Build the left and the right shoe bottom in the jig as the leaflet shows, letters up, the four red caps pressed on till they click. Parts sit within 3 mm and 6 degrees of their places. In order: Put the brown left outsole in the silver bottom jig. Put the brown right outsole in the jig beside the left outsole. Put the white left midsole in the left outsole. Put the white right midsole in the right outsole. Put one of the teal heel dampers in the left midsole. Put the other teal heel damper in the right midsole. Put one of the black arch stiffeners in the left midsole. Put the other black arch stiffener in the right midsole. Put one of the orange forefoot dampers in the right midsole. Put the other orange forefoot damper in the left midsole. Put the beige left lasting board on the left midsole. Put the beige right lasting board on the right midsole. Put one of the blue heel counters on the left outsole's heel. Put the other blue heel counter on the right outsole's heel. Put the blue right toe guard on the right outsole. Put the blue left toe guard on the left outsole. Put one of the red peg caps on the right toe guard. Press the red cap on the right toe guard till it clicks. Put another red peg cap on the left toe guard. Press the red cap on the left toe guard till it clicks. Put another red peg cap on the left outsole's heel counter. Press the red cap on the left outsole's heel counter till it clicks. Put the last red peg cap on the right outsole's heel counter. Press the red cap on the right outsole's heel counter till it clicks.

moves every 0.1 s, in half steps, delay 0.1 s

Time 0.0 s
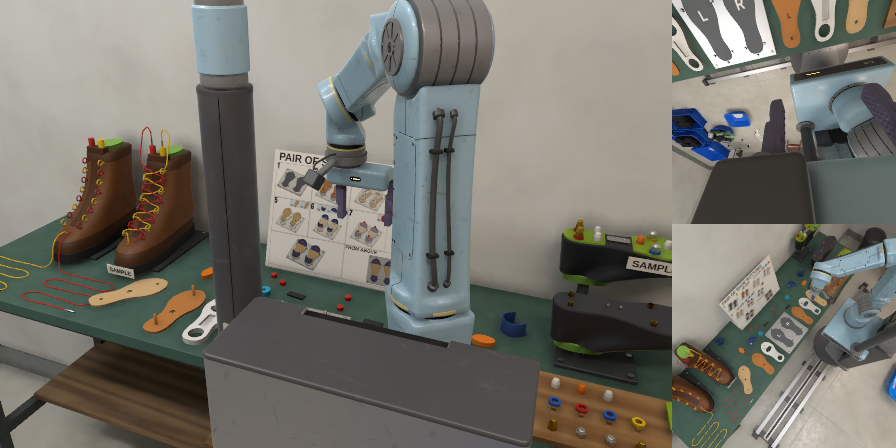C525 R505601477500600500593500462072e525521405

hold
B500504500
B500514500
B500528500
B500541500
B500550500
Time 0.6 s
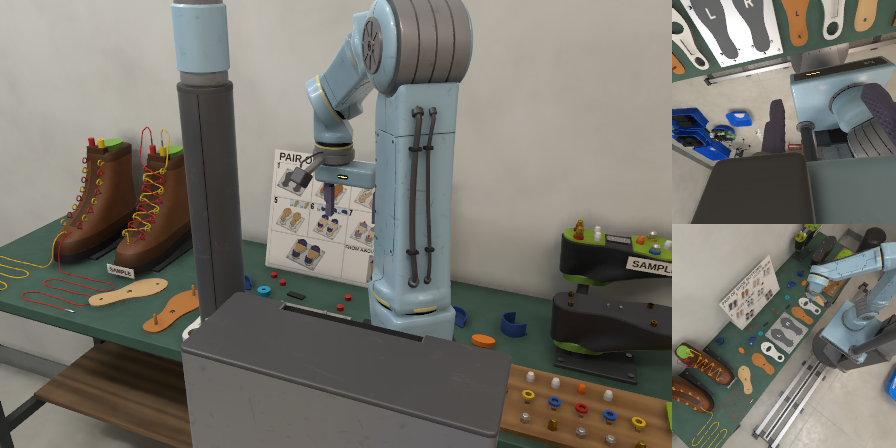C525 R495601481500600500593500462072e515521409

B500556501
B500558501
B500558500
B500552500
B500543500
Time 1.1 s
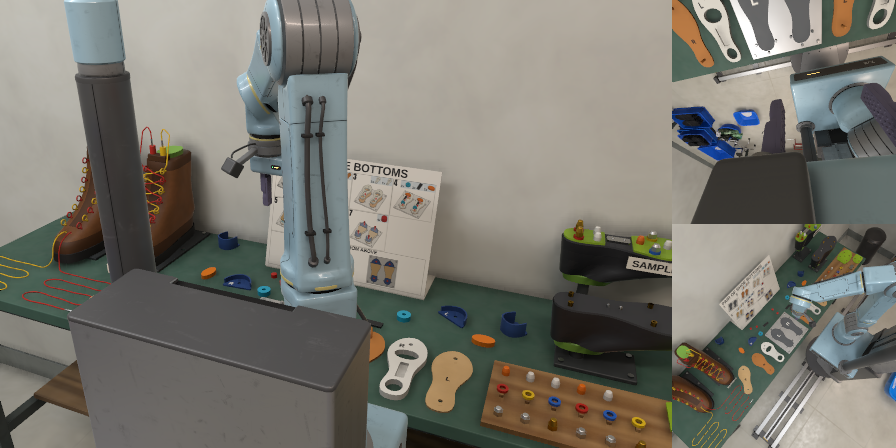C525 R466601493500600500593500463072e487521420

B500532500
B500519500
hold
hold
hold
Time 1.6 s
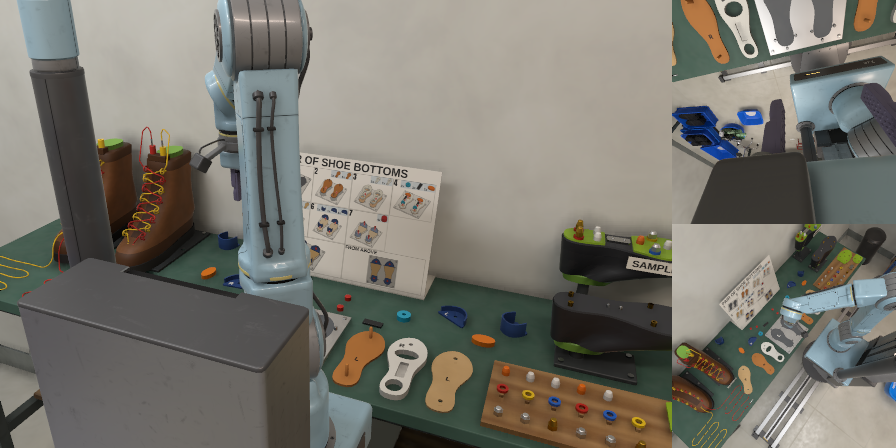C525 R458601496500600500593500463072e479521424

hold
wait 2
R500504500
R500514500e500514500
R500526500e500528500
R500536500e500538500
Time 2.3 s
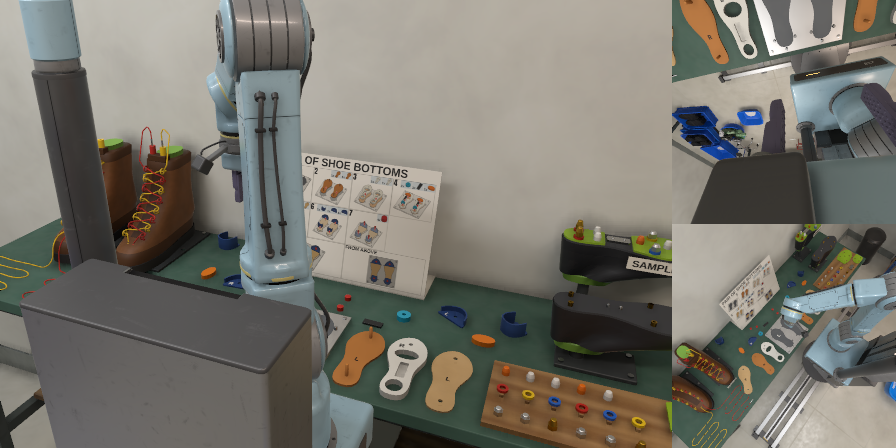C525 R458604496500600500593500463072e479524424

R500544500e499540502
R500550500e499540504
R500546500e499540502
R500540500e500540500
R500538500e501540498
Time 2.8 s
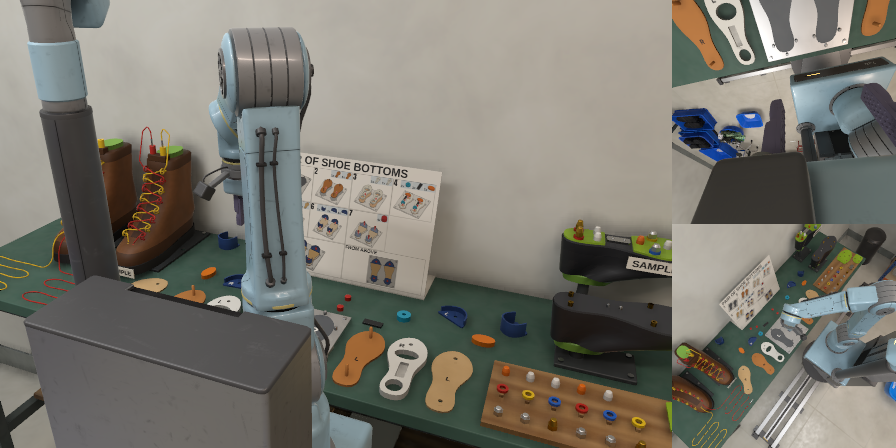C525 R458617496500600500593500463072e478534424

R500542500e500542500
R500542500e500542500
R500542500e500542500
R500538500e500540500
R500540500e500540500
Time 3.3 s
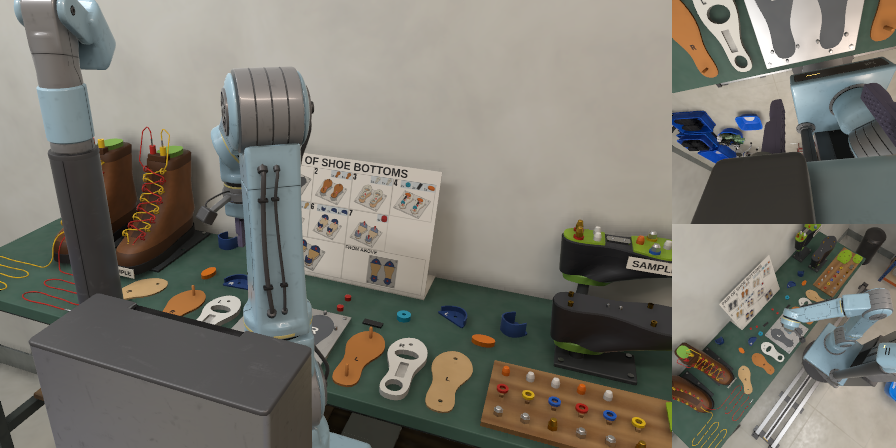C525 R458627496500600500593500463072e478546424

R500540500e500540500
R500540500e500540500
R500538500e500540500
R500540500e500540500
R500540500e500542500
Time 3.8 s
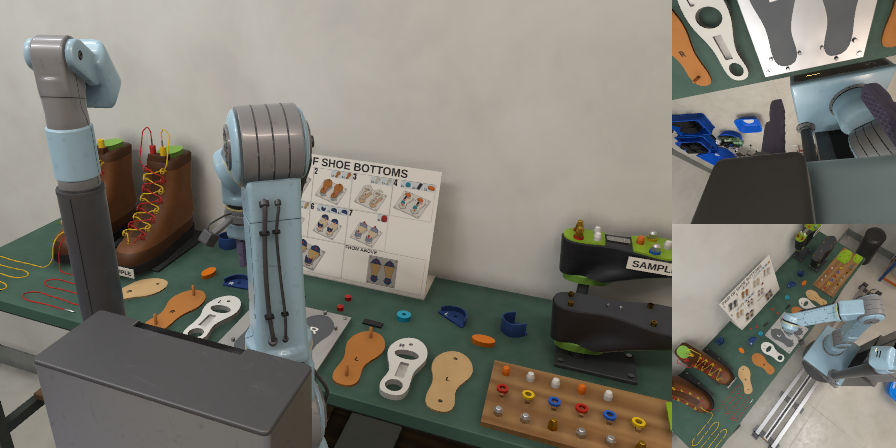C525 R458639496500600500593500463072e478557424

R500540500e500542500
R500538500e501542498
R500534500e501542496
R500524500e501536496
R500512500
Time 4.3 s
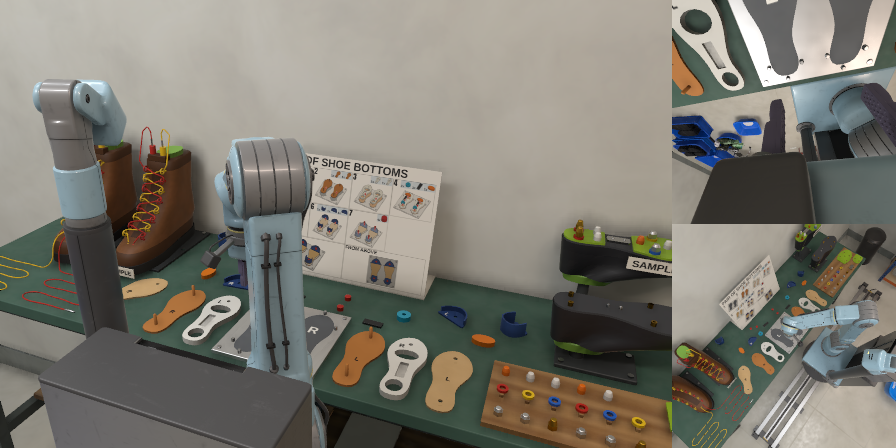C525 R458648496500600500593500463072e479568424

hold
hold
hold
hold
R523510494500500500485
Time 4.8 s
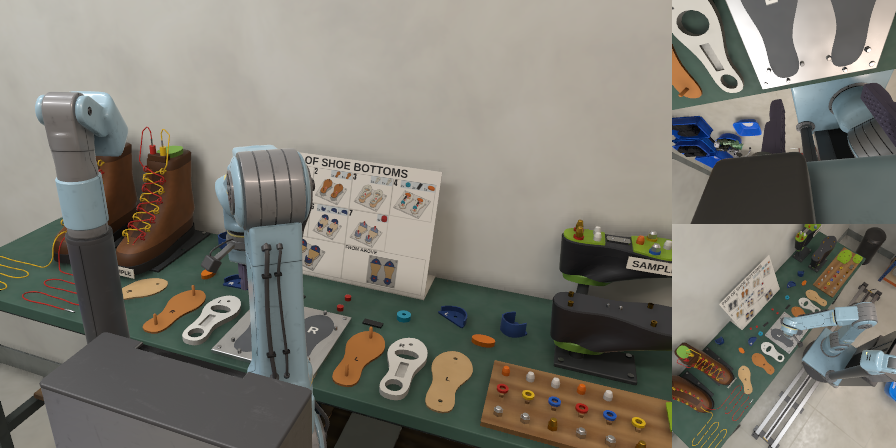C525 R458649496500600500593500463072e479568424

R550520485
R577530478500502500500
R590536476
R597538474500502500500
R599540472
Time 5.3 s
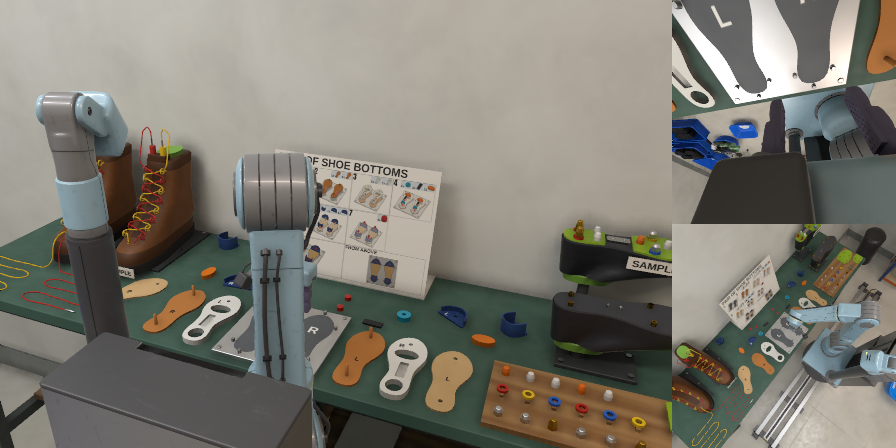C525 R478657490499600500592501462057e482568419

R597542474500502500500
R593542475499504498500
R581542478
R566542481
R545540488
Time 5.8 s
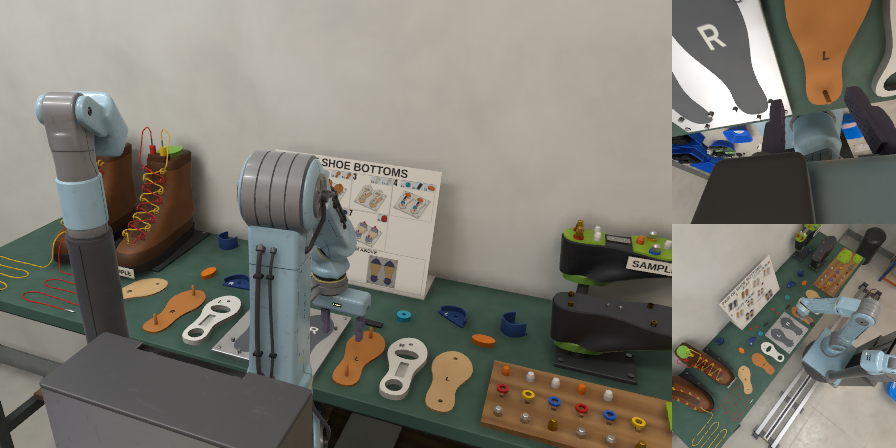C525 R501668484500600500592500460057e483568423

R527534493
R511520497
R502508499
hold
hold
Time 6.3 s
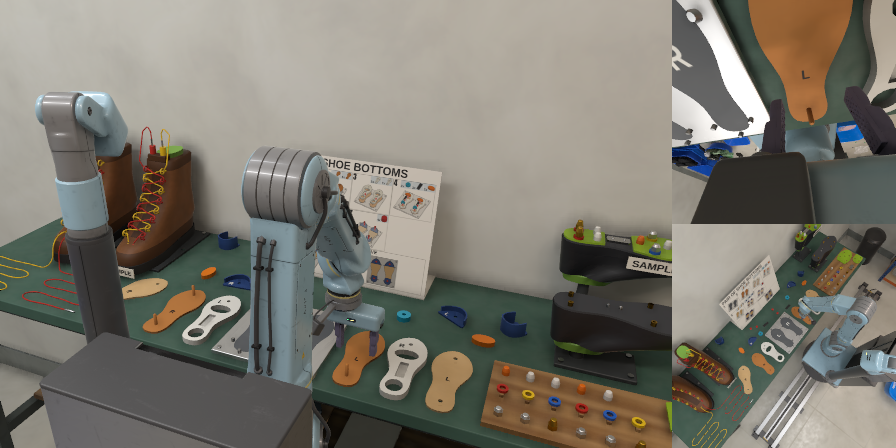C525 R505673483500600500592500460057e484568427

R495514496
R494528492
R494534492501502502500
R497530495
R499524498500500500500
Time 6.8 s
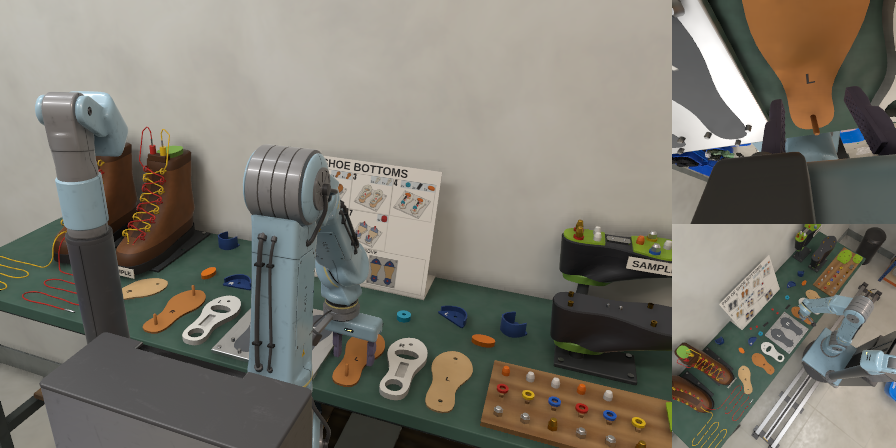C525 R503680482499600500591501459057e484569431

R500516500
hold
R500502500
hold
R500500500500500500486
hold
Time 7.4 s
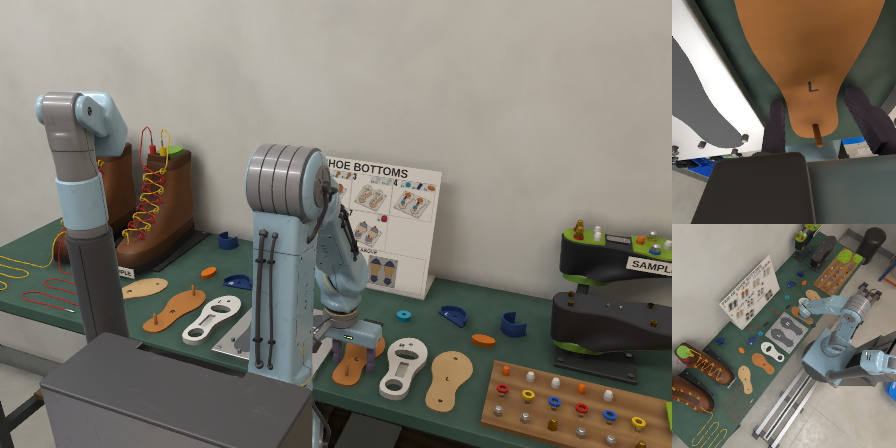C525 R503682482500600500591501459057e484569433

hold
hold
hold
hold
R500500500500500500495
hold
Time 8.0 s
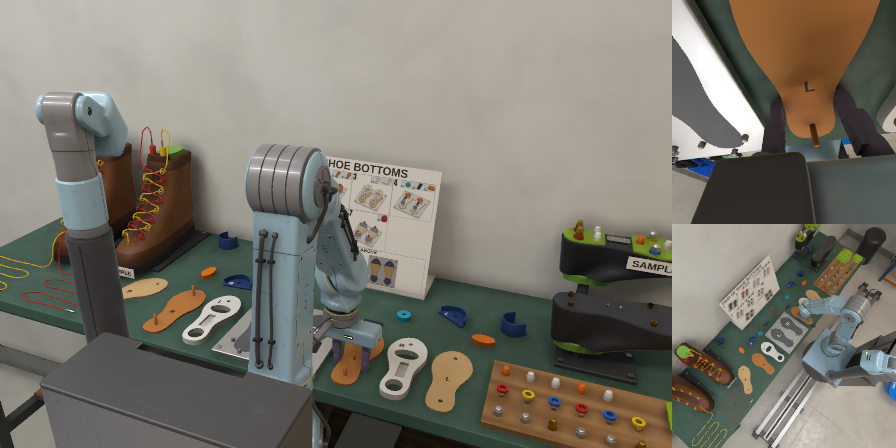C525 R503682482500600500591501459047e484569433

hold
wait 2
R495480503
R486460506
R457456519
R426464533500498500500
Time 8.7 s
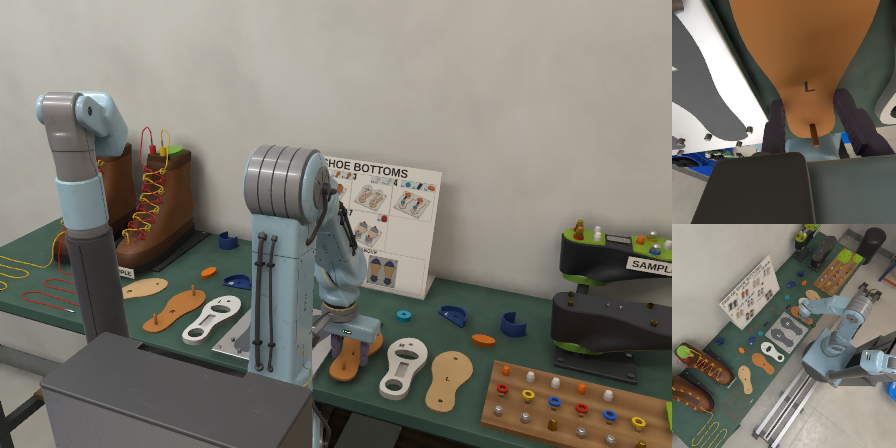C525 R499675483500600500591501459047e483568427

R409476541
R405488541500498500500
R402496543499496502500
R402500545
R404502543
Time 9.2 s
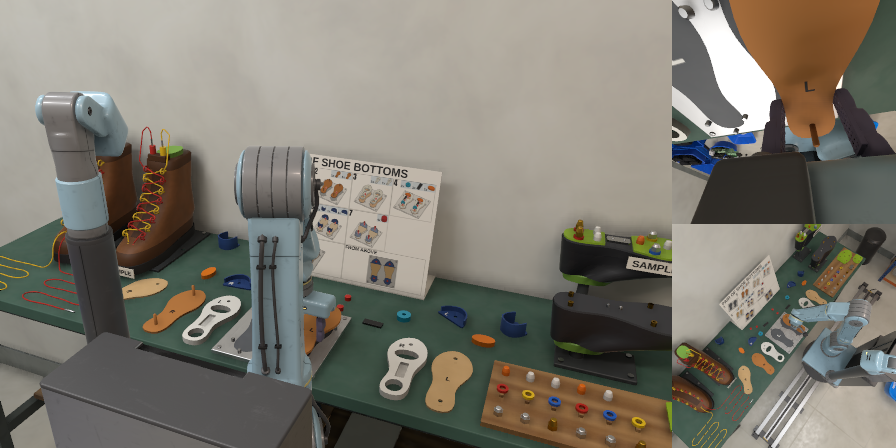C525 R476672494500600500592500461047e478569433

R409504541500498500500
R422506534
R438510528502498501500
R457514519
R476518510e480508519
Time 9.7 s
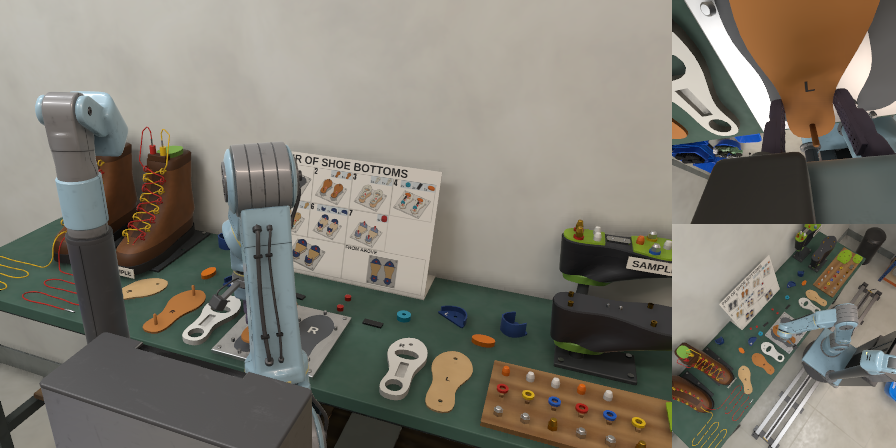C525 R455674503500600500593500463047e472572443

hold
R498502501
R502500501
hold
hold
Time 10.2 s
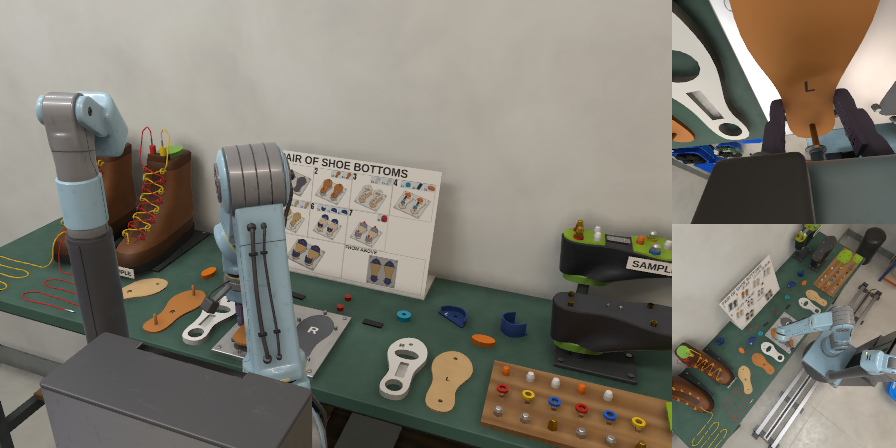C525 R453675504500600500593501463047e470572444

hold
hold
hold
R502498501
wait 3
R498506499
R498510499
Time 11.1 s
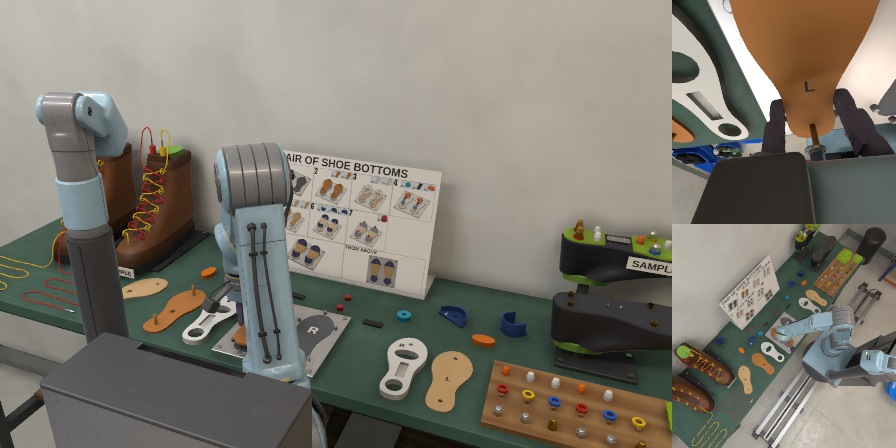C525 R454676504500600501593501463047e470572444

R500512500
R500512500
R500510500
R500508500
hold
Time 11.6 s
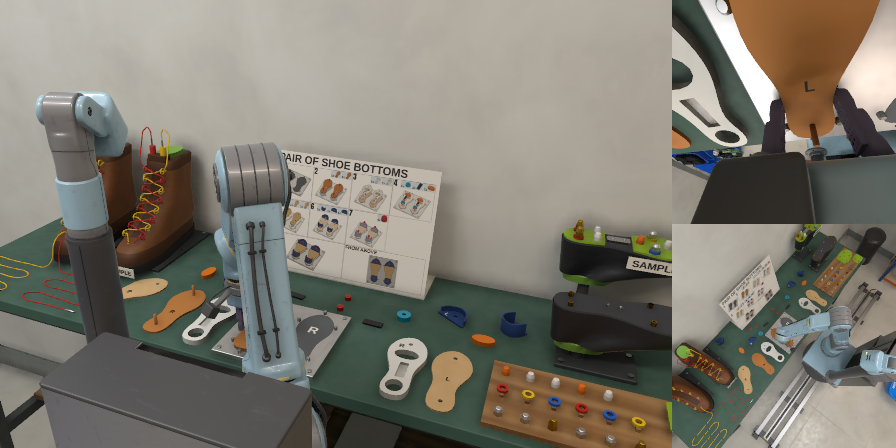C525 R454679504500600500593501463047e470573446

hold
R501500498
hold
R500500500500500500510
R500500500500500500506
hold
R500500500
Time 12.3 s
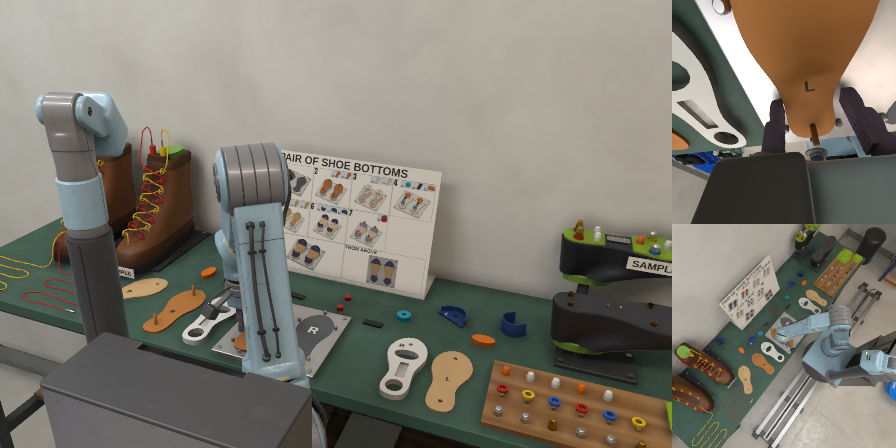C525 R454679504500600501593501463053e470573446

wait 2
R498476501
R491454504500500500504
R460456516
R429472530498502499500
R408484536498504499500
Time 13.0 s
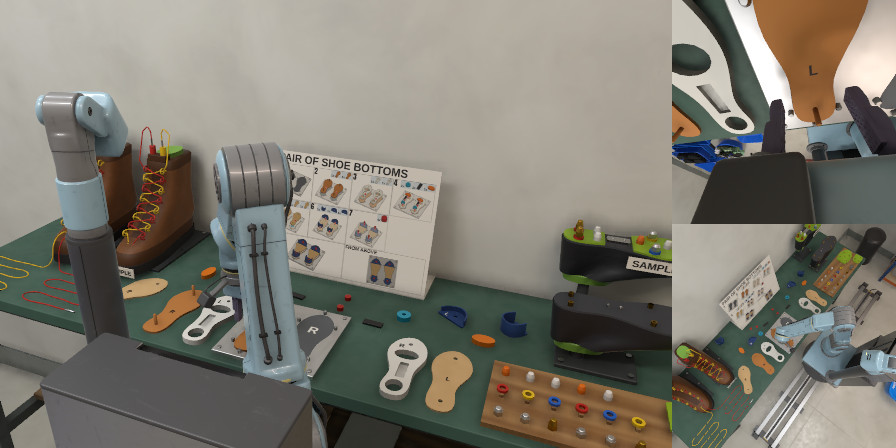C525 R448671506500600500593501463057e468573445

R406492537500504500500
R404498539500504500500
R406502537
R406502537502504501500
R408504536
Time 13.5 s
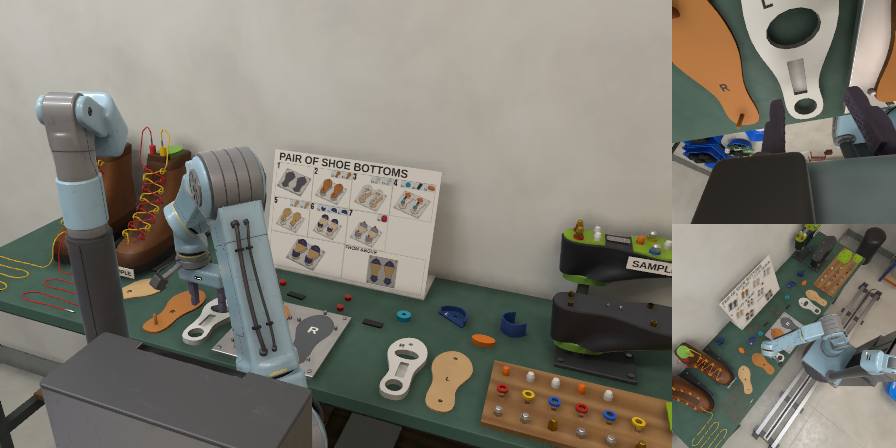C525 R422669516500600500591500460057e456580457

R423506530499502502500
R434510527
R453512518
R469516512
R486512506
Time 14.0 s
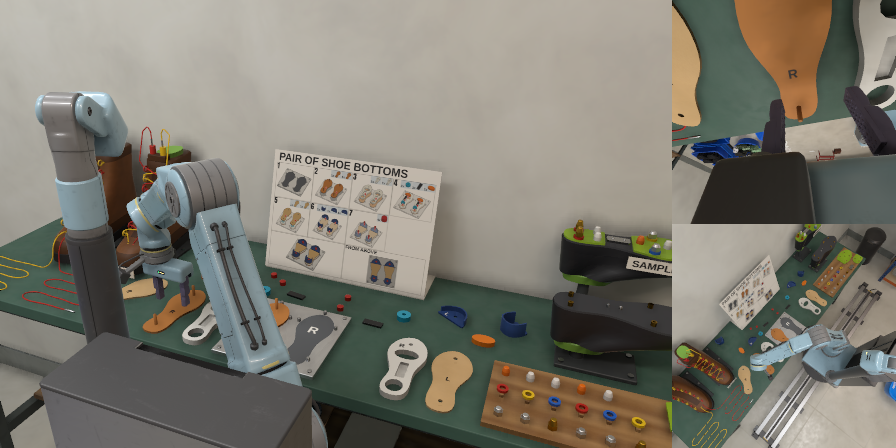C525 R405672523500600500591500458057e446587464

hold
hold
R500514494
R498528491
R496532491
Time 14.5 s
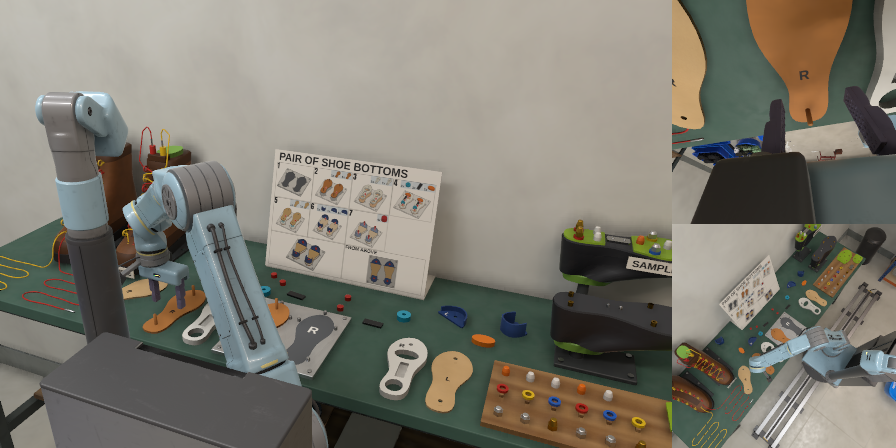C525 R403675523499600500591500458057e445587465

R498530493
R499522498500502500500
R500516500
R502508501
hold
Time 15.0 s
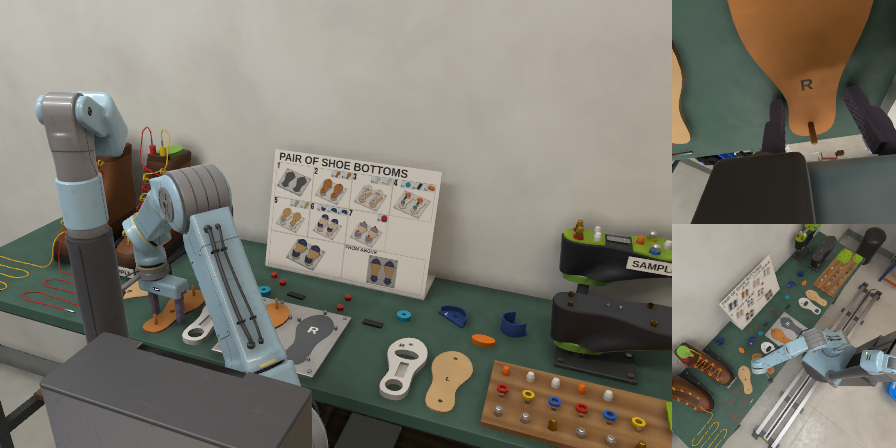C525 R403681522499600500590500457057e444589466

hold
R500500500500500500487
hold
hold
hold
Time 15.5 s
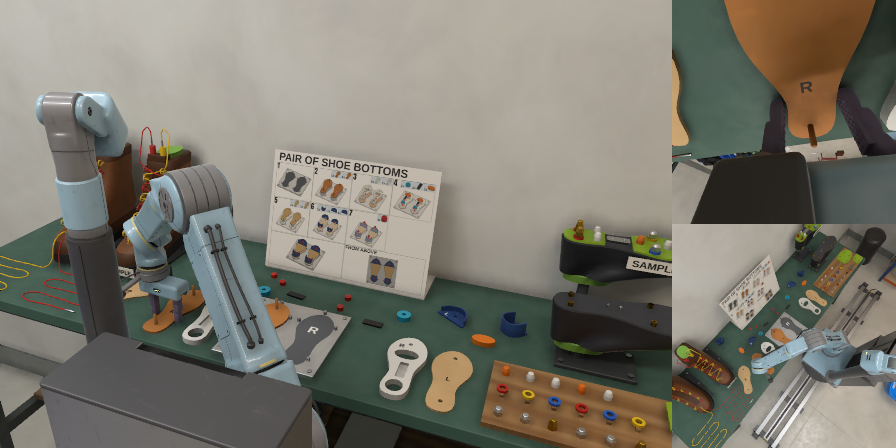C525 R403681522499600500590500457047e444589466

R500498500500500500495
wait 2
R500500500
hold
R500498500
R502480499
R509460496
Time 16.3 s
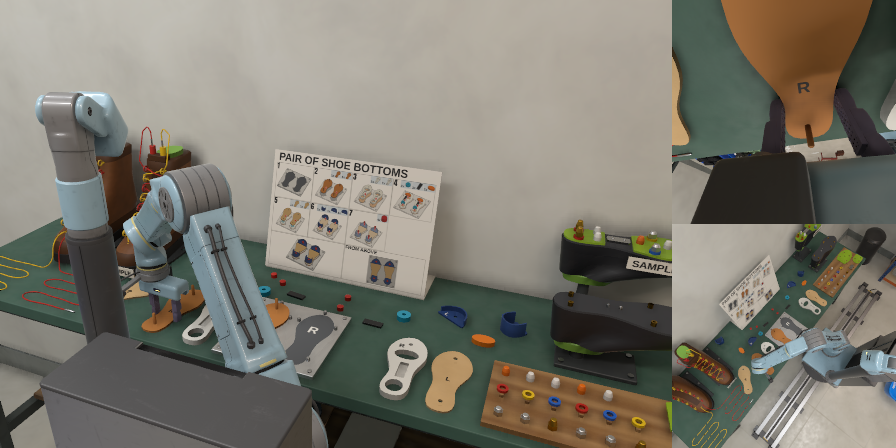C525 R403681522499600499590500457047e444588465

R535448487
R560448478500498500500
R580458469
R590474468501498498500
R595484465501496498500
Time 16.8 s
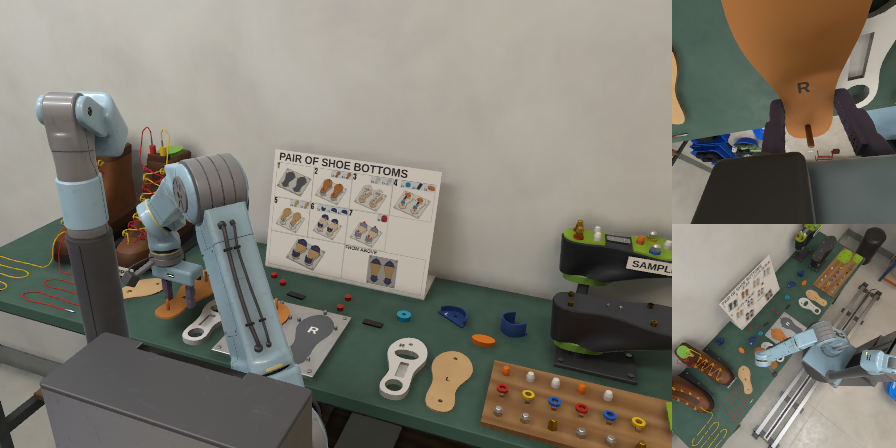C525 R420668516499600500591501458047e456579455

R598490464500496500500
R596494463
R595498465498498499500
R595500465
R595502465500498500500
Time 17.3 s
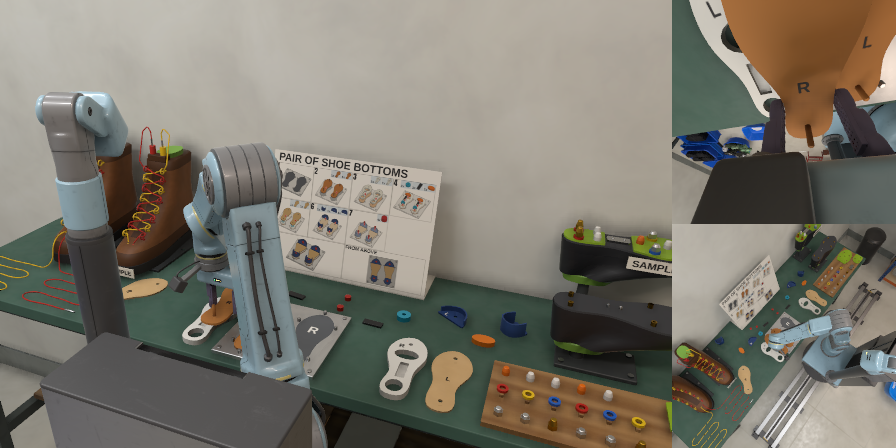C525 R446667506499600500592501461047e470572443

R593502464500496500500
R595506465
R593510466501498498500
R587514467
R572518473
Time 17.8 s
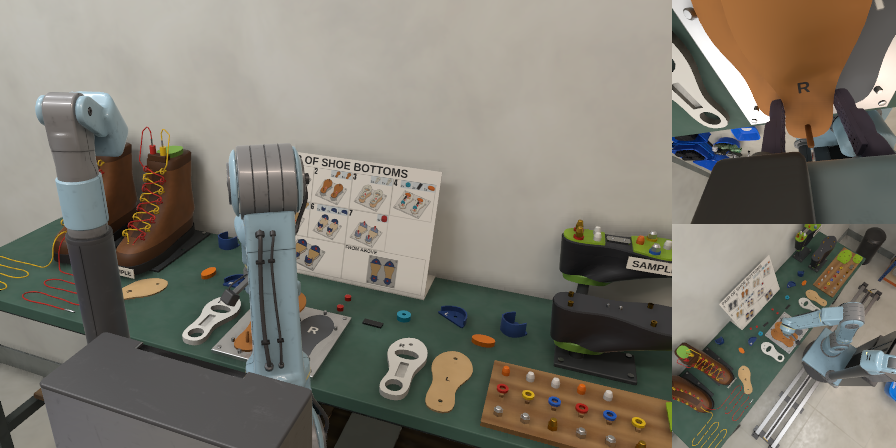C525 R469669497499600500593501463047e478569433

R554524480
R532526489498498499500
R516524494
R504516499
hold
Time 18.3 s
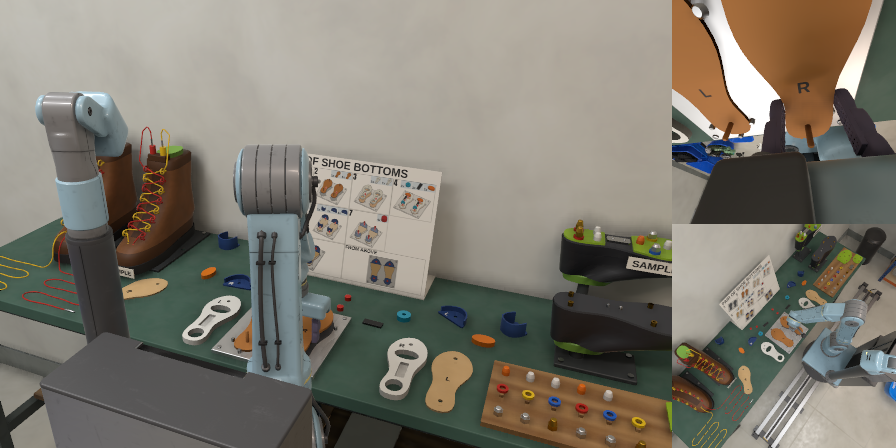C525 R479676493499600499593501464047e479569435

R500500500
hold
hold
R500504500
R500508500
R500510500
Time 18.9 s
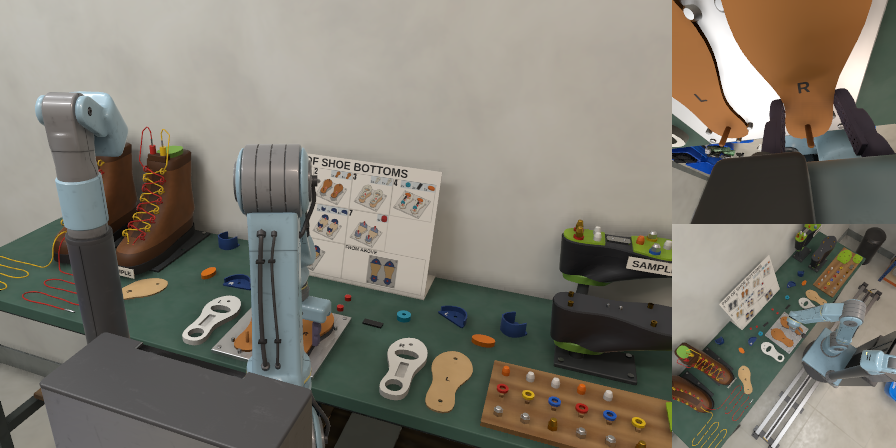C525 R479677493499600499593501464047e479570435

R500512500
R500510500
R500508500
R500504500
hold
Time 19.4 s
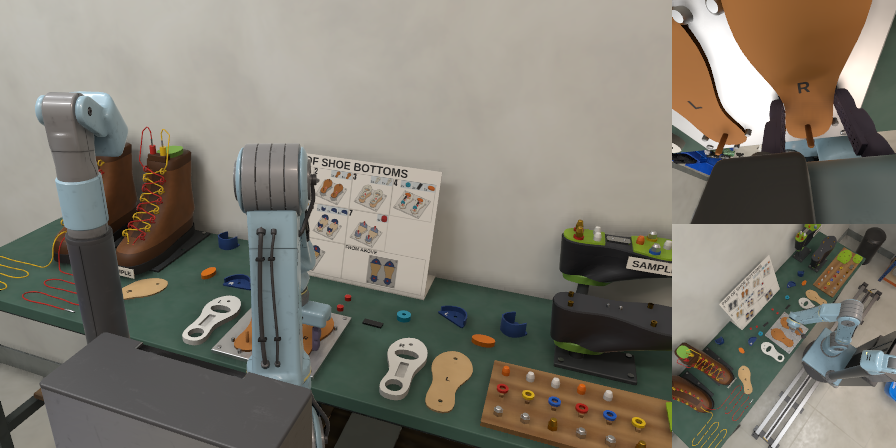C525 R479679493499600499593500464047e479570437

hold
R500500500502500501510
R500500500502500501506
hold
hold
hold
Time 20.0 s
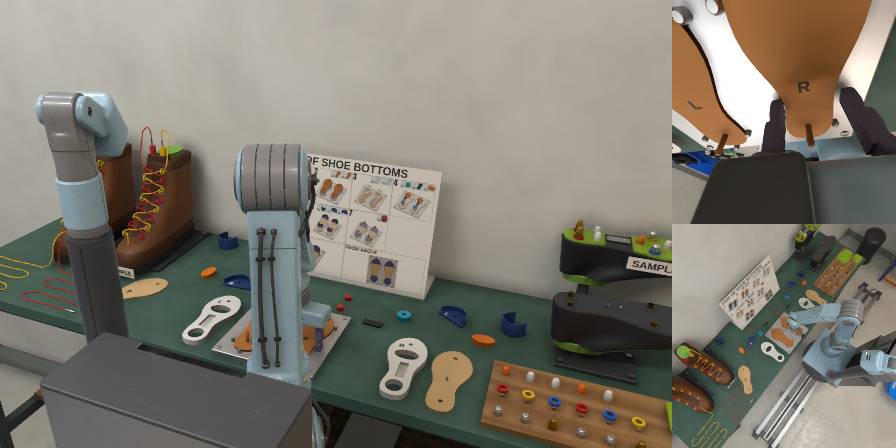C525 R479679493499600500593501464053e479570437

hold
R498476501
R490452505500500500504
R458452515
R423470530
R404484537
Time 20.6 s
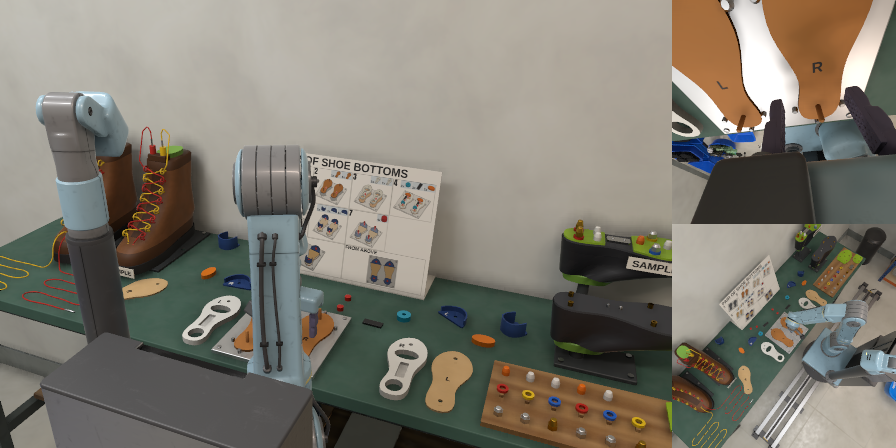C525 R471670497499600500593501464057e478569434

R399492540500502500500
R399498540
R399500540e456516544
R400502538500500500500
R407504536
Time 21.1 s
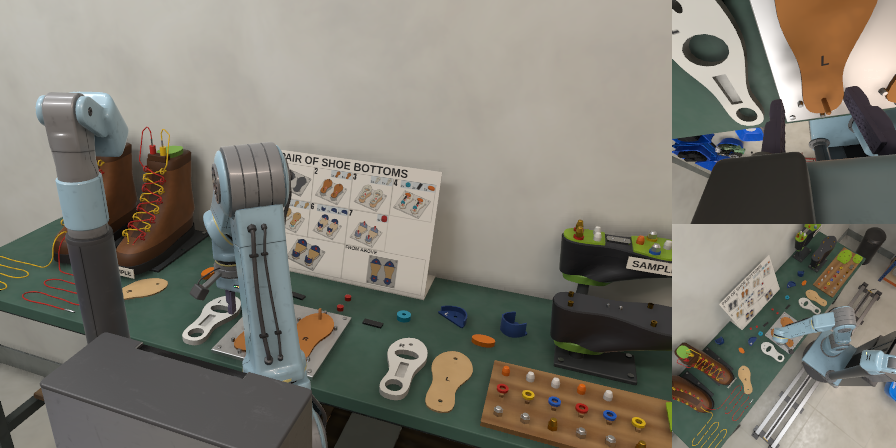C525 R443669507500600500593500463057e467573445

R418506533
R427508529
R448512521
R467516513
R484512506
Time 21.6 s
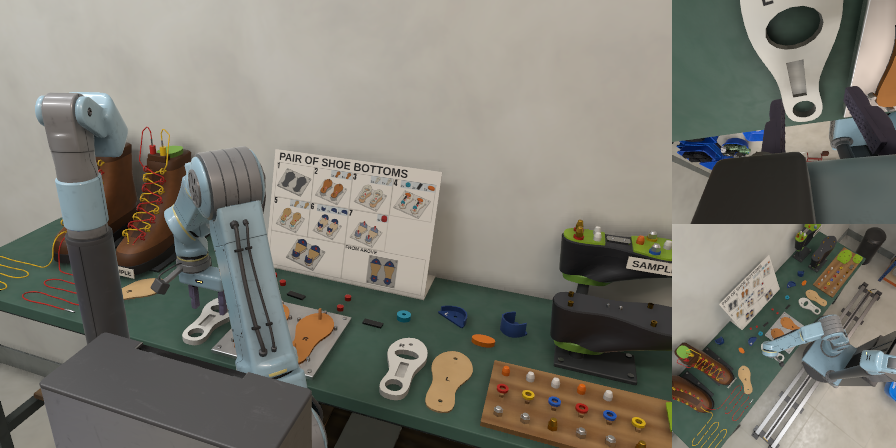C525 R426672514500600500593500463057e459578454

hold
hold
R502500501500502500500
hold
hold
R498514493
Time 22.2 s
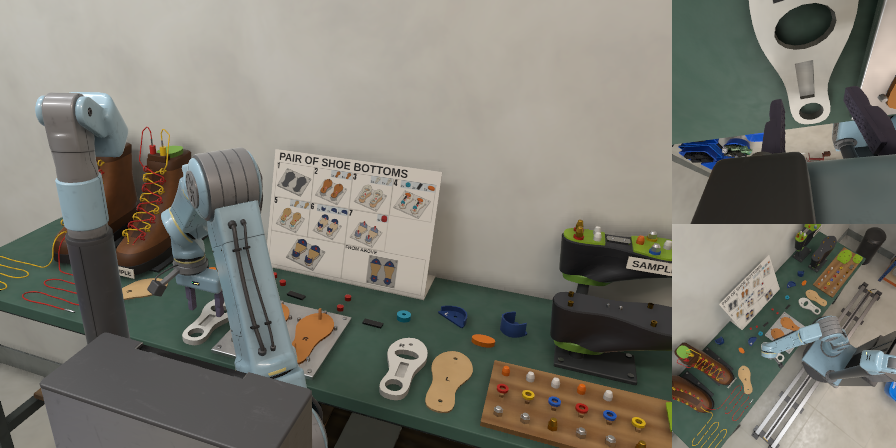C525 R426672514500600500593500462057e458578454

R497528489
R496532491
R499530496
R501524498
R501516498
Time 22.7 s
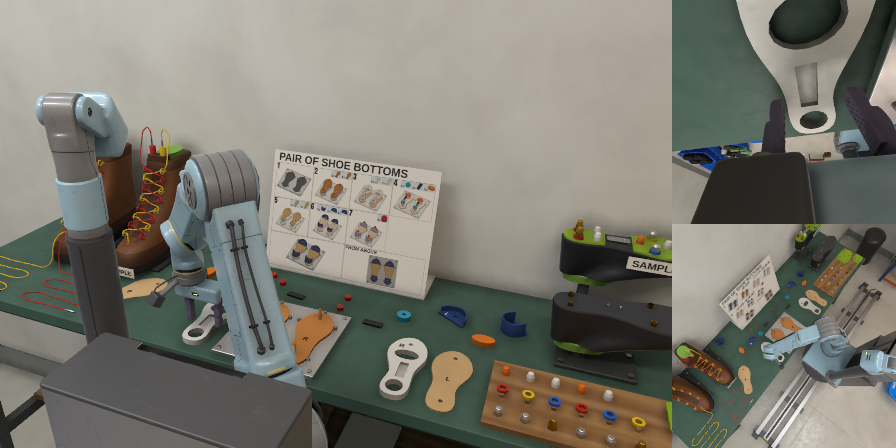C525 R425679513500600500593500462057e456580457

R500508500
hold
hold
R500500500500500500487
hold
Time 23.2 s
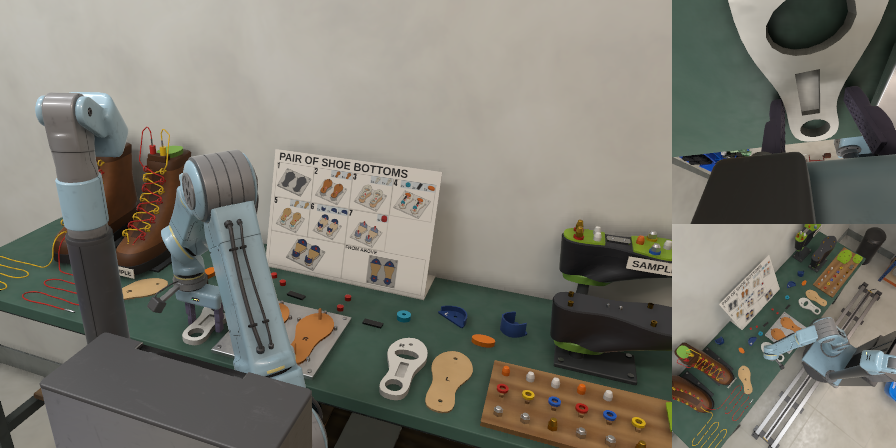C525 R425681513500600500593500462056e456580457

hold
R500500500500500500494
hold
hold
R501482498
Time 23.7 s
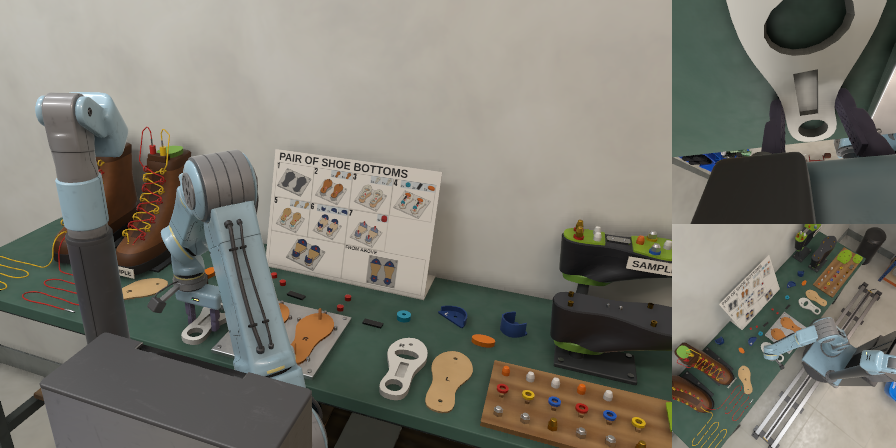C525 R425681513500600500593500462047e456580457

R504462499
R516442496
R532434490
R557444481500498500500
R578468477
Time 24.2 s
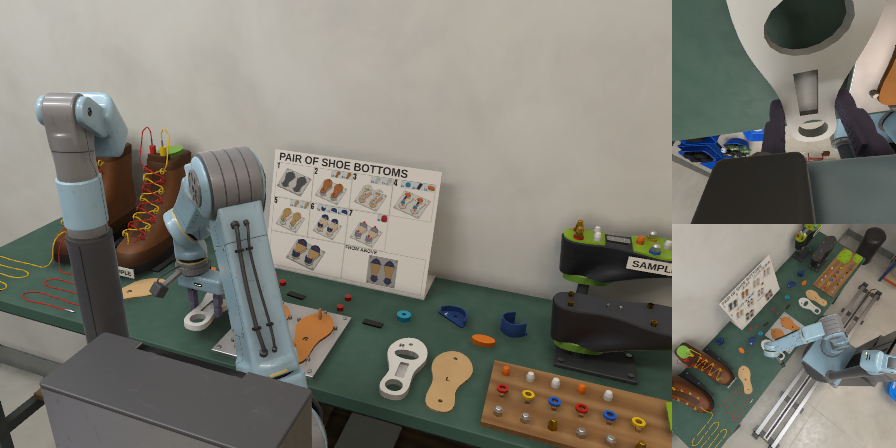C525 R432667510499600500593501463047e463575448

R584488474
R576498476
R564506479
R552510484
R534516491
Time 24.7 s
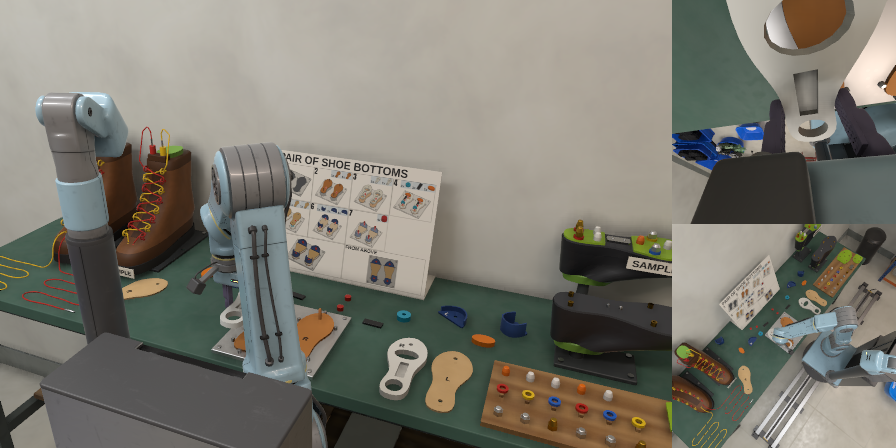C525 R450666504499600500593501463047e472571440

R518518495
R507512498
hold
hold
hold
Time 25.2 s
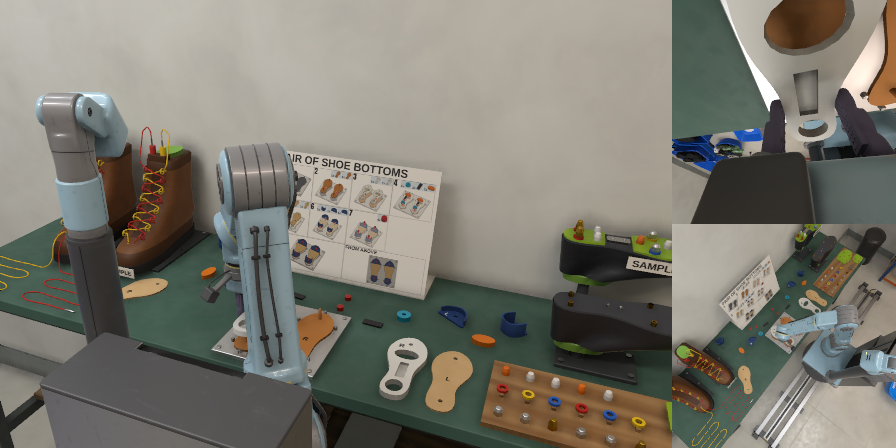C525 R454669503500600500593500463047e472571440

hold
R498504499
R500508500
R500510500
R499508502
hold
R500502500
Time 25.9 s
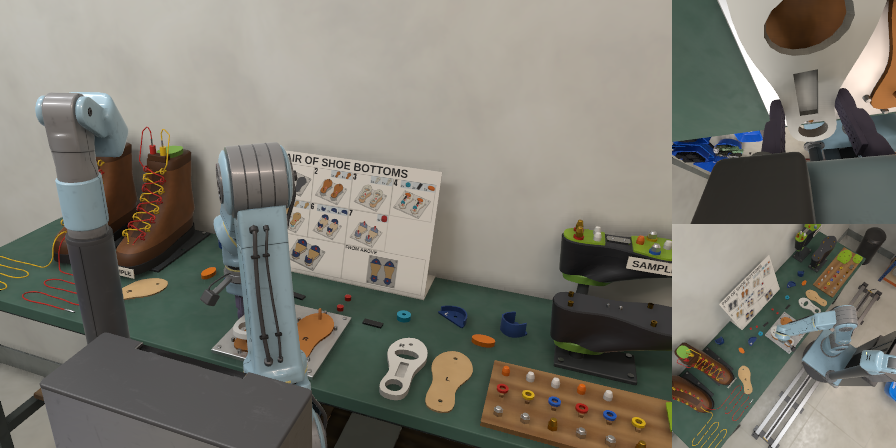C525 R454671504500600500593500463047e472572442

hold
hold
R500510500
R500520500
R500524500500498500500
R501520498
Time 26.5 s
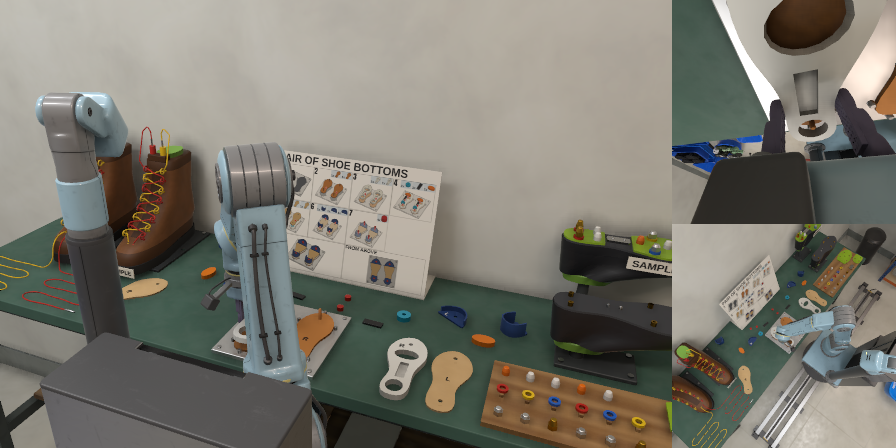C525 R454675504500600500593500464047e471572444

R500514500
R500510500
R500506500
R500502500500500500510
R500502500500500500505
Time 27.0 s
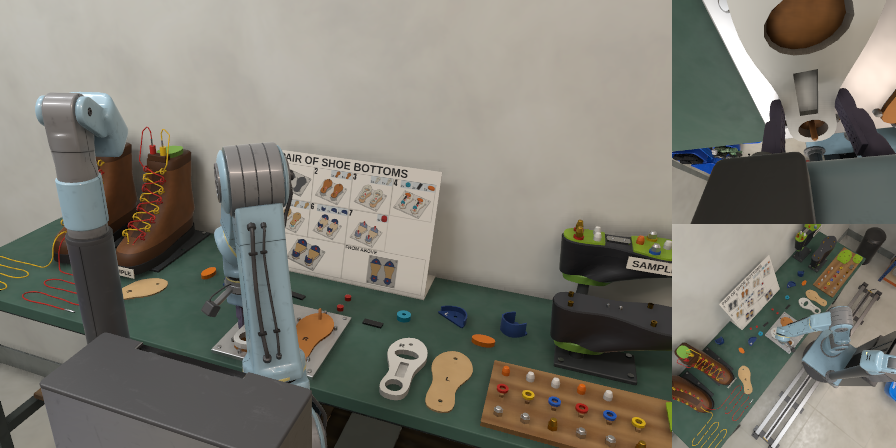C525 R454677504500600500593500464050e470573445

hold
hold
hold
hold
R501474498
R507454496500500500504
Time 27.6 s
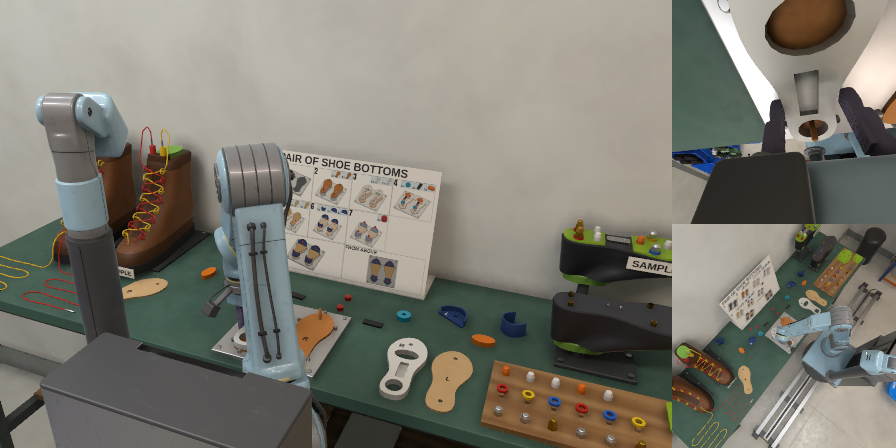C525 R454677504500600500593500464052e471572444

R538458484
R575476472
R594488463
R599498460
R598502462
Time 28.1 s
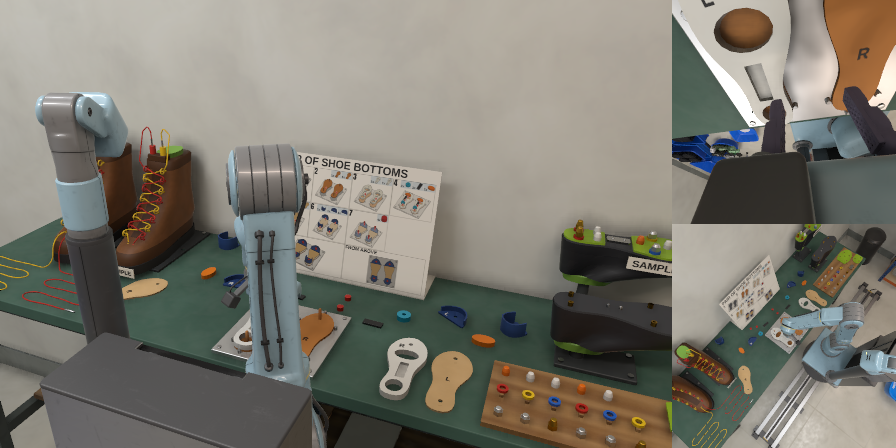C525 R473669496499600500593501464056e478569432

R598500462
R601500460
R599500460
R596500461
R598500462
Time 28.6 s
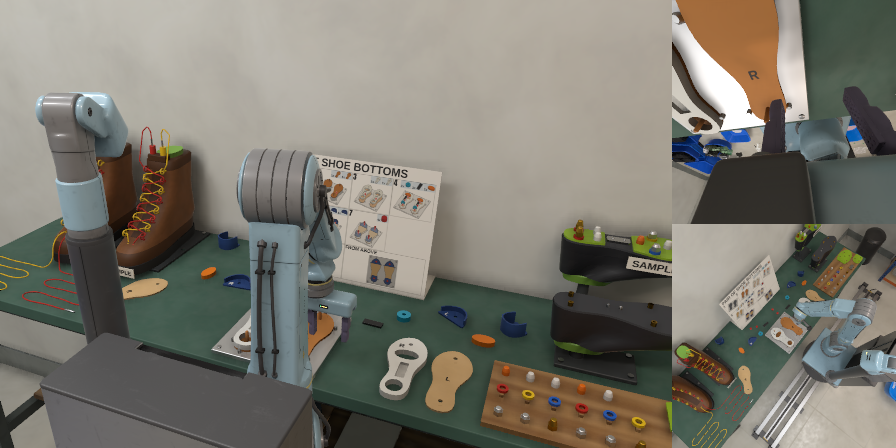C525 R499669485499600501593501464056e483568424

R598500462
R592500464
R582502467
R570508474
R551516481
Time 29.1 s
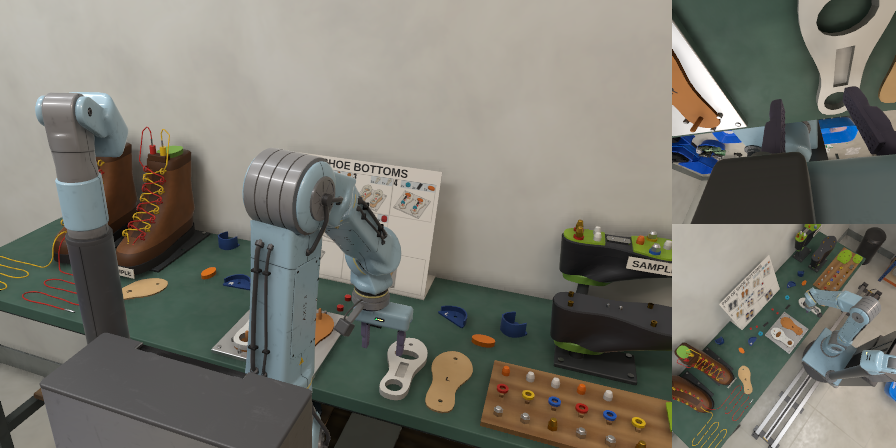C525 R522670476499600501593501464056e486568424

R530520490
R514514496
hold
hold
R500500500
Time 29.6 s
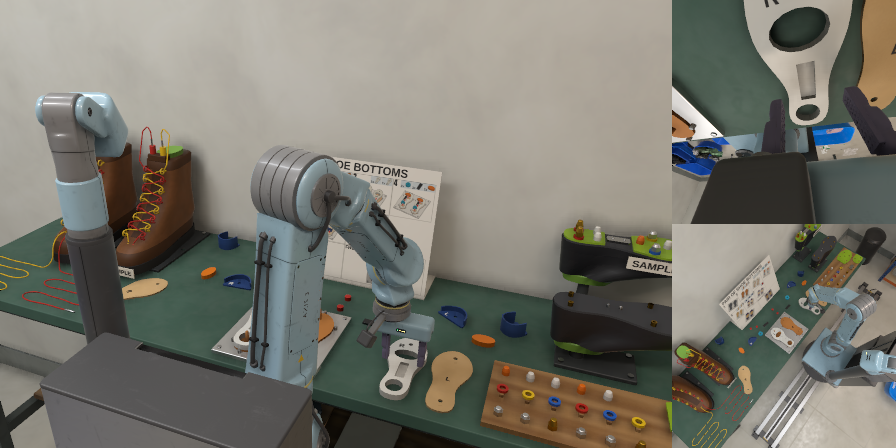C525 R526673474500600500593501464056e487569427

R499502498
R498514493
R497526489
R498532491
R499532496
R499524498
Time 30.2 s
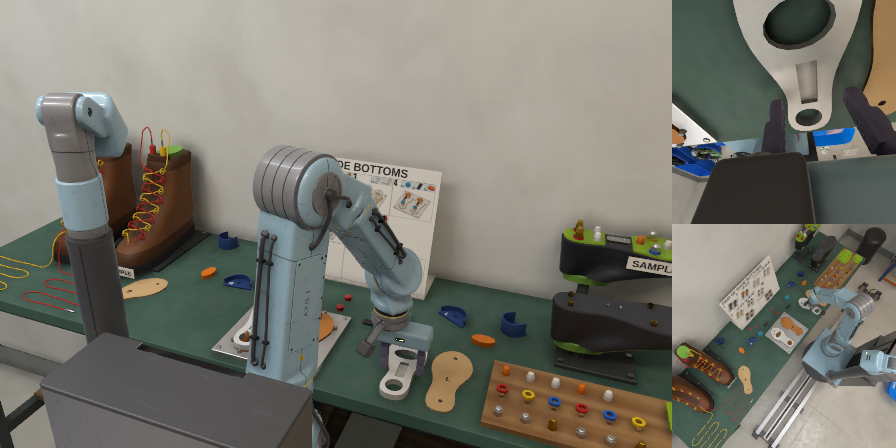C525 R526679473500600500593501464056e488569432

R499516498
hold
hold
hold
R499500502500500500487
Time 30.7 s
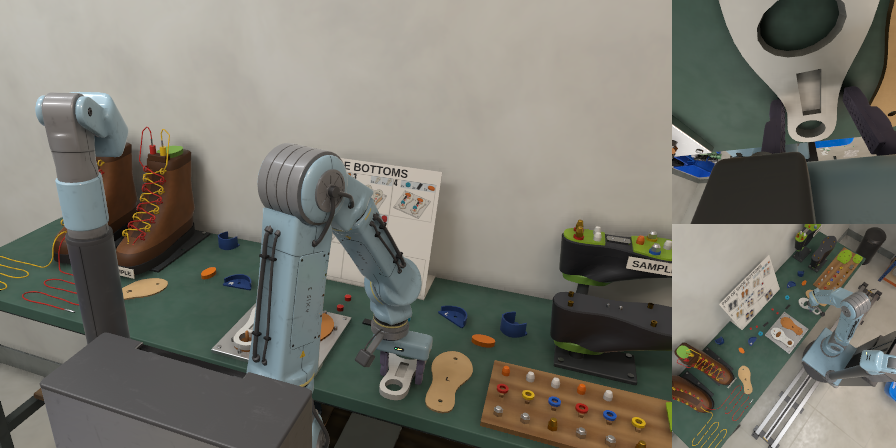C525 R526681472500600500593500464056e489570433

hold
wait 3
R500500500500500500495
hold
hold
R500478500
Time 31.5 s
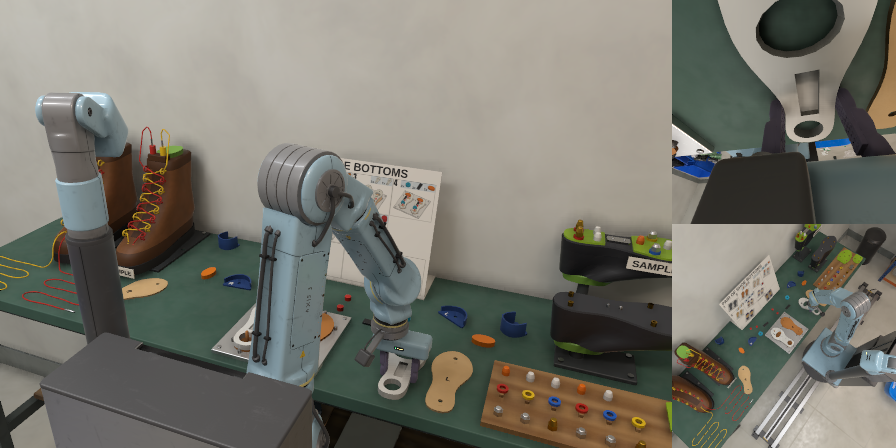C525 R526681472500600500593500464047e489570434

R493456502
R471440513
R445436524
R424452534
R409470541
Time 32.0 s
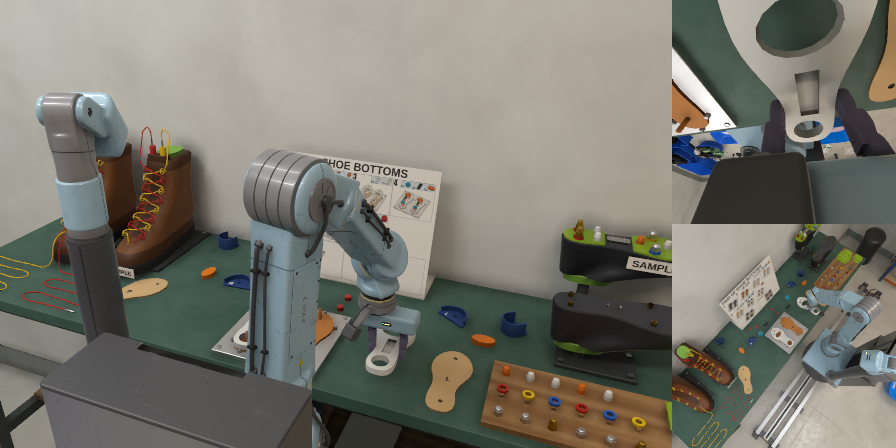C525 R515668477500600500593500464047e485568420

R402488545
R400496544
R404502545
R409504542
R421508538
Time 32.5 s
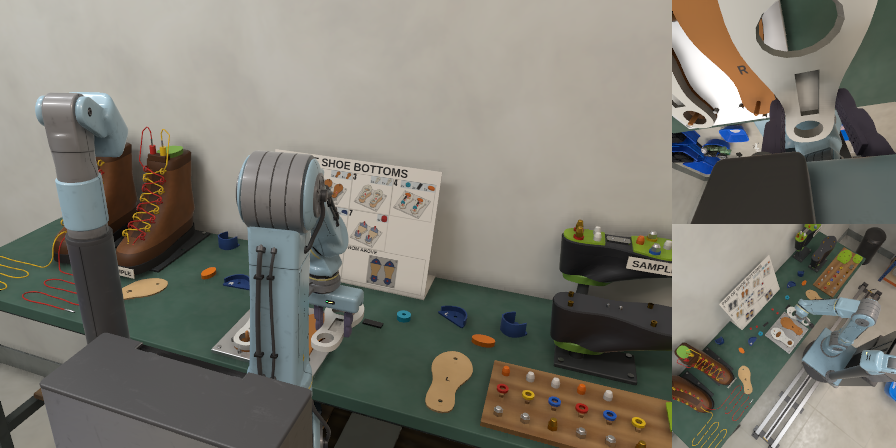C525 R490666489500600500593500464047e482568423

R435510529
R457516519
R476518510
R491512504
hold
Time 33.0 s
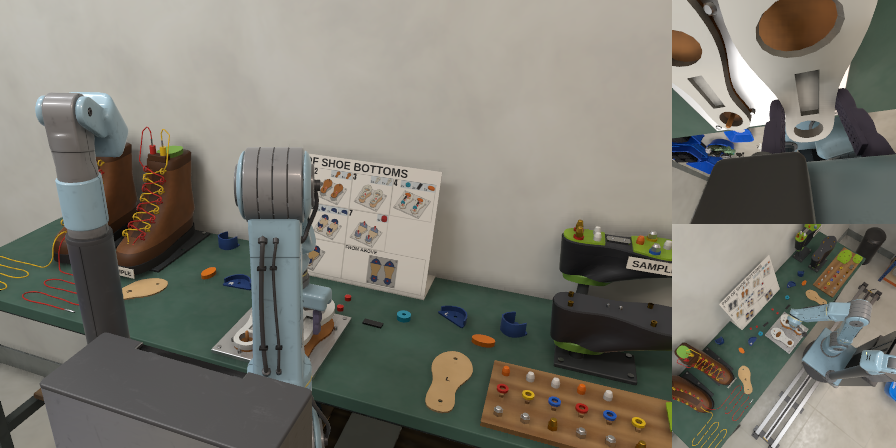C525 R479670493500600500593500464047e480569429

hold
hold
R500504500
R499508502
R499510502
R500510500
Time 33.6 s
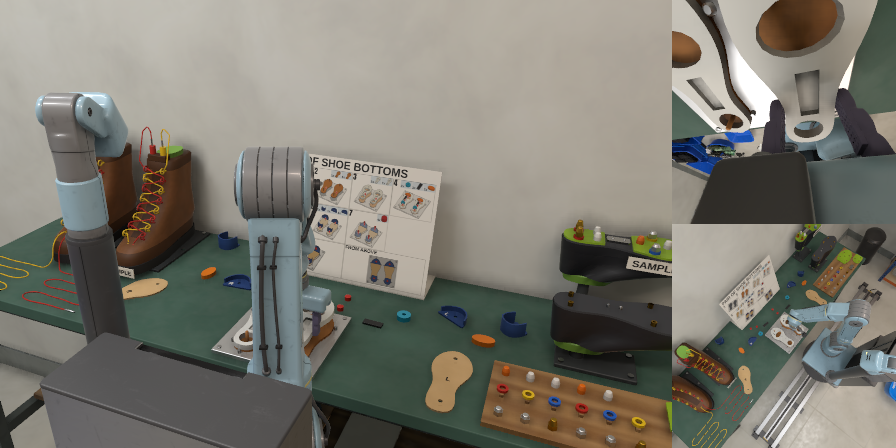C525 R479671493500600500593500464047e480569431

hold
hold
hold
R500510500
R501520498
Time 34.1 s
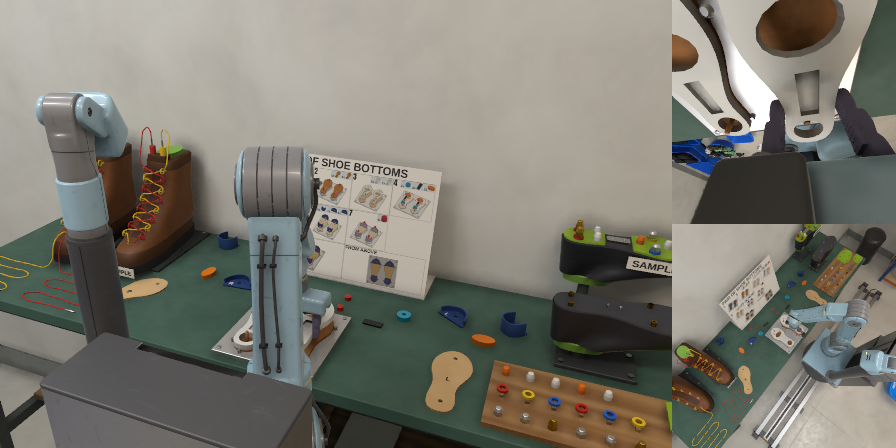C525 R479672493500600500593500464047e480569432

R501522498
R500520500
R500516500
R500510500
R500504500
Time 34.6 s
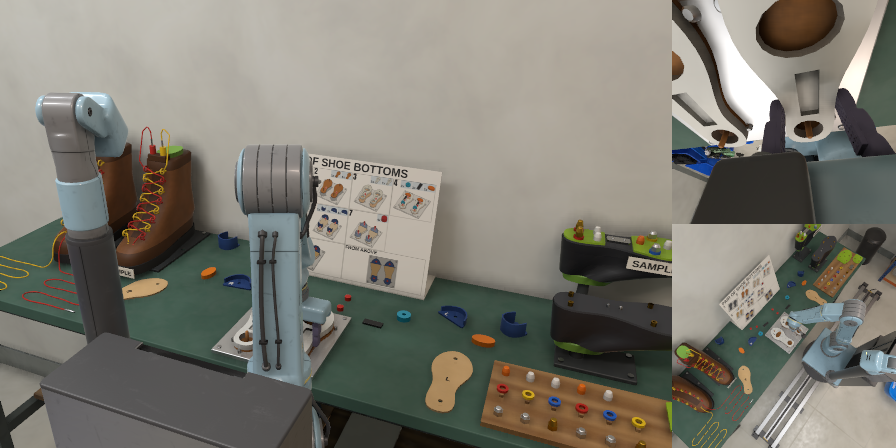C525 R479677493500600500593500464047e479570435

R500502500500498500510
R500502500500498500505
R500500500500500500500
hold
hold
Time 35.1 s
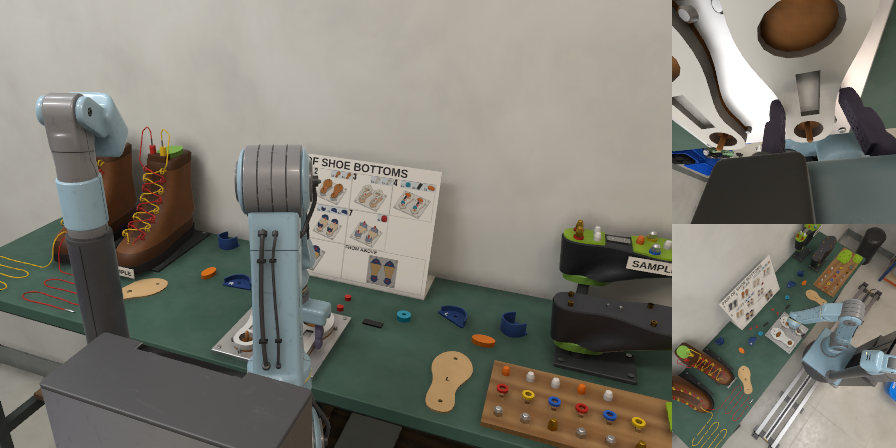C525 R479677493500600500593500464052e479570436

hold
hold
R499474502
R495450509500500500488
R480452542
R462470581e480510548
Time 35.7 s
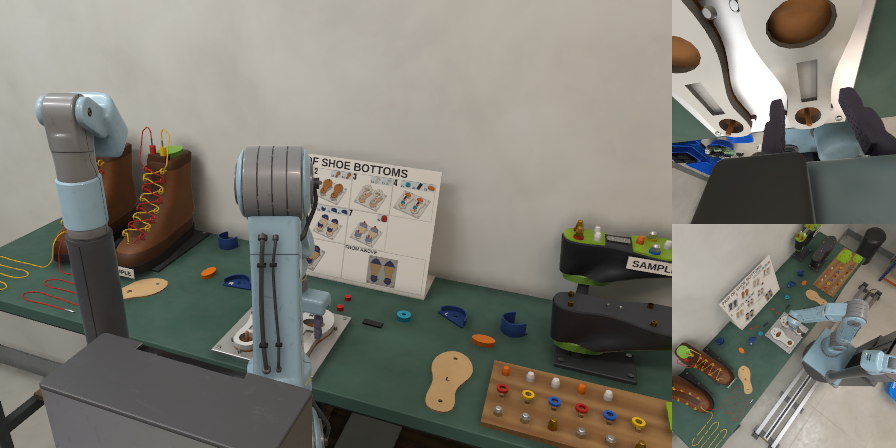C525 R478670497500600501593500464046e479569433

R455486599500502500500e470516575
R454494603
R456500604
R456500602
R456502602
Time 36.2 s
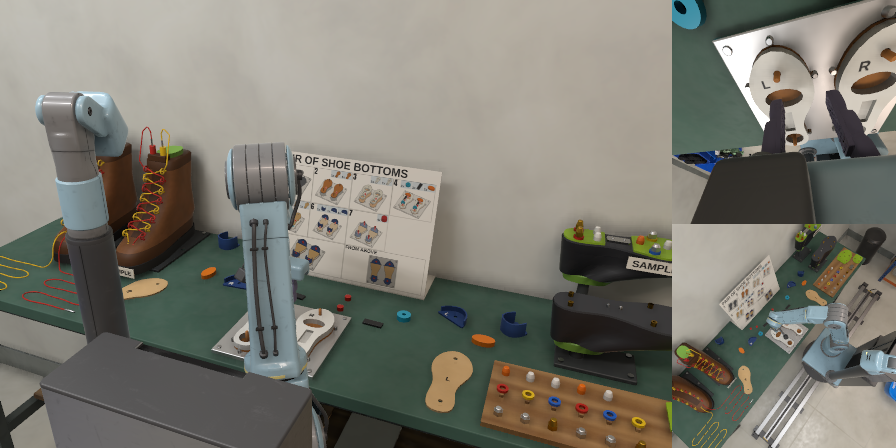C525 R465667524500600500593500463040e472576455

R457506600502502501500
R459512590
R466514574
R477522552500500500500
R487524530
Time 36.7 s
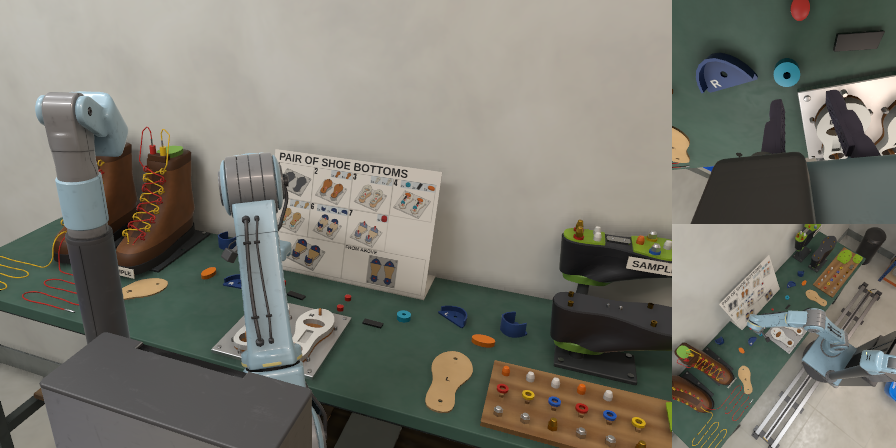C525 R456670546500600500593500463040e465587473

R496516513
hold
R500500500
hold
R500502500
R501512498
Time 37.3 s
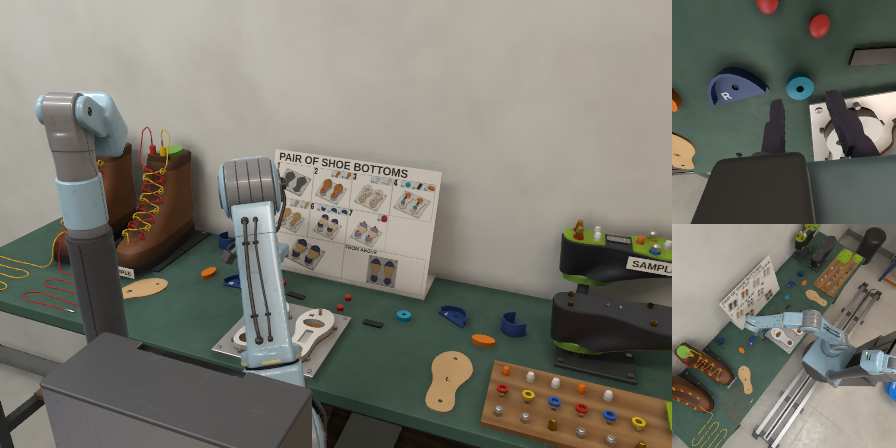C525 R455672548500600500593500463040e465588475

R499522496
R499526496
R501522498
R501518498
R500512500
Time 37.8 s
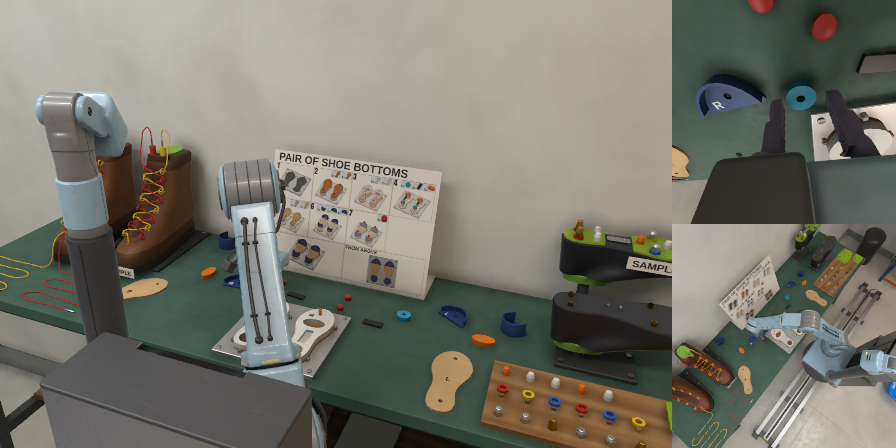C525 R455678547500600500593500463040e464589477

R500506500
hold
hold
R500500500500500500488
hold
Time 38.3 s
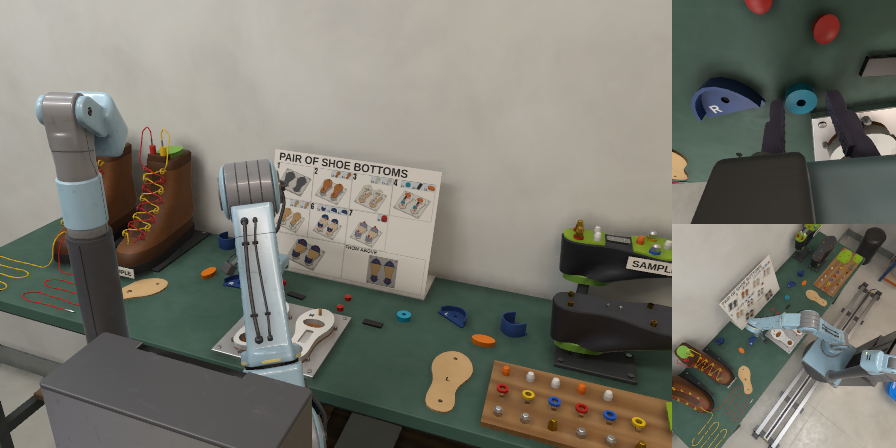C525 R455679547500600500593500463031e464590477

hold
hold
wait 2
R501478498500500500494
R500454492
R497436466
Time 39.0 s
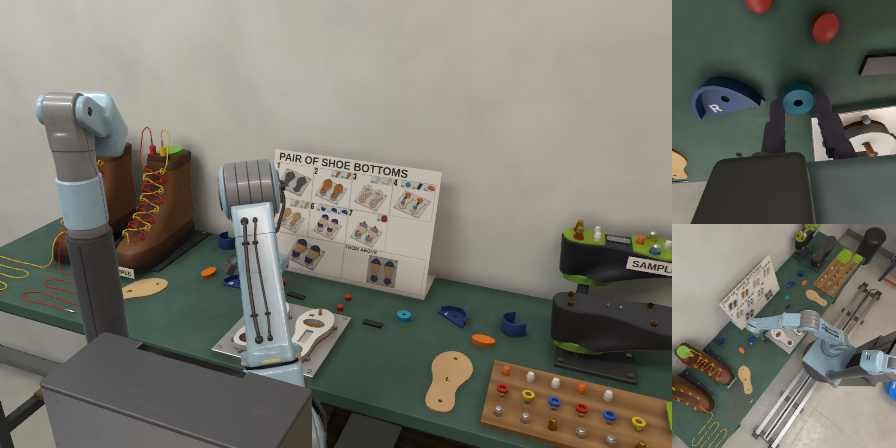C525 R455676547500600500593500463028e465588475

R497436439
R498450412
R496472397
R495488388
R496496391
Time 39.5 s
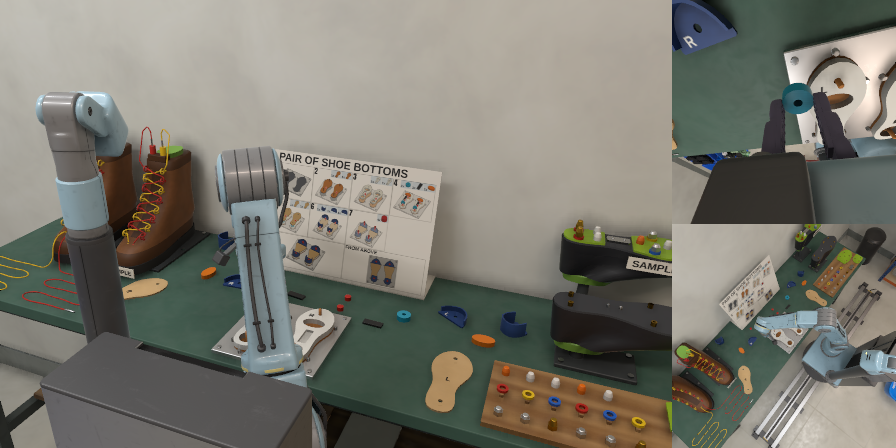C525 R454664526500600501593501462028e469575452

R495502394
R496504397
R496506412
R498510429
R497516451
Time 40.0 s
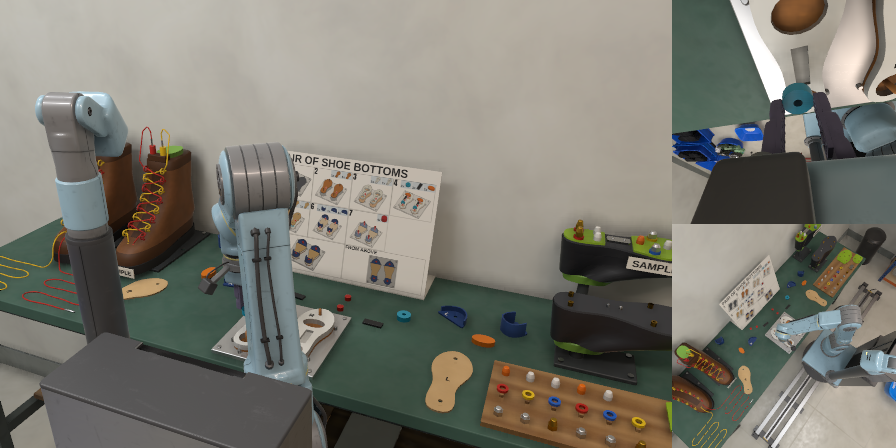C525 R453665499500600501593501463028e474569434

R499516473
R499510489
R499504496
hold
hold
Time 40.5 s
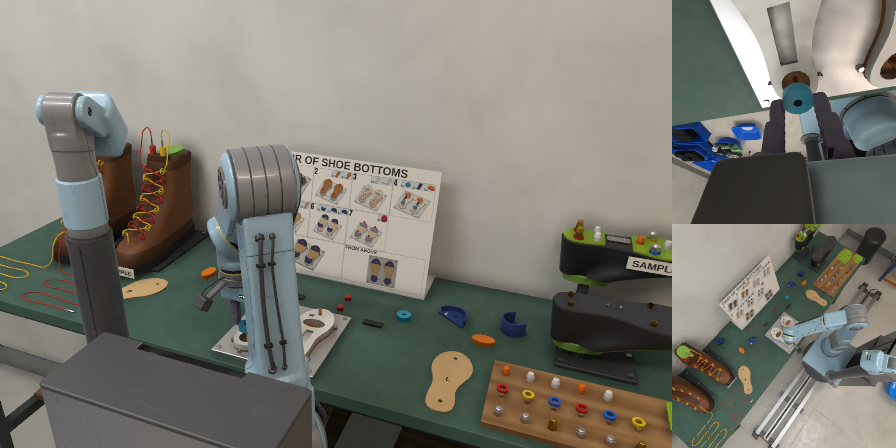C525 R453668494500600500593500463028e474569432

R500504500
R502510501
R502516501
R500518500
R500520500
R500522500
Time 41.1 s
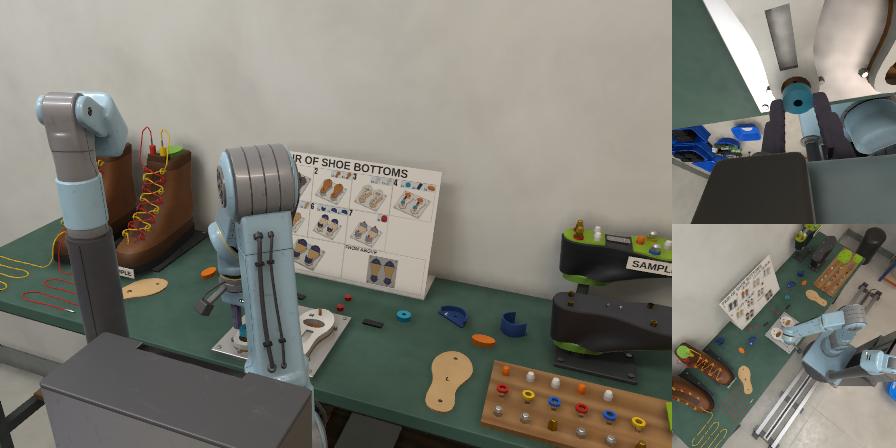C525 R453671494500600500593500463028e473570435

R500518500
R500512500
R500506500
hold
R500500500
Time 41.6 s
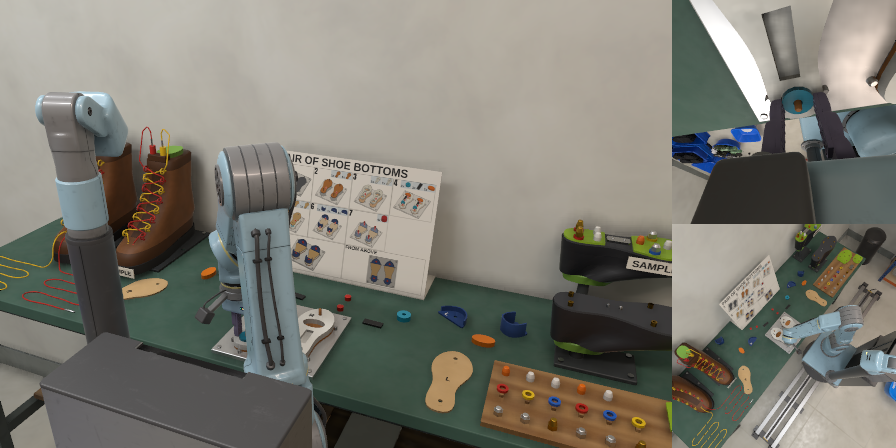C525 R453675494500600500593500463028e472570437

hold
R500500500500500500510
R500500500500500500506
hold
hold
hold
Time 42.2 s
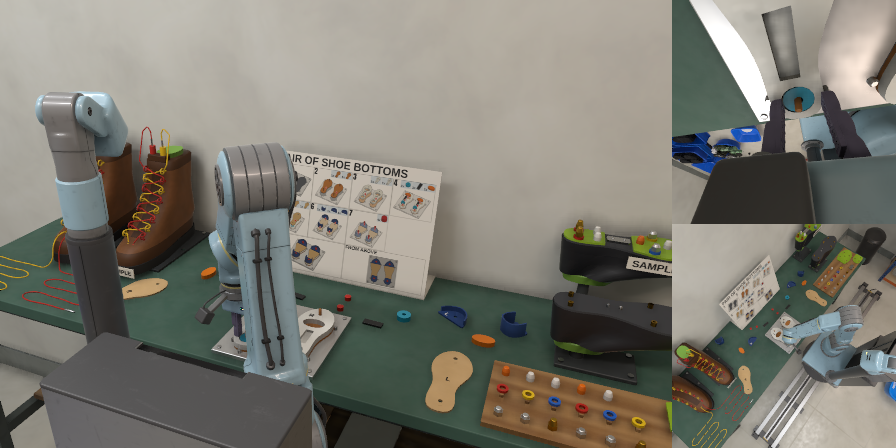C525 R453675494500600500593500463034e472570437

hold
R504478501
R513460506500500500506
R543464517
R575482528
R593492533
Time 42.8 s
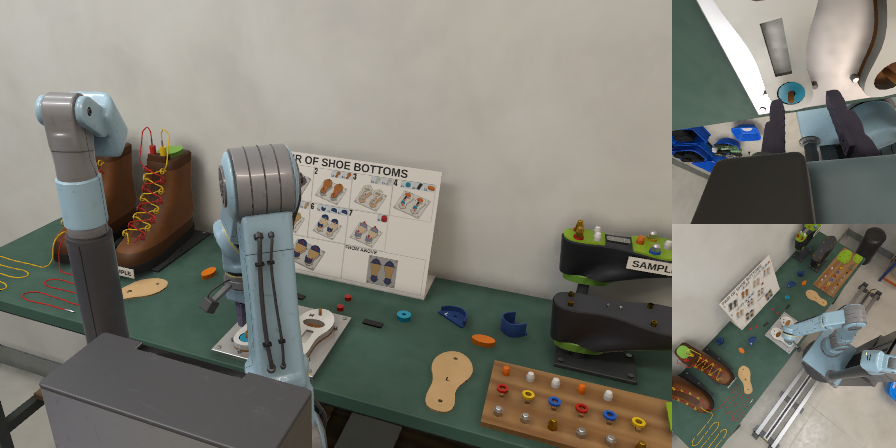C525 R460668496500600500593500463040e476569433

R596496534
R596498534
R596500534
R597502532
R594500533
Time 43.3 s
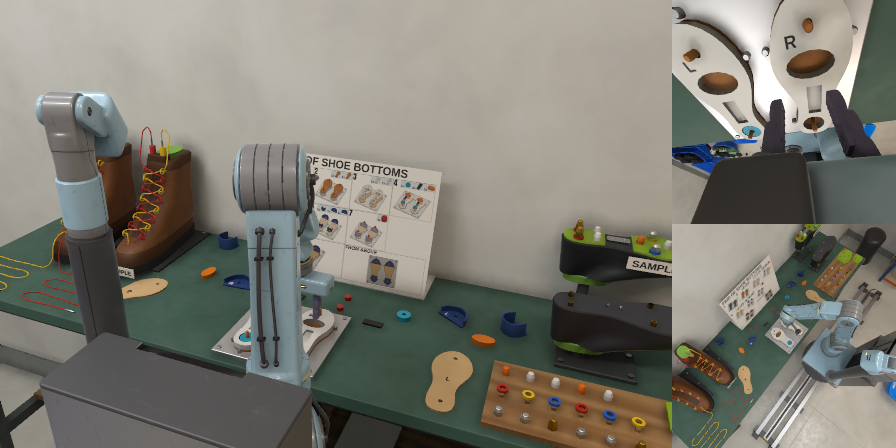C525 R486668506499600500593501463040e480571440

R598500535
R596500534
R598500535e519518549
R596502534
R594502533
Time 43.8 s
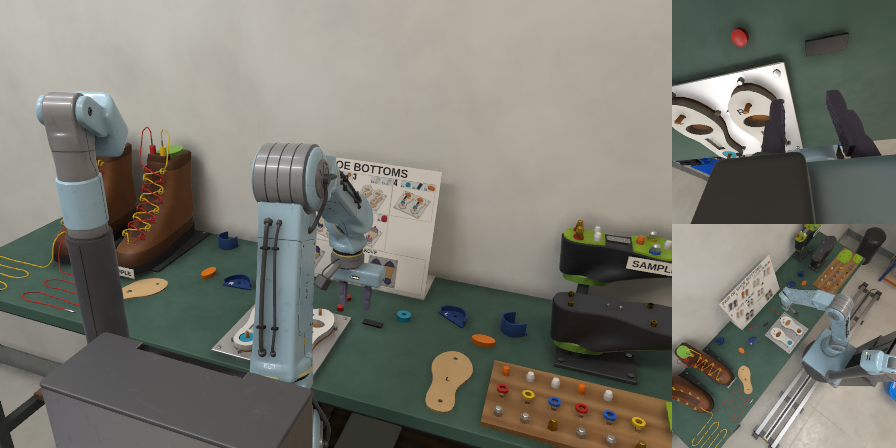C525 R512668515499600500593501463040e485575453

R593506531
R580510527
R564516523
R546522515
R524524509
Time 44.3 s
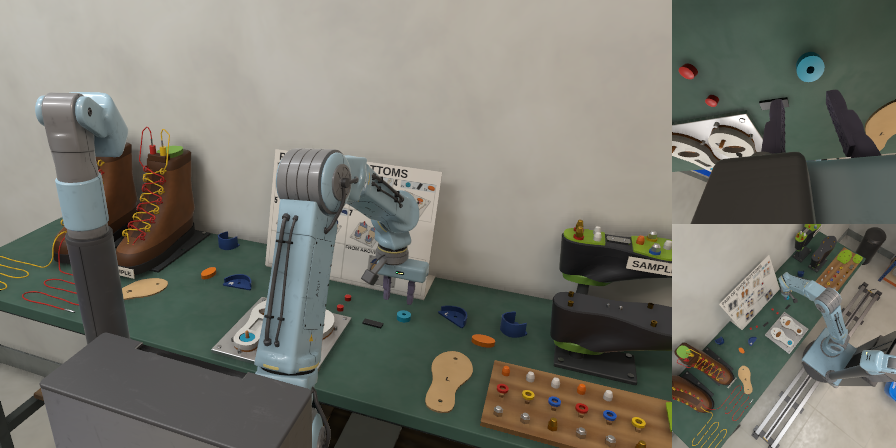C525 R534670522500600500593500463040e494581464

R509516505
hold
hold
hold
R499510496
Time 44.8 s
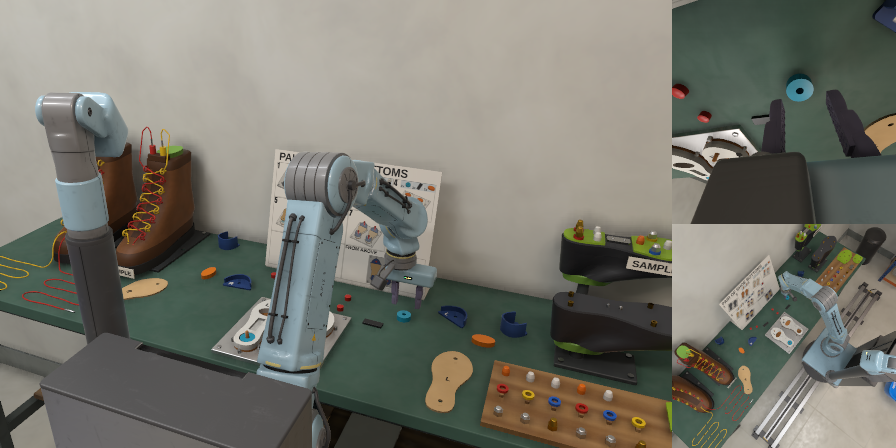C525 R535673523500600501593500463040e495582466

R500522494
R499526496
R499524498
R500518500
R500512500
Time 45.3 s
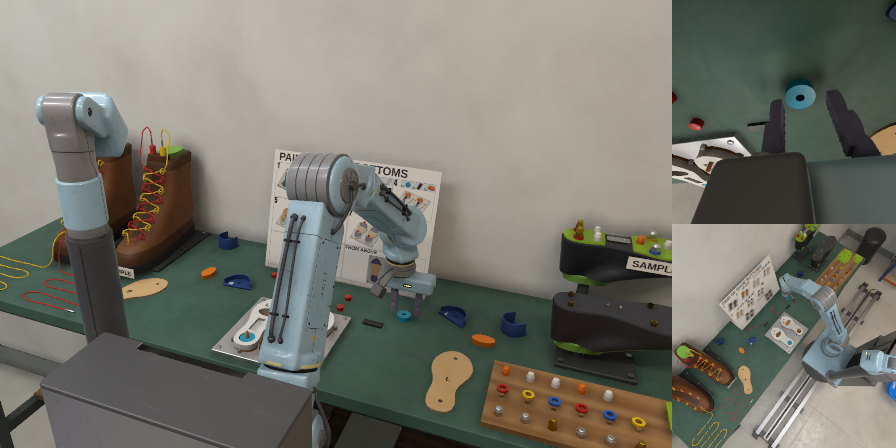C525 R535679522500600500593500463040e496583468

hold
hold
R499500502500500500488
hold
hold
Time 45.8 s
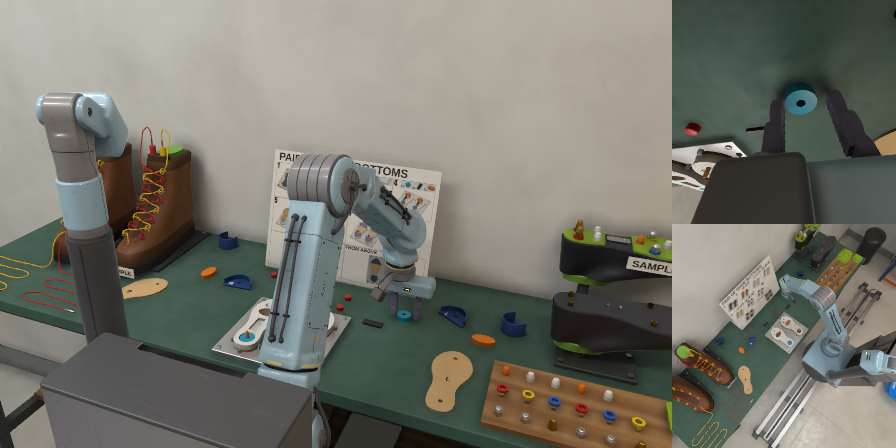C525 R535679522500600501593500463035e496583468

hold
R500500500500500500497
hold
R500500500500500500496
R500500500500500500508
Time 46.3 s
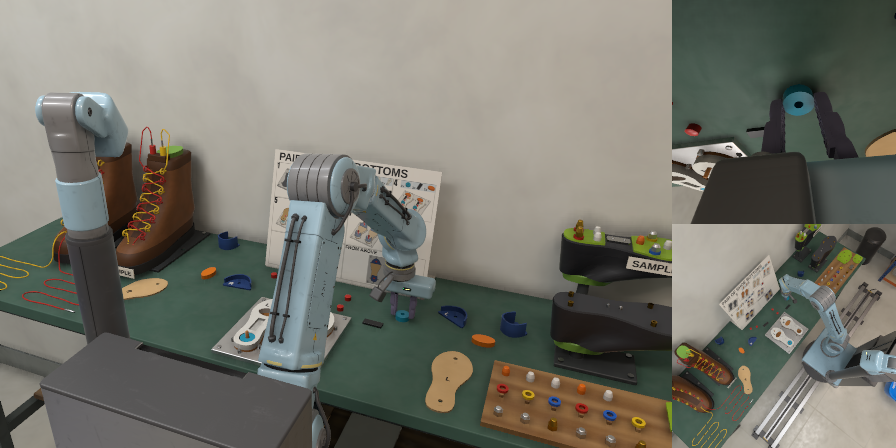C525 R535679522500600500593500463029e496583468

hold
hold
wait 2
R499480498
R493458496
R475444485
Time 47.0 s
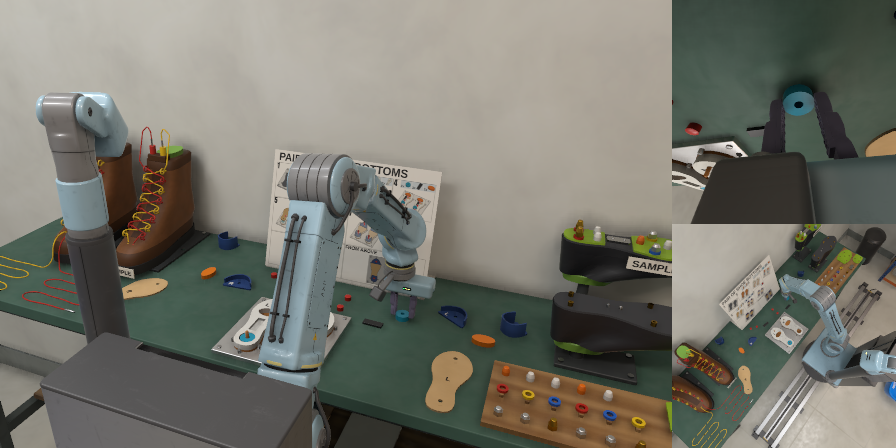C525 R535676522500600501593500463029e495582466

R456444471
R436452456
R423468449
R417482447
R414490444
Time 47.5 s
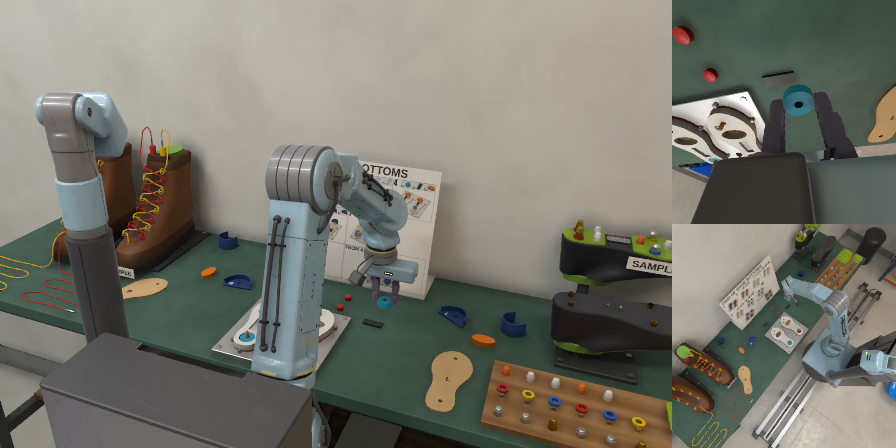C525 R520665512500600501593500462029e486573448

R414496444
R415500447
R414500446
R418502445
R417502447
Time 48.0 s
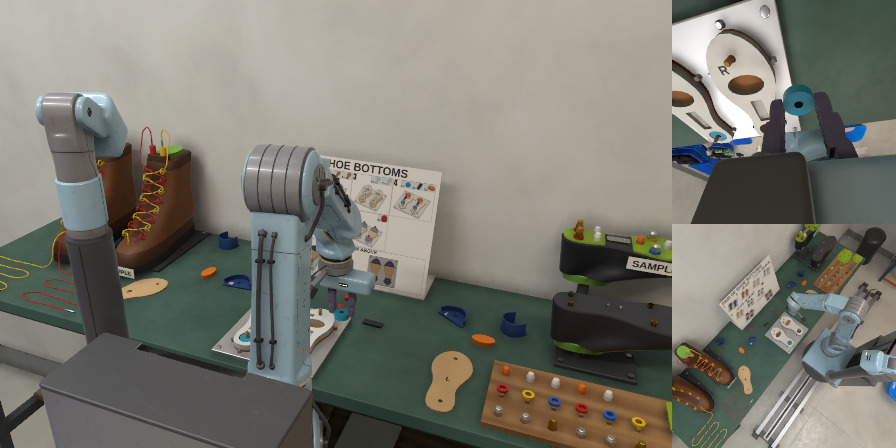C525 R497664497500600501593500463029e482569429

R425504451
R437508459
R447510466
R466512480
R481514488
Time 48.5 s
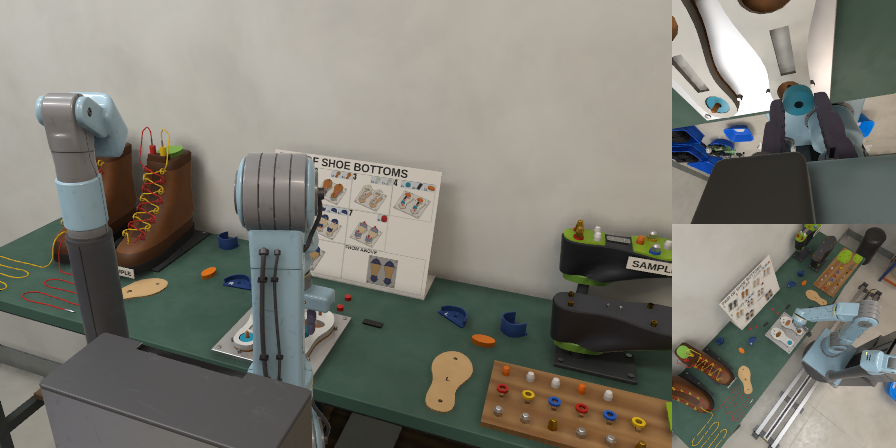C525 R479666485500600501593500463029e481568420

R493510496
hold
hold
hold
R500504500
R500510500
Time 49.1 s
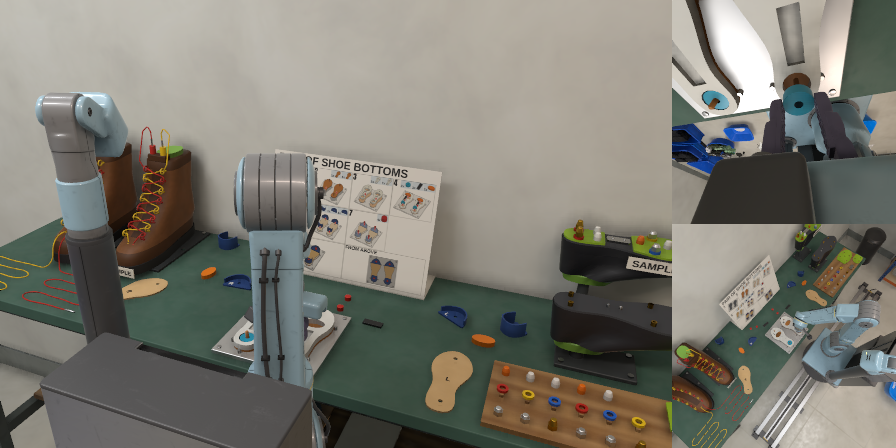C525 R478668484500600500593500463029e481568420

R500514500
R500518500
R500520500
R500520500
R500518500
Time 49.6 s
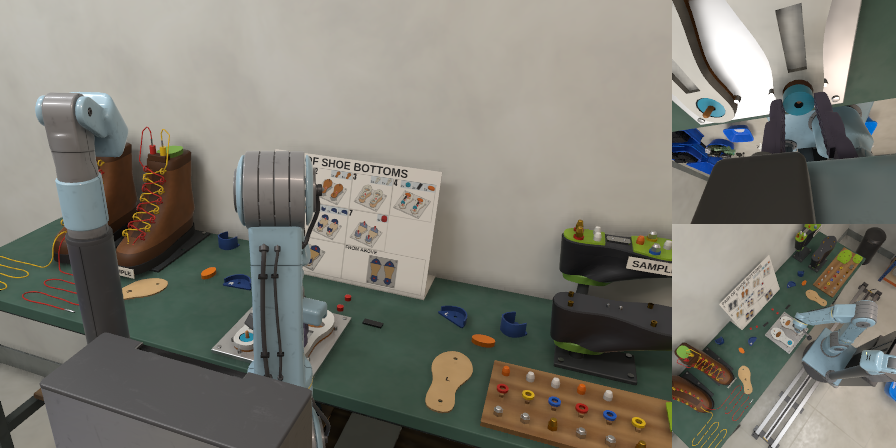C525 R478673484500600500593500463029e481568424

R500514500
hold
hold
hold
R500500500500500500510
R500500500500500500505
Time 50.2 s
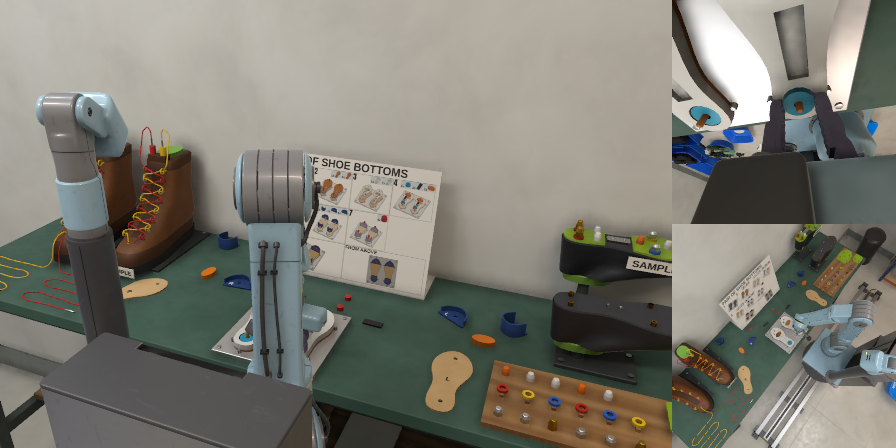C525 R478675484500600500593500463029e480568426

hold
hold
hold
hold
R500476500500498500500
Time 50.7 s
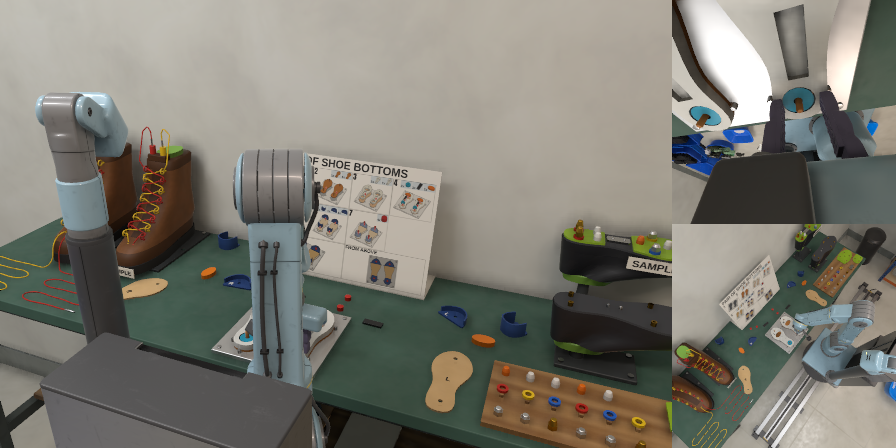C525 R478675484500600500593500463034e480568426

R498450506500492500491
R498440529500474500500
R498446558500454500500
R497468582500438500500
R498488599500430500500
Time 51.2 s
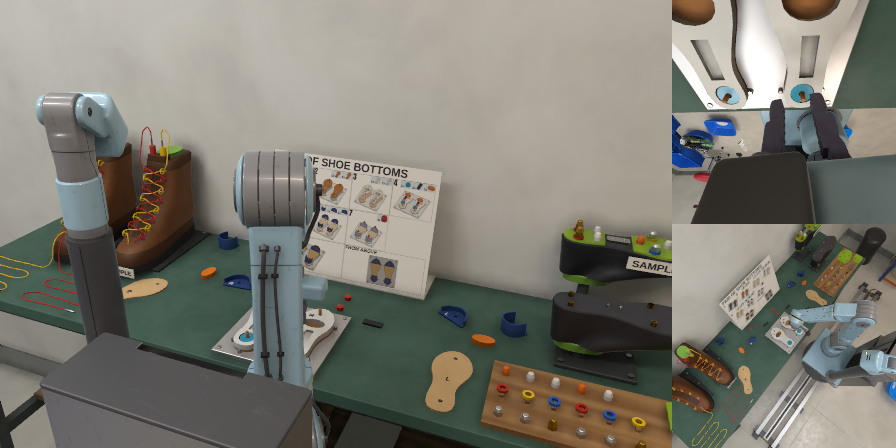C525 R477662496500600501600500494025e480568427

R499502606500430500500
R498502608500428500500
R498502608500428500500
R499502606502430501500e489530588
R497506603502430501500
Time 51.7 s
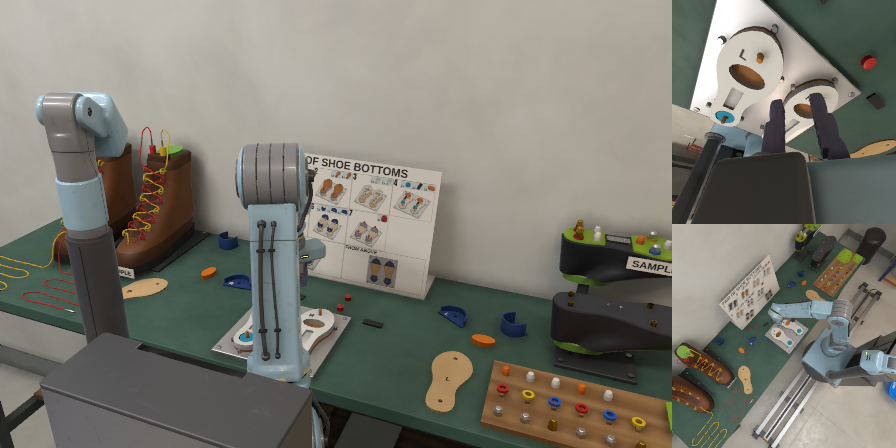C525 R477662527500600500578500562025e477575452

R497514597502432501500
R500536571500448500500
R501554540500466500500
R499554518502482501500
R500542506502494501500
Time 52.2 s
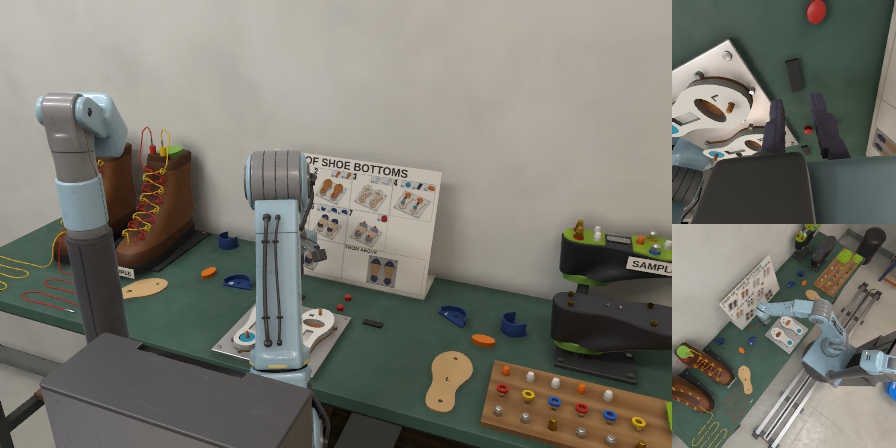C525 R476671541500600500552500586025e477583469

R500524500
R500508500
hold
hold
R502512501
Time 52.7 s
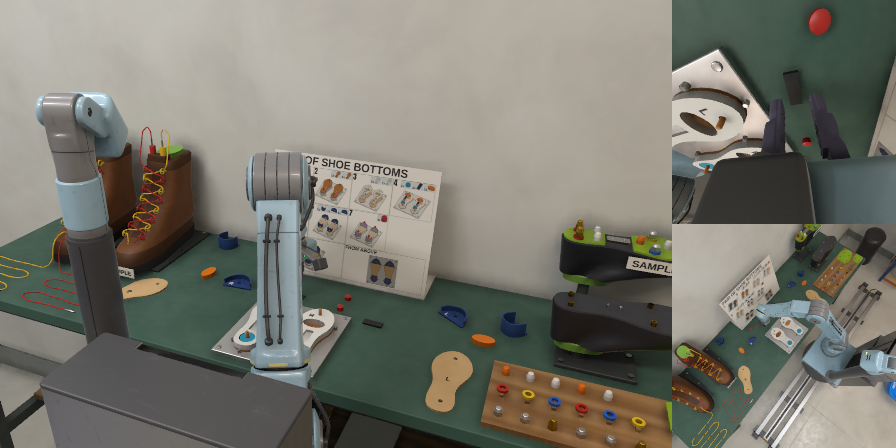C525 R476674541500600501551500586025e477584470

R504522499
R504526499
R502522499
R500518500
R500512500
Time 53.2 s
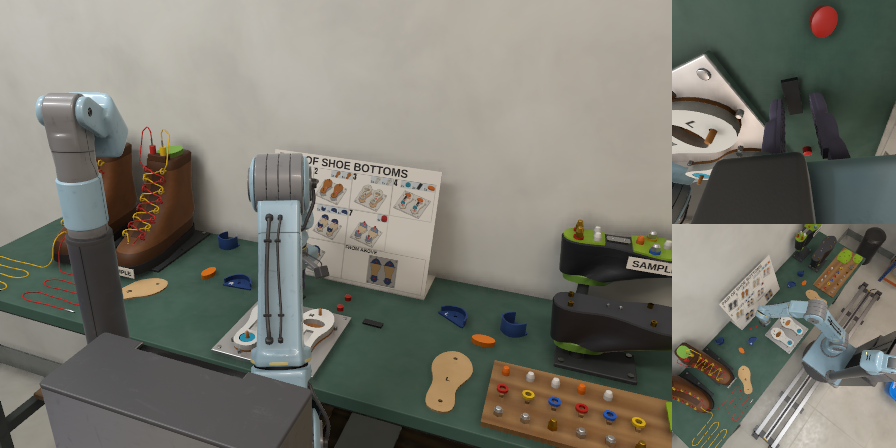C525 R477680541500600500551500586025e478585473

R500506500
hold
hold
R500500500500500500488
hold
hold
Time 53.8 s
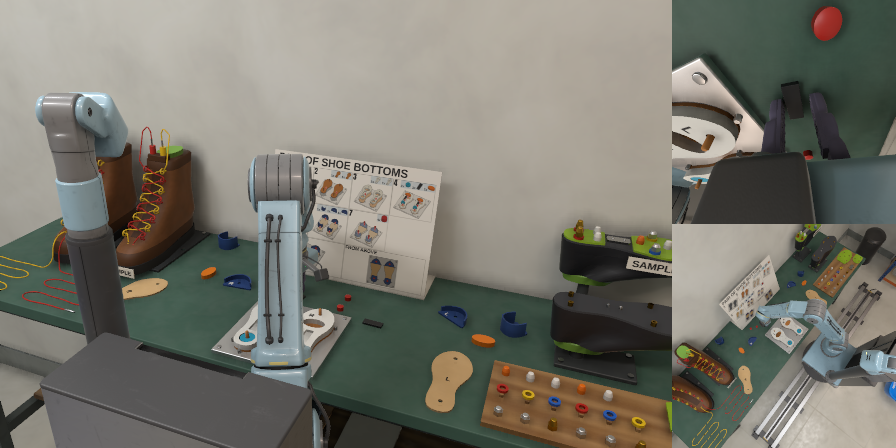C525 R477681541500600501551500586021e478585473

hold
R500500500500500500496
hold
hold
hold
R500480500
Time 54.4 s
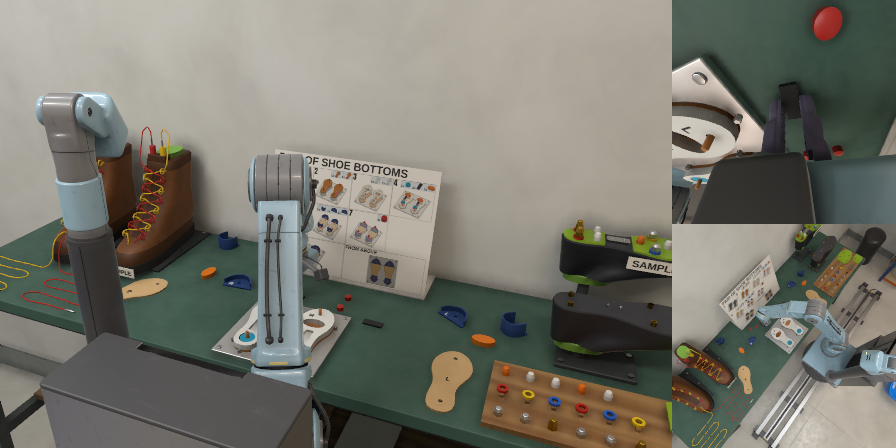C525 R477681541500600501551500586015e478585473

R499460496500506500500
R492448483500526500500
R484452470500548500500
R475464455500562500500
R471480448500568500500
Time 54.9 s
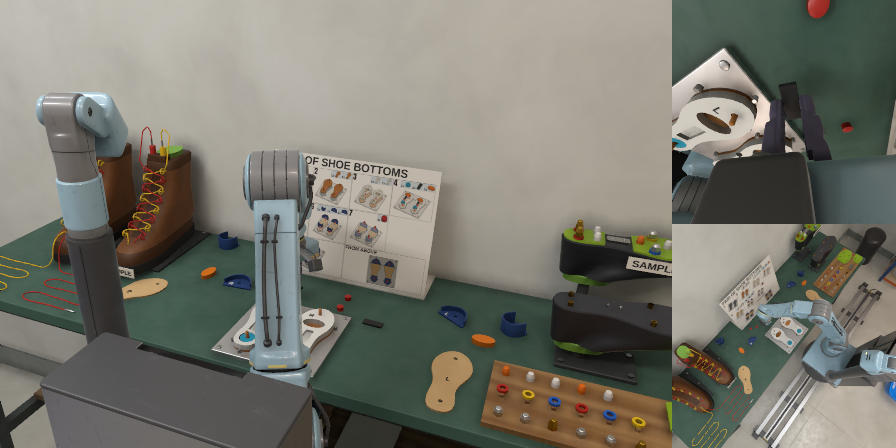C525 R475670536500600501571499570015e475580463

R470494444498568499500
R471498442498570499500
R471500442500570500500
R469500441500570500500
R469502441500570500500
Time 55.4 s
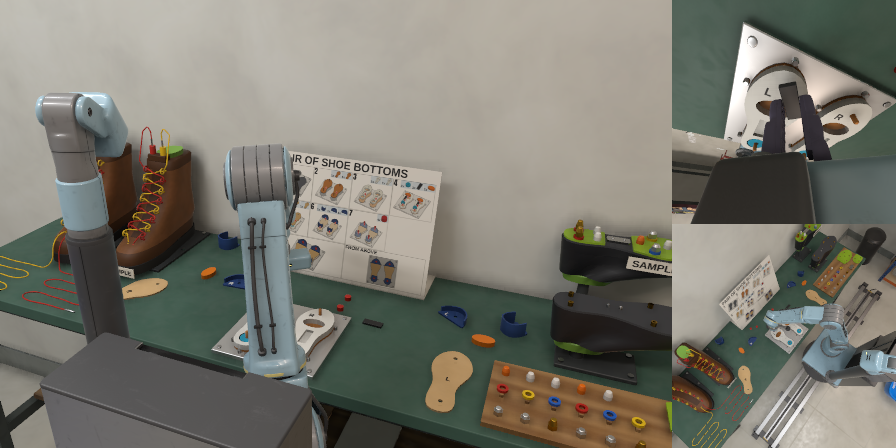C525 R467669520500600501599500513015e471574451

R469502443500568500500
R471504448500554500500
R476510454500538500500
R483516466498520501500
R490518483
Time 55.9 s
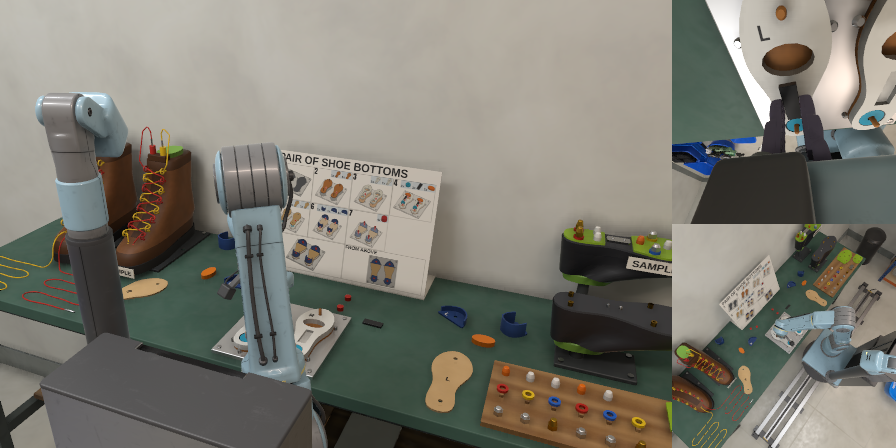C525 R459671506500600501593500464015e470572442

R497512495500502500500
hold
R500500500
hold
R500502500
R500506500
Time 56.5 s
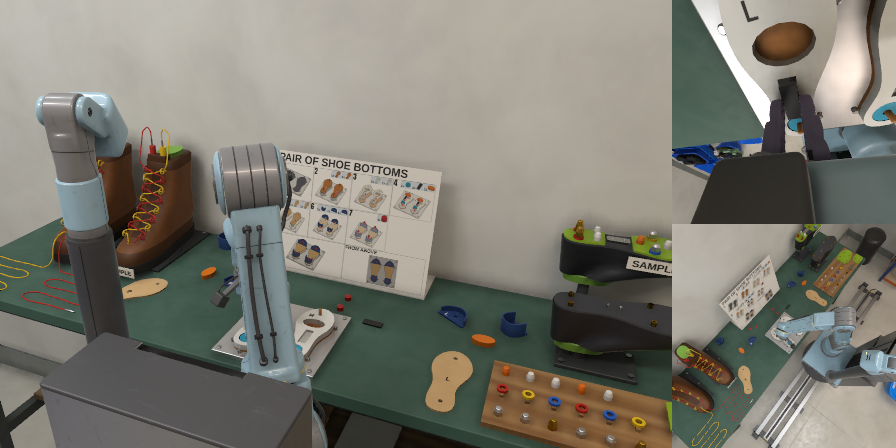C525 R458673505500600501593500463015e470572442

R500508500
R500510500
R500508500
hold
R500502500
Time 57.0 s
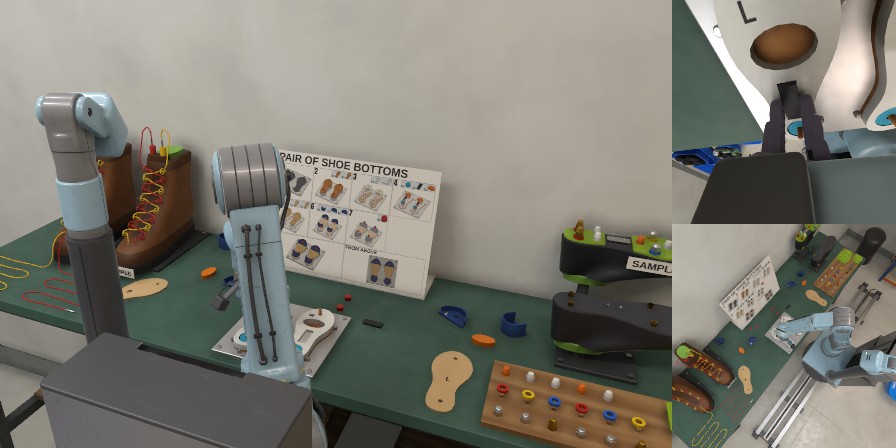C525 R458675505500600501593500463015e469572443

hold
hold
R500500500500500500510
R500500500500500500505
hold
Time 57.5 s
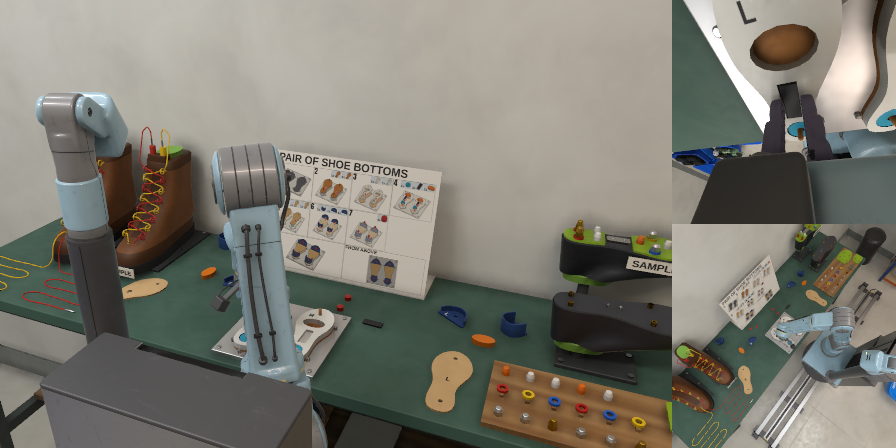C525 R458675505500600501593500463025e469572443

hold
hold
hold
R512482501500498500500
R528466504500490500504
R556470508500470500500
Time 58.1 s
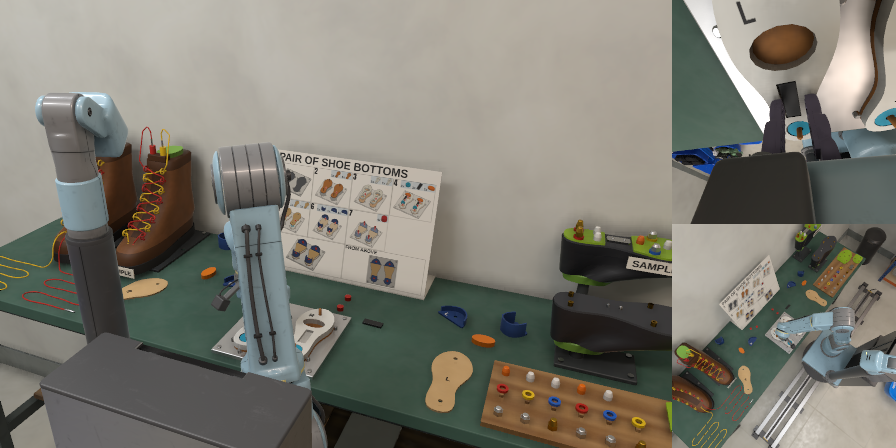C525 R460672505500600501593500464020e471572441

R578482510500448500500
R588490511500434500500
R585494510500432500500
R587498510500430500500
R587500510500428500500
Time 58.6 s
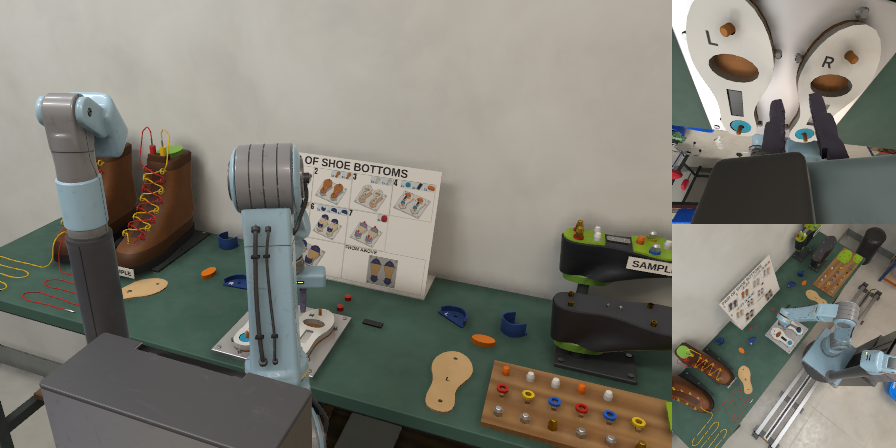C525 R481668508499600501599501515024e478571442

R587500510501428498500e515504519
R585502510501430498500
R585502510500428500500
R587506510500428500500
R580510511500438500500
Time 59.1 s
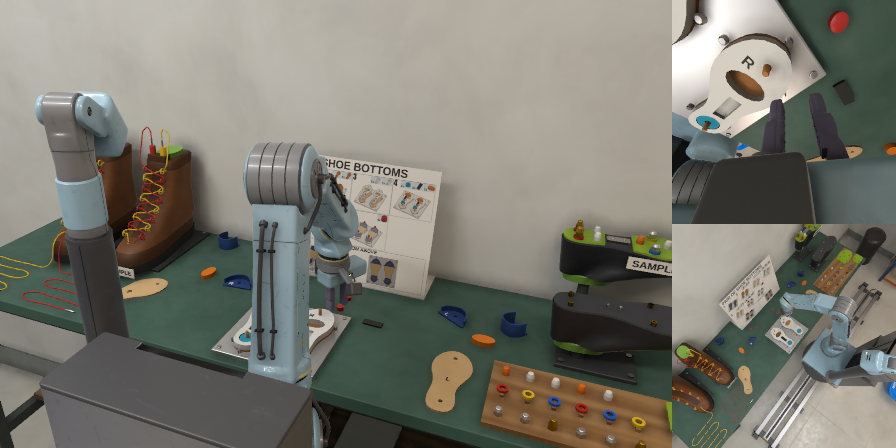C525 R505669510499600500568500573024e484573448

R573516508500452500500
R559522506501468498500
R536526504
R516520502500496500500
hold
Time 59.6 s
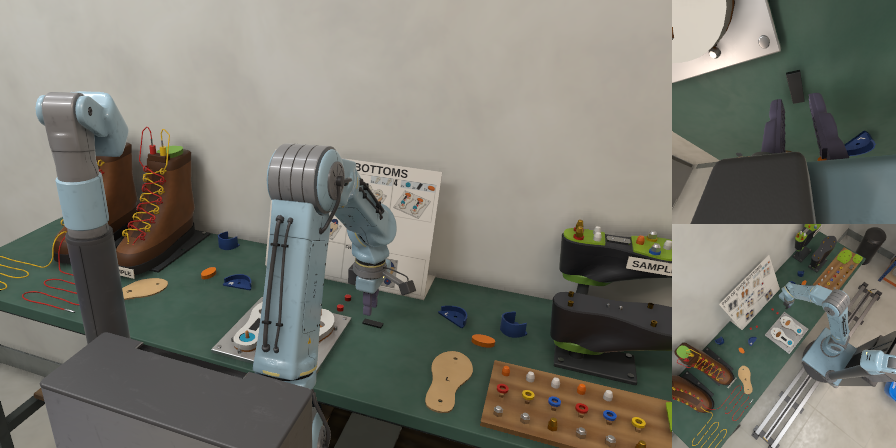C525 R520674512500600500542500591024e490576455

hold
hold
hold
R502512501
R504522499
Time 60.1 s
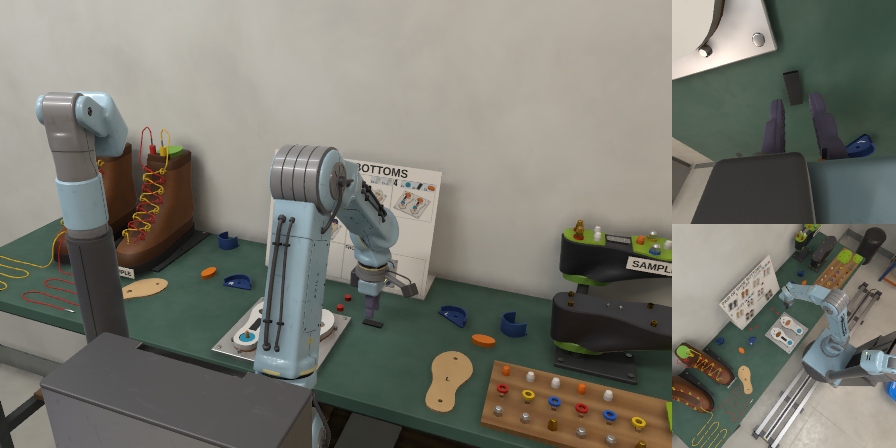C525 R520675512500600500541500591024e490576455

R504526499
R502522499
R500518500
R500512500
R500506500
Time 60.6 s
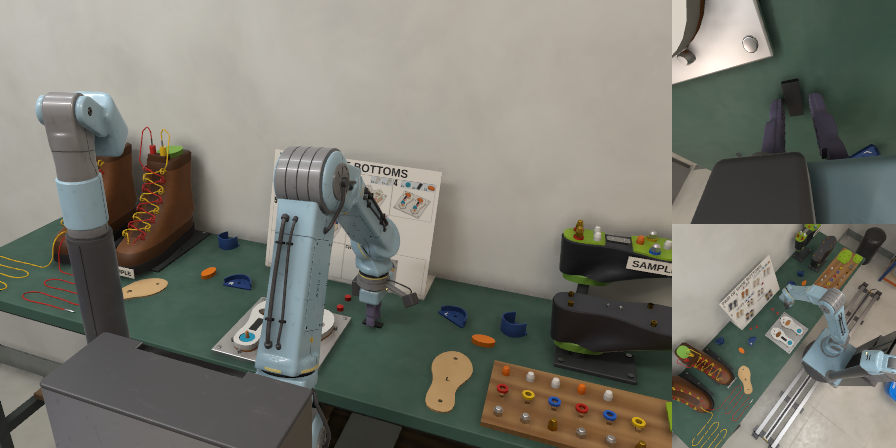C525 R521680512500600500541500591024e491578458

hold
hold
R500500500500500500488
hold
hold
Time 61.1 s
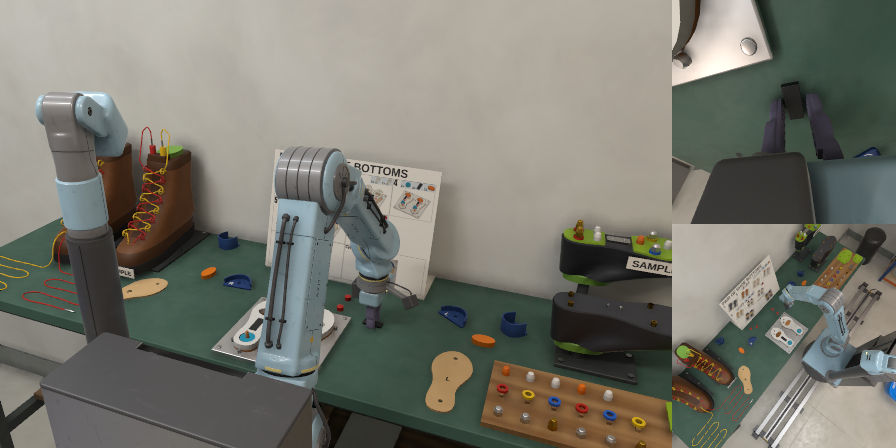C525 R521681512500600500541500591016e491578459

hold
hold
R500500500500500500496
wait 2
R498480499500502500500
R492460498500508500500
R478452490500530500500
R464458481500554500500
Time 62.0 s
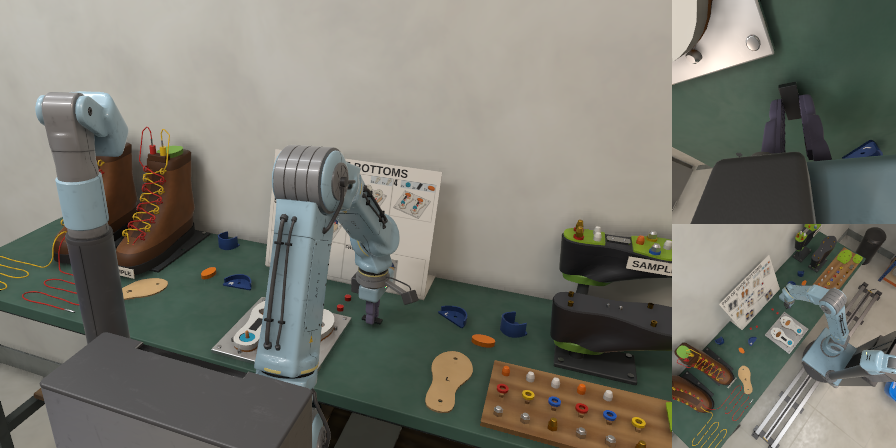C525 R519675512500600500546500589015e489575454

R453468476500566500500
R449480475500570500500
R447490474500572500500
R445496474500574500500
R443500473499574502500
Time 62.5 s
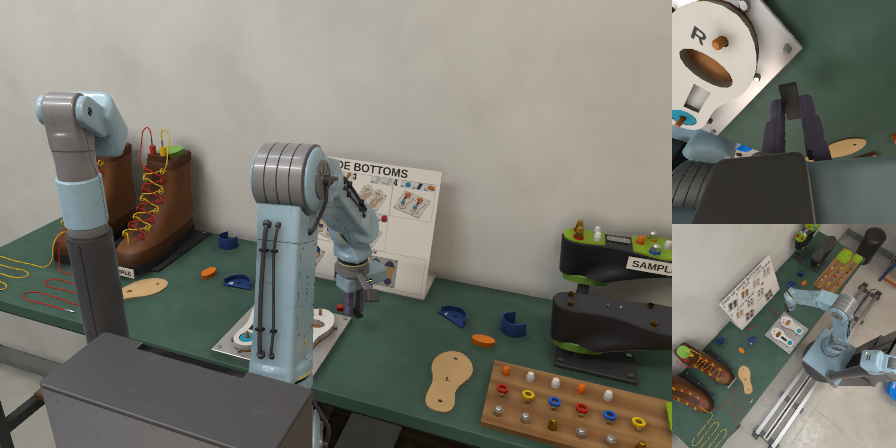C525 R506669505500600501590500544015e483571442

R443500473499572502500
R445500474498572499500
R445502474498572499500
R447506474499560502500
R449510475499546502500
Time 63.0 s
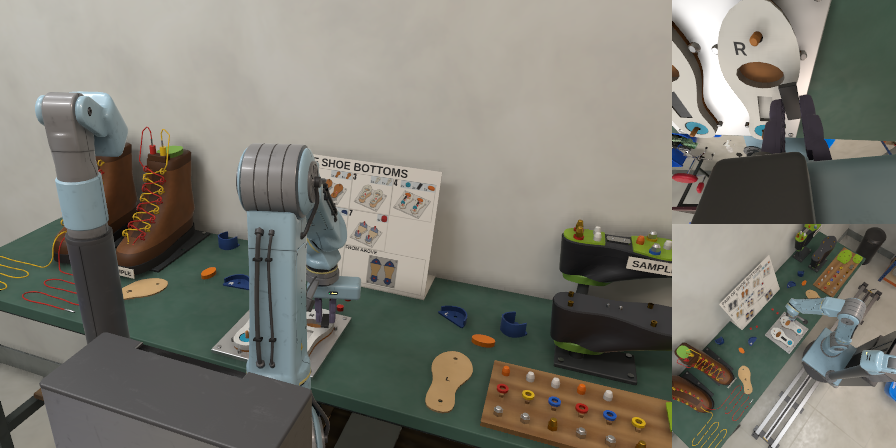C525 R491670498500600501598500478015e480569434

R463516483500528500500
R480518490
R491512495
hold
hold
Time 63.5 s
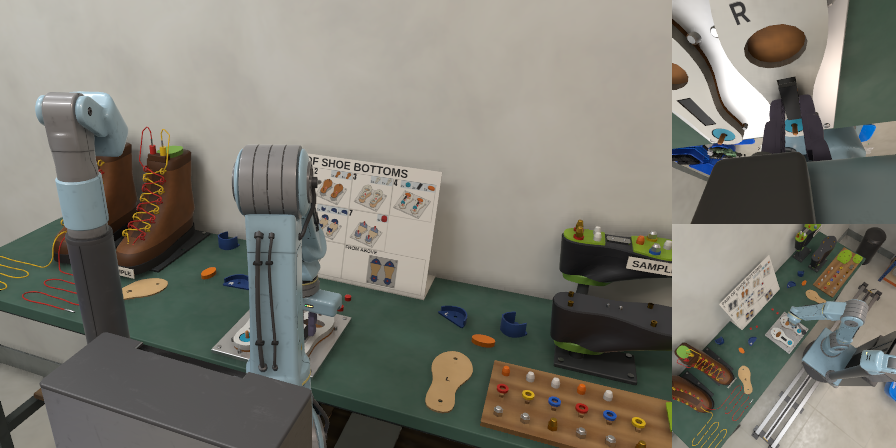C525 R484673494499600501593501462015e479569433

hold
R500504500
R500508500
R500510500
R500508500
hold
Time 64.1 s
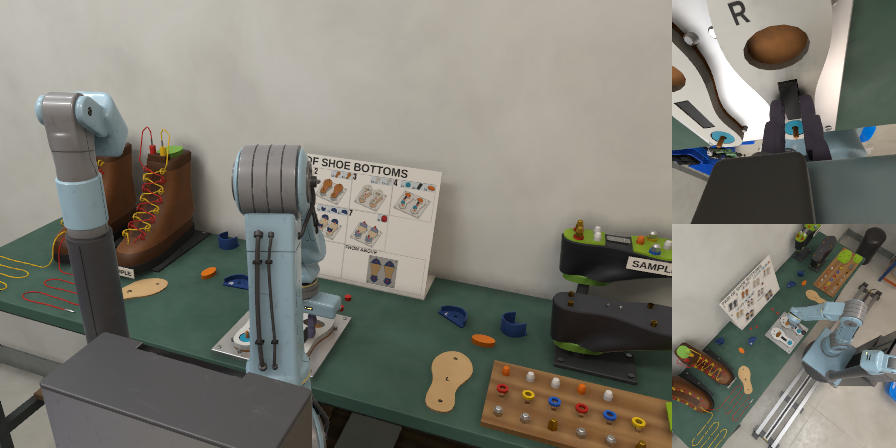C525 R484675494499600501593501462015e479570435

hold
hold
R500500500500500500510
R500500500500500500505
hold
hold
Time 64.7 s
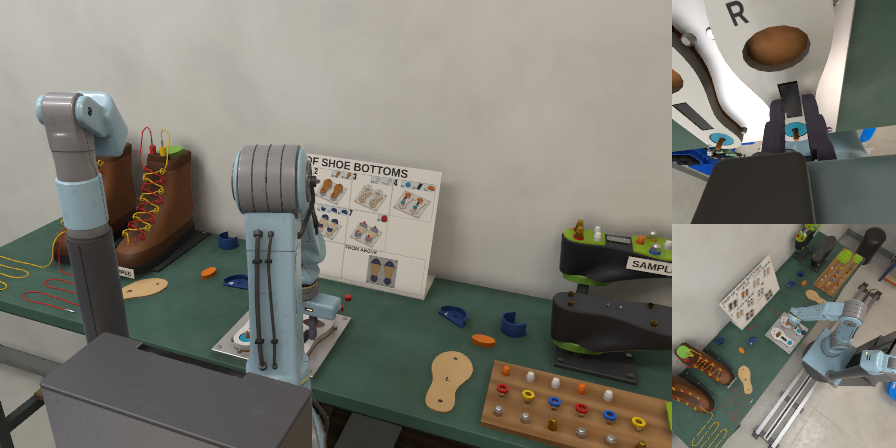C525 R484675494499600501593501462020e479570435

hold
hold
R516484502
R538470505500500500536
R569472505
R594486506
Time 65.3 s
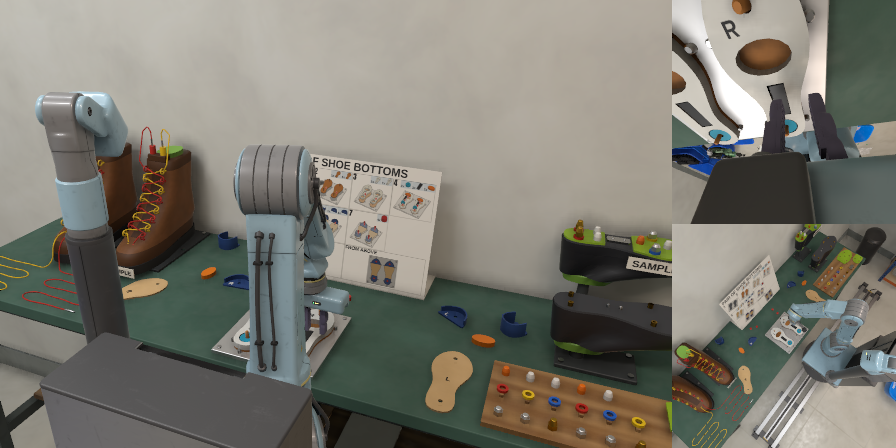C525 R492670495499600501593501463035e481569433

R608496508
R614498510
R614500510500498500500e514512546
R610500507e517514551
R608500508
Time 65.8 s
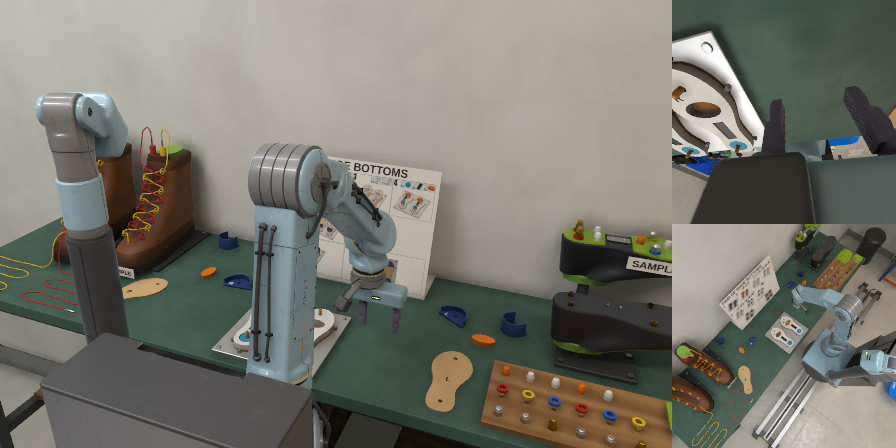C525 R522670498499600501593501463056e485572443

R612500509
R614502510
R612502509501498498500
R608502508
R606502508
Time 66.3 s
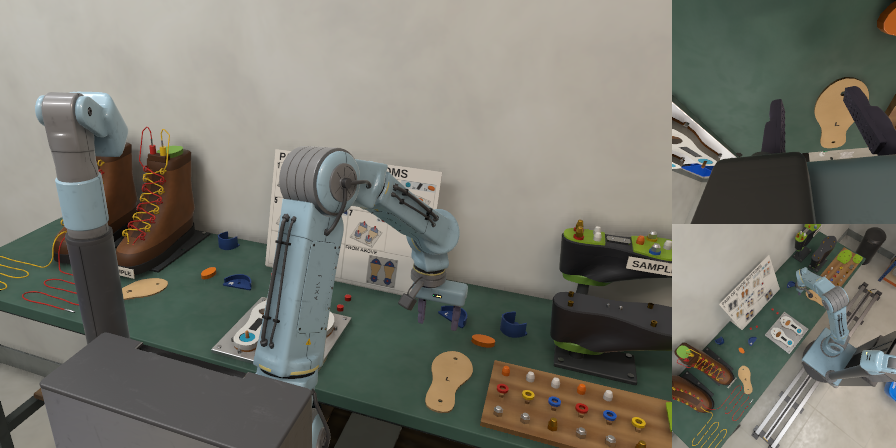C525 R552670500499600501593501464056e497578457

R598504507
R581508507
R557514506
R537518502
R518512501
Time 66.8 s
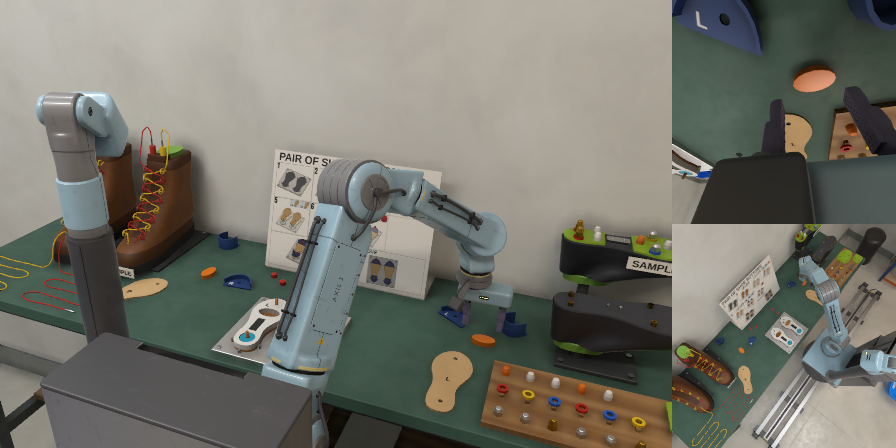C525 R572673501500600501593501464056e509585465

R506504500500500500500
hold
hold
R499512498
R499522498
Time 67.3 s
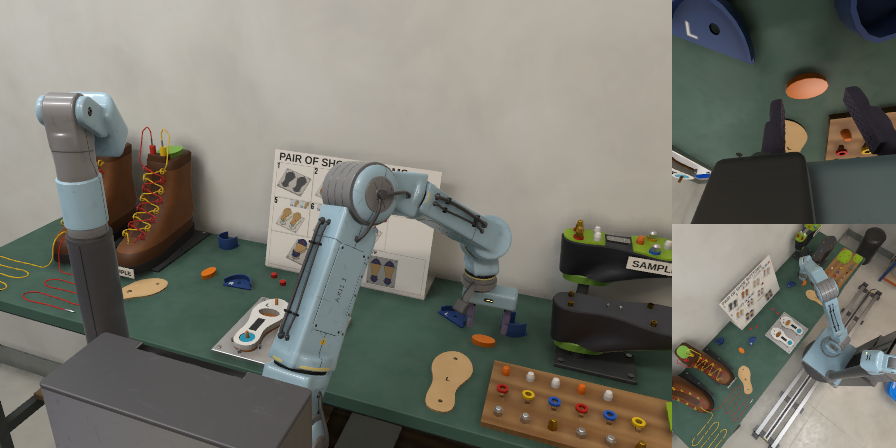C525 R573674501500600501593501464056e510586466

R499526498
R499522498e501508513
R501518498
R500512500
R500506500
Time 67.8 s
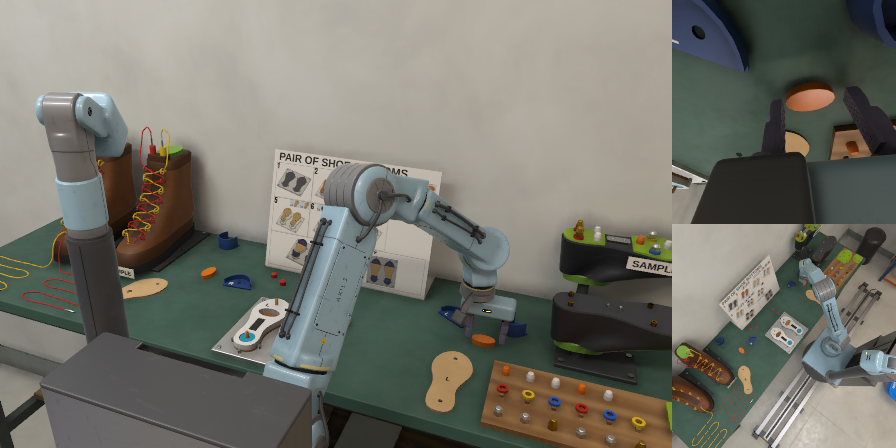C525 R572679501500600501593501464056e511588468

R500502500
hold
R500500500500500500488
hold
hold
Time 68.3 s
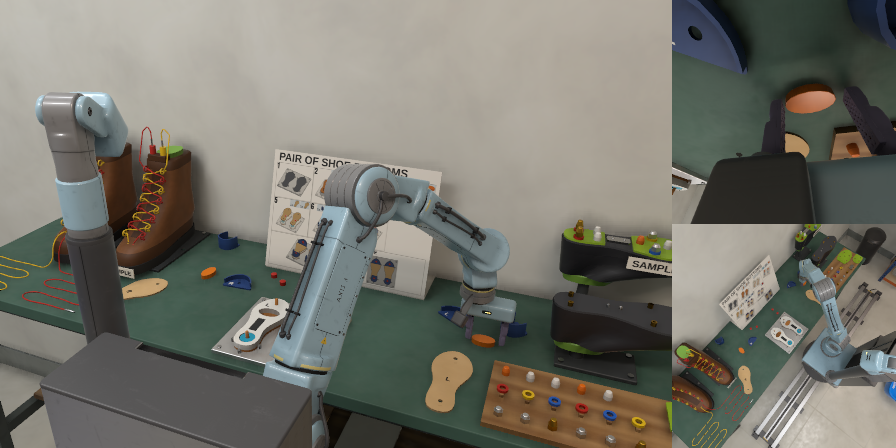C525 R572680501500600501593501464048e511588468

hold
hold
R500500500500500500496
hold
hold
R496480501
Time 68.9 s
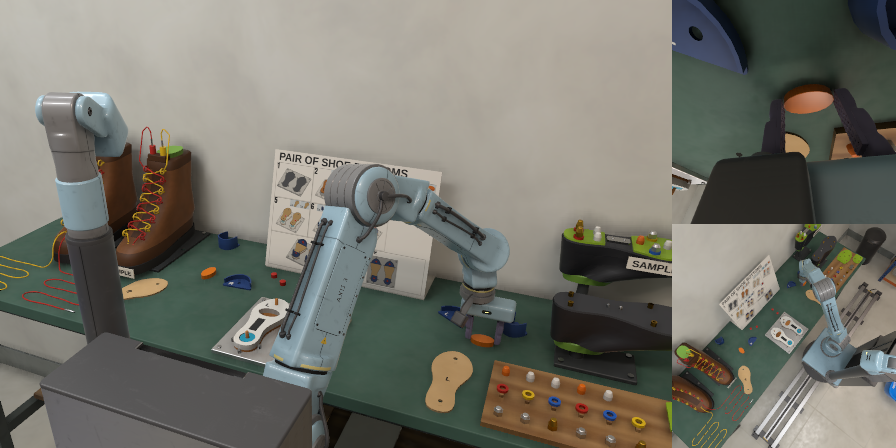C525 R572680501500600501593501464047e511588468

R485460500
R456454502
R426458506
R404468508
R398480508
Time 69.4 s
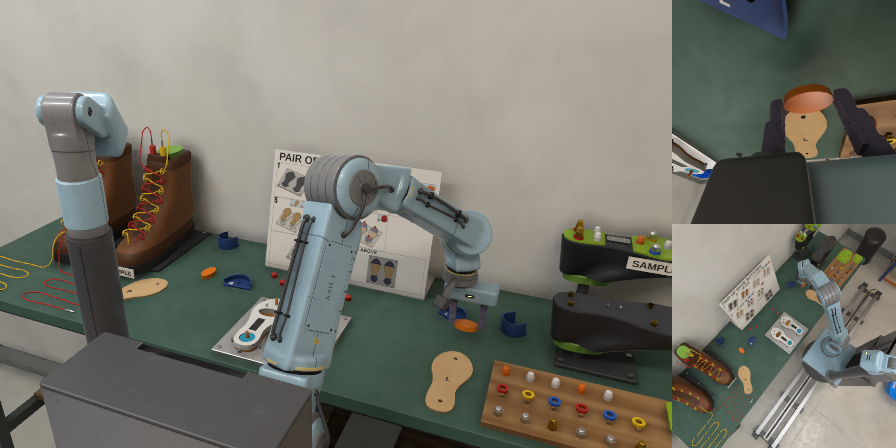C525 R558669502500600501593501464047e500580461

R393490509
R396494508500502500500
R393496509
R395498509
R395500509
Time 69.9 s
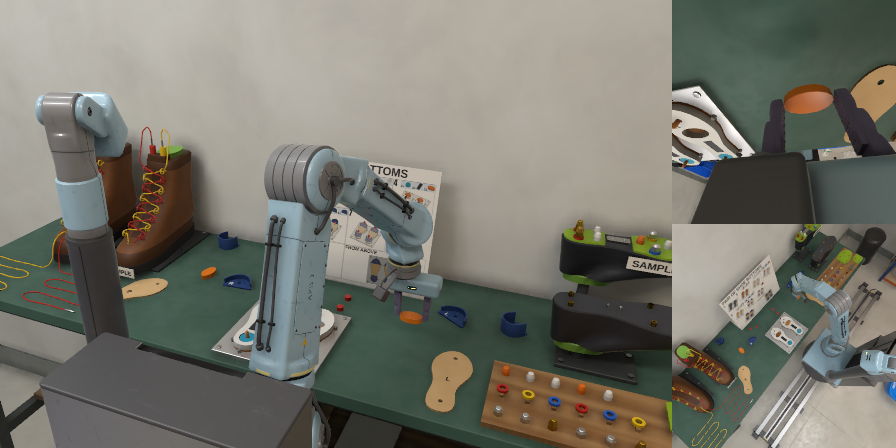C525 R526668504500600501593500463047e487574450

R393500509
R394500507
R396502508
R398504508
R404506510
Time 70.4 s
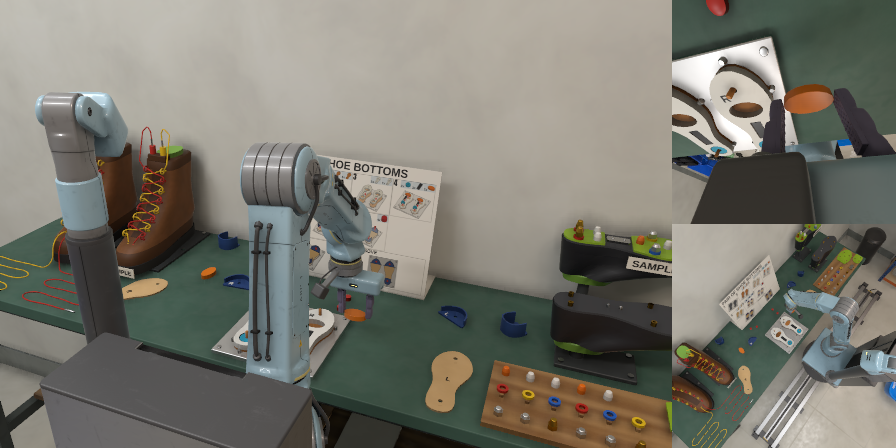C525 R500668506500600501593500463047e479571443

R419506508
R434508504
R453512503
R474516503
R489512501
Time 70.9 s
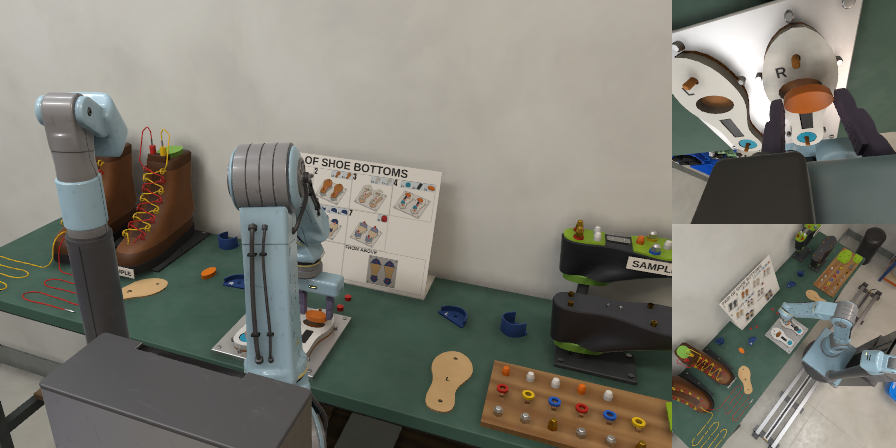C525 R484672508500600501593501463047e476572444

hold
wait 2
R500502500
R499508502498502499500
R499512502
R502512501
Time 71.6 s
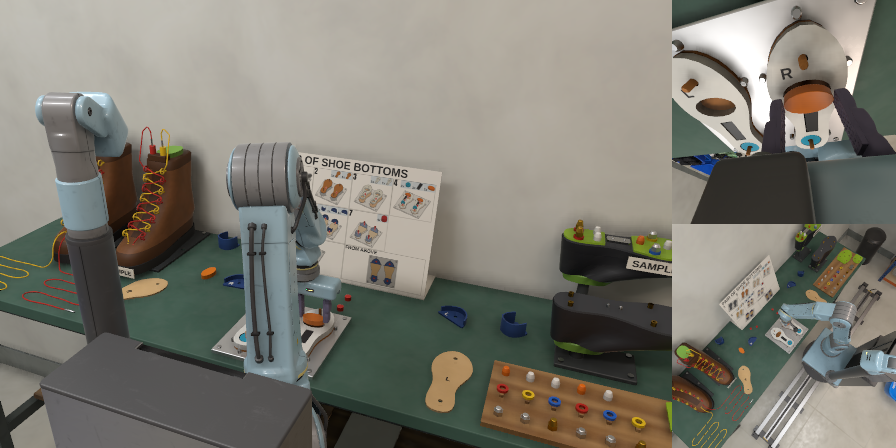C525 R484673508500600500593500463047e475572445

R501510498
R500508500
hold
hold
hold
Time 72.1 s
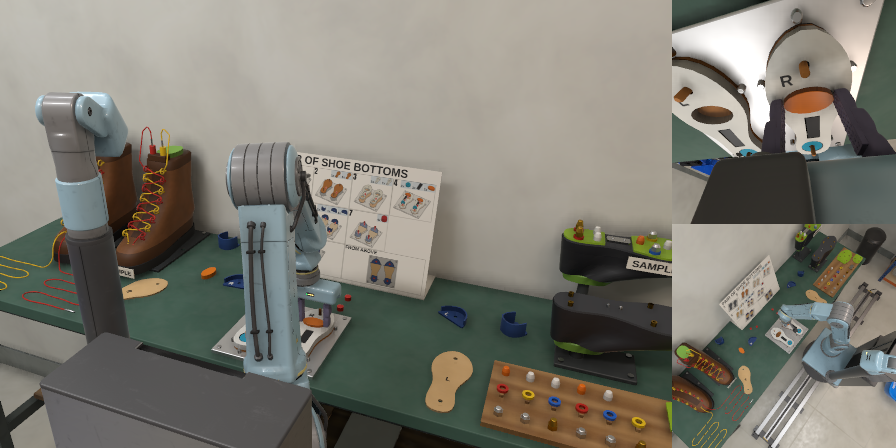C525 R484675508500600500593500463047e475573446

R500500500500500500510
R500500500500500500504
hold
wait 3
R486484513
R469470529500500500485
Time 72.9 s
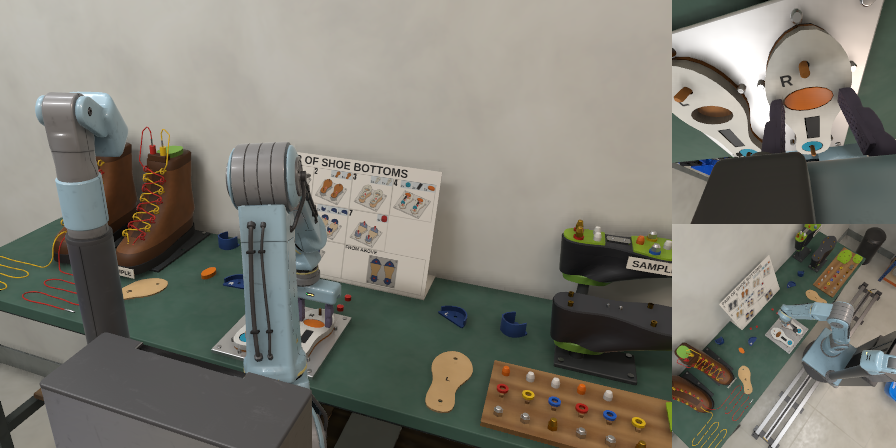C525 R484674508500600500593500462051e475573446

R446474549e472508519
R429486567500502500500
R418496576500504500500
R417500578502506501500
R420500577
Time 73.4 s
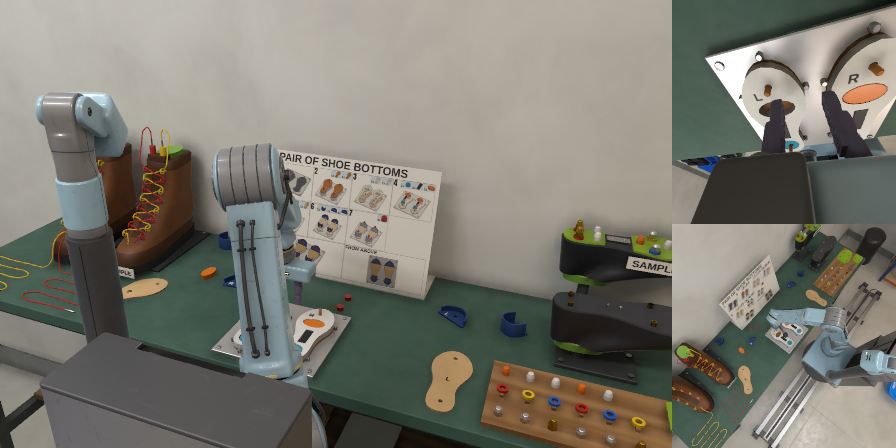C525 R465669526500600500592500460036e465578457

R418500574499504502500
R418500576499506502500
R420500577
R420500577502504501500
R420502577502506501500
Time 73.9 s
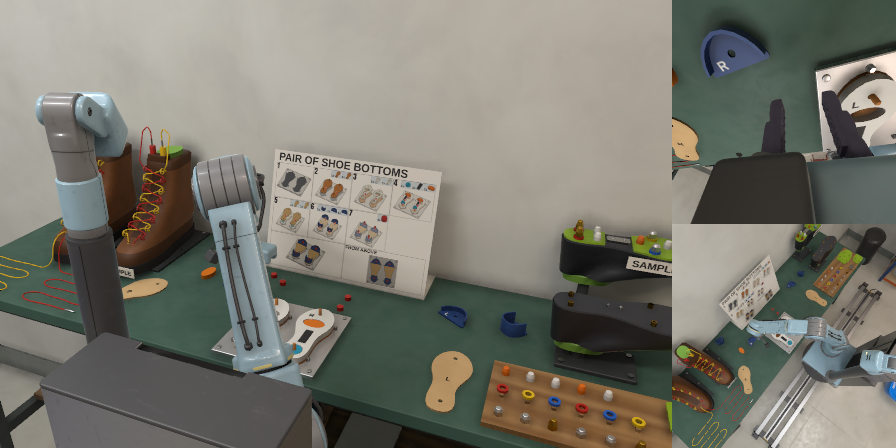C525 R445669545499600500590500457036e453589473

R418502576
R420504575500504500500
R429506567
R442508556502502501500
R459512542502502501500
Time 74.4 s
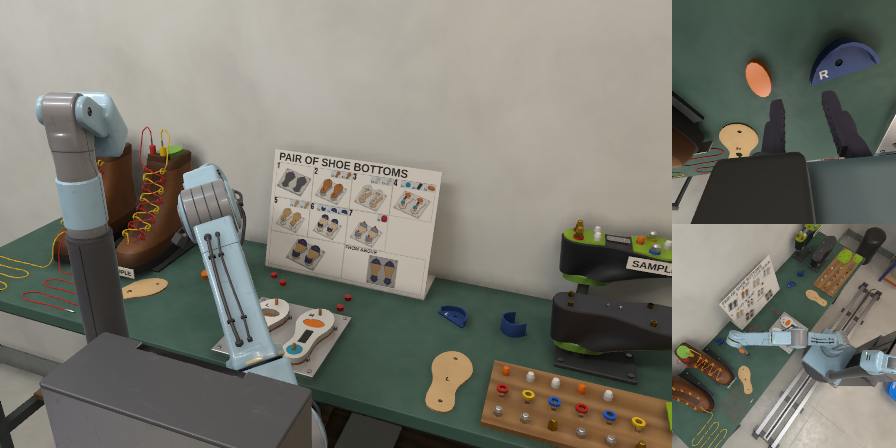C525 R423670566500600500588500453036e443608488

R473518528
R488512513
hold
hold
hold
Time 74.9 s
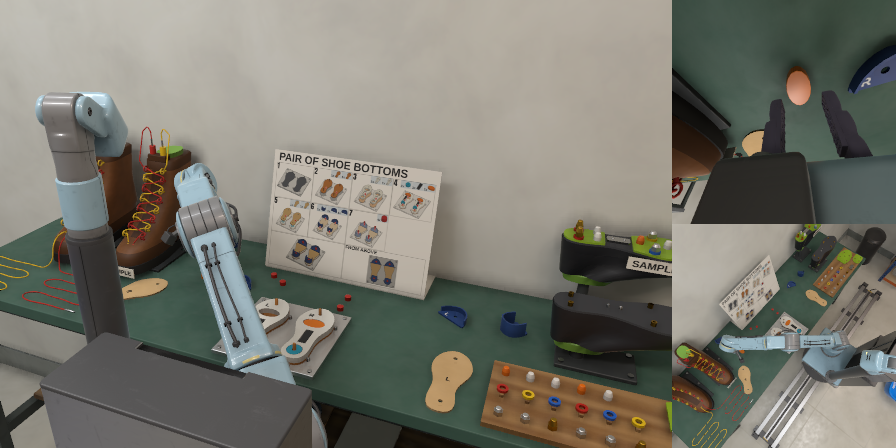C525 R419672570500600500588500453036e442614492

R501512498500502500500
R499524496
R499526496500502500500
R501522498500504500500
R500516500
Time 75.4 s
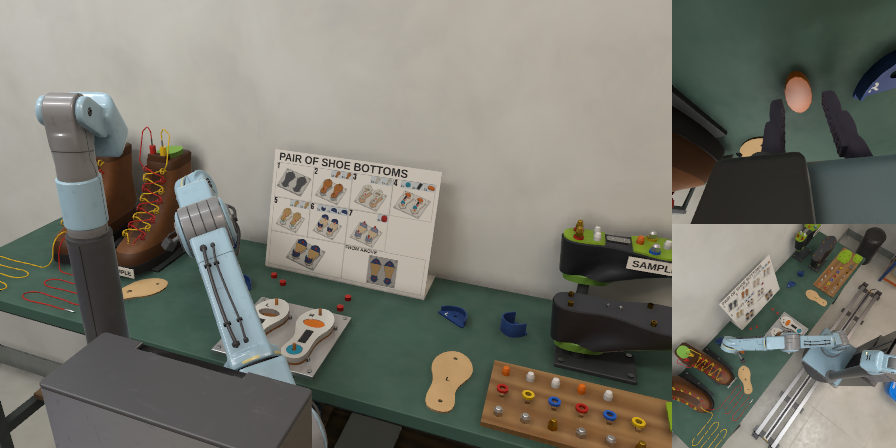C525 R419677569500600500587500451036e441614492

R500512500
hold
R500502500
R500500500500500500488
hold
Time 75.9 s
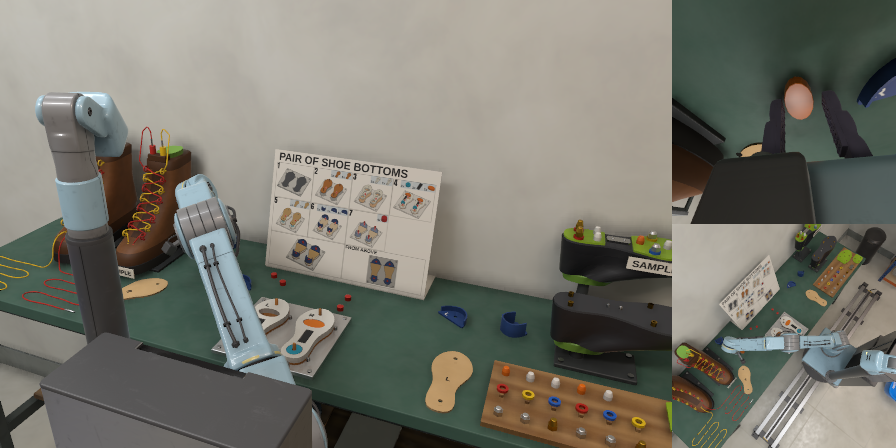C525 R419679569500600500587500450033e441615492

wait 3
R500500500500500500496
hold
hold
R501480498
R506460493500504500500
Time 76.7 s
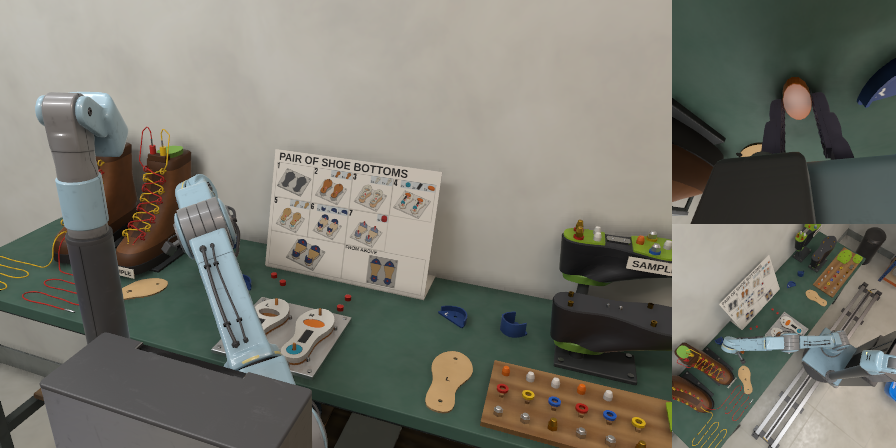C525 R419677569500600500587500451027e441614492

R521448477500518500500e503460470
R539452457500534500500
R555462439500550500500
R567480432500562500500
R571494427498566499500
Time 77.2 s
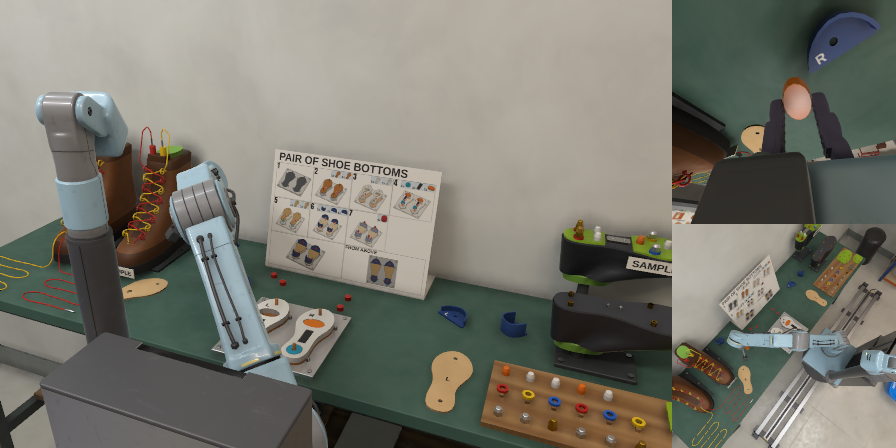C525 R430667557499600501564501423027e443598479

R570498424498568499500
R569500426498568499500
R569500428498566499500
R570500429500566500500
R568500430500566500500
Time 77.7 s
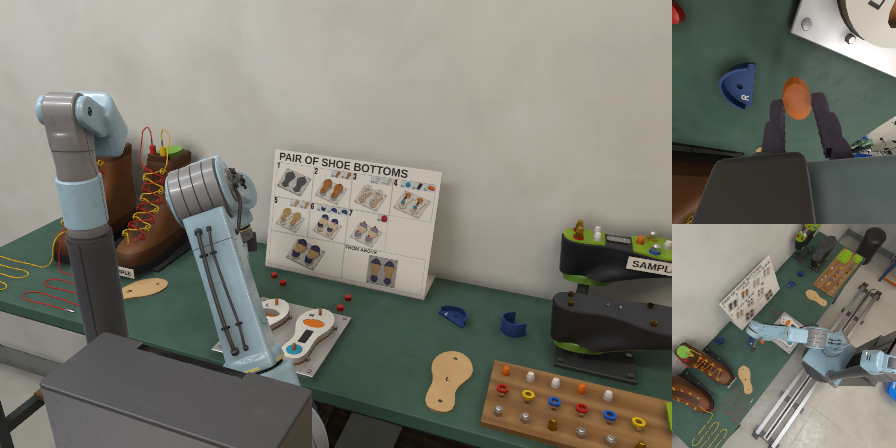C525 R450667536499600500505501400027e448585462

R565500431498562499500
R562502435498554499500
R553506445500538500500
R542510456500522500500e512486474
R527514472e503496488
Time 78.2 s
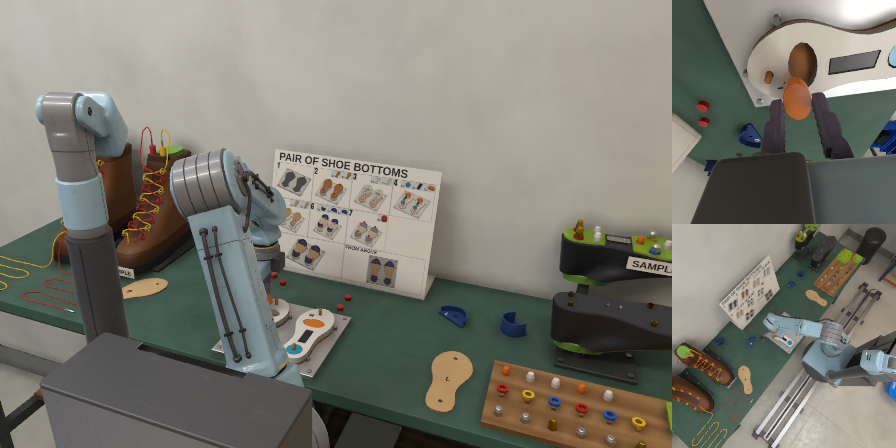C525 R465669520498600500463500407027e454578451

R513516483e501500498
R506512493e499502502
Re499500502
hold
hold
R499504502500502500500
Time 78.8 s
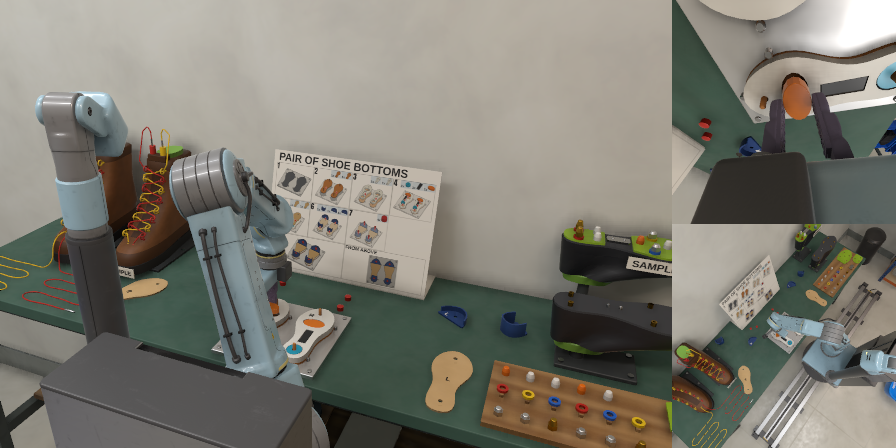C525 R467671518499600500463500407027e454578451

R499508502
R500512500
R500512500
R500512500
R500510500
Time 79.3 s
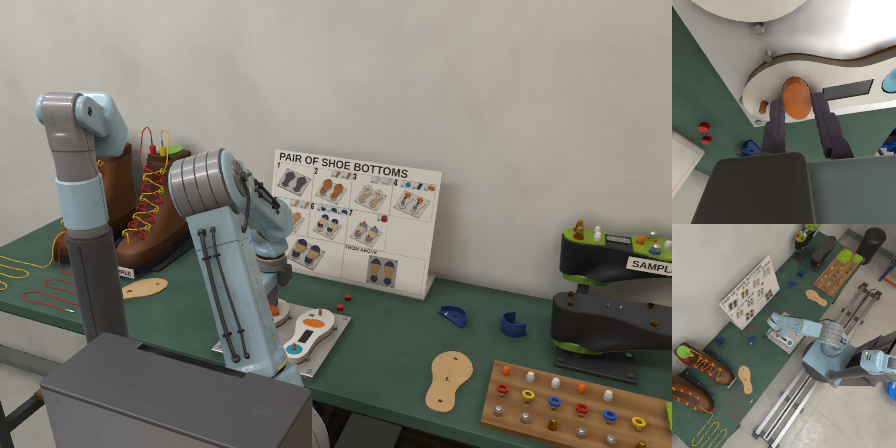C525 R467674518499600500462500407027e453579452

hold
hold
hold
R500500500500500500510
R500500500500500500504
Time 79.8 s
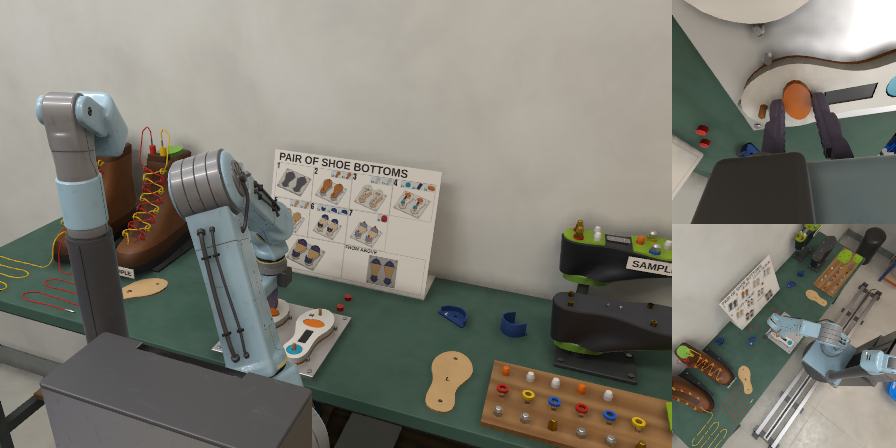C525 R467675518499600500462500407029e452579453

hold
hold
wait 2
R510484495500498500500
R525470486500494500525
R553474469500482500500
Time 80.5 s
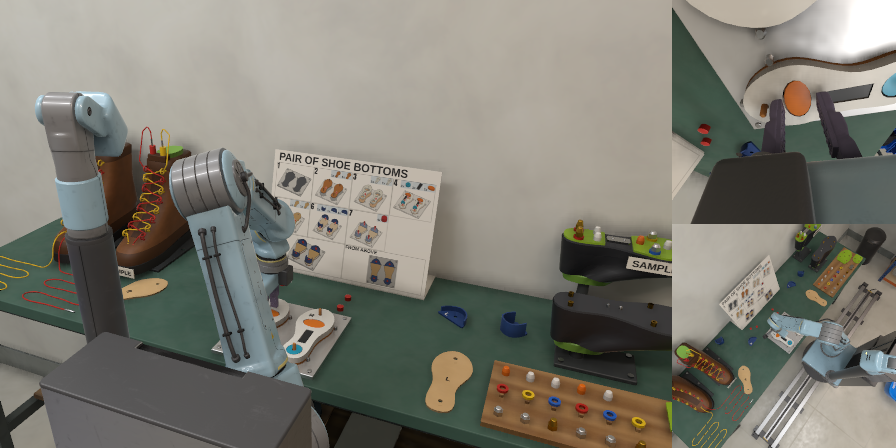C525 R469671517499600500464500407032e455577450

R574488453498468499500
R587494442500454500500
R590498441500444500500
R589500442500440500500
R591498443501440498500
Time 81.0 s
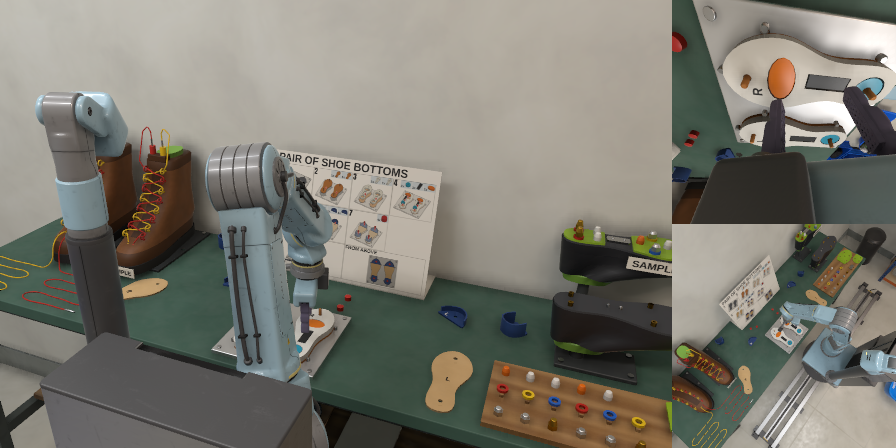C525 R491670503498600500507500400056e472571440

R590498441501442498500
R590500441498442499500
R589500442498442499500
R591502443501440498500
R589502442501442498500
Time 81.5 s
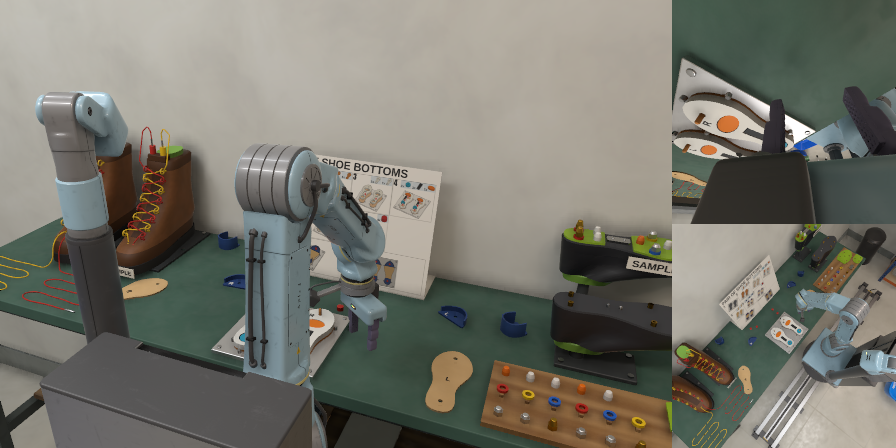C525 R518670485499600501563501422056e482569432

R589502442498442499500
R584502445498446499500
R581504448500450500500
R576506451501460498500e511506526
R566508459501474498500
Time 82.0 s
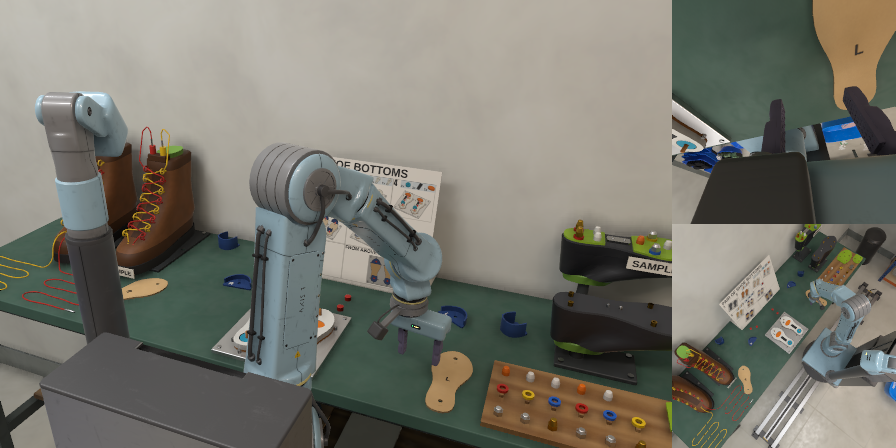C525 R538671472499600501589501455056e487570435

R549510468500486500500
R536514477500494500500
R520512489
hold
hold
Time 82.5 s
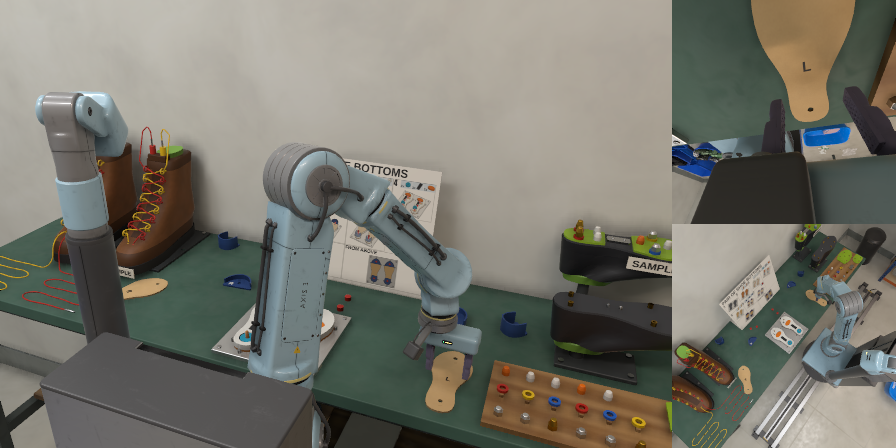C525 R546674467499600501592501461056e490571440

hold
R497514495
R495528490
R496532491
R498530493
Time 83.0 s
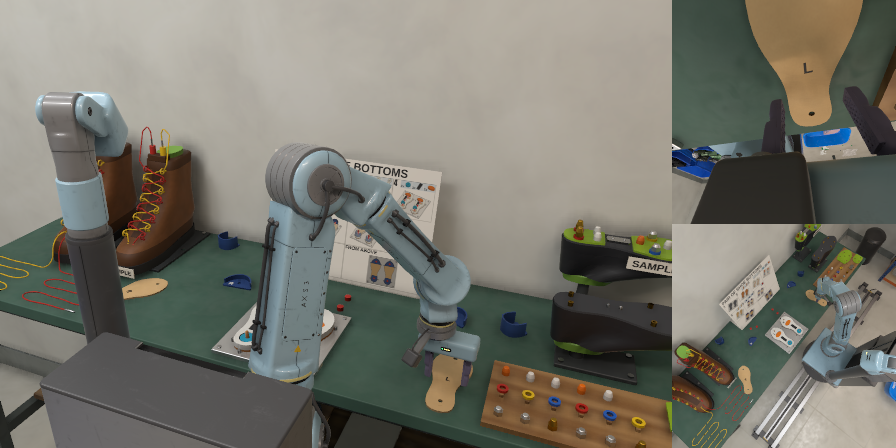C525 R545678465499600501592501461056e491572443

R499524496
R499516498
hold
hold
R499500502
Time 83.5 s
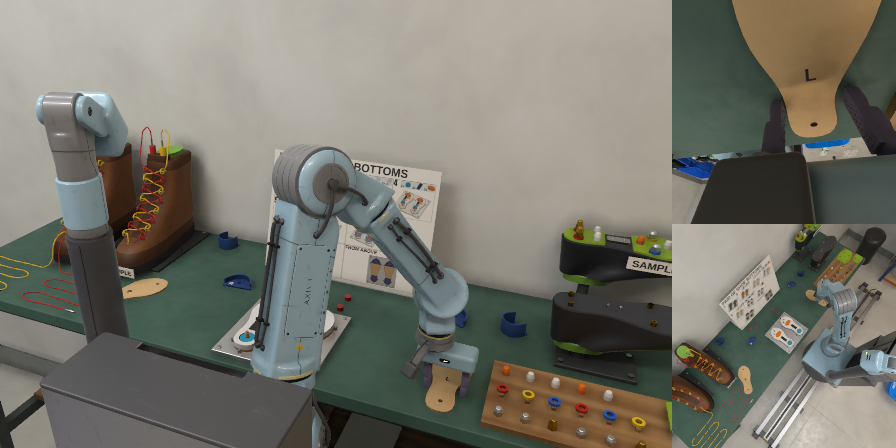C525 R545682465499600501592501461056e492573446

R499500502500500500487
R500500500
hold
hold
hold
R500500500500500500495
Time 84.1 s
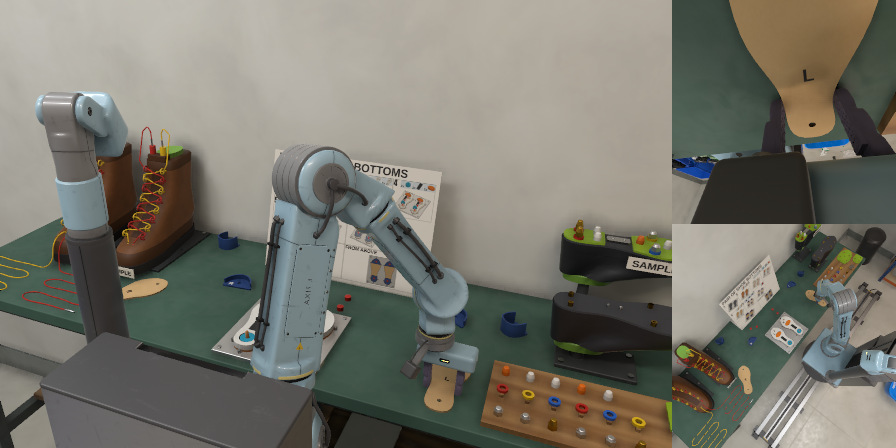C525 R545682465499600501592501461047e492573446

hold
hold
R498480501
R490458505
R465444515
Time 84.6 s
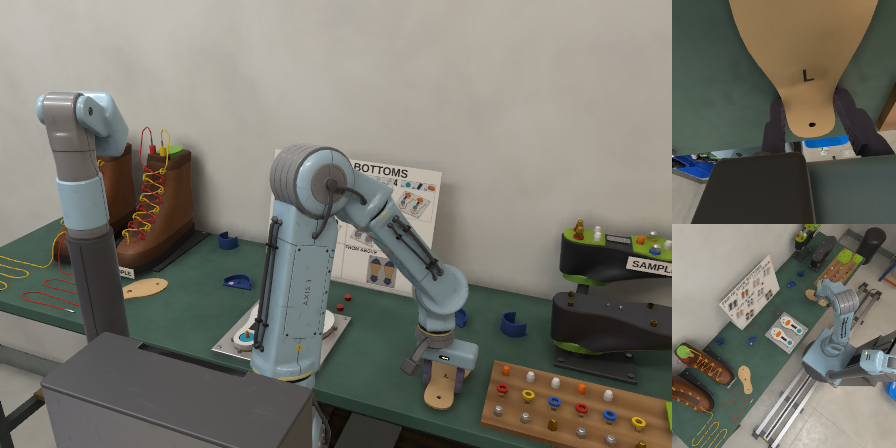C525 R544678465499600501592501461047e490571441

R436446527
R415458534
R408472538
R401480540
R402488543
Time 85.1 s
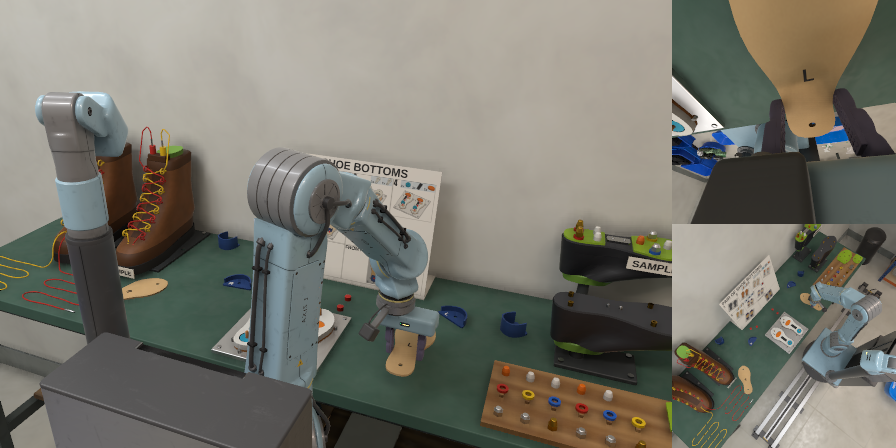C525 R523667474500600501592501461047e487568419

R402494543500498500500
R399498542
R399500542
R400500542
R398500544
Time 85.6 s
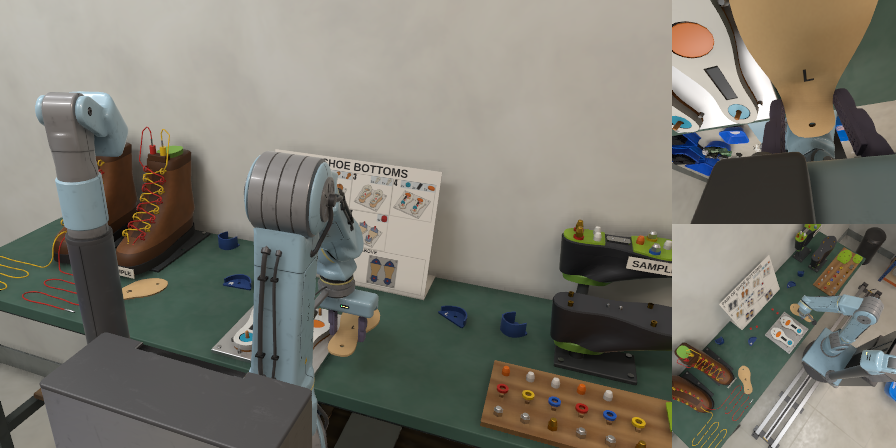C525 R496666486500600500592500462047e485568421

R400502542499498502500
R400502544
R400504544
R405504541
R410506539
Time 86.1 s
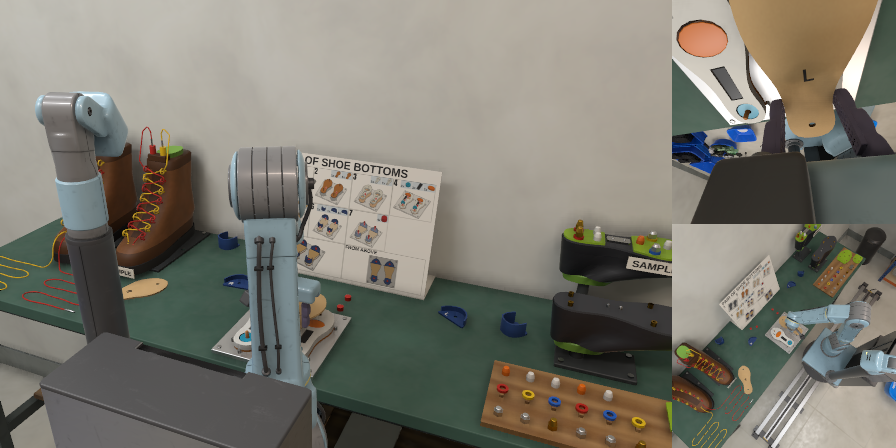C525 R469667497500600500593500463047e476569431

R419508535
R433510529
R460512518e471508521
R476514512
R488510505
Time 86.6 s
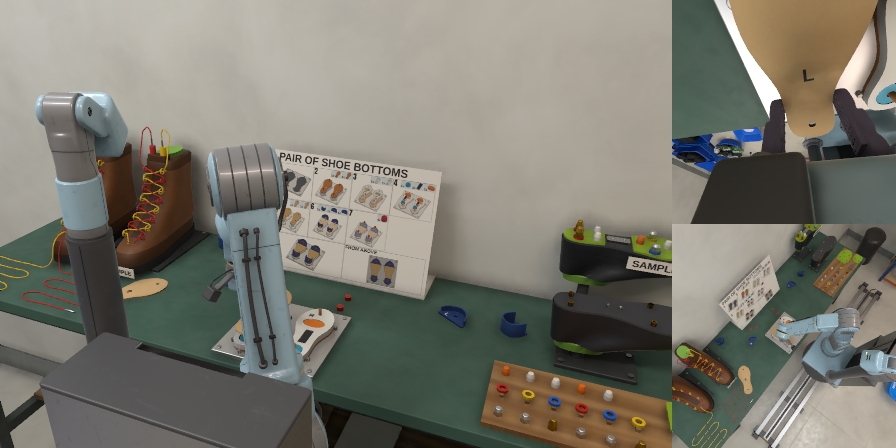C525 R454669503500600500593500463047e468571439

hold
hold
hold
R500504500
R500508500
R500508500
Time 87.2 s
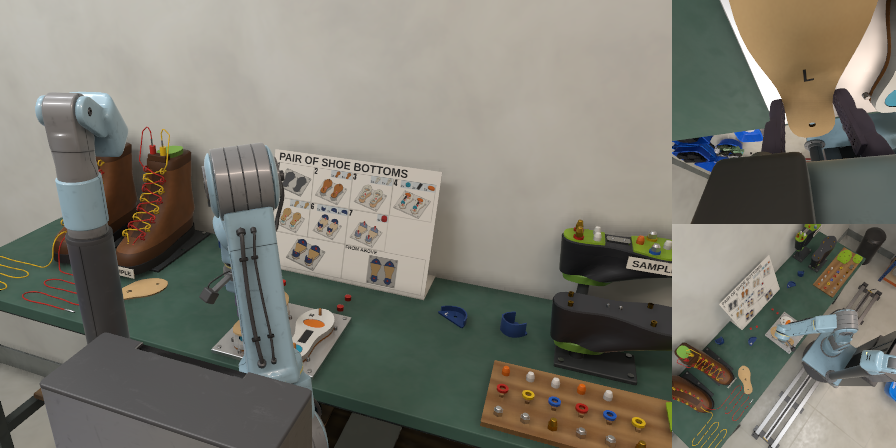C525 R454671504499600500593500463047e467572440

R502508501
hold
R500502500
hold
hold
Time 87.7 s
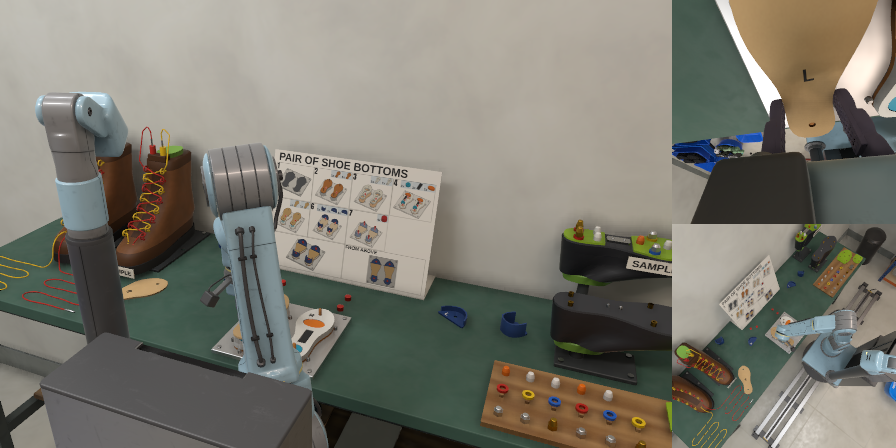C525 R454672504499600500593500463047e467572441

R500508500
R500514500
R500514500
R500510500
hold
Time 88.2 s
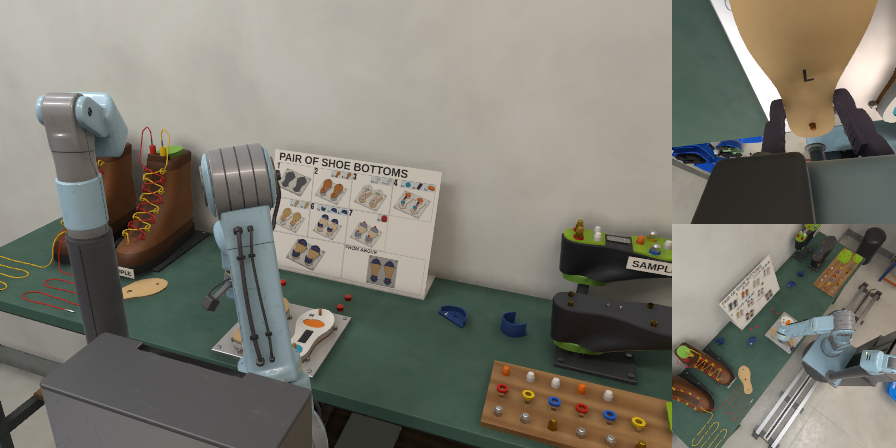C525 R454675504499600500593500463047e466572442

R500502500502500501510
R500500500502500501505
hold
hold
hold
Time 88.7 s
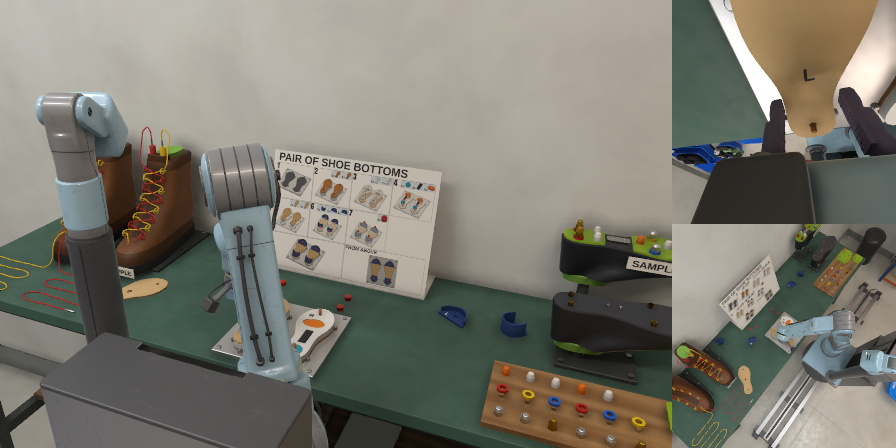C525 R454675504499600501593501463052e466572442

hold
R498474501
R488452507500502500505
R458458521500506500500
R424474539498512499500
R407486548498518499500
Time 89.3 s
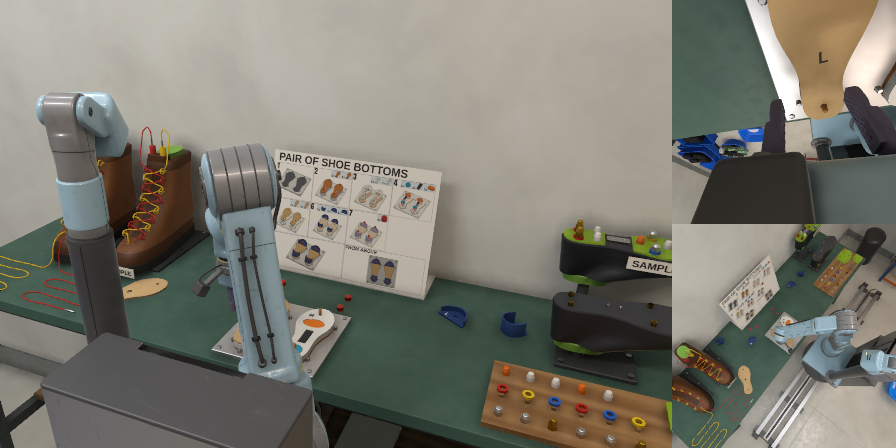C525 R445666508500600500591500458057e464573442

R402492551500522500500
R405498550500522500500
R405498550500522500500e435534539
R404500551502522501500e431538538
R405500550502522501500
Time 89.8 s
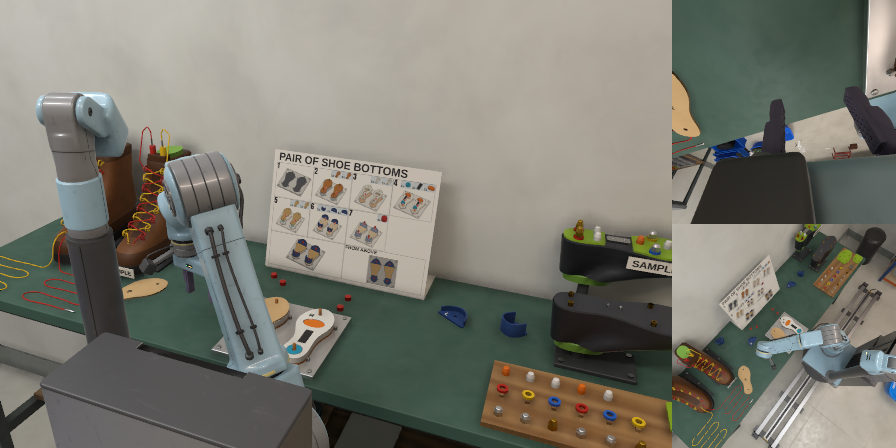C525 R419665522500600500580500440057e447581454

R405500550499524502500
R405502550499524502500
R404504551502522501500
R407506550502522501500
R407508550500522500500
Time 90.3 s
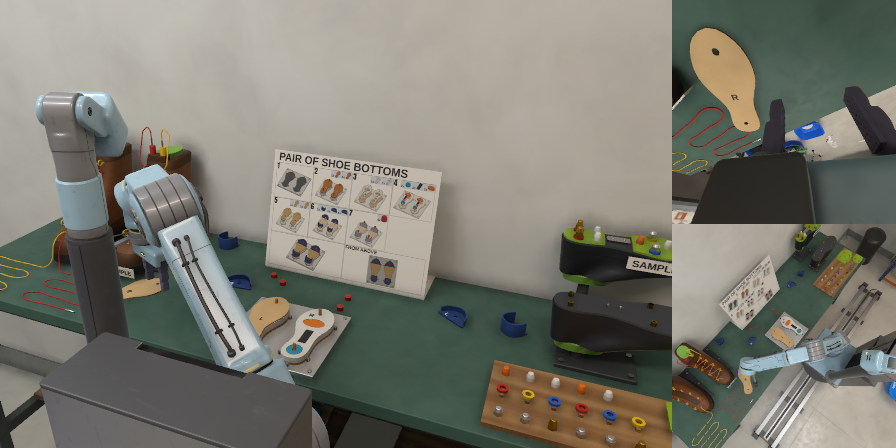C525 R393665535500600500565500424057e429597466

R409512549499520502500
R421518542501514502500
R436522536502508501500
R455528525
R477530516
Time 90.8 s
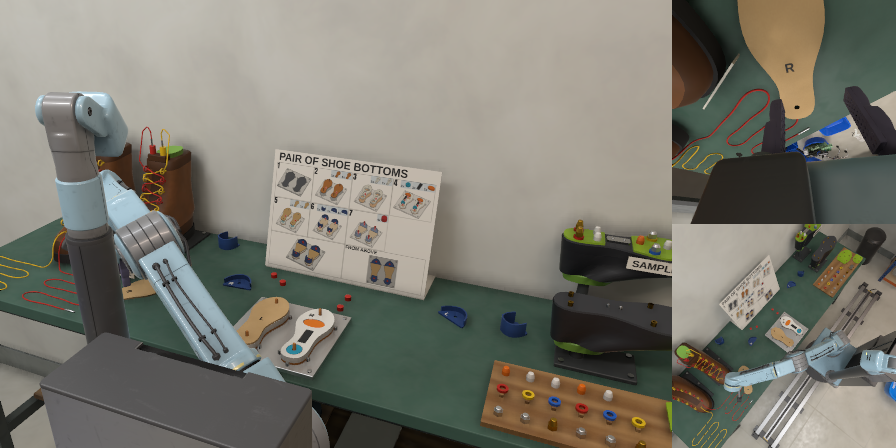C525 R372671546500600500556500417057e418619478

R491516508
R497506503
hold
hold
R497514495
R496528493
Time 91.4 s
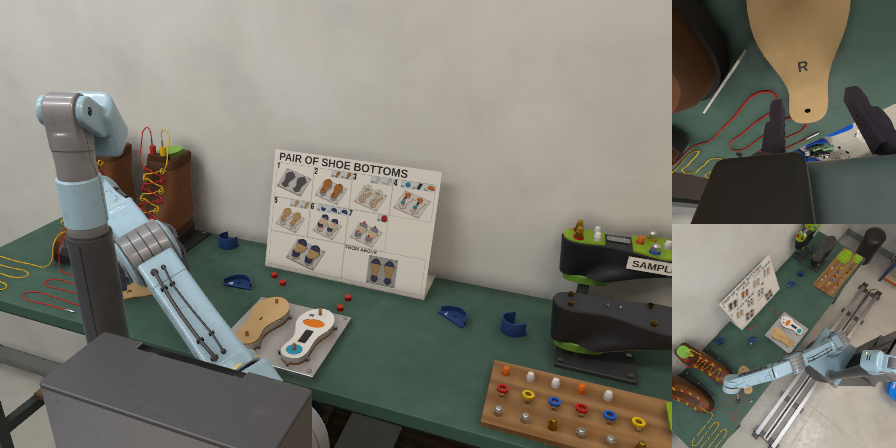C525 R372672547500600500556500417057e417621479

R494534492
R497530495500498500500
R497524497
R498516499
R500508500
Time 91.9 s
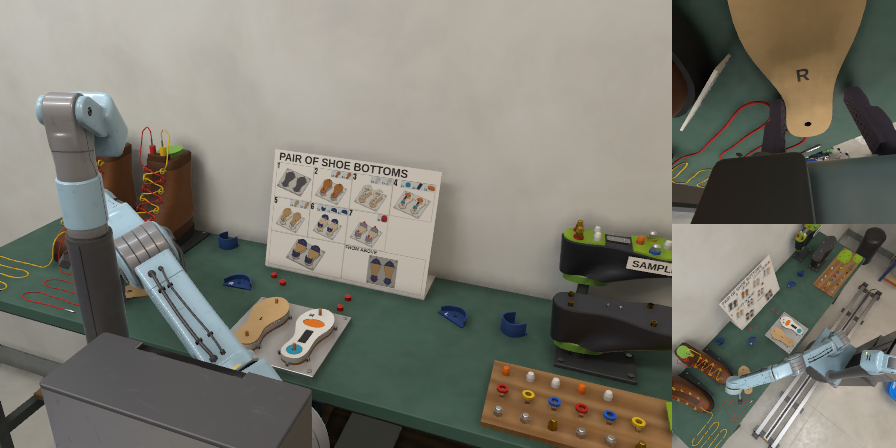C525 R371680545500600500557500418057e416622478

hold
hold
R500500500499500502487
hold
hold
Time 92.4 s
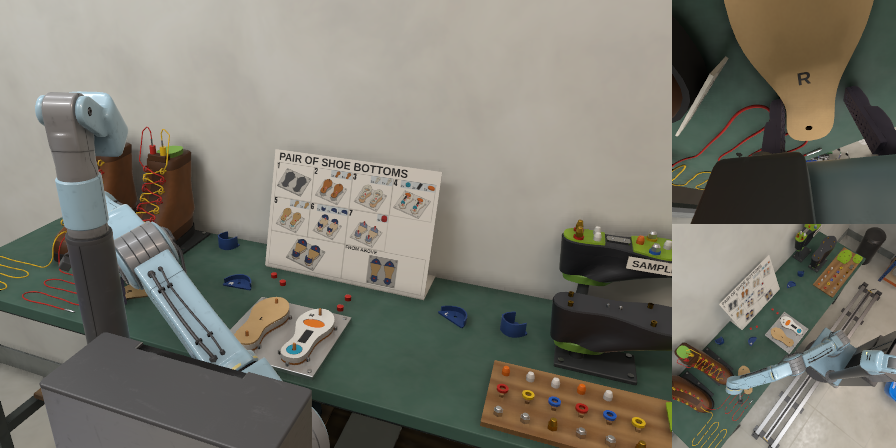C525 R371681545499600500557501418053e416621478

hold
R500500500500500500495
hold
hold
R502478499
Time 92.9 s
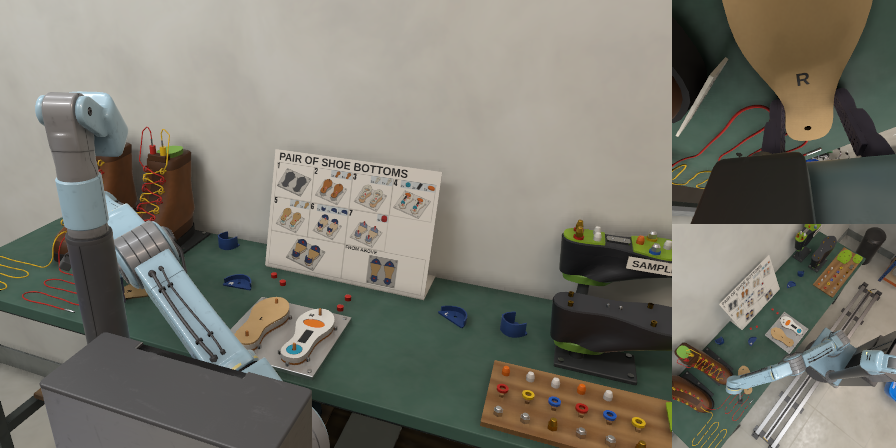C525 R371681545499600500557501418047e416621478

R507456496
R531440486500498500500
R555440474501494498500
R578450462501488498500
R587472456500486500500
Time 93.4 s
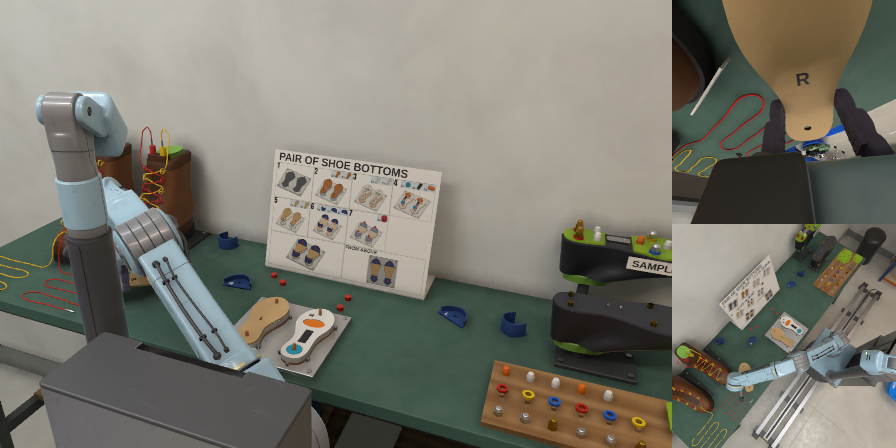C525 R379668541499600501559501419047e423606471

R596484455498484499500
R596492455499482498500
R599498453501482498500e553438453
R594498454500484500500
R596498455499484498500
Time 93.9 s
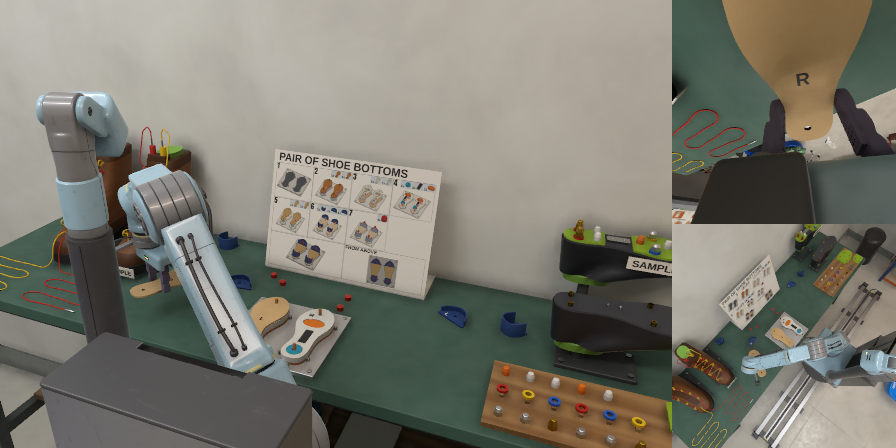C525 R408666527499600501572501431047e439587458

R596500455499482498500
R596500455501482498500
R598500455500484500500
R596500455500484500500
R594500456501484498500
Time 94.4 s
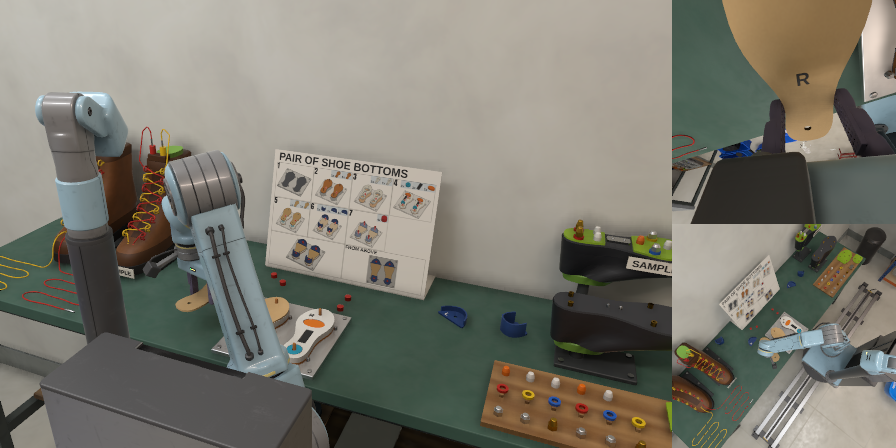C525 R431666516499600501582501442047e456576448

R594498456499482498500
R596498457498482499500
R596500455500482500500
R596500455501484498500
R592502456501486498500
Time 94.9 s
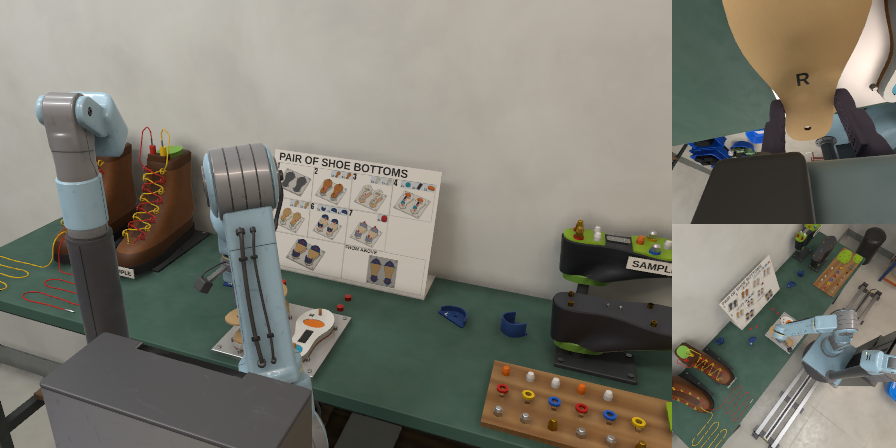C525 R457667504499600501590501457047e471570436

R589504459500488500500
R575506465
R558510471499496498500
R539514480
R524516490500500500500
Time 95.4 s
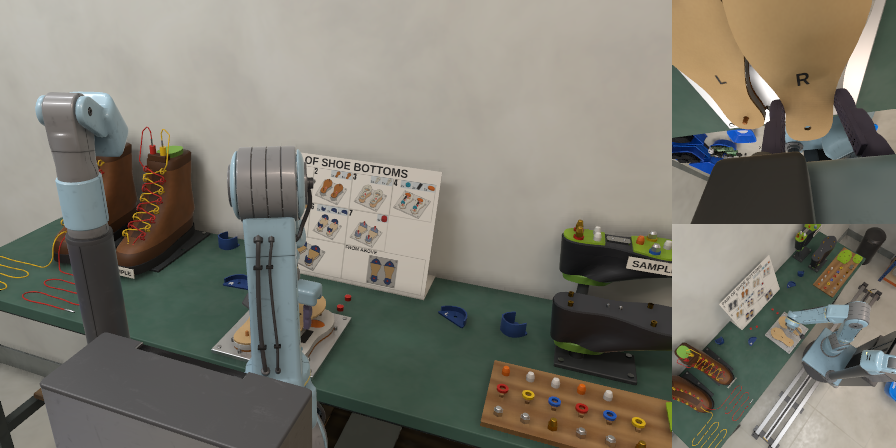C525 R477669494500600501593500464047e478569429

R509510496
R502502499
hold
hold
R500506500
R500510500
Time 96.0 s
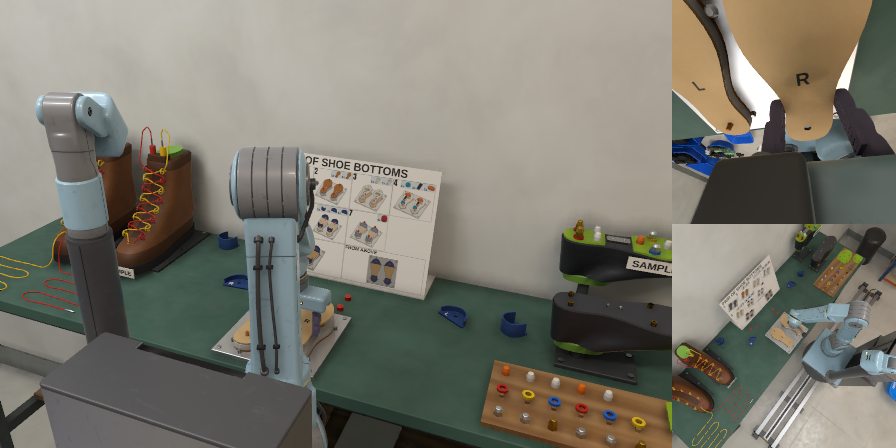C525 R479670493500600501593501464047e478569430

R502512501
R500508500
R500504500
hold
hold
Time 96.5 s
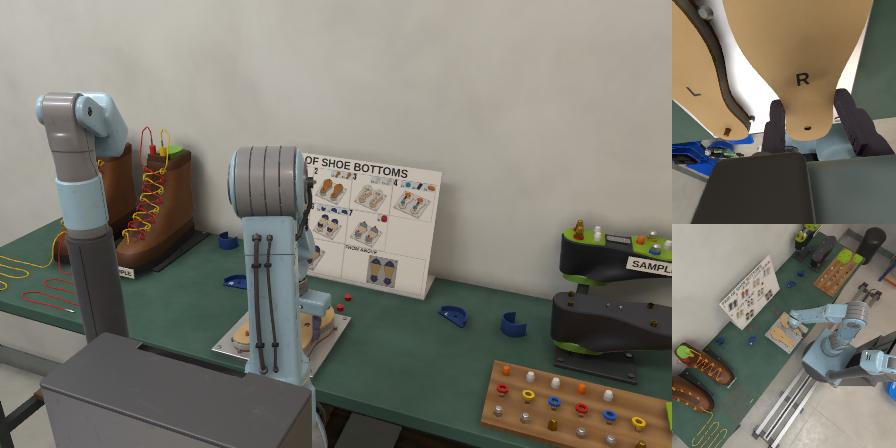C525 R479673493500600501593501464047e478569431

R499508502501500498500
R499514502
R500514500
R500510500
R500506500
R500502500500500500510
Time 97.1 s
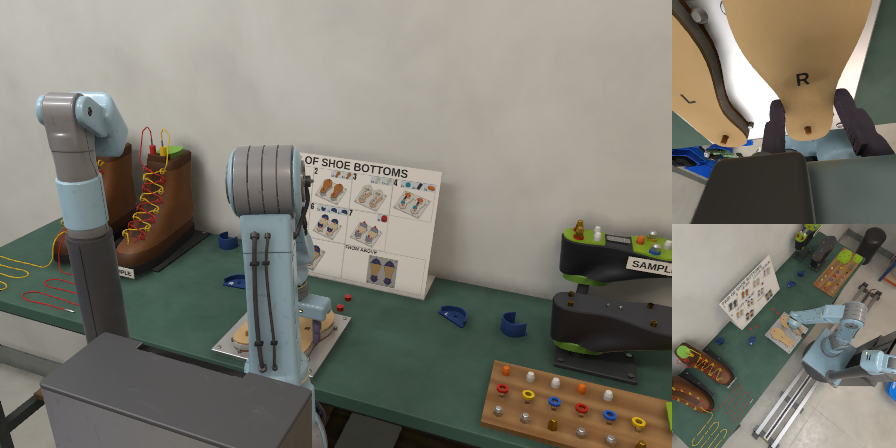C525 R479675494501600501593500464047e477569434

R500502500500500500505
hold
hold
hold
hold
R502474501
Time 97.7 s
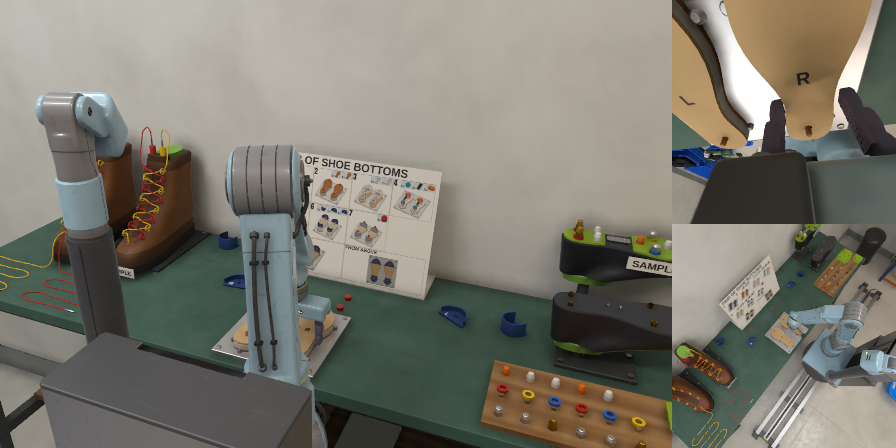C525 R479676494501600501593500464052e477569434

R510452503500502500508
R545454509500508500500
R582472517499514502500
R602486521499520502500
R608492523500526500500
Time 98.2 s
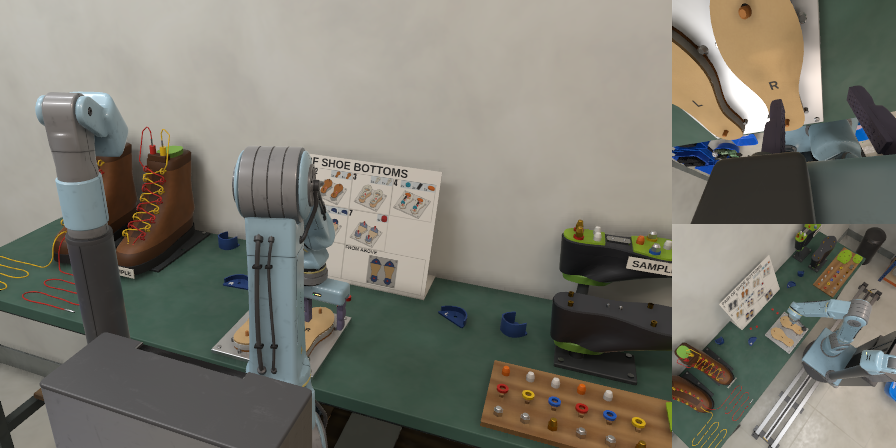C525 R495666497500600501589501455060e480569432

R608498523500528500500e496510551
R608500521500528500500
R606500522498528499500
R608500523500530500500
R610502523501530498500
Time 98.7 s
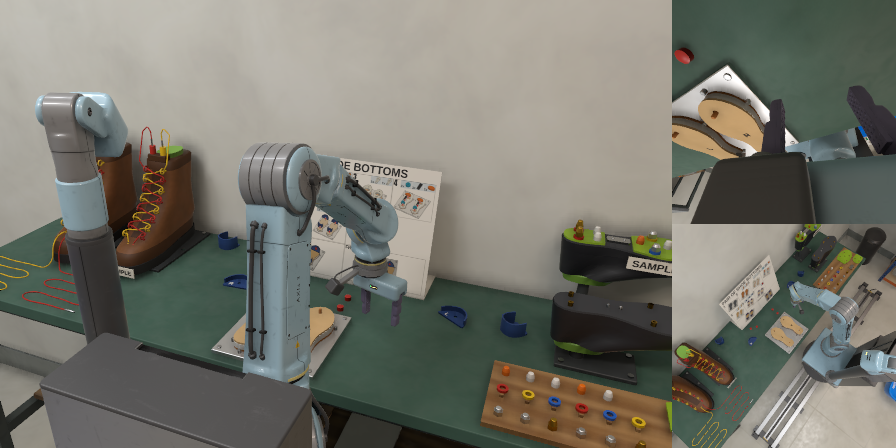C525 R527666503499600501572501431060e482573448

R607500520501528498500
R610500523500530500500
R606500522500530500500
R608502523500528500500
R607500520500528500500
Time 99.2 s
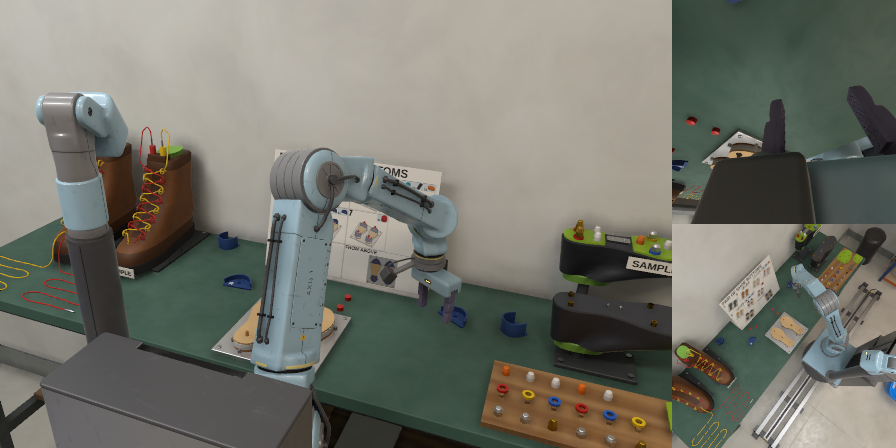C525 R553666509500600501553501415060e493582467

R608502521500528500500
R606502522500528500500
R608502523500528500500e571560551
R602504521500524500500
R594506519502518499500
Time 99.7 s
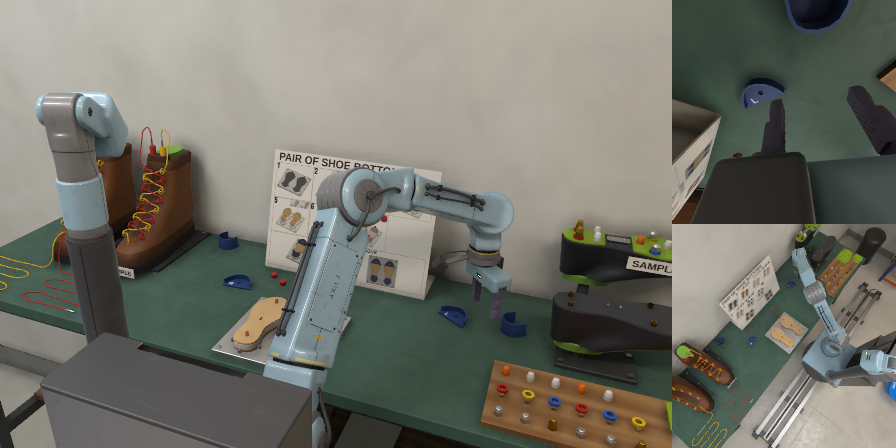C525 R583666515499600500529500404060e512597481

R577510516502510499500
R557512512
R537518509
R516510502500500500500
R504504501
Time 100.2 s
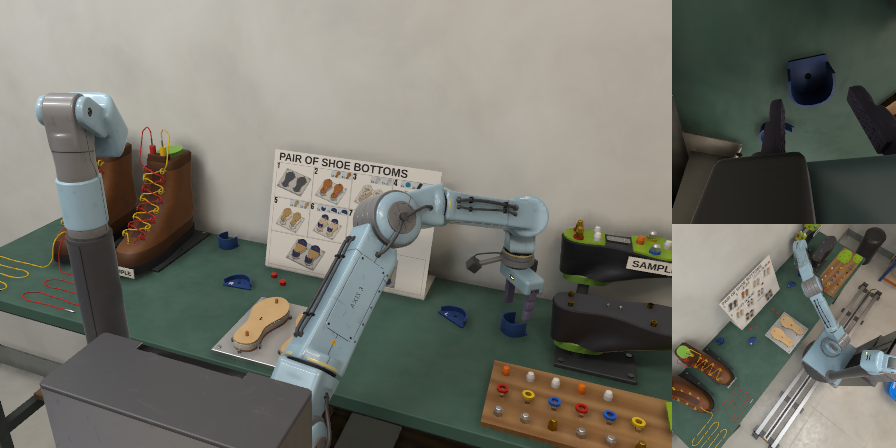C525 R596669518500600501525501403060e524607483

hold
hold
R495514496
R492528491500502500500
R493534494
R499532498
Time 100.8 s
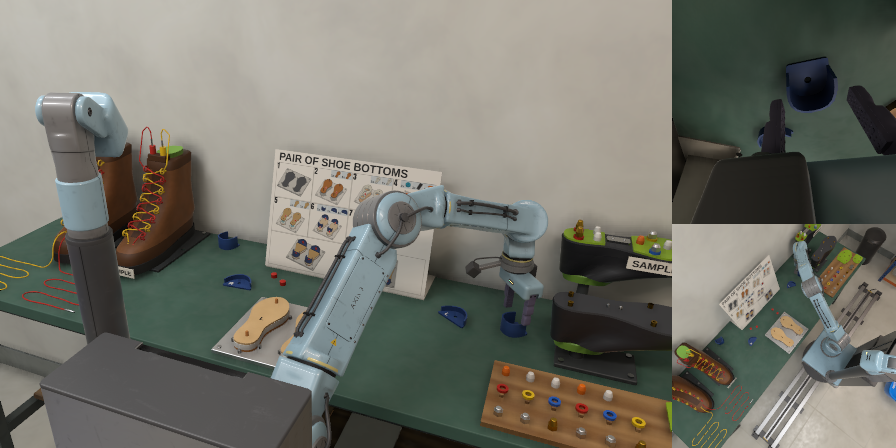C525 R595673517500600501524501403060e523607484

R500524500
R500516500
hold
hold
R500500500500500500488
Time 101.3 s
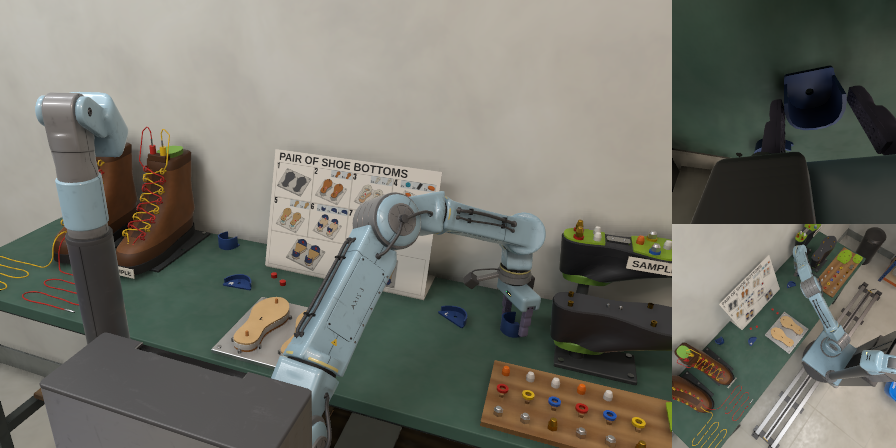C525 R595678517500600501524501403060e523608485

hold
hold
hold
hold
R500500500500500500496
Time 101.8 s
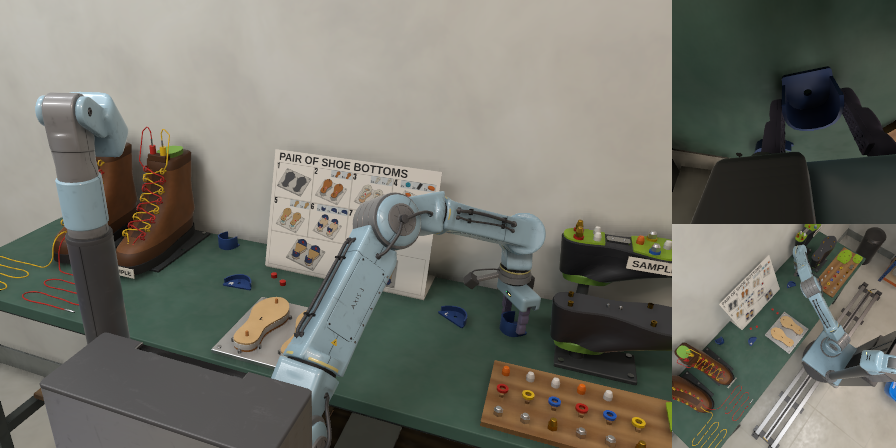C525 R595678517500600501524501403050e523608485

hold
hold
R496478499
R486458498
R456448494501496498500
R428454490500492500500e432446483
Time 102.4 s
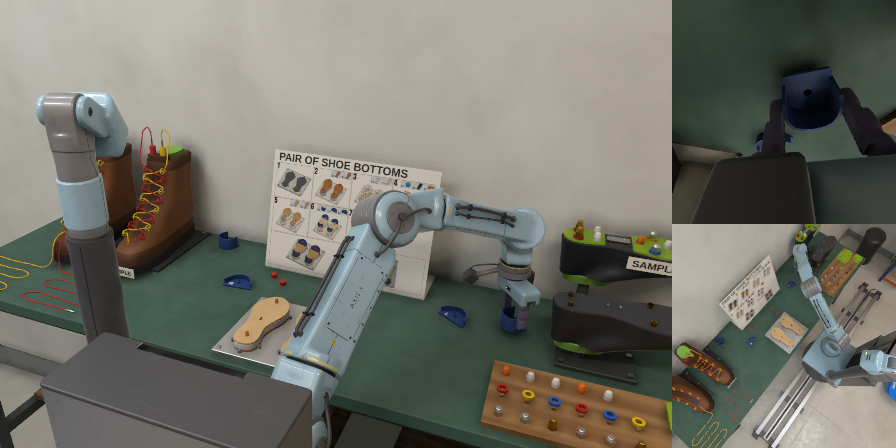C525 R591671516500600501525501403050e519603483

R408462486500488500500
R400474486499484502500
R392480484499480502500
R396486485498478499500
R394490484498476499500
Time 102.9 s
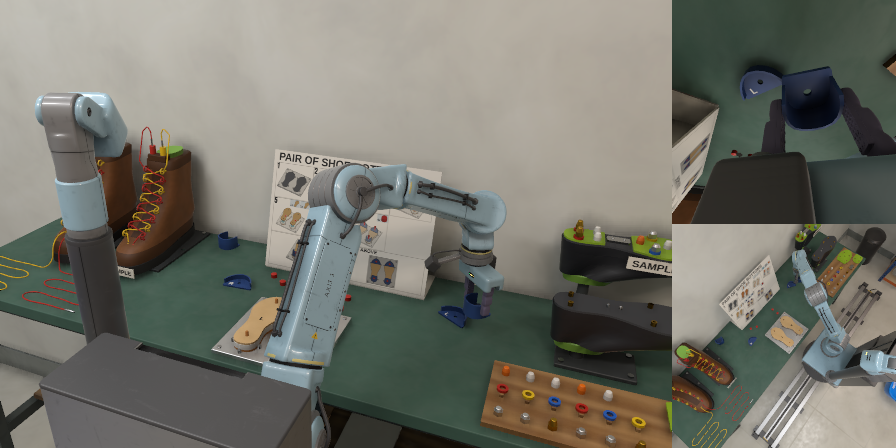C525 R567664512500600501538501408050e498587473

R394492484500476500500
R399496483499478502500
R394496484499478502500
R396498485500478500500
R396498485500478500500
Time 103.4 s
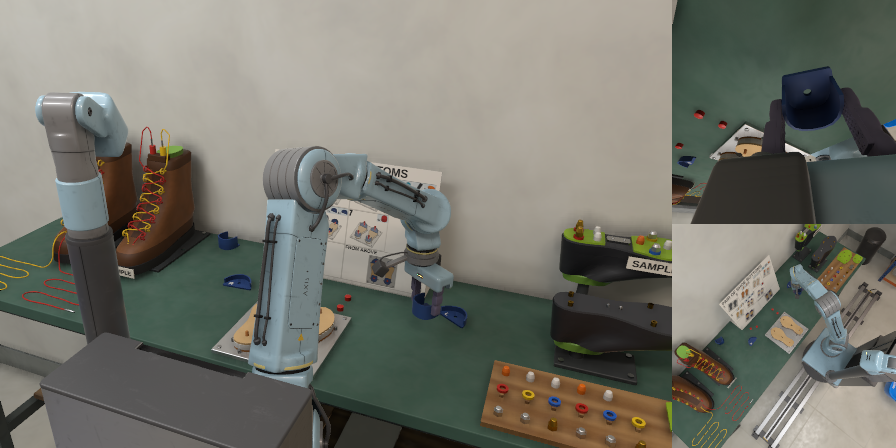C525 R538663508499600501557501418050e484576456

R396500487498478501500
R392500484498476499500
R394500484500476500500
R396498485499478502500
R396500485499478502500
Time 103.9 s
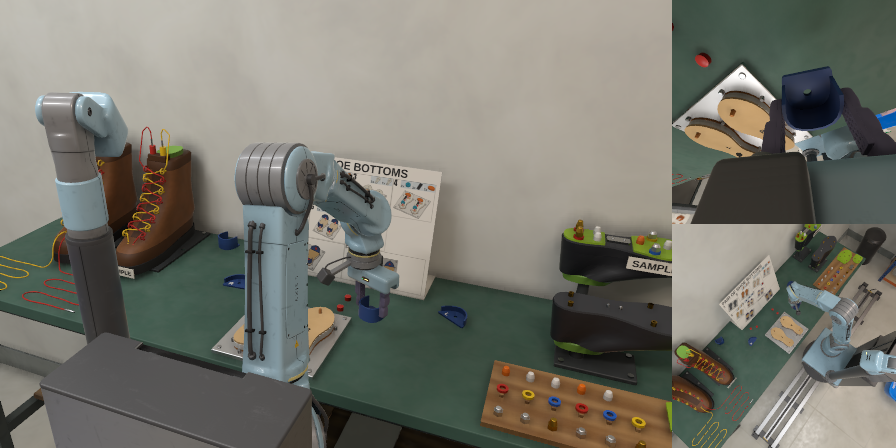C525 R507663503499600500575501434050e479571440

R396500485500478500500
R396500485500478500500
R394502486500476500500
R394502484499476502500
R394504484499478502500
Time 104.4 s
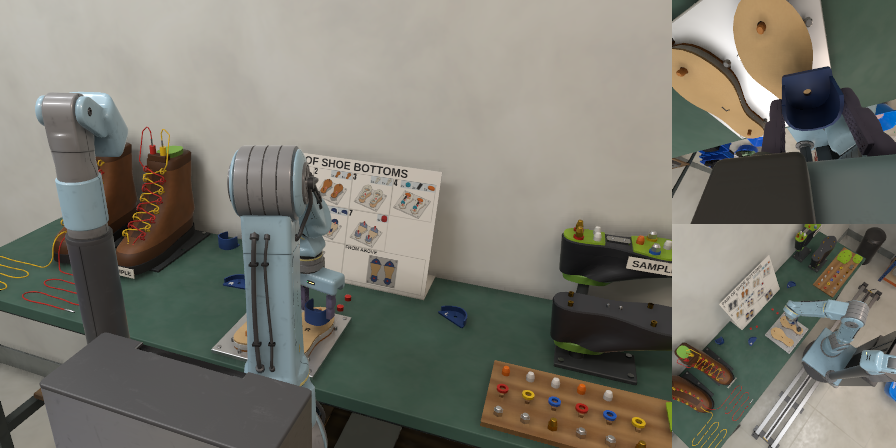C525 R478663499500600500588500452050e477569431

R396504485500482500500
R404504485500486500500
R418506487499492502500
R432508491499496502500
R454510495
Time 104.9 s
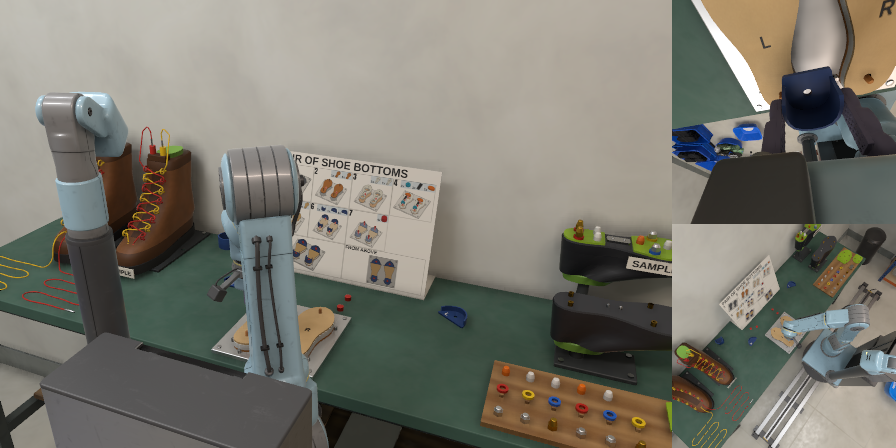C525 R456665495499600500592500461050e473569431

R472514496
R488510497
hold
hold
hold
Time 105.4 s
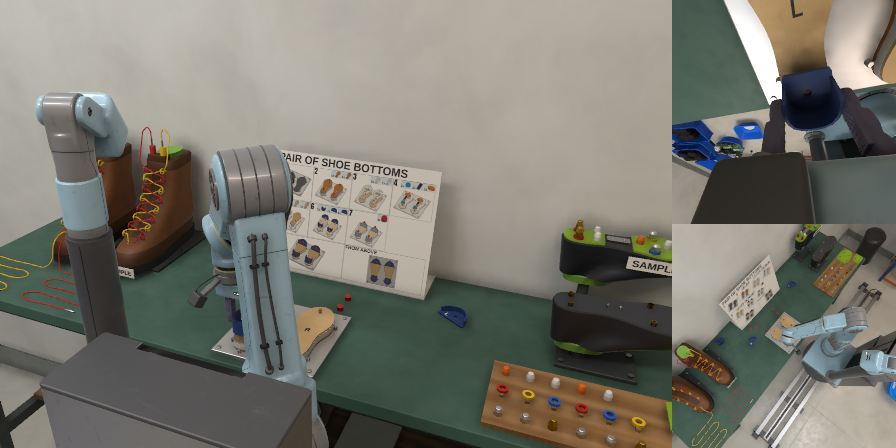C525 R451667495499600500592501462050e472570432

R499504502
R499508502
R499514502
R500514500
R500514500
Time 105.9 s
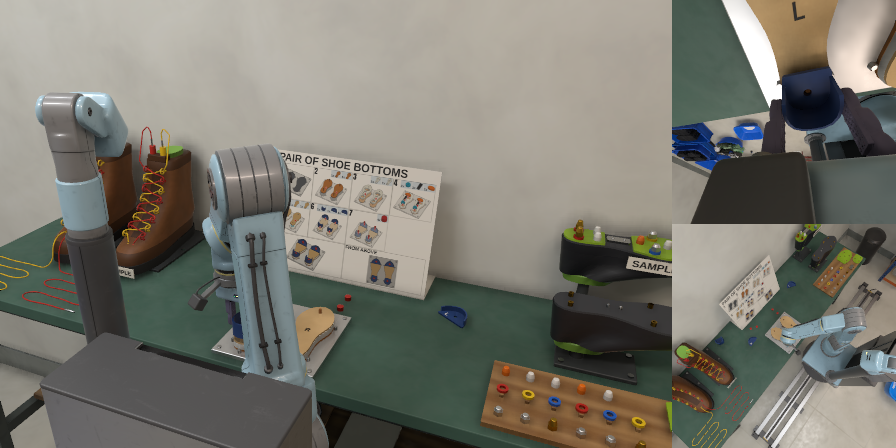C525 R450669495499600500592501462050e470570433

R500512500
hold
hold
hold
R500500500500500500510
R500500500500500500505
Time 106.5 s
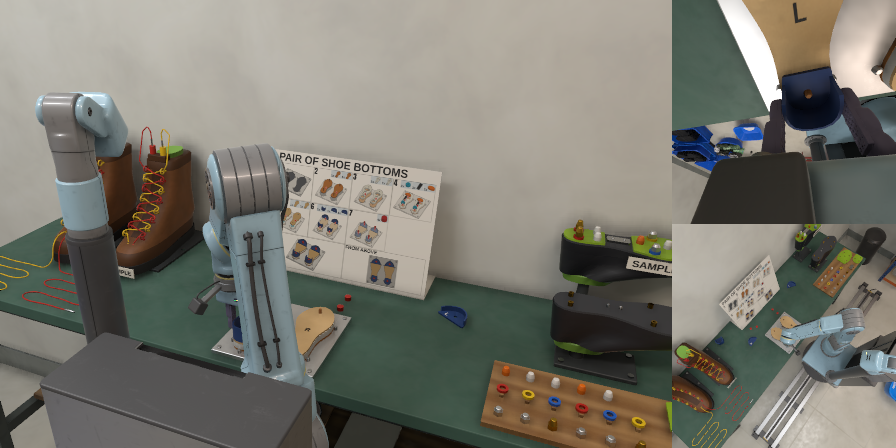C525 R450671495499600500592501462050e470570434

hold
hold
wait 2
R500482500
R502464501
R512460495
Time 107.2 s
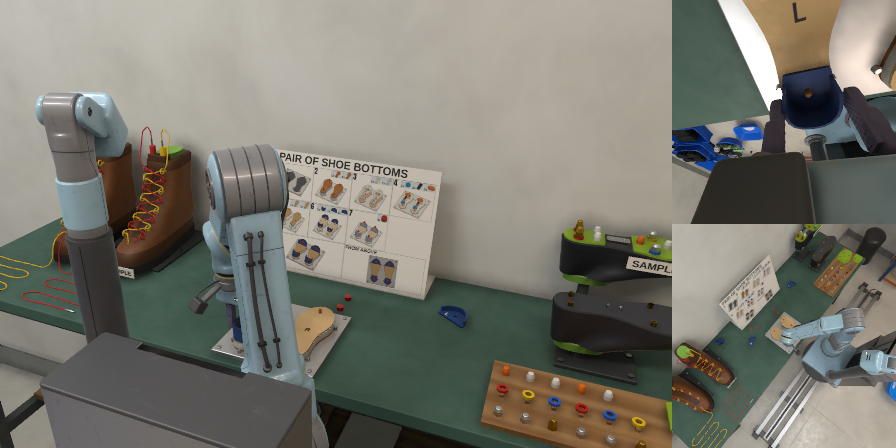C525 R450668495499600500592501462055e471570432

R524468490
R533482487
R533494487
R521500492
R507500498
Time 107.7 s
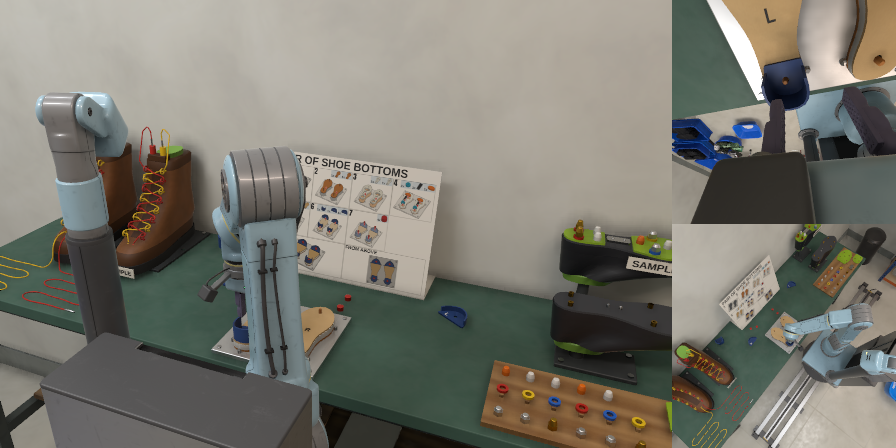C525 R457662492499600500592501462055e477568426

hold
hold
hold
B500505500
B500516500
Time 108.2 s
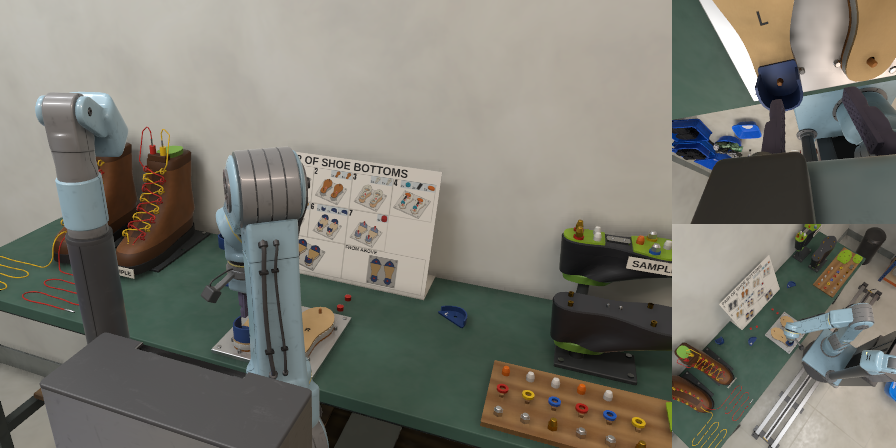C525 R457662492499600500592501462055e476568427

B500529500
B500540500
B500549500
B501556500
B501559501
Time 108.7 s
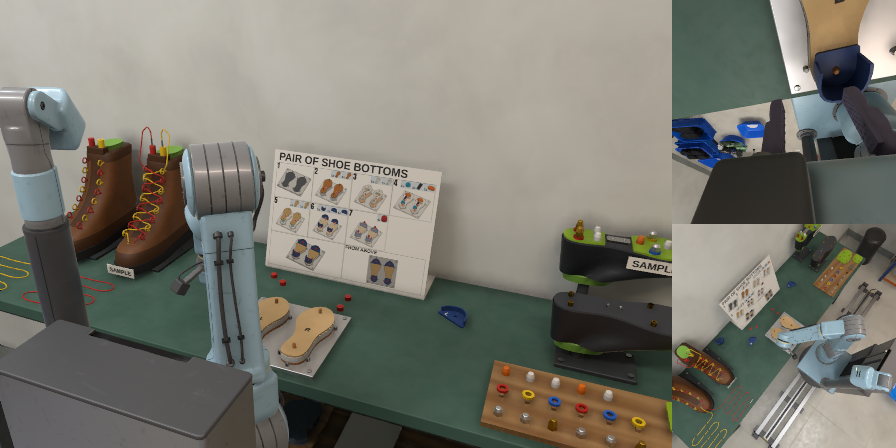C525 R436662501499600500592501462055e456568435

B500563501
B500563500
B500560500
B500556500
B500550500
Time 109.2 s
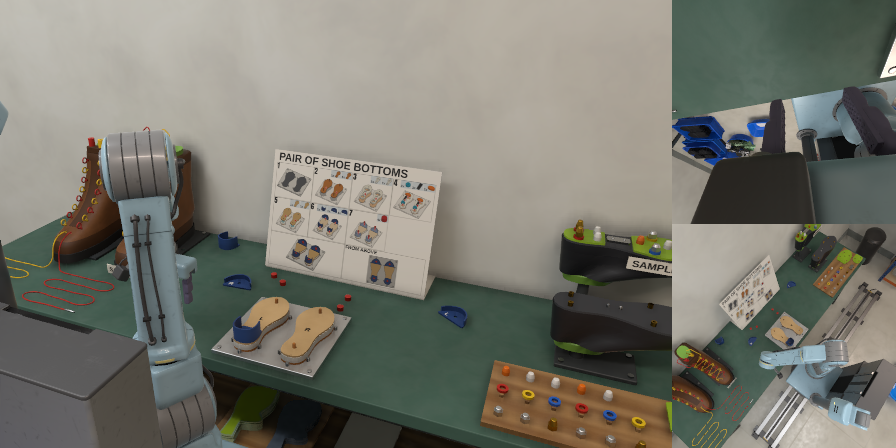C525 R405662513499600500592501462055e425568447

B500540500
B500529501
B500517500
hold
hold
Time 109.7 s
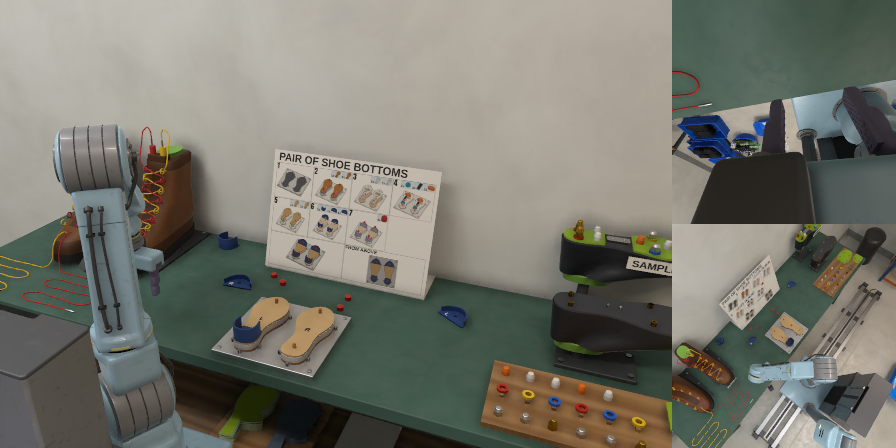C525 R393662518499600500592501462055e412568453

hold
hold
hold
R508502523500500500505
R515504550
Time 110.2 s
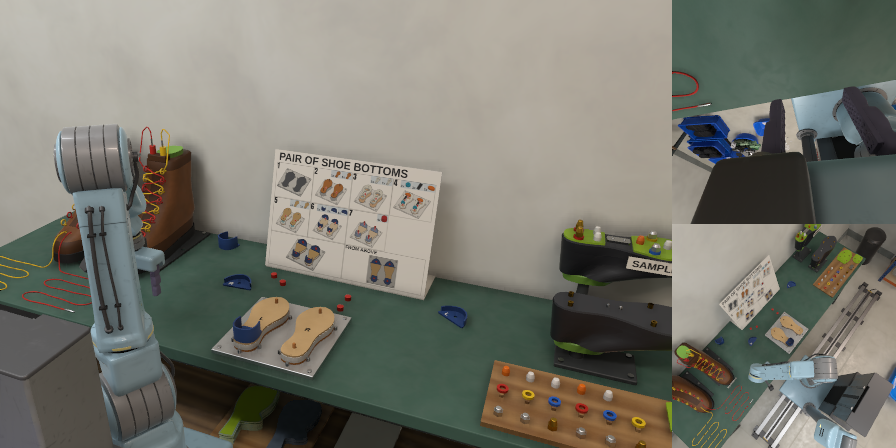C525 R393662519499600500592501462056e411569454

R522506575502504499500
R527506589505506497500
R530506598507506498500
R531506603507508498500
R531506601507508498500
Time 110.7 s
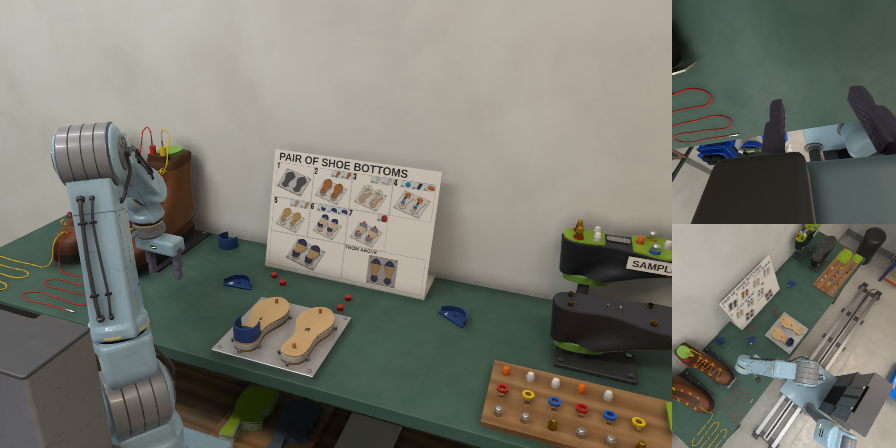C525 R401664544501600504590501457060e403573472

R530508598507508496500
R531508601507508496500
R531506601507508496500e483538574
R531506601507508496500e485542575
R529508602509508496500
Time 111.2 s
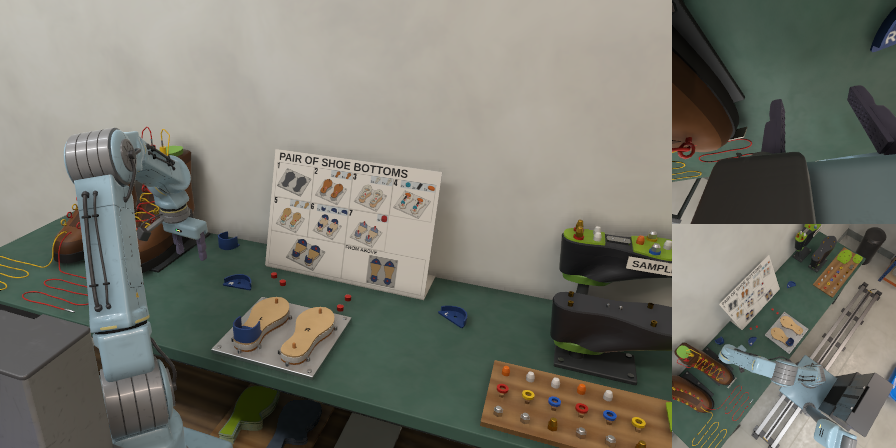C525 R409665571505599509587500451060e398583492

R531508603509508498500
R531506601507508496500
R530506598507508496500
R527506593507508498500
R526506582505506497500
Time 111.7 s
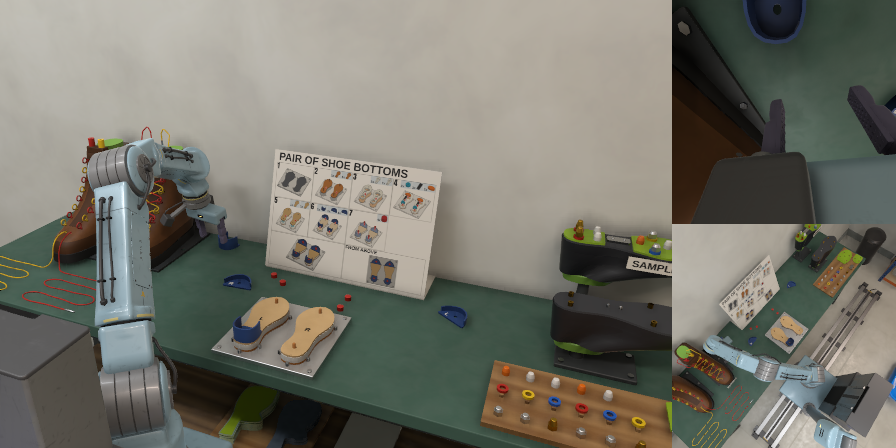C525 R417667598509598515583501445060e400598512

R521504573
R516504554
R513504541
R507502521
R502500507
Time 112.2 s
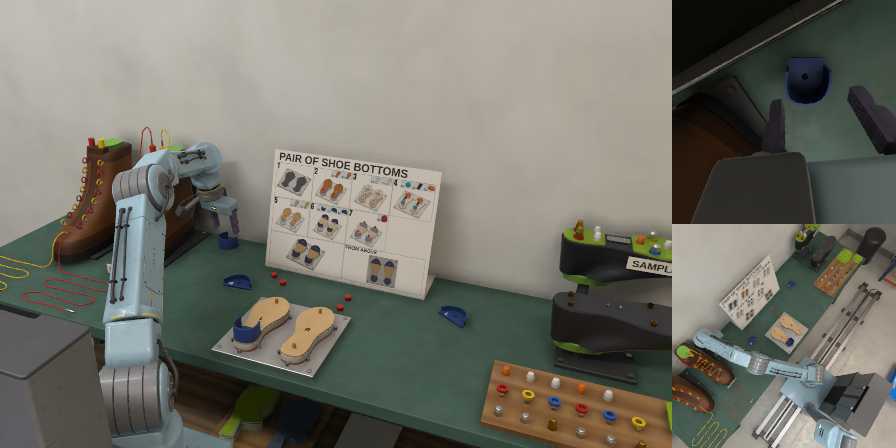C525 R421668611510598516583500444060e404610523

hold
hold
R501516502
R503530503
R503538503
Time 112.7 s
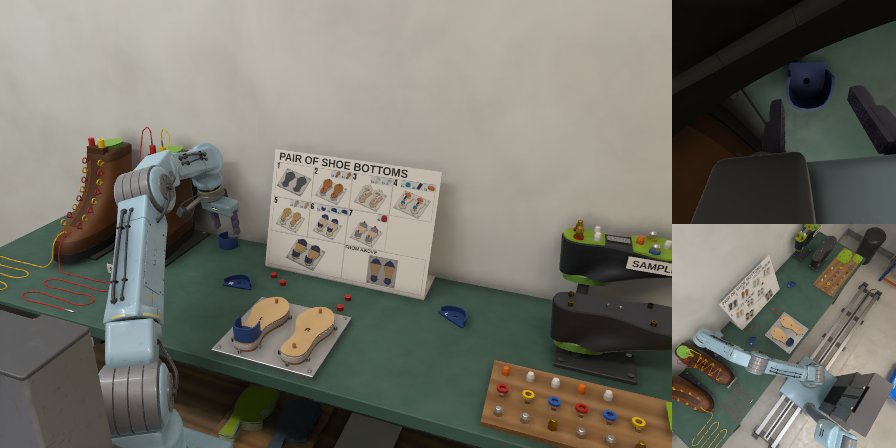C525 R422672612510598516583500444060e404611524

R500532500
R500526500
R500516500
R499508502
hold
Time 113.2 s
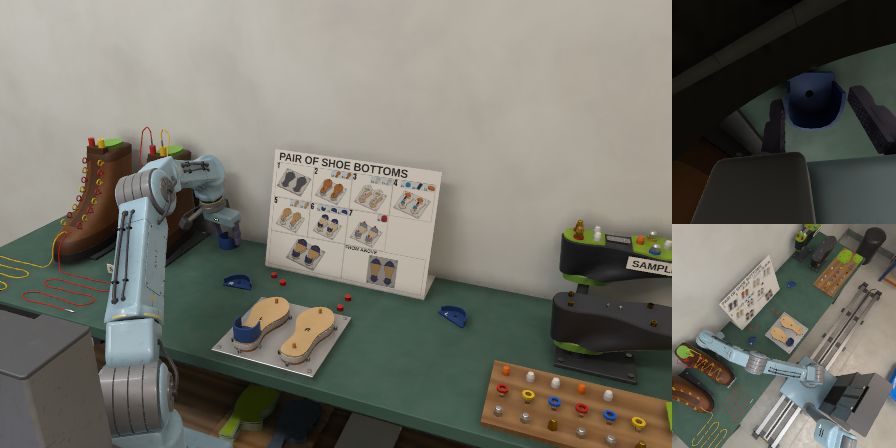C525 R422677612510598516583500444060e404612525

hold
R500500500500500500488
hold
hold
hold
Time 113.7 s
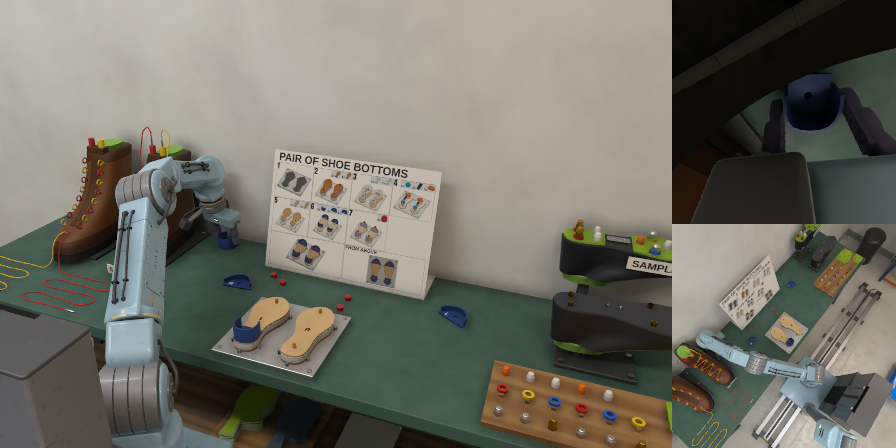C525 R422677612510598516583500444051e404613525

hold
R500500500500500500497
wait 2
R502478494
R506456485
R516446459500498500500
R528452433500496500500
R538460413500494500500
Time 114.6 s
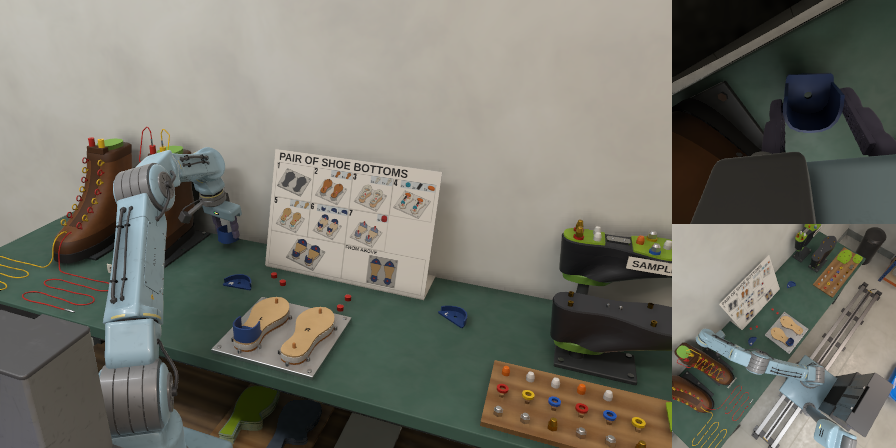C525 R424669606510598516583501444051e405602517

R540472403500492500500e509424424
R541484401498492499500
R541486400498490499500
R543490400498490499500
R541494400500490500500
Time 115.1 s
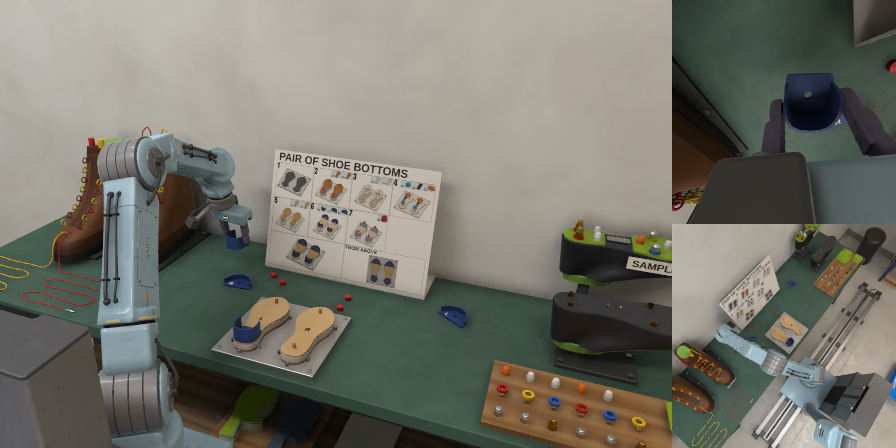C525 R437663577509598517588501452051e410584496

R541496401500490500500
R541496401498490499500
R541498400498490499500
R542500398500490500500
R542500398500490500500
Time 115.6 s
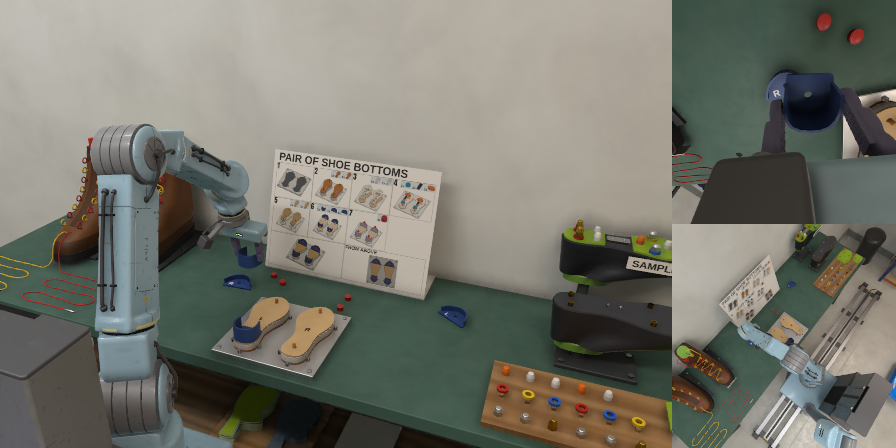C525 R446663552507598518592501460051e417573475

R541500400498490499500
R541500400498490499500
R543500402500490500500
R543500400500492500500
R541502400498492499500
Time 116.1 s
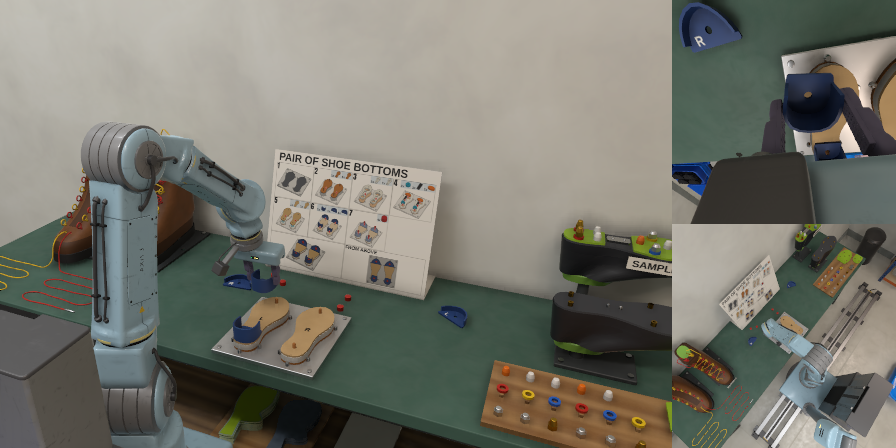C525 R459663522505598519595501470051e421569454

R541502400498490499500
R541502400500490500500
R540504403500492500500
R539506407500494500500
R533506420498496499500
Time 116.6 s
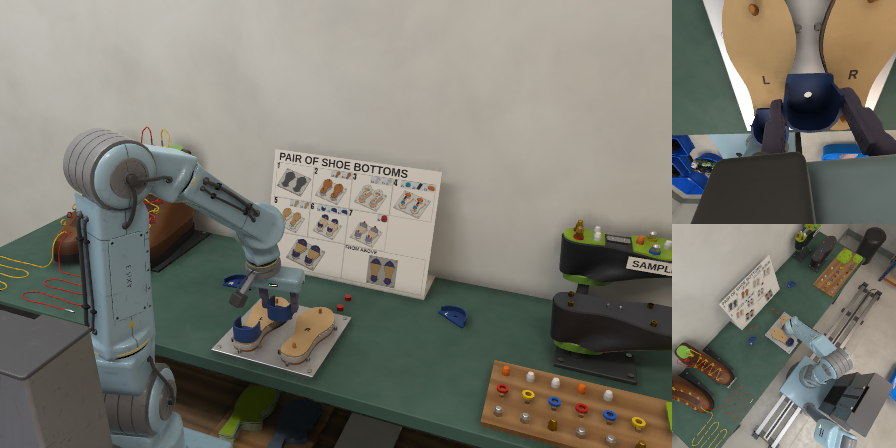C525 R469664498504598520597501477051e421568438

R527506435498498499500e503502468
R519512456
R510514474
R505510489
hold
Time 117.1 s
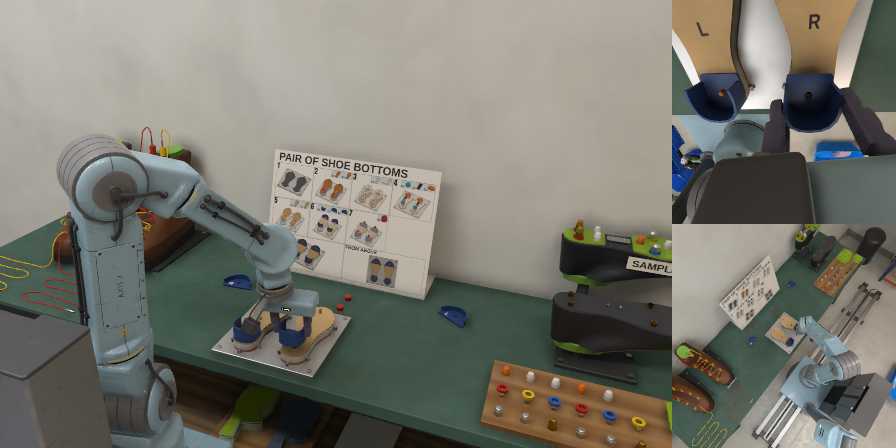C525 R474667485503598519598501478051e422568434

hold
hold
R500504500
R502508501500498500500
R502512501
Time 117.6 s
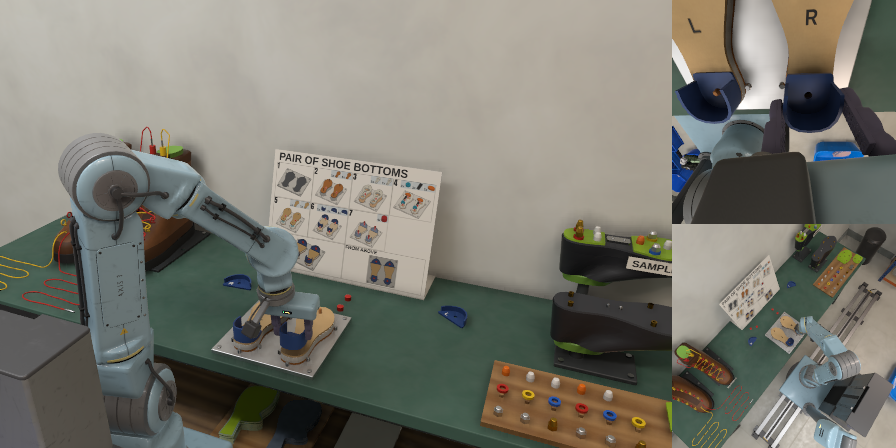C525 R474668485503598519598501479051e422568435

R500514500
R500514500
R500510500
hold
R500502500
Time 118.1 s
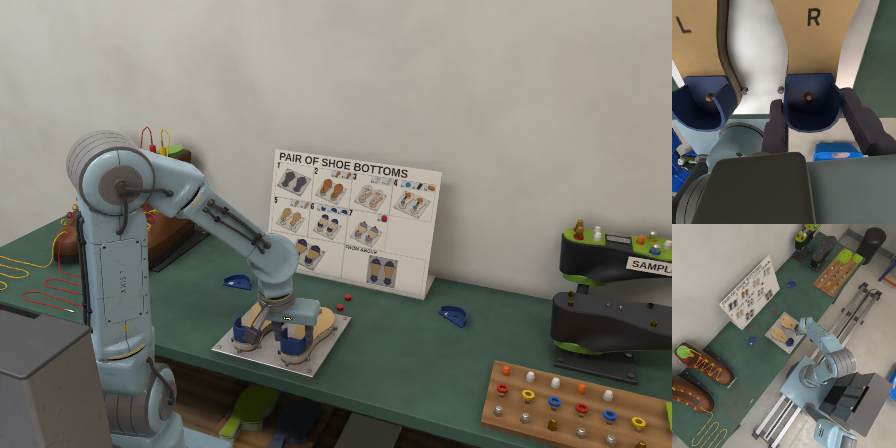C525 R474671485503598519598501479051e423568438

hold
hold
R500500500500500500510
R500500500500500500505
hold
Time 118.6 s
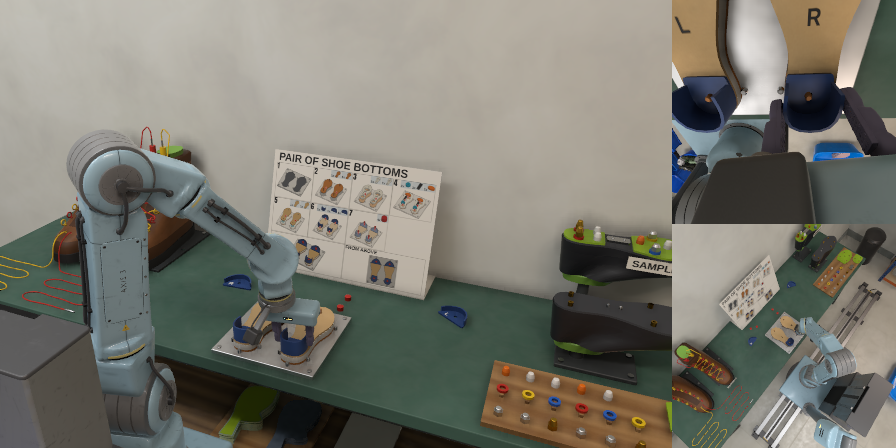C525 R474671485503598519598501479060e423568438

hold
hold
hold
R498476499
R497450503500498500495
R489434518500490500500
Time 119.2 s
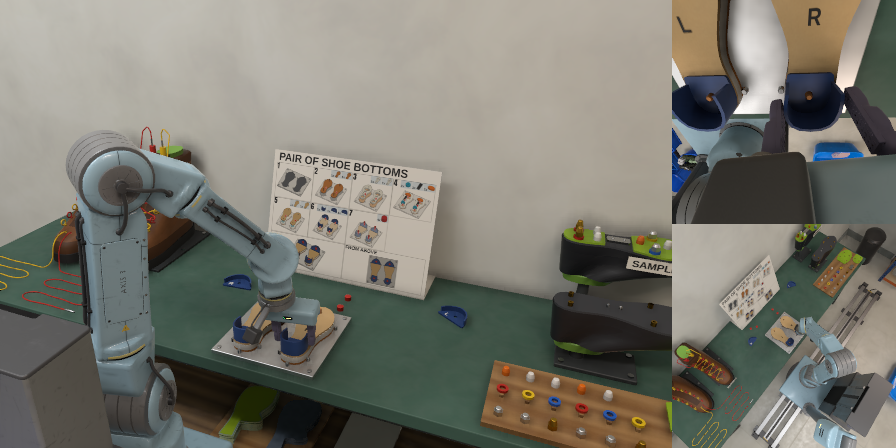C525 R474667485503598519598501479056e422568433

R481436538498478501500
R467452563494462500500
R457474583494448500500
R451490592492442500500
R451496592492442498500
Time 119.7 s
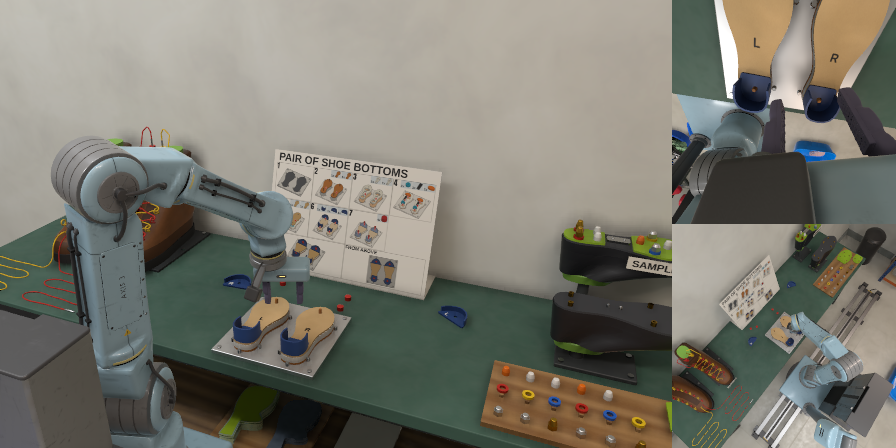C525 R466655500498599515599500511051e422568438

R452498594494442498500
R453500591494442498500
R453502591495442496500
R453504593495440496500
R455510593495442496500
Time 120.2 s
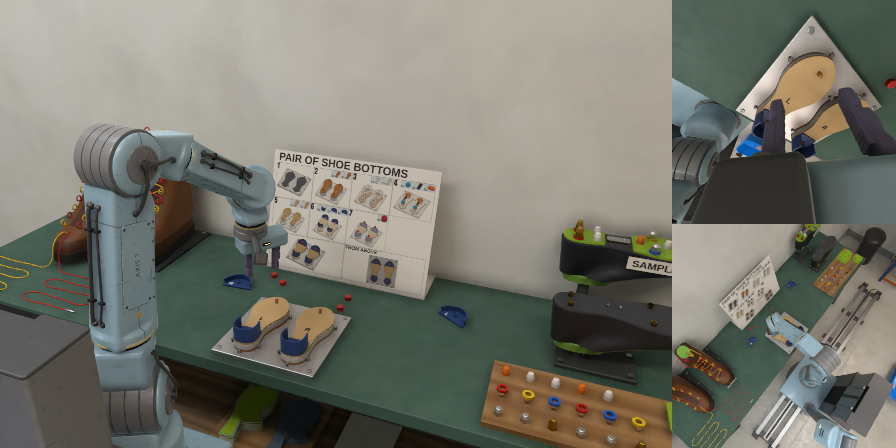C525 R452654527495600506575500566051e419570460

R456518589495442494500
R457530583495444494500
R461542576497448495500
R473552559499462496500
R483556537501478496500e487522552
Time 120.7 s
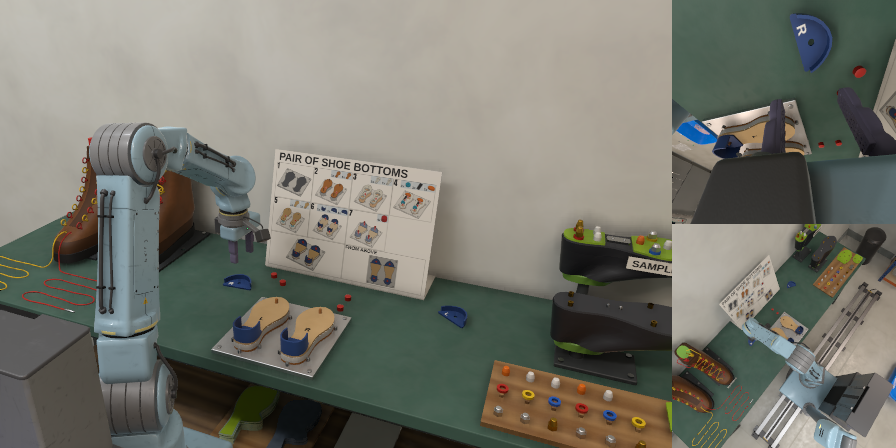C525 R441664549499600500535500594051e416576482

R493548519501492498500e490516537
R496540507500498500500e495512524
R502522501
R500506500502500501500
hold
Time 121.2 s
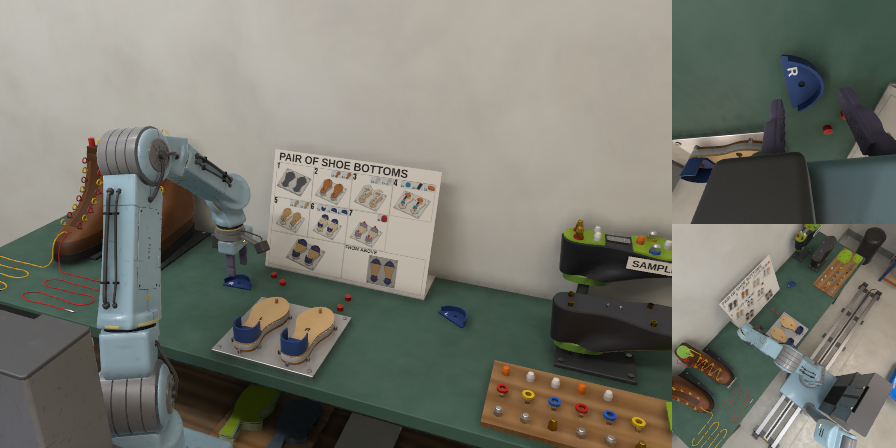C525 R440672551500600500531500595051e414579488

hold
R504516499
R506532500
R504538499
R502534499
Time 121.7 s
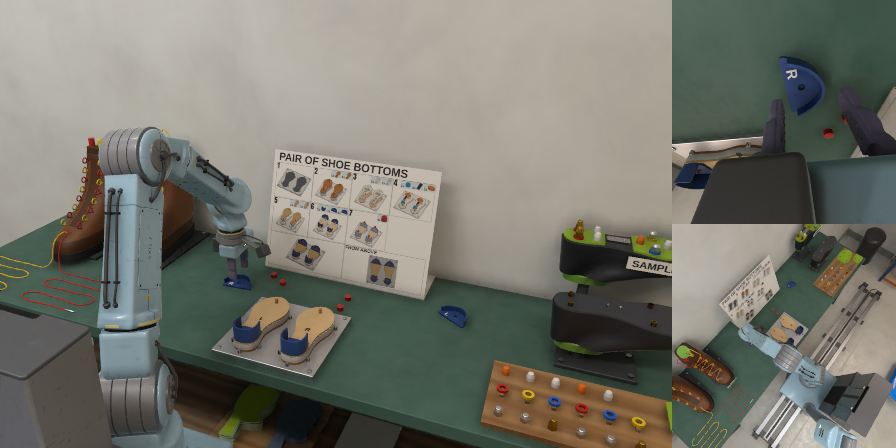C525 R441676551499600501531500595051e415580490

R502526501
R500516500
R500508500
hold
hold
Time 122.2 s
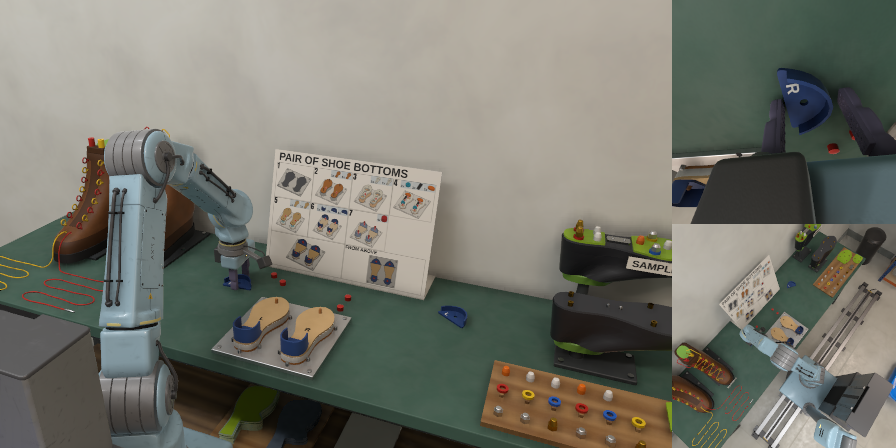C525 R441681551499600501531500595051e415581493

R498500499500500500488
hold
R500500500
hold
hold
hold
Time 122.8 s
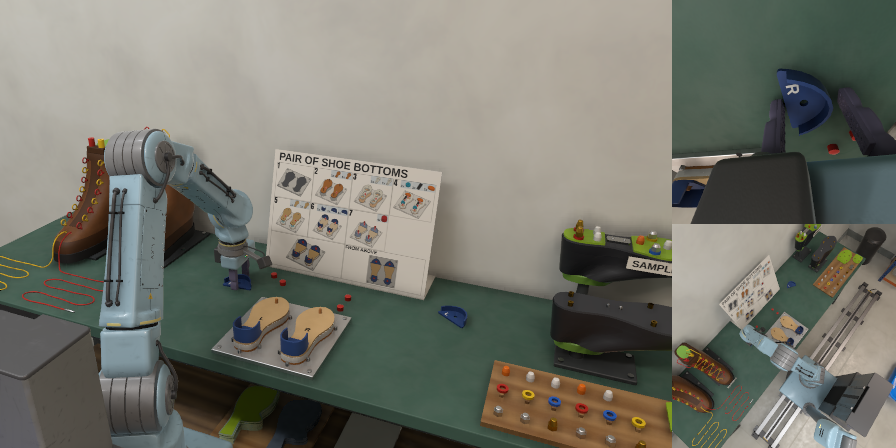C525 R441681551499600501531500595042e415581493

hold
hold
hold
R500500500500500500496
hold
hold
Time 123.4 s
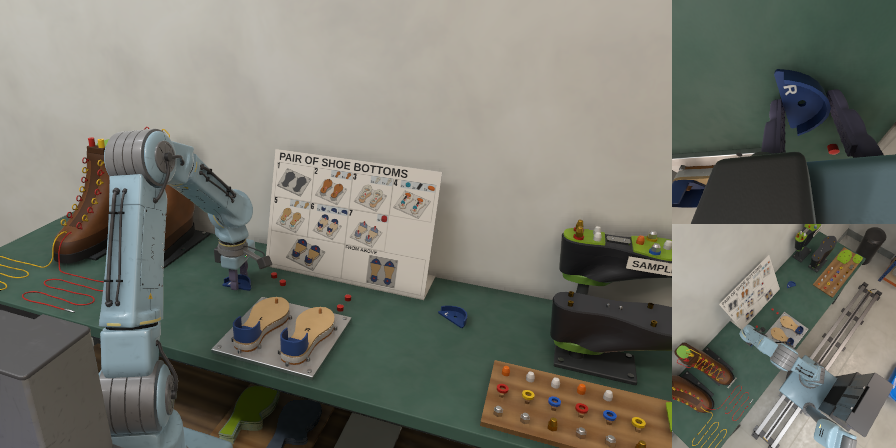C525 R441681551499600501531500595041e415581493

R502478499
R508456494
R528440477
R549438460500502500500
R569450443500504500500
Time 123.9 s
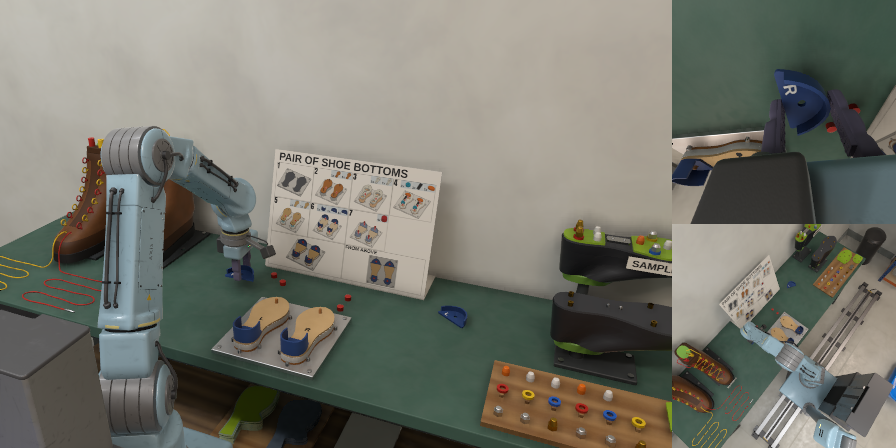C525 R447670546500600501531499595041e418577484

R579470435500504500500
R584486433498504499500e521488469
R584494431500504500500e519492476
R585500429500504500500
R584502431500504500500
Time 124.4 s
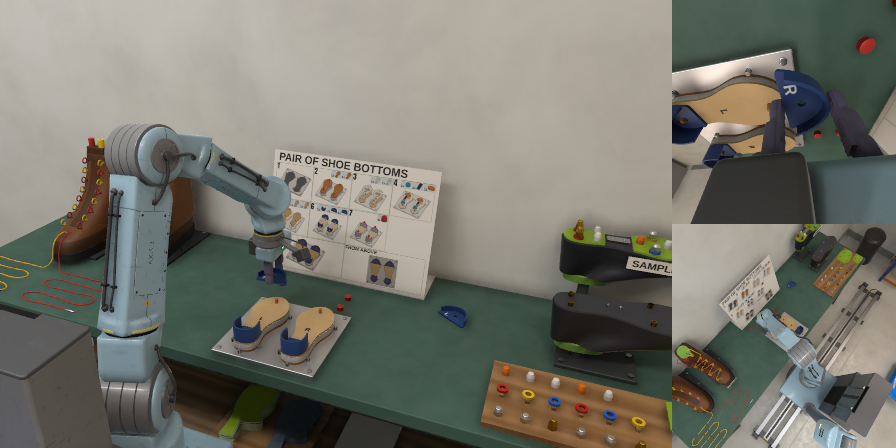C525 R469666528499600501535499594041e424574475

R582502432500504500500
R577504435500504500500
R569506443
R554510455498502499500
R537514471
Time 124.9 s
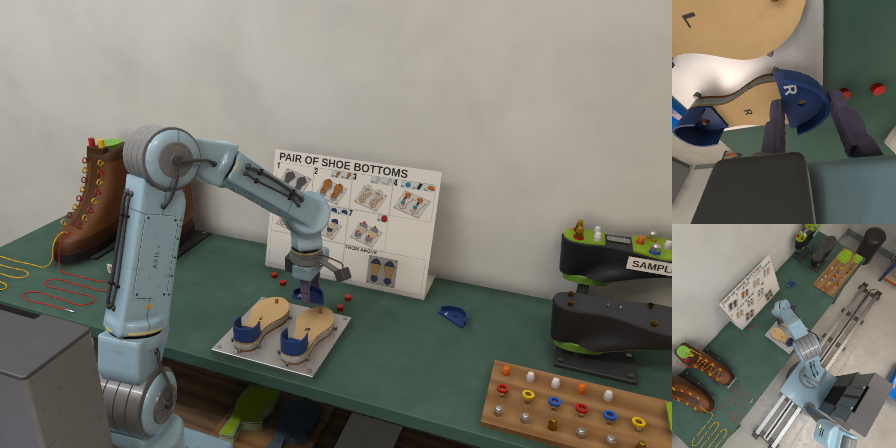C525 R488667512499600501538499593041e432574473

R521516483
R509510492501500498500
hold
R499500502
hold
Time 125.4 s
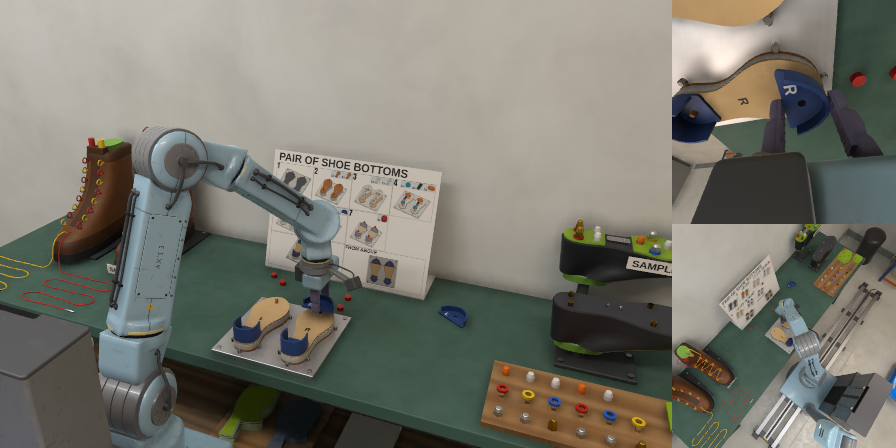C525 R491670510500600501538499592041e433575474

hold
hold
R500504500
R500510500
R500514500
R500514500
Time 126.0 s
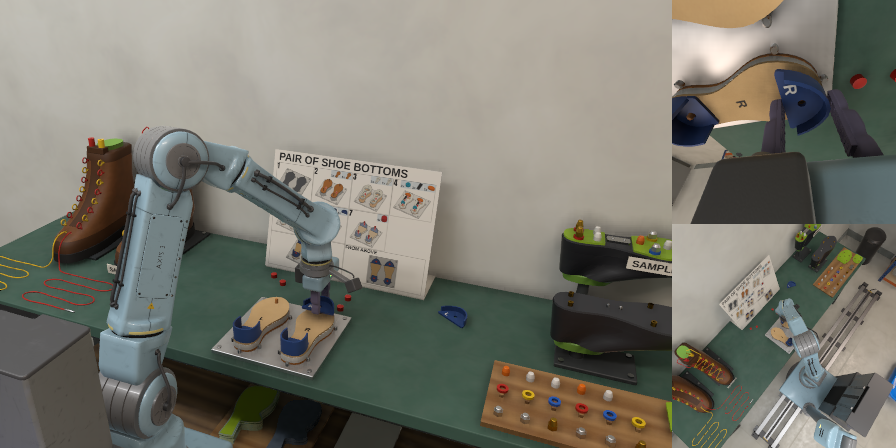C525 R491671510500600501538499592041e434575475

R500514500
R500512500
hold
hold
hold
R500500500500500500510
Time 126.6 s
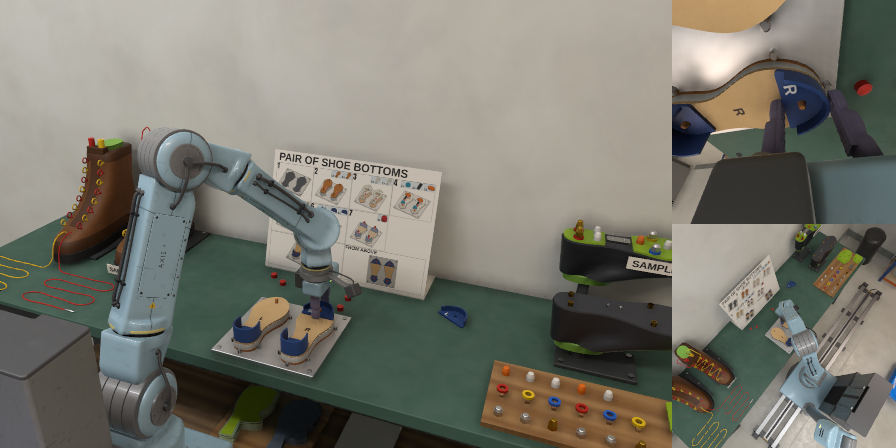C525 R491674510500600501538499592041e435576476

R500500500500500500506
hold
hold
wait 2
R501476498
R503452497500502500504
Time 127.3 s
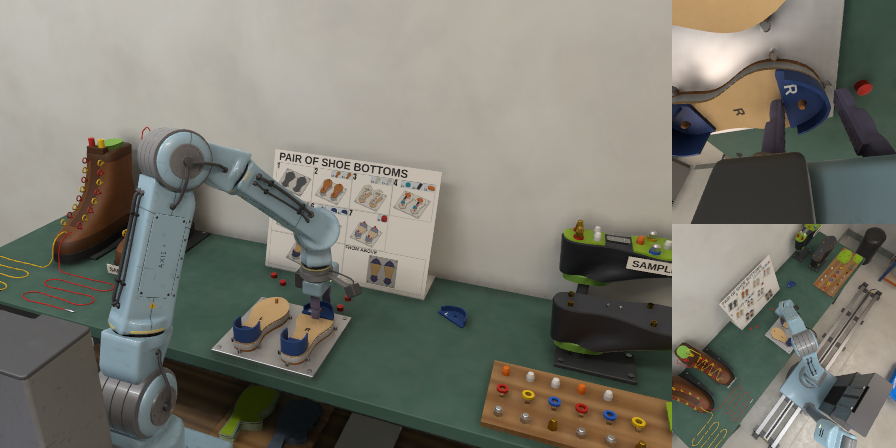C525 R491673510500600501538499592047e434575475

R519432499500504500500
R542430506500508500500
R570450510500516500500e523514529
R590480513499522502500
R601498517499522502500
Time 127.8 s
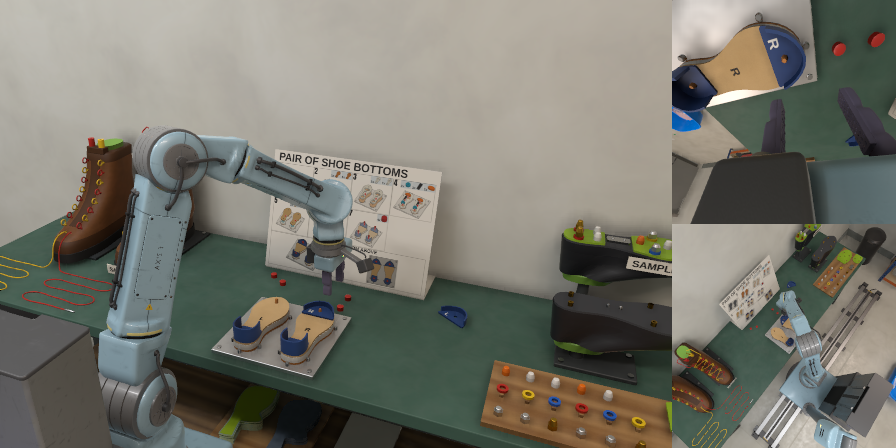C525 R505658512500600501548499588051e438577478

R605502511500522500500
R604502513500522500500
R600502514500522500500
R601500512501524498500
R601502512501524498500e577564535
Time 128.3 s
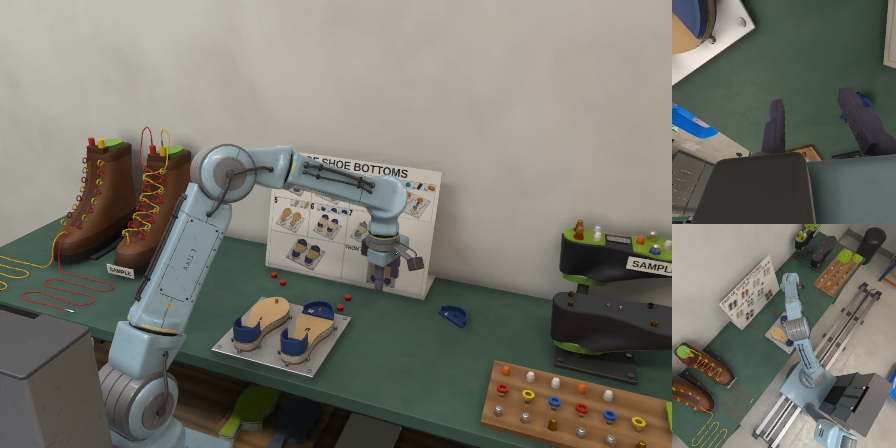C525 R533658515500600501566499575051e458590490

R600502514500522500500
R598504514500520500500
R594510513500520500500
R584522512500520500500
R562542509500516500500
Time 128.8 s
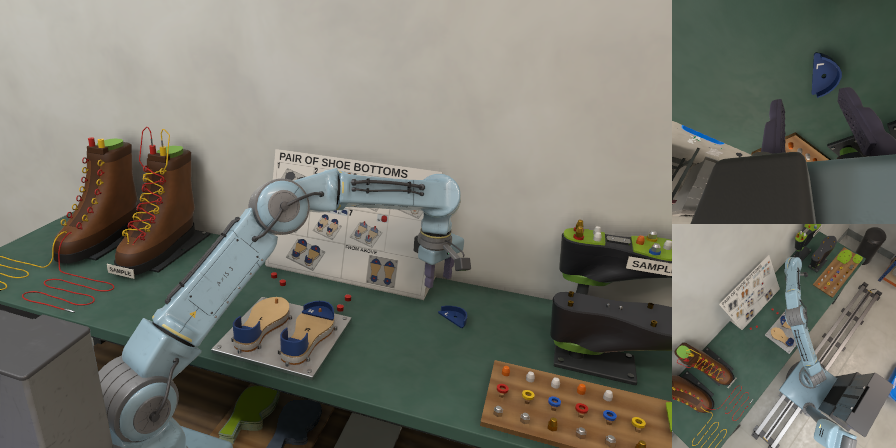C525 R556659518500600501579500562051e482612494

R534556504501510498500
R515554504
R506540502
R500522500
hold
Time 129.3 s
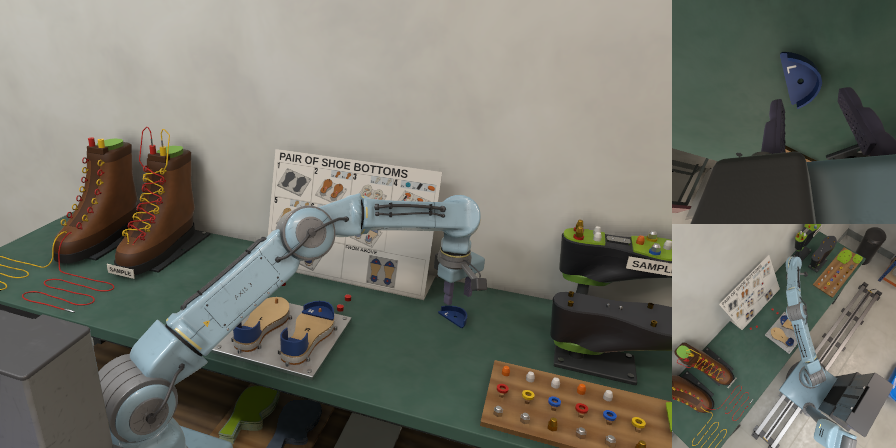C525 R564671519500600501582500557051e486618495

R500500500
hold
R500502500
R502514499
R505530497
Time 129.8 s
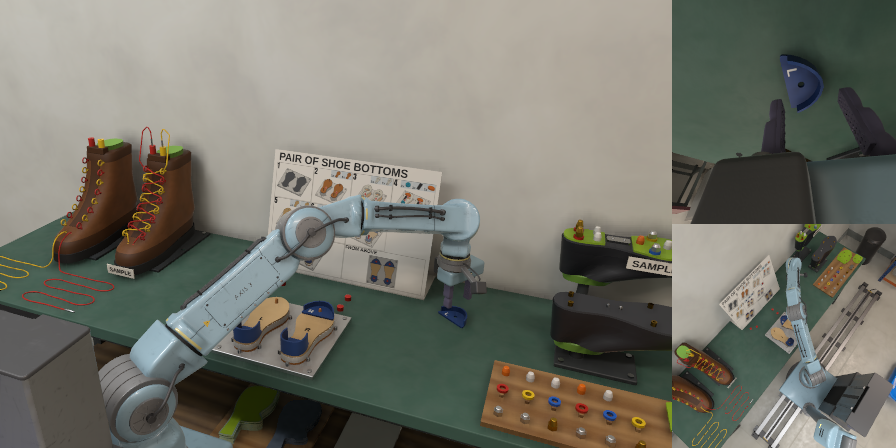C525 R564672519500600501582499557051e486618495

R503538497e503514511
R501534498
R500526500
R500520500
hold
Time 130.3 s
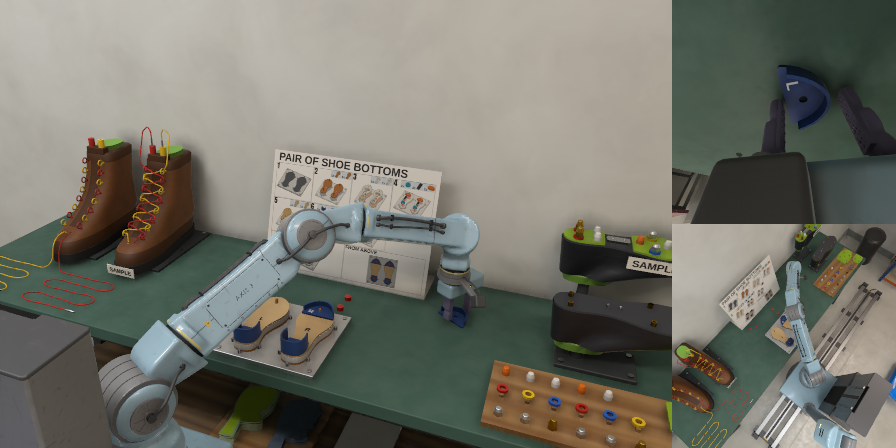C525 R564680519500600501582499557051e487621497

R500502500
R500500500500500500488
hold
hold
hold
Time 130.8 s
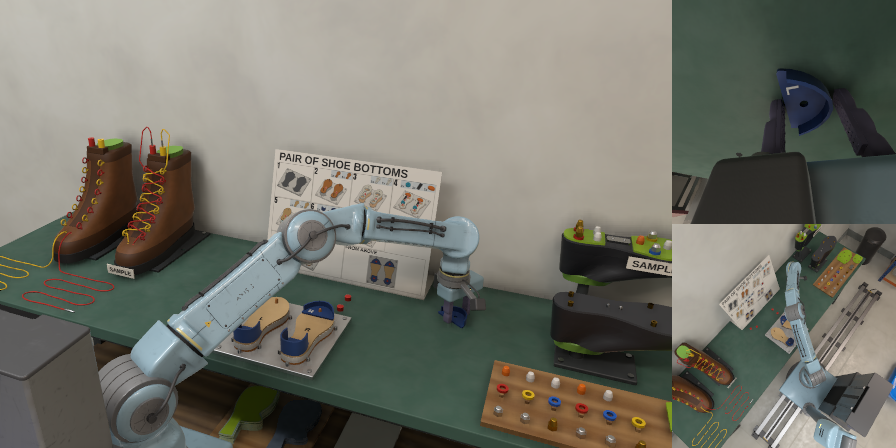C525 R564681519500600501582499557041e487621497

R500500500500500500496
hold
hold
R498480499
R489458501
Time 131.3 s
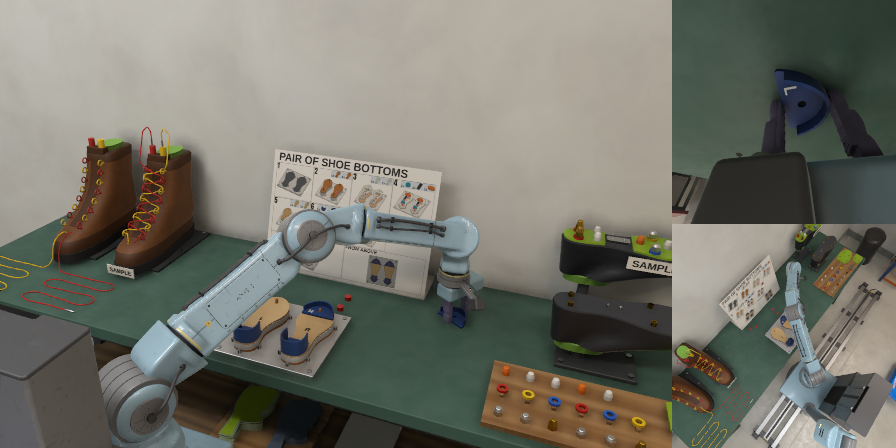C525 R564681519500600501582499557041e486621497

R463444500500496500500
R435446502500490500500
R413454500500486500500
R400470500499482502500e412420502
R396482501499480502500
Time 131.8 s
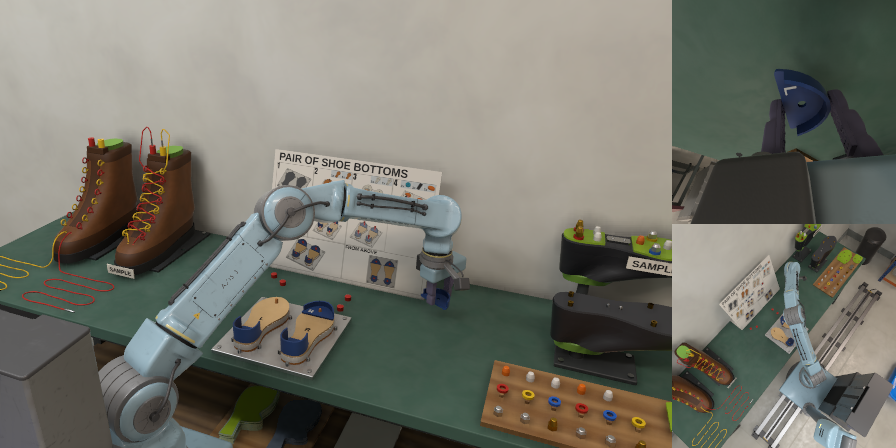C525 R548668519500600501577499563041e469602496

R396488501498480499500
R394492501500480500500
R394496501500480500500
R396498501500480500500e424452474
R396498501500480500500e427458471
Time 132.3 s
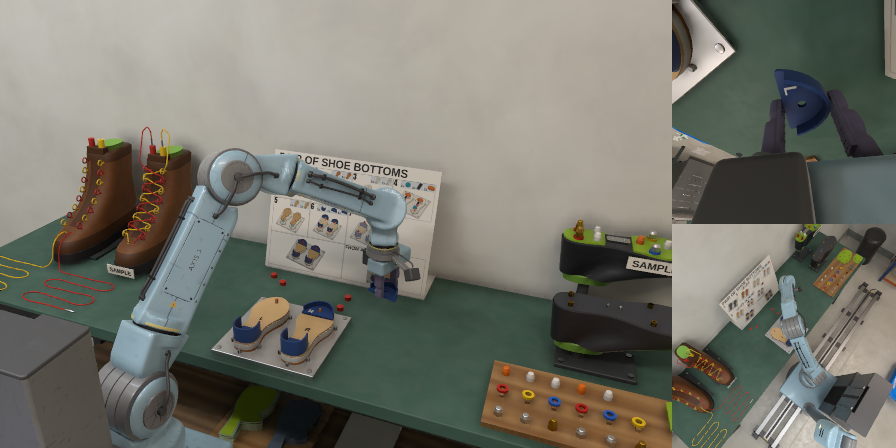C525 R520666519500600501564499577041e447586490

R396500501499480502500
R394500501499480502500
R398500502500480500500
R396502501500480500500
R398502500500482500500
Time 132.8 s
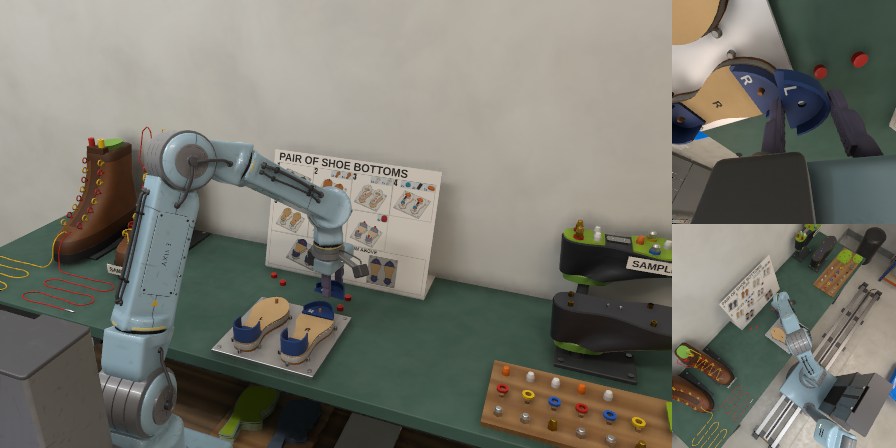C525 R491666519500600501548499588041e431576478

R404504501500484500500
R416506501500488500500
R433508502
R456512500
R475514501
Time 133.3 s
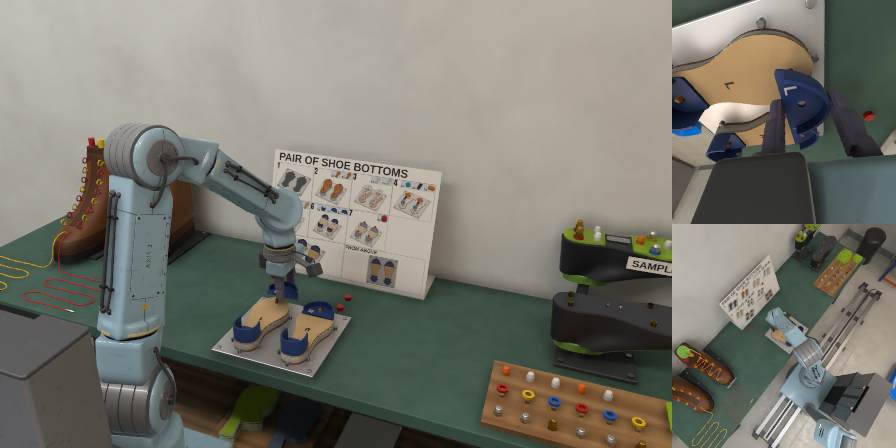C525 R469668519500600501538499592041e424572469

R487510501
hold
hold
R502500501
hold
R500504500
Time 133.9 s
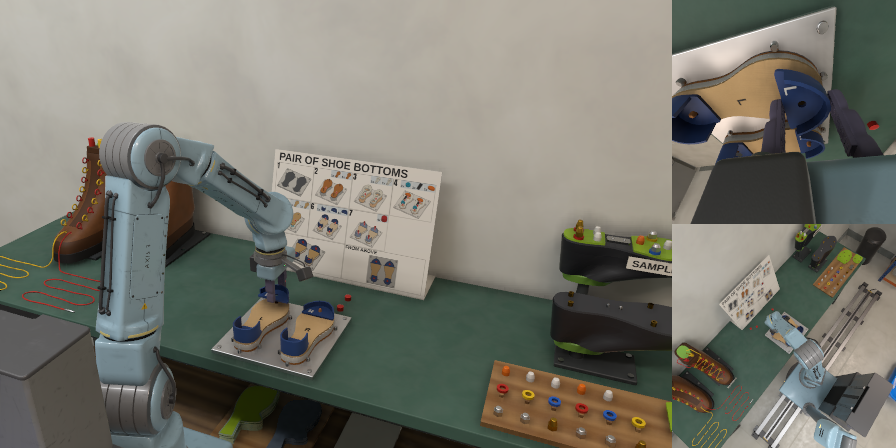C525 R467670519500600501539499592041e423572469

R500510500
R500514500
R502514501
R500512500
R500510500
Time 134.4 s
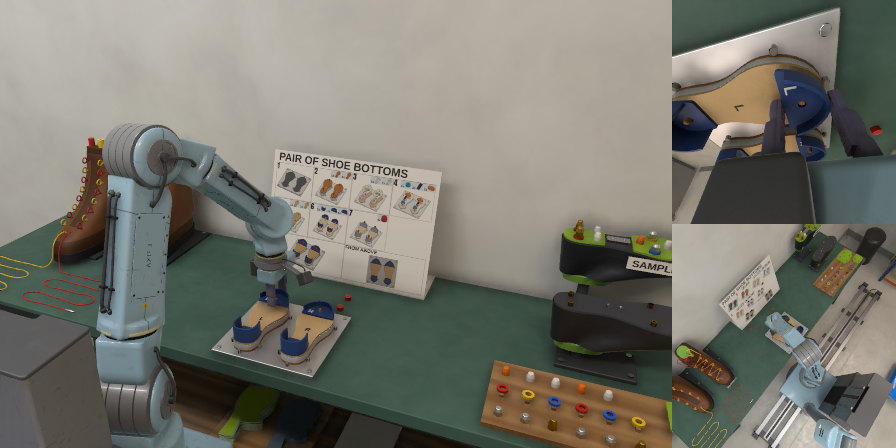C525 R467673520500600501539499592041e424573472

R500506500500498500500
hold
hold
hold
R500500500500500500510
R500500500500500500506
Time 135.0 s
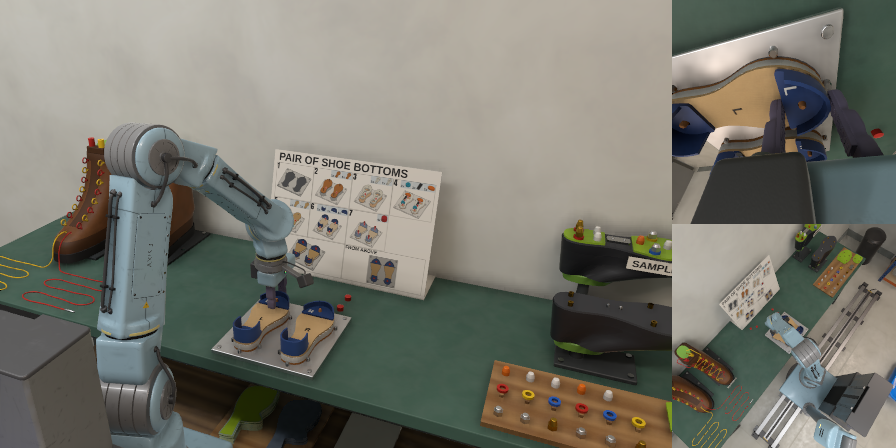C525 R467674520500600501538499593041e424573472

hold
hold
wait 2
R500476500500502500500
R502452501500506500477
R514446502500528500500
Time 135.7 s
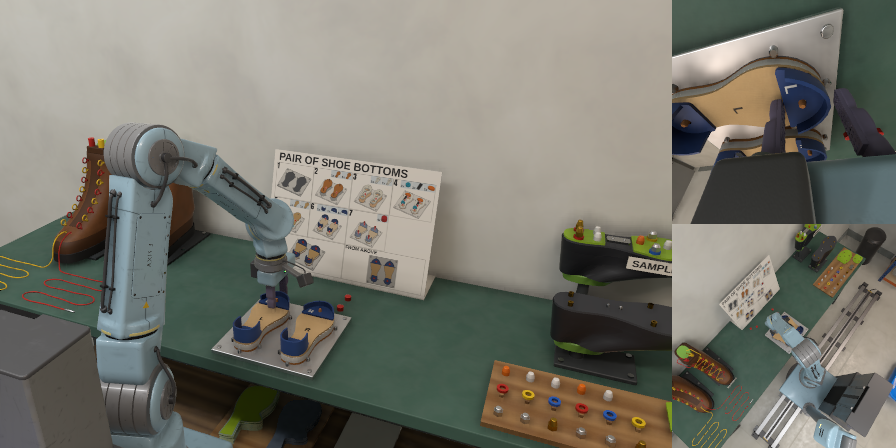C525 R467671520500600501539499592047e423572469

R531458509500552500500e494500505
R546474513500568500500
R551488517498572501500
R556496516499574502500
R557498519500574500500
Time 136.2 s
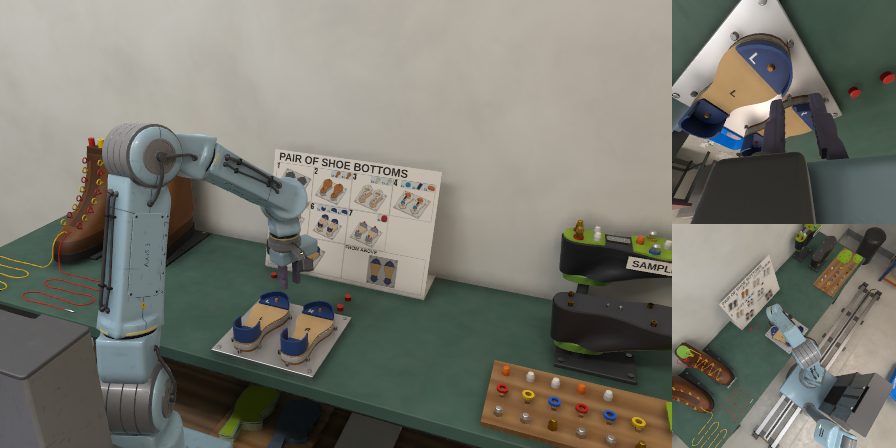C525 R477662522499600500581500559024e424574476

R558500517500574500500
R555504518500574500500
R562508518500568500500e517534563
R563518520498554499500
R559536519498532499500
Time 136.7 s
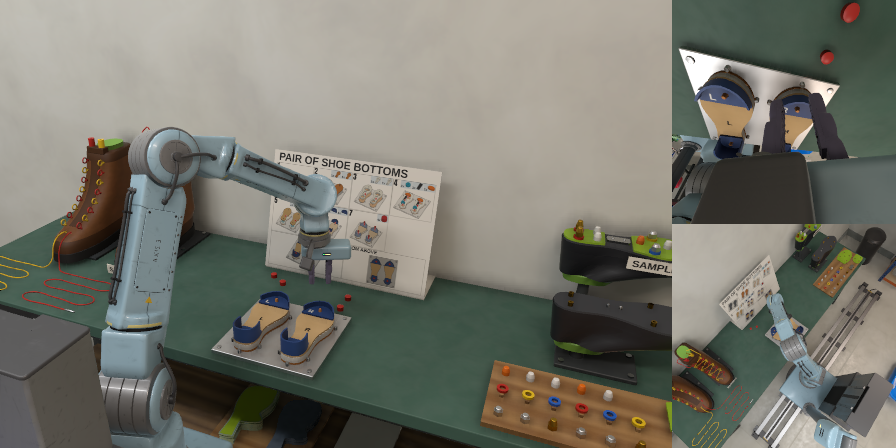C525 R493663527499600501600501497024e429582492

R549548512
R529548508
R509538505
R502522501
hold
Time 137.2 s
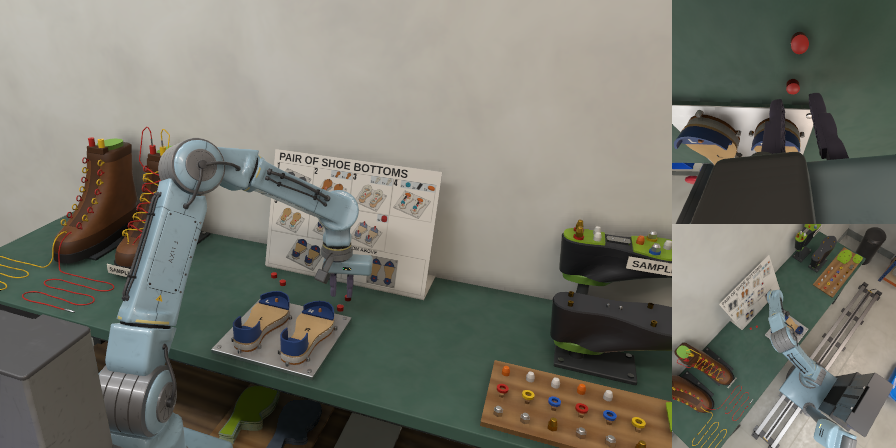C525 R501674530499600500599501488024e436588500

hold
hold
R501512498
R499522496
R499526496
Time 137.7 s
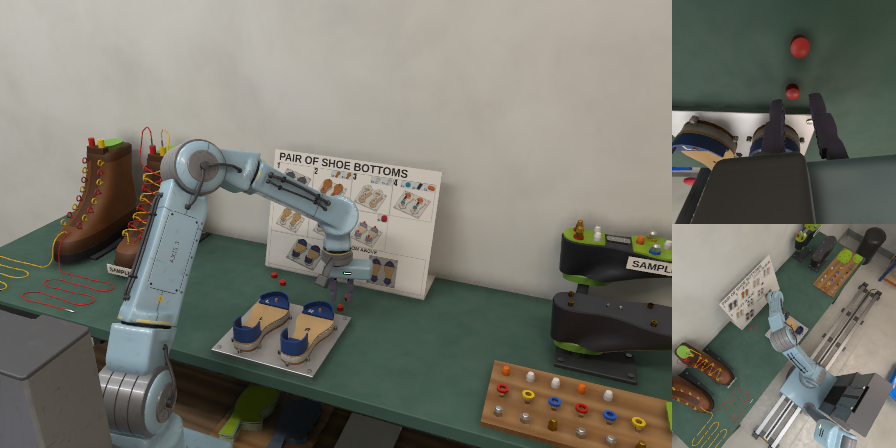C525 R502677530499600500599501488024e436589500

R501522498
R502518499
R500512500
hold
hold
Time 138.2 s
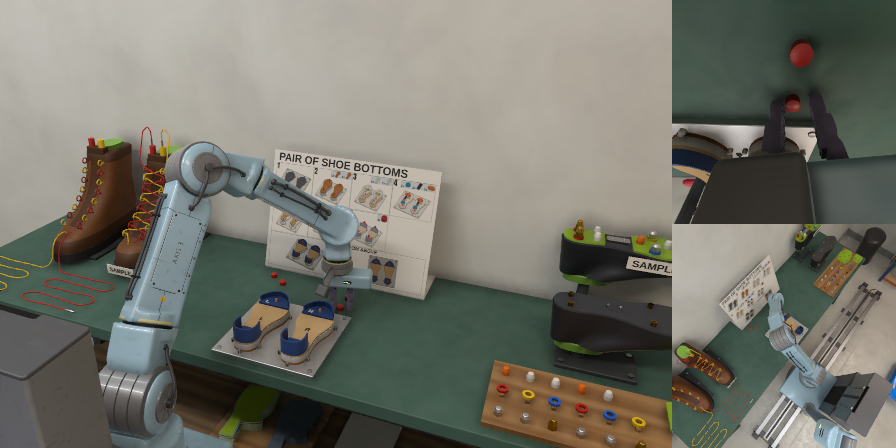C525 R502681529499600500599501488024e437590502

R500500500500500500488
hold
hold
hold
hold
R500500500500500500496
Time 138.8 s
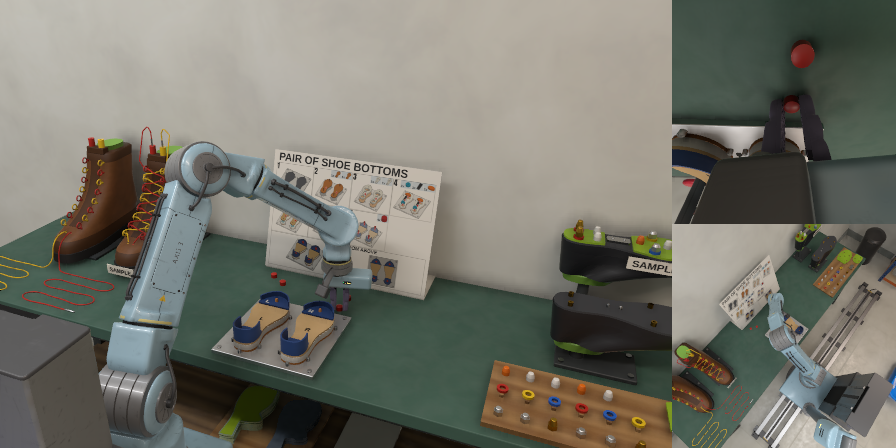C525 R502681529499600500599501488015e437590502

hold
hold
R500482500
R499460498500504500500e487486488
R493440490500522500500e474480482
R485432481500540500500e466474474
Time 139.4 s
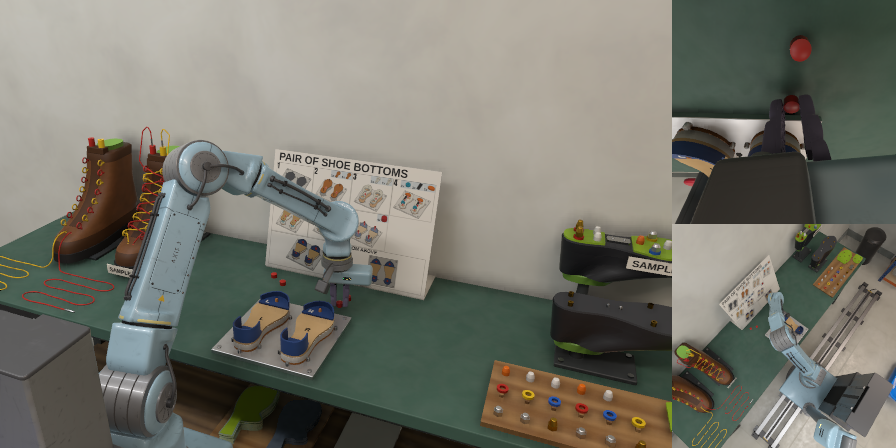C525 R501675529499600500599501484015e434588499

R473448463500548500500e462472466
R463470448500548500500e459470463
R463492448499538502500
R469506456499528502500
R481518474498514499500
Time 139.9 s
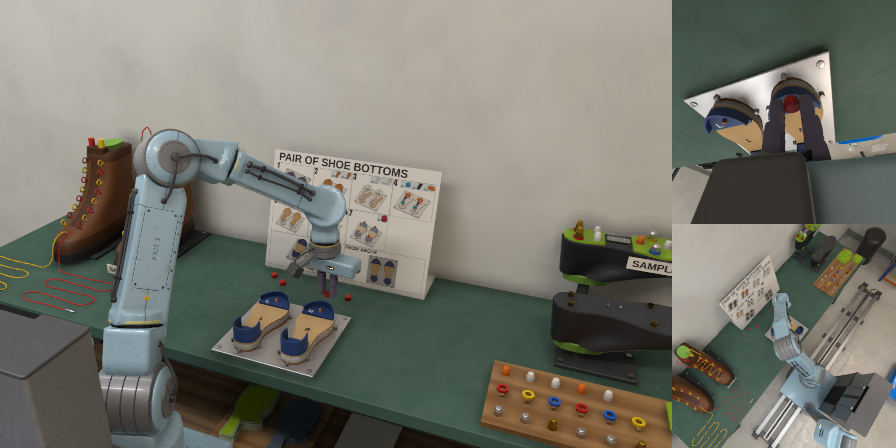C525 R493667517499600501584502446015e425581490

R489520487498504499500
R497512495
hold
hold
R499506502
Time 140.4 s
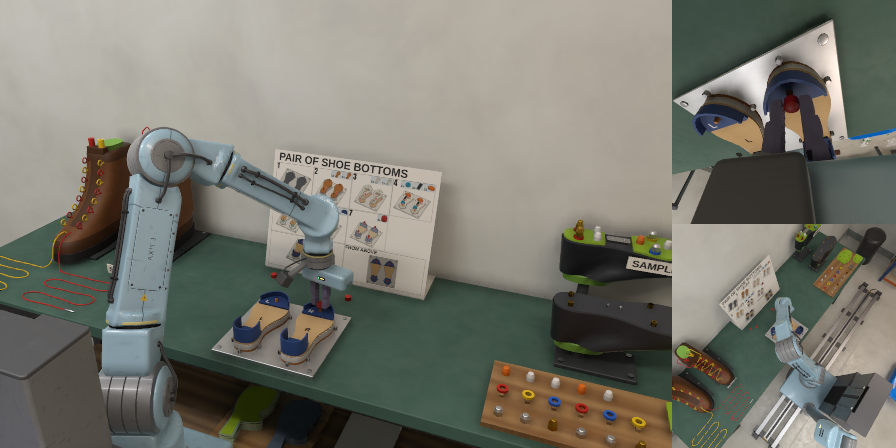C525 R491669515499600500583501444015e424581490

R499510502
R500510500
R501508498
R500508500
R500506500
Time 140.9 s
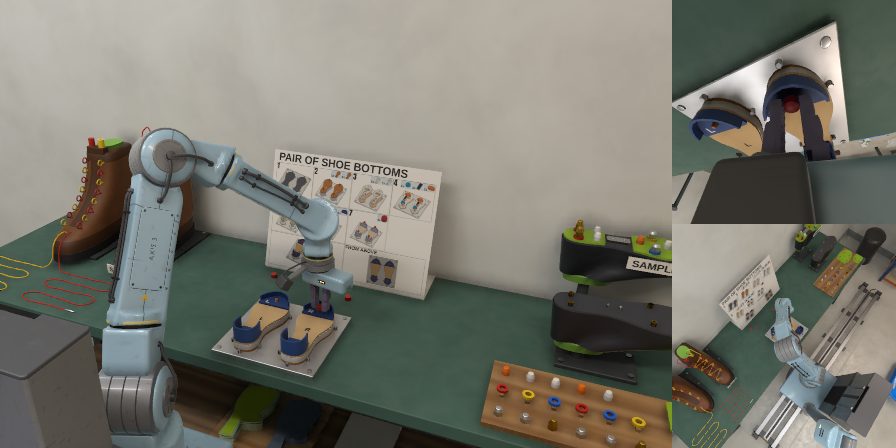C525 R491672515499600500583501444015e425581492

hold
hold
hold
R500500500500500500510
R500500500500500500503
R500498500
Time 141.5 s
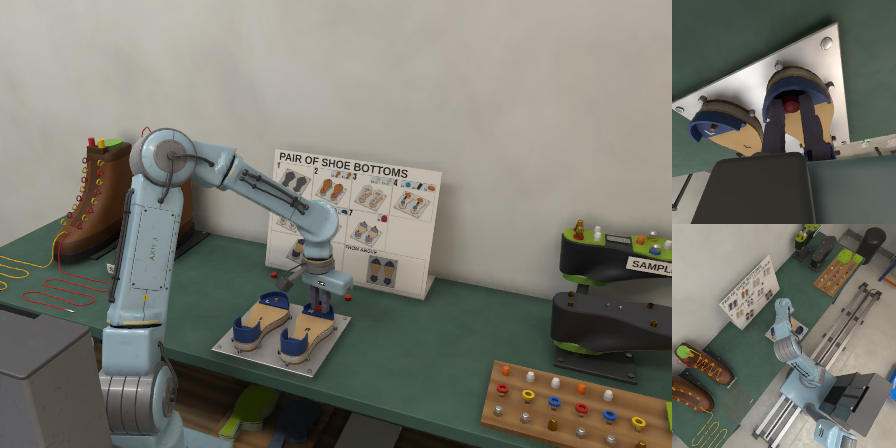C525 R491672515499600500583501444018e425581492

R500492500
R502488501
R500488500
R502490499
R505494497
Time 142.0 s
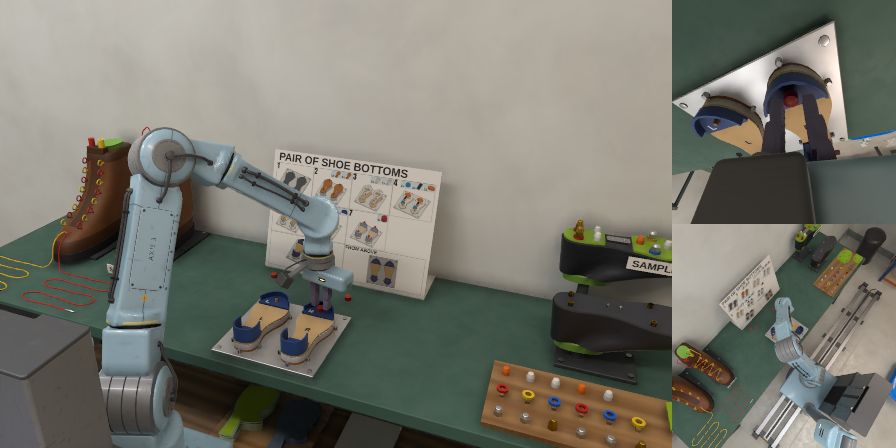C525 R491669515499600500583501444018e425581490

R507500496502500499482
R506502495
R503502497500500500500
R502506499
R500510500
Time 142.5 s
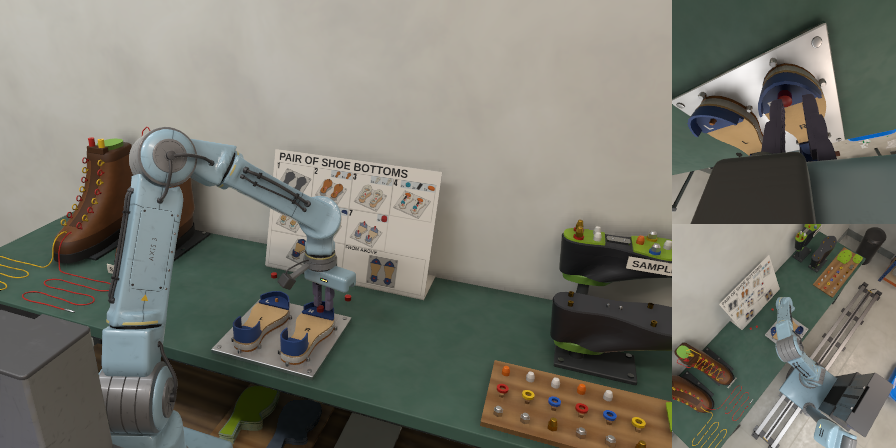C525 R493670514499600501583501444018e426581490

R500512500
R500516500
R498522501
R498522501
hold
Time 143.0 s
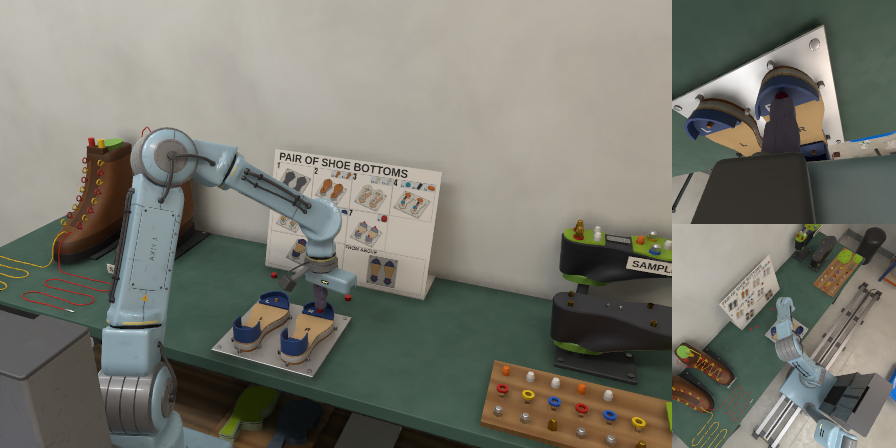C525 R493670514500600501583501444000e426581491

hold
R497496503
R502472509499500502518e491498495
R519462541500502500500
R538472578500504500500
R548494595500506500500
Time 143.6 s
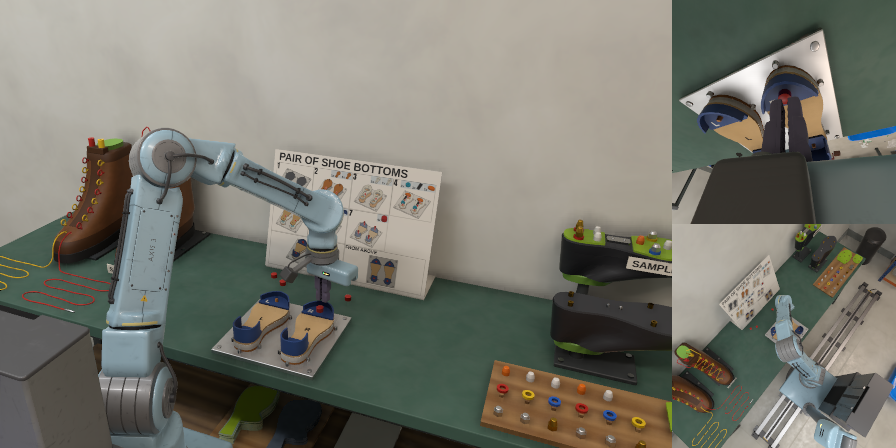C525 R496665520499600501582501443017e427584495

R548506593500506500500
R541524581500504500500e535556566
R530538561
R517542534502502501500
R508540515
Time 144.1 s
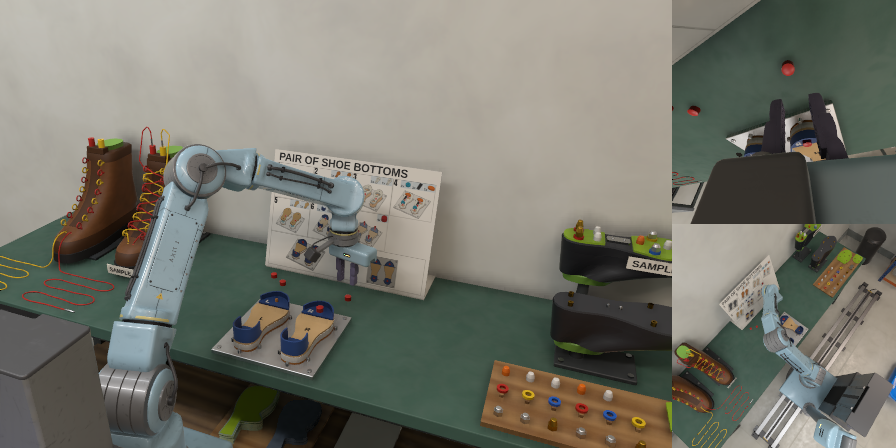C525 R506670541499600501580501440024e436597510

R503524505
hold
hold
hold
R499512496
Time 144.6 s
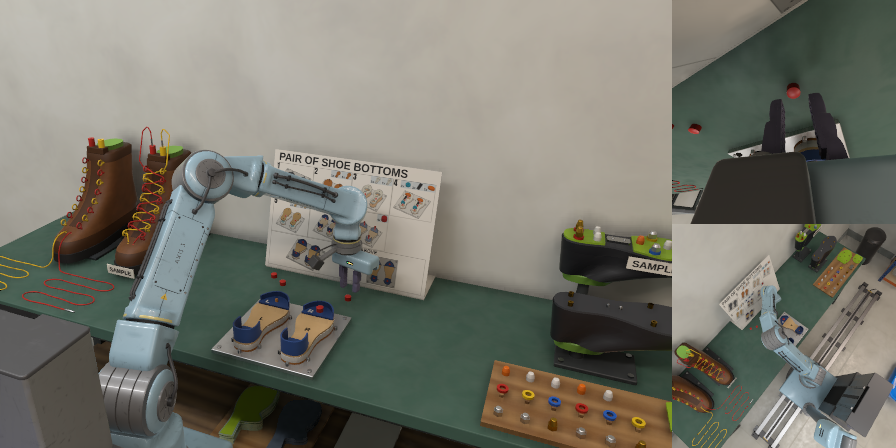C525 R507674542499600501580502440024e437598511

R498522493
R499526496
R500522500
R500518500
R498512499
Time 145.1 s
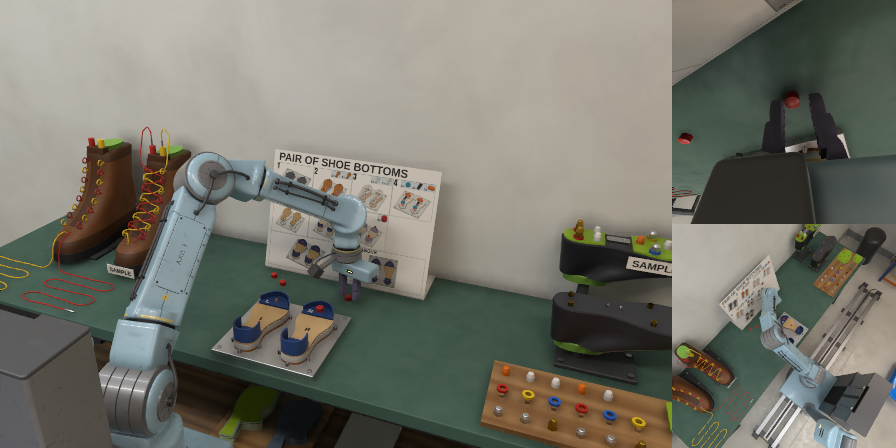C525 R507680541499600501580502440024e437600513

hold
hold
R500500500501500498488
hold
hold
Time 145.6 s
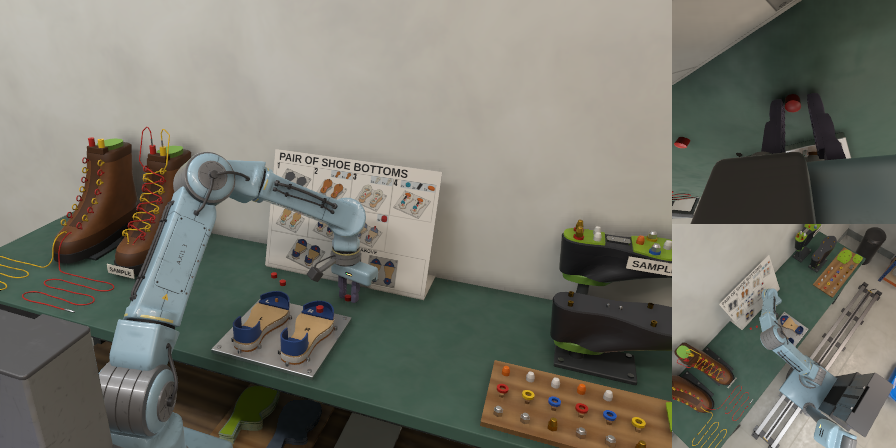C525 R507681541500600501580501440015e437600513

hold
hold
R500500500500500500496
hold
hold
R500482500
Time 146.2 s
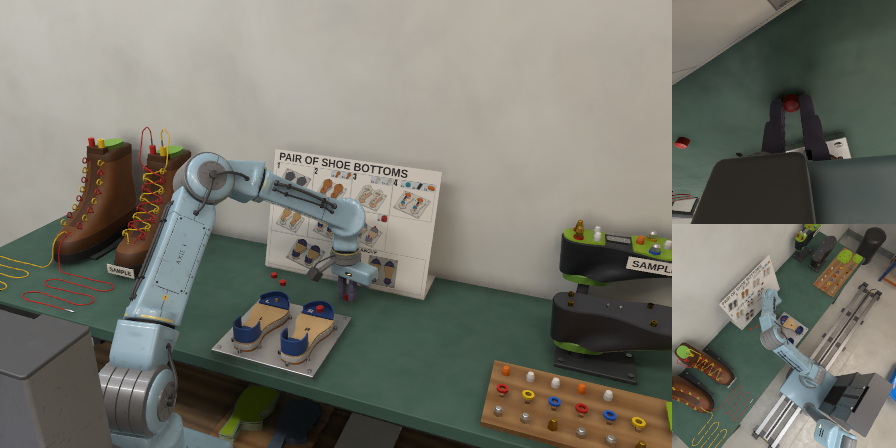C525 R507680541500600501580501440015e437600513

R496460499
R479442492
R461438485498498499500e459462468
R437446474e443456459
R420466467499496502500e435452450
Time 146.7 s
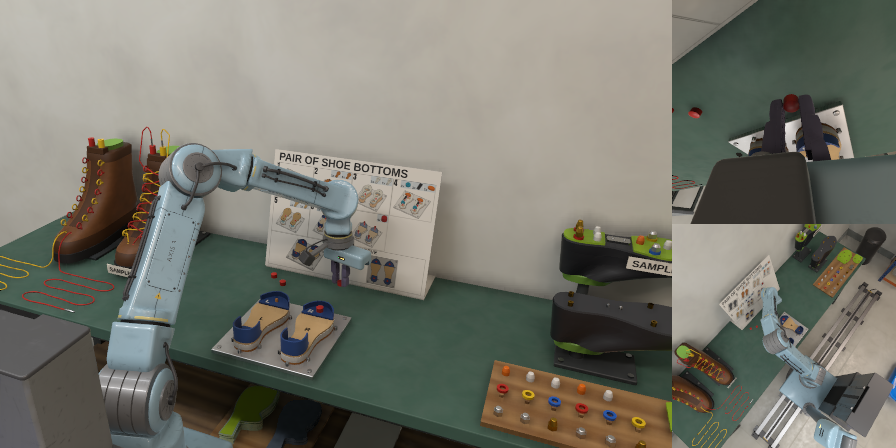C525 R499667538500600501580500441015e429591505

R411484462
R411496464500496500500
R416502466500496500500
R418504466500496500500
R431506472
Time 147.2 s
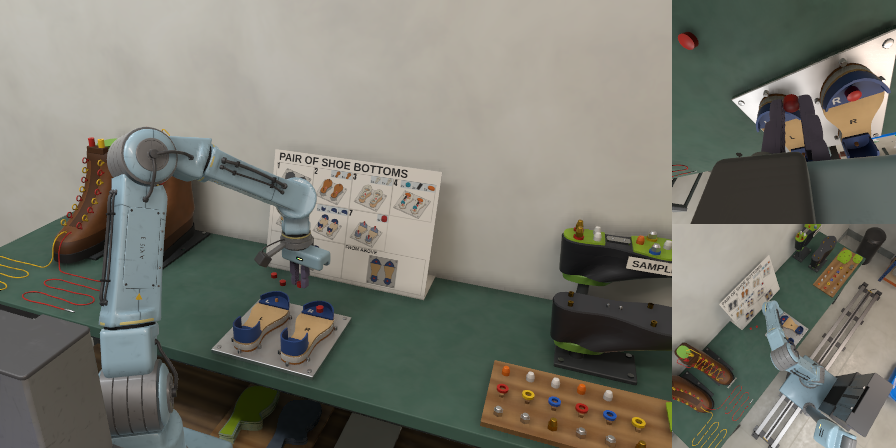C525 R473666527500600502583501444015e413579489

R448510479
R467514486
R481516493
R492510498
hold
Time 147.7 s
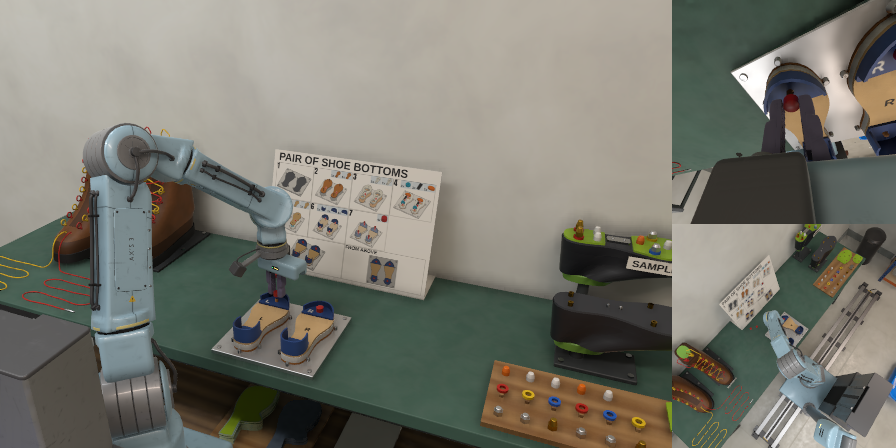C525 R467669524499600501583501444015e410577484

hold
hold
R502506501
R500510500
R499510502
R500508500
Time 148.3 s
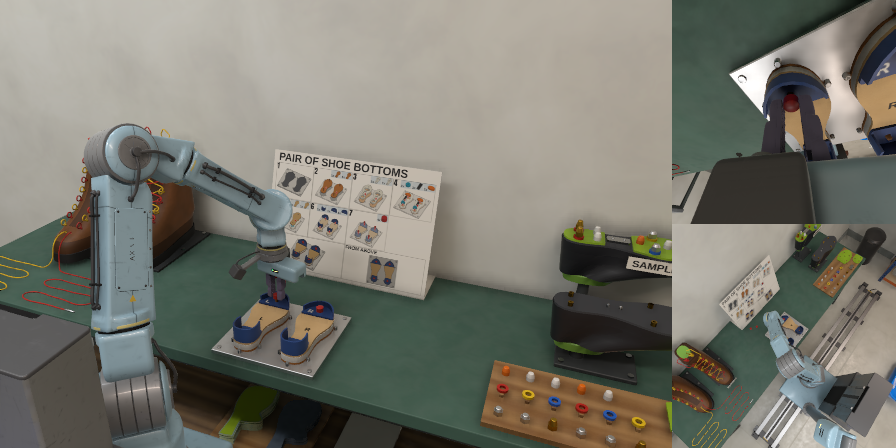C525 R467671525499600501583501444015e410578485

R500508500
R500506500
hold
hold
hold
R500500500500498500510
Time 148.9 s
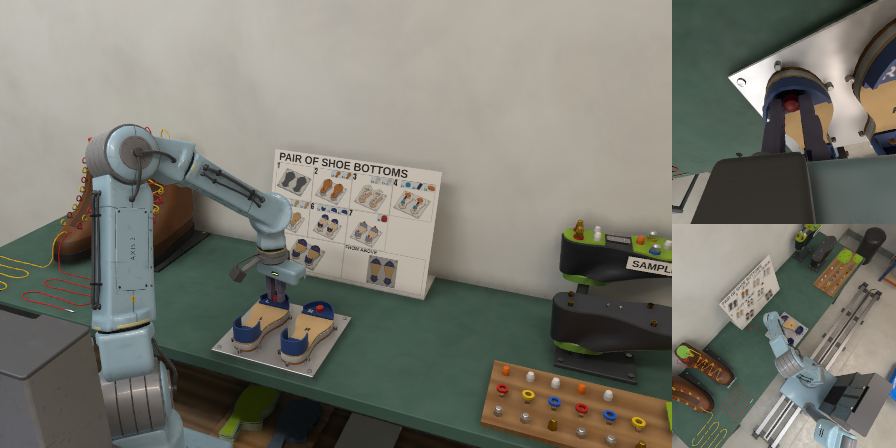C525 R467672525499600501583501444015e410578485

R500500500500498500503
R500498500
R501492498
R502488499e494498498
R502488501
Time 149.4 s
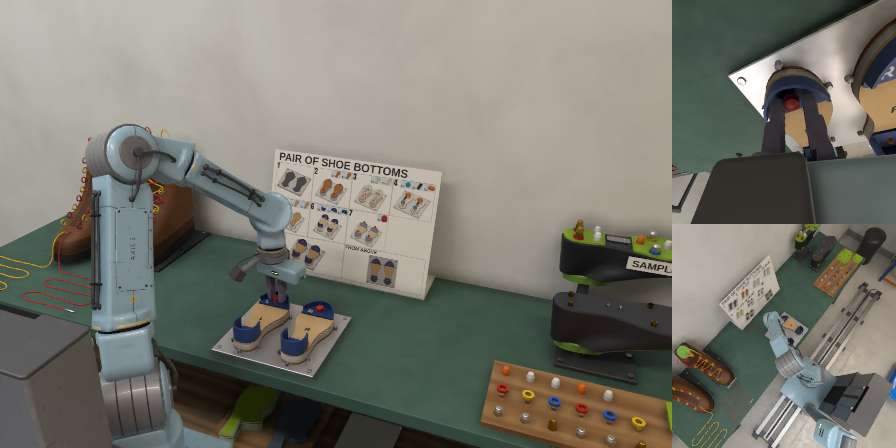C525 R467671524499600501583501444018e410578485

R502492501
R503496497
R506498495498500501482
R507500496
R505504497
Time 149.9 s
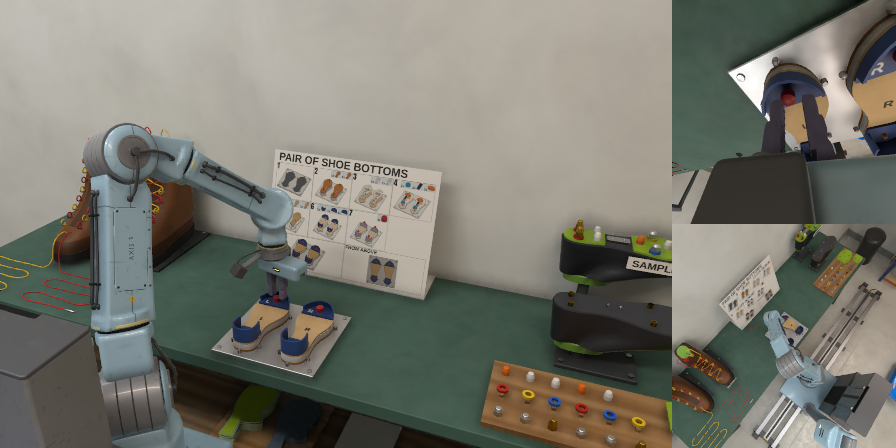C525 R468669524499600500583501444014e410578485

R502506499
R500508500
R500512500
R498516499
R498522499
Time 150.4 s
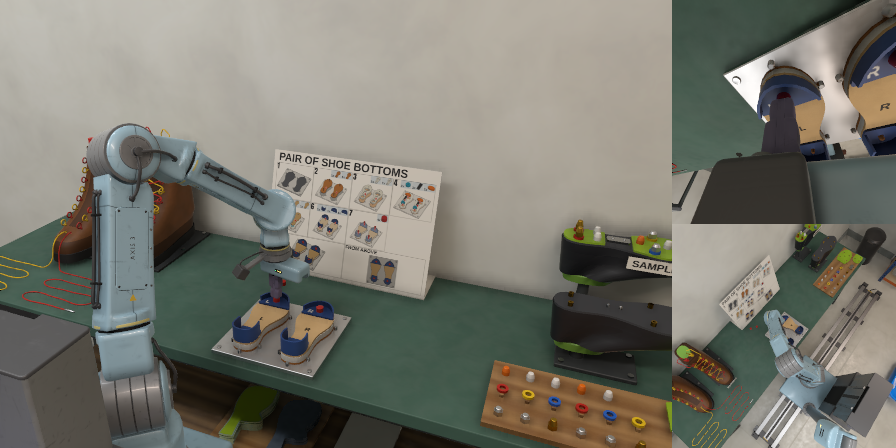C525 R469670524499600501583501444000e411578486

R498524499
R498522499
hold
hold
R498496499
R498472506500498500518
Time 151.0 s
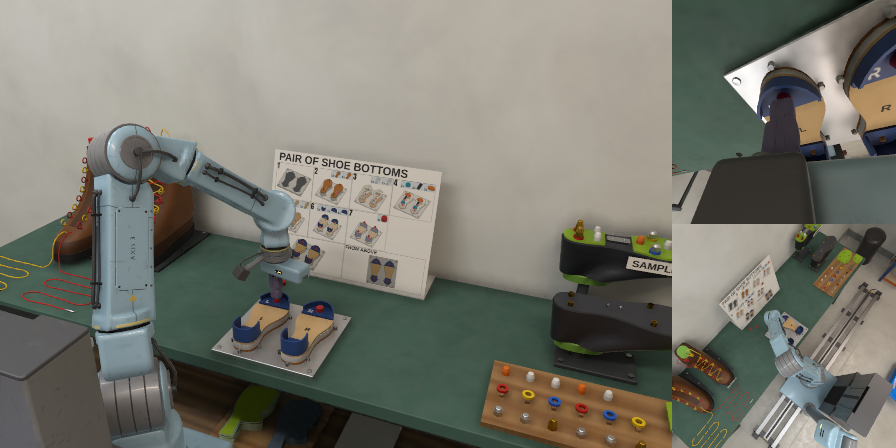C525 R469671524499600501583501444000e411578485

R497454532500488500500
R496454563500476500500
R495474590500468500500
R496492601500464500500e502534565
R494504609500464500500e504542574
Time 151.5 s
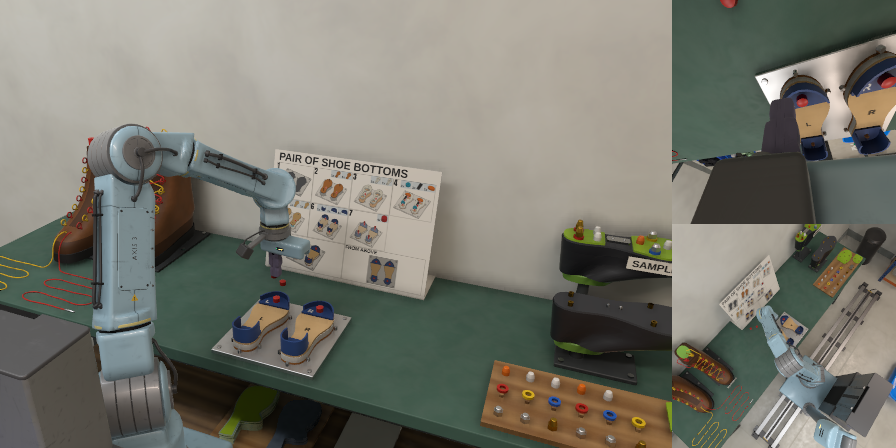C525 R468662539499600501592501461000e411581492

R495512598500466500500e510540565
R497534568502470501500e512534551
R498556537502476501500
R499554512502488501500
R499544504
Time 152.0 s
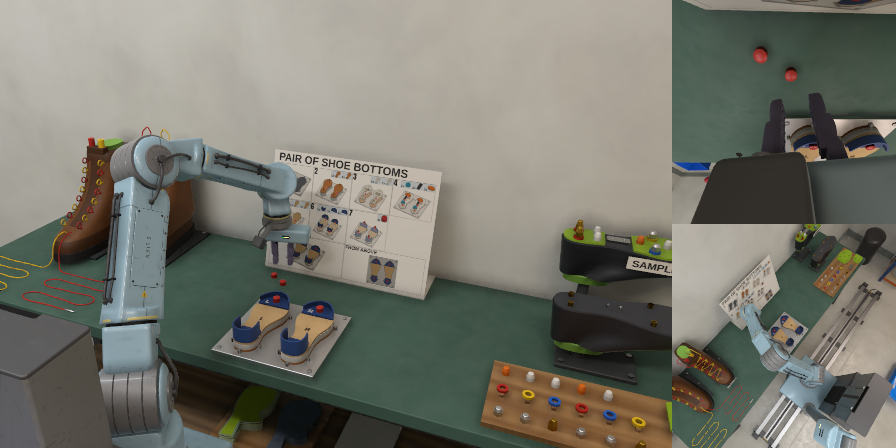C525 R467670557499600500599501487024e414590505

R500524500
hold
hold
hold
R501512498
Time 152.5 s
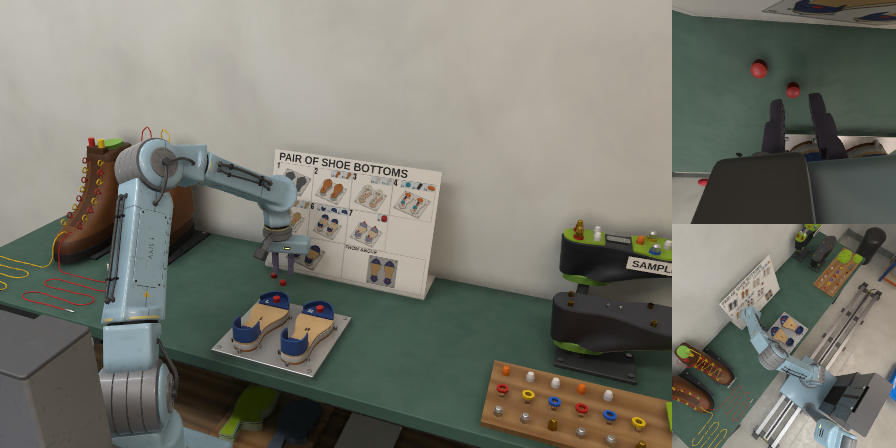C525 R467674557499600501599501488024e414591506

R501522496
R501526496
R501522496
R501516498
R500512500
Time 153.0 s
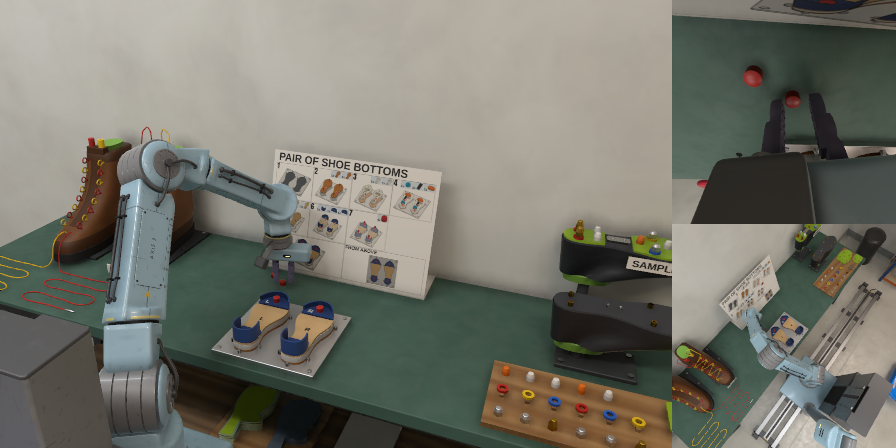C525 R467680557499600501599501488024e414592508

hold
hold
R500500500500500500488
hold
hold
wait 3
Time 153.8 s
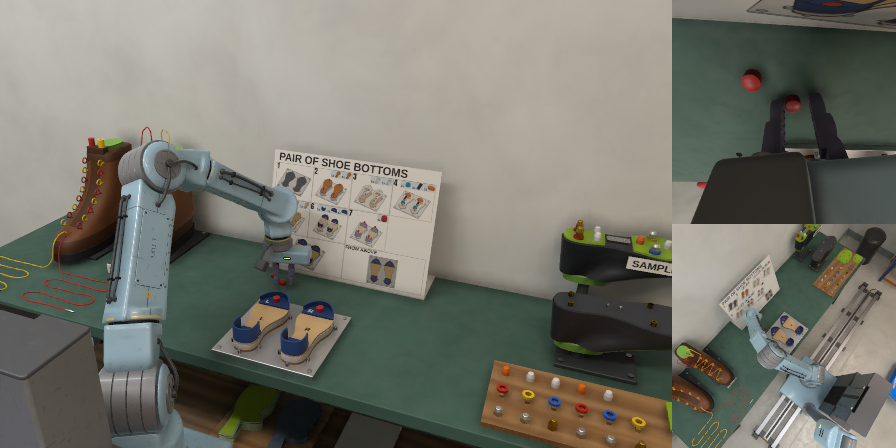C525 R467681557499600501599501488022e414592508

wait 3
R500500500500500500496
hold
hold
R499478498500498500500
R498454493500496500500
R495432474500486500500e492464454
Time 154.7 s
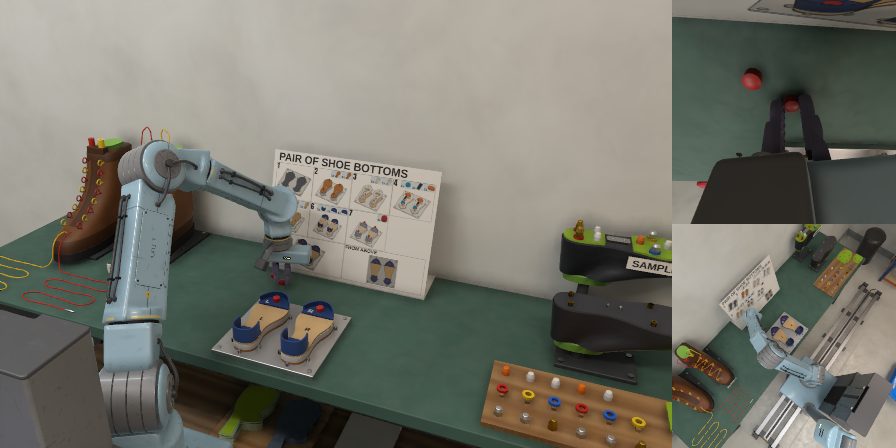C525 R467678556499600501599501489015e414590505

R491428452500474500500
R486438425500464500500
R483458406498460499500
R482476397498456499500
R480488394500456500500
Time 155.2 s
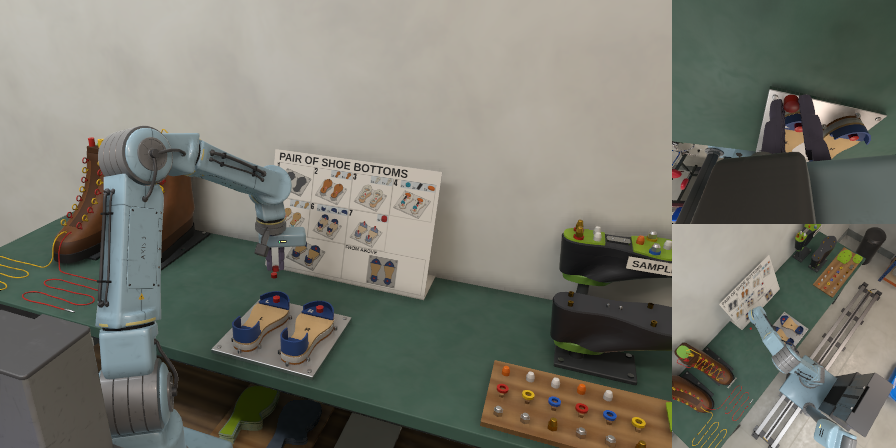C525 R463663538499600501598501518015e415576481

R481496393500456500500
R481498393500456500500
R480500394498456499500
R479502398498458499500
R483506408499466502500
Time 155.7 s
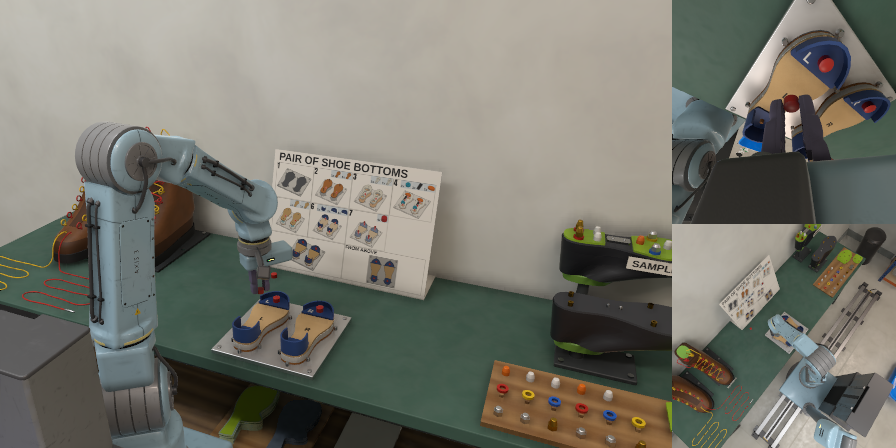C525 R458662509500600501582500557015e422568447

R486510419499478502500e530504403
R488514440498488499500
R493518460
R497522482
R500520494500500500500
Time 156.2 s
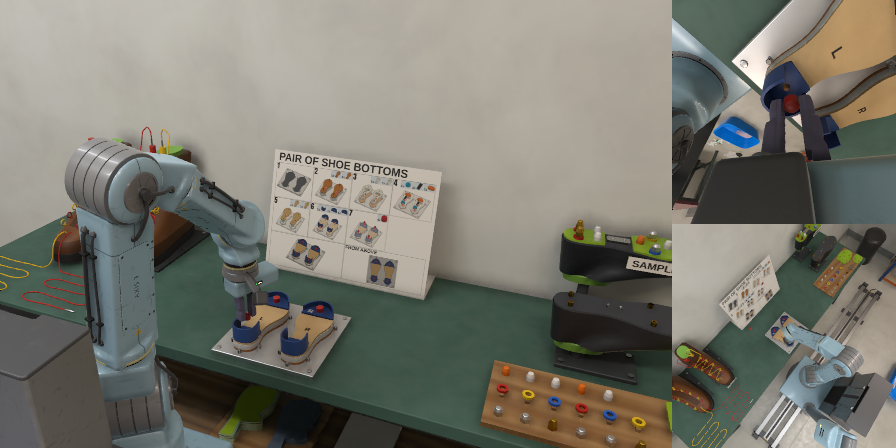C525 R455666492499600500573500568015e426569432

R500518500
R499514502
hold
R500502500
hold
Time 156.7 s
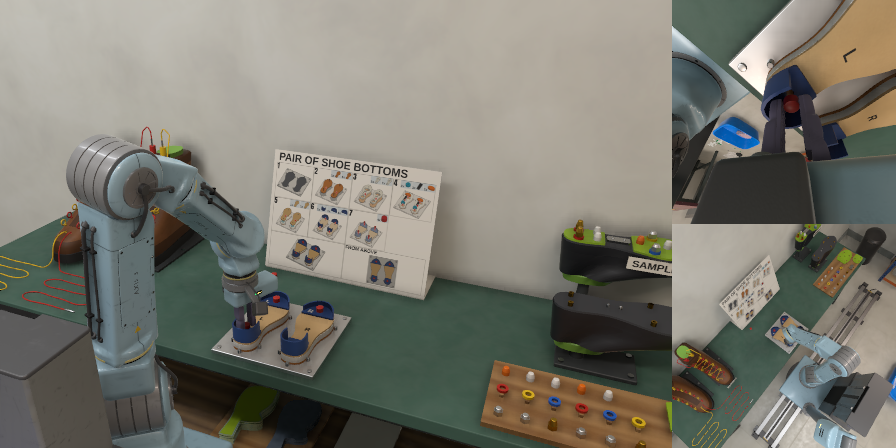C525 R455669492499600500573500568015e426569435

hold
R500504500
R500510500
R500510500
R500508500
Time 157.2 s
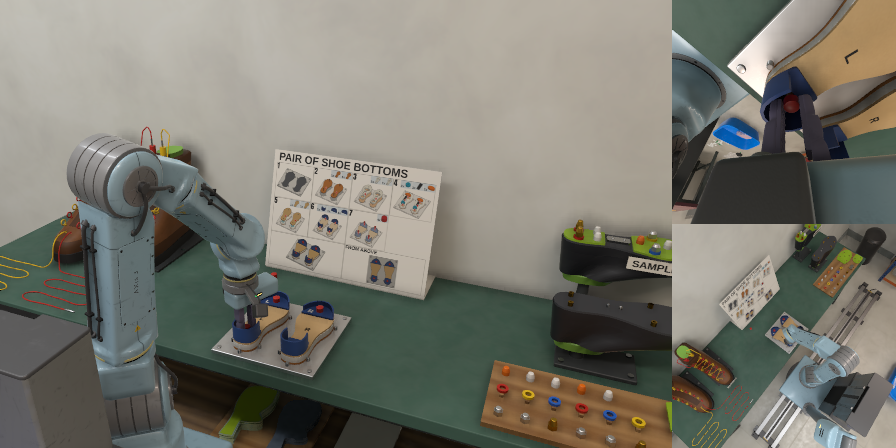C525 R455671492499600500573500568015e425568437

R500508500
R500506500
hold
R500502500
hold
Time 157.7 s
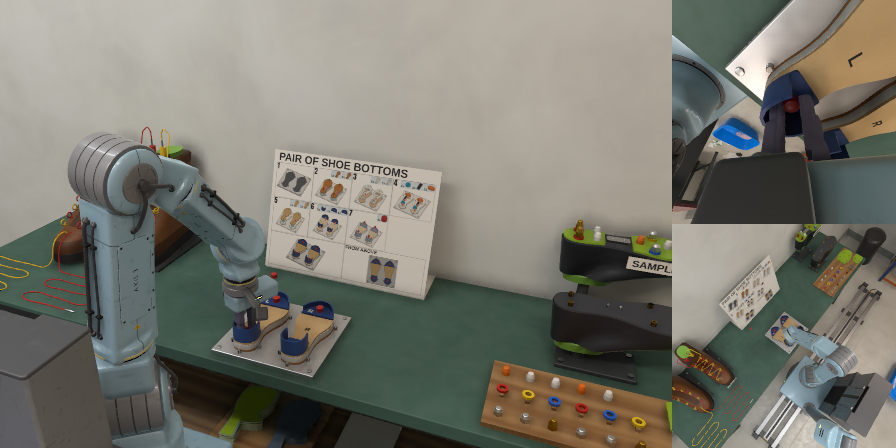C525 R455672492499600500573500568015e425568438

R500500500
R500500500500500500510
R500500500500500500503
hold
R500494500
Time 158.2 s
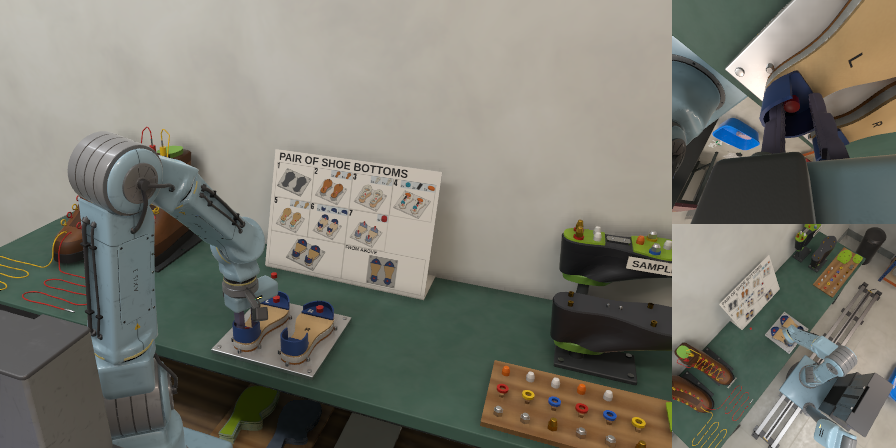C525 R455672492499600500573500568018e425568438

R500490500
R500488500
R501490502
R503494503
R505498504500500500482
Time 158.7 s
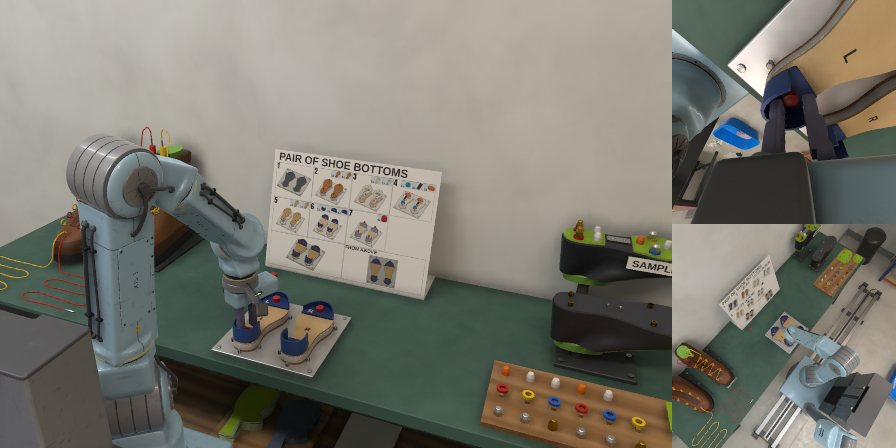C525 R455670492499600500573500568018e425569436

R505500506
R505502506
R503504503
R502506501
R500510500
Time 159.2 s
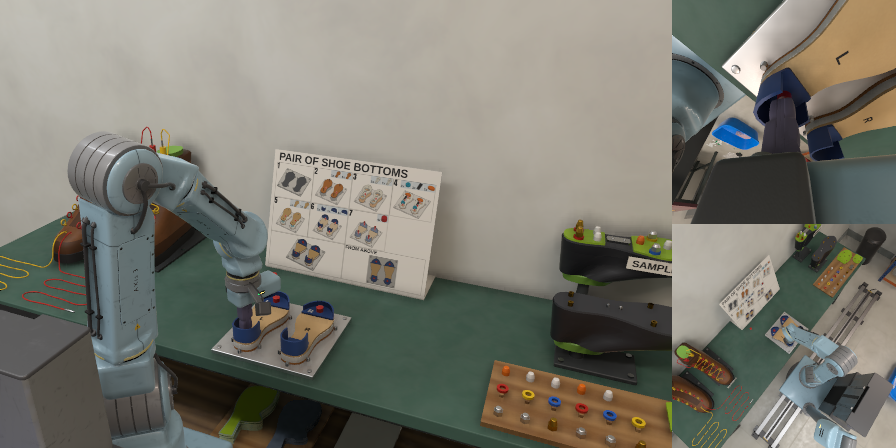C525 R456670493499600500573500568000e425568438

R500514500
R500518500
R500524500
hold
hold
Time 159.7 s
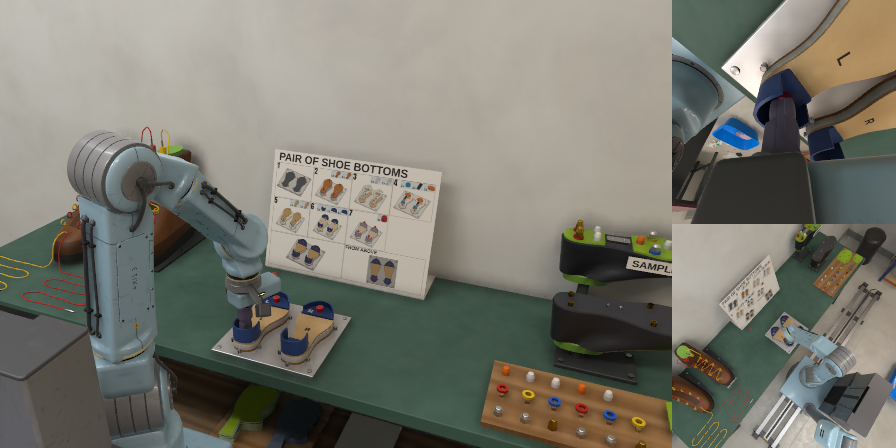C525 R456671493499600500573500568000e424568440

R500496500
R500472506
R502452530500506500500
R503452561500514500524
R504470588500524500500
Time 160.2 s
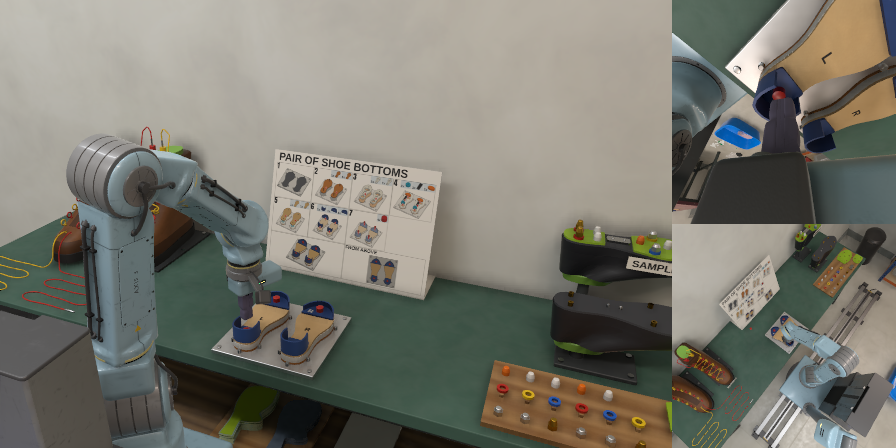C525 R457663500499600500576500565001e424568439

R504488601500534500500
R506496608500540500500
R508498610500540500500
R506500608500540500500e464528619
R506502610500540500500e467536615
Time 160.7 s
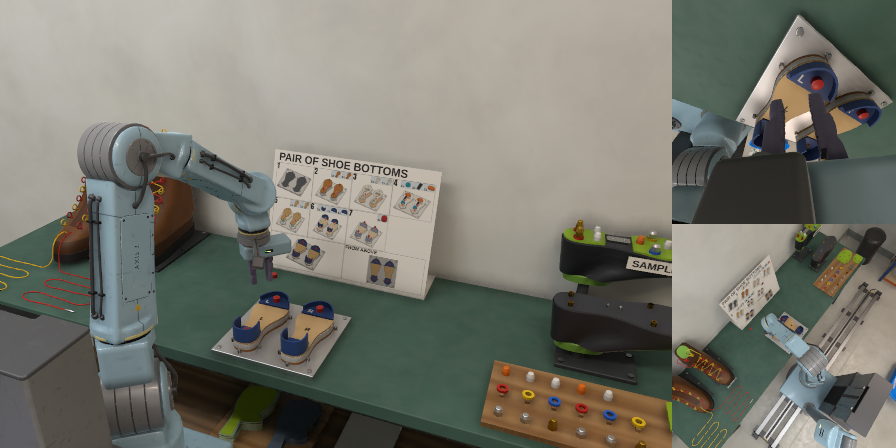C525 R458661529499600500594501534024e415572472

R506504608502540501500e475542607
R509508607502540501500
R505518606500540500500
R504528601500538500500
R505538583502530501500
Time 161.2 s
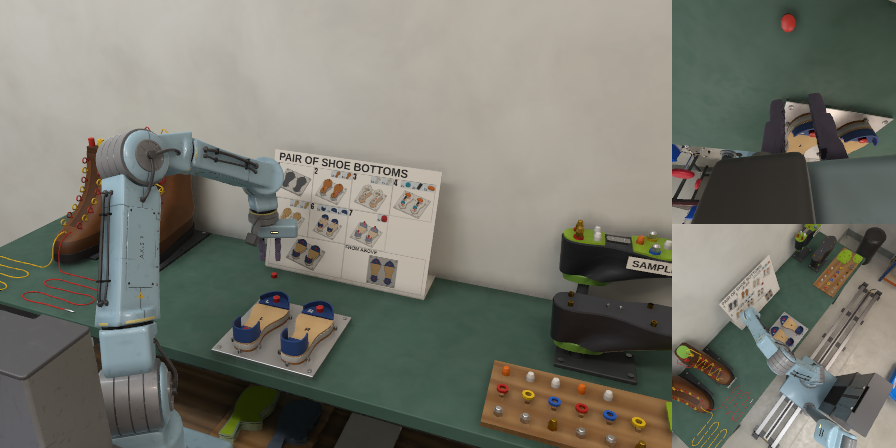C525 R460664557499600500600501497024e410586500

R504546559502520501500
R503544532
R502540515501502498500e494524527
R501522502
hold
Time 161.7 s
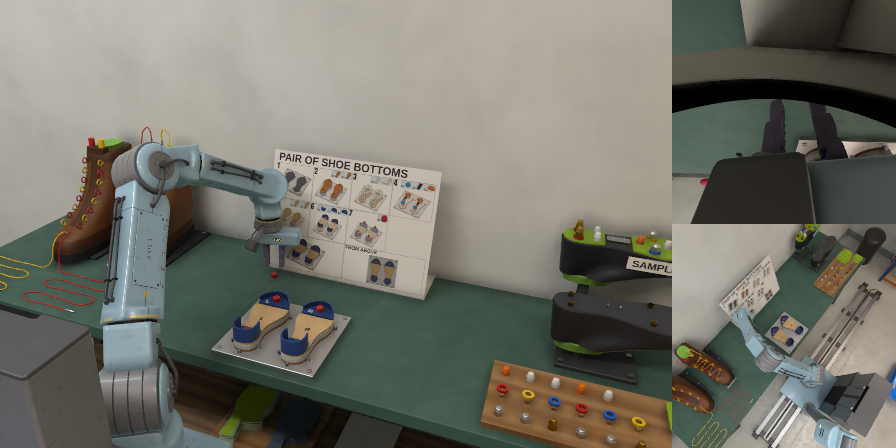C525 R460674566499600500599501488024e410594510

hold
hold
R501512498
R501522496
R501526496
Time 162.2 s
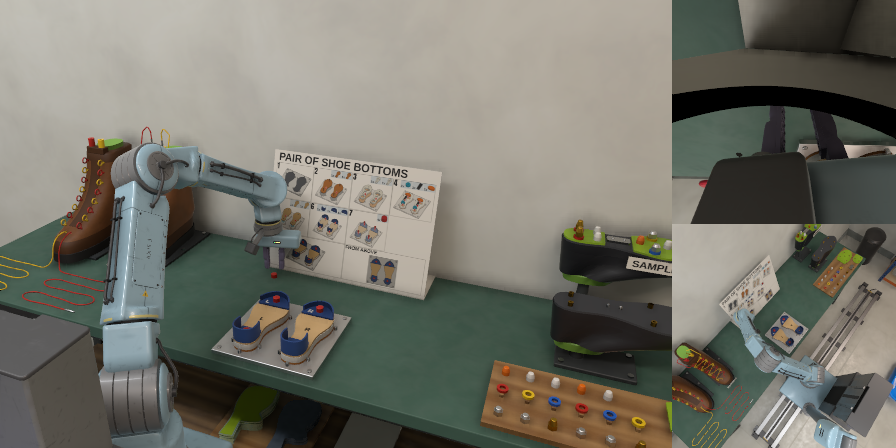C525 R460677566499600501599501488024e410595511

R501522498
R500518500
R500512500
hold
hold
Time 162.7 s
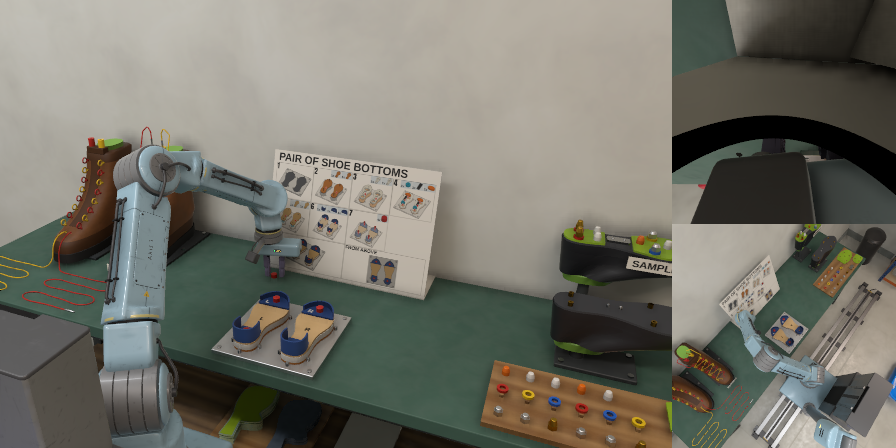C525 R460681566499600501599501488024e410596512

R500500500500500500488
hold
hold
hold
hold
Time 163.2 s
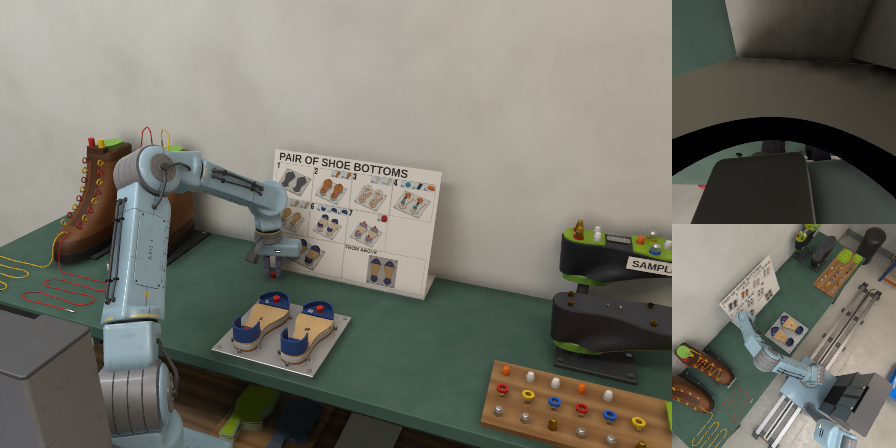C525 R460681566499600501599501488015e410596512

hold
R501480498500500500496
R502458492
R506438473500494500500
R510432451500484500500
R517440428500476500500
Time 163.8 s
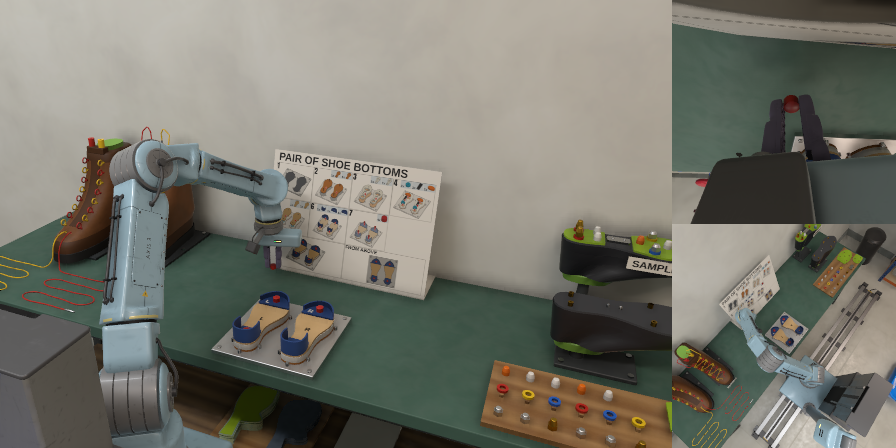C525 R462669560500600501600500494015e411589503

R519458412499470502500e513450427
R521474404499466502500
R522482402500466500500
R525490399498466499500
R523496398498466499500
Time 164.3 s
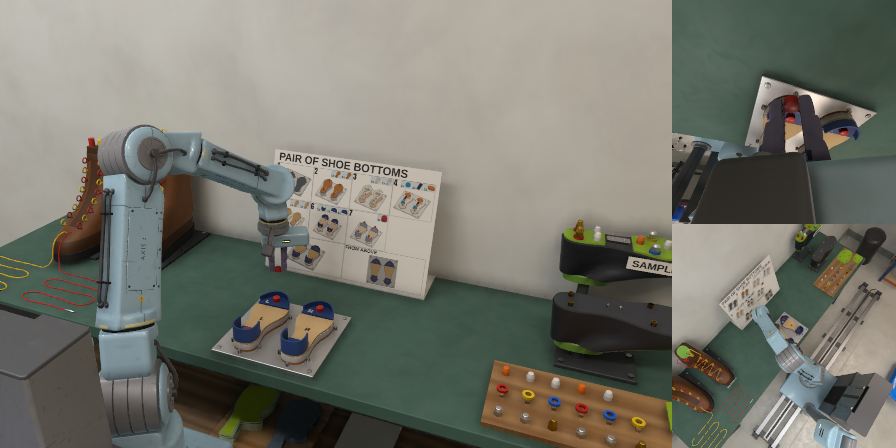C525 R468662534499600501597501524015e417576482

R524498396500466500500
R524498396500466500500
R523500398501468498500
R522502400499468498500
R523502398498468499500
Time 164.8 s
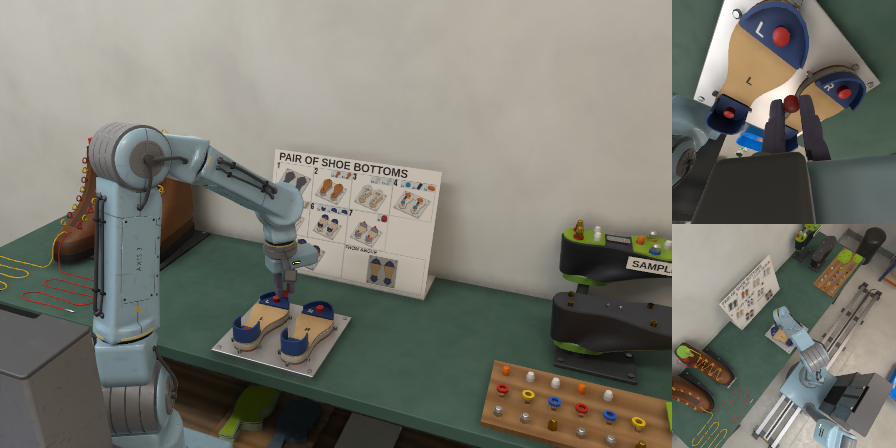C525 R474662506500600501585500553015e422570459

R522504400500468500500
R519506412500476500500
R517508426498486499500
R514514446498494499500
R509518463500498500500
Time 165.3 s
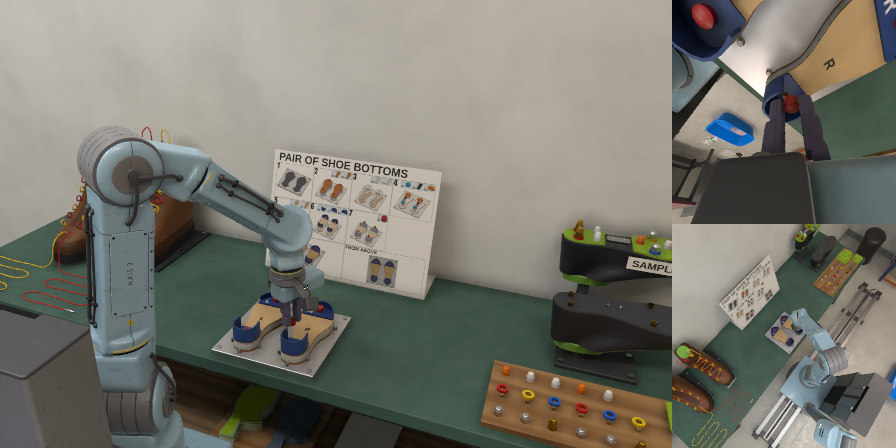C525 R479664484500600501573500568015e424568445

R504520485
R502520494
R500518500
R500514500
R500508500
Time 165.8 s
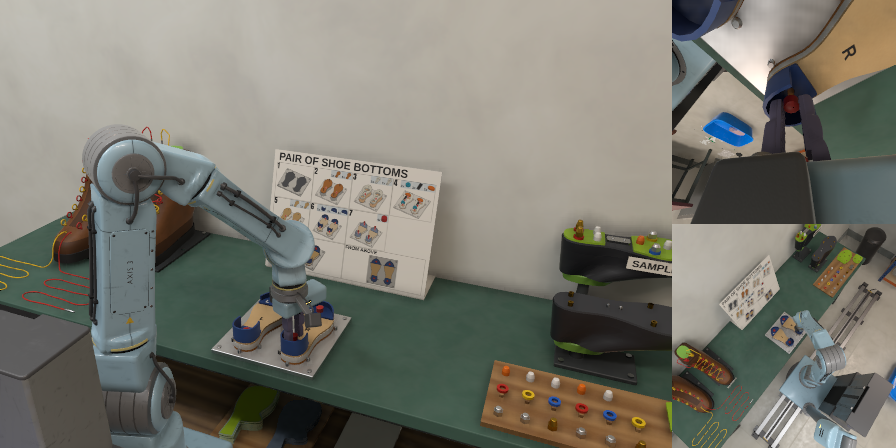C525 R479669482500600501573500568015e424568449

hold
hold
hold
R499504502
R500508500
R500510500
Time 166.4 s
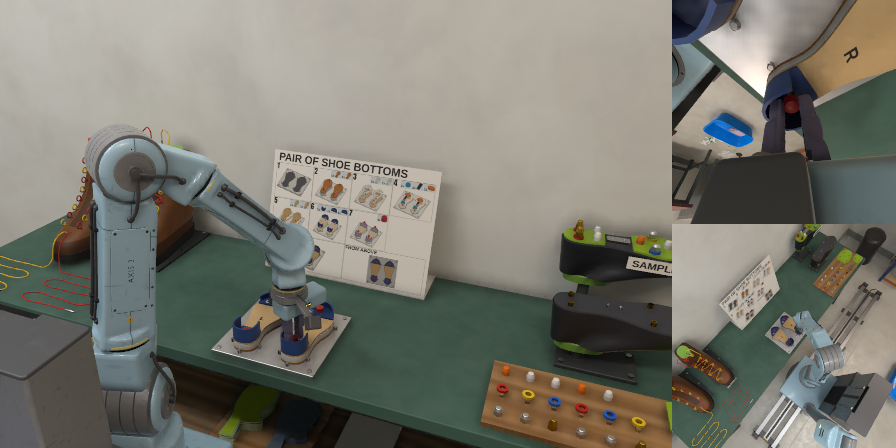C525 R479671482500600501573500568015e424569450

R500508500
R502508501
R500506500
hold
hold
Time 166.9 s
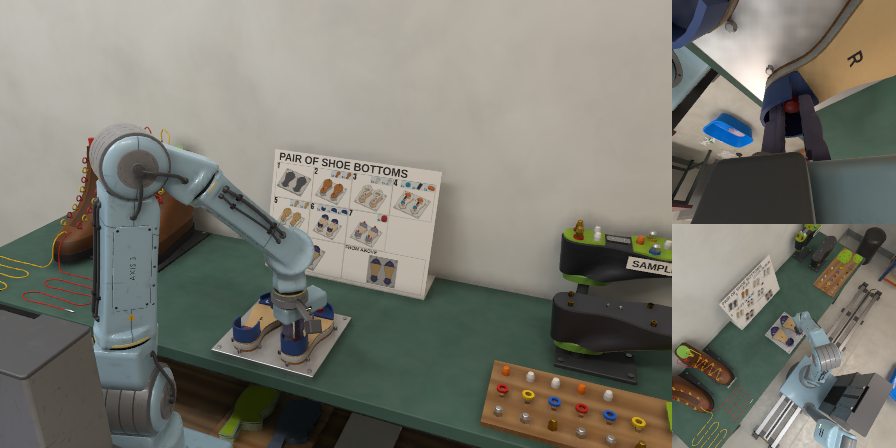C525 R479672482500600501573499568015e425569452

hold
R500500500500500500510
R500500500500500500503
R500498500
R502492501
R502488501
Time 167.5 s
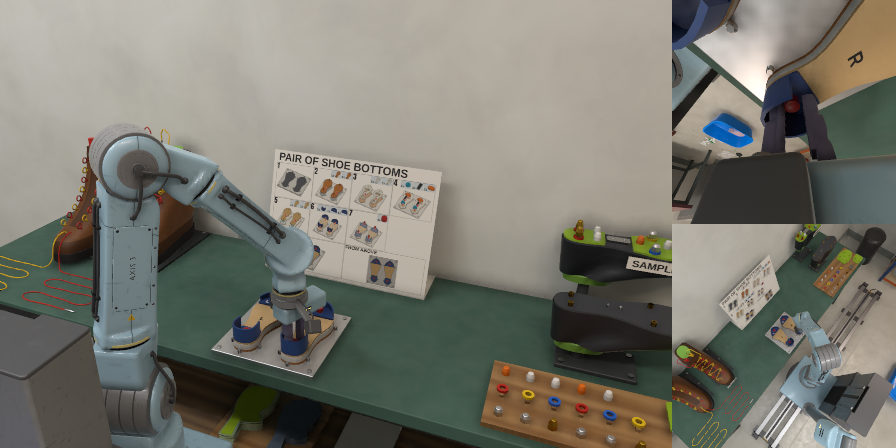C525 R479671482500600501573500568018e425569452

R500488500
R501492502
R503496503
R505500504499500502482
R507500504
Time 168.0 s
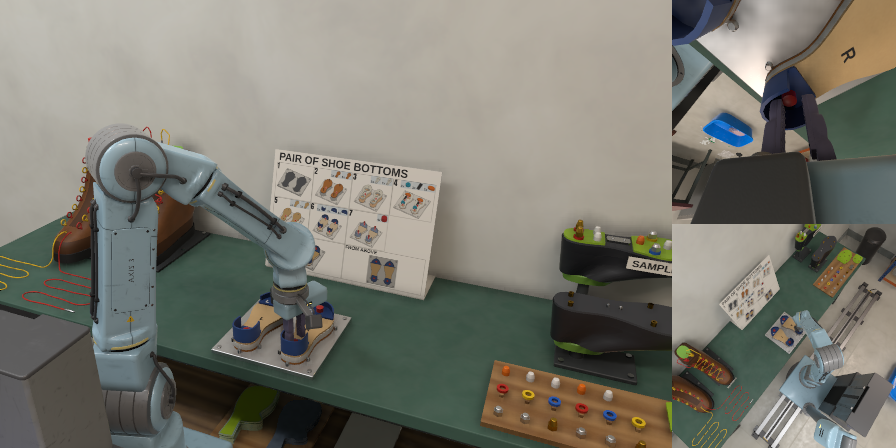C525 R480670483499600501573500568018e425569451

R505504504
R501506502
R500508500
R500510500
R500516500e499504525
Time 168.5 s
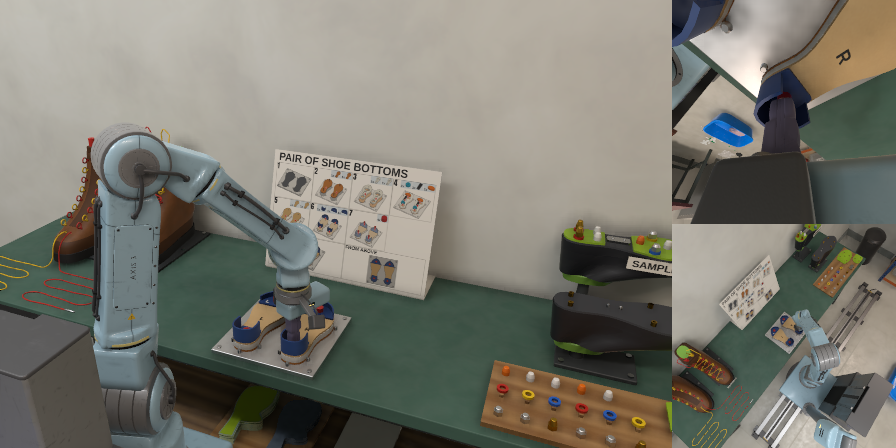C525 R481670483499600501573500568000e425569454

R500522500
R500522500
R500522500
hold
hold
R500502500
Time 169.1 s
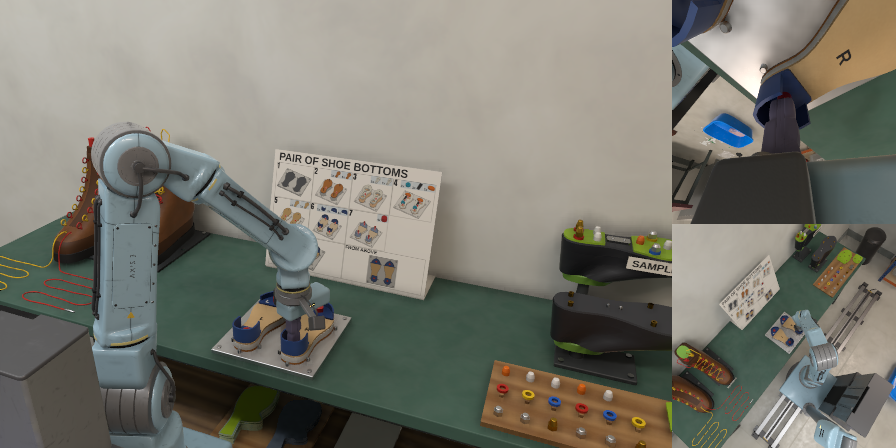C525 R481671483499600501573500568000e425569455

R500478500
R498446501
R497422503500500500540
R493414510500500500540
R489414516500500500540
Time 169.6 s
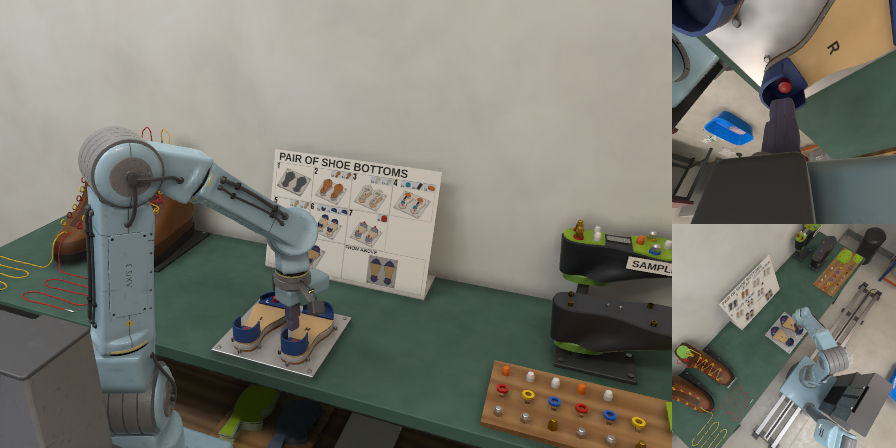C525 R480658484499600501573500568001e424568439

R486422521500500500540
R486434521500500500540
R486446519499500502539
R487458515499500502500
R493478510
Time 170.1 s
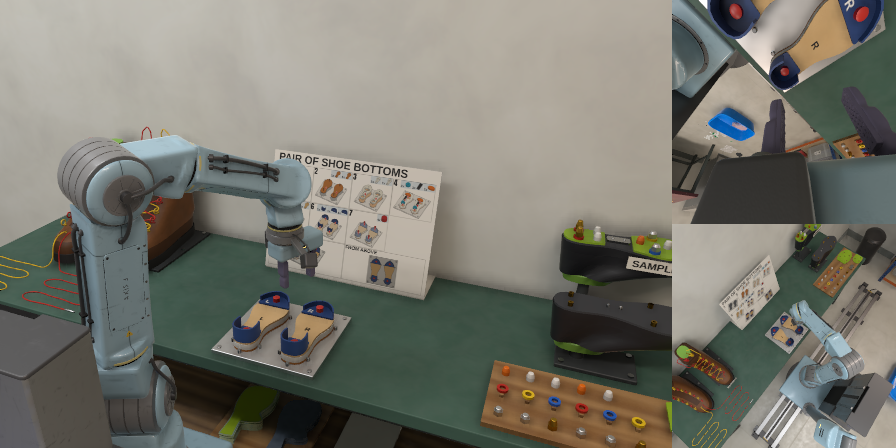C525 R477640489499600501573500568069e424569431

hold
hold
hold
hold
hold
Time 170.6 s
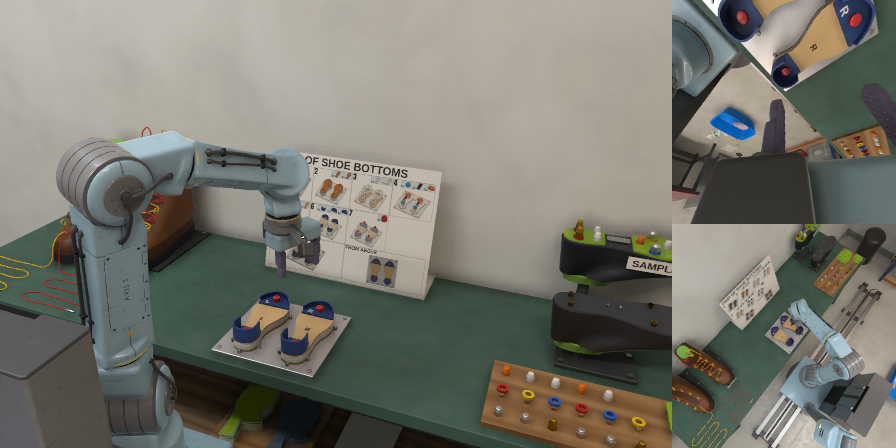C525 R476638490499600501573500568072e424569431

hold
hold
hold
hold
hold
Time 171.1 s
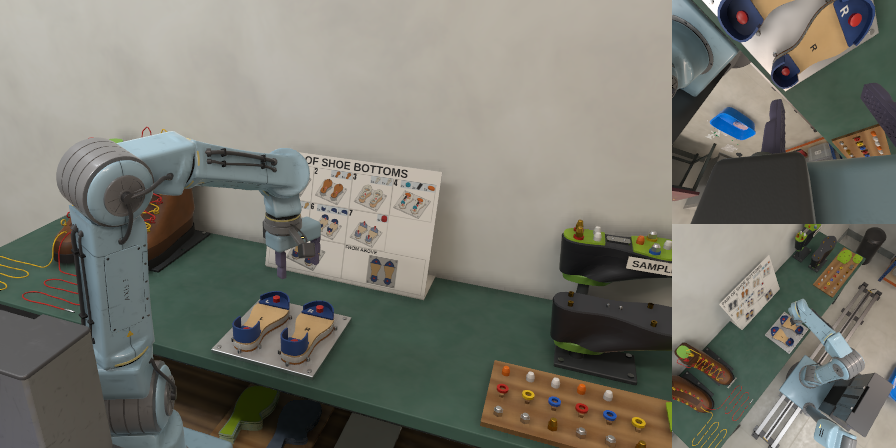C525 R476638489499600501573500568072e424569431

done
